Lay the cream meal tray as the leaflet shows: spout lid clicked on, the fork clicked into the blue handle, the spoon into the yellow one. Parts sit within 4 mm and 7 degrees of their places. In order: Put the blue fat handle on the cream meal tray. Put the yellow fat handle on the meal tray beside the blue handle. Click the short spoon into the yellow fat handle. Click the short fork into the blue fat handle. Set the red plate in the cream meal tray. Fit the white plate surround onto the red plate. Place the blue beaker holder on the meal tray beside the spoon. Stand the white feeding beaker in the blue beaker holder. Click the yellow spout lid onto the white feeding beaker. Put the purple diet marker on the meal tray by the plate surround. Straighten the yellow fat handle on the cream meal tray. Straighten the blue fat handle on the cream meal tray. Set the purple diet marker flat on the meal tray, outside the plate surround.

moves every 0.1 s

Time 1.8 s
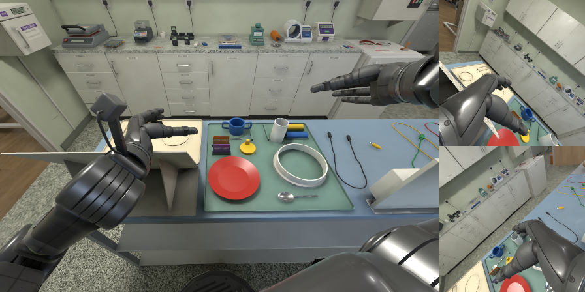C546 R562545342437550559575519564096t515488623i521606624m504606625r487607622l472604602e627568275 L474562330561532573578495437096t515512623i521394624m504394625r487393622l472396602e407599270 E480545

R499499500 L499499500
E507500
E526499
E554498
E585497
E614496
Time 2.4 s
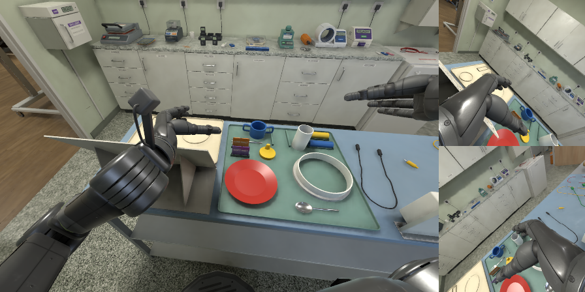C545 R582545328449550570585519549096t515488623i521606624m504606625r487607622l472604602e633568251 L493562333573532560565495424096t515512623i521394624m504394625r487393622l472396602e416599287 E490544

L498500500 E637495
E653495
E662494
E661494
E652495
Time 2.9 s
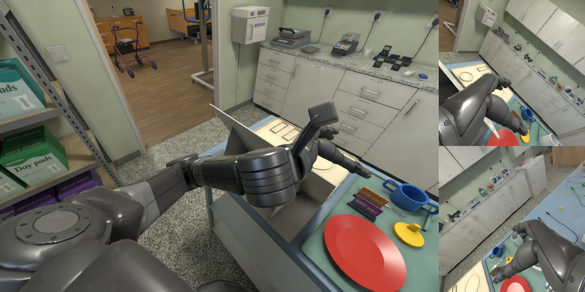C543 R628546238515550585594519472096t515488623i521606624m504606625r487607622l472604602e608569147 L570563305594532489490495401096t515512623i521394624m504394625r487393622l472396602e483599328 E536542

E636495
E613496
E583497
E550498
hold
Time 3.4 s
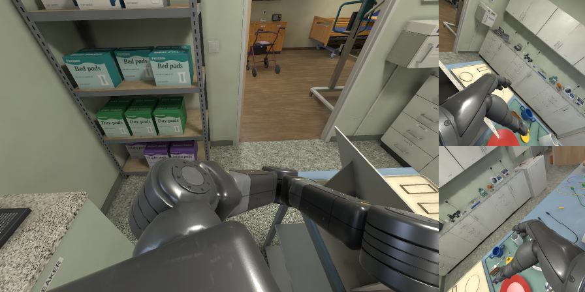C541 R612547166559550563563519425096t515488623i521606624m504606625r487607622l472604602e545570101 L601563254572532439437495423096t515512623i521394624m504394625r487393622l472396602e541600321 E570541

hold
hold
hold
hold
hold
L500488503501500500500
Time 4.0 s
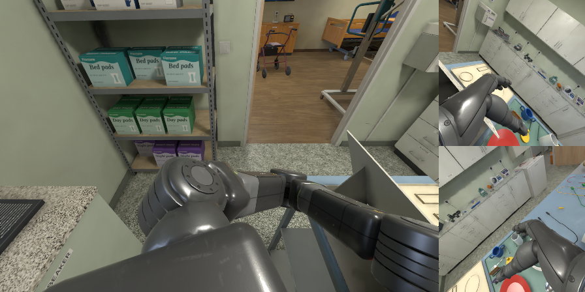C541 R610547162561550561561520423096t515488623i521606624m504606625r487607622l472604602e541570099 L601563250570532437434495425096t515512623i521394624m504394625r487393622l472396602e544600319 E572541

L500477508503500501500
L500475521510501504500
L501481535517502507500e504467527
L500486547522503508500e494464538
L500489553525503509500e488465541
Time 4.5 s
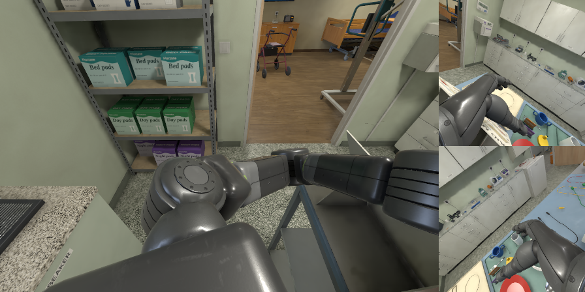C541 R610547162561550561561520423096t515488623i521606624m504606625r487607622l472604602e541570099 L601555265565552445432508427096t515512623i521394624m504394625r487393622l472396602e546588328 E572541

L500491554527503509500e484467539
L500492554528503509500e480468537
L500492553528503509500
L500492553528503509500
L500493552527503508500
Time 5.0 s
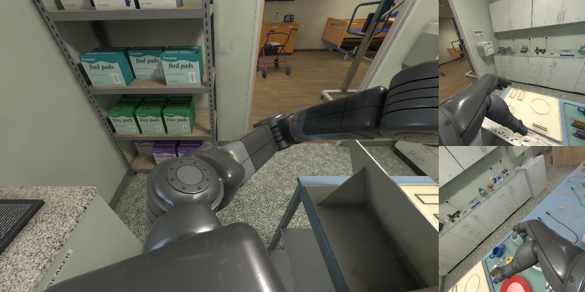C541 R610547162561550561561520423096t515488623i521606624m504606625r487607622l472604602e541570099 L601552292552581474426529440096t515512623i521394624m504394625r487393622l472396602e537572345 E572541

L501494554528504508500
L501495553528504507500
L500495553528503507500
L499494552528503507500
L500495551528503506500
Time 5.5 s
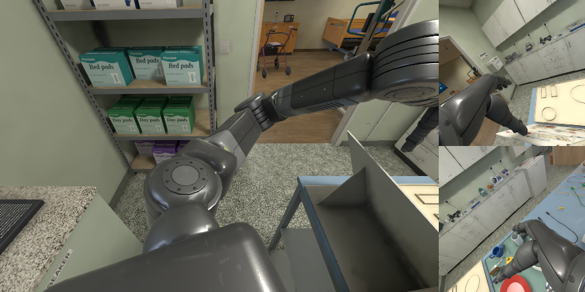C541 R610547162561550561561519423096t515488623i521606624m504606625r487607622l472604602e541570099 L601549319541590513418543462096t515512623i521394624m504394625r487393622l472396602e524563355 E572541

L500496545524503505500
L500497539521502504500e479492510
L500497530516501503500e483493508
R500499501 L500498520511501502500
L500499510
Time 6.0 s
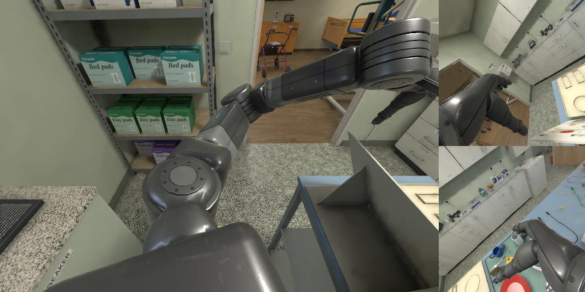C541 R610546162561550561561519423096t515488623i521606624m504606625r487607622l472604602e541570099 L601548335537585538414547478096t515512623i521394624m504394625r487393622l472396602e515559359 E572541

L500500504502500501500
hold
L501500500500500500500
hold
hold
B500502499
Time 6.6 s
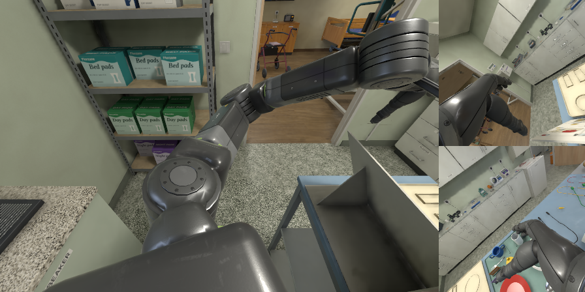C541 R610546162561550561561519423096t515488623i521606624m504606625r487607622l472604602e541570099 L601548336536585538414547478096t515512623i521394624m504394625r487393622l472396602e514559360 E572541

B501507498
B501514495
B502521492
B502529489
B503536487
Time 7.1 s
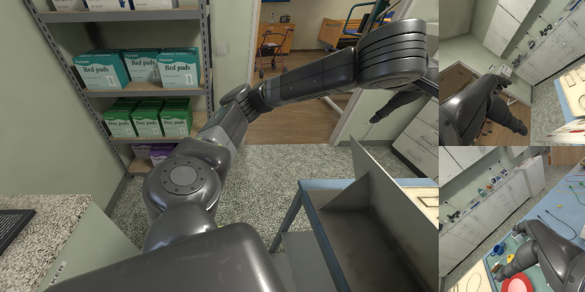C541 R610546163561550561561520423096t515488623i521606624m504606625r487607622l472604602e541569100 L601548336536585538414547478096t515512623i521394624m504394625r487393622l472396602e514560361 E572541

B504542485
B505548482
B505552481
B505557479
B506561477
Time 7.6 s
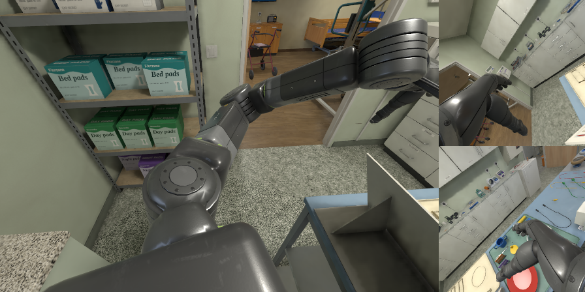C541 R610546162561550561561520423096t515488623i521606624m504606625r487607622l472604602e541570100 L601548336536585538414547478096t515512623i521394624m504394625r487393622l472396602e514560360 E572541

L499500503 B506563476
B506566476
B506566476
B507567475
B507568475
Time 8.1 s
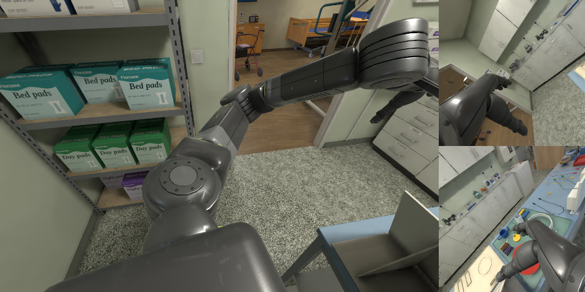C541 R610546162561550561561519423096t515488623i521606624m504606625r487607622l472604602e541570099 L601548336537585538414547478096t515512623i521394624m504394625r487393622l472396602e515559360 E572541

B506566476
B506563477
B506561477
B506557479
B505553480
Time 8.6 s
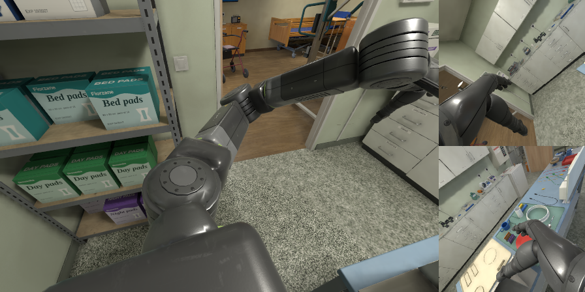C541 R610546162561550561561519423096t515488623i521606624m504606625r487607622l472604602e541570099 L601548336537585538414547478096t515512623i521394624m504394625r487393622l472396602e515559359 E572541

B504547482
B504542484
B503536487
B502529490
B502522492
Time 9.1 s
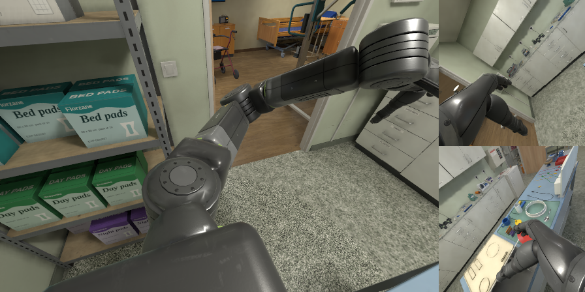C542 R610546162561550561561519423096t515488623i521606624m504606625r487607622l472604602e541570098 L601548335536585538414547478096t515512623i521394624m504394625r487393622l472396602e515559359 E572541

B502515494
B501508497
B500503497
B499505492
B499511483
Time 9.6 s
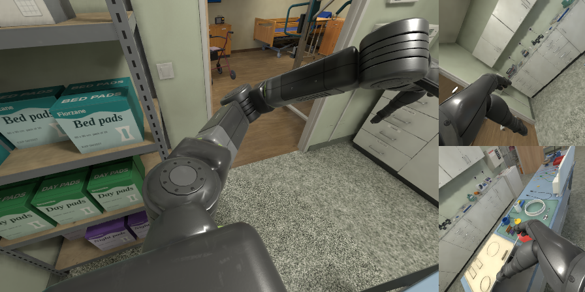C541 R610546162561550561561520423096t515488623i521606624m504606625r487607622l472604602e541570099 L601548336536585538414547478096t515512623i521394624m504394625r487393622l472396602e514559360 E572541

B500518473
B500523465
B500529457
B501533450
B502538443
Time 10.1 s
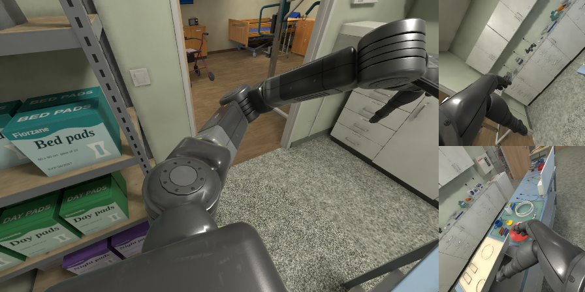C541 R610546162561550561561519423096t515488623i521606624m504606625r487607622l472604602e542569099 L601548336536585538414547478096t515512623i521394624m504394625r487393622l472396602e514559360 E572541

B502541437
B501544432
B502547427
B502550424
B502552422
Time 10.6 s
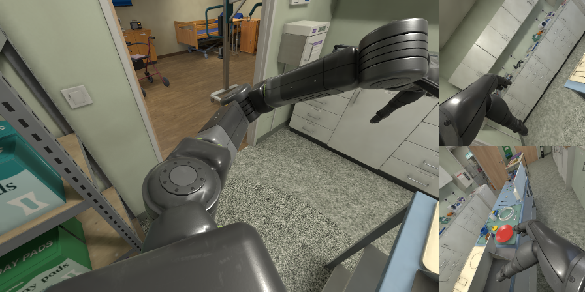C541 R610546162561550561561519423096t515488623i521606624m504606625r487607622l472604602e542570099 L601548336536585538414547478096t515512623i521394624m504394625r487393622l472396602e515559360 E572541

B502553419
B503553418
B503554417
B503553420
B503551422
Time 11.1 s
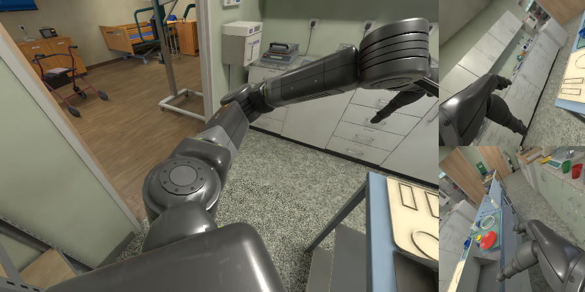C541 R610546162561550561561519423096t515488623i521606624m504606625r487607622l472604602e542570099 L601548336536585538414547478096t515512623i521394624m504394625r487393622l472396602e515559359 E572541

B502550423
B502547427
B502544433
B501541439
B501537444
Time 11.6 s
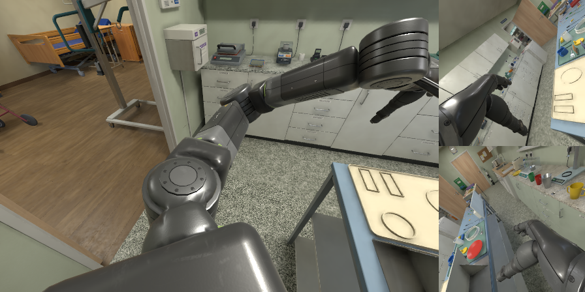C541 R610546162561550561561519423096t515488623i521606624m504606625r487607622l472604602e541570099 L601548336536585538414547478096t515512623i521394624m504394625r487393622l472396602e515559359 E572541

B501531452
B500526459
B500521467
B500516475
B500511484
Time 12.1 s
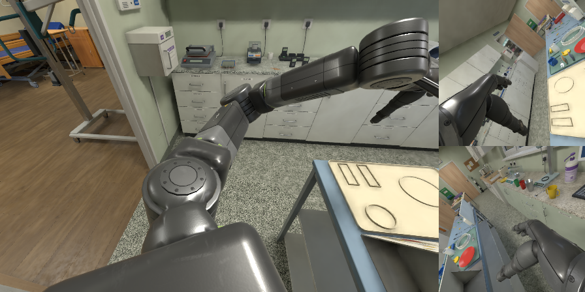C541 R610546162561550561561519423096t515488623i521606624m504606625r487607622l472604602e541570098 L601548336536585538414547478096t515512623i521394624m504394625r487393622l472396602e515559359 E572541

B500505493
B500502498
B499504497
B498509493
B498514490
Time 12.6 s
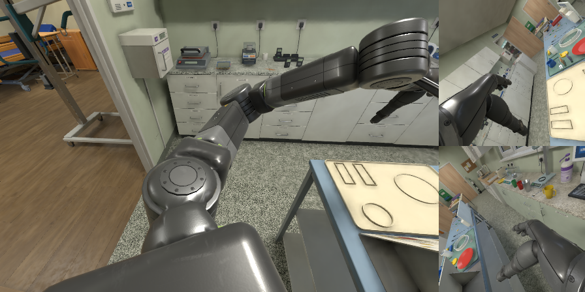C541 R610547162561550561561520423096t515488623i521606624m504606625r487607622l472604602e540570100 L601548336536585538414547478096t515512623i521394624m504394625r487393622l472396602e514559361 E572541

B497518487
B496522484
B496526481
B496530478
B495533475
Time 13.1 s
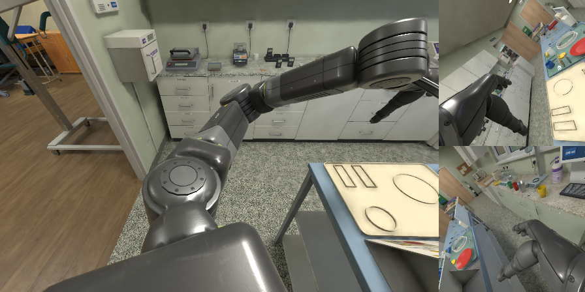C541 R610546162561550561561519423096t515488623i521606624m504606625r487607622l472604602e541570099 L601548336536585538414547478096t515512623i521394624m504394625r487393622l472396602e514559360 E572541

B495536472
B494540469
B494544467
B493548465
B493550463
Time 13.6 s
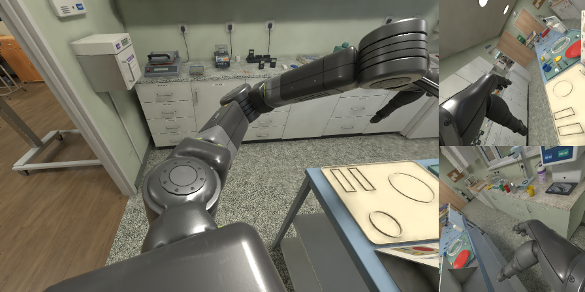C541 R610546162561550561561520423096t515488623i521606624m504606625r487607622l472604602e541570099 L601548336536585538414547478096t515512623i521394624m504394625r487393622l472396602e514559360 E572541

B493553461
B493556458
B493558456
B492560455
B492563453
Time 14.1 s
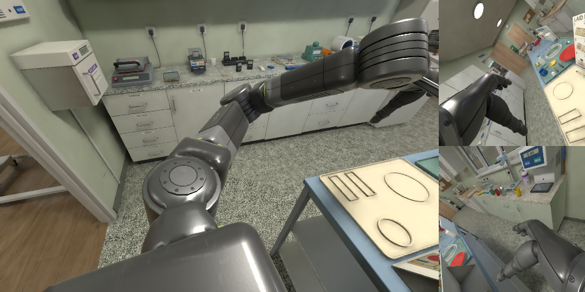C541 R610546162561550561561520423096t515488623i521606624m504606625r487607622l472604602e541570099 L601548336536585538414547478096t515512623i521394624m504394625r487393622l472396602e514559360 E572541

B492564452
B492567450
B491568450
B491569449
B491571447
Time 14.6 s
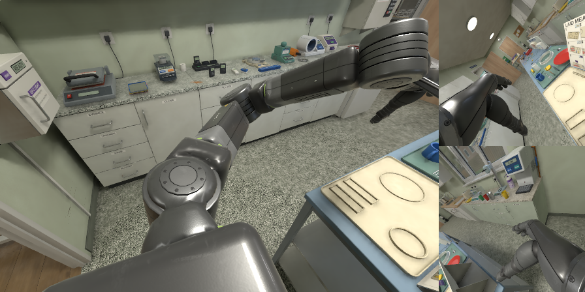C541 R610546162561550561561519423096t515488623i521606624m504606625r487607622l472604602e541570099 L601548336536585538414547478096t515512623i521394624m504394625r487393622l472396602e515559360 E572541

B492571446
B492572446
B491571447
B491572447
B492570447
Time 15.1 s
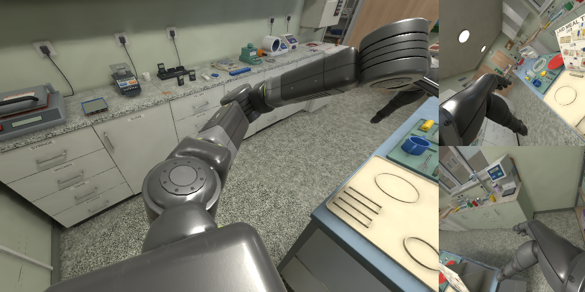C541 R610546162561550561561519423096t515488623i521606624m504606625r487607622l472604602e542570099 L601548336536585538414547478096t515512623i521394624m504394625r487393622l472396602e515559359 E572541

B492571446
B491571447
B491570448
B491569449
B492566451
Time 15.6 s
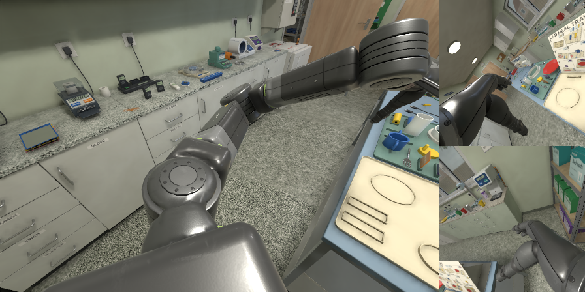C541 R610546162561550561561519423096t515488623i521606624m504606625r487607622l472604602e542570099 L601548336537585538414547478096t515512623i521394624m504394625r487393622l472396602e515559359 E572541

B492565452
B492562453
B492560455
B493559456
B493555459
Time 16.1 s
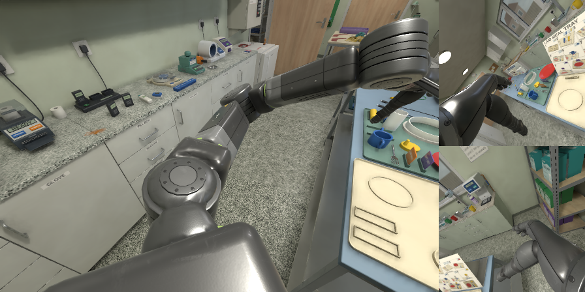C541 R610546162561550561561519423096t515488623i521606624m504606625r487607622l472604602e542570099 L601548336536585538414547478096t515512623i521394624m504394625r487393622l472396602e515559360 E572541

B493553460
B493550463
B493547465
B494544467
B494540469
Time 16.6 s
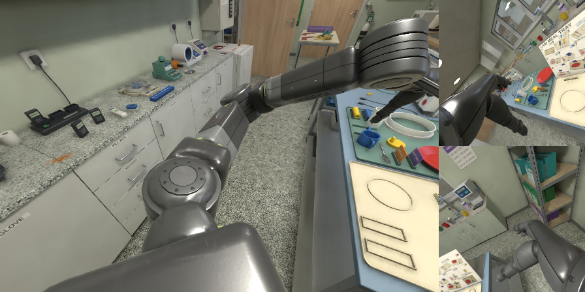C541 R610546162561550561561519423096t515488623i521606624m504606625r487607622l472604602e541570099 L601548336537585538414547478096t515512623i521394624m504394625r487393622l472396602e515559359 E572541

B495536473
B495533475
B496530478
B496526481
B496521484
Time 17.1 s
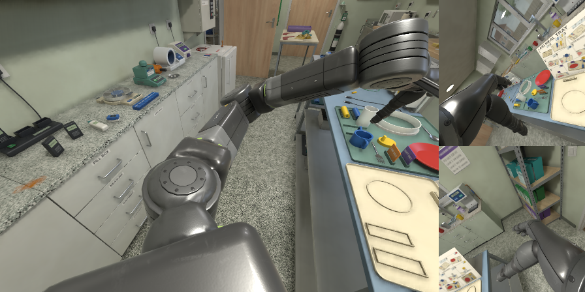C541 R610546162561550561561519423096t515488623i521606624m504606625r487607622l472604602e541570099 L601548336536585538414547478096t515512623i521394624m504394625r487393622l472396602e515559359 E572541

B497517487
B498513490
B499509493
B499505496
B500503498
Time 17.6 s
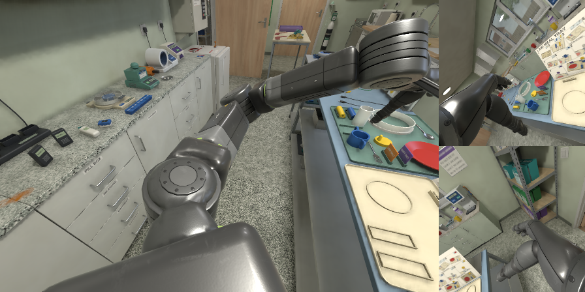C541 R610546162561550561561519423096t515488623i521606624m504606625r487607622l472604602e541570098 L601548336536585538414547478096t515512623i521394624m504394625r487393622l472396602e515559359 E572541

B501506496
B502513491
B504522485
B506530480
B507536476
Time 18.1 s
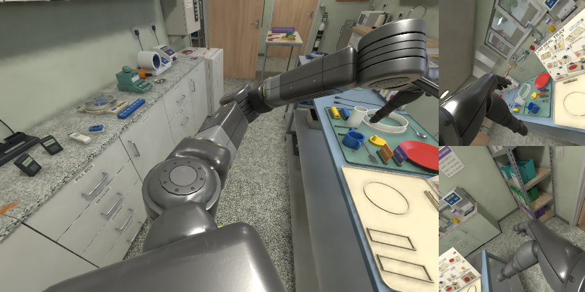C541 R610546163561550561561520423096t515488623i521606624m504606625r487607622l472604602e541569100 L600548336536585539414547478096t515512623i521394624m504394625r487393622l472396602e514560361 E572541

B508542471
B509548467
B510553464
B512557461
B513560458
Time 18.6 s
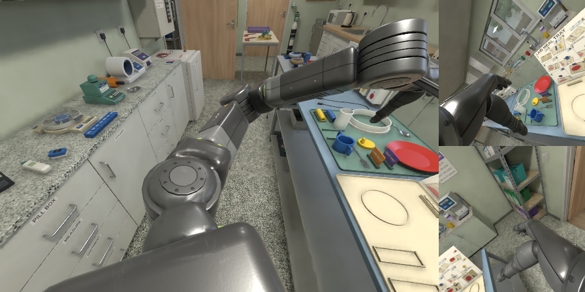C541 R610546162561550561561519423096t515488623i521606624m504606625r487607622l472604602e542569100 L601548336537585538414547478096t515512623i521394624m504394625r487393622l472396602e515559360 E572541

B513563456
B514566455
B514566455
B514566455
B513565455
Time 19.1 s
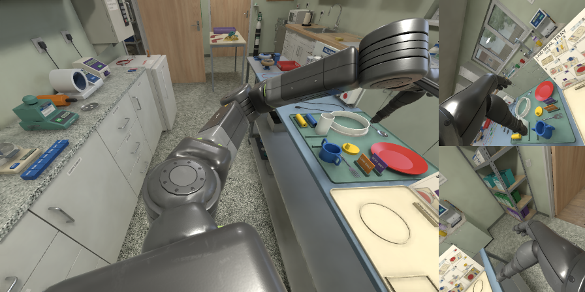C541 R610546162561550561561519423096t515488623i521606624m504606625r487607622l472604602e541570099 L601548336536585538414547478096t515512623i521394624m504394625r487393622l472396602e515559359 E572541

B513564455
B513560458
B512558460
B511554463
B510548467
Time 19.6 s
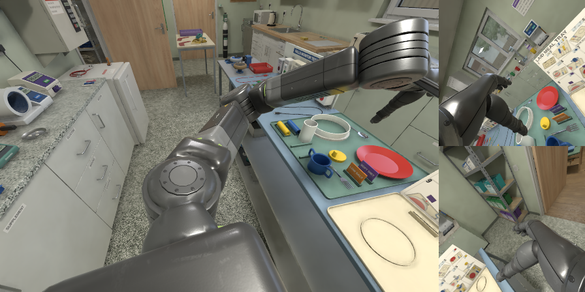C541 R610546162561550561561519423096t515488623i521606624m504606625r487607622l472604602e541570098 L601548336536585538414547478096t515512623i521394624m504394625r487393622l472396602e515559359 E572541

B509542471
B507537474
B505531479
B504523484
B503515490
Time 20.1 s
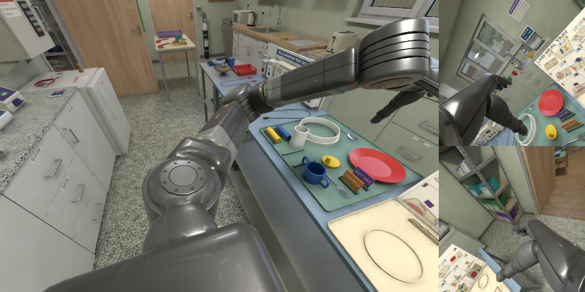C542 R610546162561550561561519423096t515488623i521606624m504606625r487607622l472604602e541570098 L601548335536585538414547478096t515512623i521394624m504394625r487393622l472396602e515559359 E572541

B501508495
hold
hold
hold
hold
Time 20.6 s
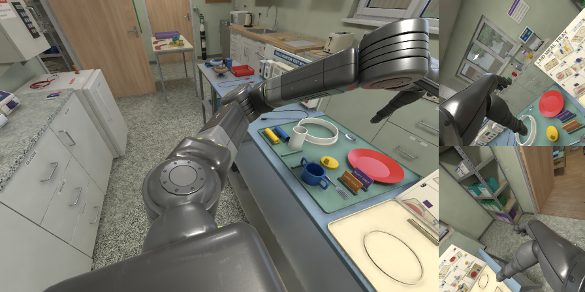C541 R610546162561550561561520423096t515488623i521606624m504606625r487607622l472604602e541570099 L601548336536585538414547478096t515512623i521394624m504394625r487393622l472396602e514559360 E572541

hold
hold
hold
hold
hold
E491500
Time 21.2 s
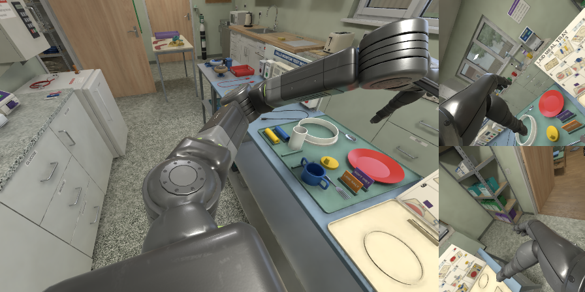C541 R610546162561550561561519423096t515488623i521606624m504606625r487607622l472604602e541570099 L601548336536585538414547478096t515512623i521394624m504394625r487393622l472396602e514559360 E572541

E468500
E435500
E402500
E377500
E366500
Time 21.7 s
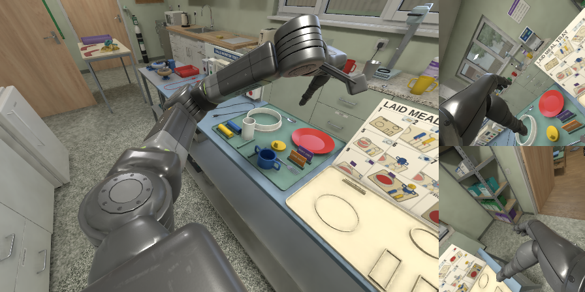C542 R626546206536550579584519450096t515488623i521606624m504606625r487607622l472604602e584570122 L556548365521585549428547449096t515512623i521394624m504394625r487393622l472396602e467559356 E551541

E367500
E383500
E412500
E448500
hold
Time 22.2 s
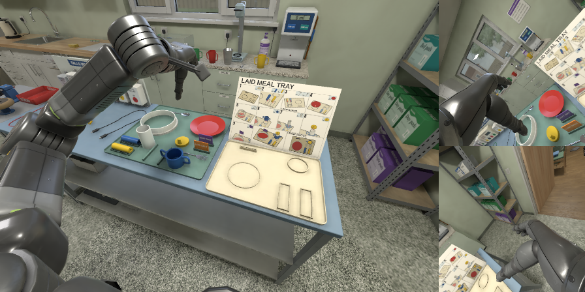C542 R618546279487550586598519504096t515488623i521606624m504606625r487607622l472604602e629569186 L473548373491585552467547418096t515512623i521394624m504394625r487393622l472396602e402559318 E518541

hold
hold
hold
hold
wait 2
B500503499
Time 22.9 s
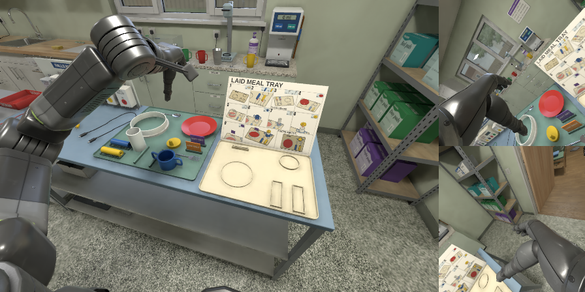C542 R617546282484550585598519507096t515488623i521606624m504606625r487607622l472604602e630569190 L468548373489585552470547417096t515512623i521394624m504394625r487393622l472396602e400559315 E516541

B499507498
B499512497
B498517496
B498522495
B497527494
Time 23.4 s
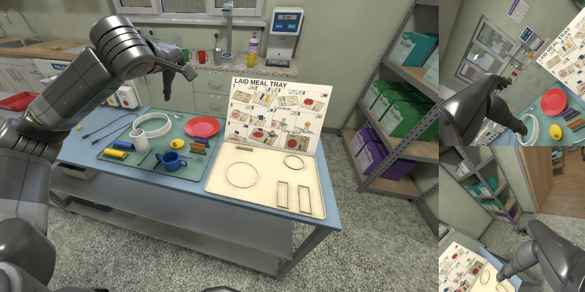C542 R616546282484550585598520507096t515488623i521606624m504606625r487607622l472604602e631569190 L468548373489585552470547417096t515512623i521394624m504394625r487393622l472396602e400559314 E516541

B497531493
B497535492
B497539491
B496544489
B495547488
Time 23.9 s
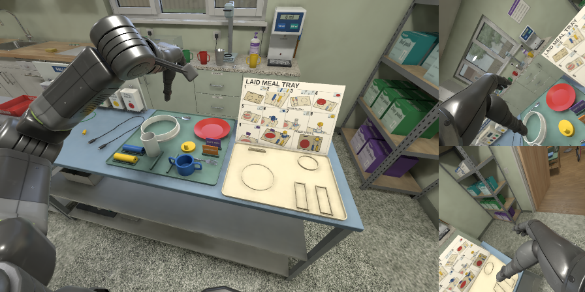C542 R616546282484550585598520507096t515488623i521606624m504606625r487607622l472604602e632569190 L468548373489585552469547417096t515512623i521394624m504394625r487393622l472396602e401559314 E516541

B495551488
B495554487
B495557486
B495560486
B495563486
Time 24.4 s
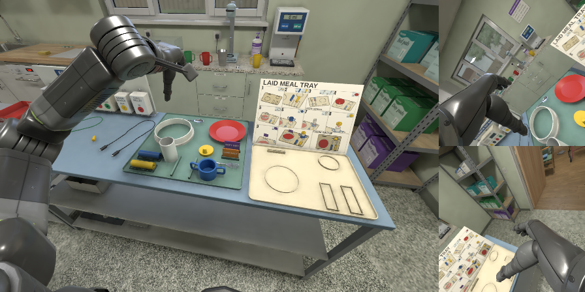C542 R617546282484550585598519507096t515488623i521606624m504606625r487607622l472604602e633569190 L468548373489585552470547417096t515512623i521394624m504394625r487393622l472396602e402559314 E516541

B494565485
B494567484
B494568483
B494568483
B494569483
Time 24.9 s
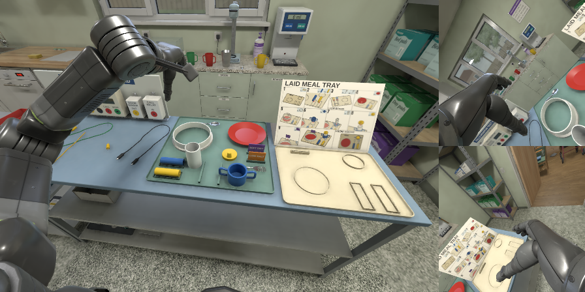C542 R617546282484550585598519507096t515488623i521606624m504606625r487607622l472604602e634569190 L468548373489585552470547417096t515512623i521394624m504394625r487393622l472396602e403559314 E516541

B494571483
B494571483
B494570484
B494571484
B494569483
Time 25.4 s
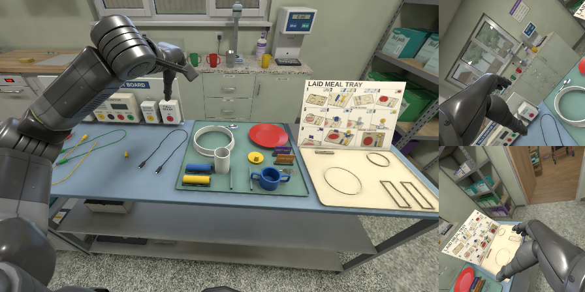C542 R617546282484550585598519507096t515488623i521606624m504606625r487607622l472604602e634569190 L468548373489585552470547417096t515512623i521394624m504394625r487393622l472396602e403559314 E516541

B494569483
B494567484
B494565485
B494564485
B495560486
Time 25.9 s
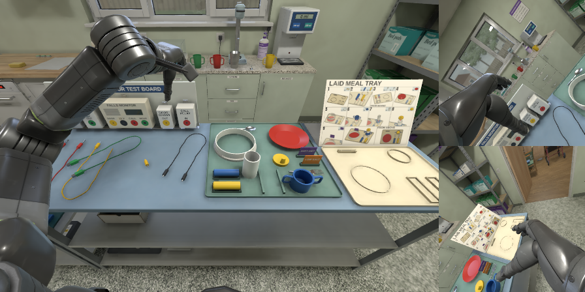C542 R617546282484550585598519507096t515488623i521606624m504606625r487607622l472604602e634569190 L468548373489585552470547417096t515512623i521394624m504394625r487393622l472396602e403559314 E516541

B495558486
B495555486
B495552487
B496549488
B496545490
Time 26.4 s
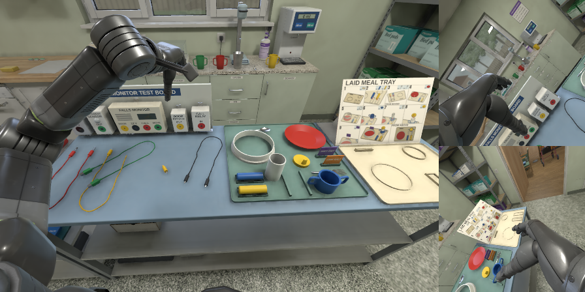C542 R617546282484550585598519507096t515488623i521606624m504606625r487607622l472604602e633569190 L468548373489585552470547417096t515512623i521394624m504394625r487393622l472396602e402559314 E516541

B496541491
B496537491
B497533492
B498528493
B498523495
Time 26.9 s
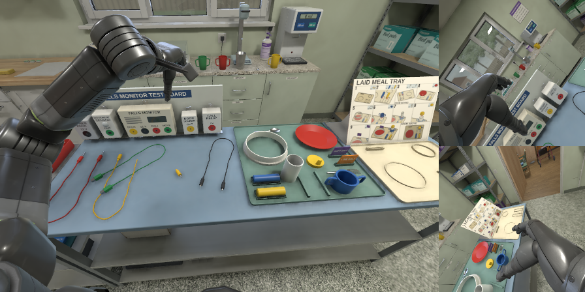C542 R617546282484550585598519507096t515488623i521606624m504606625r487607622l472604602e632569190 L468548373489585552470547417096t515512623i521394624m504394625r487393622l472396602e402559314 E516541

B498519495
B498514496
B499509498
hold
hold
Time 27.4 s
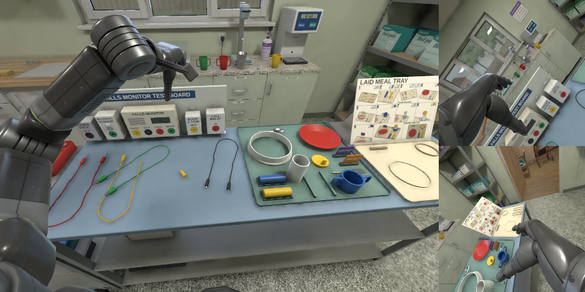C542 R617546282484550585598519507096t515488623i521606624m504606625r487607622l472604602e631569190 L468548373489585552470547417096t515512623i521394624m504394625r487393622l472396602e400559315 E516541

hold
hold
hold
hold
hold
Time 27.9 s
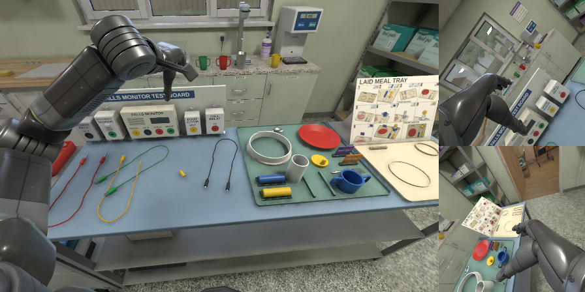C542 R617546282484550585598519507096t515488623i521606624m504606625r487607622l472604602e630569190 L468548373489585552470547417096t515512623i521394624m504394625r487393622l472396602e400559315 E516541

Rr500497501
Ri501500500m501500500r500476499l501488505
Ri502500500m502500500r501442481l505457504
Ri502500500r502440455l507437480
Rr502462451l505450456
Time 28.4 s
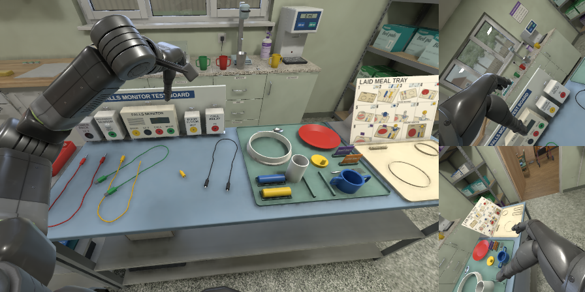C542 R617546282484550585598519507096t515488623i523605624m506606625r489543591l477548596e630569190 L468548373489585552470547417096t515512623i521394624m504394625r487393622l472396602e400559315 E516541

Rr501489467l503478458
Rr501499488
hold
Rr501500498l501500498
R500500501r500500498l500500498
R501501501r500500498l500500498
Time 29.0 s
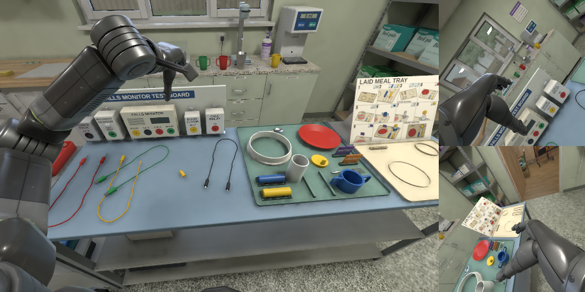C542 R617546282484550585598519507096t515488623i523606624m506606625r490540569l479538562e630569190 L468548373489585552470547417096t515512623i521394624m504394625r487393622l472396602e400559315 E516541

R502503501499500501500r500500498l500500498
R504505502e499506502
R505507503498499502500e499509503
R506510503498499502500r500501499l500501499e498512503
R506512504497499503500e498511503
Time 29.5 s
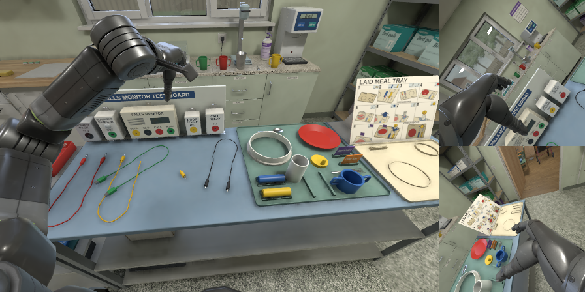C542 R619550283482552584597522507096t515488623i523606624m506606625r490540567l479539560e629573190 L468548373489585552470547417096t515512623i521394624m504394625r487393622l472396602e400559315 E516541

R506514505497498503500e498514505
R506515507497498503500e498515506
R506519509496497504500e497517508
R505520511496496504500e497518510
R502523513496495504500e496520512
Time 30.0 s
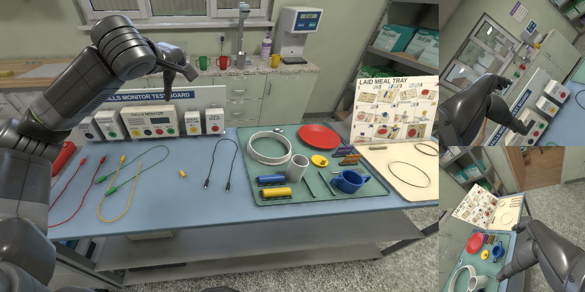C542 R622559287474555579595529511096t515488623i523606624m506606625r490540566l479539560e628580194 L468548373489585552470547417096t515512623i521394624m504394625r487393622l472396602e400559315 E516541

R500525516495494504500e497521514
R497525518495492504500e496521518
R493527521495491504500e495522522
R489528525495489503500e494522526
R484528528495488502500e494520528
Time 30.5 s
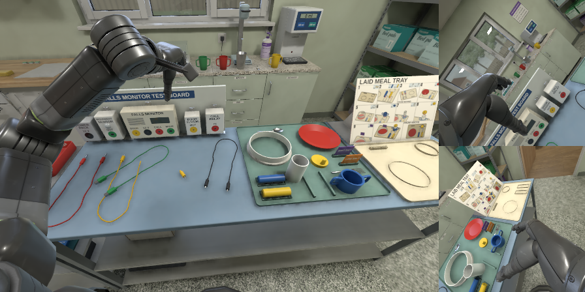C542 R618573297459560569590537522096t515488623i523606624m506606625r490540566l479539560e626591203 L468548372489585552470547417096t515512623i521394624m504394625r487393622l472396602e400559315 E516541

R479527531495486501500e494518531
R473525532495485500500e494516534
R468523534495483499500e493514538
R463522536495481498500e492512541
R457520537495479496500e491509543
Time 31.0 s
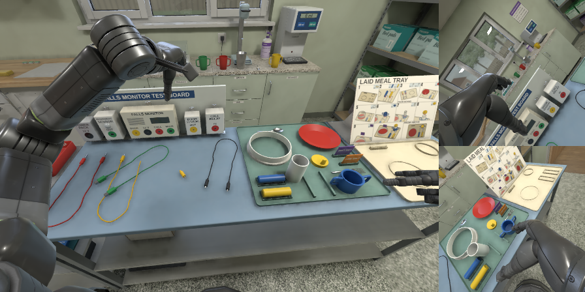C542 R603586313442566548581539544096t515488623i523606624m506606625r490540566l479539560e623599220 L468548372489585552470547417096t515512623i521394624m504394625r487393622l472396602e400559315 E516541

R453517536496479494500e490505544
R449514534496478493500
R446512532497477491500
R444510530497476488500e488492547
R445509527498476486500e488487546
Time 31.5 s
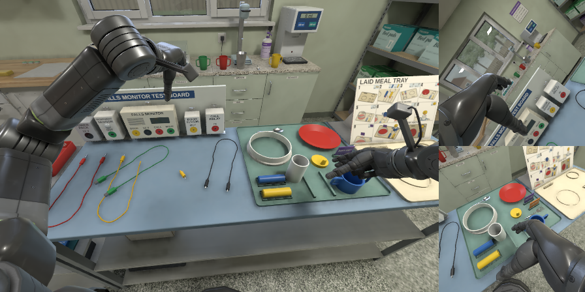C542 R577593329440578520564531571096t515488623i523606624m506606625r490540566l479539560e617599243 L468548372489585552470546417096t515512623i521394624m504394625r487393622l472396602e400559314 E516541

R446507523498476484500e488483545
R448507520498477483500e486481544
R451505517499477481500e485477542
R455505514499478479500e485475539
R460505511500479478500e484473536
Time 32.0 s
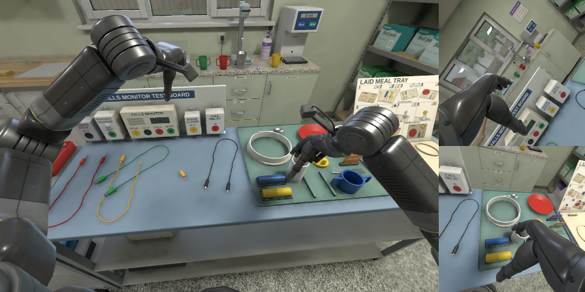C542 R554597337465594497539517591096t515488623i523606624m506606625r490540566l479539560e611588265 L468548372489585552470546417096t515512623i521394624m504394625r487393622l472396602e400559314 E516541

R466505510500481477500e484471533
R472505509501482477500e484470530
R478504508501483477500e484469527
R483503507501484477500e484469524
R488501508501486476500e484468521
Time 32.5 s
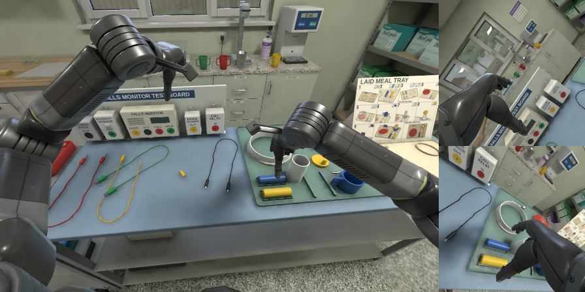C542 R544600342507600493515506599096t515488623i523606624m506606625r490540566l479539560e603573279 L468548372489585552470546417096t515512623i521394624m504394625r487393622l472396602e400559314 E516541

R493500508502488477500e484469518
R497499508502490478500e485471515
R500498507501491479500e486473513
R503497507501492480500e486476511
R505495507502493482500e489477508
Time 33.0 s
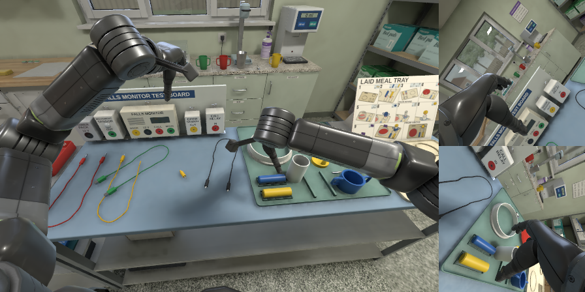C542 R544599346543590499499502600096t515488623i523606624m506606625r490540566l479539560e595559287 L468548372489585551470546417096t515512623i521394624m504394625r487393622l472396602e400559314 E516541

R505494506502494484500e490479506
R505494505502496486500e491481505
R505495504501497488500e492484504
R506495504501498490500e493487503
R504495503501498493500
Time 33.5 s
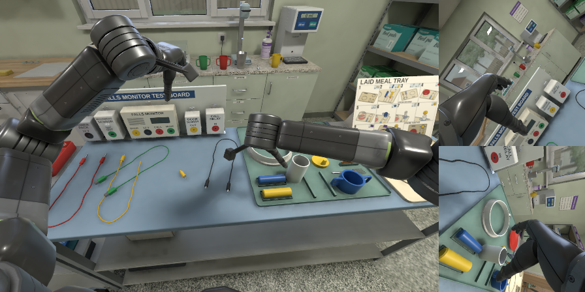C542 R547597350562579504493500600096t515488623i523606624m506606625r490540566l479539560e591551289 L468548372489585552470547417096t515512623i521394624m504394625r487393622l472396602e400559314 E516541

R503496501500499495500
hold
R502498499500500499500
hold
R501499499
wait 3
R501499498
R501498497
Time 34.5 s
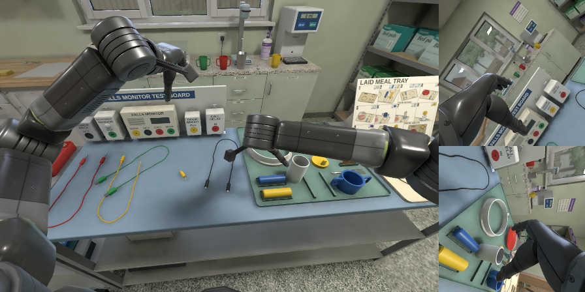C542 R548597350564577504493500600096t515488623i523606624m506606625r490540566l479539560e590550290 L468548372489585552470546417096t515512623i521394624m504394625r487393622l472396602e400559314 E516541

hold
hold
hold
R501508499t500504501i500493501m500496500
R501519499t500510501i500487501m500490500
R501532499t500511501i501486501m500488500
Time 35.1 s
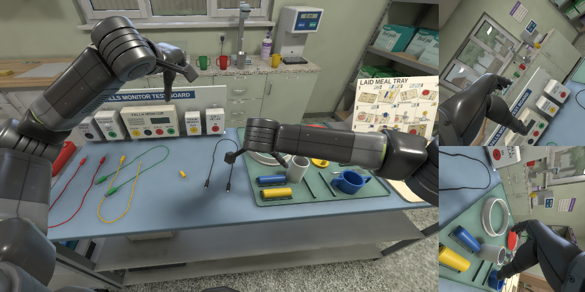C542 R548600350564577504493500600093t515492624i523598625m506602625r490540566l479539560e590552290 L468548372489585552470547417096t515512623i521394624m504394625r487393622l472396602e400559314 E516541

R501539499t500513500i501488500m500488500e499519501
R501542499501499500500t500512500i500489500m500488500e498519501
R501539499t500513500i500489500m500488500
R500531498t500512500i500496500m501488500
R500521498t500505500i500495500m501495500
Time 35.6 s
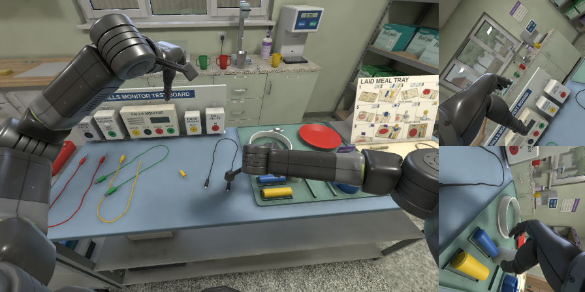C542 R548618350564576505492500600055t515512624i524581626m506583625r490540566l479539560e589561290 L468548372489585551470546417096t515512623i521394624m504394625r487393622l472396602e400559314 E516541

R501511499t500503500m500495500
Rt500501500i500498500m500498500
R501500499t500513498i499494499m500492498r500500498l500500498
Rt500501500i500499500m500499500r499500500l500499500
Rt500510499i500494499m500495499r500500499l500500499
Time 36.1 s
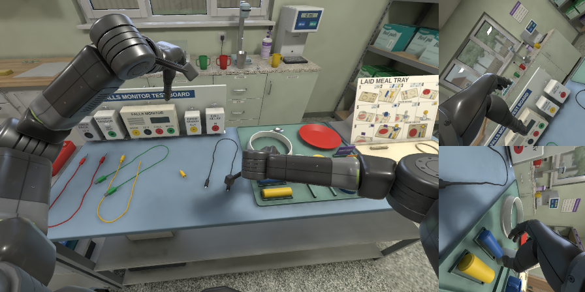C542 R548621350564576505492500600039t515521624i523575625m507575624r490540565l479539559e589563290 L468548372489585552470547417096t515512623i521394624m504394625r487393622l472396602e400559314 E516541

Rt500495501i501502500m500503501r500500501l500500501
Ri500502500
R501503499
R501511499t500498500m500501500
R501518498
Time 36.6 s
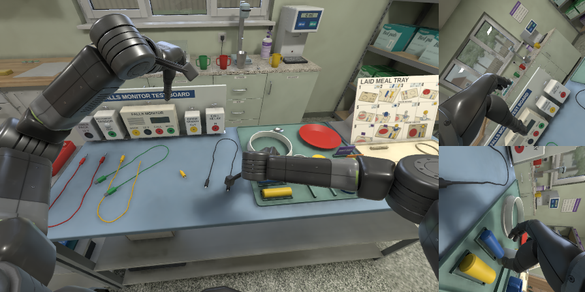C542 R549623350564576505492500600046t515516624i523577625m507578625r490540566l478539560e589564290 L468548372489585552470546417096t515512623i521394624m504394625r487393622l472396602e400559314 E516541

R501520498
R501519499
R501516499
R500512499
R500505499
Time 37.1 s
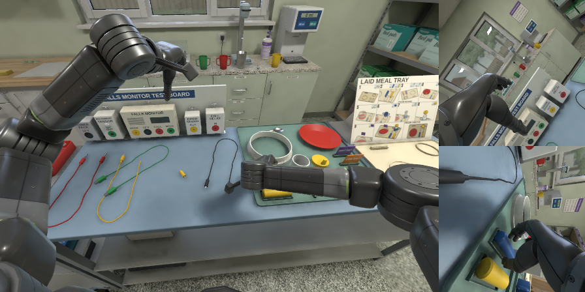C542 R549632350564576505492500600046t515517624i523577625m507577625r490540566l478539560e587569289 L468548372489585551470546417096t515512623i521394624m504394625r487393622l472396602e400559314 E516541

hold
hold
Rt500503500i500498500m500497500
Rt500505500i500495500m500495500
Rt500505500
R501499499t500505500i500496500m500495500
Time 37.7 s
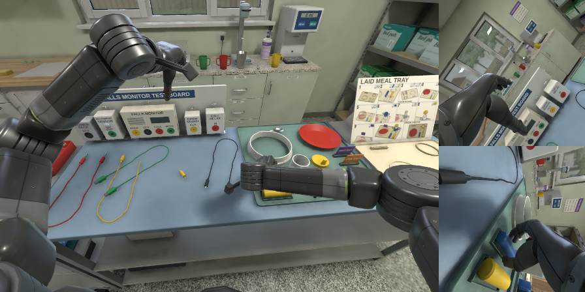C542 R548633350564576505492500600038t515520624i523573625m507573625r490540566l478539560e587569289 L468548372489585552470547417096t515512623i521394624m504394625r487393622l472396602e400559314 E516541

Rt500504500i500496500m500495500
Rt500504500i500496500m500495500
Rt500504500i500496500m500495500
Rt500504500i500496500m500495500
Rt500504500i500496500m500495500
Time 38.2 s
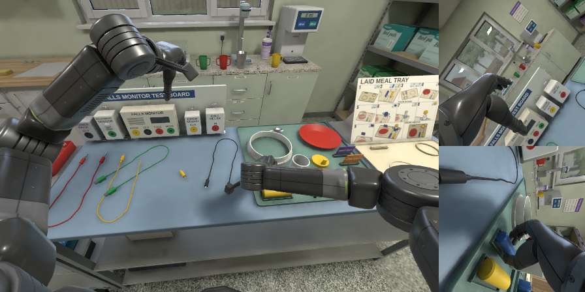C542 R549633350564576505492500600026t515526625i524568625m506566625r490540566l478539560e587569289 L468548372489585552470546417096t515512623i521394624m504394625r487393622l472396602e400559314 E516541

Rt500499500i500501500m500495500
Rt500501500i500499500m500499500
Rt500509498i500497499m500498499r500500499l501500499
Rt501516496i499493499m500496498r500500497l501500497
Rt501517495i499493498m499494497
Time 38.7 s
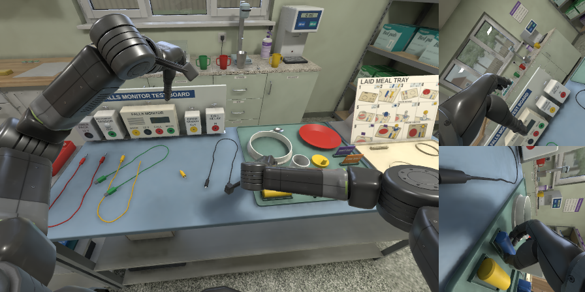C542 R549633350564576505492500600023t515527624i524567625m507564625r490540565l479539558e587569289 L468548372489585552470546417096t515512623i521394624m504394625r487393622l472396602e400559314 E516541

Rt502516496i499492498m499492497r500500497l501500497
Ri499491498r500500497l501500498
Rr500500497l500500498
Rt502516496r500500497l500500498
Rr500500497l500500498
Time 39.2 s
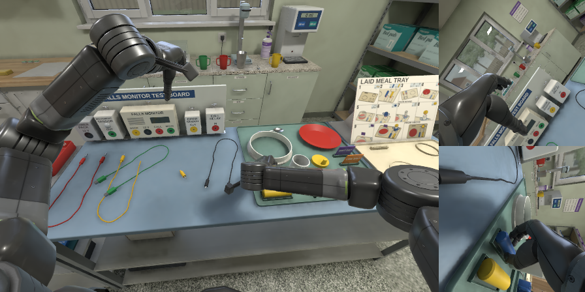C542 R549633350564576505492500600022t515528624i524566626m506563625r490540560l479539554e587569289 L468548372489585552470546417096t515512623i521394624m504394625r487393622l472396602e400559314 E516541

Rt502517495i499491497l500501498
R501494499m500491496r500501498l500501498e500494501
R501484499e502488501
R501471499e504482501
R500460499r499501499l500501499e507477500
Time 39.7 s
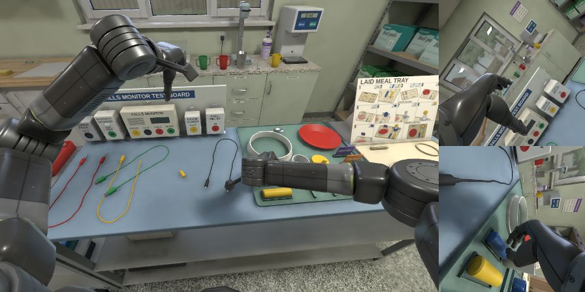C542 R549626350564577506492500600001t516541621i523559623m506556622r491541558l479540552e588566290 L468548372489585552470547417096t515512623i521394624m504394625r487393622l472396602e400559314 E516541

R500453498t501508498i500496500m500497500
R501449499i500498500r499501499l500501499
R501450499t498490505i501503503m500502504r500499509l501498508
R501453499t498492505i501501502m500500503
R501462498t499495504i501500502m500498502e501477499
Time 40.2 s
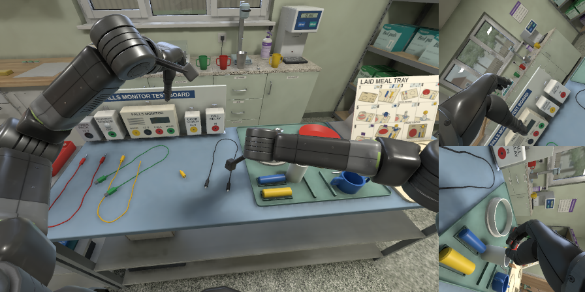C542 R548602350564577506492499600005t515537624i524559625m506556625r490540565l479539558e591554290 L468548372489585552470546417096t515512623i521394624m504394625r487393622l472396602e400559314 E516541

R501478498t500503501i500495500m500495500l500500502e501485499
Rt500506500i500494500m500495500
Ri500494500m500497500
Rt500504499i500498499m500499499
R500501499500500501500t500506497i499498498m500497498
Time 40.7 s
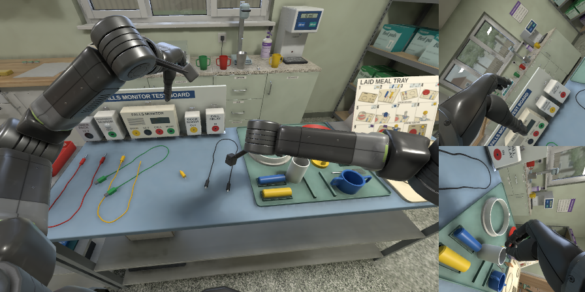C542 R549599350564577505492500600000t515542625i524553625m506551625r490540566l479539559e591550289 L468548372489585551470546417096t515512623i521394624m504394625r487393622l472396602e400559314 E516541

R498512498500499504500t500499499i500505500m500504500
R497525498499498508500t500484501i502516501m500516501
R495538497498497512500t500475501i501520501m500520501
R494544498498496514500t500477500i500519500m500521500
R496541497499497511500e510523493
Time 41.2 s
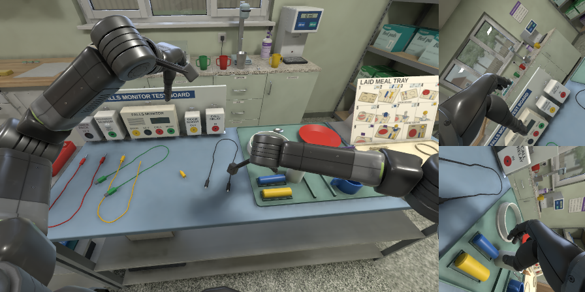C542 R546615349551586506487501599039t515519625i524574626m506573626r490540566l479539559e594560287 L468548372489585552470546417096t515512623i521394624m504394625r487393622l472396602e400559314 E516541

R498530498500498507500
R499516498
R499506499500500502500
R500501499
hold
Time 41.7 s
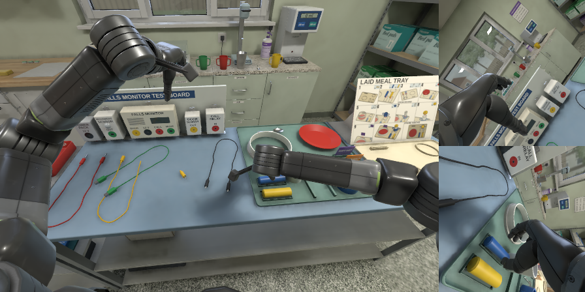C542 R545622349546588506487500599046t515516624i524577626m506577626r490540566l479539559e596564286 L468548372489585552470547417096t515512623i521394624m504394625r487393622l472396602e400559314 E516541

hold
hold
hold
R501506499
R501514499
R501520498
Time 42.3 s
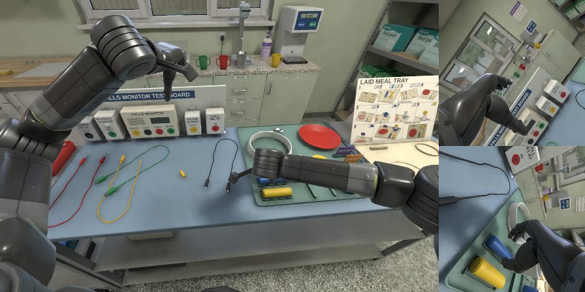C542 R545626349546588506487500599046t515516624i524577626m506577626r490540566l479539559e596566286 L468548372489585552470547417096t515512623i521394624m504394625r487393622l472396602e400559314 E516541

R501520499
R501518499
R501514499
R500508498
hold
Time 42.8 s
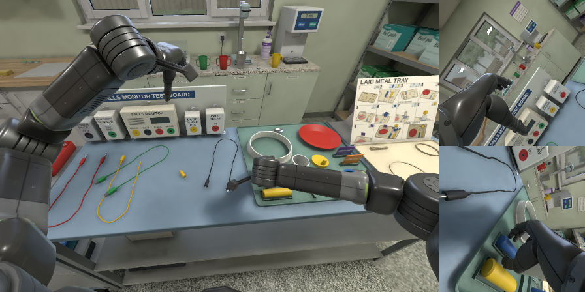C542 R545633349546588506487500599046t515516624i524577626m506577626r490540566l479539559e595571286 L468548372489585551470546417096t515512623i521394624m504394625r487393622l472396602e400559314 E516541

hold
R501499499
hold
Rt500505500i500495500m500494500
hold
Rt500505500i500494500m500494500
Rt500504500i500494500m500494500
Rt500504500i500494500m500494500
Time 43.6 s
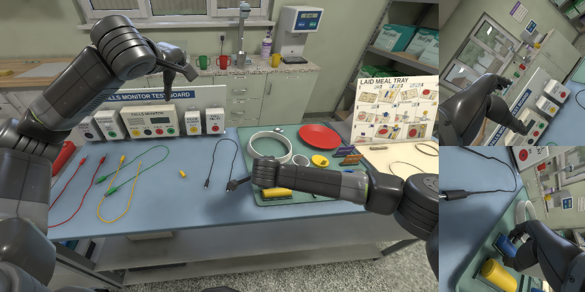C542 R545633349546588506487500599034t515522624i524570626m506570626r490540566l479539559e595571286 L468548372489585552470546417096t515512623i521394624m504394625r487393622l472396602e400559314 E516541

Rt500504500i500494500m500494500
Rt500504500i500494500m500494500
Rt500504500i500494500m500494500
Ri499497499m500498499
Rt501512497i499493498m500495497r500500498l500500498
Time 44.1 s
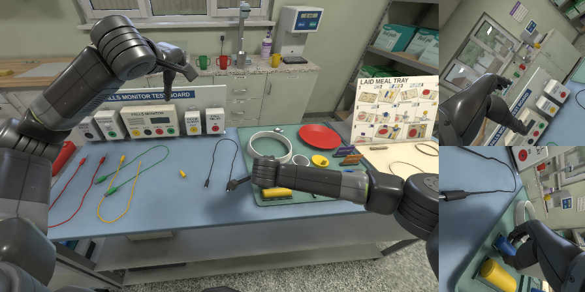C542 R545633349546588506487500599026t515524625i524565626m506563626r490540566l479539559e595571286 L468548372489585552470546417096t515512623i521394624m504394625r487393622l472396602e400559314 E516541

Rt502521494i498490496m500491495r500500497
Rl501500497
Rt501520494i498488496m499490496r500500497
Rt501521493i498487496r500500497l501501497
Rm499489495
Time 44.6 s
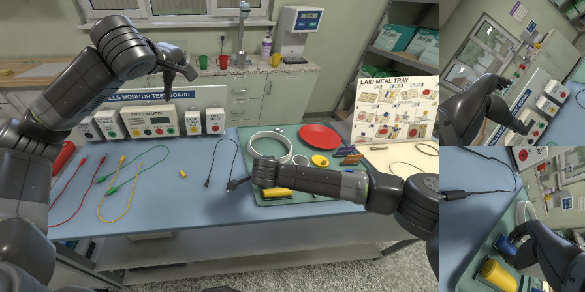C542 R545633349546588506487500599023t515527624i524566626m506564625r490540561l479540555e595571285 L468548372489585551470546417096t515512623i521394624m504394625r487393622l472396602e400559314 E516541

Rr500500497l500500498
Rt502520494l500500498
R501498498
R501489499r500501497l500501498
R501478499
R501464499e503479502
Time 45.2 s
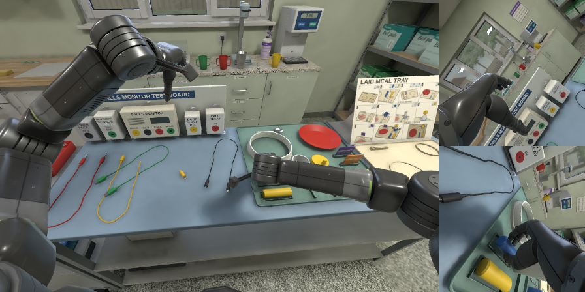C542 R545628349546588506487500599023t516527624i523565625m506563625r490541557l479541552e595569285 L468548372489585552470546417096t515512623i521394624m504394625r487393622l472396602e400559314 E516541

R500455498t500514496i499491497m500493497r500501499l500501499e504473502
R500450499t500516495i499490497m500492497e503471502
R500449499t500519495i499489497m500491497r499501499
R501450499t501522493m499490496r499501499
R501453499i498489497
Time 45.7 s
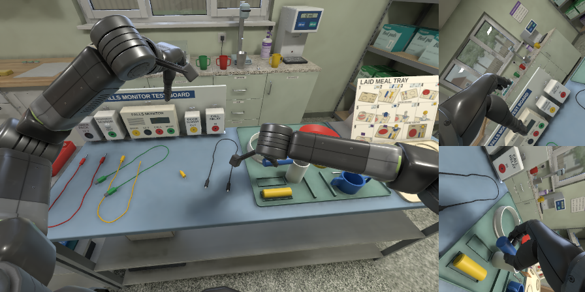C542 R545604349546588506486500599023t514526624i524565625m506563625r490542556l478541551e597556286 L468548372489585551470546417096t515512623i521394624m504394625r487393622l472396602e400559314 E516541

R501463499
R501474499t502521494r500501500
R501486499
hold
hold
hold
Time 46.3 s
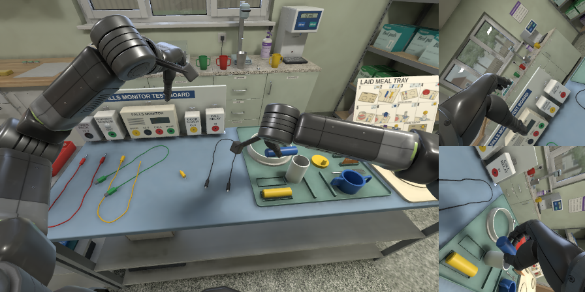C542 R545596349546588506487500599023t515526624i523565625m506563625r490543556l478541551e597551286 L468548372489585551470546417096t515512623i521394624m504394625r487393622l472396602e400559314 E516541

B501498500
B503491500
B506482501
B510472501
B513463501
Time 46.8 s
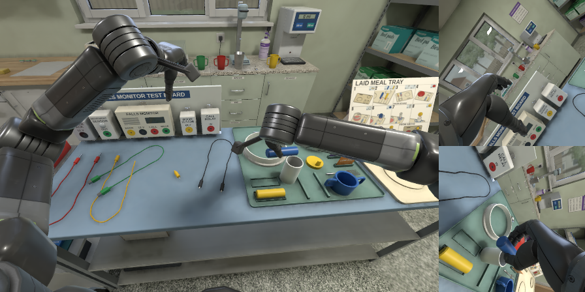C542 R546595349547588506487500599023t515526624i523565625m506563625r490543556l478541551e597551286 L470548372489585552470547417096t515512623i521394624m504394625r487393622l472396602e401559315 E516541

B515455502
B518448502
B520443502
B521441502
B522438502
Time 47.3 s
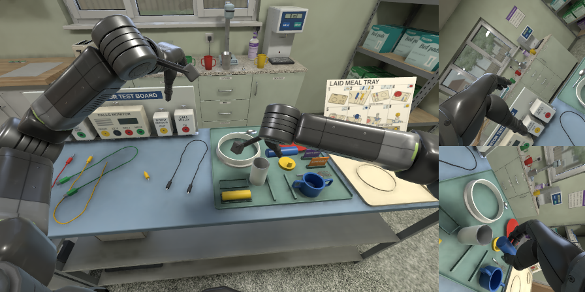C542 R545596349546588506487500599023t515526624i523565625m506563625r490543556l478541551e594551285 L469548372489585552469546417096t515512623i521394624m504394625r487393622l472396602e397559314 E516541

B522436503
B523435503
B522439502
B520442502
B518446502
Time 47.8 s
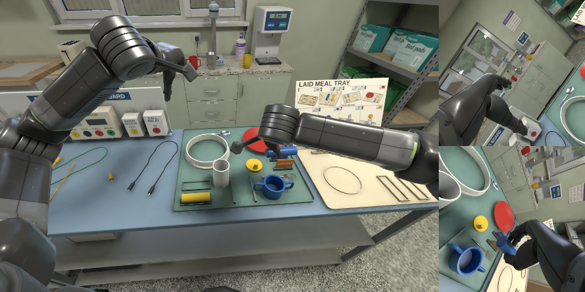C542 R545596349546589506487500599023t515526624i523565625m506563625r490543556l478541551e593551285 L468548372489585551469546417096t515512623i521394624m504394625r487393622l472396602e396559314 E516541

L498499498 B517452502
B515459501
B511467501
B508476501
B505485501
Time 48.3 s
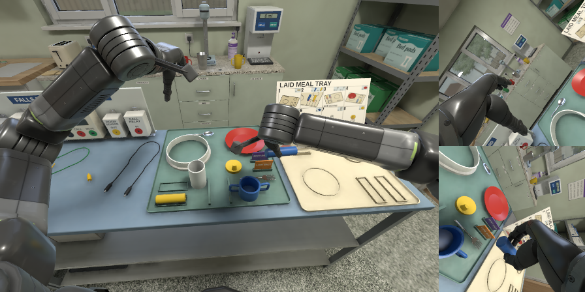C542 R544596349546589506487500599023t515526624i523565625m506563625r490543556l478541551e595551286 L468548372489585552469546417096t515512623i521394624m504394625r487393622l472396602e398559314 E516541

hold
hold
hold
hold
hold
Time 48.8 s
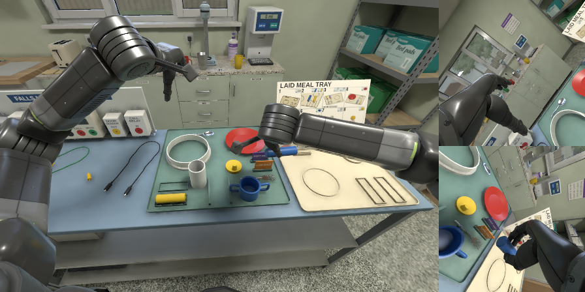C542 R545596349546588506487500599023t515526624i523565625m506563625r490543556l478541551e598551286 L468548372489585552470547417096t515512623i521394624m504394625r487393622l472396602e401559314 E516541

R503499499
hold
hold
hold
E497502
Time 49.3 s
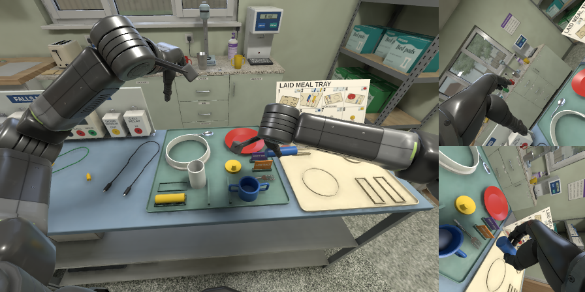C542 R545596349546588506487500599023t515526624i523565625m506563625r490543556l478541551e597551286 L468548372489585552470547417096t515512623i521394624m504394625r487393622l472396602e400559314 E516541

E481508
E457516
E440522
E442521
hold
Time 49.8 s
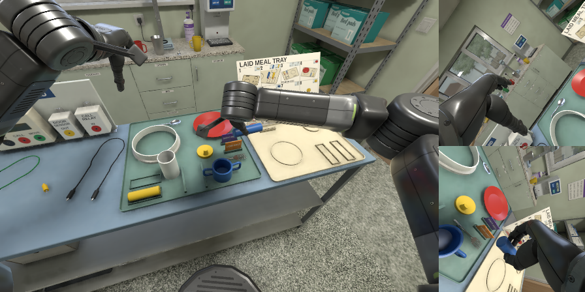C547 R516594357544588517464500593023t515526624i523565625m506563625r490543556l478541551e581549308 L436546362478585548489546412096t515512623i521394624m504394625r487393622l472396602e383557290 E503546

R501499499
hold
hold
hold
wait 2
R511502499500496500500
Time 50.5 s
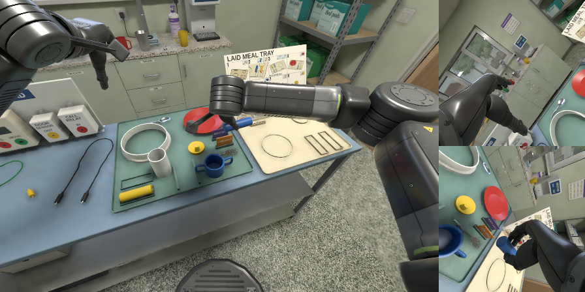C548 R511594358543588518460500592023t515526624i523565625m506563625r490543556l478541551e578549311 L431546360476585547493546412096t515512623i521394624m504394625r487393622l472396602e381557286 E501547

R522505500500491500500
R537510502500484500500
R546512503500480500500
R554515504501477500500e564508464
R557516504501475500500e561506458
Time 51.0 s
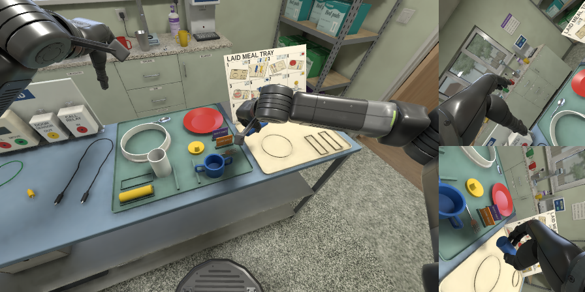C548 R531600360536588531434500575023t515526624i523565625m506563625r490543556l478541551e600553301 L431546360476585547493547412096t515512623i521394624m504394625r487393622l472396602e381557286 E501547

R558516504500474500500
R558516504500474500500
R555515504500475500500
R553515505500476500500e527496466
R549513505501477500500e520496472
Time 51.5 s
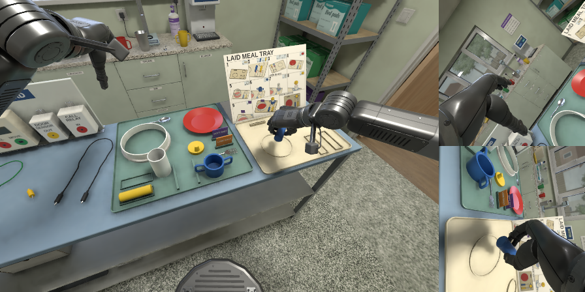C548 R558608363520588542409501542023t515526624i523565625m506563625r490543556l478541551e622554280 L431546360476585547493547412096t515512623i521394624m504394625r487393622l472396602e380557286 E501547

R547511506501479500500
R546512505501479500500 L500499499
R547514505501478500500e506523487
R550514505501477500500
R554515505500475500500
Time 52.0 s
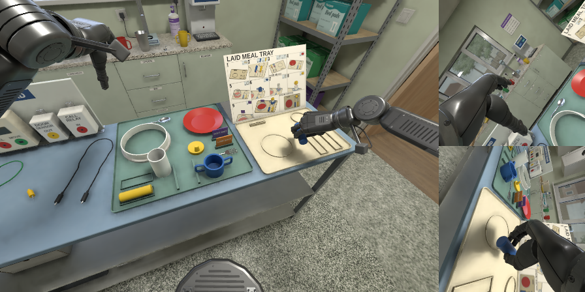C548 R582616366503588547400500507023t515526624i523565625m506563625r490543556l478541551e626560272 L431546360476585547493546412096t515512623i521394624m504394625r487393622l472396602e380557286 E501547

R555515506501474500500
R552515506501475500500
R547515505501478500500
R533514503501484499500
R520514501501490499500
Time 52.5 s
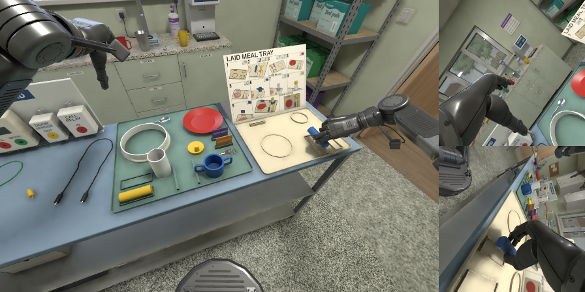C548 R603624369485587547404499471023t515526624i523565625m506563625r490543556l478541551e618567282 L431546360476585547493546412096t515512623i521394624m504394625r487393622l472396602e380557286 E501547

R509509500
R504504500500498499500
hold
hold
hold
hold
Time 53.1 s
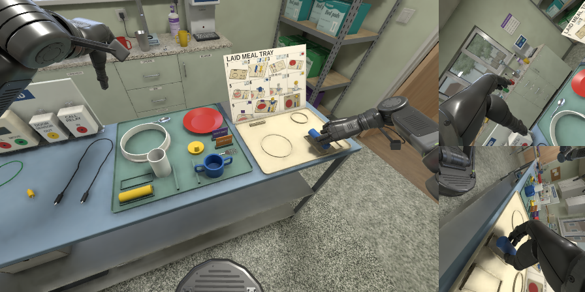C548 R605626369484587546405500468023t515526624i523565625m506563625r490543556l478541551e615569286 L431546360476585547493546412096t515512623i521394624m504394625r487393622l472396602e380557286 E501547

hold
R498497499
hold
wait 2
R498504499
R497509499500499500500
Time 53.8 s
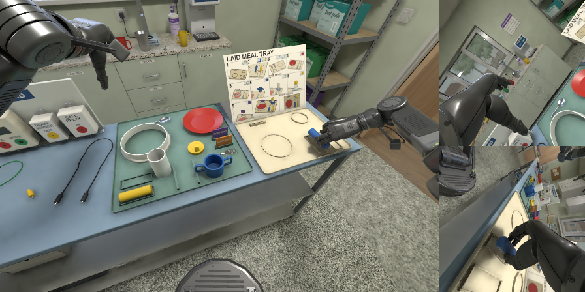C548 R604626369484587546405500468023t515526624i523565625m506563625r490543556l478541551e615569286 L431546360476585547493546412096t515512623i521394624m504394625r487393622l472396602e380557286 E501547

R497511499i499488496m500491496
R499508499
R499507498
R500505499
R500503499
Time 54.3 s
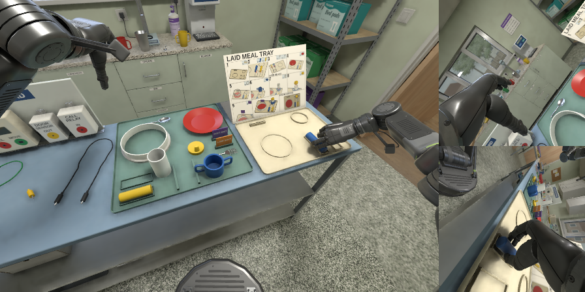C548 R604631369484587546405500467023t514526624i524564625m506563625r490543556l478541551e613571287 L431546360476585547493546412096t515512623i521394624m504394625r487393622l472396602e380557286 E501547

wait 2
Rt501511497i499494498m500495498
Rt501500500i500500501m500499500
Rt500499500i500501500m500501500
Rt500499500i500502500m500502500
Rt500499500m500502500
Rt500498500i500503500m500503500
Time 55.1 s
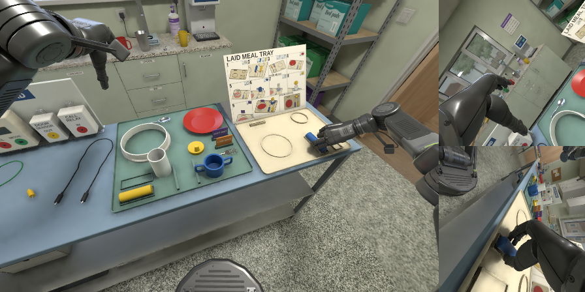C548 R604631369484587546405500467028t514524624i524567625m506566625r490543556l478541551e613571287 L431546360476585547493546412096t515512623i521394624m504394625r487393622l472396602e380557286 E501547

R499499499t501492500i500508500m500511500r500498503l500500502
Rt501491500i500510500m500512500r500497504l500499503
Rt501494500m500509500r500498507l501498506
Rt500498500m500503500
Rr500500504l500500503
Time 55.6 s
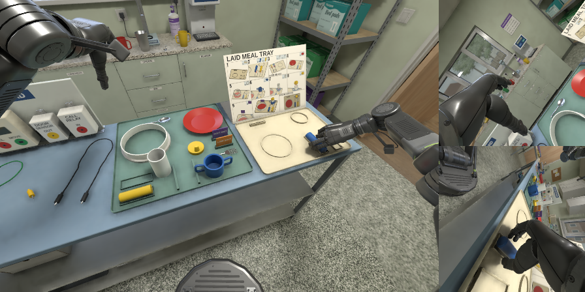C548 R604631369484587546405500467047t515515624i524577625m506578625r490540563l479539556e613571287 L431546360476585547493546412096t515512623i521394624m504394625r487393622l472396602e380557286 E501547

Rt500501500l500500502
R500493499r500500502l500500502
R500484499r500500502l501499502
R500473499e508485496
R499466499
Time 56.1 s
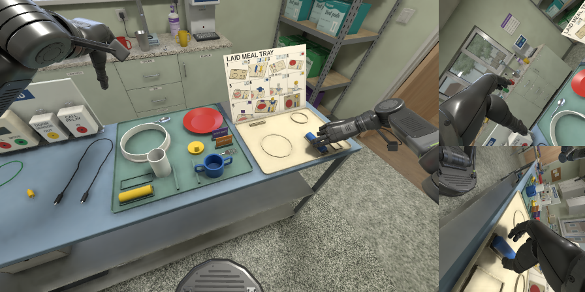C548 R604626369484587546405500467046t515516624i524577625m506578625r490540566l479539559e615569286 L431546360476585547493546412096t515512623i521394624m504394625r487393622l472396602e380557286 E501547

R499466499
R499472499
R499481499
R500490499
hold
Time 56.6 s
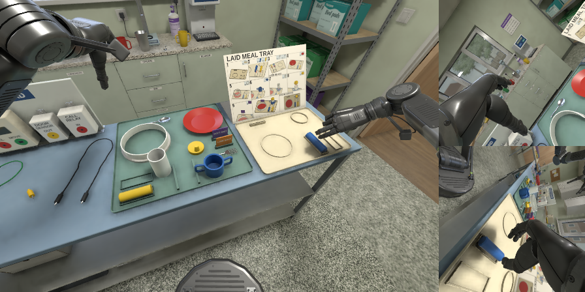C548 R604615369484587546405500467046t515516624i524577625m506578625r490540566l479539559e617563285 L431546360476585547493546412096t515512623i521394624m504394625r487393622l472396602e380557286 E501547

hold
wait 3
L499498498
L499498497
hold
hold
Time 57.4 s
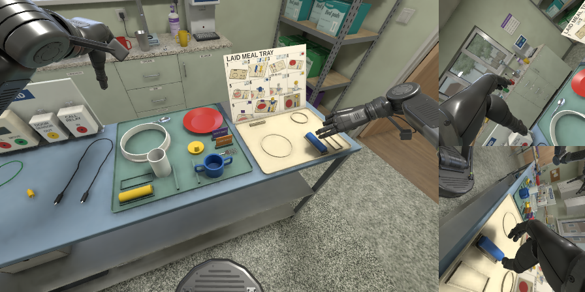C548 R604615369484587546405500467046t515516624i524577625m506578625r490540566l479539559e617563285 L431545360476585547493546412096t515512623i521394624m504394625r487393622l472396602e380557286 E501547

L499499499
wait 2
Lr500502500
Li501500500m501500500r500520501l501508504
Li502500500m502500500r501551487l503537506
Li502500500r502562458l507561486
Lr502542447l506554460
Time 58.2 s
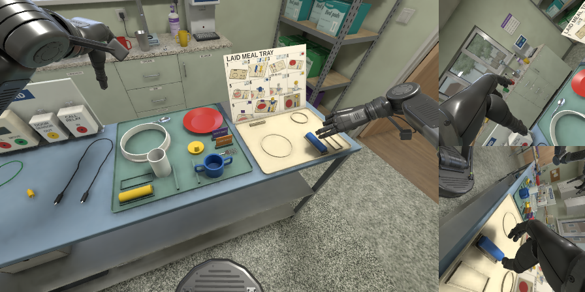C548 R604615369484587546405500467046t515516624i524577625m506578625r490540566l479539559e617563285 L431546360476585547493546412096t515512623i523395624m506394625r489455595l476448600e380557286 E501547

Lr502516462l505527456
Ll501504474
Lr500500498l500500491
L499500499500501500500t500498501i501506501m500503500r500499496l500499494
L501503497499505501500t500492501i501511501m500508500
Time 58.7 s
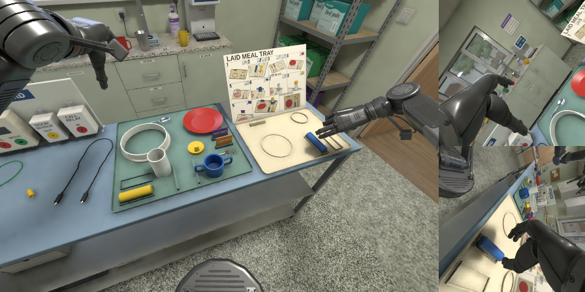C548 R604615369484587546405500467046t515516624i524577625m506578625r490540566l479539559e617563285 L431546360476585547492546412096t515511623i524398625m506395625r490460568l479461561e380557286 E501547

L503508495499509501500t500489501i500514501m500512500
L506513493498515502500t500488501i500512500m500512500
L507518491497521503500t500488500i500511500m500512500
L509522489497526504500t500488500i500511500m500512500
L510525488497528504500t500488500i500510500m500512500
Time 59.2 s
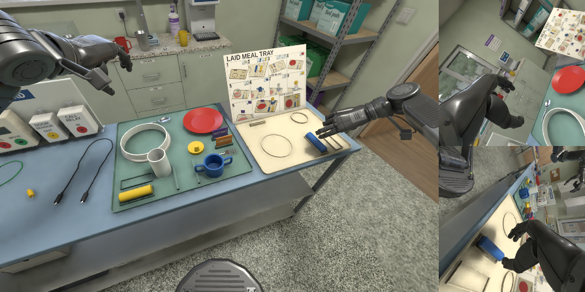C548 R604615369484587546405500467046t515516624i524577625m506578625r490540566l479539559e617563285 L435554356487586549461541418061t515492624i524418626m506415625r490460566l479461559e374560277 E501547

L510526487497529504500t500490500i500505500m501506500
R499499499 L509526487497530504500t500496500i500503500m501505500
L508526486497530505500t500497500m500503500
L508526485497530505500i500502500m500502500
L507525483498530505500t500489499i499506499m500505499r500500498l500500498
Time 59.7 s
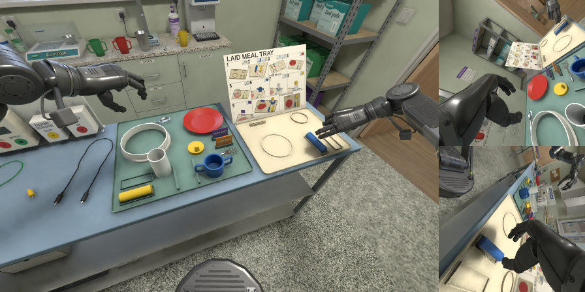C548 R604615369484587546405500467046t515516624i524577625m506578625r490540566l479539559e617564285 L441568350504588547422532446047t515484625i524423626m506422625r490460566l479461559e369562266 E501547

L505526482499530505500t500498500i500501500m500501500r499500500l500501500
L503526481500530505500t500501500i500499500r500500501l500500501
L501526480500530506500r500500501
L499526479501530506500
L499525479502530505500i500499500e500504498
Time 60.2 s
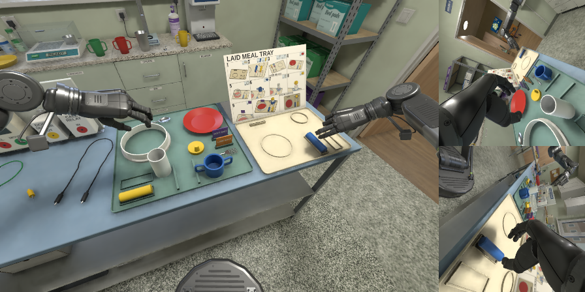C548 R604615369484587546405500467046t515516624i524577625m506578625r490540566l479539559e617563285 L442581340518589541403524491046t515484624i524423625m506423625r490460566l478461560e367565261 E501547

L497526479502530505500e501506500
L495526479503530505500
L493526479503530505500
L492526479504530505500
L491526479504530505500
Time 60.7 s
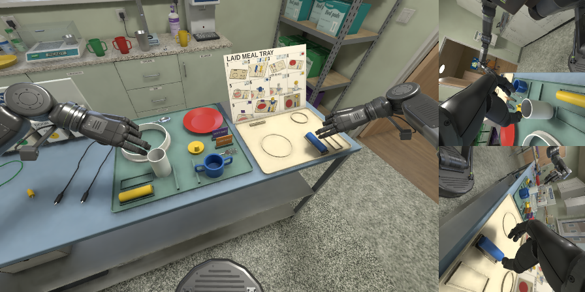C548 R604615369484587546405500467046t515516624i524577625m506578625r490540566l479539559e617563285 L440594330530589534410515541046t515484624i524423625m506423625r490460566l478461560e368569261 E501547

L490527479504530504500
L488526480505530503500
L487526481505530503500
L486526482505530503500
L485526483505529503500e504505506
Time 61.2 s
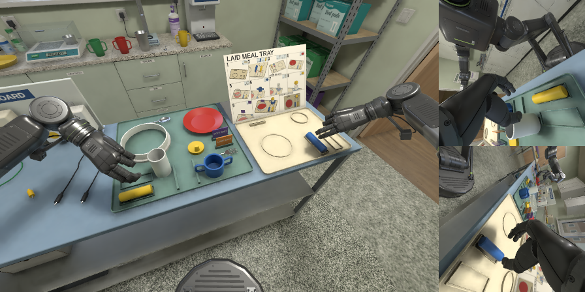C548 R604615369484587546405500467046t515516624i524577625m506578625r490540566l479539559e617563285 L434608320541588523442506581046t515484624i524423625m506423625r490460566l478461560e370574264 E501547

L486525484505526502500
L488523486504522501500
L492521490503515501500
L496517494502509501500
L498511497501504501500
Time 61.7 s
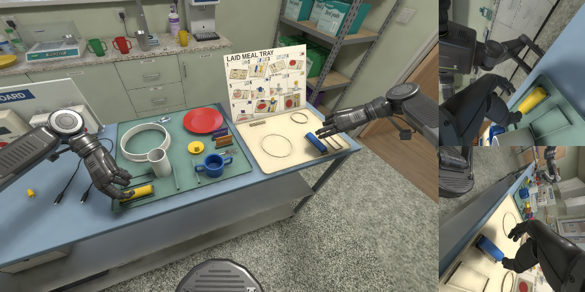C548 R604615369484587546405500467046t515516624i524577625m506578625r490540566l479539559e617563285 L430619315545588515467500594046t515484624i524423625m506423625r490460566l478461560e371576264 E501547

L499505498
hold
hold
hold
L500507500
L500515501
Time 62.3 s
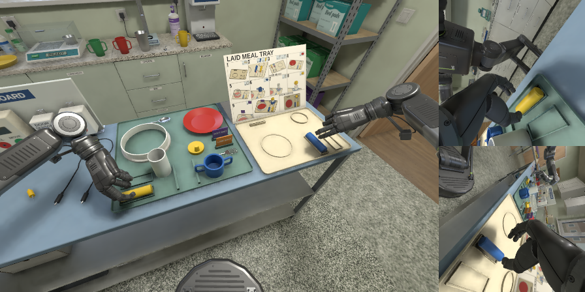C548 R604615369484587546405500467046t515516624i524577625m506578625r490540566l479539559e617564285 L430621315544588515467500594046t515484624i524423625m506423625r490460566l478461560e372577264 E501547

L500521500
L499520500
L499518499
L500515499
L500510499
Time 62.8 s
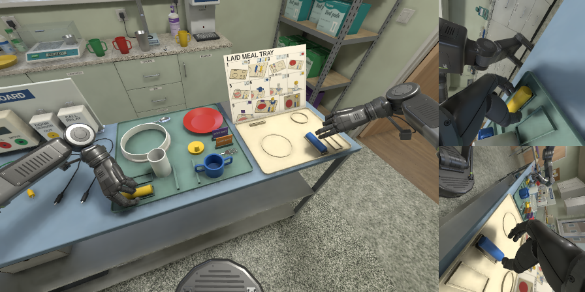C548 R604615369484587546405500467046t515516624i524577625m506578625r490540566l479539559e617563285 L430631316544588515467500594046t515484624i524423625m506423625r490460566l478461560e373581264 E501547

hold
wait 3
Lt500497500i500503500m500503500
Lt500495500i500505500m500505500
Lt500495500i500505500m500505500
Lt500495500i500505500m500505500
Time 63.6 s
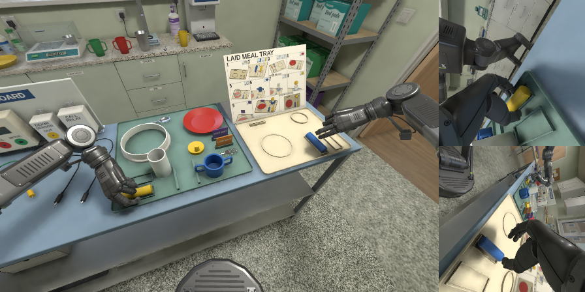C548 R604615369484587546405500467046t515516624i524577625m506578625r490540566l479539559e617563285 L429631316544588515467500594038t515480624i524427625m506427625r490460566l478461560e373581264 E501547

Lt500496500i500505500m500505500
Lt500496500i500505500m500505500
Lt500496500i500499500m500505500
Lt500495500i500498500m500505500
Lt500495500m500505500
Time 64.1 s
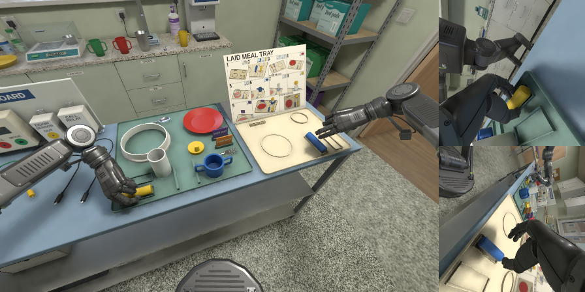C548 R604615369484587546405500467046t515516624i524577625m506578625r490540566l479539559e617564285 L429631316544588515467500594028t515475625i523429625m506434626r490460566l478461560e373581264 E501547

Lt500496499i500504499m500502499l501500499
Lt501487496i499509498m500506497r500500498l501500498
Lt501479493i499512497m499510495r500500497l501500497
Lt501478493m499511495r500500497
Li499511497m499512495r500500497l501500497
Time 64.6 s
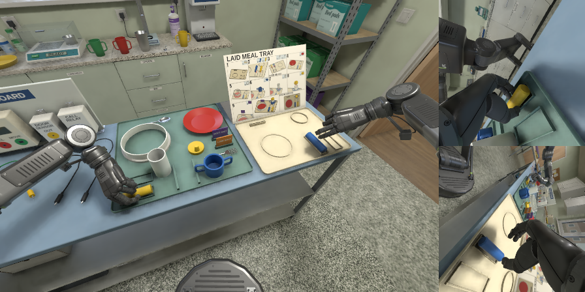C548 R604615369484587546405500467046t515516624i524577625m506578625r490540566l479539559e617564285 L429631316544588515467500594023t516471624i523432625m506435625r490460563l479461557e373581264 E501547

Li499511498r500500497
Lr500500497l500500498
Lm500511496r500500497l500500498
hold
L500494500r500499497l500499498
L500485500
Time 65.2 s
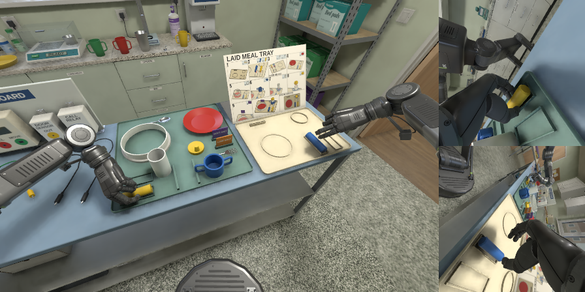C548 R604615369484587546405500467046t515516624i524577625m506578625r490540566l479539559e617564285 L429630316544588515467500594023t516472624i523433625m506435625r490460558l479460553e373581264 E501547

L500472500
L500460499r499499499l500499498
L500453499
L500449499e496483504
L500450499r500499499
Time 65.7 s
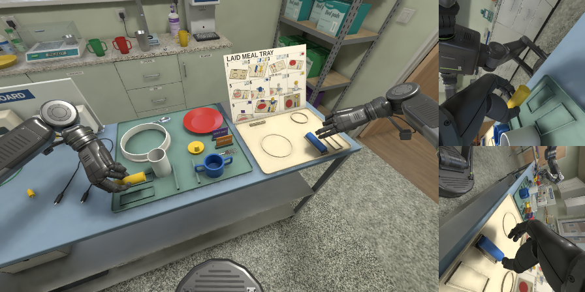C548 R604615369484587546405500467046t515516624i524577625m506578625r490540566l479539559e617564285 L430609316544588516467500594023t516472624i523433625m506435625r490458557l478459551e371575265 E501547

L500452499
L499459499
L500469498
L500480498
hold
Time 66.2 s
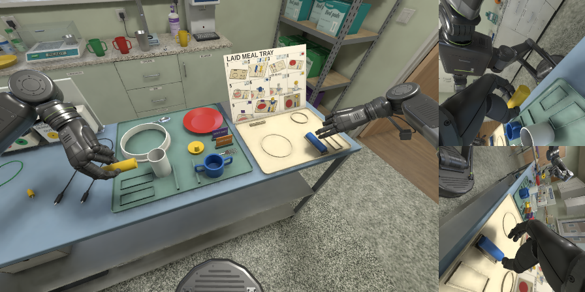C548 R604615369484587546405500467046t515516624i524577625m506578625r490540566l479539559e617563285 L429594316544588515467500594023t516472624i523433625m506435625r490458556l478459551e371570268 E501547

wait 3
L500499499
hold
L501499500
hold
L500499499
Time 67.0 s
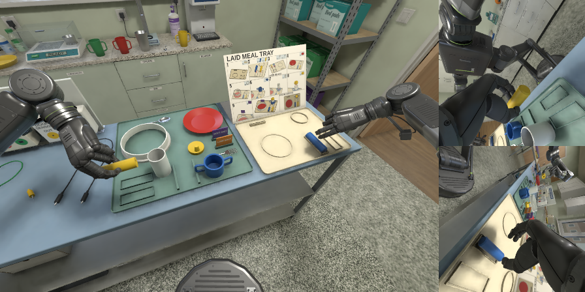C548 R604615369484587546405500467046t515516624i524577625m506578625r490540566l479539559e617563285 L430594316544588515467500594023t516472624i523433625m506435625r490458556l478459551e372570268 E501547

hold
hold
B500497497
B501489489
B503477478
B504464467
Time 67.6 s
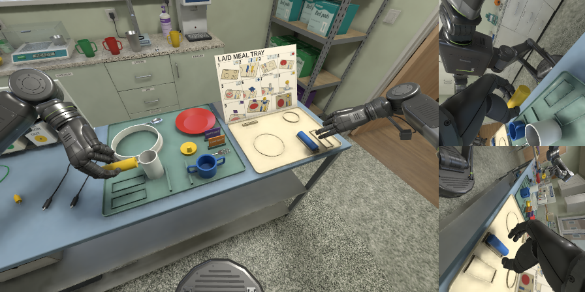C548 R605614369485587546405500467046t515516624i524577625m506578625r490540566l479539559e617564286 L431594316545588515467500594023t516472624i523433625m506435625r490458556l478459551e372570267 E501547

B504454458
Lt500479493i499510497m500510496r500499500 B505447450
R502499499500500500500 B505443446
B505441445
B504443447
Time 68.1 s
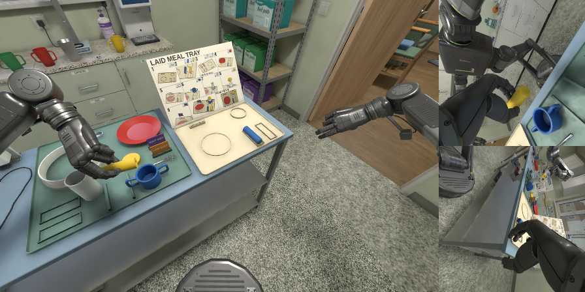C548 R604615369484588546405500467046t515516624i524577625m506578625r490540566l479539559e613563286 L430594315544588515467500594023t515472624i524433625m506435625r490457556l478459551e367570265 E501547

B504448451
B504455457
B503464465
B502475476
B502487488
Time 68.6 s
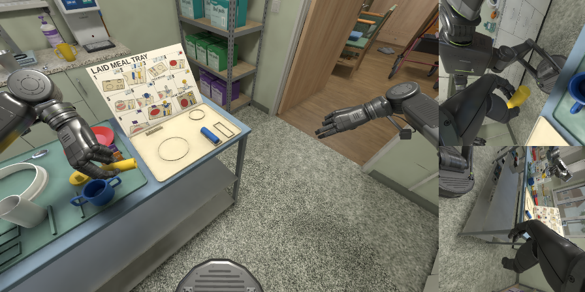C548 R603615369484587546406499467046t515516624i524577625m506578625r490540566l479539559e615563285 L429593316544588515467500594023t515472624i524433625m506435625r490457556l478459551e368570267 E500547

hold
hold
hold
hold
hold
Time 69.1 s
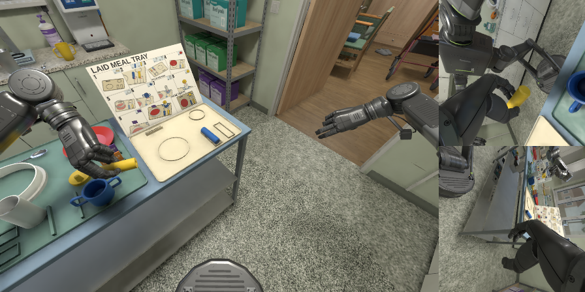C548 R604615369484588546405500467046t515516624i524577625m506578625r490540566l479539559e618563285 L430594316544588515467500594023t515472624i524433625m506435625r490457556l478459551e372570268 E501547

hold
hold
hold
L500499500500499500500
L505501504500496500500t502479493
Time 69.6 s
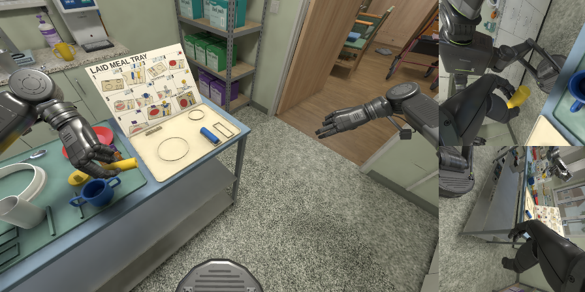C548 R604615369484588546405500467046t515516624i524577625m506578625r490540566l479539559e617563285 L430594316544588516466500594023t515472624i524433625m506435625r490457556l478459551e372570268 E501547

L512503511500491500500
L520507519500486500500
L526509525500481500500
L532511531500476500500
L535512535501473500500
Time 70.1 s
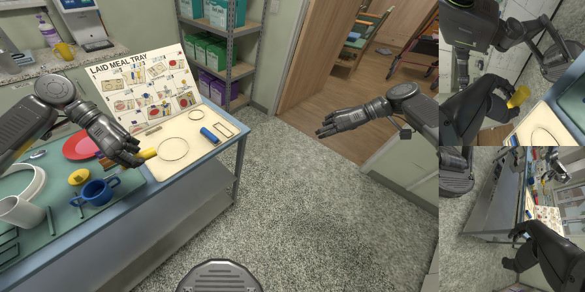C548 R604615369484588546405500467046t515516624i524577625m506578625r490540566l479539559e617563285 L442598329537589527440501580023t515472624i524433625m506435625r490457556l478459551e375574273 E501547

L538513538501472500500
L539513538501471499500
L540513539501471499500
L539513539501471500500e519508520
L539512539501471500500
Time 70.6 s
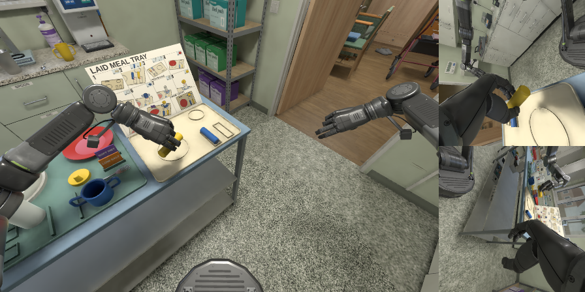C548 R604615369484588546405500467046t515516624i524577625m506578625r490540566l479539559e617563285 L460606349520589542410500543023t515472624i524433625m506435625r490457556l478459551e384580282 E501547

L539512539501471500500
L540513539501471499500
L539513540501471499500
L539513540501471500500
L540513541501471500500
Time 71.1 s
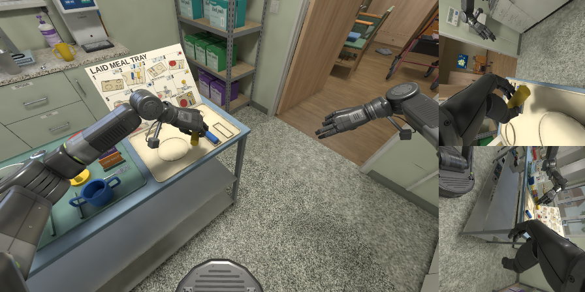C548 R604615369484588546405500467046t515516624i524577625m506578625r490540566l479539559e617563284 L479613369498589546400500496023t515472624i524433625m506435625r490457556l478459551e399584295 E501547

L540512540501471500500t503479493i498510497
L539512540501471500500
L538512540501472500500
L537512540502472500500
L534512536502475500500
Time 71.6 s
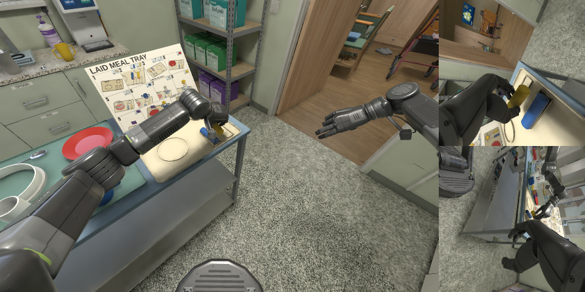C548 R604615369484588546405500467046t515516624i524577625m506578625r490540566l479539559e617563284 L497620388477589540413500450023t516472624i523433625m506435625r490457556l478459551e426586306 E501547

L527511529501479500500
L518511519501486500500
L510511511501491500500
L503507505
L500503502501498500500
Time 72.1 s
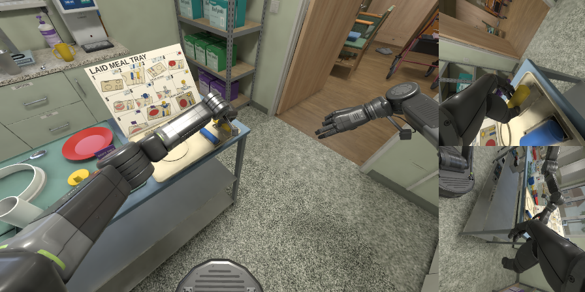C548 R603615369484588546405500467046t515516624i524577625m506578625r490540566l479539559e617563284 L504625396470589536424500435023t516472624i523433625m506435625r490457556l478459551e444585309 E501547

hold
hold
hold
Lt500479493
hold
L498498498
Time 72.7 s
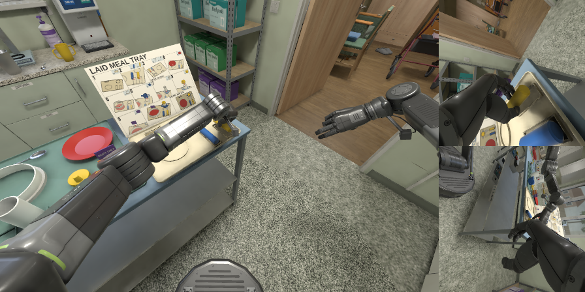C548 R603615369484587546405500467046t515516624i524577625m506578625r490540566l479539559e617563284 L504626396470588536424500435023t515472624i523433625m506435625r490457556l478459551e444585309 E501547

hold
hold
hold
L499504498500503500500
L499509498500505500500
L499510498500504500500
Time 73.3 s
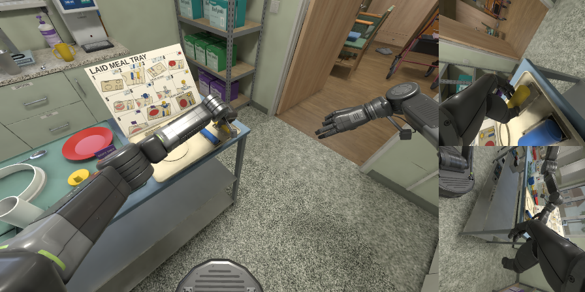C548 R603615369484587546405500467046t515516624i524577625m506578625r490540566l479539559e617563284 L504627396471588537422500438023t515472624i523433625m506435625r490457556l478459551e443586308 E501547

L500508498
L500507498
L500506499
L499503499
hold
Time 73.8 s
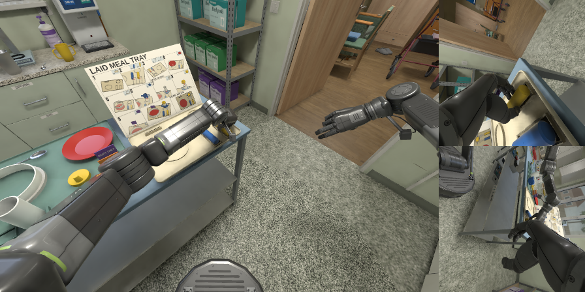C548 R603615369484587546405500467046t515516624i524577625m506578625r490540566l479539559e617563284 L504631396472588537421500439023t515472624i523433625m506435625r490457556l478459551e444587308 E501547

hold
R499487499 Lt501484495i500508498m500508497
R499474499 L498497499t500495499i500503499m500503499
R499461499 L498488499t500501500i500499500m500499500
R499456498 L499477499t500501500i499499500m500499500
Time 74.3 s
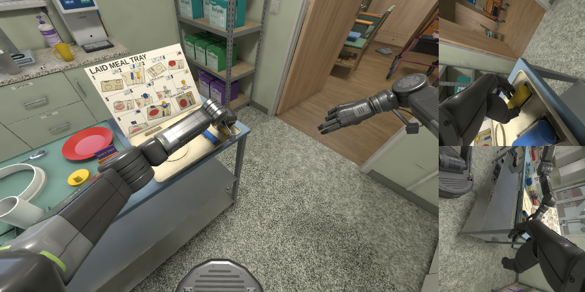C548 R603607369484588546405500467046t515516624i524577625m506578625r490540566l479539559e618560284 L504630395471588537421500439025t515473624i523432625m506434625r490457556l478459551e443587308 E501547

R498460498 L499464499t500501500i499498500m500498500
R499470498 L499460498t500505500i500496500m500495500r500501502l500501501
R499484499 L500463499t500510500i501490500m500489500l500501503e498482508
L499472499t500509500i501492500r500502506l501502506
L499484499i501496500r500501504
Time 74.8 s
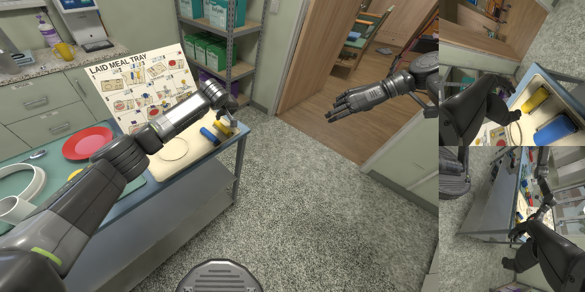C548 R604595369484588546405500467046t515516624i524577625m506578625r490540566l479539559e618556284 L504614395472588537421500439042t515481624i523423625m506425625r490458559l478460554e442580311 E501547

Ll500500503
Lr500500502l500500503
Ll500500502
L499499499r500500502
Lr500500502l501500501
Lr500500502
R498499498
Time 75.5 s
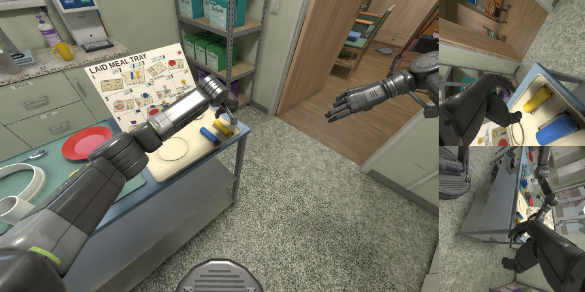C548 R603595369484588546405500467046t515516624i524577625m506578625r490540566l479539559e618556284 L504612395471588537421500439046t515483624i524423625m506423625r490459565l479461559e441579311 E501547

Lr500501501
hold
hold
B500500502
B501501507
B502502514
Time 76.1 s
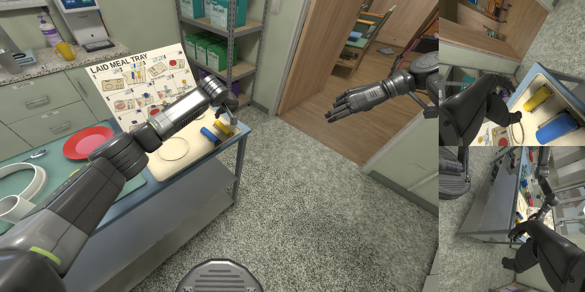C548 R603595369484587546405500467046t515516624i524577625m506578625r490540566l479539559e618556284 L504612396471588537421500439046t515483624i524423625m506423625r490460566l479461559e441579311 E501547

B503503522
B503504529
B504505536
B505506543
B506507549
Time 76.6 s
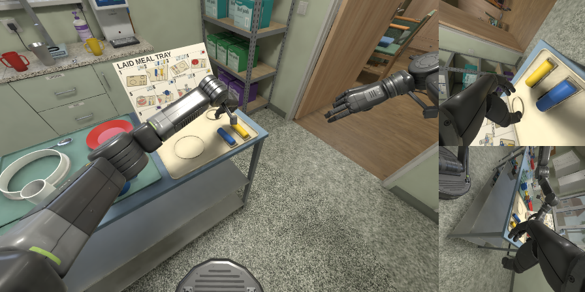C548 R603595369484587546405500467046t515516624i524577625m506578625r490540566l479539559e618556284 L504612396471588537421500439046t515483624i524423625m506423625r490460566l479461559e441579311 E501547

B507508556
B507509561
B508510566
B508510570
B509510574
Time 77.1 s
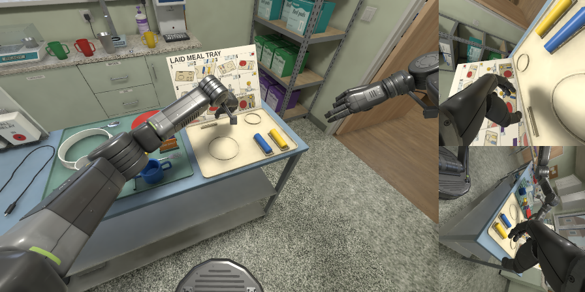C548 R603595369484588546405500467046t515516624i524577625m506578625r490540566l479539559e618556283 L504612395471588537421500439046t515483624i524423625m506423625r490460566l479461559e441579311 E501547

B509511577
B509512580
R498498499 B509512582
B509512583
B510512585
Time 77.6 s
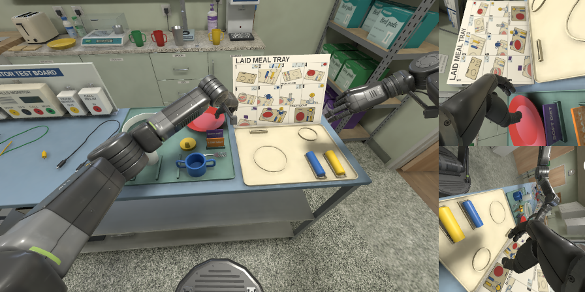C548 R603595369484588546405500467046t515516624i524577625m506578625r490540566l479539559e618556283 L504612395471588537421500439046t515483624i524423625m506423625r490460566l479461559e441579311 E501547

B510512583
B509512582
B509512581
B509511580
B509511576
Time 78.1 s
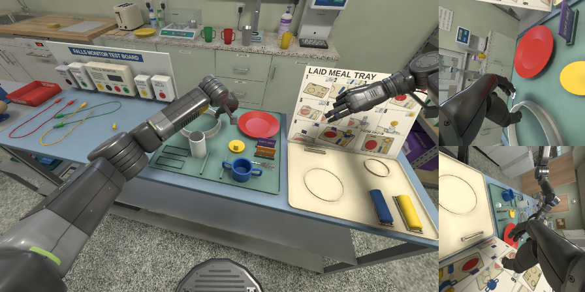C548 R603595368484588546405500467046t515516624i524577625m506578625r490540566l479539559e618556283 L504612395472588537421500439046t515483624i524423625m506423625r490460566l479461559e441579311 E501547

B508511573
B508510568
B508509565
B507508559
B506507553
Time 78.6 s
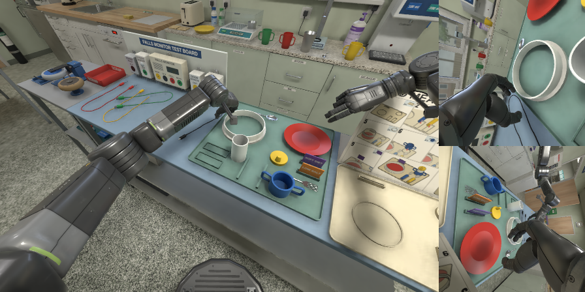C548 R603595368484588546405500467046t515516624i524577625m506578625r490540566l479539559e619556283 L504612395472588537421500439046t515483624i524423625m506423625r490460566l479461559e441579311 E501547

B505507548
B505506542
B504505534
B503504526
B502503519
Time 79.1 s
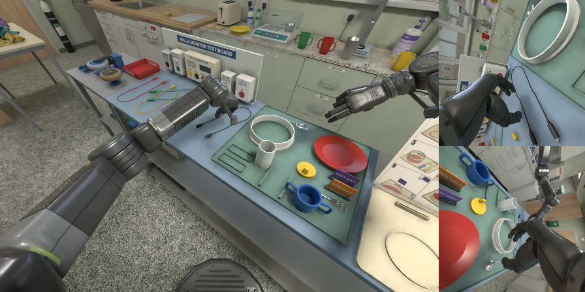C548 R603595368484588546405500467046t515516624i524577625m506578625r490540566l479539559e619556283 L504612395472588537421500439046t515483624i524423625m506423625r490460566l479461559e442579311 E501547

B502501512
hold
hold
hold
hold
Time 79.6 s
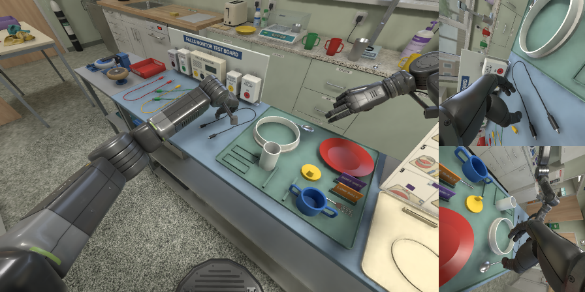C548 R603595369484588546405500467046t515516624i524577625m506578625r490540566l479539559e618556283 L504612395471588537421500439046t515483624i524423625m506423625r490460566l479461559e441579311 E501547

hold
hold
hold
hold
hold
Rt500497501i499504501m500495498
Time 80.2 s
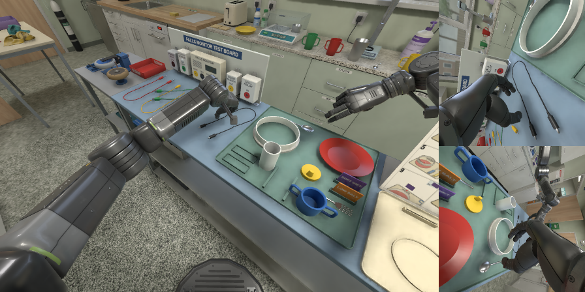C548 R603595369484588546405500467046t515516624i524577626m506577625r490540566l479539559e618556283 L504612395471588537421500439046t515483624i524423625m506423625r490460566l479461559e441579311 E501547

Rt500488502i497514502m499480487
Rt500479500i495521500m499472471
Rt500476498i494522497m500473458
Rt500483497i494515496m501486464
Rt500491498
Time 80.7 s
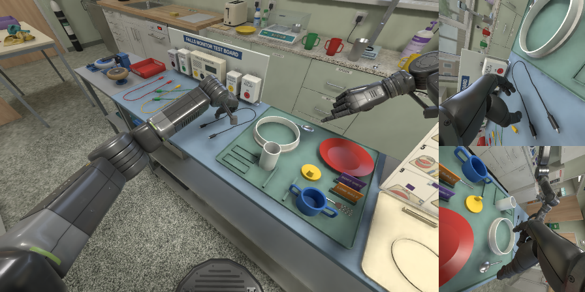C548 R603595369484588546405500467069t515490623i516604624m506544579r490540566l479539559e618556283 L504612395471588537421500439046t515483624i524423625m506423625r490460566l479461559e441579311 E501547

Rm501499492
hold
Rm500500499
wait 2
R498500501499504500500t500506501i499492502
R497503504498509500500t500512501i499485502
R496506507497515500500t500515500i500483496
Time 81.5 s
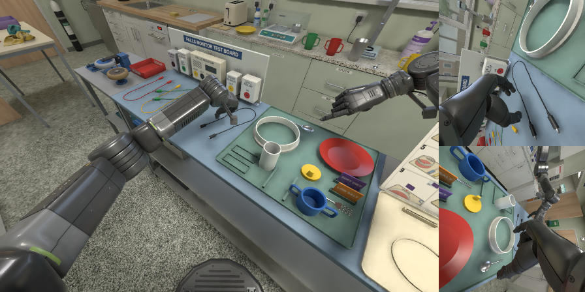C548 R603596370486588545404499473062t515494624i515598625m506544575r490540566l479539559e619556283 L504612395471588537421500439046t515483624i524423625m506423625r490460566l479461559e441579311 E501547

R495507510496520501500t500512496i500487493
R494509512494524501500t500511490i501489485
R494510514494527501500t501512484i501489487
R494511515494528502500t501510487i502490491
R494511515494528502500t501511491i501490496e500500500
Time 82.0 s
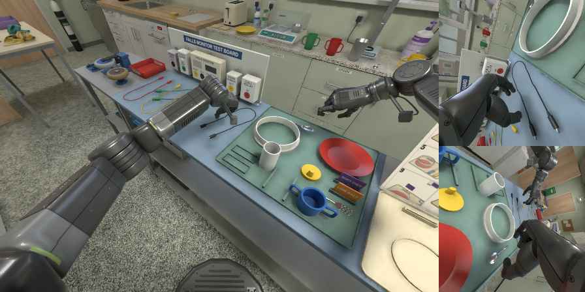C548 R602601376502592539401497513030t516515610i516576609m506544575r490540566l479539559e620558281 L504612395471588537421500439046t515483624i524423625m506423625r490460566l479461559e441579311 E501547

R494511515494529503500t501511497i501491499e499498502
R494510516495529503500t501510499i501489500
R494511516495529504500t501509500i501495500
R494511516495528504500i501496500
R495511516496528505500t500505500i500498500
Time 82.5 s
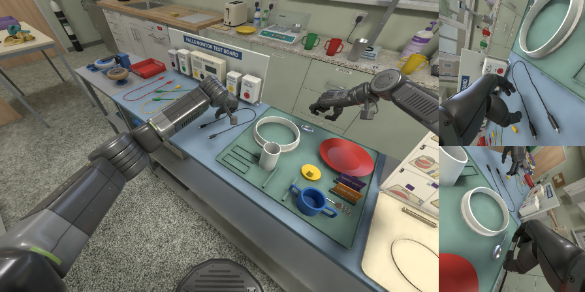C548 R600608384513596525419495559010t518529607i518564608m506544575r490540566l479539559e618558283 L504612395471588537421500439046t515483624i524423625m506423625r490460566l479461559e441579311 E501547

R495511516497528505500t500499499i501494498m500500499r500500499l500500499
R496512515497529506500t500497500i500499500m500500499r501500500l500501500e492496510
R495511515497529506500t500500499i500499500m500501500r500500501l500500501
R496511515498529506500t501507497i501495497m500500499r500500499l500500499
R496510515499529506500t500502500i500501500m500500501r499500500l500499500
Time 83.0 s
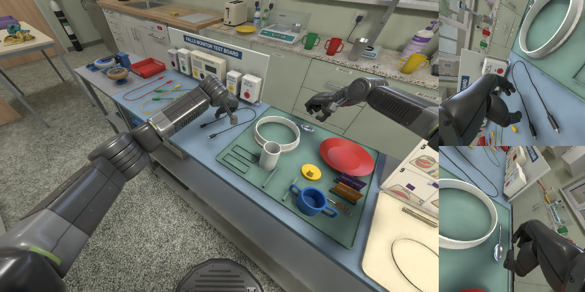C548 R598614392512598513457493590006t518531606i518560607m506544574r490540566l479539560e614556288 L504612395471588537421500439046t515483624i524423625m506423625r490460566l479461559e441579311 E501547

R496511515499529507500t500500501
R495511515500529507500i499504502m500500501r500500501l500500501
R496512515501528507500
R496511514501528506500
R497512512501525506500e479502516
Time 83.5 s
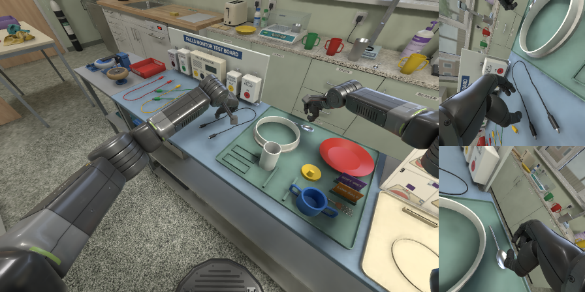C548 R597621399506599508504491600007t518531607i518562608m506544574r490540566l478539560e606557295 L504612395471588537421500439046t515483624i524423625m506423625r490460566l479461559e441579311 E501547

R496511510501521505500
R498511507501515503500
R498512503500509502500
R499509500
R499504499501502500500
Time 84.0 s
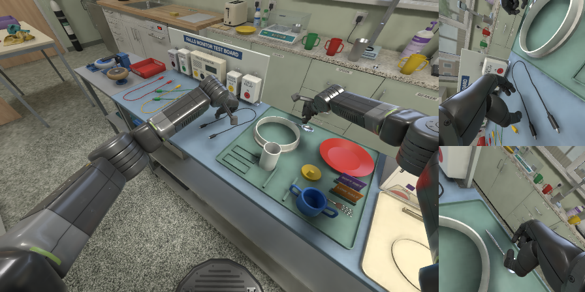C548 R596627403502600508527492596007t518531607i518563608m506544574r490540566l478539560e600559300 L504612395471588537421500439046t515483624i524423625m506423625r490460566l479461559e442579311 E501547

hold
R498498499500500500500
hold
hold
hold
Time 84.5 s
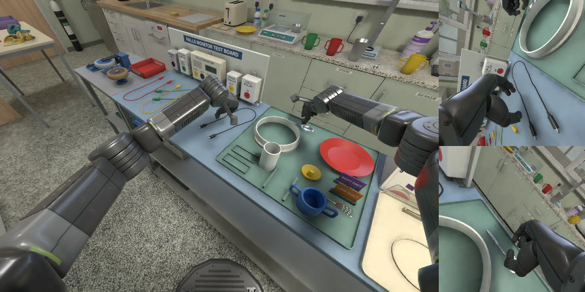C548 R596627403502600508528492596007t518531607i518563608m506544574r490540566l478539560e599560300 L504612395472588537421500439046t515483624i524423625m506423625r490460566l479461559e442579311 E501547

R498508499500499500500
R497517499500498500500
R497521499500498500500
R498519499
R498516499
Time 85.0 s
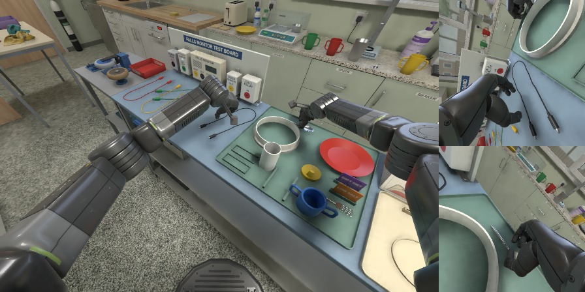C548 R595635403502600508526492596007t518531607i518563608m506544574r490540566l478539560e597564301 L504612395471588537421500439046t515483624i524423625m506423625r490460566l479461559e442579311 E501547

R499513498
R499507498
hold
hold
hold
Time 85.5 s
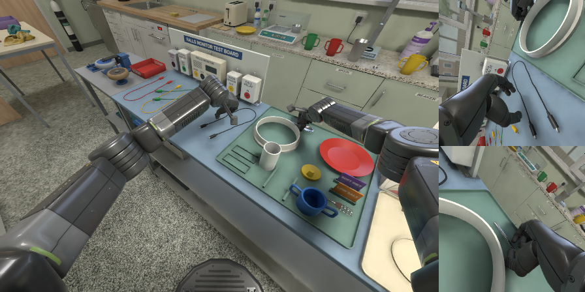C548 R595638404502600508526492596006t518532605i518563608m506544574r490540566l478539560e596567302 L505612396472588537421500439046t515483624i524423625m506423625r490460566l479461559e442579311 E501547

Rt500504501i500495500
hold
Ri501495500
Ri501495500
Rt500501501i500495500
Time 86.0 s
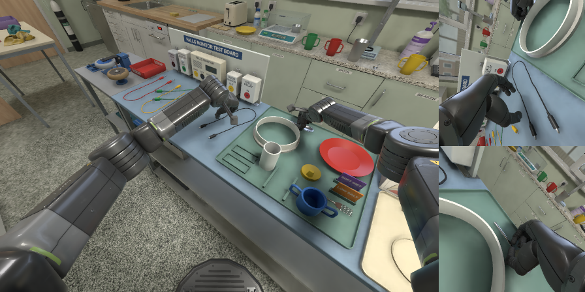C548 R595638404502600508526491596000t517536605i519556608m506544574r490540566l478539560e596567302 L505612396471588537421500439046t515483624i524423625m506423625r490460566l479461559e442579311 E501547

Rt500497501i499500500
Rt500499500i500499499m500500499r500500499l501500499
Rt500501499i500498498m500500497r500500497l501500497
hold
Ri500497499m500500497r500500497l501500497
Rm500500497r500500497l501500497
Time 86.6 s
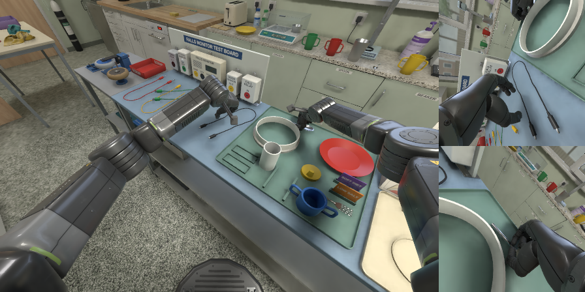C548 R595638404502600508526492596000t517536604i519555606m506544571r490540563l479539557e596567302 L504612395471588537421500439046t515483624i524423625m506423625r490460566l479461559e442579311 E501547

Rt500502501m500500497
Ri500498500m500500497r500500497l500500498
R499500498m500500497r500500497l500501498 L499497499
R499498498 L499487499
R500494498t501502500i501497499m500500497r500501498 L499473499
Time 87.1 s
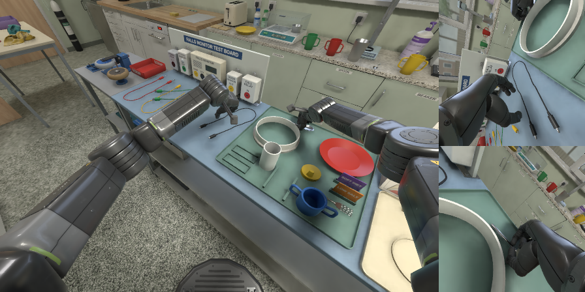C548 R595638404502600508526492596000t517537605i519555607m507544567r490540559l479540553e596566302 L504611395471588537421500439046t515483624i524423625m506423625r490460566l479461559e442578311 E501547

R500489498 L499458499
R499483497501499500500t501503499m500501498r500501499l500501499 L499449499
R497476490503498499500i500497499r499501499 L499445498
R495471480505496498500t500504498e531476481 L499447498
R494468467508494498500r500501499 L499457498
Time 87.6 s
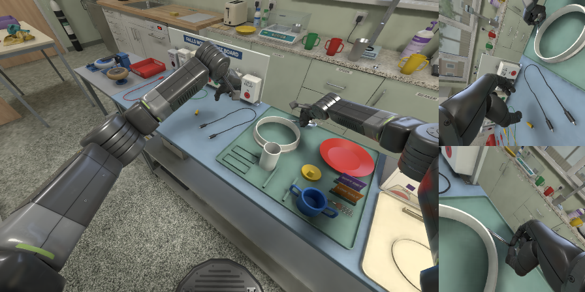C548 R595630400503599512523488597000t518537606i519554607m507545564r490541558l479541552e604560297 L504588395472588537421500439046t515483624i524423625m506423625r490460566l479461559e443567314 E501547

R492468458511492498500 L499468498
R491468453513491499500 L499483498
R489467452513490499500 L499492499
R490466452513490499500
R490466452513490499500
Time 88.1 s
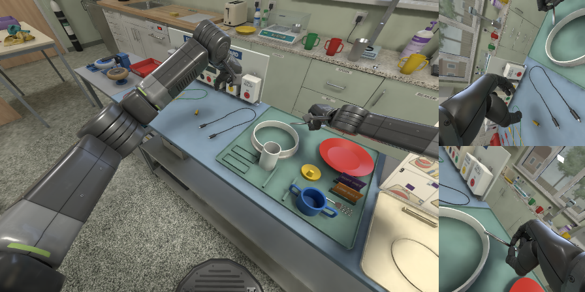C548 R591614380503594533508467594000t517537605i519554608m507545564r490542557l479541552e625555274 L504580395472588537421500439046t515483624i524423625m506423625r490460566l479461559e443562315 E501547

R490467453513490500500
R490468453513490500500
R491469454513490500500
R492471458512491501500
R494477466510492501500
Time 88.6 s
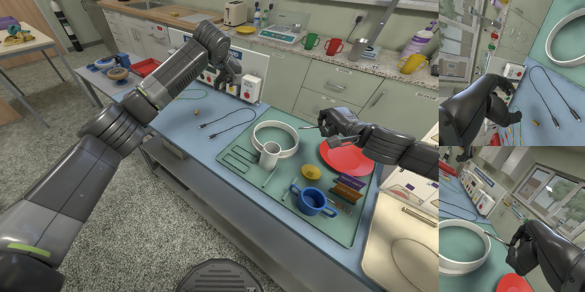C548 R586598358496585553494447585000t517537605i519554608m507545564r490542557l479541552e635555249 L504580396472588537421500439046t515483624i524423625m506423625r490460566l479461559e443563315 E501547

R495482475507494501500
R497490486504497500500
R498495494
hold
L499498499
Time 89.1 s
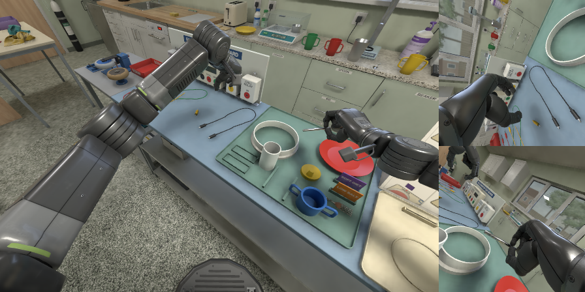C548 R585594352493581559490441580000t517537605i519554608m507545564r490542557l479541552e636554241 L504580396471588537421500439046t515483624i524423625m506423625r490460566l479461559e444563315 E501547

hold
hold
hold
B499497496
B497490490
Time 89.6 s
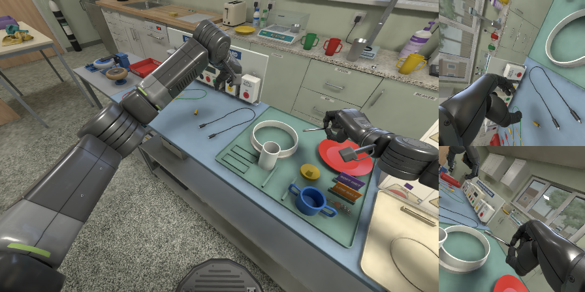C548 R585594352493581558490441580000t517537605i519554608m507545564r490542557l479541552e636554242 L504580396472588537421501439046t515483624i524423625m506423625r490460566l479461559e444562315 E501547

B494482481
B491474473
B488468466
B486462460
B484457454
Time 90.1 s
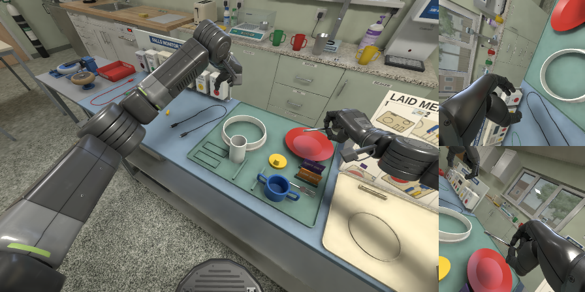C548 R586594352493581558490441580000t517537605i519554608m507545564r490542557l479541552e634554244 L504580395472588537421500439046t515483624i524423625m506423625r490460566l479461559e440562315 E501547

B482452448
B480448443
B478445440
B478444440
B477442438
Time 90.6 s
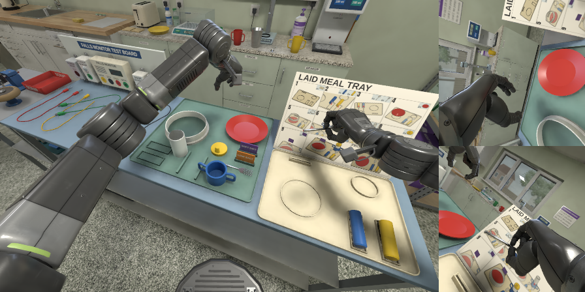C548 R585594352493581558490441580000t517537605i519554608m507545564r490542557l479541552e632554245 L504580395471588537421500439046t515483624i524423625m506423625r490460566l479461559e438562314 E501547

B478443438
B478445439
B479447442
B480449445
B482453449
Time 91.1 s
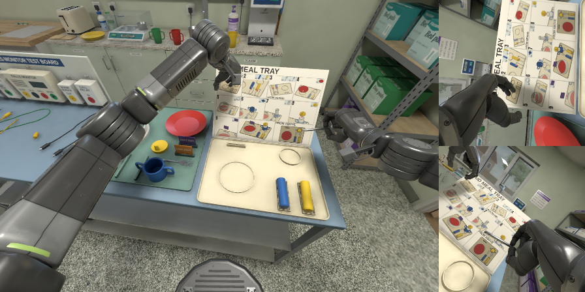C548 R585594352493581558490441580000t517537605i519554608m507545564r490542557l479541552e633554245 L504580396471588537421500439046t515483624i524423625m506423625r490460566l479461559e438562315 E501547

B484458455
B487463461
B489469467
B492477475
B494484483
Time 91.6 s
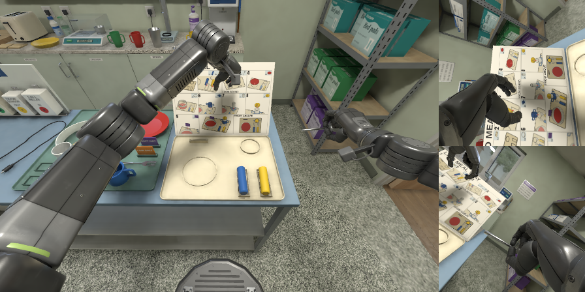C548 R584594352493581559490441580000t517537605i519554608m507545564r490542557l479541552e634554243 L503580396471588537421500439046t515483624i524423625m506423625r490460566l479461559e441563316 E501547

B497492491
hold
hold
hold
hold
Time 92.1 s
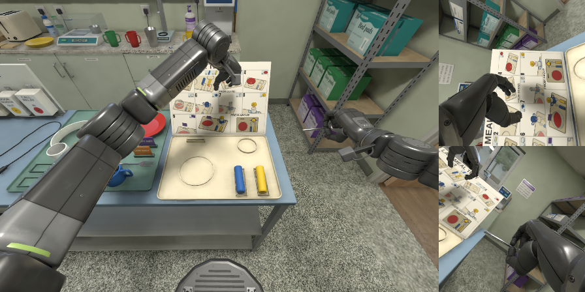C548 R585594352493581558490441580000t517537605i519554608m507545564r490542557l479541552e637554241 L504580396472588537421500439046t515483624i524423625m506423625r490460566l479461559e444563315 E501547

hold
hold
hold
hold
hold
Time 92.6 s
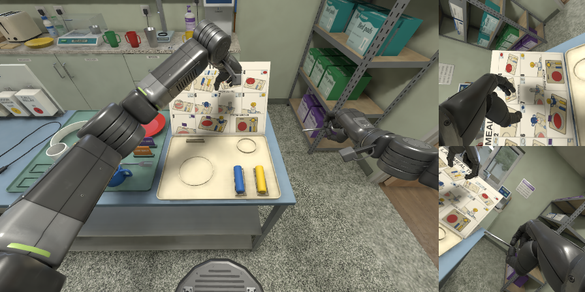C548 R585594352493581558490441580000t517537605i519554608m507545564r490542557l479541552e636554241 L504580396471588537421500439046t515483624i524423625m506423625r490460566l479461559e444562315 E501547

hold
hold
R498503506497497498500 L499504491501502497500
R496507515494494496500 L499509482501505493500
R492513526491490494500t501504498i500497499 L498517473501508488500
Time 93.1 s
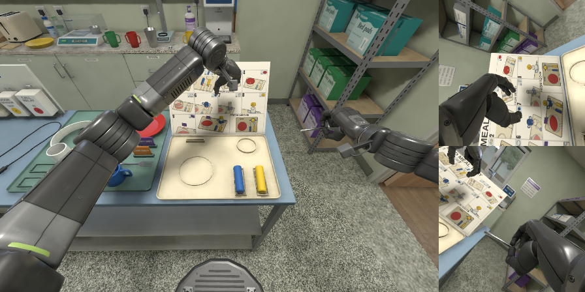C548 R584596356493584554484446583000t517537605i519554608m507545564r490542557l479541552e635554245 L504582392478589539419506442046t515483624i524423625m506423625r490460566l479461559e439566315 E501547

R488516532489486492500 L498521467501509485500
R486518533489484491500e488487546 L499524463501510484500
R485517531490484491500 L499522464500510485500
R485517528491485491500 L499521466500509486500
R484516523492485491500e478478543 L499519468500508486500e486520488
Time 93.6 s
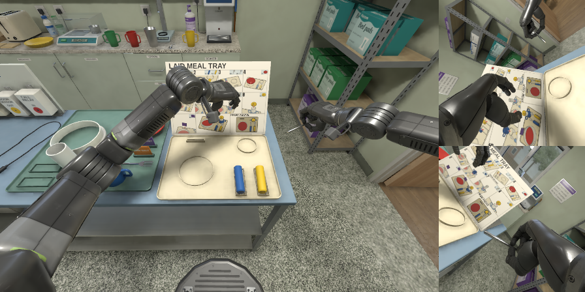C548 R578606371494593536455466583000t517537606i519554608m507545564r490542557l479541552e629547266 L506593375508591541415528456046t515483624i524423625m506423625r490460566l479461559e423586306 E501547

R483515520494485491500e479490537 L500519469499508487500e478528477
R480515517495483492500e481508531 L499520468499509486500
R473520514495479492500 L499526463498511484500
R466522510495474493500 L499528459497512482500
R460523503495472494500 L499531456496513480500
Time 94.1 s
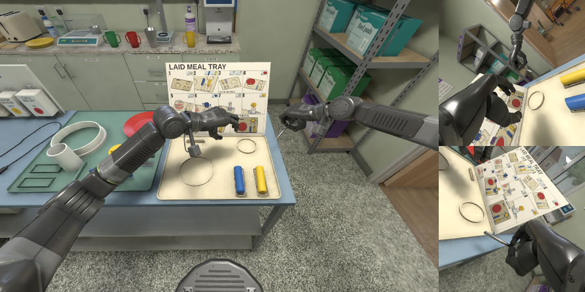C548 R566617378496597525426481564000t517537606i519554608m507545564r490542557l479541552e619552283 L507606357538586535418549469046t515483624i524423625m506423625r490460566l479461559e412601292 E501547

R459521496496471495500 L500531457496513481500
R460519488497471497500 L500529460495512483500
R463519482496472499500 L500525467495510485500
R465519476495472500500e481516515 L500521477496506489500
R466518473495472500500e481513514 L500516486498504494500
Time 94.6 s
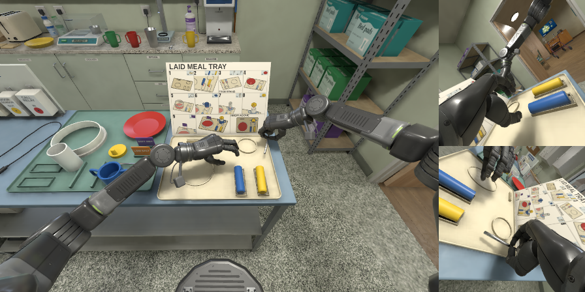C548 R547627371490599514404487523000t517537605i519554608m507545564r490542557l479541552e609563293 L508618341563575521428566477046t515483624i524423625m506423625r490460566l479461559e405611276 E501547

R470516474496475501500e482512513 L500509493
R475514478496480501500 L500503497500501499500
R483513485497487501500
R490512490498492500500 L500500498
R496508495499496500500
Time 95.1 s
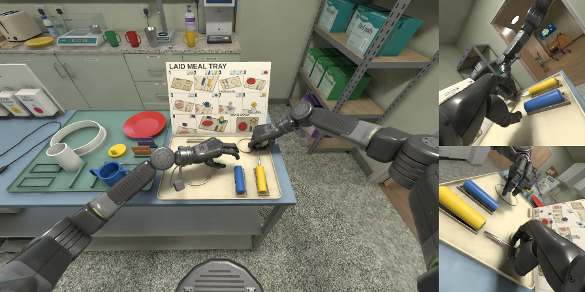C548 R538634362486599506401486498000t517537605i519554608m507545564r490542557l479541552e602568298 L508620340564574520429567478046t515483624i524423625m506423625r490460566l479461559e406613273 E501547

R498503497
hold
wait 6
R500499500 L500499500
hold
hold
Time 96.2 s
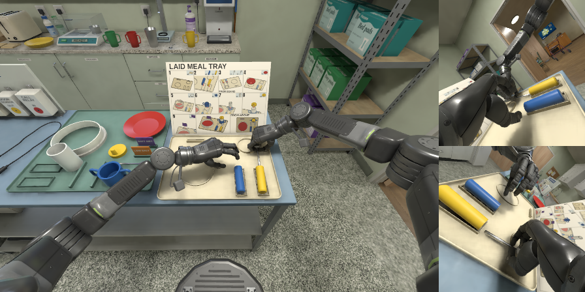C548 R538635362486599505401486497000t517537605i519554608m507545564r490542557l479541552e601569298 L508620340564574520429567478046t515483624i524423625m506423625r490460566l479461559e406613274 E501547

L500499499
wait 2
R500499498498502500500
R500499498496503500500
R501499497495505500500
R500498497494505500500
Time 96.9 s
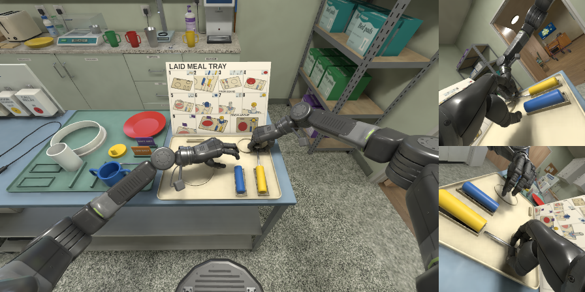C548 R538635362486599501401486503000t517537605i519554608m507545564r490542557l479541552e601569298 L509620340564574520429567478046t515483624i524423625m506423625r490460566l479461559e406613274 E501547

R500498497495504500500
R500499498496503500500
R500499499498502500500
hold
R499499499499501500500
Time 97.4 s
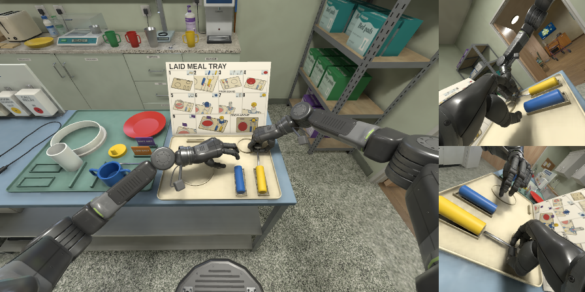C548 R538635361486599496401486507000t517537605i519554608m507545564r490542557l479541552e601569298 L509620340564574520429567478046t515483624i524423625m506423625r490460566l479461559e406613274 E501547

hold
R500499499500500500500
hold
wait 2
R499499499497499500500
R499499500494497501500
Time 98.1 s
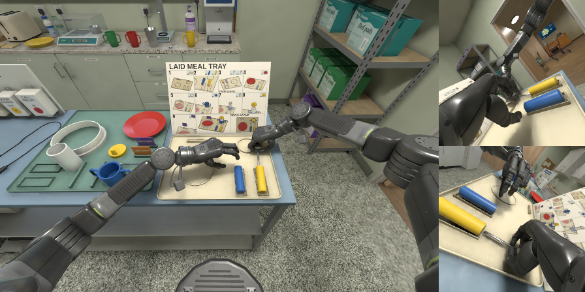C548 R538635361486599493401486507000t517537605i519554608m507545564r490542557l479541552e600569299 L509620340564574520429567478046t515483624i524423625m506423625r490460566l479461559e406613274 E501547

R499499500493496501500
R499499500494497500500
R499499499496498500500
hold
hold
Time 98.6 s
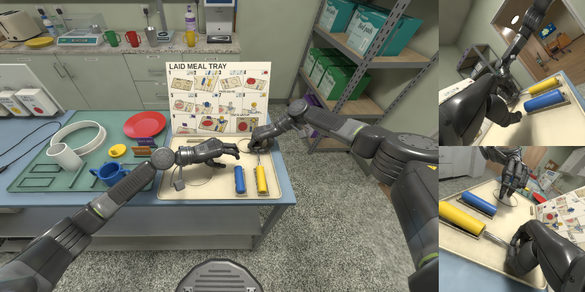C548 R538635361485598485401486504000t517537605i519554608m507545564r490542557l479541552e595570302 L509620340564574520429567478046t515483624i524423625m506423625r490460566l479461559e406613274 E501547

R500498499
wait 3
Le496495504
Le487484511
L500498499e481475517
Le481471518
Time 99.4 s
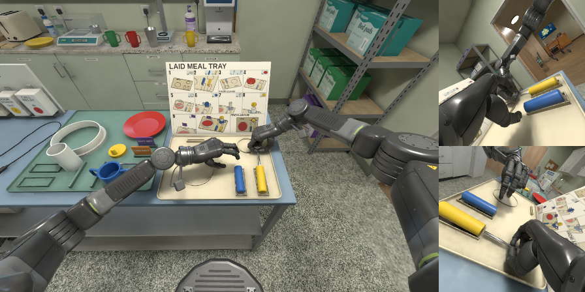C548 R538635361485598485401486504000t517537605i519554608m507545564r490542557l479541552e595570302 L509620340564574520429567478046t515483624i524423625m506423625r490460566l479461559e402608277 E501547

Le484472517
Le487473516
Le490475515
Le493477513
Le495480511
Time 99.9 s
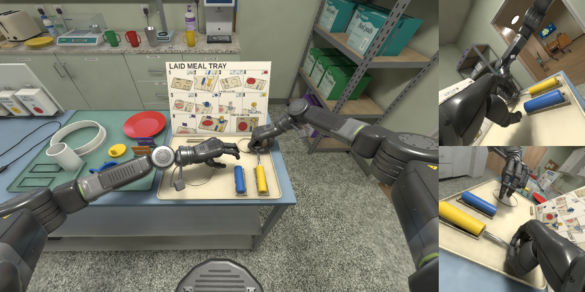C548 R538635361485598485401486504000t517537605i519554608m507545564r490542557l479541552e595570301 L509620340564574520429567478046t515483624i524423625m506423625r490460566l479461559e396595285 E501547

Le496483510
Le497485509
Le498486508
R500498497 L504498495500498499500
R500498494 L510497490500494499500
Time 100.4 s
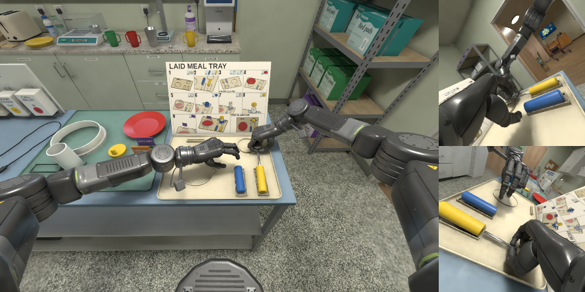C548 R538635361485598485401486504000t517537605i519554608m507545564r490542557l479541552e596570301 L509620340564574521429567477046t515483624i524423625m506423625r490460566l479461559e394588289 E501547

R500498493500501500500 L519494482501488498500
R500498494 L526490476502483497500e510485517
R500499496 L532489469503479496500e522495520
R500499496 L537489466503476496500
R499499496 L540488463503474496500e552532515
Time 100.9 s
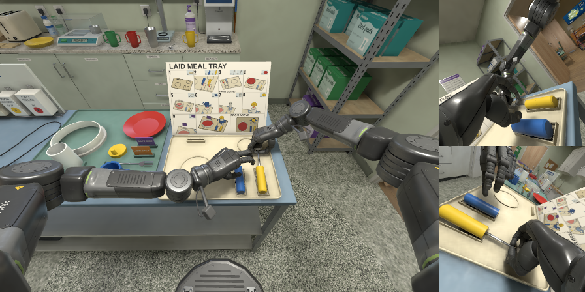C548 R538635358485598485401486505000t517537605i519554608m507545564r490542557l479541552e598570300 L522616328559570541443572461046t515483624i524423625m506423625r490460566l479461559e402585297 E501547

R500499495 L540488464503474496500e565549504
R499499494 L536495467503475497500
R499499493 L530503473504479497500
R499498492 L519516482503486498500
R499499490e507495496 L508526493501493499500
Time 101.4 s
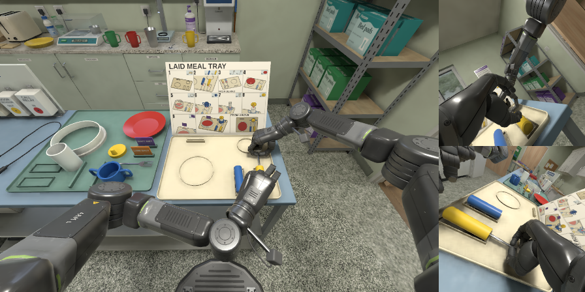C548 R538635356485598485401485505000t517537605i519554608m507545564r490542557l479541552e600570299 L538616315544564563463576447046t515483624i524423625m506423625r490460566l479461559e431607294 E501547

R498499488 L500527502
R497498488 L498522507
R498499487 L499513506
R499499487 L499506503
R500499488
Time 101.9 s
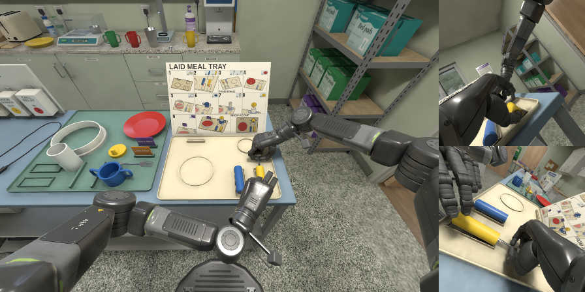C548 R537635350485598485401486505000t517537605i519554608m507545564r490542557l479541552e604568296 L538626317542564564465576446046t515483624i524423625m506423625r490460566l479461559e432610291 E501547

R499498489 L499499500
R498499492
R499499495
hold
hold
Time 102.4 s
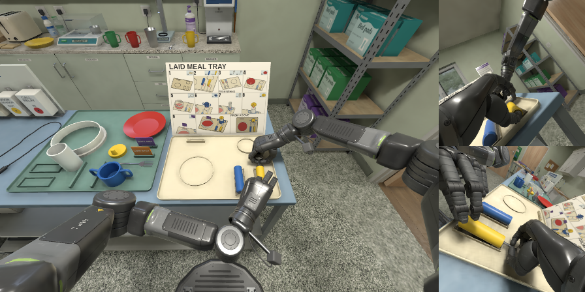C548 R537635347485598485401486505000t517537605i519554608m507545564r490542557l479541552e606568294 L538626317542565564465576446045t515483624i524423625m506423625r490460566l479461559e431610291 E501547

hold
R498499497500499500500t502506497i501495497m500500501r500500501 L502499499501496500500
R497499495500498500500t503513493i502489493m500500502l500500501 L503499500501493500500
R497499494500497500500t504520487i504482487m500500501 L503499500500494500500
R497498493t504522485i504480485m500500499r499501499l500501500
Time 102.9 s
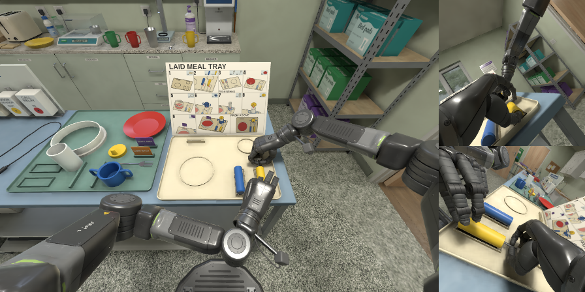C548 R537635346485598485401485503000t518538606i520554608m507545565r490542558l478541553e606568294 L539626317538565566468576444047t516485624i524423625m506423625r490460566l479461559e435612290 E501547

R497499493500498499500l500501499 L499499502
R498499493m500500498r500501498 L498499504
R498500492i505479484l500500499 L499499505
R499500491 L499500506t497496500
R499500490 L499500508t496495500
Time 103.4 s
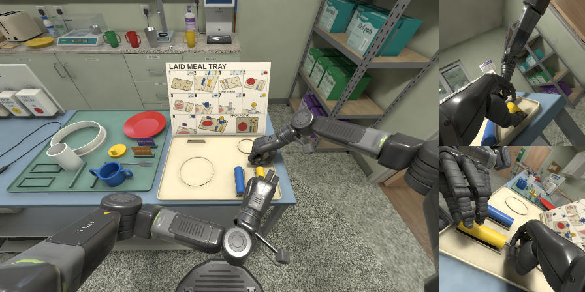C548 R537634345486598486401486502000t516539606i519554609m507545563r490543556l478542551e607568294 L540625318538565566468576443050t518488624i524423625m506423625r490460566l479461559e436612290 E501547

R499501489 L498501509t495494500
R499502489 L498501509502499500500t494492500
L498502507t493490499
R499502491 L498502504t492489499e501498503
R499502493499499500500 L498503501t491487499
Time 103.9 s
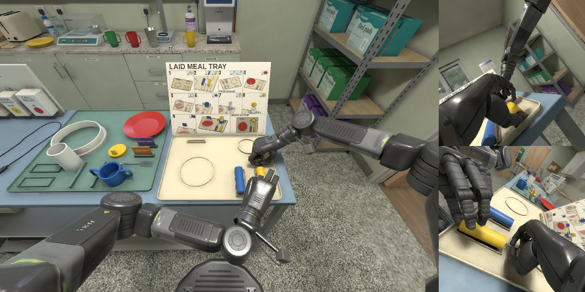C548 R537634345486598486401486502000t515539606i519554609m507545563r490543556l478542551e608568293 L540625318538566565468575442050t519488624i524423625m506423625r490460566l479461559e436611290 E501547

R499502495 L498502499t490487499
R498502497 L498501497t490487499
R498501498 L498500497
L498499497t492489498
R499500498 Lt495491498
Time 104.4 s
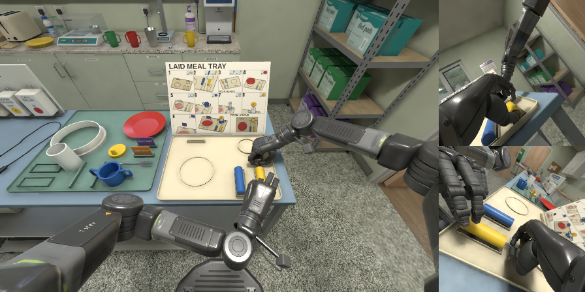C548 R536635345486598485401486502000t516539606i519554609m507545563r490543556l478542551e607568294 L539626315538565566469576443043t511481624i524423625m506423625r490460566l479461559e436612289 E501547

L499498499
Lt498494499
R499499498 Lt499496499
Lt500497499
Lt501498500
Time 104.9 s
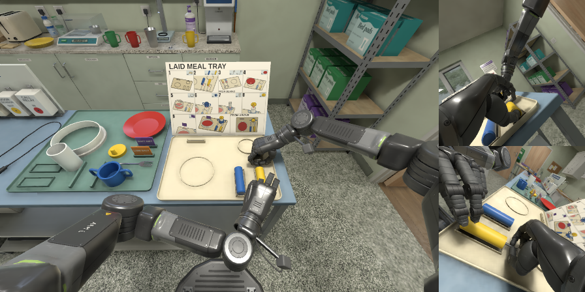C548 R536635345486598485401486502000t516539606i519553609m507545563r490543556l478542551e607568294 L539626315538565566469576444042t512480624i524423625m506423625r490460566l479461559e436612289 E501547

hold
Lt501499500
Lt501500500
R500499499
R500499500 Lt501501500
R499499501 Lt501501500
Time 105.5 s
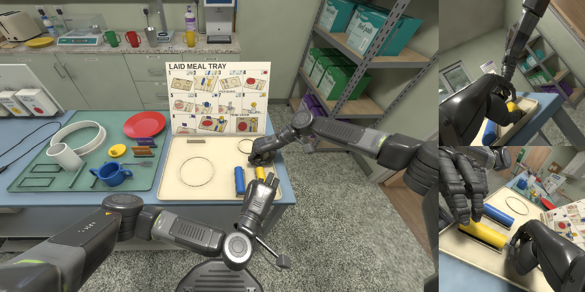C548 R536635345486598485401486502000t516539606i519553609m507545563r490543556l478542551e607568294 L539626316538564567469577444043t514481624i524423625m506423625r490460566l479461559e436612289 E501547

Lt501502500
hold
Lt500502500
Rt505521485i505479483
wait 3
Rt503516489i503483488 L499490497
Rt501506497i501494497 L499479495
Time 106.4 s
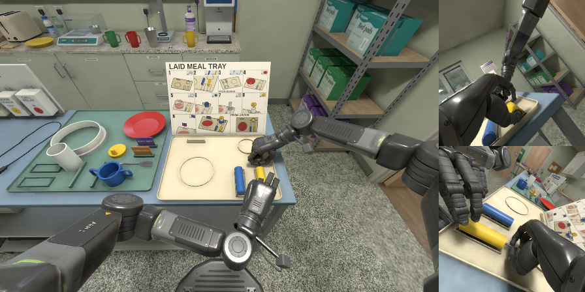C548 R536635345486598485401486502000t516539606i519553609m507545563r490543556l478542551e606568294 L539625315538564567468577444045t515483624i524423625m506423625r490460566l479461559e436612290 E501547

Rt500499500i500501500 L499468495
Rt500499500 L499465496
Rt500498500i500502500 L499469498e505491509
R499498499t500497500i499503500 L499476499e505492508
R500490500t500494500i499507499m500500502r500499501l500499501e501493501 L499487499e503495505
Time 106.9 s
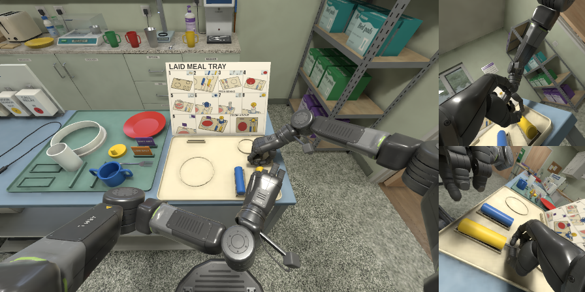C548 R536635345486598485401486502000t516536606i519556609m507545563r490543556l478542551e606568294 L539611314538564567468577444045t515483624i524423625m506423625r490460566l479461559e438609293 E501547

R500480501t501491501i499509499m500499506r500498504l500500503e503488501 L499494499
R500468501t501494501m500498507l501498505e505483500
R499462500t501497500m500499507r500499507l501499503e506482498
R499464500m500500505l501498504e505483498
R499472499t501500500r500500504
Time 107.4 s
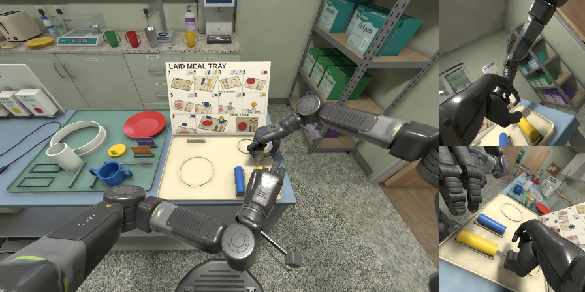C548 R536621346486598485401486502010t517529606i518564608m507543572r490540563l479540556e609561294 L539609314538564567469577444045t515483624i524423625m506423625r490460566l479461559e438608294 E501547

R499484499m500500502
R499492499r500500502l500500502
L499499499
hold
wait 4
R498499499
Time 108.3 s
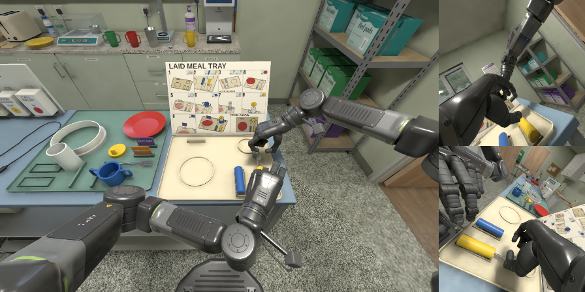C548 R536617346486598485401486502010t517529607i518565608m507543574r490541566l478539559e609559294 L539609314538564567469577444045t515483624i524423625m506423625r490460566l479461559e438608294 E501547

hold
hold
hold
B500500499
B498504490
B496512475
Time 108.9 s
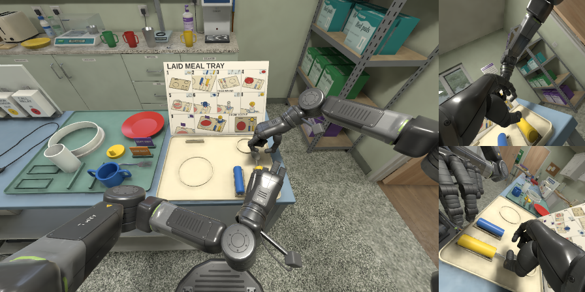C548 R536617346486598485401486502010t517529607i518565608m507543574r490541566l478539559e608559295 L539609314537564567468576444045t515483624i524423625m506423625r490460566l479461559e437608293 E501547

B494521458
B492527445
B491531437
B491532434
B492530439
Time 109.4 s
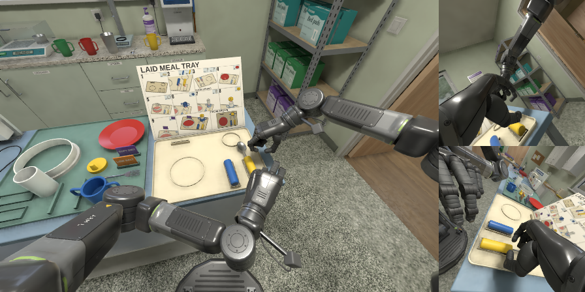C548 R536616346486598485401486501010t517529607i518565608m507543574r490541566l478539559e609559298 L539609314538564567469577444045t515483624i524423625m506423625r490460566l479461559e439608293 E501547

B493525448
R501500501 B495518461
B497510479
hold
hold
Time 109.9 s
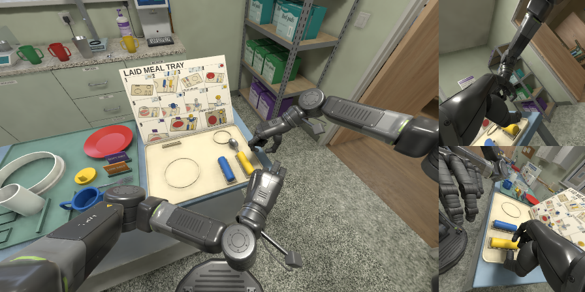C548 R537617346486598485401486502010t517529607i518565608m507543574r490541566l478539559e610559294 L540609314538564567469577444045t515483624i524423625m506423625r490460566l479461559e439608294 E501547

hold
hold
hold
hold
R499499499 L499499499t501501501i500498501
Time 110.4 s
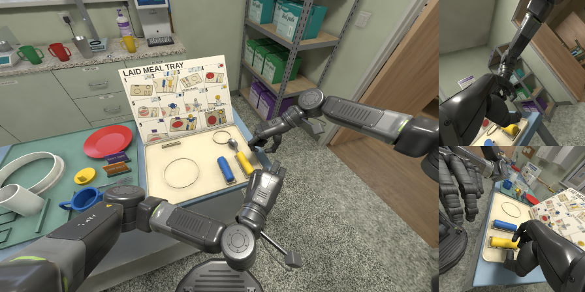C548 R536617346486598485401486501010t517529607i518565608m507543574r490541566l478539559e609559294 L539609314538564567469577444045t515483624i524423625m506423625r490460566l479461559e438608294 E501547

Lt500507502i498491502m499509497
Lt500517501i495481501m499525480
Lt500524499i495477498m500532460
Lt501522497i494481496m500521460
Lm501509474
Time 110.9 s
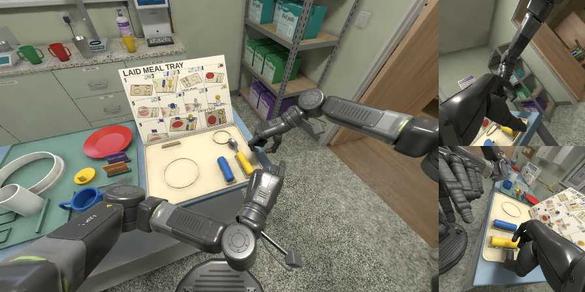C548 R536617346486598485401486502010t517529607i518565608m507543574r490541566l478539559e609559294 L539609314538564567469577444068t515509624i517396624m505456584r490460566l479461559e438608294 E501547

Li497496499m501501488
Lm501501494
Lm500500496
Ri499501502m500501501
Rt501494508i499508510m499501510
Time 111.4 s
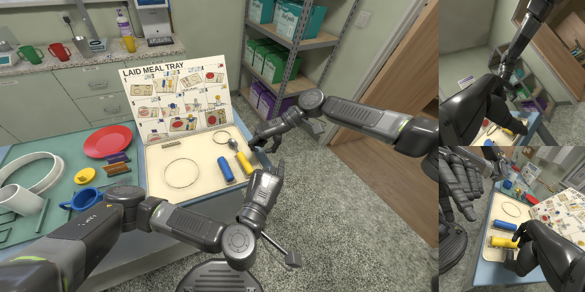C548 R536617346486598485401486502011t518529607i517565609m507543575r490541566l478539559e609559294 L539609314538564567469577444072t516513623i515394624m506457575r490460566l479461559e438608294 E501547

Rt501481516i500523517m498508530 Lt499500500
Rt499467516i504534514m498533546
Rt498467508i504529506m500555539
Ri506514500m502552520
Rt498490499i504506499m502533504
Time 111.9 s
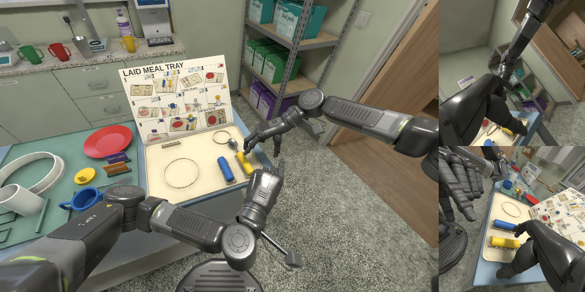C548 R536617346486598485401486502095t516491624i522602625m506598626r490541566l478539559e609559294 L539609314538564567469577444072t515513623i515394624m506457575r490460566l479461559e438608294 E501547

Rt499496499m501514499
Ri501503499
Rm500502500
L499494499
L499483499
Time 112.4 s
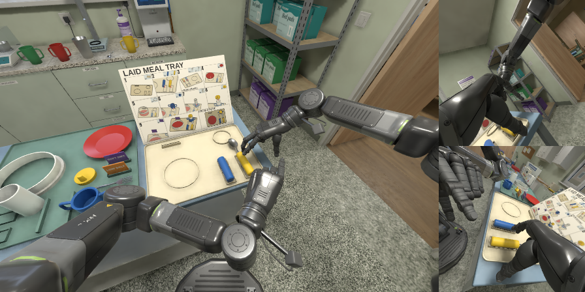C548 R536617346486598485401486502096t515488623i524606624m506607625r490541566l478539559e609559294 L539608314538564567468577444072t515513623i515394624m506457575r490460566l479461559e438608294 E501547

L499468499
L499455499
L499448499
L499444499e519478517
L499444499
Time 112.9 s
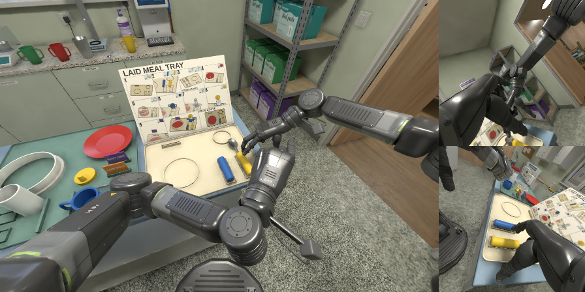C548 R536617346486598485401486502096t515488623i524606624m506607625r490541566l478539559e609559294 L539585314538564567469577444072t515513623i515394624m506457575r490460566l479461559e445602299 E501547

L499446499e523481512
L499453498e521483510
L498463498e515480511
L498475499e509481510
Le504489506
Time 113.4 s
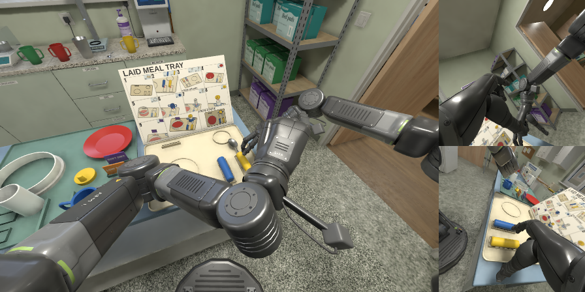C548 R536617346486598485401486502096t515488623i524606624m506607625r490541566l478539559e609559294 L539567314538564567468577444072t515513623i515394624m506457575r490460566l479461559e453592305 E501547

L499496499
L499499499
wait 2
L499499500
L499498501501500500500
L500497503502501499500
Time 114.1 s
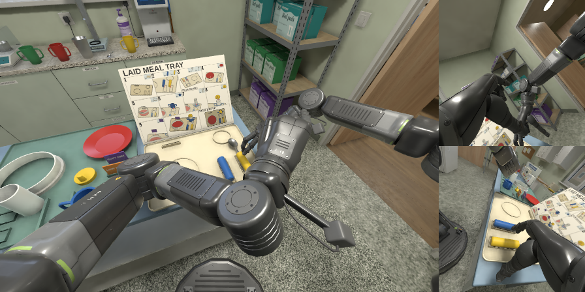C548 R536617346486598485401486502096t515488623i524606624m506607625r490541566l478539559e609559294 L539566315538564567469577445072t515513623i515394624m506457575r490460566l479461559e453590306 E501547

L502496506503502499500
L503495509504502499500
L503493511506503498500
L503492513507504498500
L503491516508505498500
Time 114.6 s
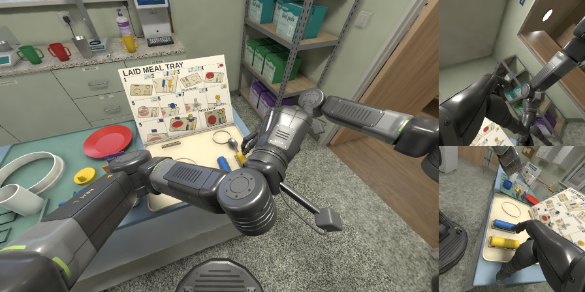C548 R536617346486598485401486502096t515488623i524606624m506607625r490541566l478539559e609559294 L542564320543557570468582453072t515513623i515394624m506457575r490460566l479461559e448589307 E501547

L503490517509505498500
L503490519510506498500
L503490520511507499500
L501490521511508500500
L499490522511508501500
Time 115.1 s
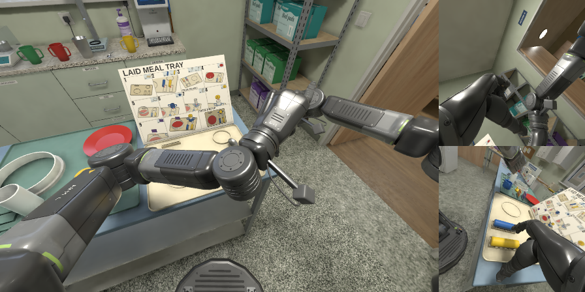C548 R536617346486598485401486502096t515488623i524606624m506607625r490541566l478539559e609559293 L544559331551544574464589472072t515513623i515394624m506457575r490460566l479461559e439585309 E501547

L497491523512509502500
L495492523512510502500
L492494523512511504500
L489496523512512505500
L485498522512512507500
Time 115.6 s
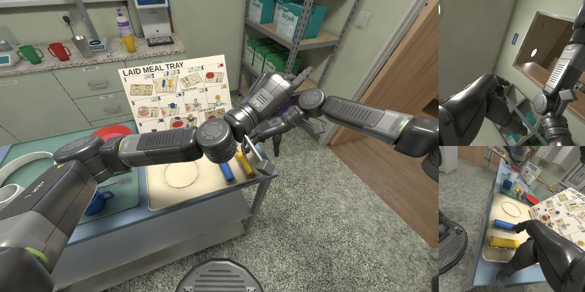C548 R536617346486598485401486502096t515488623i524606624m506607625r490541566l478539559e609559293 L541556343562533572456590498072t515513623i515394624m506457575r490460566l479461559e424579309 E501547

L481501522511512509500
L476503521510512511500
L471506520508513512500
L466508519507513513500
L460511518505512515500
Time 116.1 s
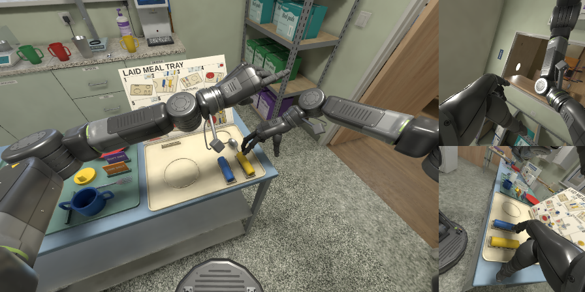C548 R537617346486598485401486502096t515488623i524606624m506607625r490541566l478539559e609559293 L528559353569535563441578521072t515513623i515394624m506457575r490460566l479461559e409571305 E501547

L454512516504511516500
L449514514502511517500
L443515512500510518500
L438516509498509519500e472485482
L434515505496508518500e474487481
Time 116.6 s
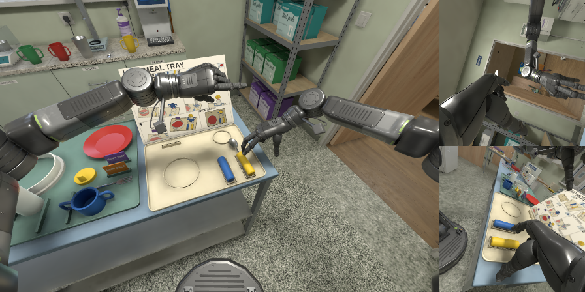C548 R537617346486598485401486502096t515488623i524606624m506607625r490541566l478539559e609559293 L501567360565555552425557533072t515513623i515394624m506457575r490460566l479461559e393563298 E501547

L431514502495508518500
L428512498493507518500
L427511494492505518500
L426509490491504517500
L427507486490504516500
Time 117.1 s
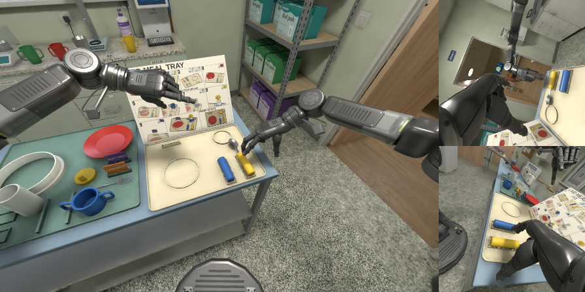C548 R537617346486598485401486502096t515488623i524606624m506607625r490541566l478539559e610559293 L465574358550577538415538535072t515513623i515394624m506457575r490460566l479461559e382557287 E501547

L429505482489503515500
L433503479489503514500
L437501477489502512500
L441500476489502511500
L445498476490501510500
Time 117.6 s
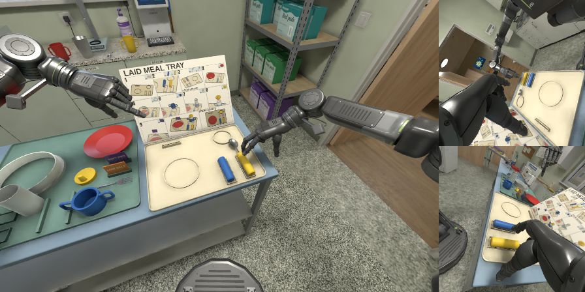C548 R537617346486598485401486502096t515488623i524606624m506607625r490541566l478539559e610559293 L432576347534592521409526532072t515513623i515394624m506457575r490460566l479461559e374553277 E501547

L452497476490501509500
L458497476491500507500
L463497477492500506500
L469496480493500505500
L475496483494501504500
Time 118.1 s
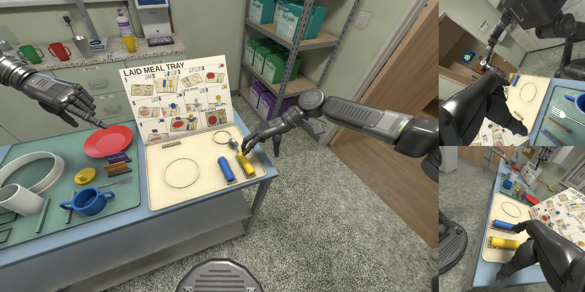C548 R537617346486598485401486502096t515488623i524606624m506607625r490541566l478539559e610559294 L411576336524597509407520529072t515513623i515394624m506457575r490460566l479461559e370551270 E501547

L481497486495501504500
L487497490496500503500
L493498493
hold
hold
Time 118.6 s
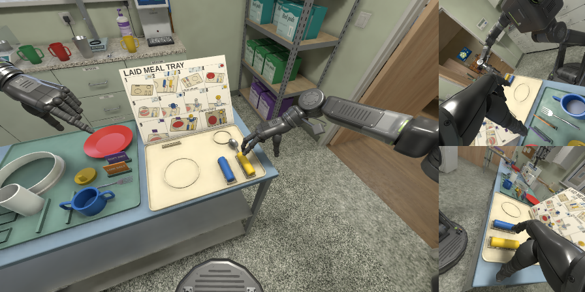C548 R537617346486598485401486502096t515488623i524606624m506607625r490541566l478539559e610559294 L406575332521598504406519528072t515513623i515394624m506457575r490460566l479461559e369551268 E501547

hold
hold
hold
L502498499
L503498499
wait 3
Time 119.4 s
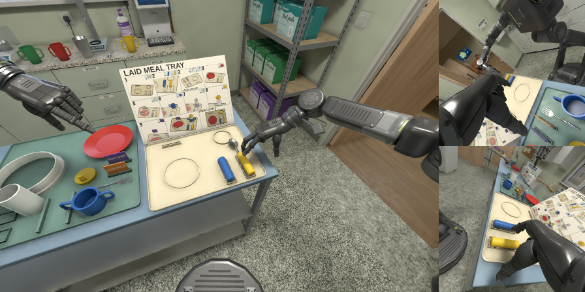C548 R537617346486598485401486502096t515488623i524606624m506607625r490541566l478539559e610559294 L407575332521598504406519529072t515513623i515394624m506457575r490460566l479461559e369551268 E501547

L501510497499504501500t500490501i500505501
L500523494499508502500t500485502i500510502
L500537492498512503500t500485499i500511501
L499545490498515504500t500488494i500513496e503509507
L499551490498517505500t500488486i500512491e504509508
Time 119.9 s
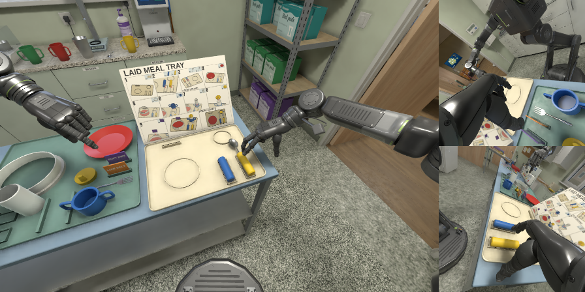C548 R537617346486598485401486502096t515488623i524606624m506607625r490541566l478539559e610559294 L406588330517598499411516542048t515495623i515408625m506457575r490460566l479461559e370554269 E501547

L499553490498518505500t501489484i500512484
L498554490498518505500t501491488i501511486
L497552491498517505500t501489494i501510491
L497551492499517506500t501490498i501510497
L497547494499515505500t501489500i501511500
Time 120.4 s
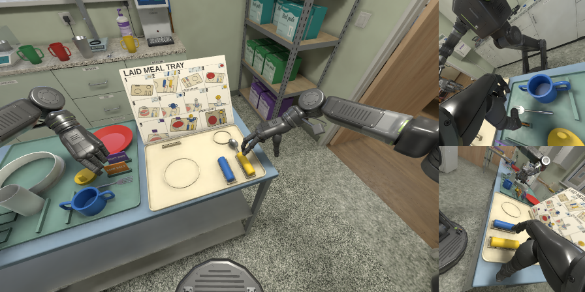C548 R537617346486598485401486502096t515488623i524606624m506607625r490541566l478539559e610559293 L404615325507599492426511566021t516478607i517427607m506457575r490460566l479461559e373561274 E501547

L498537496500510503500i501510500e507509510
L499526497500505502500t501495500i501505500
L500512498i500503500
L501505499t500504499i501503499
L501500499t500496497i502511496m500500497r500499498l500500498
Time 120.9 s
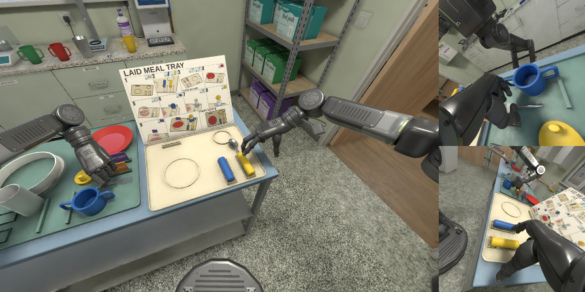C548 R537617346486598485401486502096t515488623i524606624m506607625r490541566l478539559e610559293 L403627324503600491432509573009t518471607i518437608m506457574r490460566l479461559e375564277 E501547

Lt500499500i500501500m500499500r500500501l500500501
Lt500495499i500503499m500500499r499500500l499500500
Lt500500501i499495502m500500502r500500501l500500501
hold
L501504499500501500500m500500501
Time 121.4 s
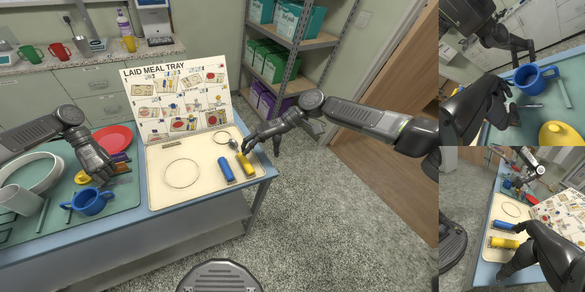C548 R537617346486598485401486502096t515488623i524606624m506607625r490541566l478539559e610559293 L403628324503600491432509573006t518468606i518439607m506457574r490460566l478461559e375564277 E501547

L501513500500502500500
L501519501
L501519501
L501516500501501500500
L501514499
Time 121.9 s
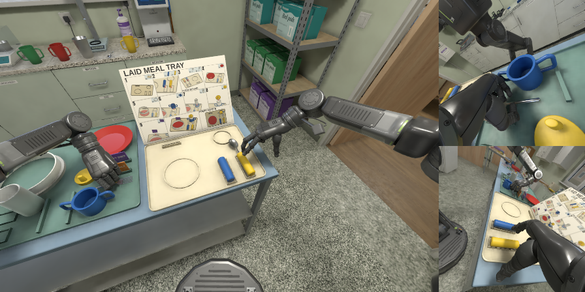C548 R537617346486598485401486502096t515488623i524606624m506607625r490541566l478539559e610559293 L403636325503600491434509574007t518469606i518438608m506457574r490460566l479461559e377568279 E501547

L500510499
hold
hold
hold
Lt500496501i500505500
hold
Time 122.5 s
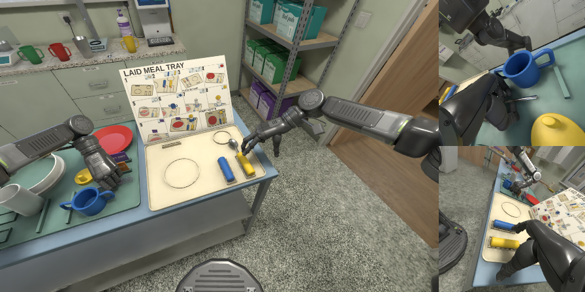C548 R537617346486598485401486502096t515488623i524606624m506607625r490541566l478539559e610559294 L403638325503600492434508575005t518468605i518438608m506457574r490460566l479461559e378569279 E501547

hold
Li501505500
Lt500498501i501505500
Li501505500
Lt500497501i500502500
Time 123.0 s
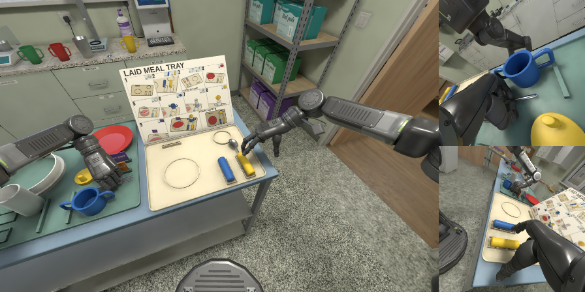C548 R537617346486598485401486501096t515488623i524606624m506607625r490541566l478539559e610559294 L403638325503600492434508574000t518464606i519446608m506457574r490460566l479461559e378569279 E501547

Lt499500500i500501499
Lt500498499i500503498m500500497r500500497l500500498
Ll501500497
Lt500497499i501504498m500500497r500500497
Lm500500497r500500497l501499498
Lm500500497r500500497l500500498
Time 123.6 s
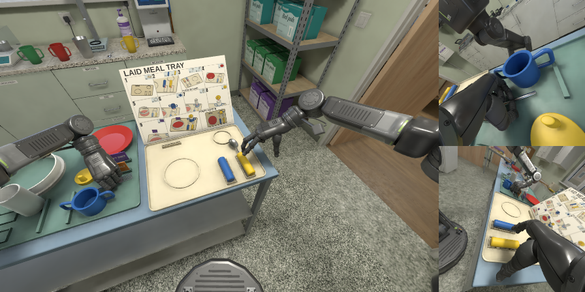C548 R537617346486598485401486502096t515488623i524606624m506607625r490541566l478539559e610559294 L403638325503600492434509574000t518464605i519447607m506456571r490460562l479461556e378569279 E501547

Li500503499m500500497r500500497l500500498
Lm500500497r500500497l500500498
Rt500506502i500497501m500497500
R500499501501502503500t500512502i500492501m500491500 L502497498500502500500m500500497r499499498l500499498
R500499503502504507500t499514501i500489501m500488500 L502493498500505500500
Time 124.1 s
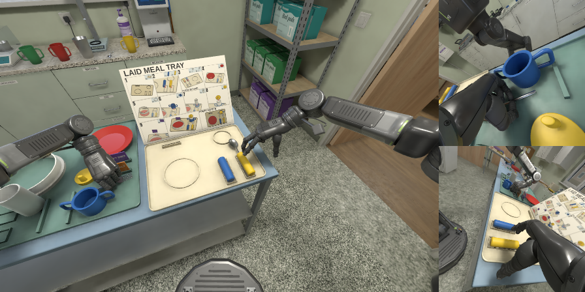C548 R537617346485598485401485502094t516494625i524602625m506603625r490541566l478539559e610559293 L403638325503600491434509575000t518464605i519448608m506456566r490460558l479460553e378569279 E501547

R501500506503506511500i500488500m500488500 L501489498500507500500
R501501508504507515500t499508499i500489500m500488500 L501484499500507500500t500496499m500499499r500498499l500499499
R501501510506509518500t500510500i500489500m500488500 L502474500
R500501512507510520500t500512500i500489500m500488500 L502464500r500499500
R499501513508511521500t500505500i500490500m500494500e506536482 L502455500500498500500t499498500i500502499m500500501r500500501l501500501e494482497
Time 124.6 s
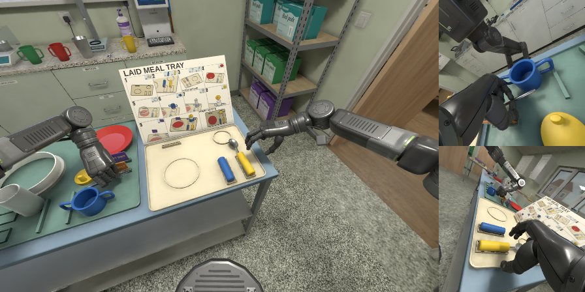C548 R535617351459591497409460512057t515511625i524583626m506583625r490541566l478539559e614568287 L403628325503600491441509580000t518463606i519447608m506455564r490458557l478459552e377566279 E501547

R499502512508511520500t500503500i500495500m500495500e502542481 L506454502500495501500m500500502r500501502l501501502
R499503510508510518500t500502500i500497500m500496500e499540482 L522468509499489501500m500501503r500501502
R499503508507508515500t500503500e497533484 L539485517499484500500t500498499l500501502
R499506505505506510500t501506499i500496499m500497499r500500499e495526489 L549500523499480500500
R500507503503503505500t500501500i500499500m500499500r499500500e495519493 L551506524499479500500
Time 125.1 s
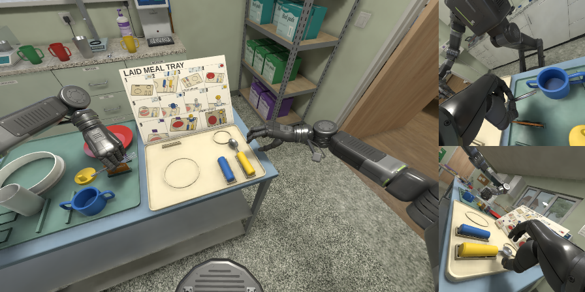C548 R534618357437576515426435519046t515516624i524577625m506577625r490541566l478539559e613586280 L416616331504600491426509566000t518464606i519447608m506457567r490459559l478460554e378561283 E501547

R501506501502501502500i500501500e496513496 L551509523500479500500
Rm500501500e497509498 L552510522500479500500
R499500499500500501500i500501500 L552509522500479499500t500497499i501504498
Rr501500500 L552509523500478499500t500496498l501500499
L552510524501478500500m500499499r500499499
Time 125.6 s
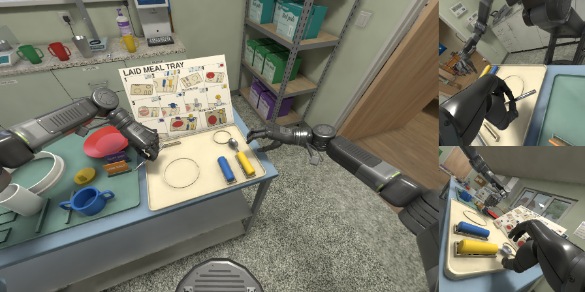C548 R533620358435574516428433519047t515516625i524577625m506577625r490540566l478539559e612589278 L442621343507599491407510536000t518463606i519447608m506457567r490459559l478460554e386566290 E501547

R501499499 L551510524501479500500i501505497m500499498l500499499e517506514
L551510523500479500500r500499498l500499499e519504516
L551509523500479500500l500499499e521505516
L551509523501479500500m500500499e522506516
L551509523501479499500e524504516
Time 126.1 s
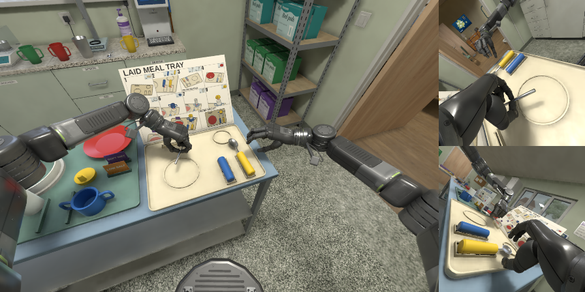C548 R534620358435574516428433519047t515516625i524577625m506577625r491541566l478539559e612589278 L467626354509599493400509501000t518463606i519447608m506456565r490458558l478459553e396568298 E501547

L551510523501478499500
L550510523501478500500
L548510522501480500500
L544510520501482500500
L532511515501486500500e526500512
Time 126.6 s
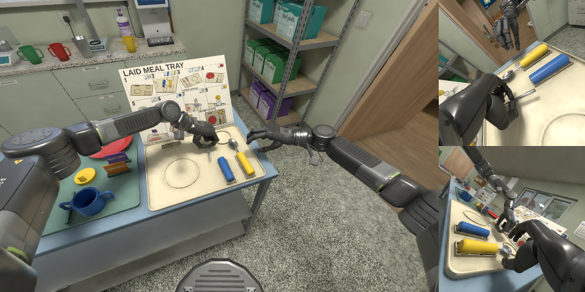C548 R533620358435574516428433519047t515516625i524577625m506577625r491541566l478539559e612590278 L491631366511599496406509467000t518463606i519447608m506456565r490458558l478459553e410570306 E501547

L519512509501491500500e517501507
L508509504e509502503
Lt500497499i500503498
Lm500500502r500500501l501501501
Lr500501502
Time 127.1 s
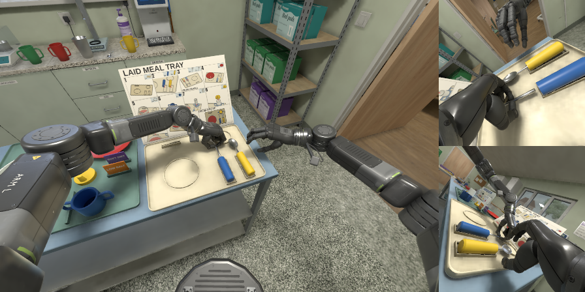C548 R534620357435574516428433519047t515516625i524577625m506577625r491541566l478539559e612589278 L497634368511599498409510460000t518463606i519447608m506456565r490458558l478459553e415570308 E501547

L499500499m500500503l500501502
Ll500500501
hold
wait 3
L498498499
L497498499
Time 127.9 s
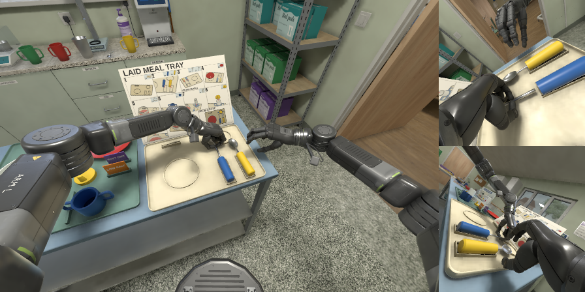C548 R533620357435574516428433519047t515516625i524577625m506577625r491541566l478539559e612589278 L496635368511599498409510460000t518463606i519447608m506456568r490459560l478460554e415570308 E501547

L498498499500499499500
L499499499
hold
hold
R500489500500503498500 L500499496500499500500
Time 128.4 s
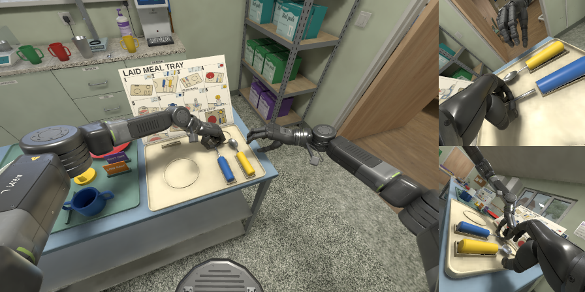C548 R533620357435574516428433519047t515516625i524577625m506577625r491541566l478539559e612589278 L496635368512599498409510459000t518463606i519447608m506456568r490459560l478460554e414570308 E501547

R502480501500507495500e510491494 L501499494500498500500
R505478504500512491500e515484493 L501499493500498499500
R507485506499517488500
R508492508498520485500 L500500496
R507496508498522485500 L500499496
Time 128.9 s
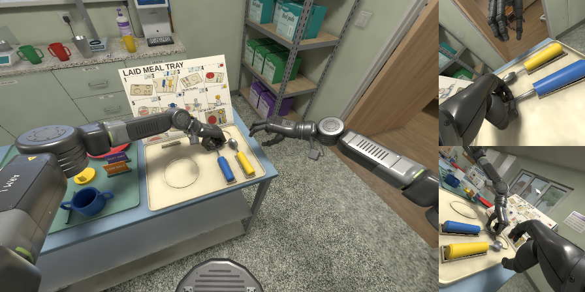C548 R537614361453584527424445536047t515516625i524577625m506577625r491541566l478539559e619580276 L497635366513599498410511457000t518463606i519447608m506456568r490459560l478460554e413570308 E501547

R506499504499519487500 L500499496
R504499499499515491500
R503500497499512494500 L500498498
R501500496499510494500 L500498498
R500501493499510494500 L500499497
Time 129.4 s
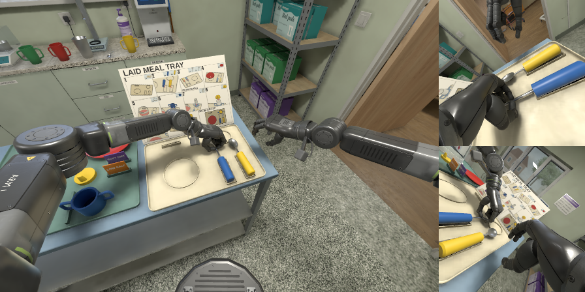C548 R540614361474590535428458556047t515516625i524577625m506577625r491541566l478539559e623563277 L497635365513599498410511457000t518463606i519447608m506456568r490459560l478460554e413570308 E501547

R495502484499512496500 L500499496
R491503475499514498500e502532485 L501499495
R484503468501512501500 L502498493
R474503462504506507500 L503498491
R465504458507498513500 L503499489
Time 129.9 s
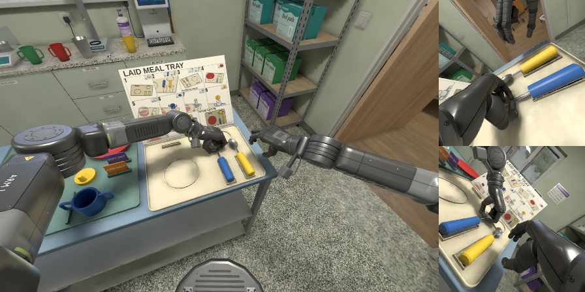C548 R534616349481590539439458567047t515516625i524577625m506577625r491541566l478539559e623576271 L498635363513599498410511457000t518463606i519447608m506456568r490459560l478460554e412569307 E501547

R460504457509493517500 L503499489
R459505457511490519500 L504499488
R460505459512488519500 L504498488
R466508464512488517500 L503499489
R473512473510491514500 L502499490
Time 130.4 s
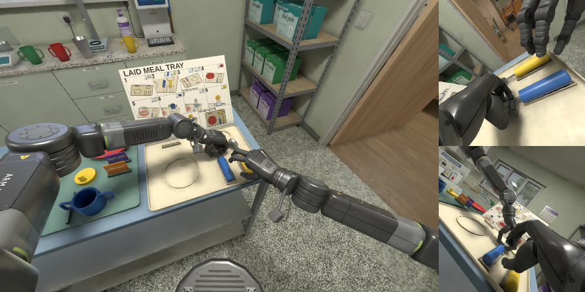C548 R514618330449572548447430548047t515516625i524577625m506577625r491541566l478539559e619598256 L500635358513599498410511457000t518463606i519447608m506456568r490459560l478460554e410568307 E501547

R482517484506494510500 L502499492e499494501
R489518496 L502499495
R495515504501499501500 L501499498
R498508505 L500499499
R499503502
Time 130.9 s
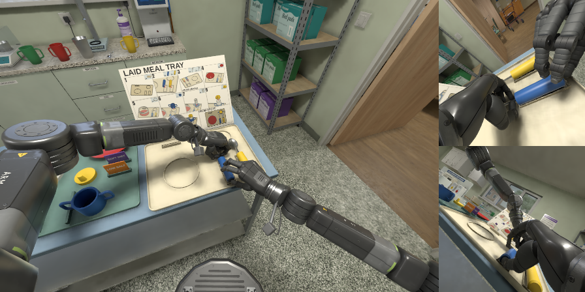C548 R509625328441564549451423541047t515516625i524577625m506577625r491541566l478539559e612609249 L501635356513599498410511457000t518463606i519447608m506456568r490459560l478460554e410566308 E501547

hold
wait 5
R500499499
hold
hold
R501499500500501500500 L501499498500499500500
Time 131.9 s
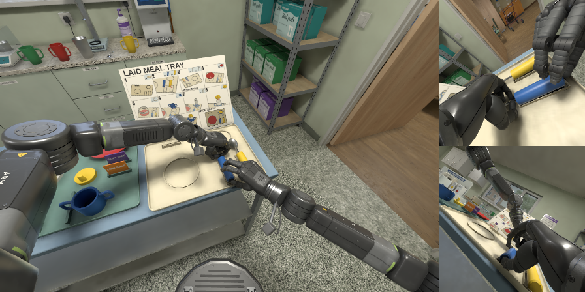C548 R509625328441564549451423541047t515516625i524577625m506577625r491541566l478539559e612609249 L501635356513599498410511457000t518463606i519447609m506456568r490459560l478460554e410566308 E501547

R501499501500502500500 L502499497t501495497i501505497r500500501
R500499501 L503499495500498500500t502491495i502508495m500500499r499500500
R499499501 L503499495t502489494i502511493m500500498r500499498l500499499
R499499502 L502499495m500500497l500499498
R499499503t500501500 L502498495t502488494i501512493m500500497r500499497
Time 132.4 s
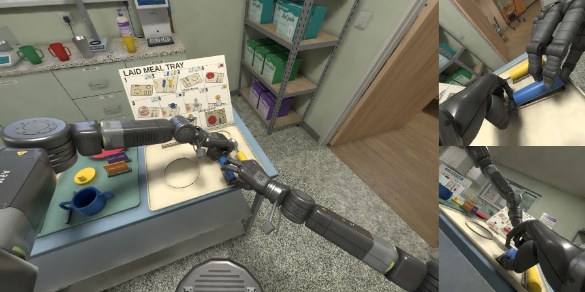C548 R509625329441564549451423542048t516514625i524577625m506577625r491541566l478539559e611610249 L502635354513599498411511455000t518462606i520448608m507456565r490458558l478459553e410565308 E501547

R498500504 L502499494t502486492i501513491l500499498
R498500505 L503499493t503484490i503515489m500499498
R497500505t497504499 L503500492t504482488i504517487r500499499
R498500506t496506499 L503500491t505480487i505519485
Rt495508499 L503500491t506479485i505521483
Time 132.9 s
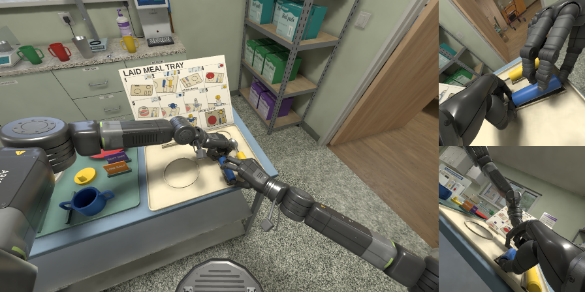C548 R508625330442565549451424543052t519511624i524577625m506577625r491541566l478539559e611609251 L502634354513599499411511455000t515462606i519447609m507455563r490457556l478458551e410565308 E501547

Rt494509500
R499501501t493511500 L503501493t506478485
R500501498t492512499 L502501495
R501501496t492512499 L502501496
R501499495t492511499 L501500498
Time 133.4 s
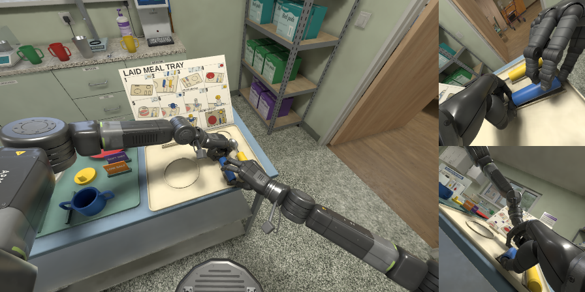C548 R509626328442565549451424543047t515515624i524577625m506577625r491541566l478539559e612609249 L502635353513599498411511455000t516461606i519447609m507455563r490457556l478458551e410565308 E501547

R501498495t493510499 L500500500
R501498496
R501499497t498506499 L500499500
R500499498t500504499
Rt501502499 Lt506480486i505520484
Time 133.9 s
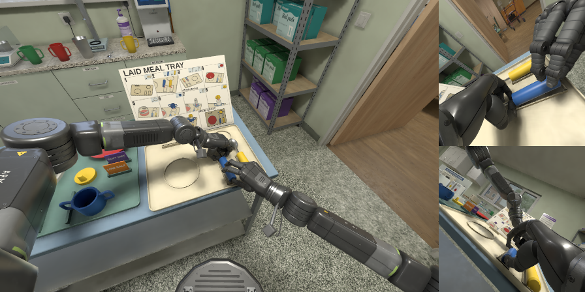C548 R510625327442564550451423542040t511523624i524577625m506577625r491541566l478539559e612610247 L502635354513599498411511455000t516461606i519447609m507455563r490457556l478458551e410565308 E501547

Rt502499500 Lt506484490i504517488m500500499r500500499l500500499
Rt502498500 Lt506488493i503513492m500500498r499499498l500500498
Rt503497501 Lt505488493m500500499l500500499
Rt502495501 Lt505486491i503514490r499500500
Rt502495501
Lt505489494i503511493r500500501
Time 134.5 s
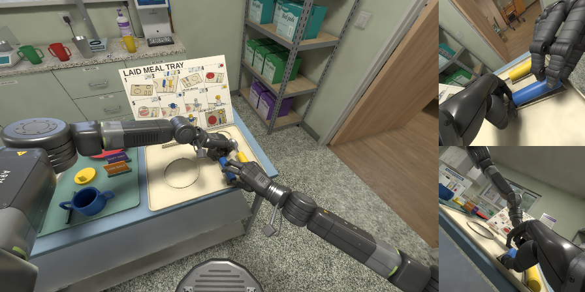C548 R509625327442564550451423542044t514518624i524577625m506577625r491541566l478539559e612610247 L502635354513599498411511455000t517462606i519448609m507455562r489457555l477458550e410565308 E501547

L500500500m500500501
Lt505488493i503512492
Lt505485491i503514490l501500501
Lt505483489i504516488
Lt505481488i504518487
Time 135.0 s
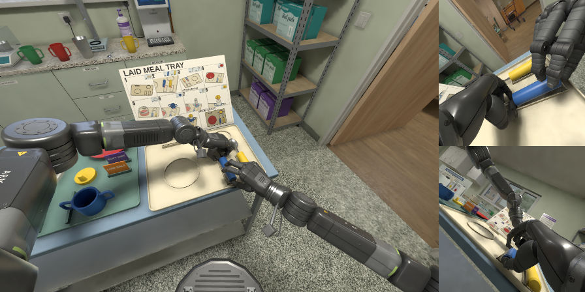C548 R509625327442564550451423542046t515517625i524577625m506577625r491541566l478539559e612610247 L502635354513599498411511456000t517462606i519448609m507455562r489456556l478458551e411565308 E501547

Lt506479486i505520484
Lt506477484i505521482
L499500500
L499500501
hold
L499499501
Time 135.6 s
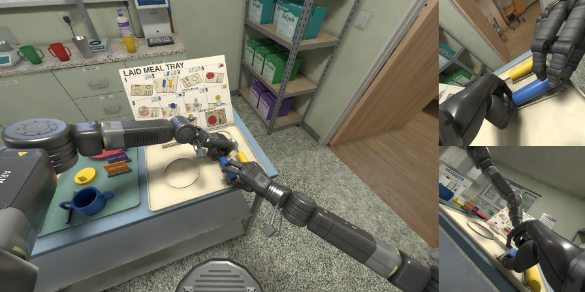C548 R509625327442564550451423542046t515517625i524577625m506577625r491541566l478539559e612610247 L502635354513599498411511456000t517462606i519448609m507455562r489456556l478458551e411565308 E501547

L499499501
hold
hold
hold
hold
L500499499500502500500t505481488i504518486
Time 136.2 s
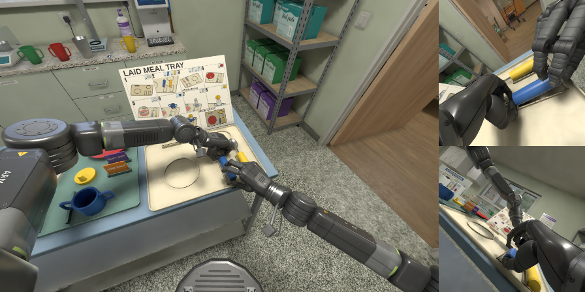C548 R509625327442564550451423542046t515517625i524577625m506577625r491541566l478539559e612610247 L502635354513599498411511456000t517462606i519448609m507455562r489456556l478458551e411565308 E501547

L501499499500504500500t505485491i503515490m500500499r500500498l500500499
L501499499500505500500t505489494i502511493r500500499
L500500499500505500500
hold
Lm500500501l501500501
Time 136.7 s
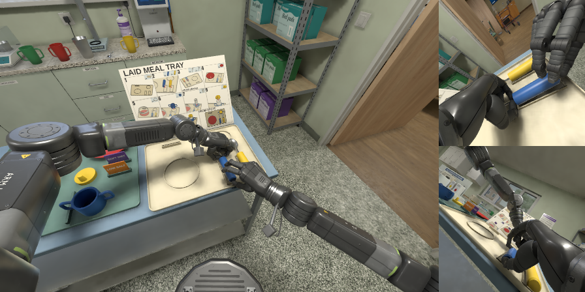C548 R509625327442564550451423542046t515517625i524577625m506577625r491541566l478539559e612610247 L502635354513599497408511462000t518462606i519448609m507455561r490456555l478458550e411567308 E501547

Lt504486492i503513491
Lt504484490i503515489r500500501
Lt505482489i504517488
Lt505480487i505518486
Lt505477484i505521483
L500499500500502500500
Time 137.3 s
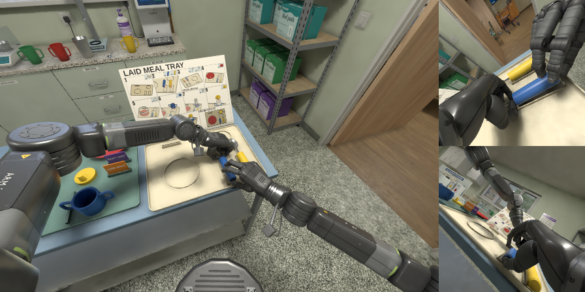C548 R509625327442564550451423542046t515517625i524577625m506577625r491541566l478539559e612610247 L502635354513599497408511462000t518462606i519448609m507455562r490456556l478458551e411568308 E501547

L500499500500503500500
L500499500501504500500
L500499499501503500500
Lt504481487i504518486r500500499
Lt504485491i503514490m500500499l500500499
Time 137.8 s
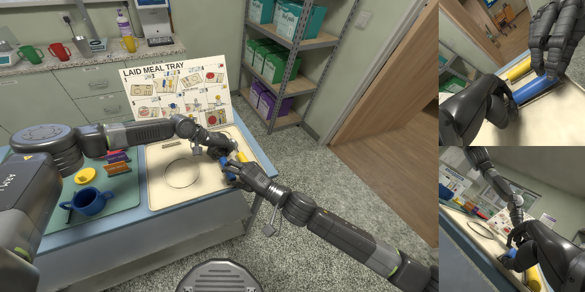C548 R509625327442564550451423542046t515517625i524577625m506577625r491541566l478539559e612610247 L502635354513599497406511466000t518462606i519448609m507455562r490456556l478458551e412569308 E501547

Lt503489494i502511493
hold
Lm500500501l500500501
hold
hold
L499500499500502500500
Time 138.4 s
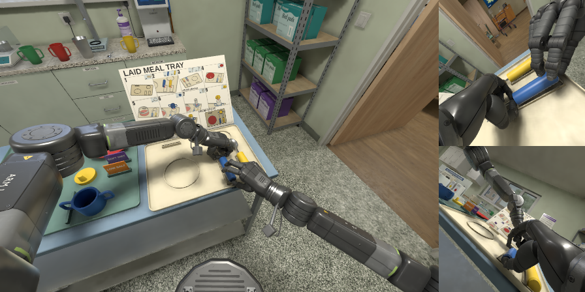C548 R509625327442564550451423542046t515517625i524577625m506577625r491541566l478539559e612610247 L502635354512599497406511467000t519462607i520448609m507455563r490456555l477458551e412569308 E501547

L500500499500504500500
L500500499500505500500
L500500499500505500500t503486492i502513491l501500500
Lt503489494i502511493
Lt503486492i502513491
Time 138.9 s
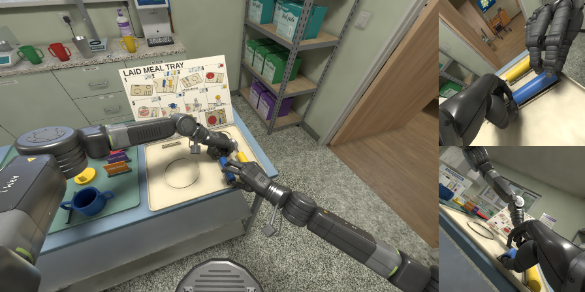C548 R509625327442564550451423542046t515517625i524577625m506577625r491541566l478539559e612610247 L503635354512599496404511473000t519462606i519448609m507455563r490456555l478458551e413570308 E501547

Lt503484490i503515489
Lt503485490i503514490
Lt503484490
R500495498 Lt502492495i502508495
R501487496 Lt500500501i500501500
R501478495 Lt499501500i498499500
R500471496 Lt499502500i495498500
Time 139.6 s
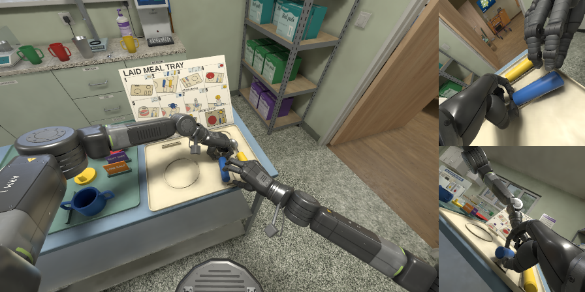C548 R510621326442564550451423542046t515517625i524577625m506577625r491541566l478539559e613608248 L503635354512599496404511473000t519463607i521447609m507455563r490456555l478458551e413571308 E501547

R500472497 Lt500502500i498498500
R500477498 Lt500503500i499497500
R500484499 L499496500t499509500i499489499m500501504r500502504l500502503
L499489501t499510501i499488499m500502507r500501503l500501503
L499480501500500500500t499506501i499493499m500502507r500502506l500501503e498487502
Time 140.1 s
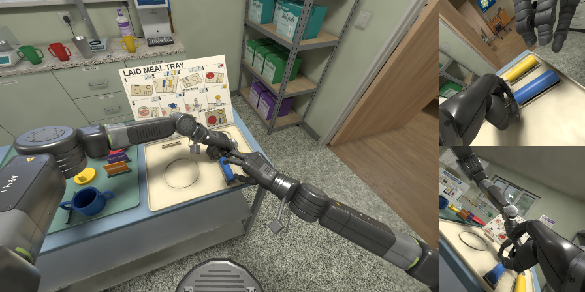C548 R510612326442564550451423542046t515517625i524577625m506577625r491541566l478539559e617602252 L502633354512599496404511473010t518471607i518437608m507456566r490458558l478459553e412570308 E501547

L499474500t499500500m500500507l501502504e497483502
L499472499r500500504e497483502
L500476499t500498499m500500503r500499503l501501503
L500483499r500500502
L499491499r500500502l501500502
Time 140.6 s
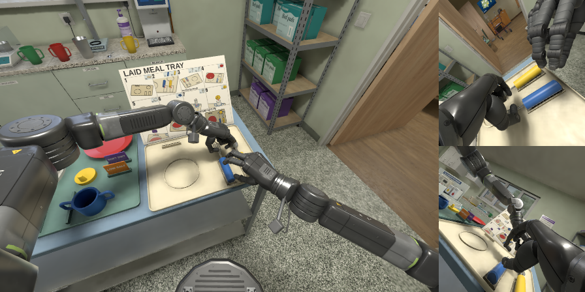C548 R510612326442564550451423542046t515517625i524577625m506577625r491541566l478539559e617603252 L502623355512599496404510473010t518471607i517435608m507457573r490458564l479461557e411563308 E501547

Lm500500501r500501501
Lr500501501l500500502
Lr500501501
hold
Lt500503504i500496506m499500504
Lt500513514i500484515m499496521
Lt501525518i502470517m498476542
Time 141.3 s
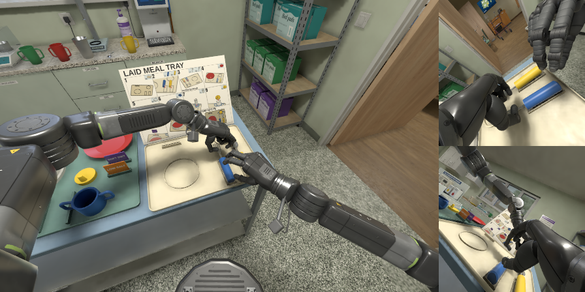C548 R510612326442564550451423542046t515517625i524577625m506577625r491541566l478539559e617603251 L502622355512599496404510473017t518475612i517429616m506457581r490460566l478461560e411563308 E501547

L500499499t500534512i505467509m500445544
Lt498528503i506477501m500447528
Lt497517498m502461508
Li502497499m501483500
hold
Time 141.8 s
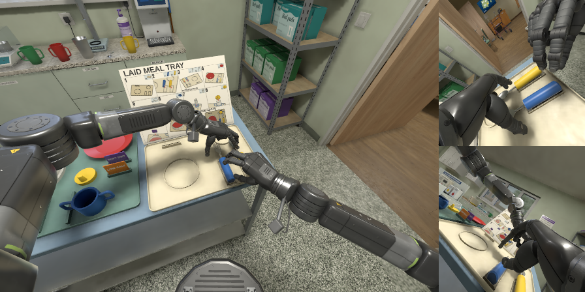C548 R510612326442564550451423542046t515517625i524577625m506577625r491541566l478539559e617603251 L502622355512599496404510473096t516511623i523395624m506397625r490460566l478461560e411563308 E501547

hold
hold
hold
L498499499t500498501i501498499m500501500
L494499500499496501500t500487502i501504500m500507500
L487498500499491502500t500482502i501509500m500512500
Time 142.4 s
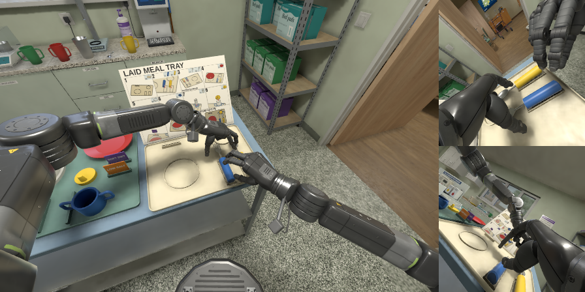C548 R510612326442564550451423542046t515517625i524577625m506577625r491541566l478539559e617603251 L501622355511599495405509470089t515505624i524403627m506398625r490460566l478461560e410563308 E501547

L479497500498485503500i500507499m500512500
L473497500497480504500t500489500m500512500
L467497501496476504500t500489500i500506499m500512500e480475491
L464497501495473505500t500487500i500511500m500512500
L462497501495472505500t500489500i500511500m500512500
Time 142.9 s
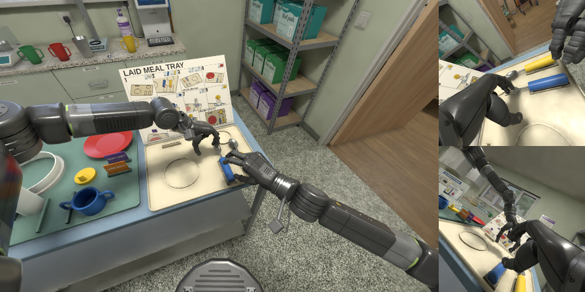C548 R510612326442564550451423542046t515517625i524577625m506577625r491541566l478539559e617603252 L486621355506600492423500436053t515484625i524416626m506418625r490460566l478461560e402553304 E501547

L462497501495472505500t500491500i500511500m500512500
L462497501494472505500t500491500i500512500m500512500
L462497501494471505500t500491500i500512500m500512500
L461497502494471504500t500490500i500513500m500511500e489490491
L461497502494471504500t500496498i500503499m500502499
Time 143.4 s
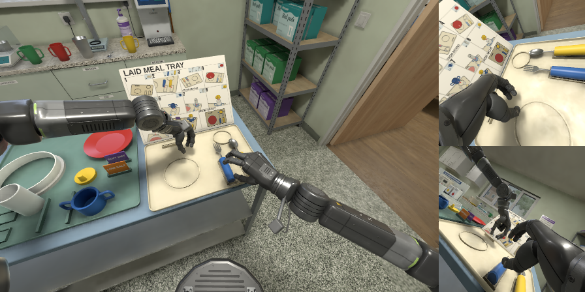C548 R510612326442564550451423542046t515517625i524577625m506577625r491541566l478539559e617603252 L467620356504599486462488408021t515471625i524434626m506436625r490460566l478461560e394547299 E501547

L461496502493471503500t501483495i499509498m500508497r500500498l501500498
L461497501493472503500t500498500i500504500m500502500r500500501l501500500
L461497501493472502500t501490498i499507499m500506499r500500499l500500499
L460497502493472502500t499507502i501499501m500498502r500500501l500500501
L460497502493472501500t500497499i500502499m500502499e492494493
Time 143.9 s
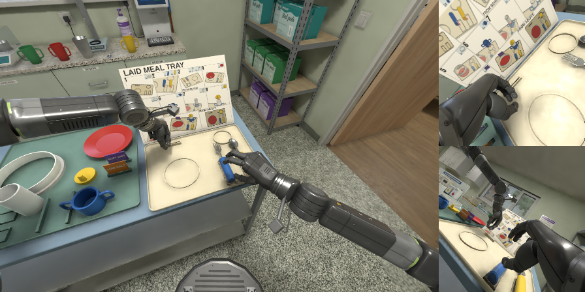C548 R510611326442564550451423542046t515517625i524577625m506577625r491541566l478539559e617602252 L448619357510597477509476403009t516464623i523439625m506440625r490460565l479461559e388545294 E501547

L460497502493472500500t499506502i501499501m500498501
L460497501493472499500
L460498501493471498500
L461497501493472497500
L460498500494472497500
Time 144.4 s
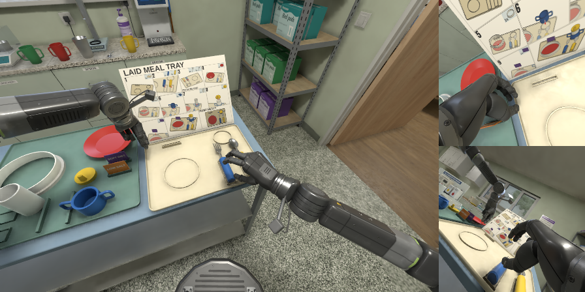C548 R510611326442564550451423542046t515517625i524577625m506577625r491541566l478539559e617602252 L429618358526593474552464422014t515467625i524439626m506439625r490460566l479461560e384544289 E501547

L460497500494472496500e491500490
L460498500495472496500e492500492
L460497500495472495500e492500492
L460498500495472495500e492502491
L460497500496472495500e493502491
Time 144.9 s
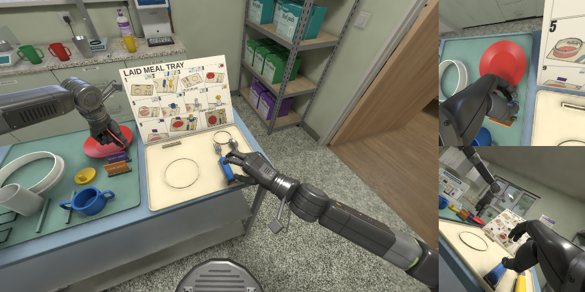C548 R510612326442564550451423542046t515517625i524577625m506577625r491541566l478539559e617603252 L409617359544588483578453459014t515468625i524439626m506438625r490460566l479461560e380545284 E501547

L460498499497472495500e493503491
L461497499498472494500
L461497498498472493500
L461498498499472493500
L461498499499472494500
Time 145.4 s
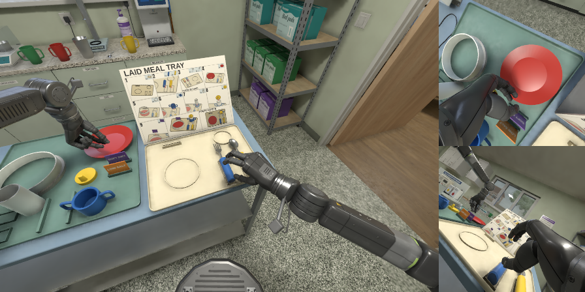C548 R510612326442564550451423542046t515517625i524577625m506577625r491541566l478539559e617603252 L390616359557582505582443500014t515468625i524439626m506438625r490460566l479461560e376547279 E501547

L462497499500472494500
L462497498501472493500
L463498498501472493500
L464499498501473493500e497500496
L469500499501476494500e498501497
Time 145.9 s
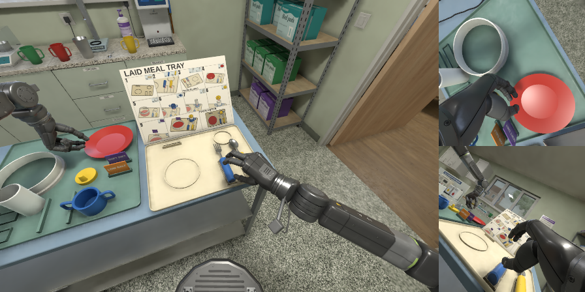C548 R510612326442564550451423542046t515517625i524577625m506577625r491541566l478539559e617603252 L371616360558575533566433536014t515468625i524439626m506438625r490460566l479461560e374549276 E501547

R501499500 L474501499501479496500e499501497
L482505499501486497500e499504499
L490506500501492498500e500505500
L496508499e500506502
L499502500500498500500
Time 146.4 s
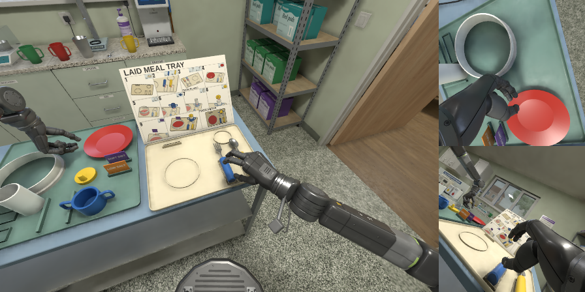C548 R510611326442564550451423542046t515517625i524577625m506577625r491541566l478539559e618602252 L364618360554572544555430546014t515468625i524439626m506438625r490460566l479461560e373550275 E501547

hold
hold
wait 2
L502499499
L503498499
hold
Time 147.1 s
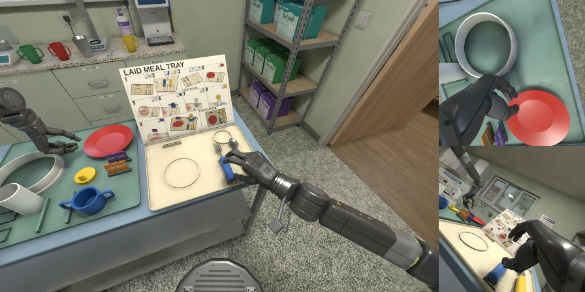C548 R510611326442564550451423542046t515517625i524577625m506577625r491541566l478539559e618602252 L364618360553572545555430546014t515468625i524439626m506438625r490460566l479461560e373550275 E501547

hold
hold
L501508500
L502517500
L503521500
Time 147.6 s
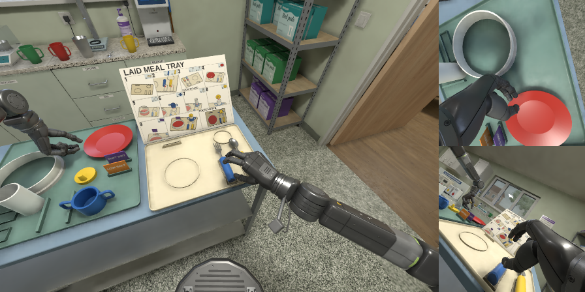C548 R510611326442564550451423542046t515517625i524577625m506577625r491541566l478539559e618602252 L365621360553572545555431546014t515468625i524439626m506438625r490460566l479461560e373551276 E501547

L503520500
L502518500
L502515500
L504509503
L507504505
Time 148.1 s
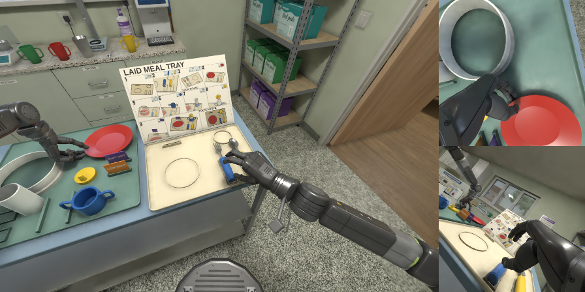C548 R510611326442564550451423542046t515517625i524577625m506577625r491541566l478539559e618602252 L366630361553572545555430546014t515468625i524439626m506439625r490460566l479461560e375555278 E501547

L509501506
L509501506m501499501
L507500504m501498501
L504500502
Lm500497501
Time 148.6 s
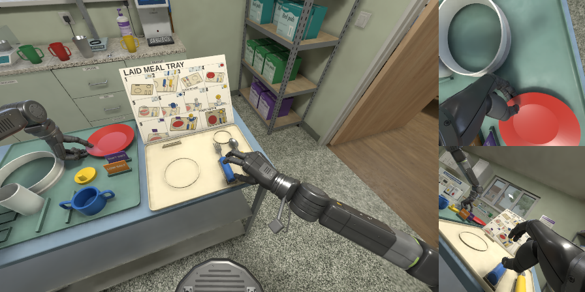C548 R510611326442564550451423542046t515517625i524577625m506577625r491541566l478539559e617602252 L368630363553572545555431546013t515468625i524439626m507440625r490460566l479461560e376555280 E501547

hold
Lm500496502
hold
Lt500496500i500504500m500501501
Lt500494500i500506500m500505500
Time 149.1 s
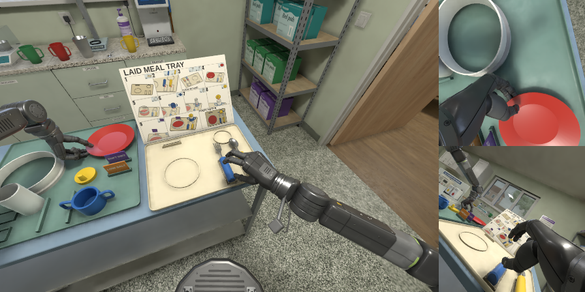C548 R510611326442564550451423542046t515517625i524577625m506577625r491541566l478539559e617602252 L368630363553572545555431546013t515467625i524440626m506440626r490460566l479461560e376555280 E501547

Lt500494500i500506500m500505500
Lt500494500i500507500m500506500
Lt500495500i499506500m500506500
Lt501494498i499504498m500503498
Lt502484494i497508496m499506496r500500498l500500498
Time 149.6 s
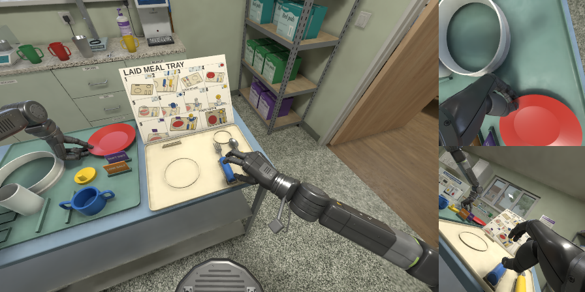C548 R510611326442564550451423542046t515517625i524577625m506577625r491541566l478539559e618602252 L368631363553572545555431546001t515462626i524446627m507446626r490460566l479461560e376555279 E501547

Lt503475488i497511494m499509493r500500497l501500497
Lt503475488i497512494m499511494
Lt503475489i497514494m499513494r500500497l501499497
Lt503477490r500500497
Ll500500498
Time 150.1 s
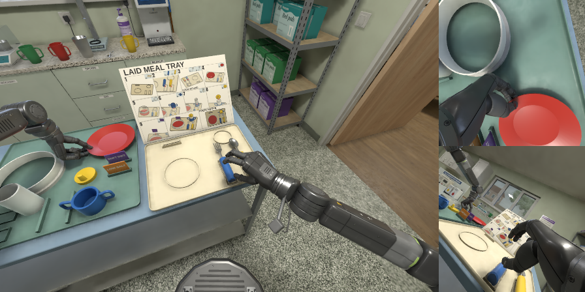C548 R510611326442564550451423542046t515517625i524577625m506577625r491541566l478539559e618602252 L368631363553572545555430546000t515459624i524446626m507446625r490460561l479460555e376555279 E501547

Lt503476489r500500497l500500498
hold
L501496499502501498500r500499497l500499498
L500493499505501495500
L500489499508500490500
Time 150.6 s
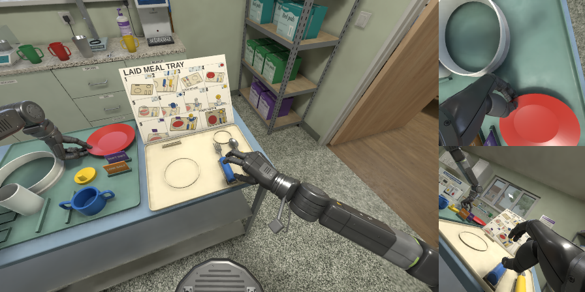C548 R510611326442564550451423542046t515517625i524577625m506577625r491541566l478539559e617602252 L368630363556569546553428544000t515460624i524446625m507446625r490459558l479460553e375556278 E501547

L500486498512500486500r500499499l500499498
L499483498515500483500
L499481498516500481500
L499480498516500481500i497512495m499511494r499499499
L499482498515500482500
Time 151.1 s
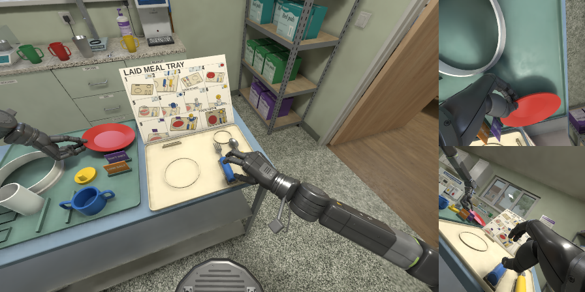C548 R510611326442564550451423542046t515517625i524577625m506577625r491541566l478539559e618602252 L369621363571539559530408525000t515462625i524448625m507448625r490458557l478459551e370558269 E501547

L499485499513500485500
L501489500509500489500t503473488i497509496m498510495
L501493500506500493500
L501496499
L501497499
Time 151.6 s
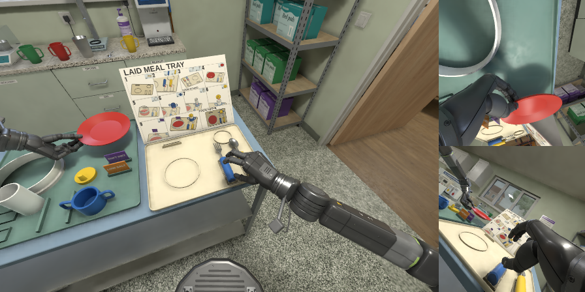C548 R510611326442564550451423542046t515517625i524577625m506577625r491541566l478539559e618602252 L368616363576518563514402512000t515461625i524449625m508447625r490458556l478459551e369561266 E501547

hold
hold
hold
L502487500e499492498
L504473500501501499500
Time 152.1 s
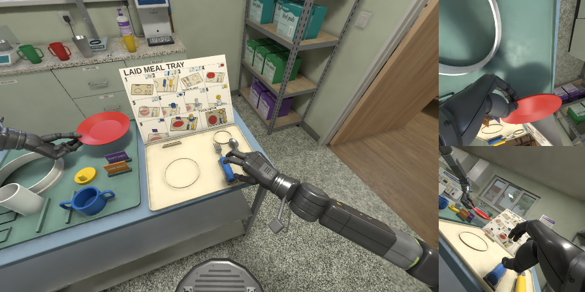C548 R510611326442564550451423542046t515517625i524577625m506577625r491541566l478539559e618603252 L369614363576518563513402512000t515461625i524449625m508447625r490458556l478459551e369560266 E501547

L506457499501502499500
L510451498500504499500
L517448498500508499500
L525454497500512499500
L536475496500517499500
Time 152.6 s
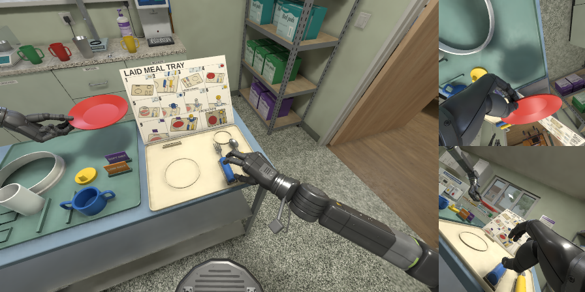C548 R510612326442564550451423542046t515517625i524577625m506577625r491541566l478539559e618603252 L376592362583517553514401510000t515461625i524449625m508447625r490458556l478459551e368554264 E501547

L546498495499521499500t504473488i498508497
L552513495499524499500e508502517
L553517495499525499500
L553518494499525499500
L554519494499525499500t504472487m497511494
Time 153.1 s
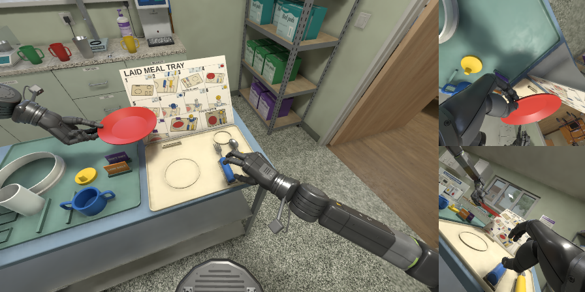C548 R510612326442564550451423542046t515517625i524577625m506577625r491541566l478539559e617603252 L402599357597517515516402506000t515461625i524448625m508447625r490458556l478459551e372555272 E501547

L554518494499524499500
L554518494499524499500e518507528
L554519494498524499500m499509495e522507531
L555518494498524499500e525508532
L555519494499524500500e528510533
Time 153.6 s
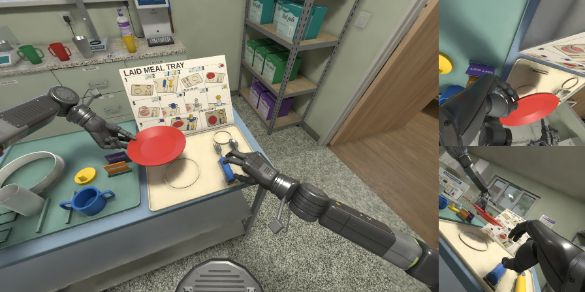C548 R510612326442564550451423542046t515517625i524577625m506577625r491541566l478539559e617603252 L428608353595516474517401502000t515461625i524448625m505447624r490458556l478459551e381559286 E501547

L553521494499524500500e532511532
L545526495499520500500
L534531496499515500500
L520530497499508500500
L508523498
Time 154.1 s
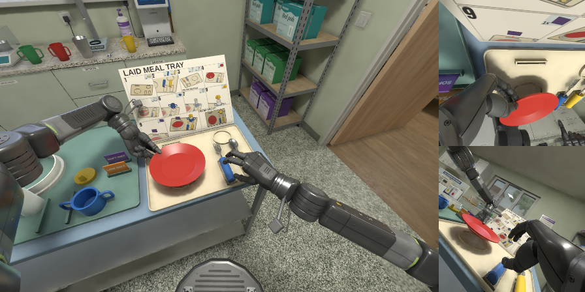C548 R510612326442564550451423542046t515517625i524577625m506577625r491541566l478539559e617602251 L445622350585515450517402499000t515461624i524448625m505447624r490458556l478459551e395566298 E501547

L501514498
L500505499500500499500t503472487m500509496
hold
hold
L501499499500500500500
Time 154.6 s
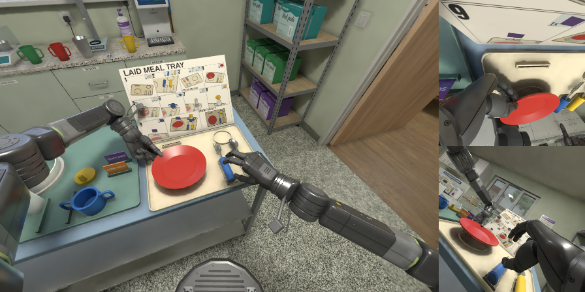C548 R510612326442564550451423542046t515517625i524577625m506577625r491541566l478539559e617603252 L445625350585515449517401499000t515461624i524448625m506447624r490458556l478459551e397568299 E501547

hold
hold
hold
hold
L499498498
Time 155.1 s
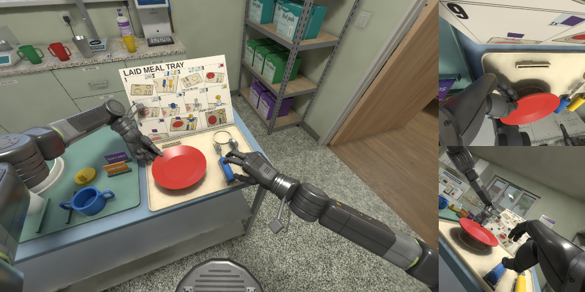C548 R510611326442564550451423542046t515517625i524577625m506577625r491541566l478539559e617603252 L445625350585515449517401499000t515461624i524448625m506447624r490458556l478459551e397568299 E501547

hold
hold
hold
L501500499502500503500
L501502500505500506500
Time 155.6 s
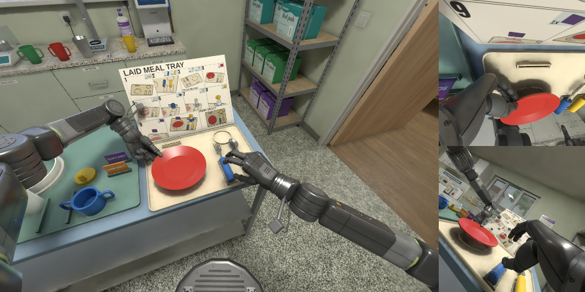C548 R510612326442564550451423542046t515517625i524577625m506577625r491541566l478539559e617602252 L445626350584518450520402497000t515461624i524448625m506447624r490458556l478459551e396568299 E501547

L501504500508500509500
L501504499509501510500
L501503499509500512500
L501501499508500513500e492484495
L501500499508500513500
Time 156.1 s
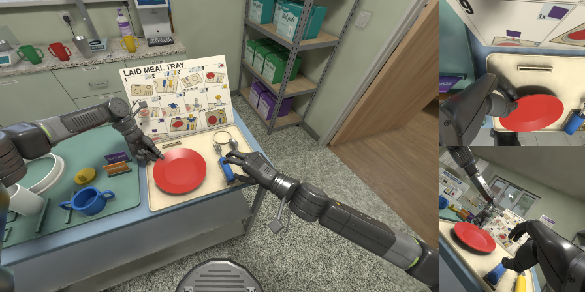C548 R510612326442564550451423542046t515517625i524577625m506577625r491541566l478539559e617603252 L445629350578541454538409483000t515460624i524447625m506447625r490458556l478459551e392563296 E501547

L501500498508500513500
L501501498508500513500i497510496
L501501498507500513500
L502500499507500513500
L502501498507500513500
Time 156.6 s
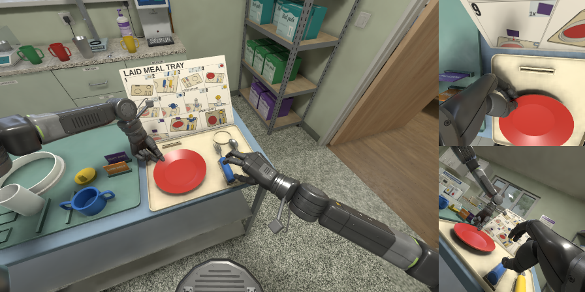C548 R510612326442564550451423542046t515517625i524577625m506577625r491541566l478539559e617603252 L445630350567563460557423472000t514459624i524446626m506446625r490458556l478459551e390557296 E501547

L502500499507500511500i497512495
L502500499505500508500
L501499499503500505500
L500500499501500502500
Lt504476489m499512494
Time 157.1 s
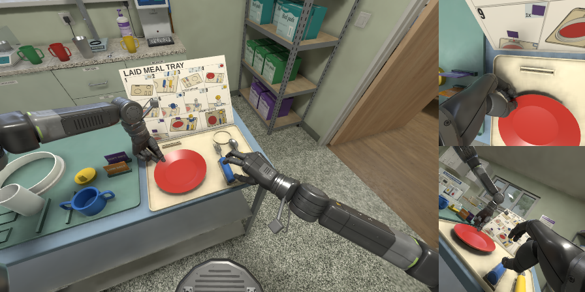C548 R510612326442564550451423542046t515517625i524577625m506577625r491541566l478539559e617603252 L445631350560572465564430468000t514459624i524446626m506445626r490458556l478459551e390554296 E501547

hold
L500499499
E507499
E528495
E560489
E594482
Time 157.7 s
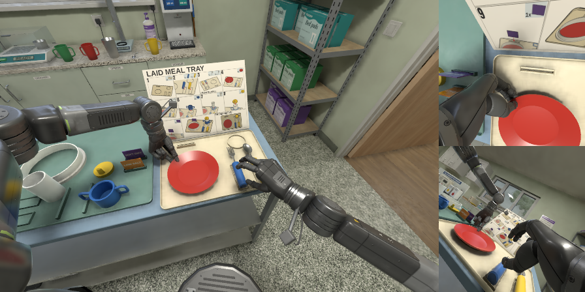C547 R524612323450564558458423549046t515517625i524577625m506577625r491541566l478539559e619603234 L463632356554572456559430459000t514459624i524446626m505445626r490458556l478459551e401555311 E509545

E622477
E639473
E644472
E635474
E614478
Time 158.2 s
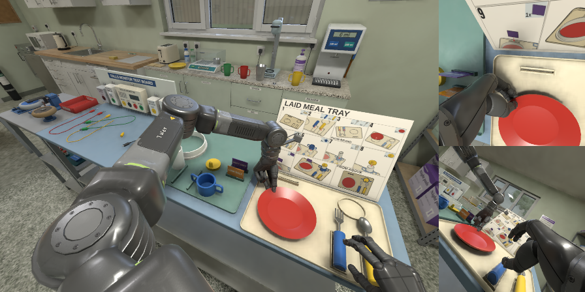C538 R580615281501564577501423564046t515517625i524577625m506577625r491541566l478539559e592606152 L557635347511572431517430430000t514459624i524446626m505445626r490458556l478459551e480558354 E551537

E583484
Li496514494 E548491
hold
hold
hold
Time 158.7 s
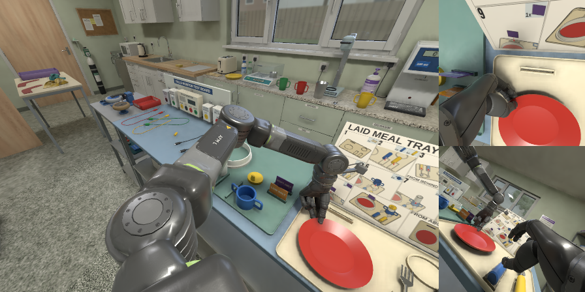C535 R590616262518564575515423562046t515517625i524577625m506577625r491541566l478539559e573607133 L582636331496572430501430428000t514459624i523446626m505445626r490458556l478459551e509559355 E564535

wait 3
L500498498t502484494i499509496m500509496
L500497496t500496499i500502499m500502499
L500496495t500501500i500499500m500499500
L499496497t500501500i499499500m500499500
L499496501t500502500i499499500m500499500
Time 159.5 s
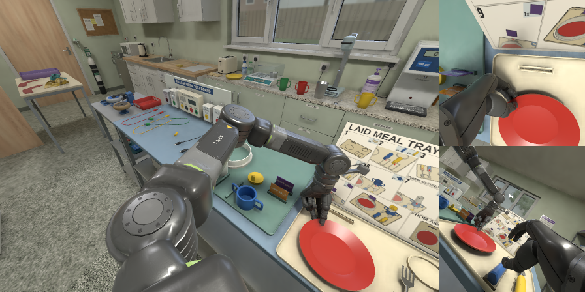C535 R590616262518564575515423562046t515517625i524577625m506577625r491541566l478539559e572607133 L582635330496572430500430428002t514460624i524443626m505443627r490458556l478459551e509558355 E564535

L500496505t500503500i499498500m500498500
L500496509t501507500i500494499m500495499r500501502l500501501e500494500
L500493511t501506500i500494499r501503503l501502505e501493500
L500484509m501497499r500502506l500501504e498493501
L499473507i501499500m501500500r500501504l500501503e495490502
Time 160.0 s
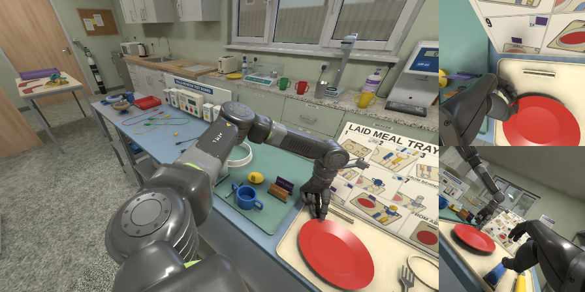C535 R590616262518564575515423562046t515517625i524577625m506577625r491541566l478539559e572607133 L582632334496572430501430428014t515467624i523437625m505438626r490460560l478460554e508556355 E564535

L497463509502503501500i501501500r500500503l500500502
L493460516504506503500r500500502
L486470531507511506500i500501500r500500502l501500502
L480484545509515508500r500500502
L477495552511518509500r500500502l500500502
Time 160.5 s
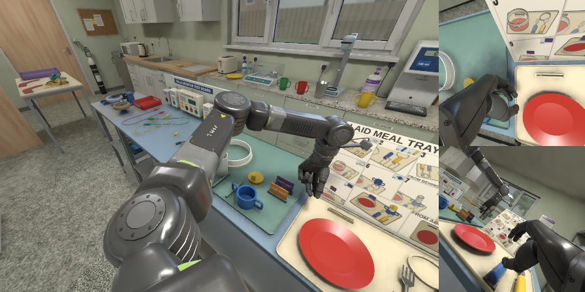C535 R590616262518564575515423562046t515517625i524577625m506577625r491541566l478539559e573607133 L577617346482577438495437423014t515467624i524438625m506439626r490460564l479461557e506549356 E564535

L477498553512518509500r500500502l500500502e498493500
L476499552513518508500e496494501
L475499552513519507500e493495502
L475500551514519506500e488496503
L475499552514519505500
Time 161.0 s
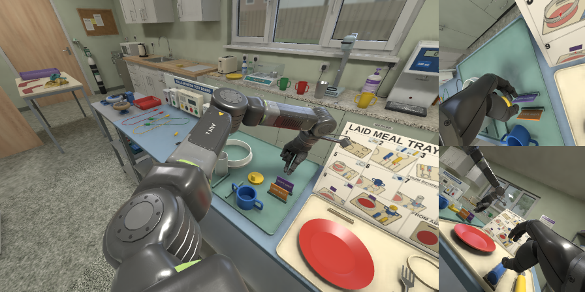C535 R590616262518564575515423562046t515517625i524577625m506577625r491541566l478539559e572607133 L564618373456583465476452415014t515467624i524438625m506439626r490460566l478461559e503547356 E564535

L474500552515518505500
L474500551515518504500
L474500551515518503500
L474500551515519501500e471499505
L473500551515519500500e470502506
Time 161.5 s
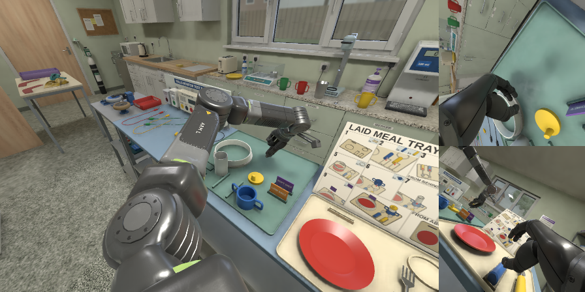C535 R590616261518564575515423562046t515517625i524577625m506577625r491541566l478539559e573607132 L551618401446584502452471417014t515467624i524438625m506439626r490460566l478461559e492547359 E564535

L473500550515518500500e464510506
L473500550515518499500e463513504
L472501551515518498500e463510502
L473501549515518497500
L476502545513516497500
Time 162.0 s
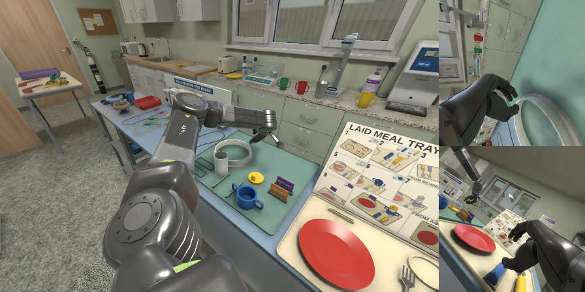C535 R590616261518564575515423563046t515517625i524577625m506577625r491541566l478539559e573607132 L538619428454580539428492431014t515467624i524438625m506439626r490460566l478461559e476552361 E564535

L482507532510512498500
L490511519506507498500
L496509508
L499504502501501499500
hold
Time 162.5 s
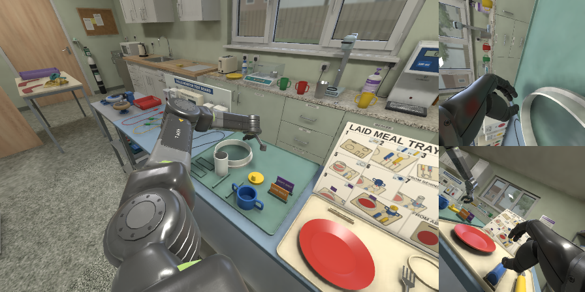C535 R590616261518564575515423562046t515517625i524577625m506577625r491541566l478539559e573607132 L534622438461577551420500440014t515467624i524438625m506439626r490460566l478461559e471555360 E564535

L500499499
hold
hold
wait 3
L501498498
hold
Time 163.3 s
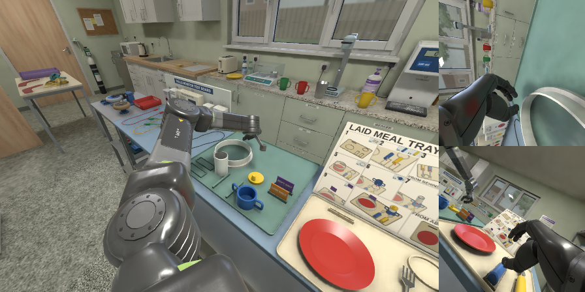C535 R590616261518564575515423562046t515517625i524577625m506577625r491541566l478539559e573607132 L534623438461577551420500440014t515467624i524438625m506439626r490460566l478461559e471555360 E564535

L501498499
hold
L501499499
hold
L501503499t500504501i500496500m500496500
L501510499
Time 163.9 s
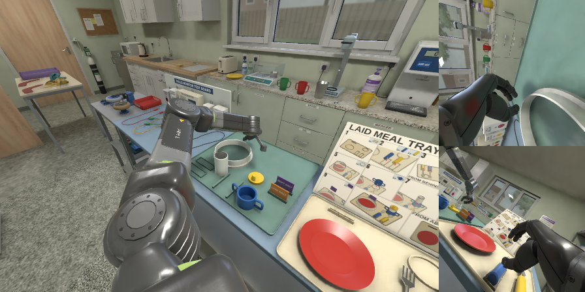C535 R590616261518564575515423562046t515517625i524577625m506577625r491541566l478539559e573607132 L534624438461577551420500440017t515469624i524437625m506437626r490460566l478461559e471555360 E564535

L501517500t500504500
L501520500
L500519499
L500516499
L500511499
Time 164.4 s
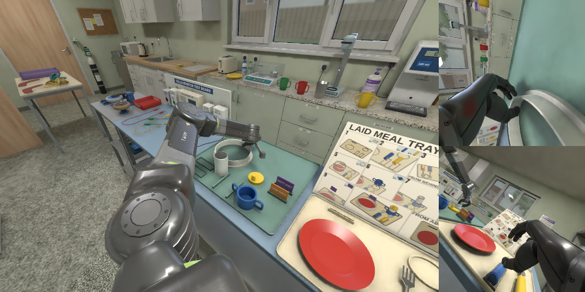C535 R590616261518564575515423562046t515517625i524577625m506577625r491541566l478539559e573607132 L534633438461577551420500440022t515472624i524435625m506435626r490460566l478461559e475558361 E564535

L500505499
hold
hold
Lt500497500i500503500m500504499
Lt500495500i500505500m500506499
Li500505500
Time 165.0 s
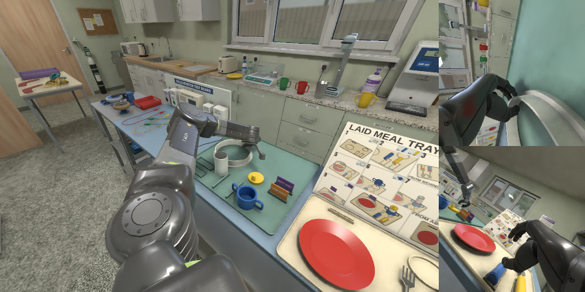C535 R590616261518564575515423562046t515517625i524577625m506577625r491541566l478539559e573607132 L534634438461577551420500440015t515469624i524438625m506439625r490460566l478461559e475559361 E564535

Lt500496500i500505500m500504500
Lt500496500i500505500m500504500
Li500505500m500504500
Lt500496500i500506500m500504500
Lt500496500i500506500m500504500
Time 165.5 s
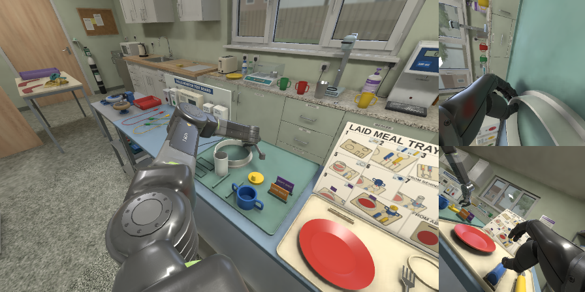C535 R590616261518564575515423562046t515517625i524577625m506577625r491541566l478539559e573607132 L534634438461577551420500440003t515463624i524445626m506445625r490460566l478461559e475559361 E564535

Lt500496500m500504500
Lt500499500i499502499m500499500
Lt501490496i498506497m500503498r500500499l501500499
Lt502480491i497511495m499508495r500500497l501500497
Lt503474488i496514494m499511494
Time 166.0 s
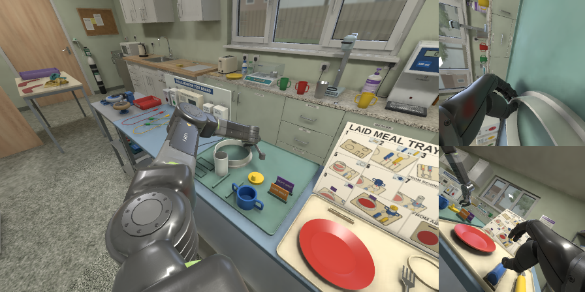C535 R590616261518564575515423562046t515517625i524577625m506577625r491541566l478539559e573607132 L534634438462577551420500440000t515461624i524446626m506448624r490460564l479461557e475559361 E564535

Li496515494r500500497
Lr500500497l501500498
Lt504477490i497517493l501499498
Lt503478490i497517492r500500497l500499498
hold
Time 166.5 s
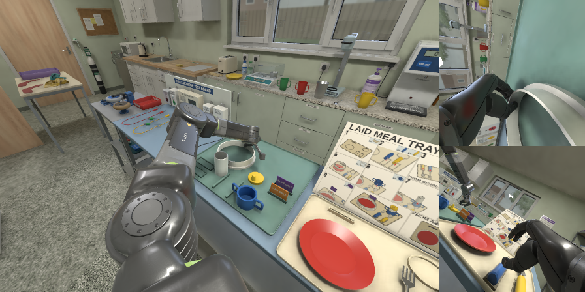C535 R590616261518564575515423562046t515517625i524577625m506577625r491541566l478539559e573607132 L534634438462577551420500440000t515460623i522445626m506448624r490460560l479460554e475559361 E564535

L501494501499500502500r500499497l500500498
L503487504497500505500
L506480507494500508500l500499498
L507475509492500510500
L507469508492500510500t502478490r499499499
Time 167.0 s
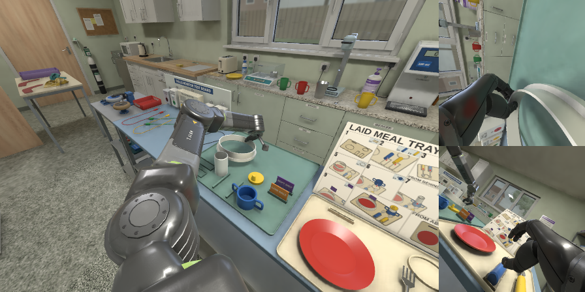C535 R590616261518564575515423562046t515517625i524577625m506577625r491541566l478539559e573607132 L536626441453576545421486440000t515460623i522445626m506448624r490459557l478459552e481557361 E564535

L505462506494500508500
L503455503497501505500
L501448501r500498499
L500443500500500501500
L499445499
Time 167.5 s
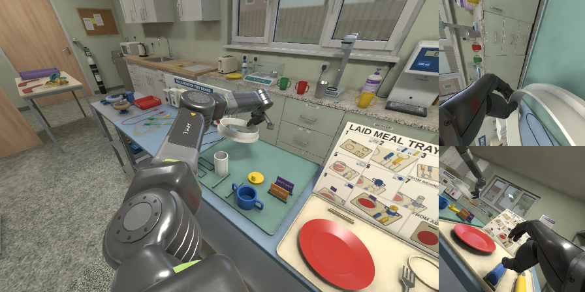C535 R590616261518564575515423562046t515517625i524577625m506577625r491541566l478539559e573607132 L537603443449575542421479442000t515460623i522445626m506448624r490457556l478459551e483550360 E564535

L500452498
L500462499
L500475499
hold
Lt501479491
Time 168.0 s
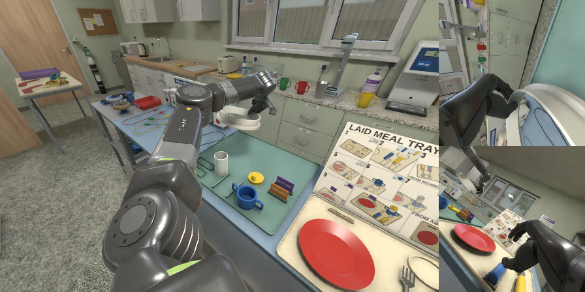C535 R590616261518564575515423562046t515517625i524577625m506577625r491541566l478539559e573607132 L536590443449575542422479441000t515460623i522445626m506448624r490457556l478459551e482545360 E564535

hold
hold
B501497502
B502489507
B505478514
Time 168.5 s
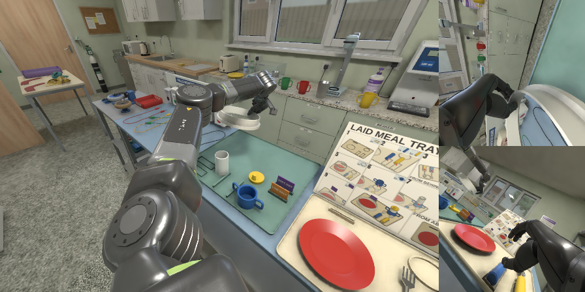C536 R590616261518565574515424563046t515517625i524577625m506577625r491541566l478539559e572607131 L537591442449575542422479441000t514460623i522445626m506448624r490457556l478459551e483545359 E564535

B508467521
B510457527
B512449532
B514443536
B516438539
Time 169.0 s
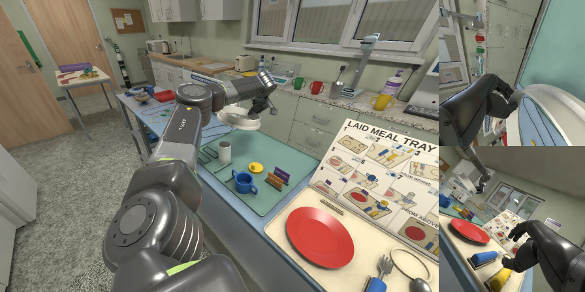C536 R590616261518564575515423562046t515517625i524577625m506577625r491541566l478539559e569607133 L537590442449575542422479441000t514460623i522445626m506448624r490457556l478459551e482545363 E564535

B516437540
B516437540
B515439539
B514444536
B512450532
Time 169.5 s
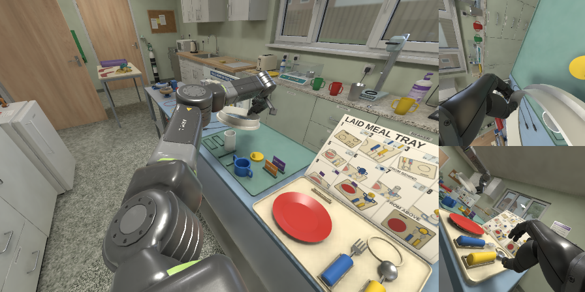C535 R590616262518564575515423562046t515517625i524577625m506577625r491541566l478539559e570607135 L536590443449575542422479441000t514460623i522445626m506448624r490457556l478459551e482546363 E564535

B510459527
B508468521
L499500502499500500500t500479491 B505479513
B502490506
hold
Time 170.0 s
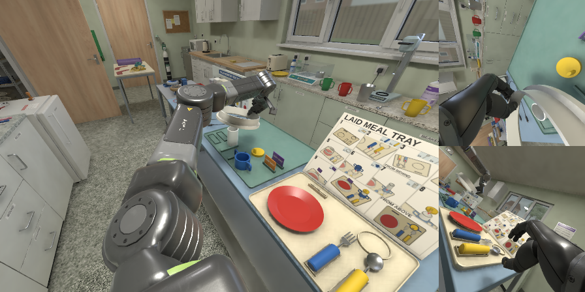C535 R589616262517564575515423562046t515517625i524577625m506577625r491541566l478539559e572607134 L536590443449575542422479441000t514460623i522446626m506448624r490457556l478459551e482546361 E564535

L497500501
hold
hold
hold
hold
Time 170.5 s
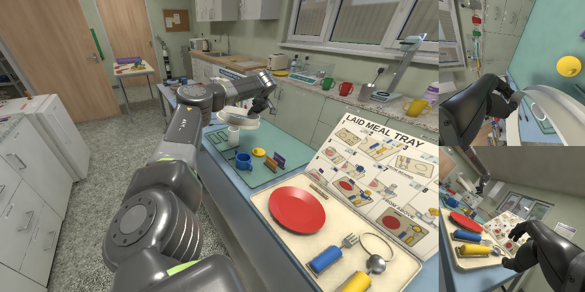C535 R590616261518564575515423562046t515517625i524577625m506577625r491541566l478539559e573607132 L537590442449575542422479441000t514460623i522446626m506448624r490457556l478459551e482545360 E564535

hold
hold
L505502488500503500500
L511504474500507500500
L517507460500511500500
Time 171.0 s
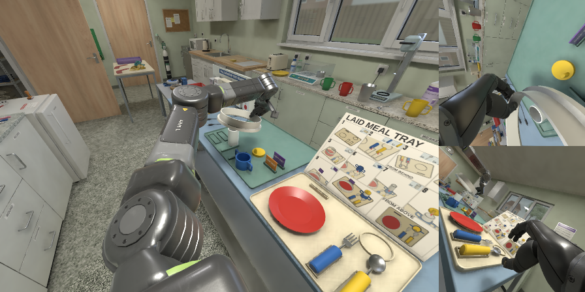C536 R590616261518564575515423563046t515517625i524577625m506577625r491541566l478539559e573607132 L539592436451575545418479446000t514460623i522446626m506448624r490457556l478459551e479546360 E564535

L519510451500513500500
L521512447500514500500
L523513445499515500500e485503499
L523512446499515500500e490500499
L524513446499516500500
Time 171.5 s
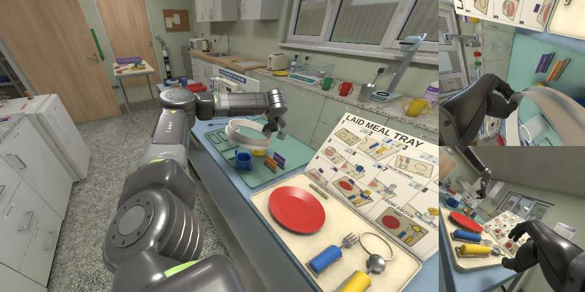C535 R590616261518564575515423563046t515517625i524577625m506577625r491541566l478539559e573607132 L551598411464575556407480468000t514460623i522446626m506448624r490457556l478459551e471548360 E564535

L523513446499515501500
L523513446499515501500
L523513446500515500500
L523513446500515500500
L523513446499515500500e511499501
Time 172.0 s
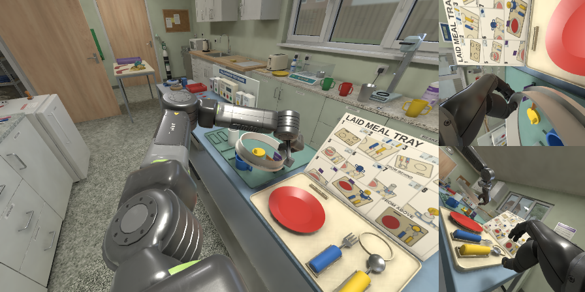C535 R590616261518564575515423563046t515517625i524577625m506577625r491541566l478539559e573607133 L563605385480575563402479493000t514460623i522446626m506448624r490457556l478459551e472549360 E564535

L523512446499516500500e517496500
L523513447500516500500
L523513447500515500500
L522513448499515500500
L522513447499515500500
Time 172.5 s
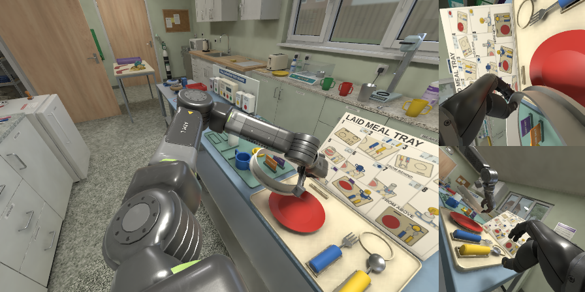C535 R590616262518564575515423562046t515517625i524577625m506577625r491541566l478539559e573607133 L574612359497575566404479519000t514460623i522446626m506448624r490457556l478459551e481549361 E564535

L522513447499515500500e531499497
L523513448500515500500e534499496
L522513450500515501500e534500495
L520514454500514501500e533505493
L514513466500510500500e525507494
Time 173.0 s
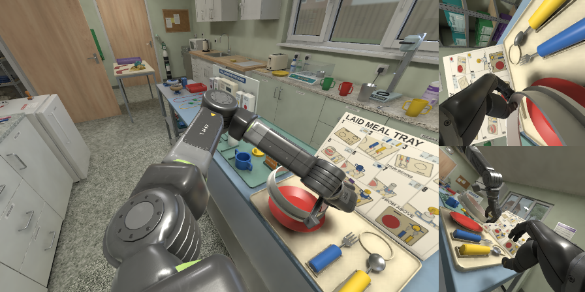C535 R590616262518564575515423562046t515517625i524577625m506577625r491541566l478539559e573607133 L585619335513575565412479542000t514460623i522446626m506448624r490457556l478459551e497549358 E564535

L508513479500506499500e516507496
L503509490
L501505496
L500499499500501500500
hold
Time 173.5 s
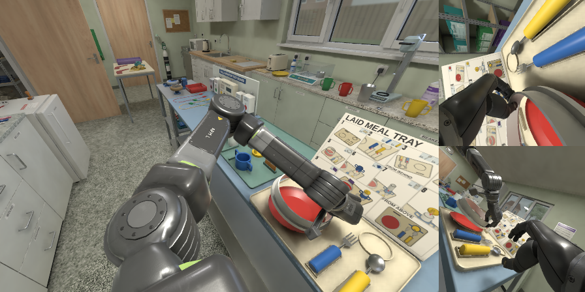C535 R590616262518564575515423562046t515517625i524577625m506577625r491541566l478539559e573607133 L587623331516575564413480546000t514460623i522446626m506448624r490457556l478459551e502552357 E564535

L499499500
hold
hold
Lt500479491i498516493m499510495
hold
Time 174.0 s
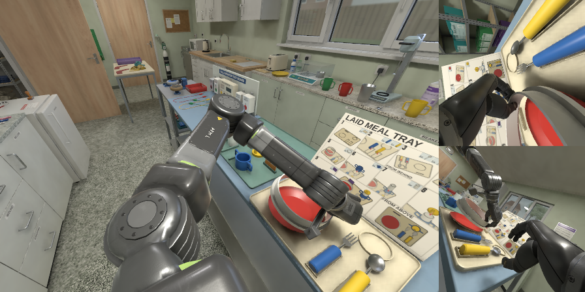C535 R590616262518564575515423562046t515517625i524577625m506577625r491541566l478539559e573607133 L587623332516575564413480546000t514460623i521446626m506448624r490457556l478459551e502552357 E564535

L499499500
hold
L499499500
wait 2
L499499501498500497500
L498499503496500493500
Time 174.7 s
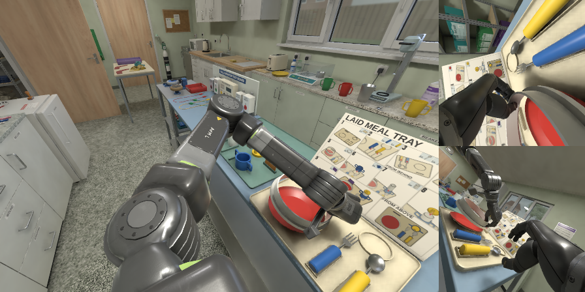C535 R590616262518564575515423562046t515517625i524577625m506577625r491541566l478539559e572607133 L587623332517576563413481546000t513460623i521446626m505448624r490457556l478459551e501552358 E564535

L498499505493500489500
L498500506492500488500
L498499506493500489500
L498499504495500492500
hold
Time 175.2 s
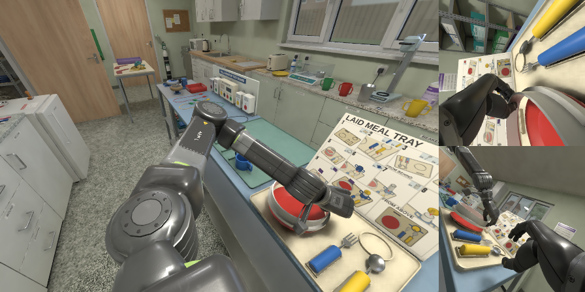C535 R590616262518564575515423562046t515517625i524577625m506577625r491541566l478539559e573607133 L587623334530578554412502547000t513460623i521446626m505448624r490457556l478459551e490558360 E564535

L500499500499500498500
hold
hold
hold
L500502501500500499500
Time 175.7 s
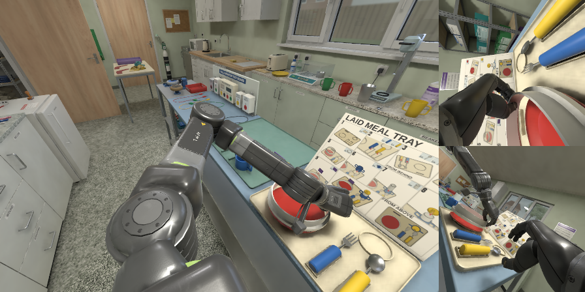C535 R590616262518564575515423562046t515517625i524577625m506577625r491541566l478539559e573607133 L587623334532578554412504547000t513460623i521446626m505448624r490457556l478459551e488558360 E564535

L500505501499500498500
L500506501499500497500t499480491m500509495
L500505501499500497500
L500505501
L500506500
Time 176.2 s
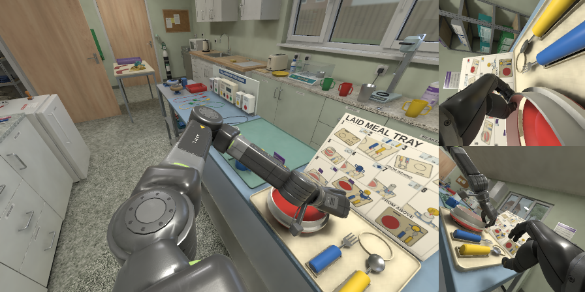C535 R590616262518564575515423562046t515517625i524577625m506577625r491541566l478539559e573607133 L587626335535578552412508547000t513460623i521446626m505448624r490457556l478459551e487561360 E564535

L500506499
L500506499
L500506499499500498500
L500506499499500496500
L499506500498500494500
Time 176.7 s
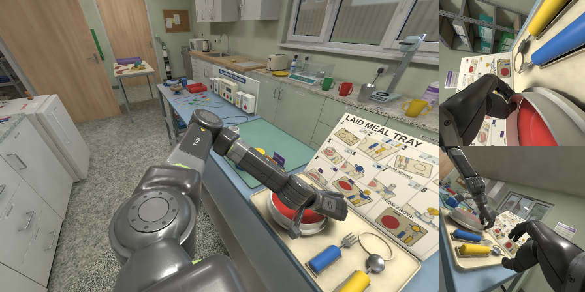C535 R590616262518564575515423562046t515517625i524577625m506577625r491541566l478539559e573607133 L587629335537577552412511547000t513460623i521448625m505448624r490457556l478459551e487564360 E564535

L499504501498500493500
L499503500497500493500
L499501500497500493500
Lt501480492i499512495m500511494
hold
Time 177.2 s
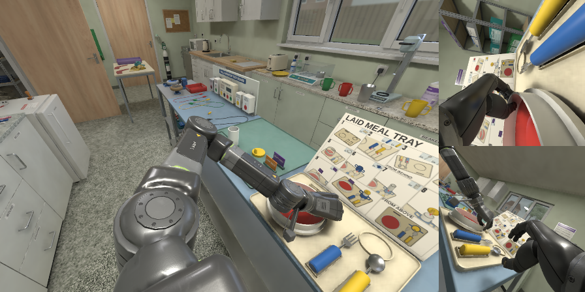C535 R590616262518564575515423562046t515517625i524577625m506577625r491541566l478539559e573607133 L587631335545575549414522546000t512460623i521449625m505447625r490457556l478459551e482569360 E564535

hold
Li499511495m499513493
hold
E492500
Lt501479491i498509496m498513492 E468502
E435505
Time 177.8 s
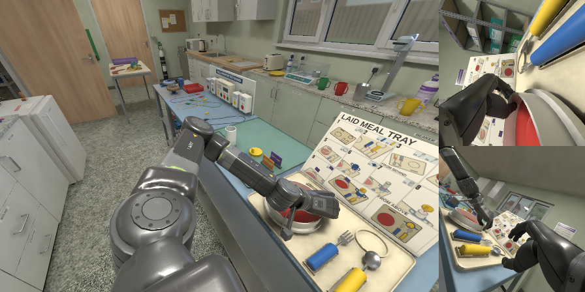C536 R588616265515564575513423563046t515517625i524577625m506577625r491541566l478539559e576607136 L583631338543575550412523542000t513460623i523449625m507447624r490457556l478459551e477569359 E561535

E406508
E392510
E398509
E425507
Lt502479491m498514492
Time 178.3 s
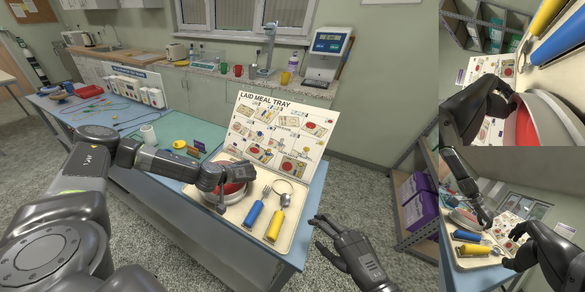C538 R560615304477564573481423561046t515517625i524577625m506577625r491541566l478539559e611606184 L520629365514575565403522495000t513460623i523449625m507447624r490457556l478459551e417568333 E533538

hold
Lm499513492
Li499509496m501511494
Lm502509495
Lm503508496
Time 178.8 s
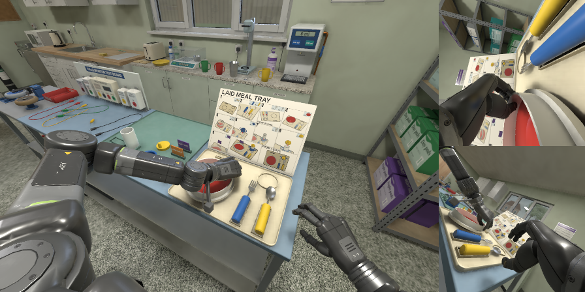C539 R555615307472564571477423560046t515517625i524577625m506577625r491541566l478539559e613606191 L511629366510575566403522489000t513460623i524449625m505447625r490457556l478459551e410568328 E529538

Lt502480492i498507497m500512493
Lt500490497i499504499m500507497
Lt499500500i499500500m500501500
Lt500501500i500499500m500499500
Lt500501500i500498500m500498500
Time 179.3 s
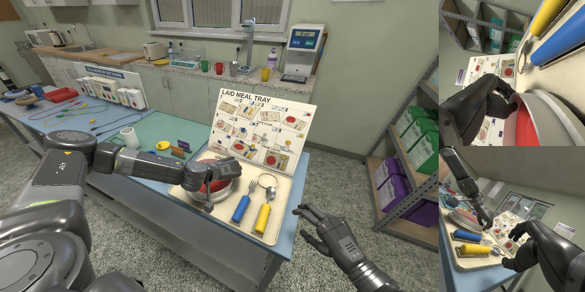C539 R555615307472564572477423560046t515517625i524577625m506577625r491541566l478539559e613606191 L511629366510575566403523489000t513462624i524448625m505446625r490457556l478459551e410568328 E529538

Lt500502499i500497499m500498499
Lt500502500i500497500m500497500
Lt501509500i502486500m500492500r500502503l500501502
L501500500t501514500i500481500m501486500r500503504l501503503
Lt501518500i500480500m501483500r500502506l501502505
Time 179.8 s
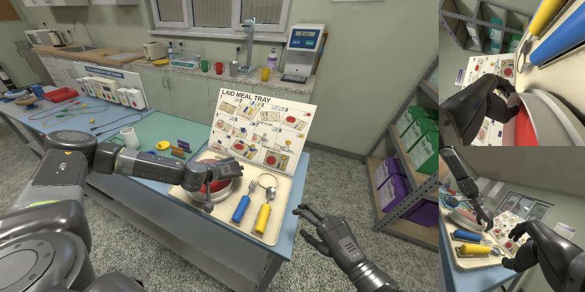C539 R555615307472564571477423560046t515517625i524577625m506577625r491541566l478539559e613606191 L511630366510575566403522489025t514473624i525432625m505434625r490460559l479461554e410568327 E529538

Lt501519500i499482500m501481500l500500504
Lt501519501i499484501m501482501l500500503
Lt501519500i499483500m500482500r500500502
Lt500519500i500484500m500482500r500500502l500500502
Lt500512500i500488500r500500502
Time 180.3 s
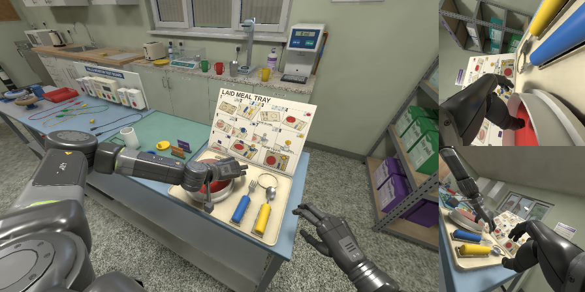C539 R555615307472564571477423560046t515517625i524577625m506577625r491541566l478539559e614606191 L511630366510575566403522489082t515503624i524405625m506405625r490460564l478461558e410568328 E529538

Lr500500502l501500502
Lr500500502l501500501
L500493500
L500481500e496488500
L492473503500499500500e489482496
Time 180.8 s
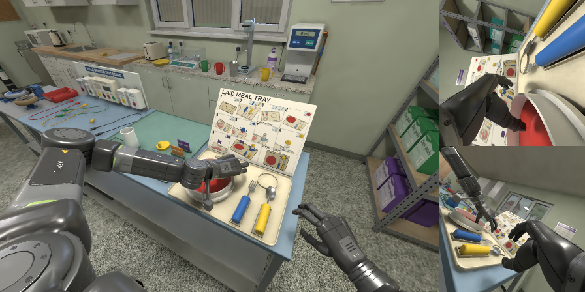C539 R555615307472564571477423560046t515517625i524577625m506577625r491541566l478539559e613606191 L511625366510575566403523489089t515506624i524401626m506402625r490460566l479461560e410566327 E529538

L478474509500497501500e482481490
L462481515500494503500
L451488519500493504500
L447494520499492504500
L445496520499492504500
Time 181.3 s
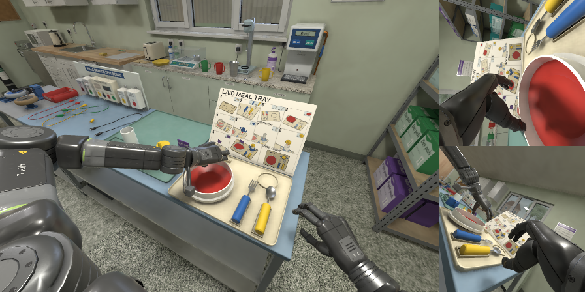C539 R555615307472564571477423560046t515517625i524577625m506577625r491541566l478539559e614606191 L490618374499575566404518479089t515506624i524401626m506401625r490460566l479461560e398559319 E529538

L445496519499492504500
L444495518499492505500
L444495517499492505500
L445495515498493504500
L444496513498493504500
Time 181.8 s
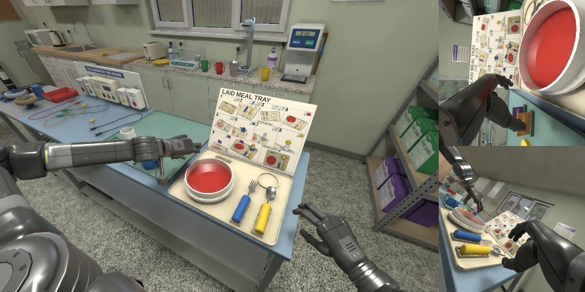C539 R555615307472564571477423560046t515517625i524577625m506577625r491541566l478539559e614606191 L461616383486576563406510466089t515506624i524401626m506401625r490460566l479461560e385557305 E529538

L443495512498492504500
L443496511499492504500
L443496510499492504500
L444496508498493504500e489501477
L446497507498493504500e491501480
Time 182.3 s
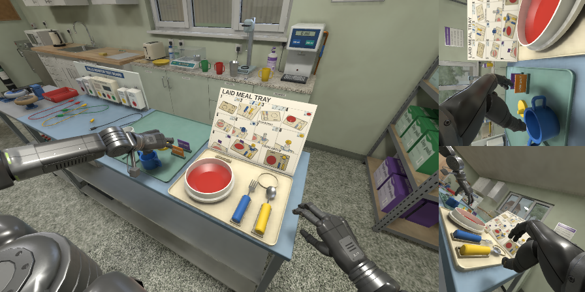C539 R555614307472564572477423560046t515517625i524577625m506577625r491541566l478539559e614606191 L432614387473577558411503454089t515506624i524401626m506401625r490460566l479461560e378556292 E529538

L456501505499494504500e493501485
L471506503499496503500e496500492
L486509502
L495506502
hold
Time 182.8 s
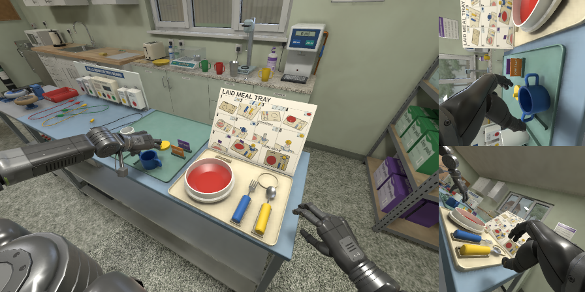C539 R555615307472564572477423560046t515517625i524577625m506577625r491541566l478539559e614606191 L421618389468577556413500450089t515506624i524401626m506401625r490460566l479461560e377557288 E529538

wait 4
L503499500
hold
hold
hold
L502507500
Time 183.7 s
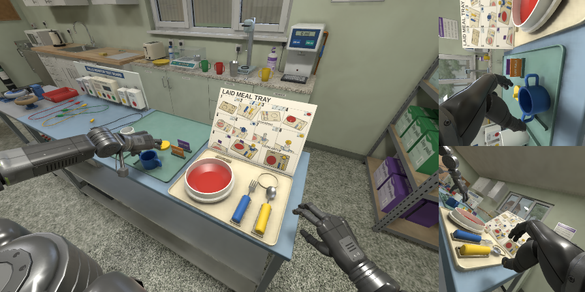C539 R555615307472564572477423560046t515517625i524577625m506577625r491541566l478539559e614606191 L421618389468577556413500450089t515506624i524401626m506401625r490460566l479461560e377557288 E529538

L502515500
L502520500
L502519500
L502517500
L501515500
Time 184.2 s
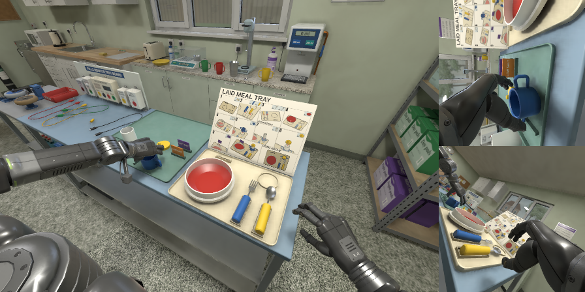C539 R555614307472564572477423560046t515517625i524577625m506577625r491541566l478539559e614606191 L422626389468577556413500450089t515506624i524401626m506401625r490460566l479461560e378557291 E529538

L501509500
hold
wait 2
Lt500495500i500504500m500505500
hold
Li500504500m500505500
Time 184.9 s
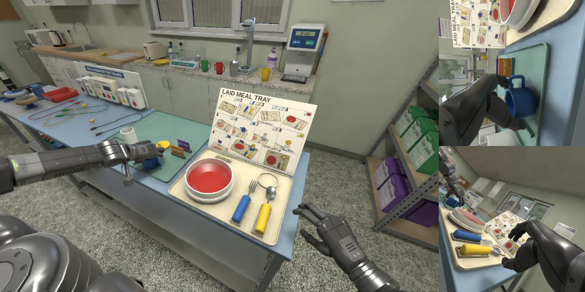C539 R555615307472564571477423560046t515517625i524577625m506577625r491541566l478539559e614606191 L422629389468577556413500450082t515502625i524405626m506405625r490460566l479461560e378557292 E529538

Lt500496500i500504500m500505500
Lt500496500i500504500m500505500
Lt500496500i500504500m500505500
Lt500496500i500504500m500505500
Lt500499500i500504500m500501500
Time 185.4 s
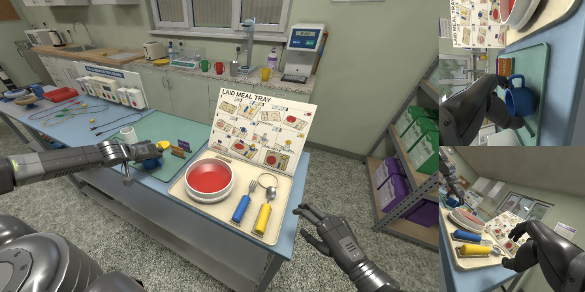C539 R555615307472564571477423560046t515517625i524577625m506577625r491541566l478539559e614606191 L422629389468577556413500450071t515497624i524411626m506411625r490460566l479461560e378557292 E529538

Lt500501500i500504500
Li500504500m500499500
Lt500491500i500502500m500504499r500500499l500500499
Lt501481500i499505500m500508499r500500497l500500497
Lt501475499i499509500m500511499
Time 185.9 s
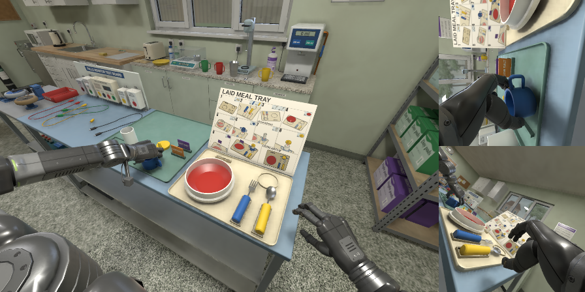C539 R555615307472564571477423560046t515517625i524577625m506577625r491541566l478539559e614606191 L422629389468577556413500450069t515496624i524413625m506412625r490460565l479461559e378557292 E529538

Li499510500r500500497
Li499512500m500513499r500500497l501499498
Ll501499498
Lr500500497l501499498
Lt501477498m500512498r500500497l500500498
hold
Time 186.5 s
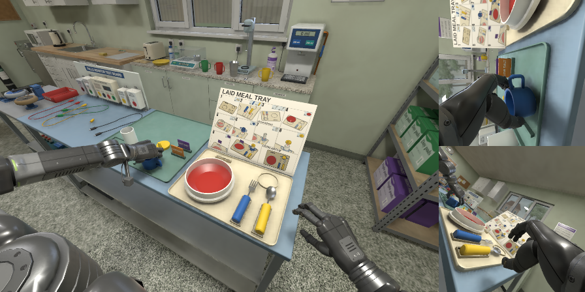C539 R555615307472564571477423560046t515517625i524577625m506577625r491541566l478539559e614606191 L422629389468577556413500450067t515495625i523413626m506413625r490460559l479460554e378557292 E529538

R503499500 L501497500r500499497l500500498
R514497498499503500500 L501487500
R527494496498507499500 L502474500
R541490493496511499500 L506459499r499499499l500499499
R551488491496514499500 L513450497e495500491
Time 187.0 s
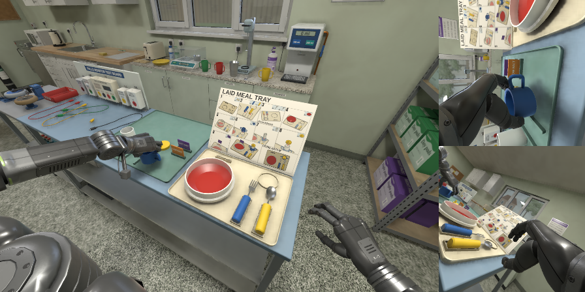C539 R567612305481567572483426565046t515517625i524577625m506577625r491541566l478539559e616602187 L423617388468577556413500450067t516495625i523413626m506413625r490458557l478459552e377557289 E529538

R556487490495515499500 L528455494e500502499
R557487491495516499500 L542466492t500477498r500498499l500499499e504502511
R557486492495516499500 L552481491
R558487493495516500500 L557491490500499500500
R558486493495515500500 L560497490
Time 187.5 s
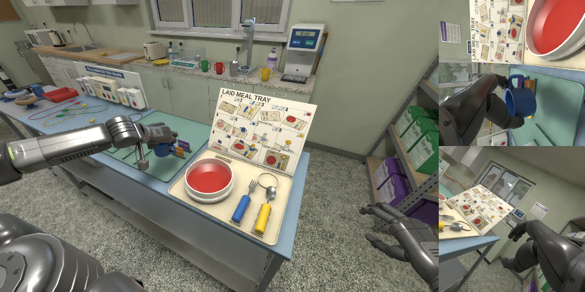C539 R595606301500573568501432573046t515517625i524577625m506577625r491541566l478539559e621587177 L445605384468577555414500450067t515495624i523413626m506413625r490457556l478458551e379557295 E529538

R559486492495516500500 L560498489
R558486492495516500500 L559498489
R557487492495516501500 L558498488
R555487492495515501500 L559498488e535494542
R552487492495514501500 L559498489e541493542
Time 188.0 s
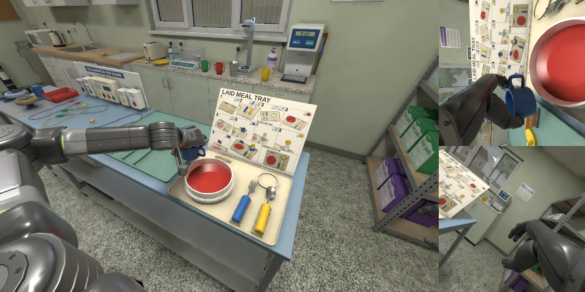C539 R623600296516579559521439576046t515517625i524577625m506577625r491541566l478539559e624572172 L474605378468577555414500449067t515495624i523413626m506413625r490457556l478458551e392556314 E529538

R543489494496511500500 L559497489e544493540
R531493496497508500500 L558499488e547497537
R516496498499505500500 L557498488e552496534
R507498499 L558498488
L558497489500499500500
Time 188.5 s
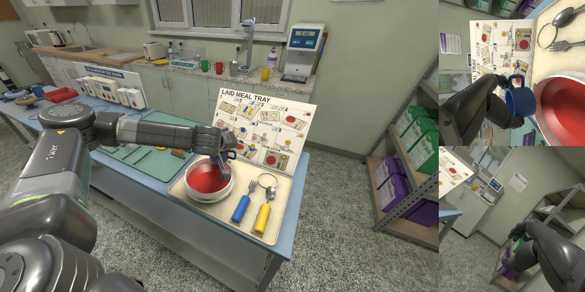C539 R635597294521581555529441575046t515517625i524577625m506577625r491541566l478539559e624567171 L502604372467577555414500449067t515495624i523413626m506413625r490457556l478458551e416553332 E529538

L558498488
L557498488
L557498488e559499513
L557498488e560498508
L556500488e558500504
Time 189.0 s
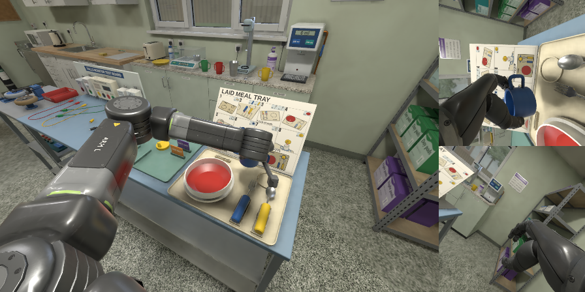C539 R634597294521581555529441575046t515517625i524577625m506577625r491541566l478539559e624567171 L531604366467577555414500448067t515495624i523413626m506413625r490457556l478458551e446553340 E529538

L551509489e553506500
L545522490
L532532494
L519539496
L507536498
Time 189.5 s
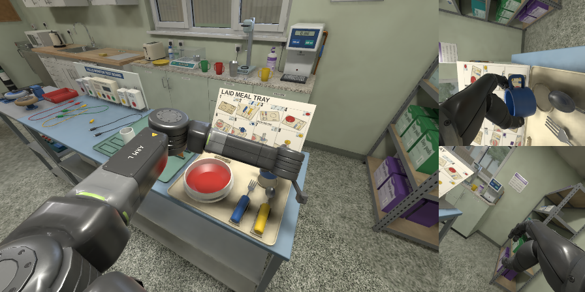C539 R634597294521581555529441575046t515517625i524577625m506577625r491541566l478539559e623567171 L548618363466577555414499448067t515495624i523413626m506413625r490457556l478458551e467560339 E529538

L501527499e508515497
L500515499e505507498
L499506500e503503499
Le501500500
hold
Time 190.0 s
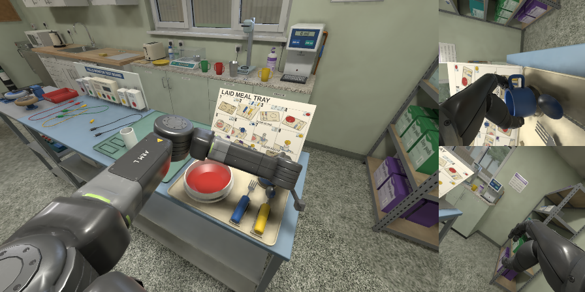C539 R634598294521581555529441575046t515517625i524577625m506577625r491541566l478539559e624567171 L549624363467577555414500448067t515495624i523413626m506413625r490457556l478458551e469565338 E529538

hold
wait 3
R498498500 L497498499
L496498499
R497498500
hold
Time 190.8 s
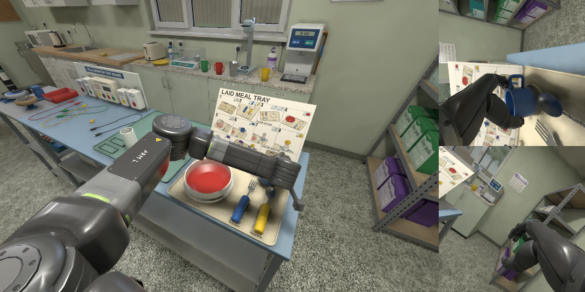C539 R634597294521581555529441575046t515517625i524577625m506577625r491541566l478539559e624567171 L548624363467577555414500449067t515495624i523413626m506413625r490457556l478458551e468564338 E529538

hold
hold
R499499499 L499503499
L499506499500501500500
L499508499
L499508499
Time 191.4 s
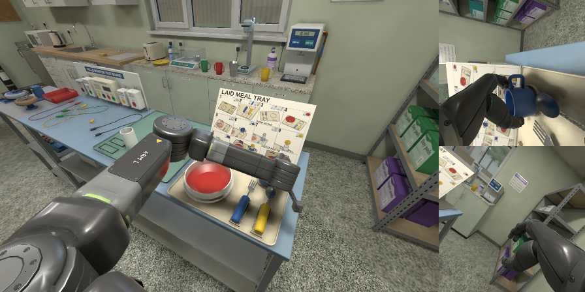C539 R634597294521581555529441575046t515517625i524577625m506577625r491541566l478539559e624567171 L548626363467577555414500449067t515495624i523413626m506413625r490457556l478458551e468565338 E529538

L498508499
L498507500
Lt499477498i500511499
L499501500
hold
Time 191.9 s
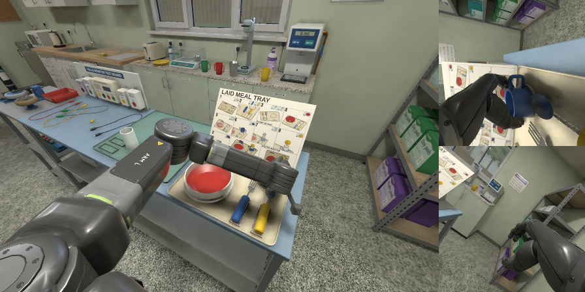C539 R634597294521581555529441575046t515517625i524577625m506577625r491541566l478539559e624567171 L548629363467577555414500449067t514495624i524414625m506413625r490457556l478458551e468567338 E529538

hold
hold
Lt502476499i499510500
hold
L499500500
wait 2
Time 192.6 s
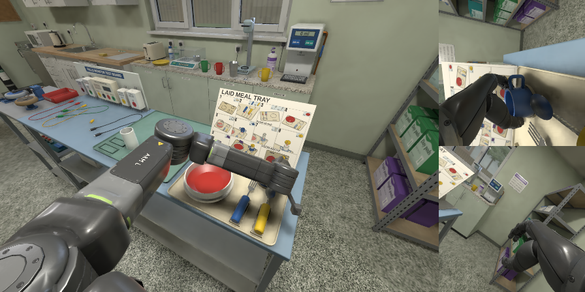C539 R634597294521581555529441575046t515517625i524577625m506577625r491541566l478539559e624567171 L549629363468577555414500449068t515496624i524414625m506413625r490457556l478458551e469567338 E529538

Lt501488500i500505500m500506499
Lt500499500i501500500m500500501
Lt500501500i500499500m500499500
Lt500501500i500498500m500498500
Lt500502500i500498500m500498500
Lt500502500i500497500m500497500
Lt500508500i500491500m500492500r500502503l501502502
Lt500506500i500491500m500491500r500501503l500501503
Lr500502507l501502506
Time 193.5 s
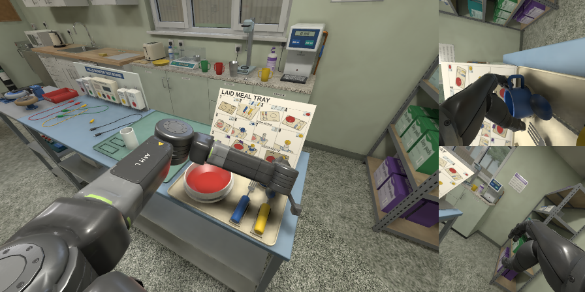C539 R634597294521581555529441575046t515517625i524577625m506577625r491541566l478539559e624567171 L548629363467577555414500449088t514505624i524403625m506402626r490458558l478459553e468567338 E529538

Lt501501500r500501504l500501504
L498492499
L498481499r500500502l500500502
L492472503500499499500
L481470508500497499500r500500502e482481505
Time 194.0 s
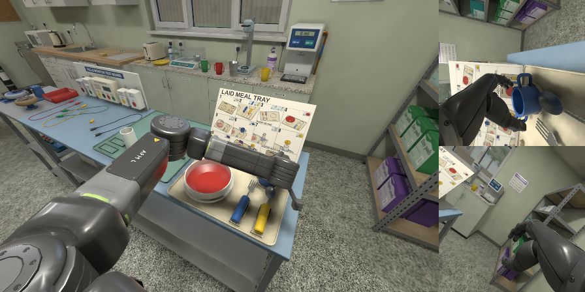C539 R634597294521581555529441575046t515517625i524577625m506577625r491541566l478539559e624567171 L547622363467577555414500449089t515506624i524402625m506401626r490459564l478460558e467565339 E529538

L465476513500494500500r500500502l501500501
L453485517500492500500l501500501
L446492520500492500500
L445494521500491500500r500501501l500501501e456494500
L445494521500491500500e457492498
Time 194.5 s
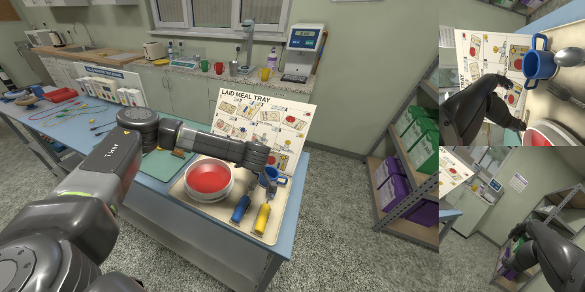C539 R634597294521581555529441575046t515517625i524577625m506577625r491541566l478539559e624567171 L523616372461577550422501438089t515506624i524402625m506401626r490460566l479461559e449560340 E529538

L444494521500491501500e456494495
L444494521500491501500e457495493
L444494521500491500500e457496490
L444495521500491500500e458496488
L444494521500491500500e462495487
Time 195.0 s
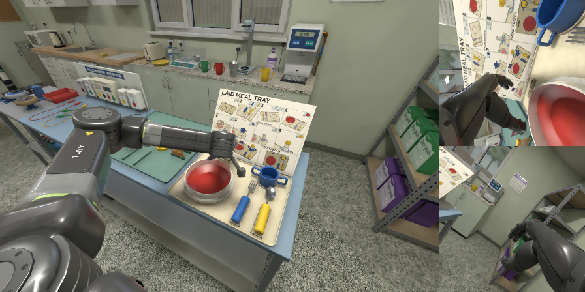C539 R634598294521581555529441575046t515517625i524577625m506577625r491541566l478539559e624567171 L496614383453577544432500427089t515506624i524402625m506401626r490460566l478461560e427558337 E529538

L444495521500491501500
L445495521500491500500
L445493522500491500500
L445494522500491500500
L444494521500491500500
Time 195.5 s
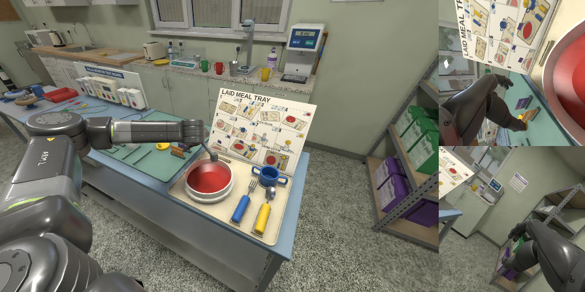C539 R634597294521581555529441575046t515517625i524577625m506577625r491541566l478539559e624567171 L469611393447577536444500417089t515506624i524402625m506401626r490460566l478461560e410556329 E529538

L444495521500491500500e475496483
L445494521500491500500
L445494521500491501500
L446494521500491501500
L446494521501491500500
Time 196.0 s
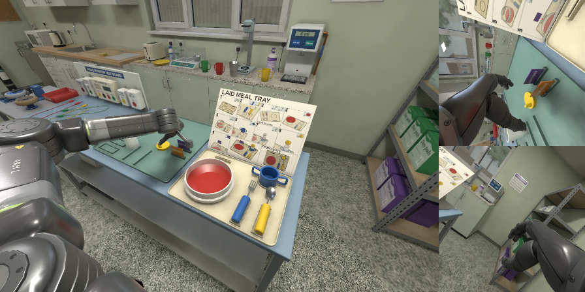C539 R634597294521581555529441575046t515517625i524577625m506577625r491541566l478539559e624567171 L441609403442577527457500410089t515506624i524402625m506401626r490460566l478461560e399555321 E529538

L445494522501491500500
L444494522500491500500
L445494521500492500500
L446494521500492500500
L446494521501491500500
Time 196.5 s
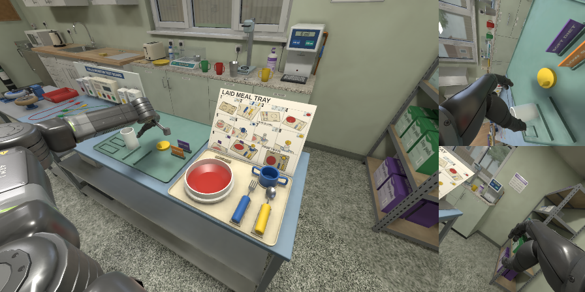C539 R634597294521581555529441575046t515517625i524577625m506577625r491541566l478539559e624567171 L414606414439577518471500404089t515506624i524402625m506401626r490460566l478461560e395556317 E529538

L447495521500491500500e502497503
L447495520500491501500e505496505
L450495520501492501500
L459500516501494501500
L472506511500496500500
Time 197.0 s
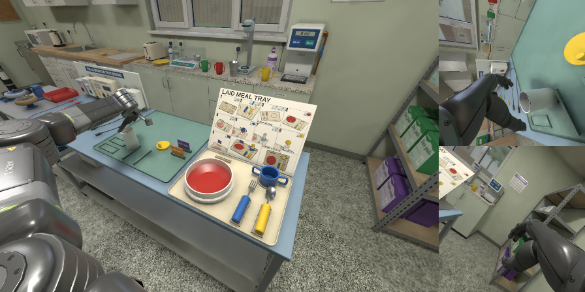C539 R634597294521581555529441575046t515517625i524577625m506577625r491541566l478539559e625567171 L390605423437577510484500401089t515506624i524402625m506401626r490460566l478461560e398555319 E529538

L486507506500498500500
L494505502
hold
hold
hold
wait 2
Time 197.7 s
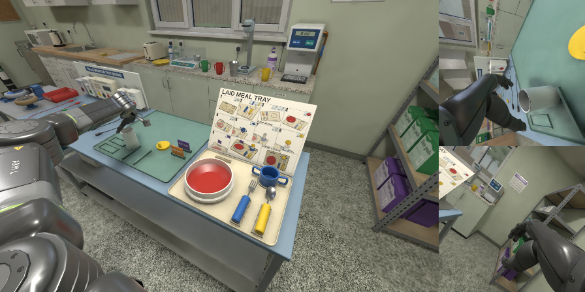C539 R634597294521581555529441575046t515517625i524577625m506577625r491541566l478539559e625567171 L387607424437577509486500401089t515506624i524402625m506401626r490460566l478461560e399556320 E529538

L502498500
L503498499
hold
hold
hold
L501507500t500495500i500505500m500505500
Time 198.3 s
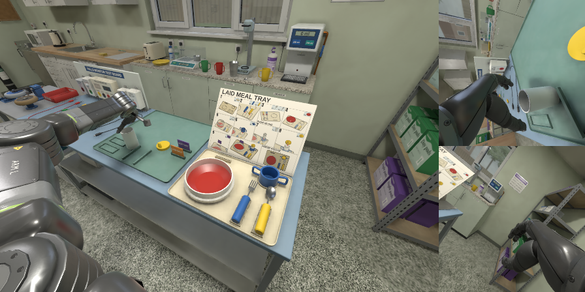C539 R634597294521581555529441575046t515517625i524577625m506577625r491541566l478539559e624567171 L388607424437577509486500401089t515505624i524402625m506401626r490460566l478461560e399556320 E529538

L501515499
L501520499500499500500t500495500i500505500
L501519499t500497500
L501518499t500487501i499506501m500506500r500500498l501499498
L501514499t500498500i500501500m500501500r500499500l501500500
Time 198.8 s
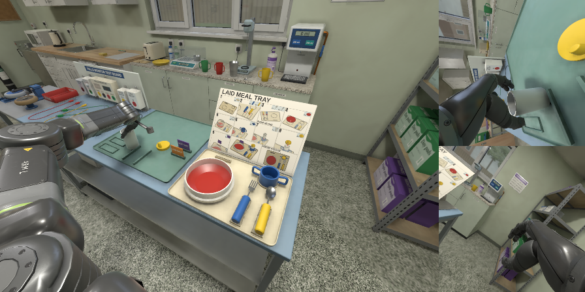C539 R634597294521581555529441575046t515517625i524577625m506577625r491541566l478539559e624567171 L388617423436577508487500401070t515494625i524410626m506408626r490460565l479461559e400558321 E529538

L500509499t500502500i500499500m500501500r500500501
Lr500500501l500500501
hold
L501498500
hold
Lt500497500i500504500m500505500
hold
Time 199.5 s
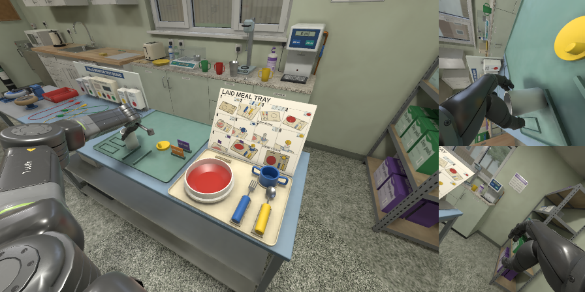C539 R634597294521581555529441575046t515517625i524577625m506577625r491541566l478539559e624567171 L388618424437577509486500401073t515498625i524410626m506410626r490460566l479461560e401559322 E529538

Lm500505500
Lt500497500i500504500m500505500
Lt500497500i500504500m500505500
Lt500497500i500504500m500505500
Lt500497500i500504500m500505500
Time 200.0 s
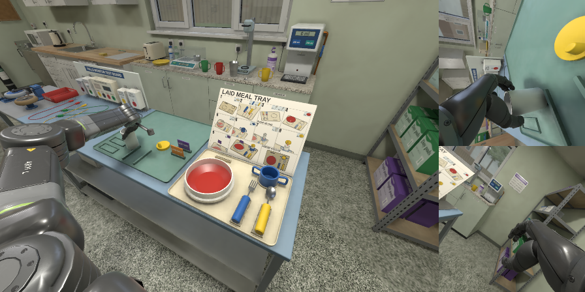C539 R634597294521581555529441575046t515517625i524577625m506577625r491541566l478539559e624567171 L388618424437577509486500401062t515494625i524416626m506418626r490460566l479461560e401559322 E529538

Lt500497500i500504500m500505500
Lt500497500i500504500m500505500
Lt500497500i500505500m500501500
Lt500501500i500505500
Li500505500
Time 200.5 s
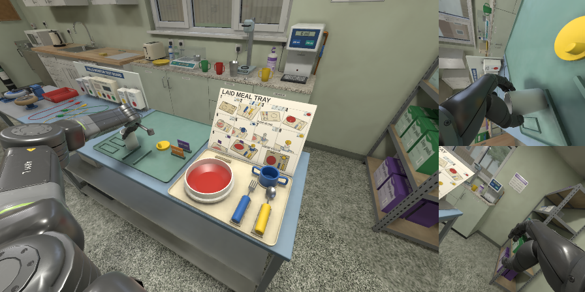C539 R634597294521581555529441575046t515517625i524577625m506577625r491541566l478539559e624567171 L388618424437577509486500401057t515493625i524422626m506421626r490460566l479461560e401559322 E529538

Lt500497500i500501500m500503499
Lt500488499i499503499m500506498r500500498l500500498
Lt501480498i499506499m500508498r500500497l501500497
Li499507499m500508498r500500497
Lt501481498i499510499m500511498r500500497l501499497
Lt500482498r500500497
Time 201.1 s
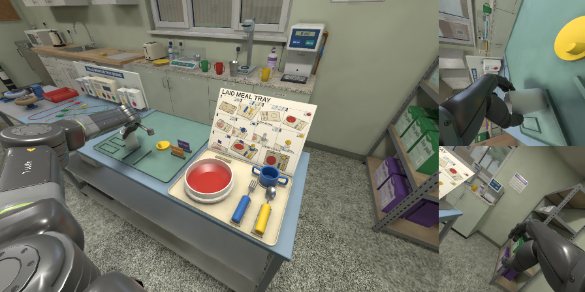C539 R634597294521581555529441575046t515517625i524577625m506577625r491541566l478539559e624567171 L388618424437577509486500401053t516490624i524422625m506422625r490460563l479461556e401559322 E529538

Lr500500497l500500498
Lm500510498r500500497l500500498
hold
L501497499r500499497l500499498
L501486499
L503472499500501500500
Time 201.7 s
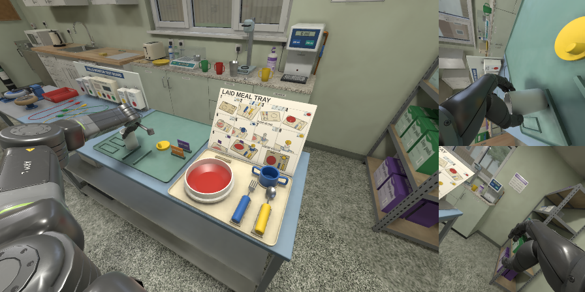C539 R634597294521581555529441575046t515517625i524577625m506577625r491541566l478539559e625567171 L388617423436577508486500401053t515491624i523423626m506422625r490459558l479460553e400559321 E529538

L508457499500503500500r499499499l500499499
L516450497500505500500
L532456495500509500500e492487494
L547470492500514500500r500499499l500499499
L557484491500517500500
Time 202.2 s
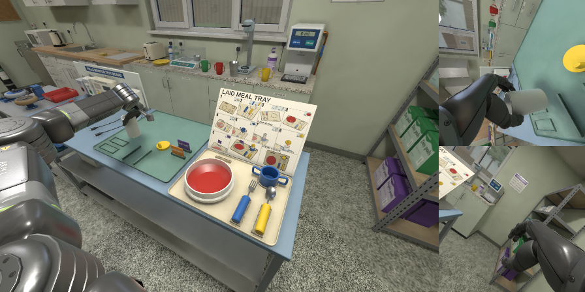C539 R634597294521581555529441575046t515517625i524577625m506577625r491541566l478539559e625567171 L400598422438577516474500403053t515491624i523423626m506422625r490458557l478458551e397553318 E529538

L559493491500518500500
L559498491500518500500
L560500489500518500500
L560501487500518500500
L560501486500518500500e505497506
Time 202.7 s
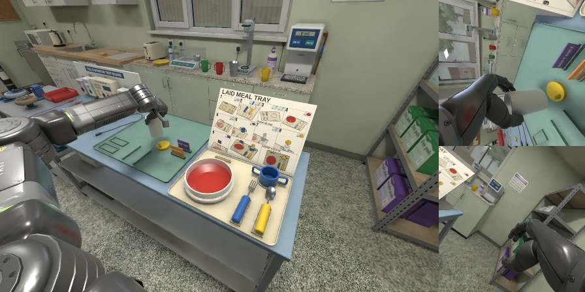C539 R634597294521581555529441575046t515517625i524577625m506577625r491541566l478539559e624567171 L429597418446576535446500416053t515491624i523423626m506422625r490458556l478458551e396554318 E529538

L559500485499518500500e507497506
L559500484499519499500e507496507
L558500482500518499500
L557500481500518500500
L557501480500518500500
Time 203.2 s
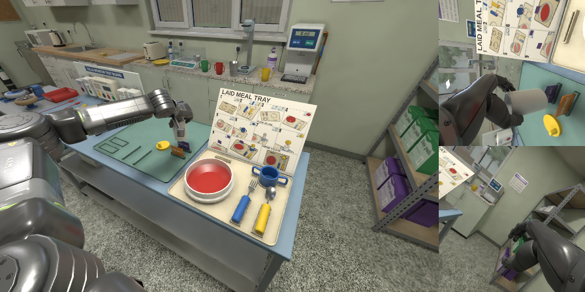C539 R634597294521581555529441575046t515517625i524577625m506577625r491541566l478539559e624567171 L459597410459577550423500437053t515491624i523423626m506422625r490458556l478458551e400552321 E529538

L556501479500518500500
L556500478500518499500
L555500477500518500500e515497511
L554501475499519500500e517495512
L553500474499519500500e517495511
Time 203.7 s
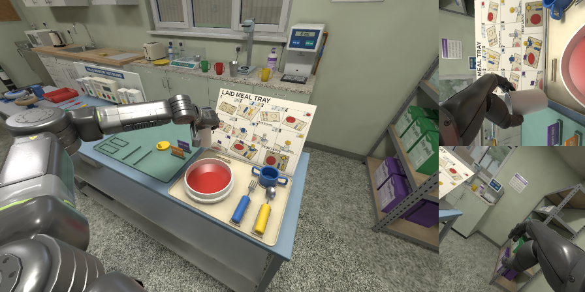C539 R634597294521581555529441575046t515517625i524577625m506577625r491541566l478539559e624567171 L487598399476577560407499464053t515491624i523423626m506422625r490458556l478458551e407552327 E529538

L552500473500518499500e520498512
L552499473500518499500
L551501471500519500500
L551501470500519500500
L550500469500519500500
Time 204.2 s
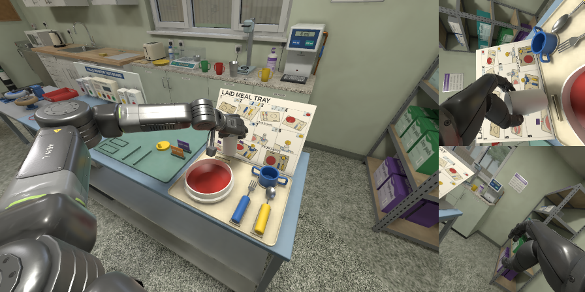C539 R634597294521581555529441575046t515517625i524577625m506577625r491541566l478539559e624567171 L513599386496577564400499495053t515491624i523423626m506422625r490458556l478458551e417551332 E529538

L550500467500519499500e526495511
L548500467500519499500
L547500466500519500500
L545501467500518500500
L541503469500517500500
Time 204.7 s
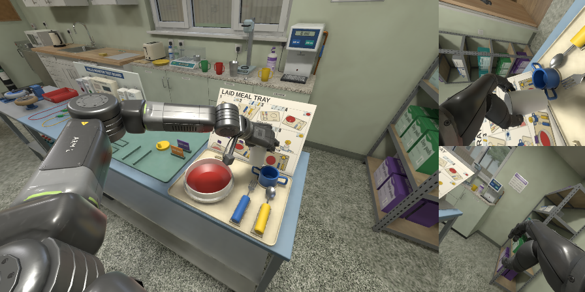C539 R634597294521581555529441575046t515517625i524577625m506577625r491541566l478539559e624567171 L538599369516577562404499526053t515491624i523423626m506422625r490458556l478458551e431549338 E529538

L531506477499513499500
L519508486499508499500
L508506493500504500500
L502503497
hold
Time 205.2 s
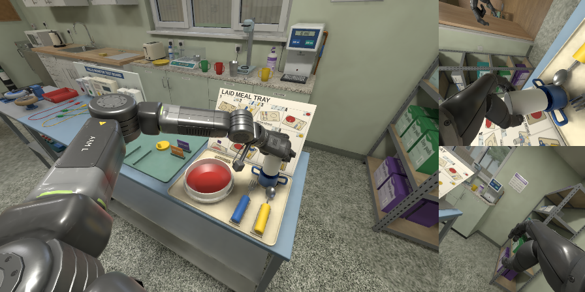C539 R634597294521581555529441575046t515517625i524577625m506577625r491541566l478539559e624567171 L548602362525577559408499539053t515491624i523423626m506422625r490458556l478458551e438551339 E529538

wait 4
L498499500
L497499500
hold
hold
hold
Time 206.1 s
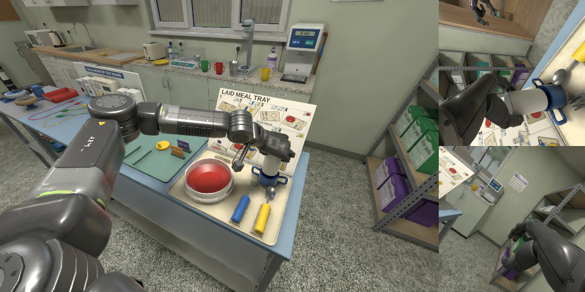C539 R634597294521581555529441575046t515517625i524577625m506577625r491541566l478539559e624567171 L548602362525577559408499539053t515491624i523423626m506422625r490458556l478458551e438551339 E529538

L499500500499500500500
L498502500
L498505500499500500500
L498507499e500499500
L499508499e501499500
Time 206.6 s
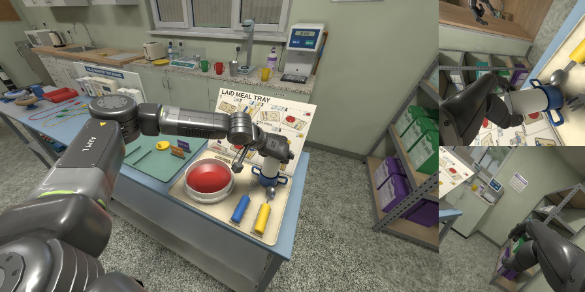C539 R634597294521581555529441575046t515517625i524577625m506577625r491541566l478539559e624567171 L548605362524578558408500539053t515491624i523423626m506422625r490458556l478458551e438551339 E529538

L499507499e501503500
L499505500
hold
hold
hold
L499507499
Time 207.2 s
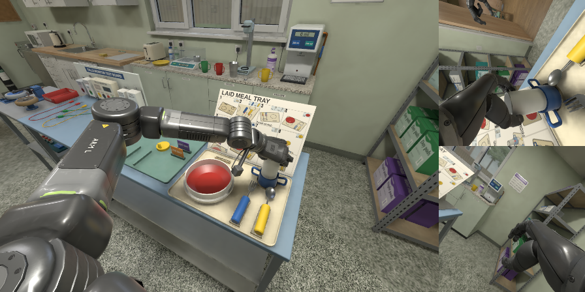C539 R634598294521581555529441575046t515517625i524577625m506577625r491541566l478539559e624567171 L548607362524578558408500539053t515491624i523423626m506422625r490458556l478458551e439553339 E529538

L499516500
L499522500
L499520500
L499516500
L499511500
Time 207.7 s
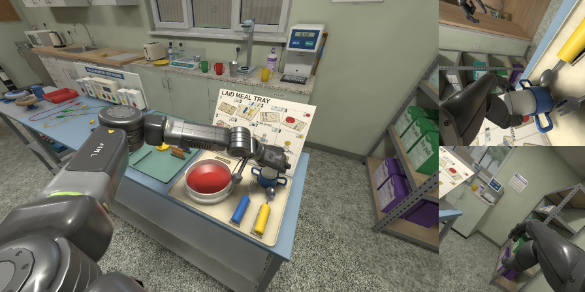C539 R634598294521581555529441575046t515517625i524577625m506577625r491541566l478539559e624567171 L548616362524578558408500539053t515491624i523423626m506422625r490458556l478458551e439558339 E529538

L499506499
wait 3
Lt500490500i500504500m500505499
Lt501500500i500501500m500501500
Lt500501500i500499500m500499500
Lt500501500i500498500m500498500
Lt500501500i500497500m500497500
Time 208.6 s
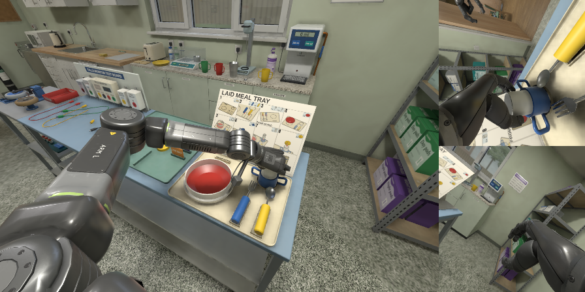C539 R634598294521581555529441575046t515517625i524577625m506577625r491541566l478539559e624567171 L548618362524578558408500539058t516493624i524421626m506421625r490458556l478458551e440559340 E529538

Lt500502500i500497500m500497500
Lt500507500i500489500m500490500r500500503l501502502
Lt500512500i500485500m500485500r500501504l500501502
Lt499509500i500487500m500487500r500503504l500501504
Lt500503500r500501505l500501503
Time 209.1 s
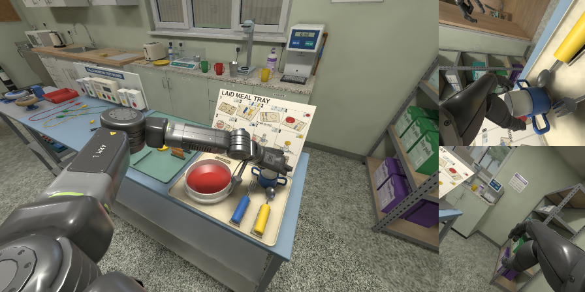C539 R634598294521581555529441575046t515517625i524577625m506577625r491541566l478539559e624567171 L548618362524578558408500539085t515505624i524405626m506405626r490460560l478459554e440559339 E529538

Lt500499500l501502504
Lr500500504l501502503
L499492500r500500502l501501504
L499481500r500500502l500500502
L497467501499499500500r500500502
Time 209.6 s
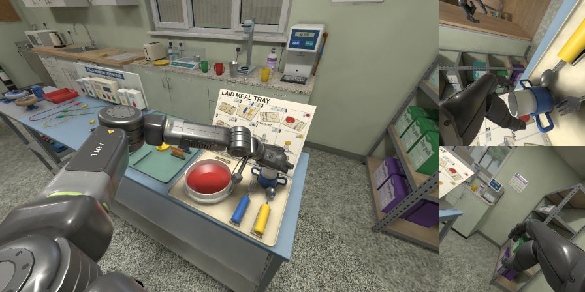C539 R634598294521581555529441575046t515517625i524577625m506577625r491541566l478539559e624567171 L548614362524578558408500539084t515503625i524404626m506404626r490460565l479461559e439558339 E529538

L493458503498497500500l500500501
L482462508496491500500e487479497
L468478515494483501500e479486495
L457494522491477501500e473494493
L451502526490474501500
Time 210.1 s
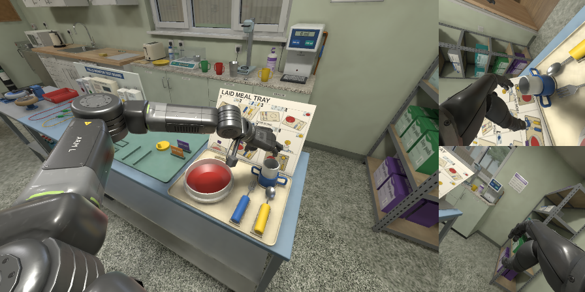C539 R634597294521581555529441575046t515517625i524577625m506577625r491541566l478539559e624567171 L534602369510584554401502515084t515503625i524404626m506404626r490460566l479461560e431550338 E529538

L450506526489473500500
L450509526489473500500
L450508526489472499500
L449508526490472498500
L449508527490472497500e478502490
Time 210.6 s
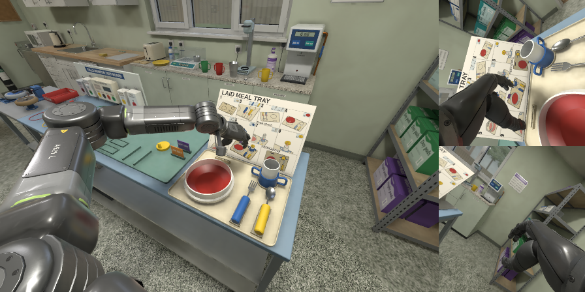C539 R634598294521581555529441575046t515517625i524577625m506577625r491541566l478539559e624567171 L509607381490592537405502468084t515503625i524404626m506404626r490460566l479461560e418552333 E529538

L448508527490473496500e478501489
L449507527491473495500e481502490
L448507527491473495500e481504489
L449508526492473494500e482504489
L447508526492473493500
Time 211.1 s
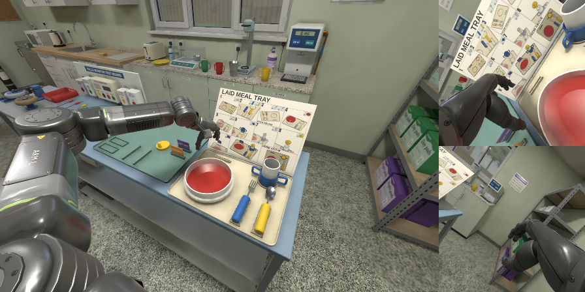C539 R634597294521581555529441575046t515517625i524577625m506577625r491541566l478539559e624566171 L484611394487598516430502429084t515503625i524404626m506404626r490460566l479461560e408553328 E529538

L447509526493473492500
L447508526494473491500
L447508526495473491500
L447508526496472491500
L448508525497473490500
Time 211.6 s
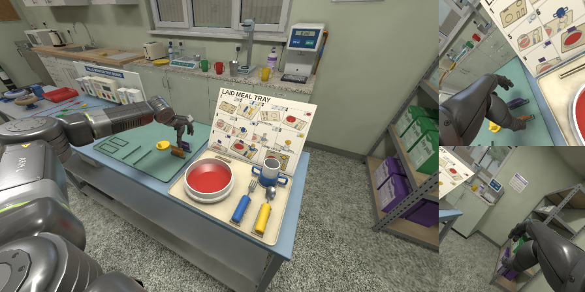C539 R634597294521581555529441575046t515517625i524577625m506577625r491541566l478539559e624567171 L458615406498600502470501405084t515503625i524404626m506404626r490460566l479461560e402556323 E529538

L447509525498473490500e493501494
L447508525499473490500
L448508524500473490500
L451510521500474490500
L457509519501477492500
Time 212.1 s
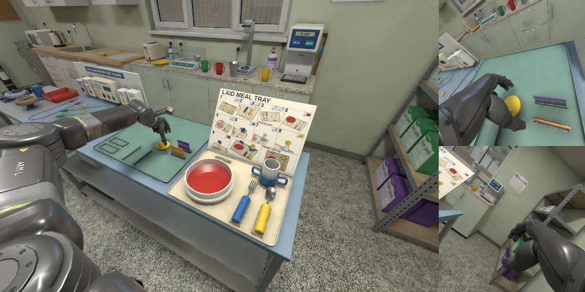C539 R634597294521581555529441575046t515517625i524577625m506577625r491541566l478539559e624567171 L433621418516599503515501401084t515503625i524404626m506404626r490460566l479461560e400558321 E529538

L468510514501483494500
L480512509501490496500
L490510505500495498500
L496506502
L500501500500499500500
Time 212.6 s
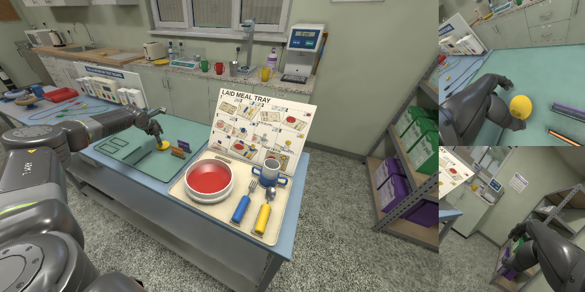C539 R634597294521581555529441575046t515517625i524577625m506577625r491541566l478539559e624567171 L426625422520598506529500404084t515503625i524404626m506404626r490460566l479461560e401560322 E529538

L501500499
hold
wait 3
L502499500
hold
hold
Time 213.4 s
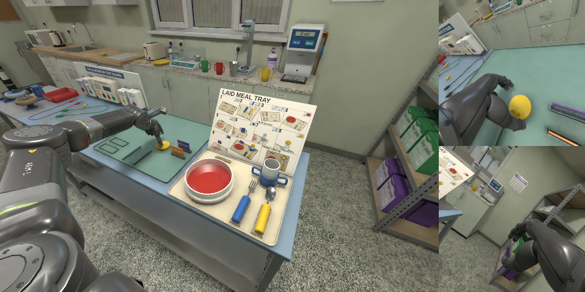C539 R634597294521581555529441575046t515517625i524577625m506577625r491541566l478539559e624567171 L426625422520598506529500404084t515503625i524404626m506404626r490460566l479461560e401560322 E529538

hold
L501507499
L502514499
L502520499
L501519500
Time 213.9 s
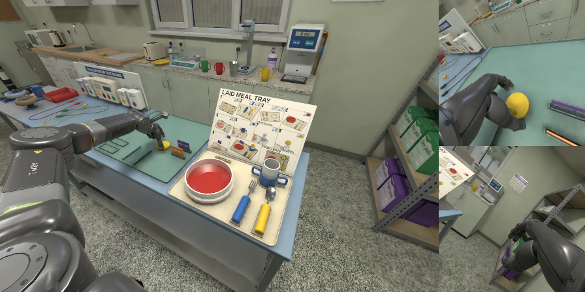C539 R634597294521581555529441575046t515517625i524577625m506577625r491541566l478539559e624567171 L427631422520598506529500404084t515503625i524404626m506404626r490460566l479461560e402562323 E529538

L500518499e505502504
L501514499e504502503
L501508500
hold
hold
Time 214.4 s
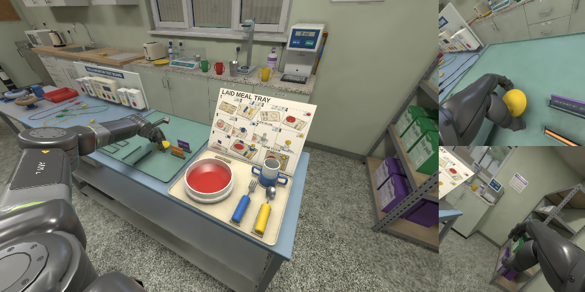C539 R634597294521581555529441575046t515517625i524577625m506577625r491541566l478539559e624567171 L427636422520598506529500404084t515503625i524404626m506404625r490460566l479461560e404563324 E529538

hold
Lt500498500i500501500m500503500
Lt500496500i500503500m500505500
L500501499499500500500t500496500
Lt500496500i500503500m500505501
Lt500496500i500503500m500505501
Lt500496500
Lt499496500i500503500m500505500
Lt499496500m500505500
Lt500496500i500503500m500505500
Li500503500m500505500
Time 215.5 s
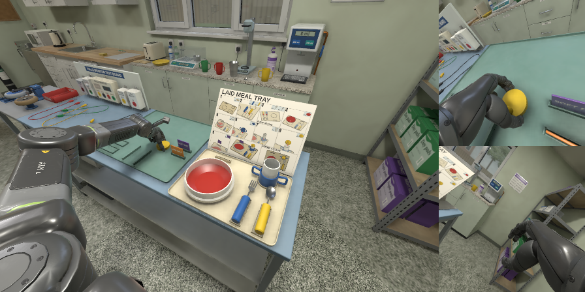C539 R634597294521581555529441575046t515517625i524577625m506577625r491541566l478539559e624567171 L427636422520598506529500404067t515493625i524411626m507410625r490460566l479461560e404563324 E529538

Lt500497500m499505500
Lt500497500i500503500m499505500
Lt500501500i500498500
Lt500498500i500500499m500502500r500500499
Lt500492500i500502500m500504500r500500498l500499498
Lt501486499i500506500m500506500r500500497l501500497
Lr500500497l501499497
Li499507500m499509500r500500497l501499497
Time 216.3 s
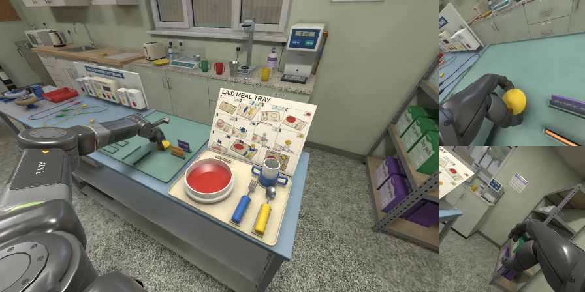C539 R634597294521581555529441575046t515517625i524577625m506577625r491541566l478539559e624567171 L427636422520598506529500404062t515489624i524413626m507412625r490460563l479461557e404563324 E529538

Lt500488499i499508500r500500497
Lm500510499r500500497l500500498
Lm500509499r500500497l500500498
hold
L500494499r500499497l500499498
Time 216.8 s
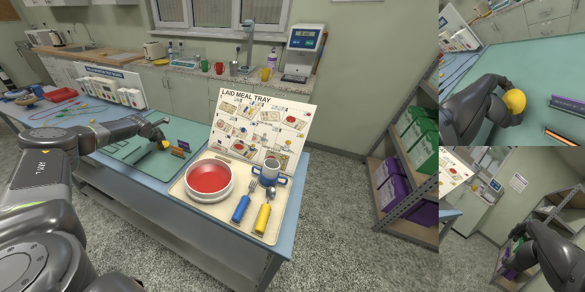C539 R634597294521581555529441575046t515517625i524577625m506577625r491541566l478539559e624567171 L427636422520598506529500404061t515489624i524414626m507413625r490460559l479460554e404563324 E529538

L501481499
L503464499
L507452496i499506500r500499499l500499498
L518450491
L532457484
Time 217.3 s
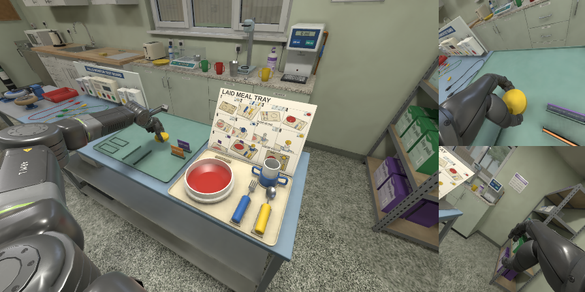C539 R634597294521581555529441575046t515517625i524577625m506577625r491541566l478539559e625567171 L430620420520598506529500404061t515489624i523415626m506414625r490458557l478458551e400558321 E529538

L545471478r499499499
L552483475e500492500
L555490474
L556493474
L555494474
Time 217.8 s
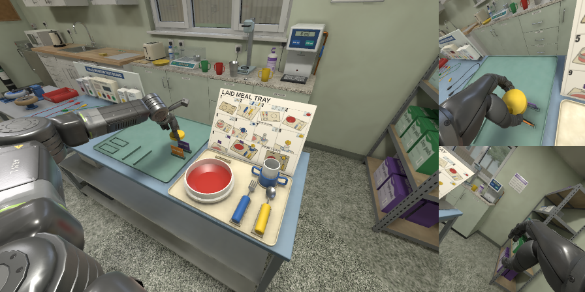C539 R634597294521581555529441575046t515517625i524577625m506577625r491541566l478539559e624567171 L454611409520598506529500404061t515489624i523415626m506414625r490458556l478458551e400555322 E529538

L555494474
L555493474e520495515
L555493474e523494516
L554493474e525495516
L555494474e529496517
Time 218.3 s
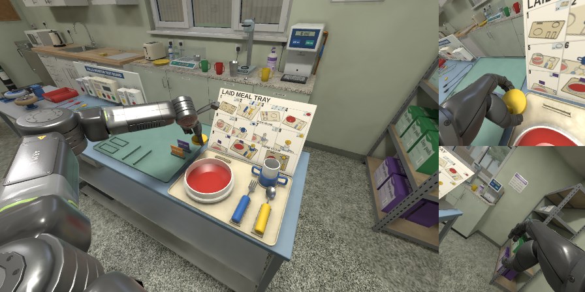C539 R634597294521581555529441575046t515517625i524577625m506577625r491541566l478539559e624567171 L481608396520598506529500404061t515489624i523414626m506414625r490458556l478458551e410553329 E529538

L555494474e534495518
L554494474500501500500
L553493474
L554493474
L554493474e545494513
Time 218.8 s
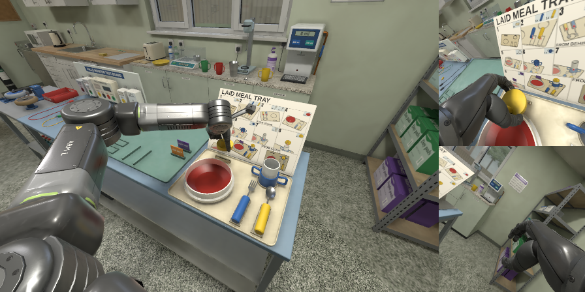C539 R634597294521581555529441575046t515517625i524577625m506577625r491541566l478539559e624567171 L508605383520598506528500404061t515489624i523415626m506414625r490458556l478458551e428552337 E529538

L554494474
L554493474
L554494473
L552494474e552495502
L550495475
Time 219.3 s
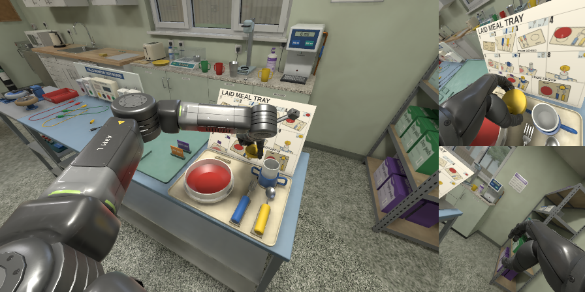C539 R634598294521581555529441575046t515517625i524577625m506577625r491541566l478539559e624567171 L535603370520598506528500404061t515489624i523415626m506414625r490458556l478458551e453550340 E529538

L541498480
L529503485
L514506492
L505504497
hold
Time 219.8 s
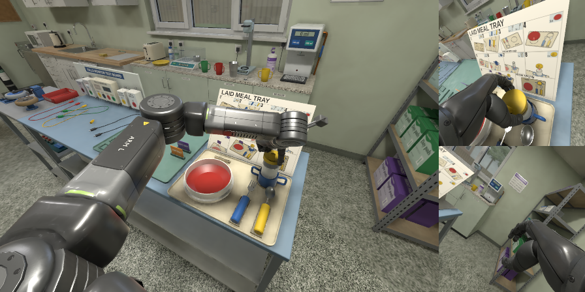C539 R634598294521581555529441575046t515517625i524577625m506577625r491541566l478539559e624567171 L548604364520598506528500404061t515489624i523415626m506414625r490458556l478458551e466551339 E529538

L499499500
hold
hold
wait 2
L497499500
L496499500
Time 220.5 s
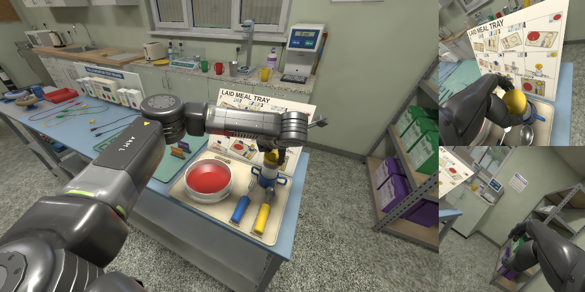C539 R634598294521581555529441575046t515517625i524577625m506577625r491541566l478539559e624567171 L548604364520598506528500404061t515489624i523415626m506414625r490458556l478458551e466551339 E529538

hold
hold
hold
L499503499502500498500
L498508498503501497500
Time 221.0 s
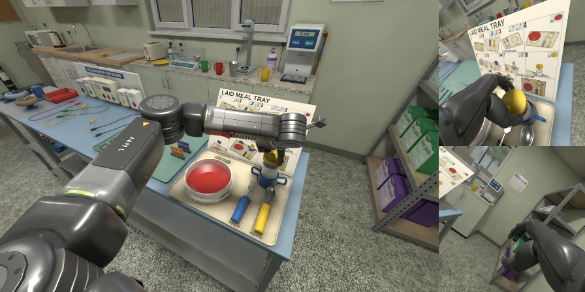C539 R634598294521581555529441575046t515517625i524577625m506577625r491541566l478539559e624567171 L548605364521597507528501404061t515490624i523414626m506413625r490458556l478458551e466552339 E529538

L497510498503501496500
L498509498503501497500
L498508499502501498500
L499509499
L498509500e501502500
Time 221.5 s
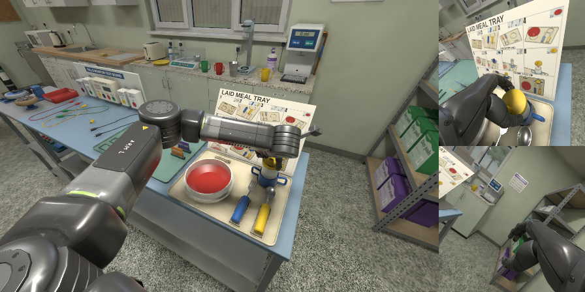C539 R634598294521581555529441575046t515517625i524577625m506577625r491541566l478539559e624567171 L547610363525596510527503404061t515490624i523414626m506413625r490458556l478458551e464555340 E529538

L499509500
L499505500
hold
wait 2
L498500500t501476497i499510499m500512499r500500501l500500501
L498502500t502464492i499517498m500518497
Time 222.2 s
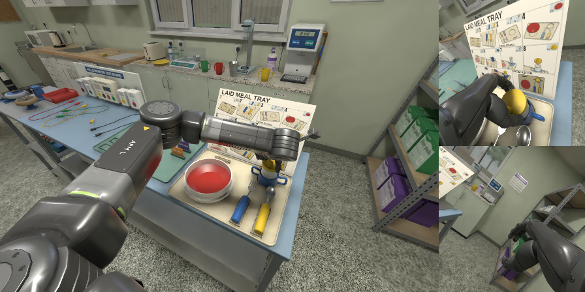C539 R634597294521581555529441575046t515517625i524577625m506577625r491541566l478539559e624567171 L547612363525596510527503404061t515490624i523415626m506413625r490458556l478458551e464556340 E529538

L498503500t502461491i499518498m500519496r500499500
L499503500t502460490i499519498m500520496
L498505500i498519498
L498506500r500500499
L498508500t502462491l501500499
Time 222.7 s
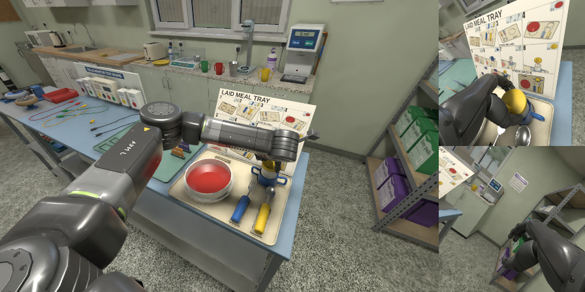C539 R634597294521581555529441575046t515517625i524577625m506577625r491541566l478539559e624567172 L548613364525596510527503404060t515489624i524415625m507414625r490457556l478458551e464556340 E529538

L499511500
L498513500
L498514500
L498514500
Lt502461490m499520496
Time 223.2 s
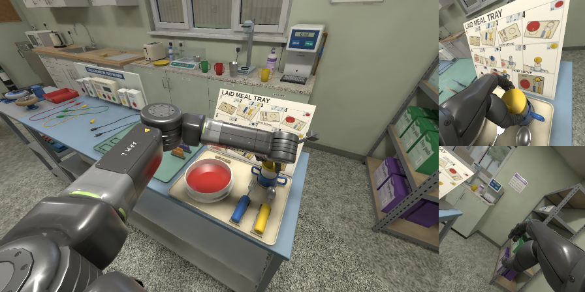C539 R634597295521581555529441575046t515517625i524577625m506577625r491541566l478539559e624567172 L548614364526596511527504404059t516489624i524415625m507414625r490457556l478458551e464557341 E529538

hold
hold
L498507499
L498502499
L499498500
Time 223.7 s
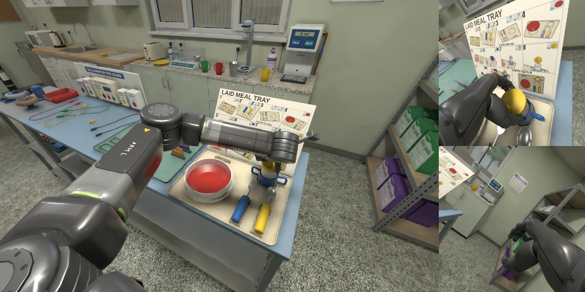C539 R634597294521581555529441575046t515517625i524577625m506577625r491541566l478539559e624567171 L547613363525596511527504404059t516489624i524415625m506414625r490457556l478458551e464557340 E529538

L499494500
L499490499
L499487499e500491500
L498486499
L498486500
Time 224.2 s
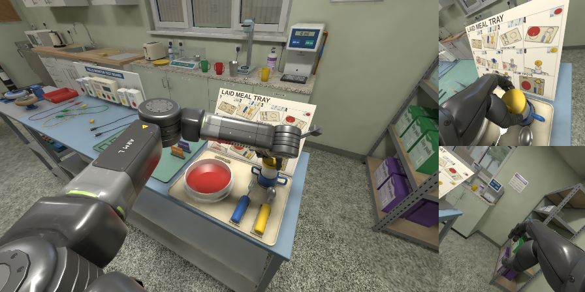C539 R634597294521581555529441575046t515517625i524577625m506577625r491541566l478539559e624567171 L547609363525596510527503404059t515489624i524415625m506414625r490457556l478458551e464554340 E529538

L499488500
L499490500
hold
hold
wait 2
Lt504462490
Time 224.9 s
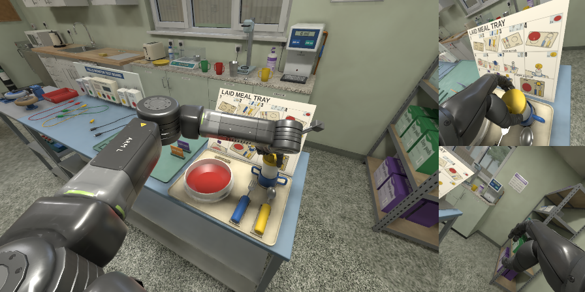C539 R634597294521581555529441575046t515517625i524577625m506577625r491541566l478539559e624567171 L547606363525596510527503404059t515489624i524415625m506414625r490457556l478458551e463553340 E529538

hold
hold
L499503499
L499507499
L499511500
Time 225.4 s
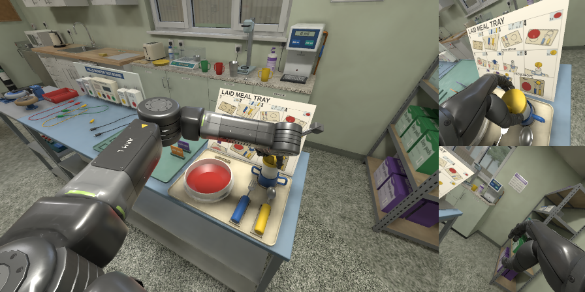C539 R634597294521581555529441575046t515517625i524577625m506577625r491541566l478539559e624567171 L547608363525596510527503404059t517489624i524415625m506414625r490457556l478458551e464553340 E529538

L499511500500500499500
L499510500
L499509499
hold
L499501500
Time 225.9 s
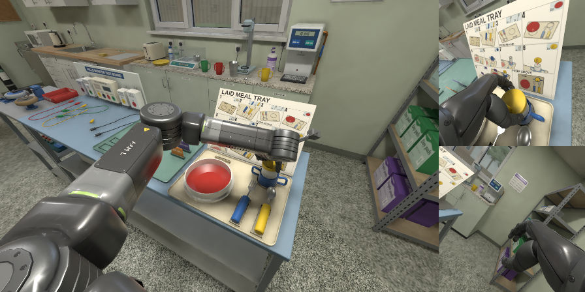C539 R634597294521581555529441575046t515517625i524577625m506577625r491541566l478539559e624567171 L548613363525596510527503404059t517489624i524415625m506414625r490457556l478458551e464556340 E529538

L499499500
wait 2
Lt500480498i499510500m500511499
Lt501500500i500501500m500501500
Lt500501500i500499500m500499500
Lt500501500i500498500m500498500
Lt500501500i500498500m500498500
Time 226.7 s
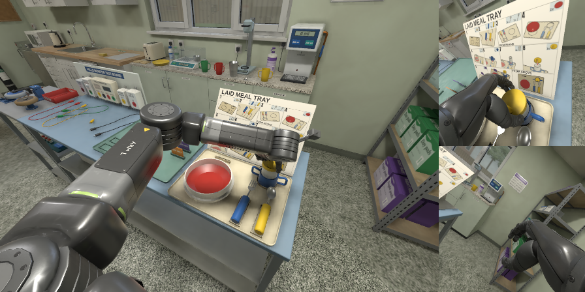C539 R634597294521581555529441575046t515517625i524577625m506577625r491541566l478539559e624567171 L548613363525596510527503404065t517492625i524413626m506412625r490457556l478458551e464557340 E529538

Lt500501500i500497500m500497500
Lt500510499i500492500m500492500r500501504l500501503
Lt499512499i500488500m500488500
Lt499510500i500492500m500492500r500502507l501502506
Lt499504500i500498500m500498500l500501503
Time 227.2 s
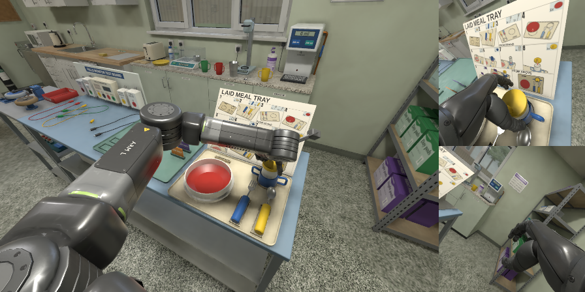C539 R634597294521581555529441575046t515517625i524577625m506577625r491541566l478539559e624567171 L548613363525596510527503404088t516504624i524401626m506401625r490459562l479460555e464557340 E529538

L498493500i500503500m500502500r500499503
L498482500t500499500m500503500r500500502l500500502e500488500
L499469500r500500502e498482500
L499460499e500478499
L499460499r500501501l500500502
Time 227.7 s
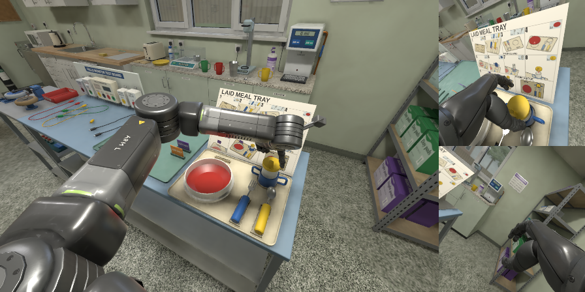C539 R634597294521581555529441575046t515517625i524577625m506577625r491541566l478539559e624567171 L548601363525596510527503404084t515503624i524404626m506403625r490459565l478460558e463551340 E529538

L498465499r500501501
L498478500
L499488500l501501501
hold
hold
hold
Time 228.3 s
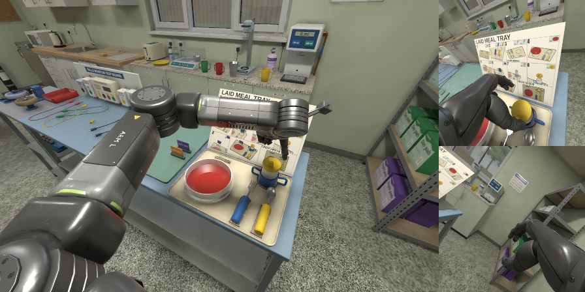C539 R634598294521581555529441575046t515517625i524577625m506577625r491541566l478539559e624567171 L548593363525596510527503404084t515503624i524404626m506403625r490460566l479461560e463546339 E529538

L488501505499502503500t500496500i500502500m500503500
L477504512499505506500t500490500i500507500m500509500
L465506519498508510500t500487500i500511500m500512500
L458508523498510512500t500487500i500511500m500512500e469496501
L454508526498510514500t500488500i500511500m500512500
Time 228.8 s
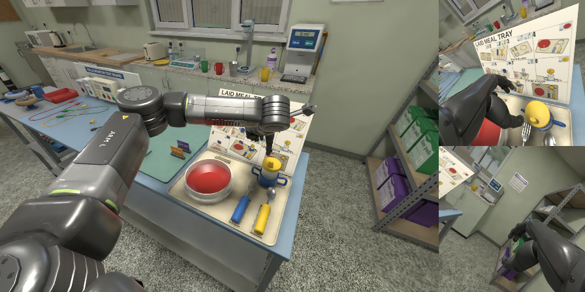C539 R634598294521581555529441575046t515517625i524577625m506577625r491541566l478539559e624567171 L536596370514599506517503402061t516491624i524415626m506415625r490460566l479461560e454546340 E529538

L452509526498511514500t499489500i500511500m500512500
L452510526498511515500t499490500i500512500m500512500
L452510526498511515500t500491500i500513500m500512500
Re500501500 L452509527499511515500t500491500i500512500m500510500e473499496
L452510526500511515500t500492500i500507500m500505500e472498494
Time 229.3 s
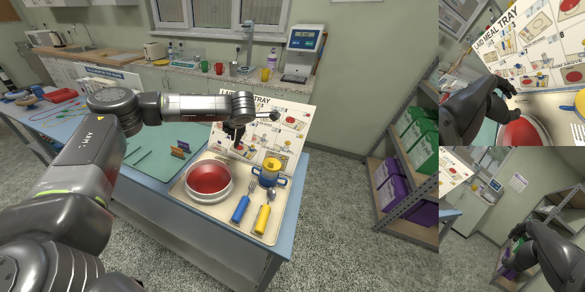C539 R634598294521581555529441575046t515517625i524577625m506577625r491541566l478539559e624567171 L512601383490599502498502400027t515475624i524433626m506434625r490460566l479461560e439547339 E529538

L452510526501511515500t500497500m500503500e473500494
L452510525502512514500t500497500e475502494
L452509525502512514500t500497499i499503499m500503499l500500499
L452510525503511515500t500499500i500501500m501500500
L452510525503511515500t500499500
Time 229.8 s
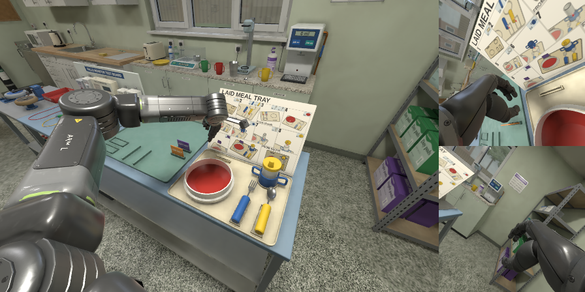C539 R634597294521581555529441575046t515517625i524577625m506577625r491541566l478539559e624567171 L488606396466594509478502403017t515470624i524438625m506437625r490460566l479461559e427547336 E529538

L453511525504511514500i500499500
L453511524504511514500l500500501e479502493
L452511524505511514500
L454511523505511513500
L459512521505510511500
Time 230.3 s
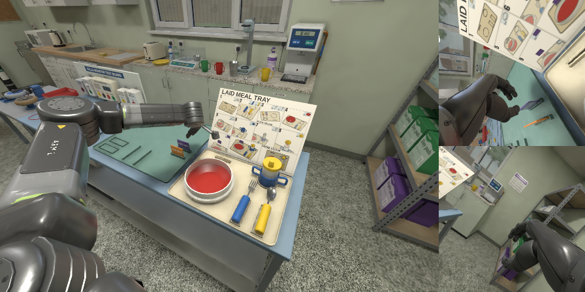C539 R634597294521581555529441575046t515517625i524577625m506577625r491541566l478539559e624567171 L464611409448582524459500409018t515470624i524437625m507436625r490460566l478461560e416549332 E529538

L471514514503507508500
L483514508502504505500
L493510503
L497505501
hold
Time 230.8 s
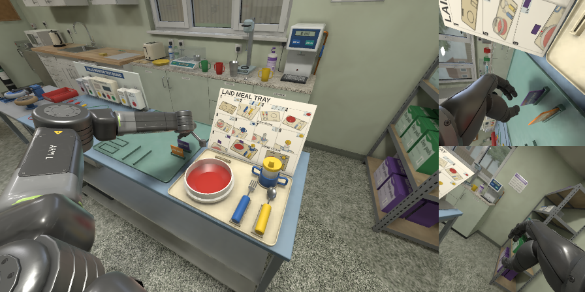C539 R634597294521581555529441575046t515517625i524577625m506577625r491541566l478539559e624567171 L455616413443577530453500412018t515470624i524437625m507436625r490460566l478461560e413552330 E529538

hold
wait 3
L502499499
hold
hold
hold
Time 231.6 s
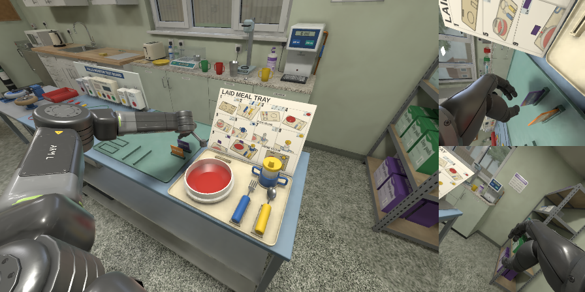C539 R634597294521581555529441575046t515517625i524577625m506577625r491541566l478539559e624567171 L456616413443577530453500412018t515470624i524437625m507436625r490460566l478461560e414552331 E529538

L500507499
L501515499
L501520499
L501520500e506504503
L500518500
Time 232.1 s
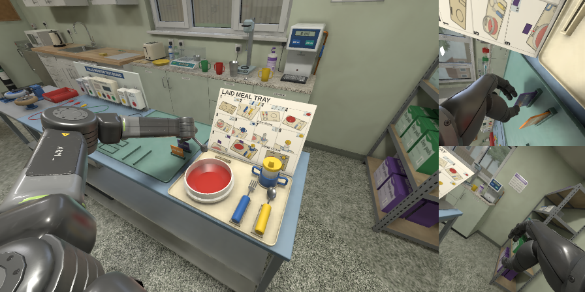C539 R634597294521581555529441575046t515517625i524577625m506577625r491541566l478539559e624567171 L456624413443577530453500412018t515470624i524437625m507436625r490460566l478461560e415555332 E529538

L500514500
L500509499
hold
hold
hold
Lt500495500i500505500m499505500
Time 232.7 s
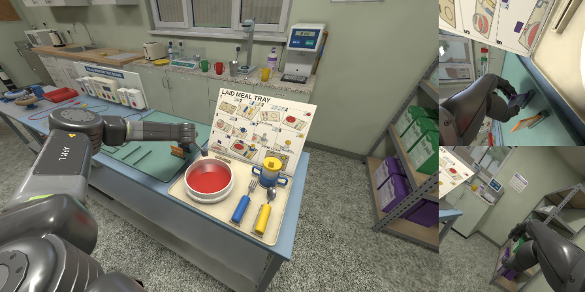C539 R634597294521581555529441575046t515517625i524577625m506577625r491541566l478539559e624567171 L456628413443577530453500412018t515470624i524437625m507436625r490460566l478461560e417556332 E529538

hold
Li500505500m500505500
Lt500496500i500505500m500505500
Lt500496500i500505500m500505500
Lt500496500i500505500m500505500
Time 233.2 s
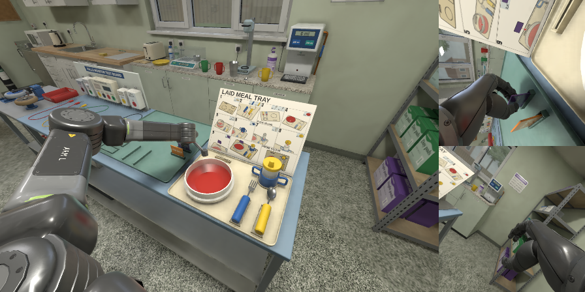C539 R634597294521581555529441575046t515517625i524577625m506577625r491541566l478539559e624567171 L456628413443577530453500412004t515463624i524445626m506444625r490460566l478461560e417556332 E529538

Lt500496500i500505500m500505500
Lt500499500i500501500m500501500
Lt501487495i498506497m499505497r500499499l500499498
Lt503475488i497511494m499510493r500500497l501500497
Lt504468483i496516492m499515491l501499497
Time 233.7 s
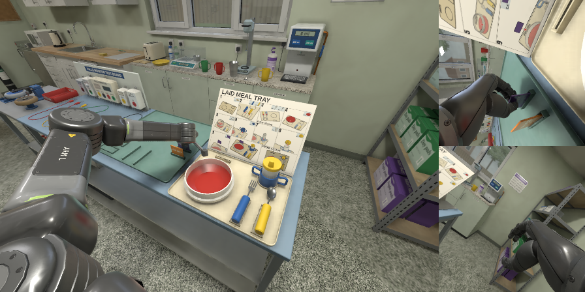C539 R634597294521581555529441575046t515517625i524577625m506577625r491541566l478539559e624567171 L456628413443577530453500412000t515460624i524447625m506447625r490460565l479461558e417556332 E529538

Lt504470484r500500497l501499497
Lr500500497
Lr500500497l500500498
Lr500500497l500500498
L499499499
Lr500499497l500499498
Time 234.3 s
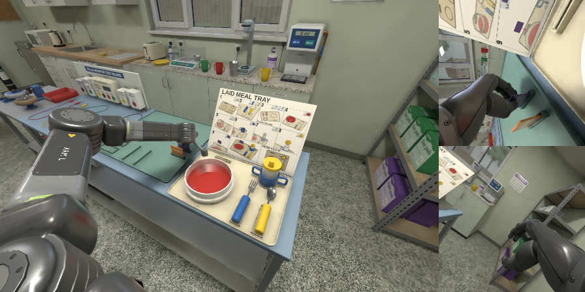C539 R634597294521581555529441575046t515517625i524577625m506577625r491541566l478539559e624567171 L456628413443577530453500412000t515459623i526448625m505447625r490460559l479460554e417556332 E529538

hold
hold
L503489498i494516493r500499498l500499498
L510480496
L527481490
L544489483500501500500i494516492r499498499
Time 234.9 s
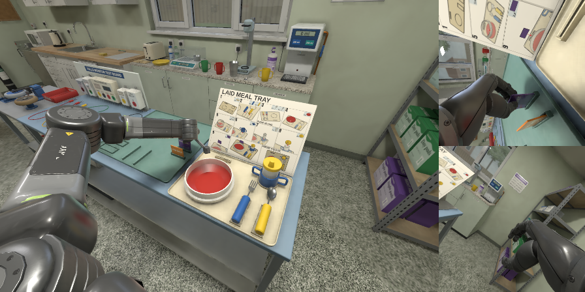C539 R634597294521581555529441575046t515517625i524577625m506577625r491541566l478539559e624567171 L461623412444577530453500412000t515460623i526448625m505447625r490458556l478458551e418554332 E529538

L554494479e531496513
L556496479e535497513
L556495480e538497512
L555496479e541499511
L553496479e542499509
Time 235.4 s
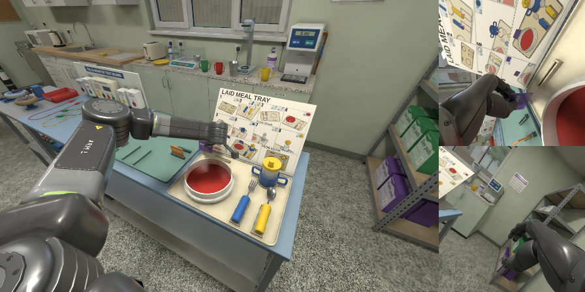C539 R634597294521581555529441575046t515517625i524577625m506577625r491541566l478539559e624567171 L488621401444577530452500412000t514459623i522447625m504447625r490457556l478458551e434553338 E529538

L549497481e541502507
L537502486e532503504
L522507491
L509507496
L503504498
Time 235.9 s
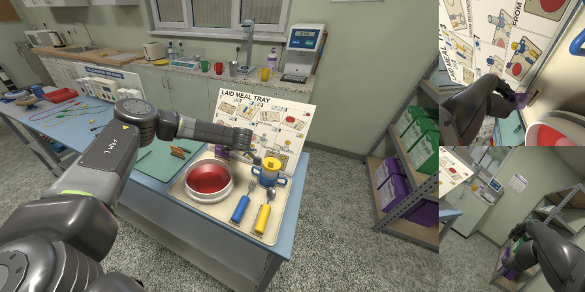C539 R634598294521581555529441575046t515517625i524577625m506577625r491541566l478539559e624567171 L504623395443577530453500412000t514459623i522447625m504447625r490457556l478458551e448555340 E529538

hold
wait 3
Lt504471486i498518491
L497499500
hold
hold
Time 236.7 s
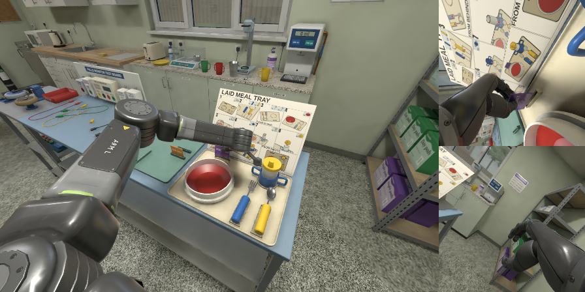C539 R634597294521581555529441575046t515517625i524577625m506577625r491541566l478539559e624567171 L504623395444577530453500412000t514459623i520447625m504448625r490457556l478458551e448555340 E529538

hold
L499499499503503498500
L498499498506506497500
L497499498507507497500
L497499498507505497500
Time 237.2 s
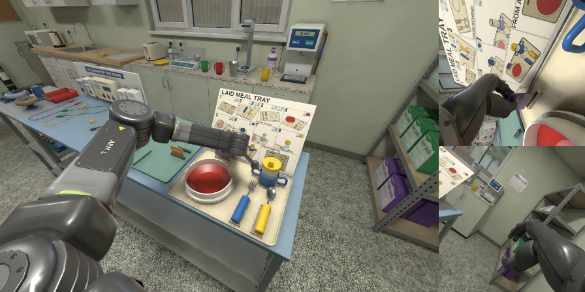C539 R634597294521581555529441575046t515517625i524577625m506577625r491541566l478539559e624567171 L503623395448576538447507415000t514459623i520447625m504448625r490457556l478458551e444555340 E529538

L498499499505503498500
L499499499502502499500
hold
hold
L499499500t503471485
hold
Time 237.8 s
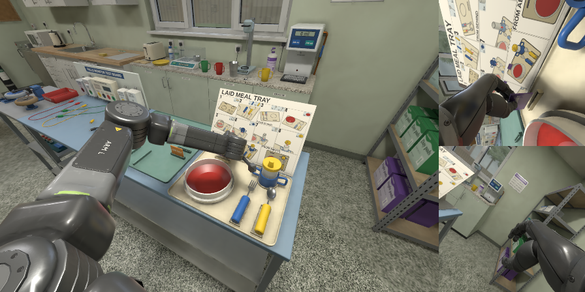C539 R634597294521581555529441575046t515517625i524577625m506577625r491541566l478539559e624567171 L504623395451576543445511417000t514459623i520447625m504448625r490457556l478458551e442556340 E529538

hold
L501500499502500504500
L503500498503500508500
L504501498504500510500
L504501498504500509500
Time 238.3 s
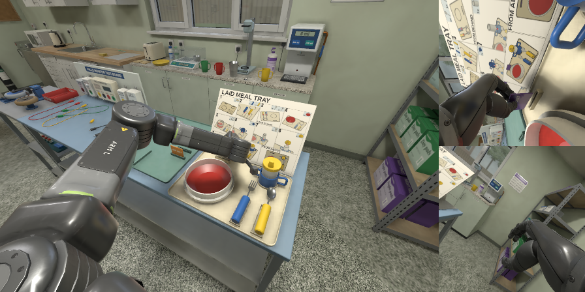C539 R634597294521581555529441575046t515517625i524577625m506577625r491541566l478539559e624567171 L505623395444570545444509418000t513459623i520447625m504448625r490457556l478458551e447556340 E529538

L502503499502500506500
L500504499
L498505499
L499504499
L501504499
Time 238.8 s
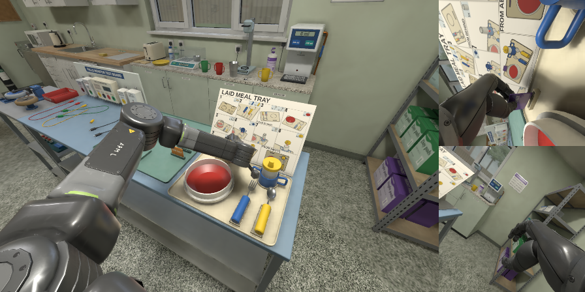C539 R634597294521581555529441575046t515517625i524577625m506577625r491541566l478539559e624567171 L505624395441566547444508418000t513459623i520447625m504448625r490457556l478458551e450558341 E529538

L502504498
L502504498499500499500
L501504498498501498500
L500505498497501496500e496498500
L499506499497500494500
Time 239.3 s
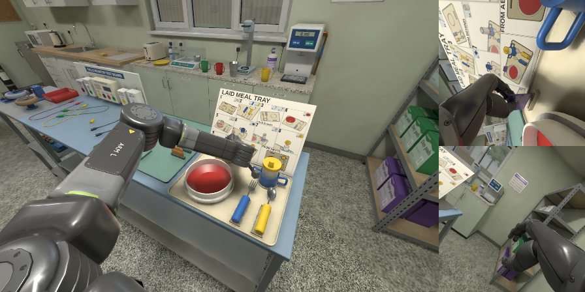C539 R634597294521581555529441575046t515517625i524577625m506577625r491541566l478539559e624567171 L505625395442567546444508418000t512459623i520447625m504447625r490457556l478458551e450557341 E529538

L498507500496500493500
L497508500495501494500
L497509500495501494500
L496504502497500495500
hold
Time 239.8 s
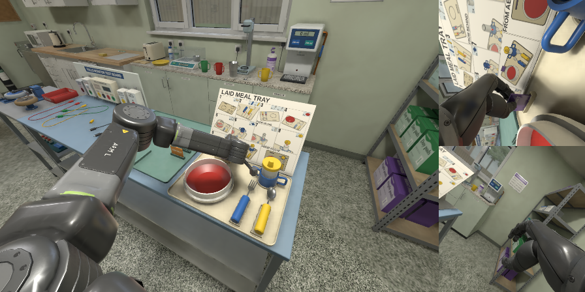C539 R634597294521581555529441575046t515517625i524577625m506577625r491541566l478539559e624567171 L505627395449575543444509418000t512459623i520448625m504447625r490457556l478458551e445558340 E529538

L495503501
hold
hold
hold
L495499502
L495494502
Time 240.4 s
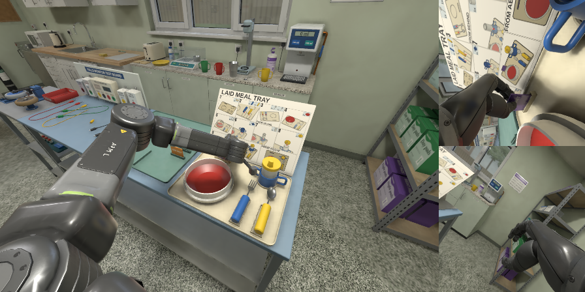C539 R634597294521581555529441575046t515517625i524577625m506577625r491541566l478539559e624567171 L504626395450576542444509418000t512459623i520447625m504447625r490457556l478458551e444558340 E529538

L495490502t505472487
L497488501
L499490500
L500494499
L499497499
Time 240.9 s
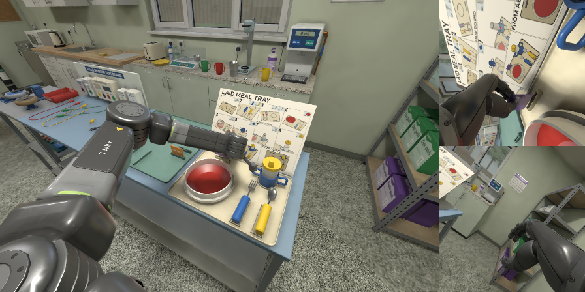C539 R634597294521581555529441575046t515517625i524577625m506577625r491541566l478539559e624567171 L504623395450576542444509417000t512459623i520448625m504447625r490457556l478458551e443556340 E529538

hold
hold
hold
L501501499502499502500
L503502497504498505500
L504503496505498506500
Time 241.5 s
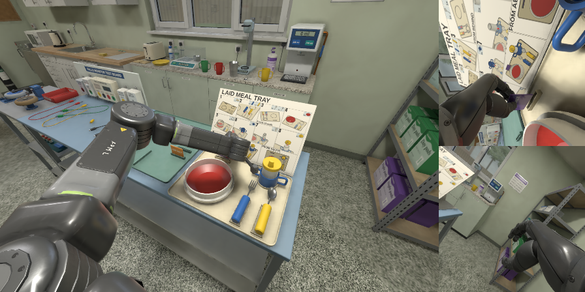C539 R634597294521581555529441575046t515517625i524577625m506577625r491541566l478539559e624567171 L505623395446572543445509417000t512459623i520448625m504447625r490457556l478458551e445556340 E529538

L503502497505499505500
L501503498503499503500
L500505499
L499505500
L499505499e503500500
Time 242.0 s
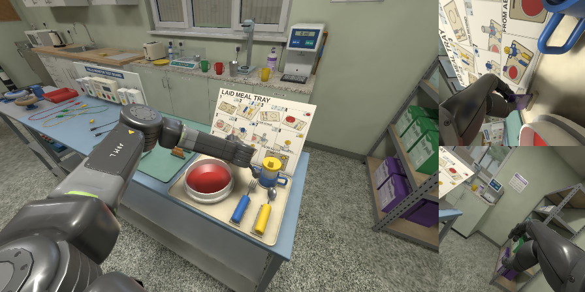C539 R634597294521581555529441575046t515517625i524577625m506577625r491541566l478539559e624567171 L505625394443569545446510417000t512459623i520448625m504447625r490457556l478458551e449558340 E529538

L500503499
L502501498t506472486
L502501498
L501500498
hold
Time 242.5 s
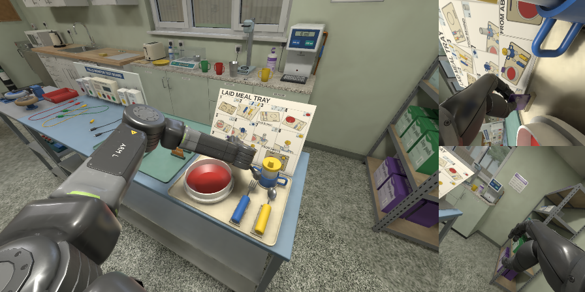C539 R634598294521581555529441575046t515517625i524577625m506577625r491541566l478539559e624567171 L506627394443569545446510417000t512459623i520448625m504447625r490457556l478458551e451559340 E529538

hold
hold
hold
L500499499
hold
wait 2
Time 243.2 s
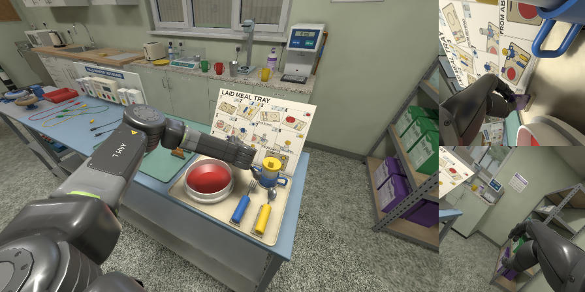C539 R634598294521581555529441575046t515517625i524577625m506577625r491541566l478539559e624567171 L507627394443569545446510417000t512459623i520447625m504447625r490457556l478458551e451559340 E529538

L499500500499500498500
L497500501498500495500
L496500501496500493500
L496500501496500492500
L496500502496500492500
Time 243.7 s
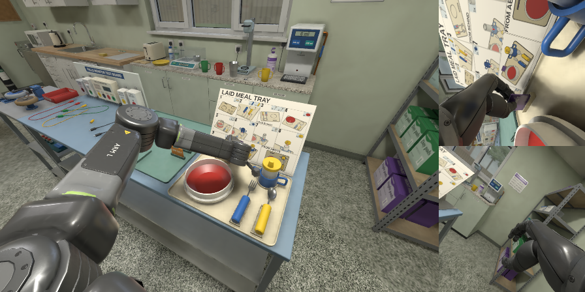C539 R634598294521581555529441575046t515517625i524577625m506577625r491541566l478539559e624567171 L506627394450576542447511416000t512459623i520448625m504447625r490457556l478458551e447559340 E529538

L496500501496500493500
L497500501498500495500
hold
hold
hold
L499500500499500499500
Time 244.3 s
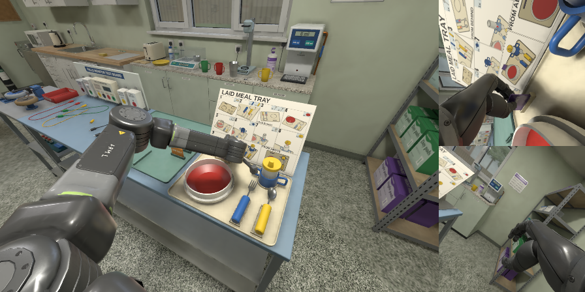C539 R634598294521581555529441575046t515517625i524577625m506577625r491541566l478539559e624567171 L505628395454579540448512416000t512459623i520448625m504447625r490457556l478458551e443559340 E529538

L498502500498500497500
L497503500498500497500
L498503500499500497500
hold
hold
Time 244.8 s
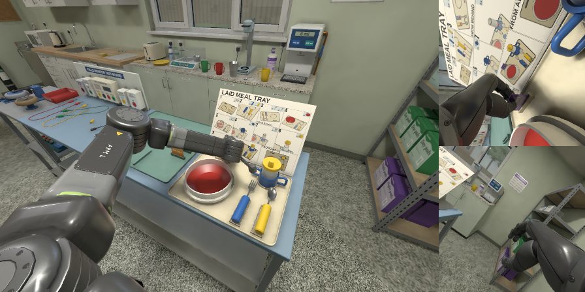C539 R634598294521581555529441575046t515517625i524577625m506577625r491541566l478539559e624567171 L505629395457582538448512416000t512459623i520448625m504447625r490457556l478458551e442559340 E529538

hold
R491503507500498502500 Lt505479491i500514494m501511494
R482507515500497504500 L498499500t502493497i500505498m500504498
R471512524500495505500 L499490500t500501500i500499500m499500500
R464515530500493506500e501537530 L499479499499501500500i499499500m499499500e495486500
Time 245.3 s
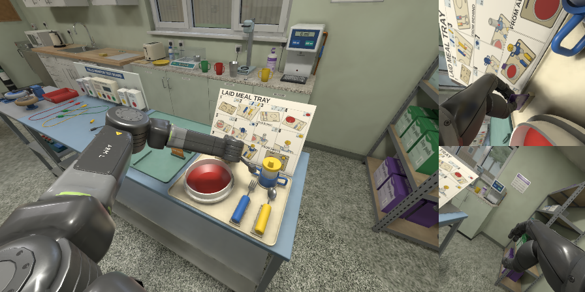C539 R628600299516581556529442576046t515517625i524577625m506577625r491541566l478539559e624575176 L505628395457582538448512415000t512461624i520447625m505447625r490457556l478458551e441559340 E529538

R460516533500492507500 L502472493499505499500t500501500i499498500m499498500
R460516532500492508500 L505475483497510499500t500501500i499498500m500497500
R459516532500492508500 L510483471496517498500t500505500i500494500m500494500r500501501l500501501
R459517533499492508500 L514490462494522498500t502511500i502489500m501489500r500501502
R459517533499492508500 L516495457493525498500t502516500i503484500m501485500r500502506l501502505
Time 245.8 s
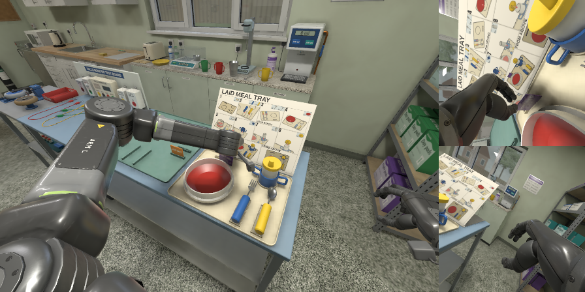C539 R608609316497583556526446580046t515517625i524577625m506577625r491541566l478539559e622592193 L509618385467585542432509428012t512466624i519440625m505439625r490458557l478459552e433552338 E529538

R459517533499492508500 L517496455493527498500t502515500i503485500m501485500r500501504l501501503e481493494
R460518533499493507500 L517497455493527499500i503490500r500503504l501501506e484493495
R460517533499493507500 L518497456493527499500r500501505e488492496
R459519533499492508500 L518499455492527500500t501502501m501499500l500501504e493492498
R461515533499492508500e487512537 L518495457492526500500r500499503l500500502
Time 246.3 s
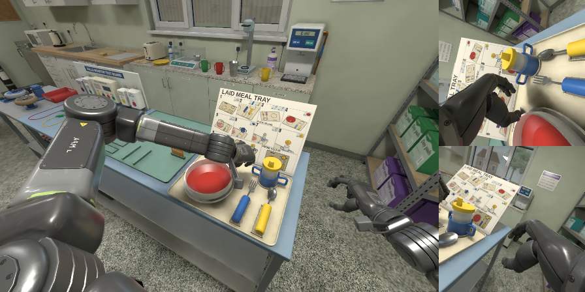C539 R588618333479582553521451585046t515517625i524577625m506577625r491541566l478539559e617602212 L519617363488590542406504465042t514481624i523425625m506425625r490460564l478461559e427549336 E529538

R462517531498493508500e485509536 L518496456492527502500
R466515529499494507500 L519495456493527502500r500500501
R474517520499495505500 L519497455493527503500
R484514512 L519497456493526503500
R493508504500499501500 L519497457494526503500
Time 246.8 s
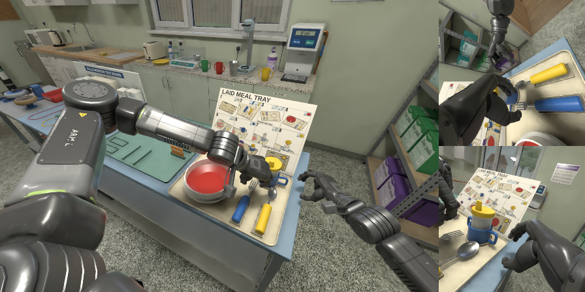C539 R573627345466581548518455588046t515517625i524577625m506577625r491541566l478539559e610606226 L529616341501594533401498510042t515482625i524425625m506425625r490460566l478461560e431542336 E529538

R498503501 L518500459494525504500
L516509464495522504500
R500499499 L513520472496517503500
L507525483497511502500
L502522493
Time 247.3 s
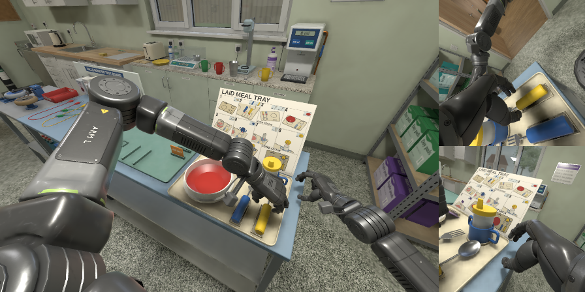C539 R572628346465581548518456588046t515517625i524577625m506577625r491541566l478539559e609607227 L536622325505597524410494543042t515482625i524425625m506425625r490460566l478461560e442542338 E529538

L499513498
L499506499
hold
hold
hold
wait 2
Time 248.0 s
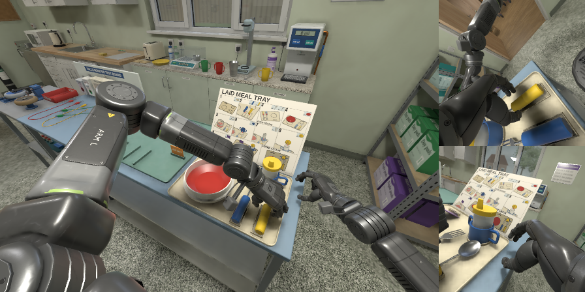C539 R572628345465581548518455588046t515517625i524577625m506577625r491541566l478539559e609607227 L536626325506597524410495543042t515482625i524425625m506425625r490460566l478461560e443544339 E529538

R501499499
hold
hold
hold
L500502498502501503500
L502504497503501506500
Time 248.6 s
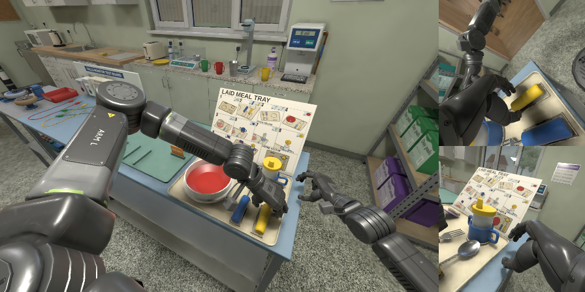C539 R572628345465581548518455588046t515517625i524577625m506577625r491541566l478539559e609607227 L536626325505597524410493544042t515482625i524425625m506425625r490460566l478461560e444544339 E529538

L503506497505501509500
L504507498505501510500
L503509497504502508500
L502510498503501505500
L499511498
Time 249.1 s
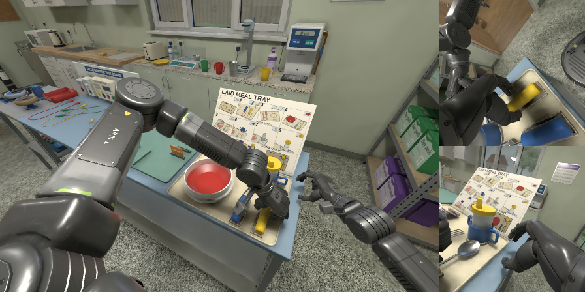C539 R572628345465581548518455588046t515517625i524577625m506577625r491541566l478539559e609607227 L537631324492595531413478545042t515482625i524425625m506425625r490460566l478461560e454543339 E529538

L499511499
L499507499
hold
hold
Lt500496500i500502500m500503500
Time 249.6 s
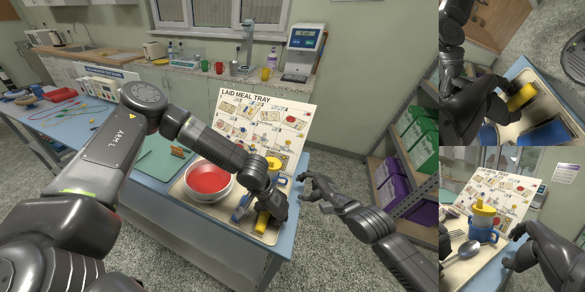C539 R572628345465581548518455588046t515517625i524577625m506577625r491541566l478539559e609607226 L537634324492595531413478544042t515482625i524425625m506425625r490460566l478461560e455545339 E529538

Lt500494500i500505500m500505500
Lt500494500m500505500
Lt500494500i500505500m500505500
Lt500495500i500505500m500505500
Lt500495500i500505500m500505500
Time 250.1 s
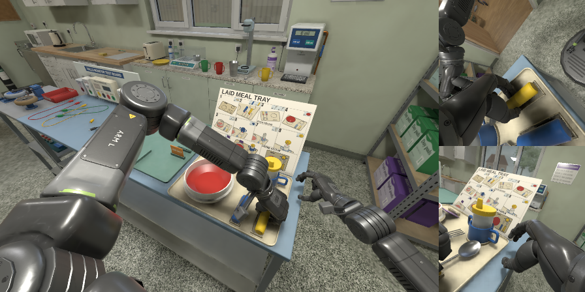C539 R572628345465581548518455588046t515517625i524577625m506577625r491541566l478539559e609607227 L537634324492595531413478544027t515474625i524432625m506432625r490460566l478461560e455545339 E529538

Lt500500499i500505500m500505500
Lt500495498i500501499m500501499
Lt501490497i500502499m500502498r500500497l501500498
Lt501490498
Lt501492499r500500497l501500497
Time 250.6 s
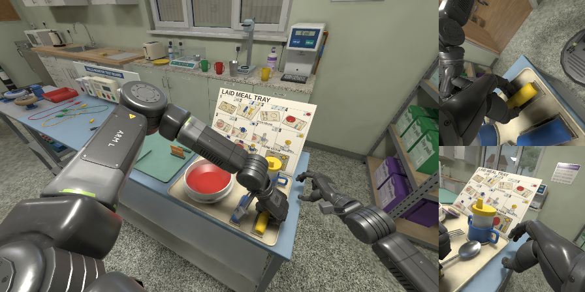C539 R572628345465581548518455588046t515517625i524577625m506577625r491541566l478539559e609607226 L537634324492595531413478544025t515472624i524432625m507433625r490460563l479461558e455545339 E529538

Lt501493499m499504499r500500497
Li499503499l500500498
Lr500500497l500500498
hold
Lm500503499r500499498l501499498
L499499499499500499500
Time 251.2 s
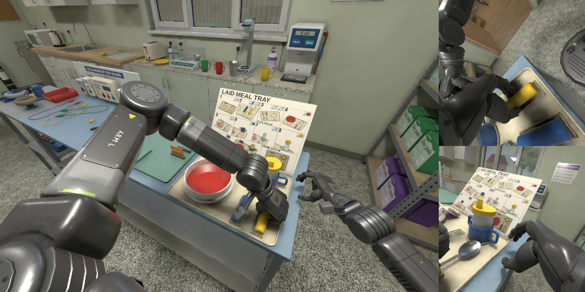C539 R572628345465581548518455588046t515517625i524577625m506577625r491541566l478539559e609607226 L537634324492595531413478544025t515473624i523432625m506433625r490460560l479460554e455545339 E529538

L498498500498500497500
L497497501496500493500r500499499l500499498e486503500
L496497501495500489500
L495498501493501486500
L495500501492501485500r499499499
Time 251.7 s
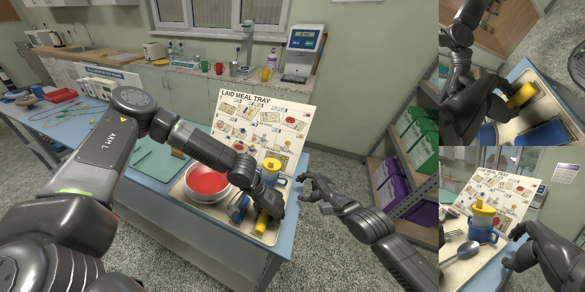C539 R572629346465581548518455588046t515517625i524577625m506577625r491541566l478539559e609607227 L536634325505597524411493546025t515472624i523432625m506433625r490459558l479459552e447548340 E529538

L495499501492500485500
L495499501492500486500
L496500501494500488500
L498500501496500491500
L499500500498500495500
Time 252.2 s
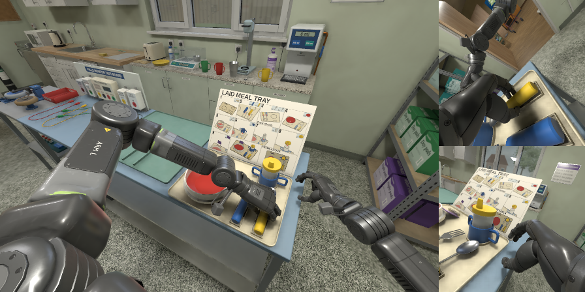C539 R572629346465581548518455588046t515517625i524577625m506577625r491541566l478539559e609607227 L535635325526596513413517546025t515472624i523432625m506433625r490458558l479459552e435556338 E529538

hold
hold
hold
L501500498501500503500
L501500498502500505500
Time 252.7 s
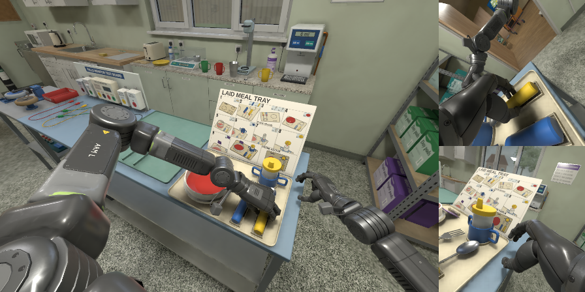C539 R572629346465581548518455588046t515517625i524577625m506577625r491541566l478539559e609607227 L535635325526596513413518545025t515472624i523432625m506433625r490458558l479459552e434556338 E529538

L502499498502500504500t499494498
hold
hold
L499499499
hold
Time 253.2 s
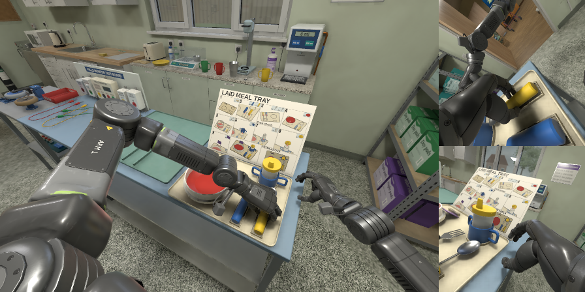C539 R572629346465581548518455588046t515517625i524577625m506577625r491541566l478539559e609607227 L536635325523596514412514546025t514472624i523432625m506433625r490458558l479459552e437554339 E529538

Lt500497500i500502500m500502500
Lt501500500i500499500m500501500
Lt500501500m500499500
Li500499500
hold
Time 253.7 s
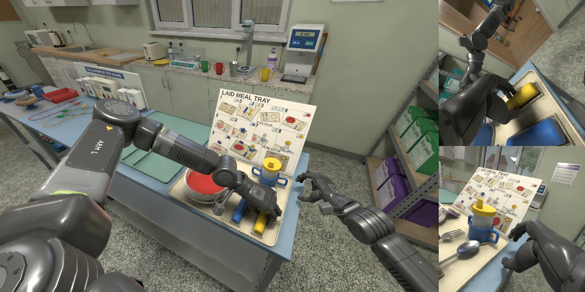C539 R572629346465581548518455588046t515517625i524577625m506577625r491541566l478539559e609607227 L535635325523596514412514546028t514474624i523431625m506432625r490458558l479459552e437554339 E529538

hold
Lt500502500i500498500m500498500
Lt500506500i500494500m500494500r500500502l500501502
Lr501502503l500500503
Li500497500r500501506l500501503
hold
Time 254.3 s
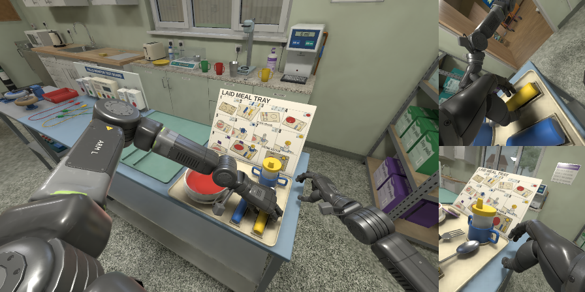C539 R572629346465581548518455588046t515517625i524577625m506577625r491541566l478539559e609607227 L535635325523596514412514546039t514480624i523425625m506426625r490460561l478459555e437554339 E529538

Lt501501500r500500504l501502503
Ll501501504
Lr500500502l501501503
Ll500500502
L500495499
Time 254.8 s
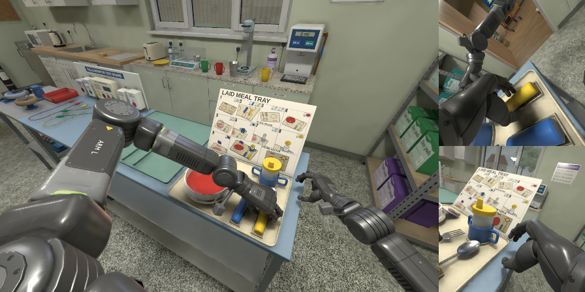C539 R572629346465581548518455588046t515517625i524577625m506577625r491541566l478539559e609607227 L535635325523596514412514546040t515480624i523426625m506426625r490460566l479461559e437554339 E529538

L500491499
L500484499
L499480499
L497479500
L494482502500500499500
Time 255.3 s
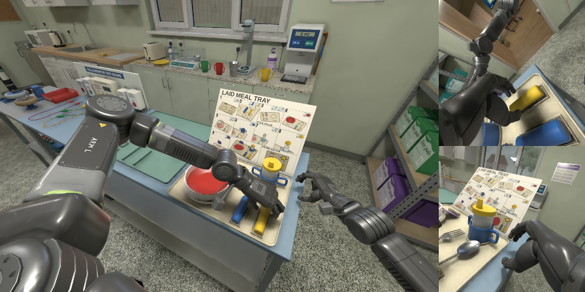C539 R572629346465581548518455588046t515517625i524577625m506577625r491541566l478539559e609607227 L535628325523596514412514546040t515480624i523426625m506426625r490459566l478461559e434551338 E529538

L489490504500500495500
L483497507500500491500
L479501508500500489500
L479501509500500490500
L482502508500500493500
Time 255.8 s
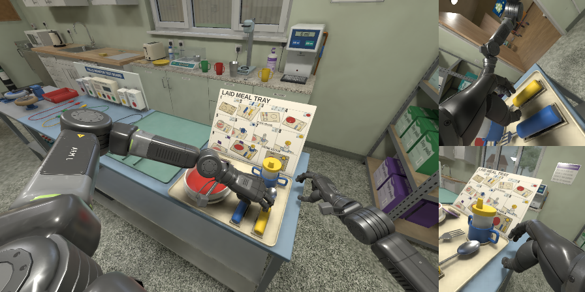C539 R572629346465581548518455588046t515517625i524577625m506577625r491541566l478539559e610607227 L528625329535592514415525546040t515480624i523426625m506426625r490459566l478461559e419559333 E529538

L487504506
L493503503
hold
hold
hold
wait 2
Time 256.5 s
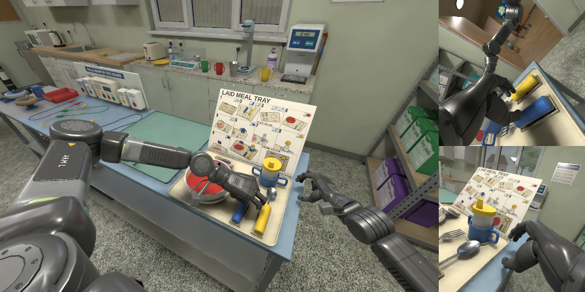C539 R572629346465581548518455588046t515517625i524577625m506577625r491541566l478539559e609607227 L524627331538592514415528546040t515480624i523426625m506426625r490459566l478461559e415562331 E529538

L501499499
hold
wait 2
L501501498
L502504497
L502505498
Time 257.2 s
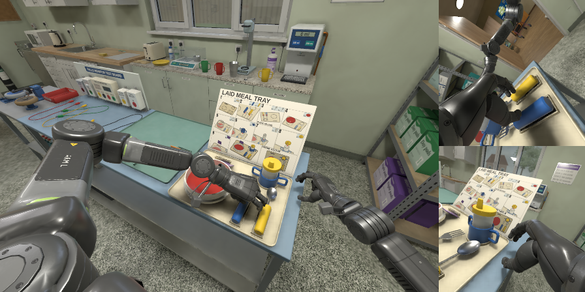C539 R572629346465581548518455588046t515517625i524577625m506577625r491541566l478539559e609607227 L525628330538591514416528546039t515479624i523426625m506426625r490459566l478461559e415563331 E529538

L501504499
L500504499
Lt500504501
L499502500t500506501
L498502500t500508501
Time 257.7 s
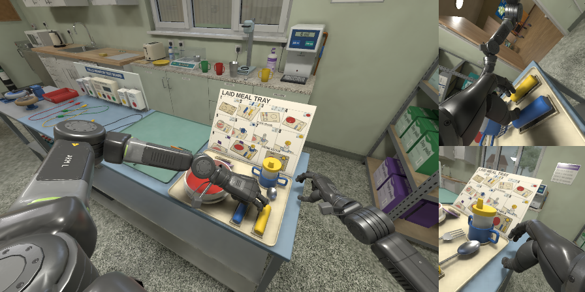C539 R572629346465581548518455588046t515517625i524577625m506577625r491541566l478539559e609607227 L525628331538591514415528546035t515476623i523426625m506426625r490459566l478461559e416563331 E529538

L497502501t500509502
Lt500509502
L498503500500500500500t500509502
Lt500510501
hold
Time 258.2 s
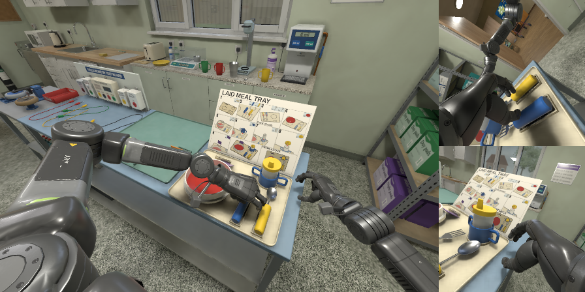C539 R572628346465581548518455588046t515517625i524577625m506577625r491541566l478539559e610607227 L525628331538591515415528546039t514479624i523426625m506426625r490459566l478461559e415563331 E529538

Lt501509501
Lt502509501
L500503500
L499502500t502510500
L499500500
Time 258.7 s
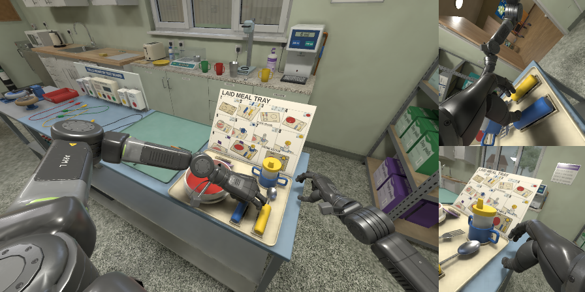C539 R572628346465581548518455588046t515517625i524577625m506577625r491541566l478539559e609607227 L525627331538591515415527546042t514482624i523426625m506426625r490459566l478461559e415563331 E529538

L499499500
L500498500
L500497499t502501501
L500495499t501498500
L500492498t499493500
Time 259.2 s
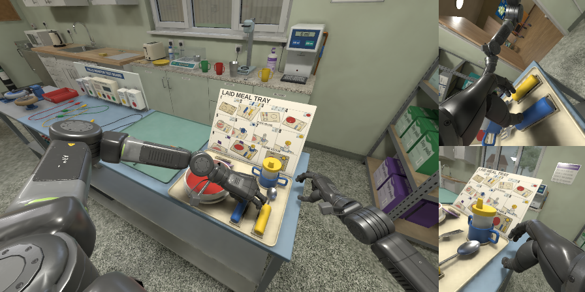C539 R572629346465581548518455588046t515517625i524577625m506577625r491541566l478539559e609607227 L524626331538591514415528546047t516487625i523426625m506426625r490459566l478461559e414563330 E529538

L500492498
Lt499495500
L500498499
hold
hold
L493499503500501503500e499495500
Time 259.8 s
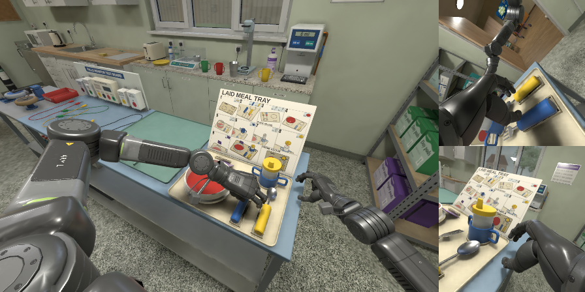C539 R572629346465581548518455588046t515517625i524577625m506577625r491541566l478539559e609607227 L524625331538591515415528546041t515481625i523426625m506426625r490459566l478461559e414562330 E529538

L487500507499501506500
L484503509499502508500
L486505507499502507500
L492508505499501505500
L497511501
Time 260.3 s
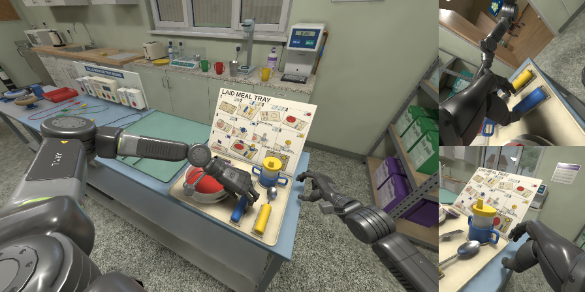C539 R572628345465581548518455588046t515517625i524577625m506577625r491541566l478539559e610607227 L518627334529595512414520547041t515481625i523426625m506426625r490459566l478461559e413560330 E529538

L500513499
L500514499
L500513499
L500511499
L500506499
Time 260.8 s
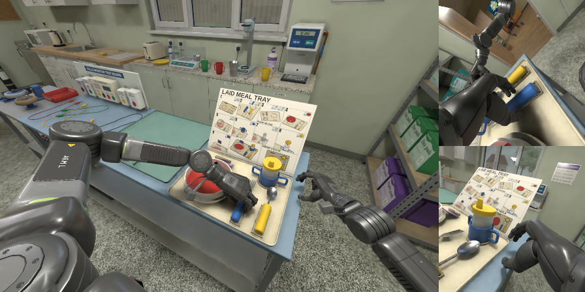C539 R572628345465581548518455588046t515517625i524577625m506577625r491541566l478539559e610607227 L518633334528595512414520547041t515481625i523426625m506426625r490459566l478461559e414563330 E529538

hold
hold
hold
Lt500495500i500504500m500505500
hold
Lt500495500i500504500m500505500
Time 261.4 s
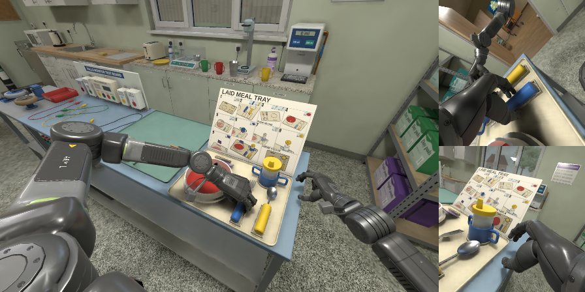C539 R572628345465581548518455588046t515517625i524577625m506577625r491541566l478539559e610607227 L518634334528595512414520547033t515477625i523429625m506430625r490459566l478461559e414563330 E529538

Lt500495500i500504500m500505500
Lt500495499i500504500m500505500
Lt500495499i500504500m500505500
Lt500499500i500504500m501500500
Lt500496499i500501500m500502499
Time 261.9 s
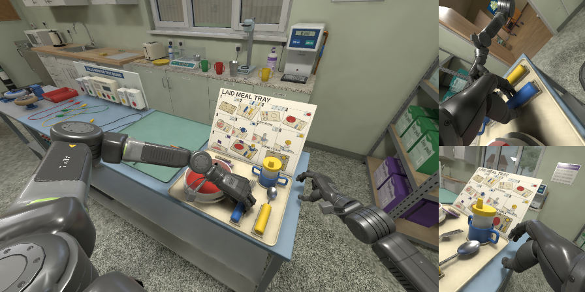C539 R572628345465581548518455588046t515517625i524577625m506577625r491541566l478539559e610607227 L518634334528595512414520547027t515475625i524433626m507433626r490459566l478461559e414563330 E529538

Lt500492498i500502499m500504498r500500497l501500498
hold
Li500503499r500500497l501500497
Lm500505499r500500497
Ll500500498
Lr500500497l500500498
hold
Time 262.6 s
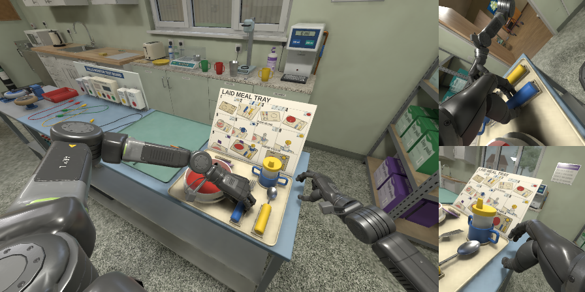C539 R572628345465581548518455588046t515517625i524577625m506577625r491541566l478539559e610607227 L518634334528595512414520547026t515474624i524433625m507434626r490460560l479461555e414563330 E529538

Lt501492499r500499497l500499498
L501498498502500503500
L502498498503500505500
L504498497505500509500r500499499l500499499e515481509
L505498497506500511500e521477511
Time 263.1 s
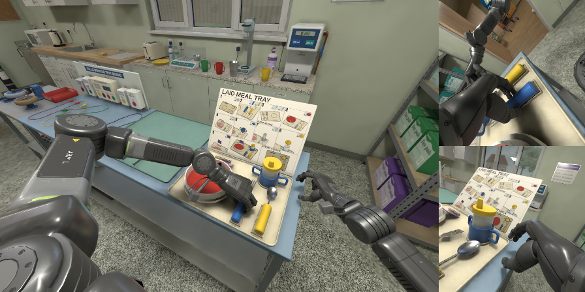C539 R572628345465581548518455588046t515517625i524577625m506577625r491541566l478539559e610607227 L518634334520597516413510548025t516473625i524433625m507434626r490458558l478459553e418560332 E529538

L505499497506500510500e522478510
L503499497505500508500
L501499498503500505500
hold
hold
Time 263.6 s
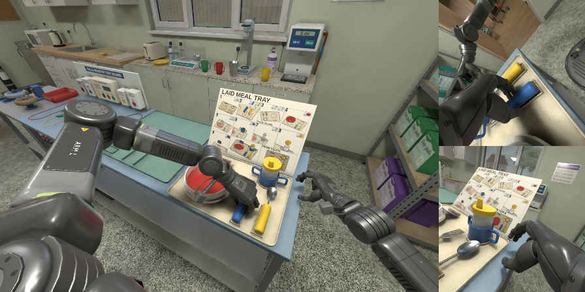C539 R572628345465581548518455588046t515517625i524577625m506577625r491541566l478539559e609607227 L519634334511597522412499548025t516473625i524433625m507434626r490458558l478459552e424553335 E529538

L500499499
hold
L501499499501500502500
L501499498502500505500
L502499498503500505500
hold
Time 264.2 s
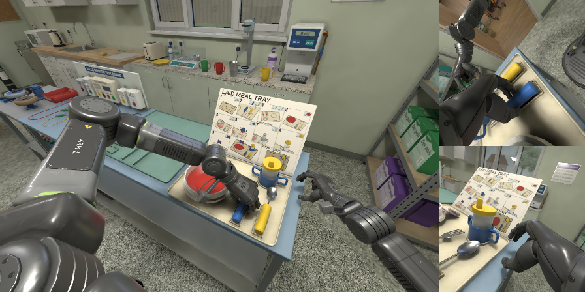C539 R572628345465581548518455588046t515517625i524577625m506577625r491541566l478539559e609607227 L519634334506597524413493548025t516473625i524433625m507434626r490458558l478459552e427551336 E529538

hold
hold
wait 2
Lt500496499i500501500m500502499
Lt499500500i500501500m500501500
Lt500501500i500499500m500499500
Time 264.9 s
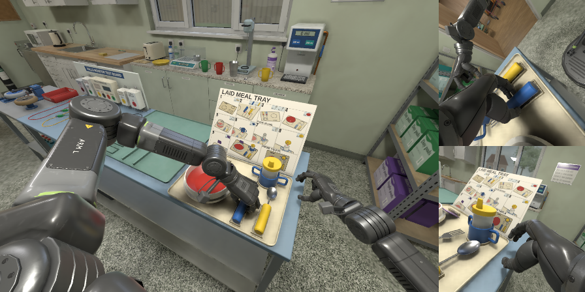C539 R572628345465581548518455588046t515517625i524577625m506577625r491541566l478539559e609607227 L519634334506597525413493548026t516474625i524432625m507433626r490458558l478459552e427551336 E529538

Lt500502500i500498500m500498500
Li500497500m500498500
hold
Lm500499500
Li500501500m500499500r500500502l500501502
Ll501502503
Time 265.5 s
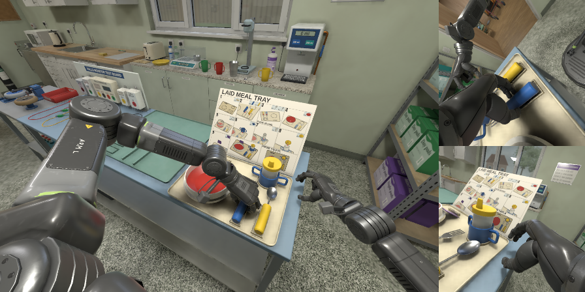C539 R572628345465581548518455588046t515517625i524577625m506577625r491541566l478539559e609607227 L519634334506597525413493548031t516476625i524430625m507431626r490458558l478459553e427551336 E529538

hold
Lr500500502l501501503
Lt499502499i500498500m500498499
Lt499505499i500495500m500495499r500500502
Lt499504500r500500502l500500502
hold
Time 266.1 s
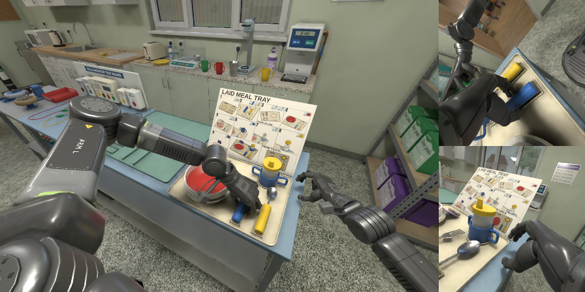C539 R572628345465581548518455588046t515517625i524577625m506577625r491541566l478539559e609607227 L519634334506597525413493548038t515480624i524427625m507427625r490458562l479461557e427551336 E529538

Lr500500502l500500502
Lr500500502
Ll500500501
L500495499r500501501
L500490499
L500484499r500501501
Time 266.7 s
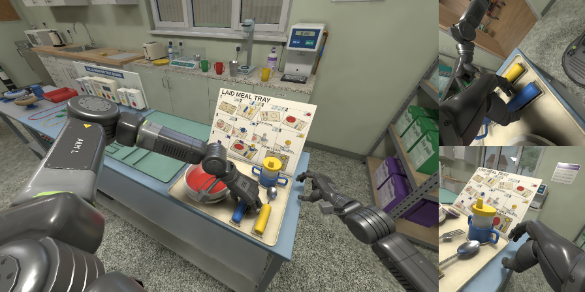C539 R572628345465581548518455588046t515517625i524577625m506577625r491541566l478539559e609607226 L519632334506597525413493548040t515480625i524426625m507426625r490459565l478461559e427551336 E529538

L500479499
Re500500501 L499473501500498499500e494487497
L499471504501494498500
L498479509502488496500
L498488514502481495500
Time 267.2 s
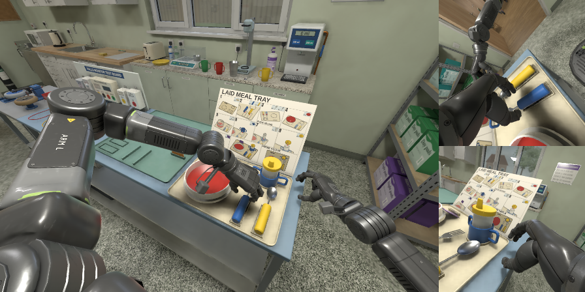C539 R572628345465581548518455588046t515517625i524577625m506577625r491541566l478539559e609607227 L519621337506596527408495538040t515480625i524426625m507426625r490460566l478461559e423545334 E529538

L498494519503476493500
L498494521504474492500
L498494521505473492500
L498494521506472492500
L498494521507472493500
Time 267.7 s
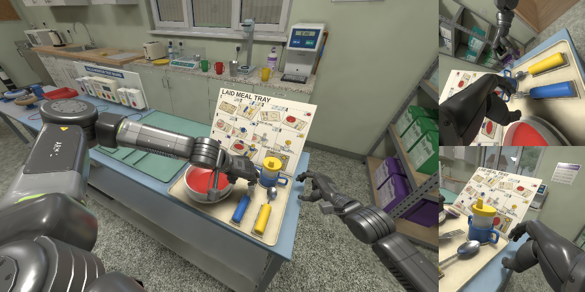C539 R572628345465581548518455588046t515517625i524577625m506577625r491541566l478539559e610607227 L518619348504593536400507494040t515480625i524426625m507426625r490460566l478461559e417551332 E529538

L498494522507473493500
L499494522508473494500
L499494521508473495500e516510507
L500493521509472495500
L500493521509472496500
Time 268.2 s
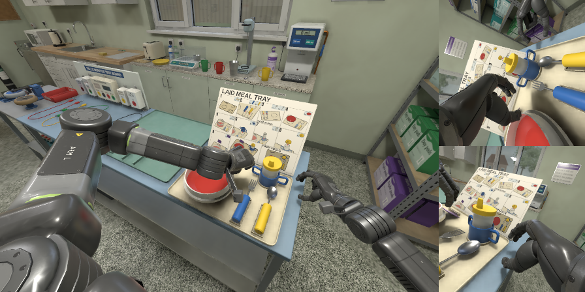C539 R572627345465581548518456588046t515517625i524577625m506577625r491541566l478539559e610607227 L517615359493588548415520451040t515480625i524426625m507426625r490460566l478461559e422557334 E529538

L500494521510472497500
L500495521510473499500
L500495522510473500500
L500494522510473500500e540505508
L500495522510473501500e542505506
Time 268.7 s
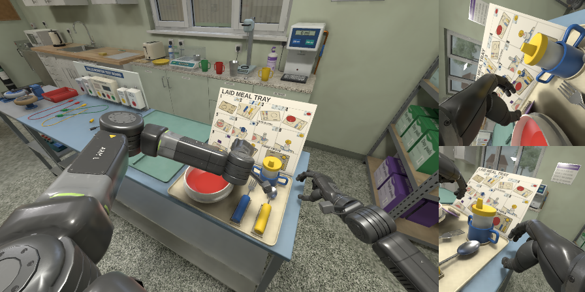C539 R572628345465581548518455588046t515517625i524577625m506577625r491541566l478539559e610607226 L516613371471580553445532422040t515480625i524426625m507426625r490460566l478461559e438562339 E529538

L500497521509474502500e542506504
L500506519508476502500
L499513516507480502500
L499520510505487501500
L499521504
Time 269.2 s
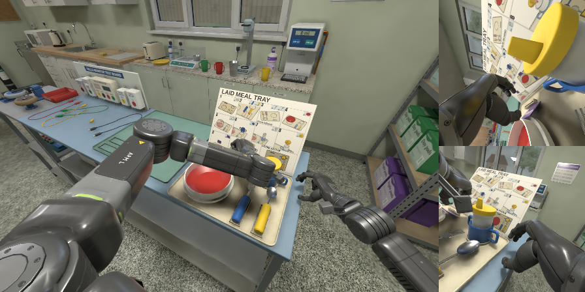C539 R572628345465581548518456588046t515517625i524577625m506577625r491541566l478539559e609607226 L515619379452573549472540413040t515480625i524426625m507426625r490460566l478461559e455568339 E529538

L499514500501499500500
L499505499
hold
hold
L501503499t500494500i500505500m500505500
L503507499t500489500i500511500m500511500
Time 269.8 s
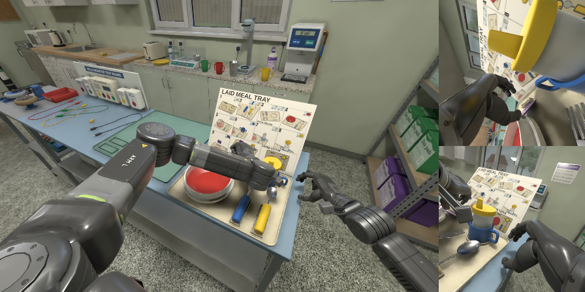C539 R572628345465581548518455588046t515517625i524577625m506577625r491541566l478539559e609607226 L515622379452573549472540413038t515479625i524427625m507427625r490460566l478461559e456570339 E529538

L503510498t501495499i499502500m500501500
L503511498501500501500t501484496i499507498m499506498r500500498l500499498
L501513498t500497500i500503500m500503500r500500501l501500500e507506498
L499513500t500494499i500505500m500505500r499500500e505506498
L497513501501500500500t501486495i499508498m500508497r500500498l500500499e502505499
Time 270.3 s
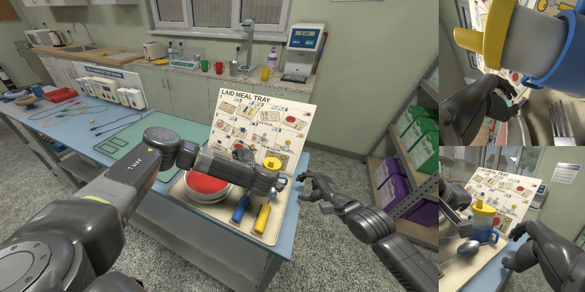C539 R572628345465581548518455588046t515517625i524577625m506577625r491541566l478539559e609607226 L516628378451572549472541413016t515467623i524436625m507436625r490460566l479461559e459574338 E529538

L496513501t500503501i500501501m500501501r500500501l500500501
L496511501t500496499i500502499m500502499r500500499l500500499
L496508501t499511503i501496501m500497502r500500502l500500501
L496505501501500500500l500500501
L497503501
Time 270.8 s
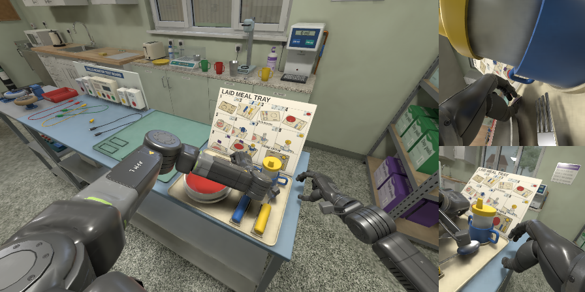C539 R572628345465581548518455588046t515517625i524577625m506577625r491541566l478539559e609607226 L515633379451572550472542414015t515467623i524437625m506437625r490460566l478461559e459576337 E529538

hold
L499500500t500501501i500500501
hold
hold
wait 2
L497499502
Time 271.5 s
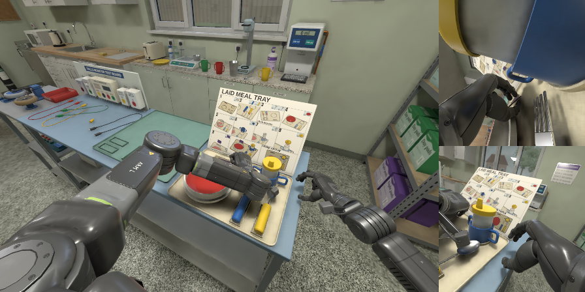C539 R572628345465581548518455588046t515517625i524577625m506577625r491541566l478539559e609607226 L514634380451571550472542414018t515470625i524437626m506437625r490460566l478461560e458576337 E529538

L495499505
L493499508
L493499508
L494499507
L496499504
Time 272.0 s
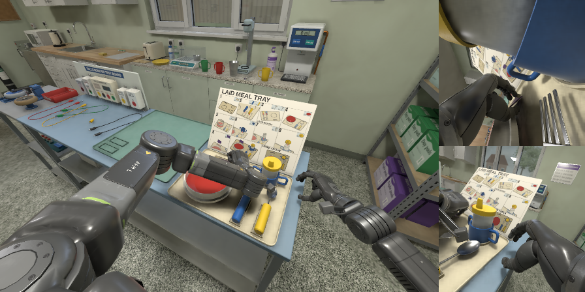C539 R572628345465581548518455588046t515517625i524577625m506577625r491541566l478539559e609607226 L512634383451571550472542414018t515470625i524437626m506437625r490460566l478461560e456576337 E529538

hold
L499498500
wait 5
L499499499
hold
hold
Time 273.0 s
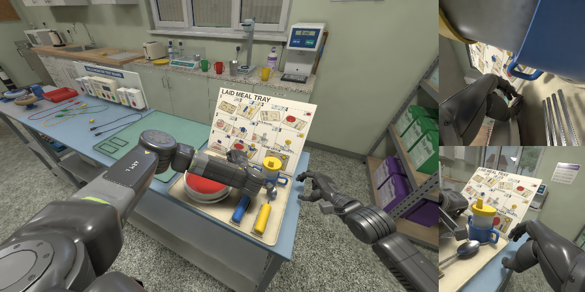C539 R572628345465581548518455588046t515517625i524577625m506577625r491541566l478539559e609607226 L511634384451571550472542414018t515470625i524437626m506437625r490460566l478461560e455576337 E529538

Lt500494500i500506500m500504501
hold
Lt500494500i500507500m500505500
Lt500494499i500507499m500506499
Lt500494500i500507500m500506500
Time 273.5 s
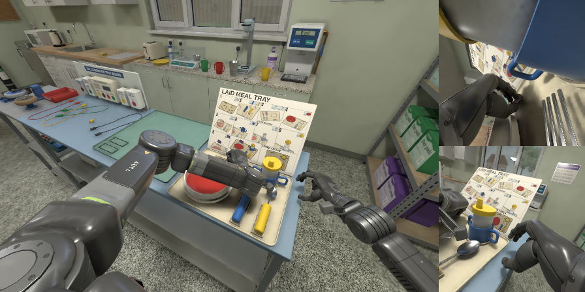C539 R572628345465581548518455588046t515517625i524577625m506577625r491541566l478539559e609607226 L511634384451571550472542414004t515463625i524445626m506444625r490460566l478461560e455576337 E529538

Lt500497500i500503500m500505500
Lt500501500i499501499m500505500
Lt501492497i498507497m500503498r500500499l500500499
Lt502483493i498508496m499504496r500500497l501500497
Lt503476491i498510496m499505496
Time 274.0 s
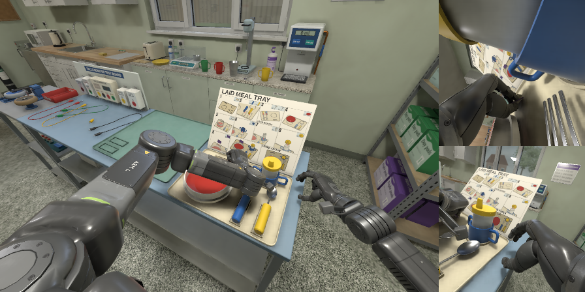C539 R572628345465581548518455588046t515517625i524577625m506577625r491541566l478539559e609607226 L511634384451571551472542414000t514462624i524448626m506448624r490460564l479461558e455576337 E529538

L499500499i498509496r500500497l501499497
Lt503479492i497509496r500500497l501499497
Lt503480492i497509496m500506497r500500497
Li497509496r500500497l500500498
Li498509496r500500497l500500498
L499500499
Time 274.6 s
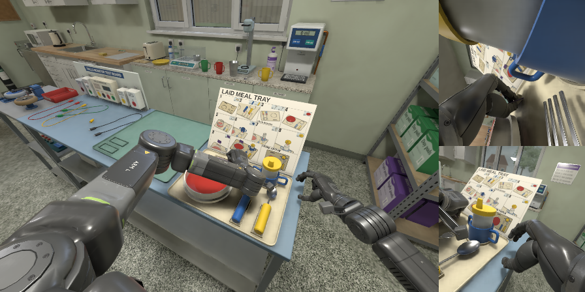C539 R572628345465581548518455588046t515517625i524577625m506577625r491541566l478539559e609607226 L511633384451571551472542414000t514461624i523448626m506448624r490460559l479460553e455576338 E529538

L499497499498501502500i498509496r500499497l500499498
L499494500495502504500
L499490501491504507500
L498487503488505509500r499499499l500499499e496481504
L497486506485506511500
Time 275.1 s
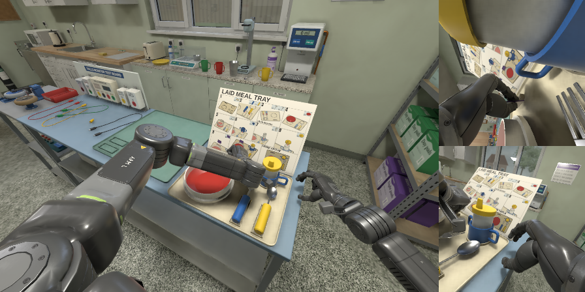C539 R572628345465581548518455588046t515517625i524577625m506577625r491541566l478539559e609607226 L510630385447572544463527411000t513461624i523450625m507446625r490458557l478459551e454572338 E529538

L496486508484507512500
L495489509485507511500t505480492i499506497m499508496r500498499
L495493509488506509500
L496496507491504507500
L497497504495502504500
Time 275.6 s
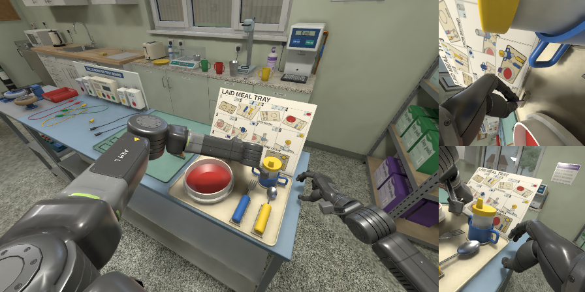C539 R572628345465581548518455588046t515517625i524577625m506577625r491541566l478539559e609607226 L508627389438571534453501412000t513461624i523450625m506446625r490457556l478458551e452565339 E529538

L499498501498501502500
hold
hold
hold
L504502494503498498500
L509506490506496497500
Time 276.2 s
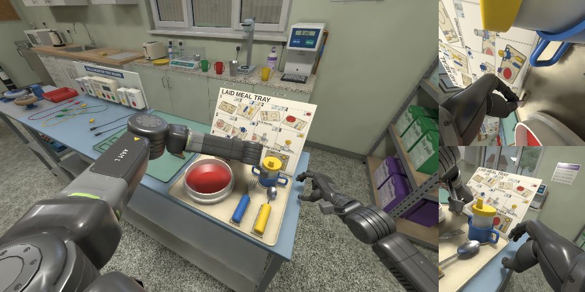C539 R572628345465581548518455588046t515517625i524577625m506577625r491541566l478539559e609607226 L508627389438571534453502412000t513461624i523450625m506446625r490457556l478458551e453565339 E529538

L513509487509495497500
L512508488509495497500
L509509490506497498500t506480492i499506497
L504509495503498499500
L501509498
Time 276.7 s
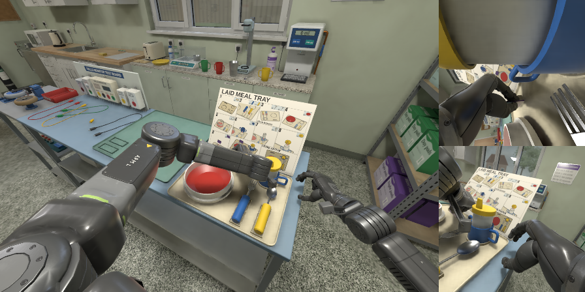C539 R572628345465581548518455588046t515517625i524577625m506577625r491541566l478539559e609607226 L513632384439569538459513410000t513461624i524450625m506446625r490457556l478458551e459570338 E529538

L500506499e503501499
Le502498500
L499501499
hold
hold
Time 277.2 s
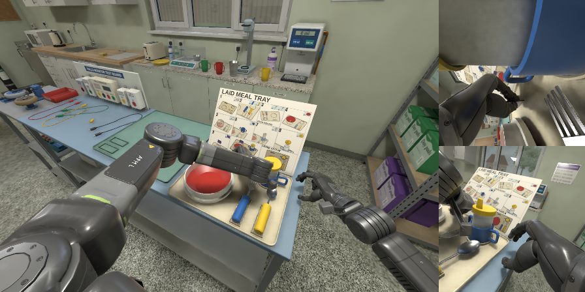C539 R572628345465581548518455588046t515517625i524577625m506577625r491541566l478539559e609607227 L514633384439569538459514410000t513461624i524450625m506446625r490457556l478458551e460571338 E529538

Lt505485494i498504498m499506497
Lt502495499i499501500m500502499
Lt500501500i500499500m500499500
L499501499t500501500i501499501
Lt500501500i500498501m500498500
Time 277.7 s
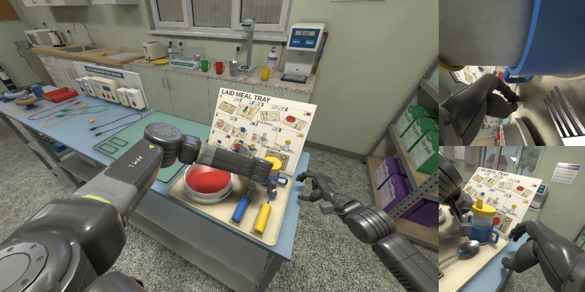C539 R572628345465581548518455588046t515517625i524577625m506577625r491541566l478539559e609607227 L514633384439569538459513410001t512463624i524450626m506445625r490457556l478458551e460571338 E529538

Lt501501500i500497501m500497500
Lt501503500i500497501m500497500
hold
Lt501501500i500492501m500501500r500502504l500501503
Lt501499500i500495499m500501500r500501503
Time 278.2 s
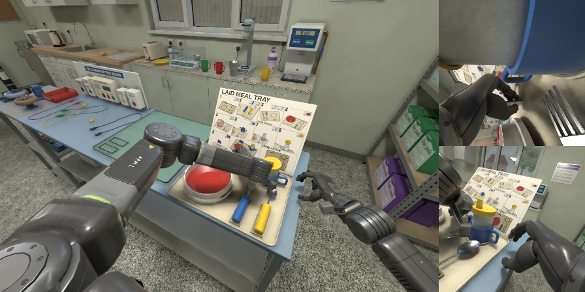C539 R572628345465581548518455588046t515517625i524577625m506577625r491541566l478539559e609607226 L513634384439569538459513410007t513466624i524445627m506442625r490457556l478459551e460571338 E529538

Lr500502507l501502506
Lt501499500i500497499r500501504
Li500499499m500499500r500500504l500500503
Lr500500502l500500502
Lr500500502l500500502
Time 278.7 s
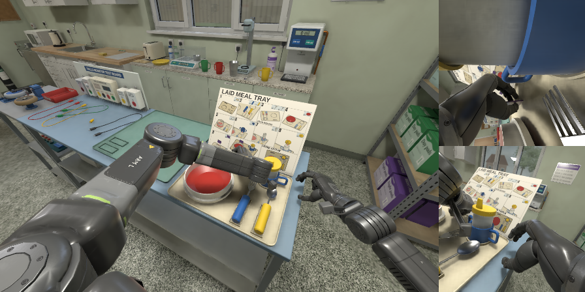C539 R572628345465581548518455588046t515517625i524577625m506577625r491541566l478539559e609607226 L513634384439569538459513410008t515464624i524442625m506442625r490459563l478460558e460571338 E529538

hold
L499498499500502499500r500500502
L497496500498506499500r500501501
L495493501497510498500r500501501
L493491502496512498500
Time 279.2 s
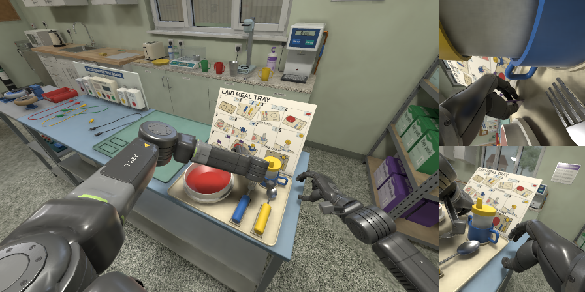C539 R572628345465581548518455588046t515517625i524577625m506577625r491541566l478539559e609607226 L513633384442571541453512412008t515464624i524442625m506442625r490460566l478461559e456569339 E529538

L491490503495512498500
L491489503495511498500
L492490503496510498500
L493492502497508499500
L495493502498506499500
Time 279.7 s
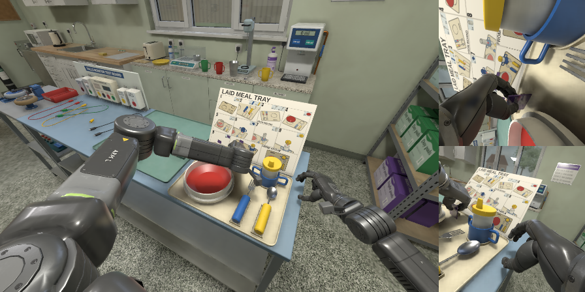C539 R572628345465581548518455588046t515517625i524577625m506577625r491541566l478539559e609607226 L509629386452575545438508422008t515464624i524442625m506442625r490460566l478461559e444565339 E529538

L497495501
hold
L500498499500501500500
hold
L499499499500500500500
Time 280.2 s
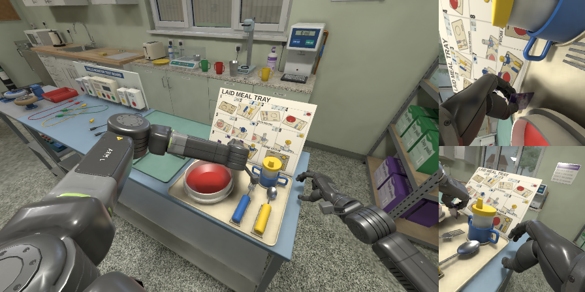C539 R572628345465581548518455588046t515517625i524577625m506577625r491541566l478539559e609607226 L509628387454576546436507424008t515464624i524442625m506442625r490460566l478461559e441564339 E529538

L499499499
Lt500497500i500502500m500502500
Lt500495500i500505500m500504500
hold
Lt500495500i500505500m500504500
Lt501500500i500501500m500502500
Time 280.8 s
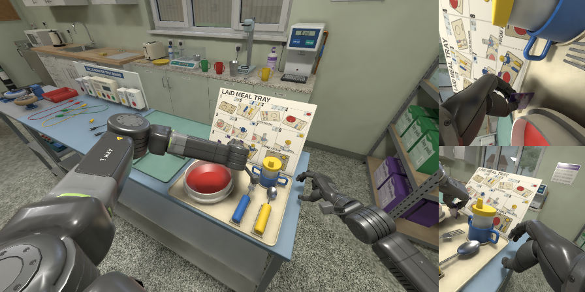C539 R572628345465581548518455588046t515517625i524577625m506577625r491541566l478539559e609607226 L509627387454576546436507424000t514461625i524446626m506445625r490460566l478461559e441564339 E529538

Lt501490496i499505498m500503498r500500499
Lt503480492i498509496m499507496r500500497l500500498
Lt503473488i497512495m499510494l501500497
Lt503475489m499511494r500500497
Lr500500497l501499498
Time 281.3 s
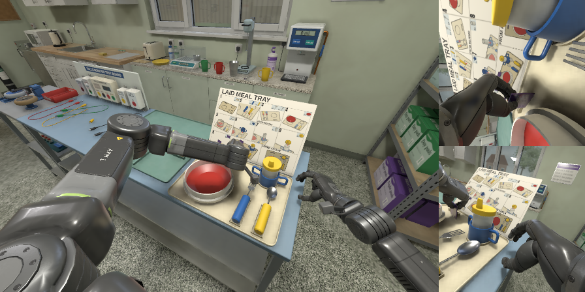C539 R572628345465581548518455588046t515517625i524577625m506577625r491541566l478539559e609607226 L509628387454576546436507424000t515459624i524447625m507446625r490460562l479460556e441564339 E529538

Li497512495r500500497l501500498
Lr500500497l500500498
hold
Lr500499497l500500498
L500497499
L500493499l500499498
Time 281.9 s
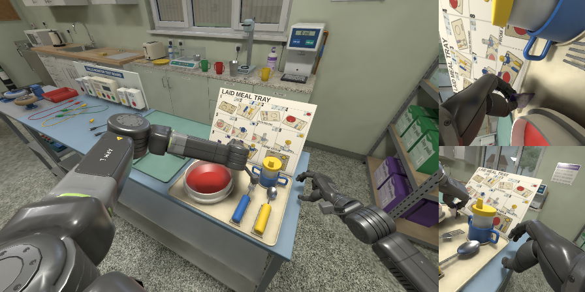C539 R572628345465581548518455588046t515517625i524577625m506577625r491541566l478539559e609607226 L509627387454576546436507424000t515459624i524447625m507446625r491459558l479460553e441564339 E529538

L500489499
L499487499r499499499e500490501
L498487502501498501500e502492501
L497489506503495503500t504476489l500499499e507496501
L496492510506493504500r500499499e511501501
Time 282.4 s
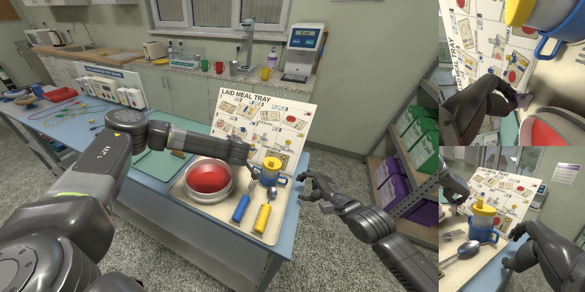C539 R572628345465581548518455588046t515517625i524577625m506577625r491541566l478539559e610607226 L508622388452575545438507422000t515459624i524447625m507446625r490458557l478459552e442561339 E529538

L494496512507491505500e516500502
L493498512507491505500e514503501
L494497511506492504500e513503501
L496498507504495503500
L498501503
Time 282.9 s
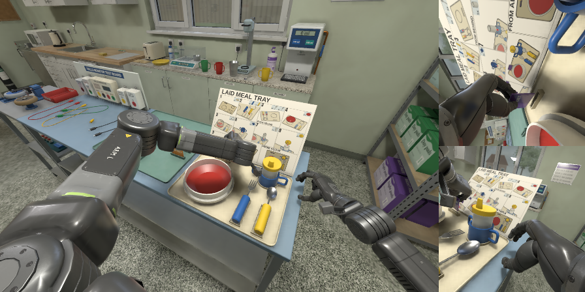C539 R572628345465581548518456588046t515517625i524577625m506577625r491541566l478539559e609607226 L505621394441566545448511415000t515459624i524447625m507446625r490458556l478458551e448562340 E529538

L499501500501499500500
hold
hold
hold
L500500498500499500500
L500502498
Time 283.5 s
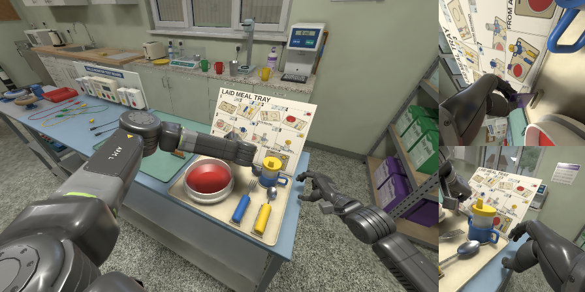C539 R572628345465581548518455588046t515517625i524577625m506577625r491541566l478539559e609607226 L505622394440566545449512415000t515459624i524447625m507446625r490458556l478458551e448562340 E529538

L500504498501499500500
L499505499
L500505499
L500504499
L501502498
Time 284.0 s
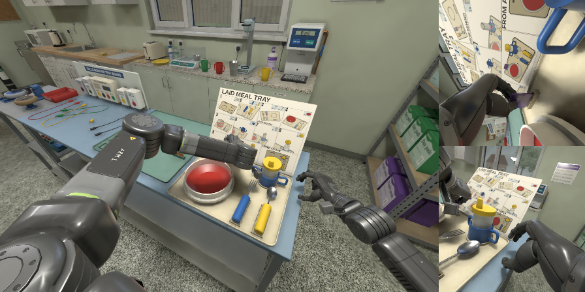C539 R572628345465581548518455588046t515517625i524577625m506577625r491541566l478539559e609607226 L505625394440566545450513414000t515459624i524447625m507446625r490458556l478458551e449564339 E529538

L501501498
L502500498
hold
hold
hold
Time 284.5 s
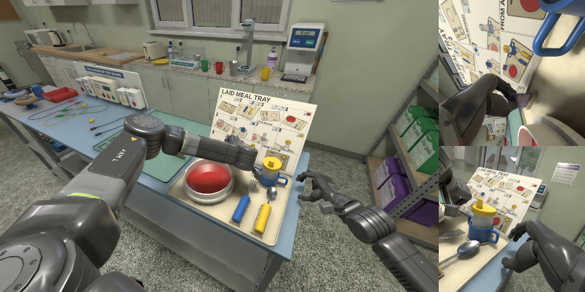C539 R572628345465581548518455588046t515517625i524577625m506577625r491541566l478539559e609607226 L505625393440566545450513414000t515459624i524447625m507446625r490458556l478458551e450565339 E529538

L500499499498500498500
L499499500497500495500
L497499500497500494500
L496500500497500493500
L497500501497500493500
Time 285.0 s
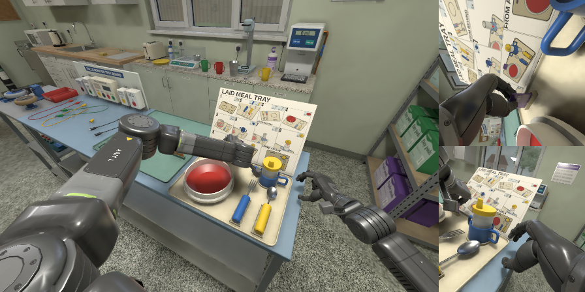C539 R572628345465581548518455588046t515517625i524577625m506577625r491541566l478539559e609607226 L505626394444572542451513414000t515459624i524447625m507446625r490458556l478458551e446564339 E529538

L497500501497500494500
L498499500498500496500
hold
hold
hold
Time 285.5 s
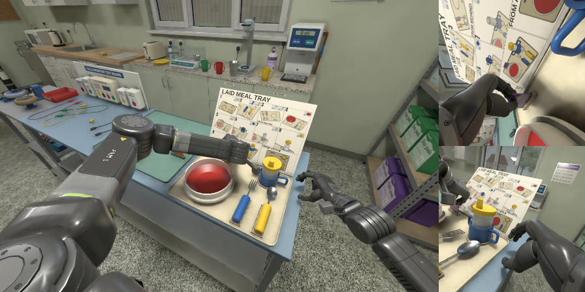C539 R572628345465581548518455588046t515517625i524577625m506577625r491541566l478539559e609607226 L504626394449576540452513413000t515459624i524447625m507446625r490458556l478458551e444565339 E529538

L499500499499500499500
L498501500499500498500
L498502500499500498500i496513494r500499500
L499501500499500498500
L499500499
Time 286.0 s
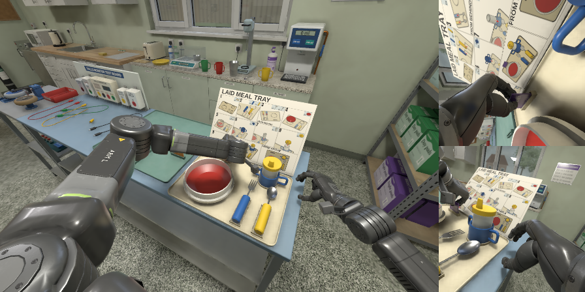C539 R572628345465581548518455588046t515517625i524577625m506577625r491541566l478539559e609607226 L504627394451578539452513413000t515459624i524447625m507446625r490457556l478458551e442565339 E529538

hold
hold
hold
Lt502488495i498506497m499506497
Lt500501500i500501500m500501500
Li500499500m500499500
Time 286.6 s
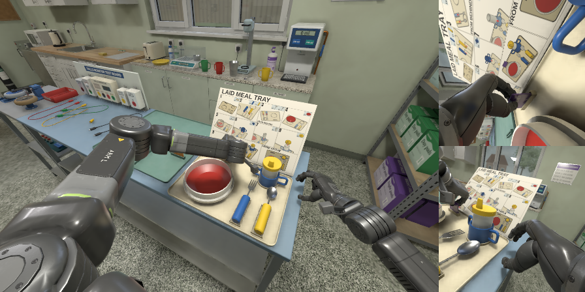C539 R572628345465581548518455588046t515517625i524577625m506577625r491541566l478539559e609607226 L503627394451578539452513413000t515460624i523447625m507446625r490457556l478458551e442565339 E529538

Lt500501500i500498500m500498500
Lt500501500i500498500m500497500
Lt500502500i500497500m500497500
Lt500508500i500492500m500492500r500502503l501502502
Lt500508500i500492500r500503504l501503503
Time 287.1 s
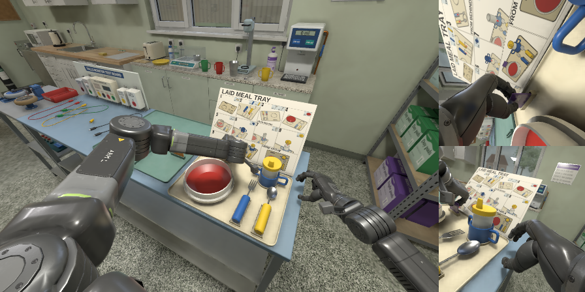C539 R572628345465581548518455588046t515517625i524577625m506577625r491541566l478539559e609607226 L503627394451578539452513413008t514464624i524442625m507441625r490457557l478459551e442565339 E529538

Lr500502506l500502505
Lr500500504l500501504
Lt501501500i500499500r500500503
Lr500500502l501500502
Lr500500502
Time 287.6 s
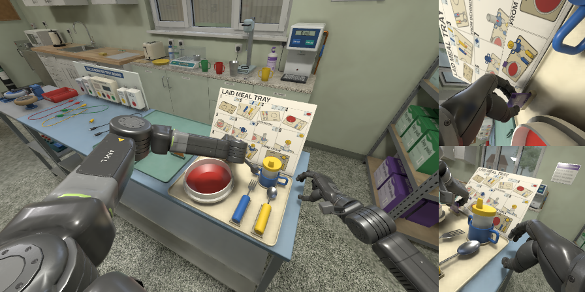C539 R572628345465581548518455588046t515517625i524577625m506577625r491541566l478539559e609607226 L503627394451578539452513413019t515470624i524436625m507436625r490460563l478461557e442565339 E529538

Lt500501500r500500502l500500502
Lr500500502l500500502
hold
Lr500500501
hold
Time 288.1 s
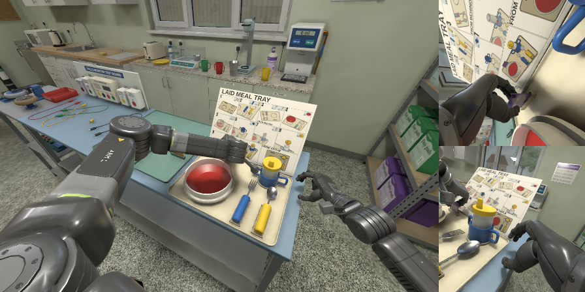C539 R572628345465581548518455588046t515517625i524577625m506577625r491541566l478539559e609607226 L503627394451578539452513413020t515471624i524436625m507436625r490459566l479461559e442565339 E529538

R504492497 L500495499
R509482493 L500489499
R511473485 L500481499e499489501
R508470477 L500475499
R504469469 L500472499
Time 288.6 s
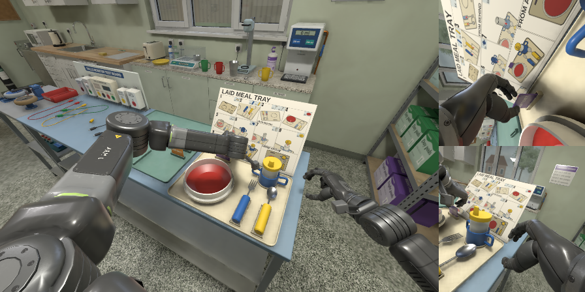C539 R576619340466581548518455588046t515517625i524577625m506577625r491541566l478539559e614603222 L504621394451578539452513413020t515471624i524436625m507436625r490460566l479461559e441561339 E529538

R500470463 L499471498
R498471461 L496471496
R497472461 L491473492
R497476466 L484472487
R497482473e510485481 L476469481e474484494
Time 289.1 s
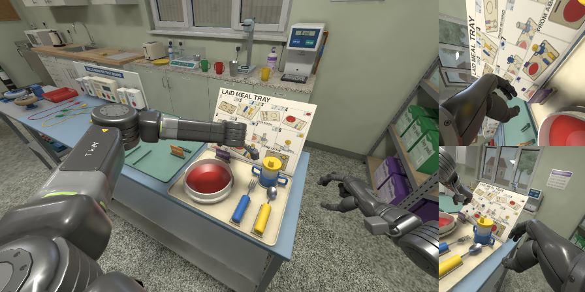C539 R575606323466581548518455588046t515517625i524577625m506577625r491541566l478539559e620597209 L500608392451578539452513413020t515471624i524436625m507436625r490459566l479461559e435556338 E529538

R498488484e507488489 L470468475e467483491
R499493492e503493495 L465471471e463486488
L464474471
L465475472
L472479477
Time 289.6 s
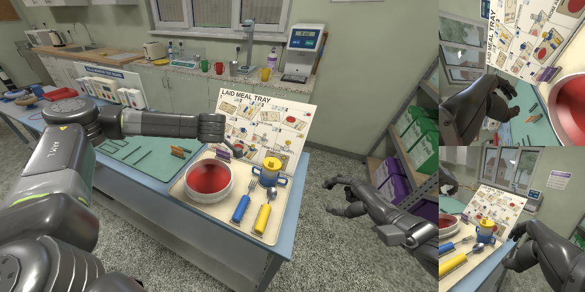C539 R575603319465581548518455588046t515517625i524577625m506577625r491541566l478539559e622594206 L485594379452578539452513413020t515471624i524436625m507436625r490459566l479461559e418550332 E529538

L479484482
L488490489
L494495495
hold
hold
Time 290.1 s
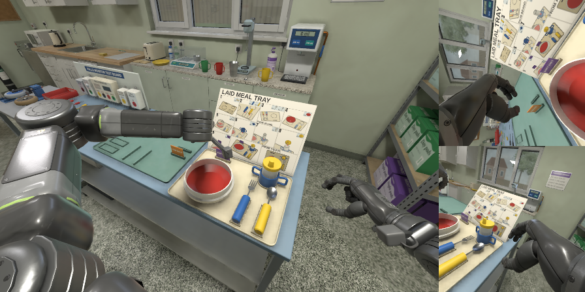C539 R575603319465581548518455588046t515517625i524577625m506577625r491541566l478539559e622594206 L478590374451578539452513413020t515471624i524436625m507436625r490459566l479461559e411549329 E529538

hold
hold
hold
L500499499
hold
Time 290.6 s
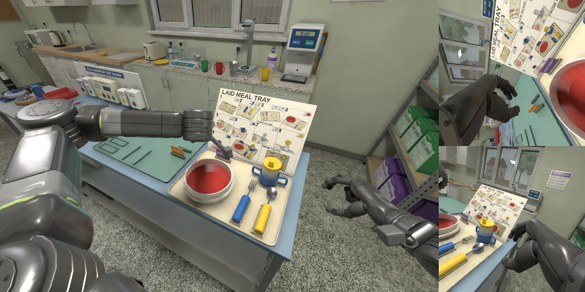C539 R575603319465581548518455588046t515517625i524577625m506577625r491541566l478539559e622594206 L478590374451578539452513413020t515471624i524436625m507436625r490459566l479461559e411549329 E529538

hold
hold
hold
hold
hold
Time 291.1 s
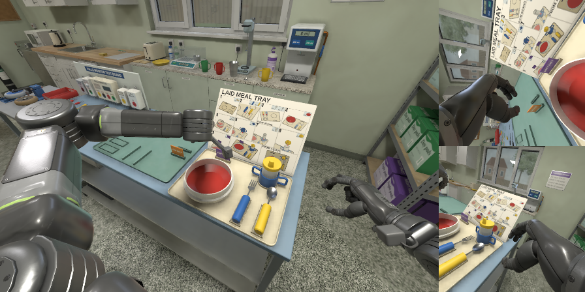C539 R575603319465581548518455588046t515517625i524577625m506577625r491541566l478539559e622594206 L478590374451578539452513413020t515471624i524436625m507436625r490459566l479461559e411549329 E529538

done
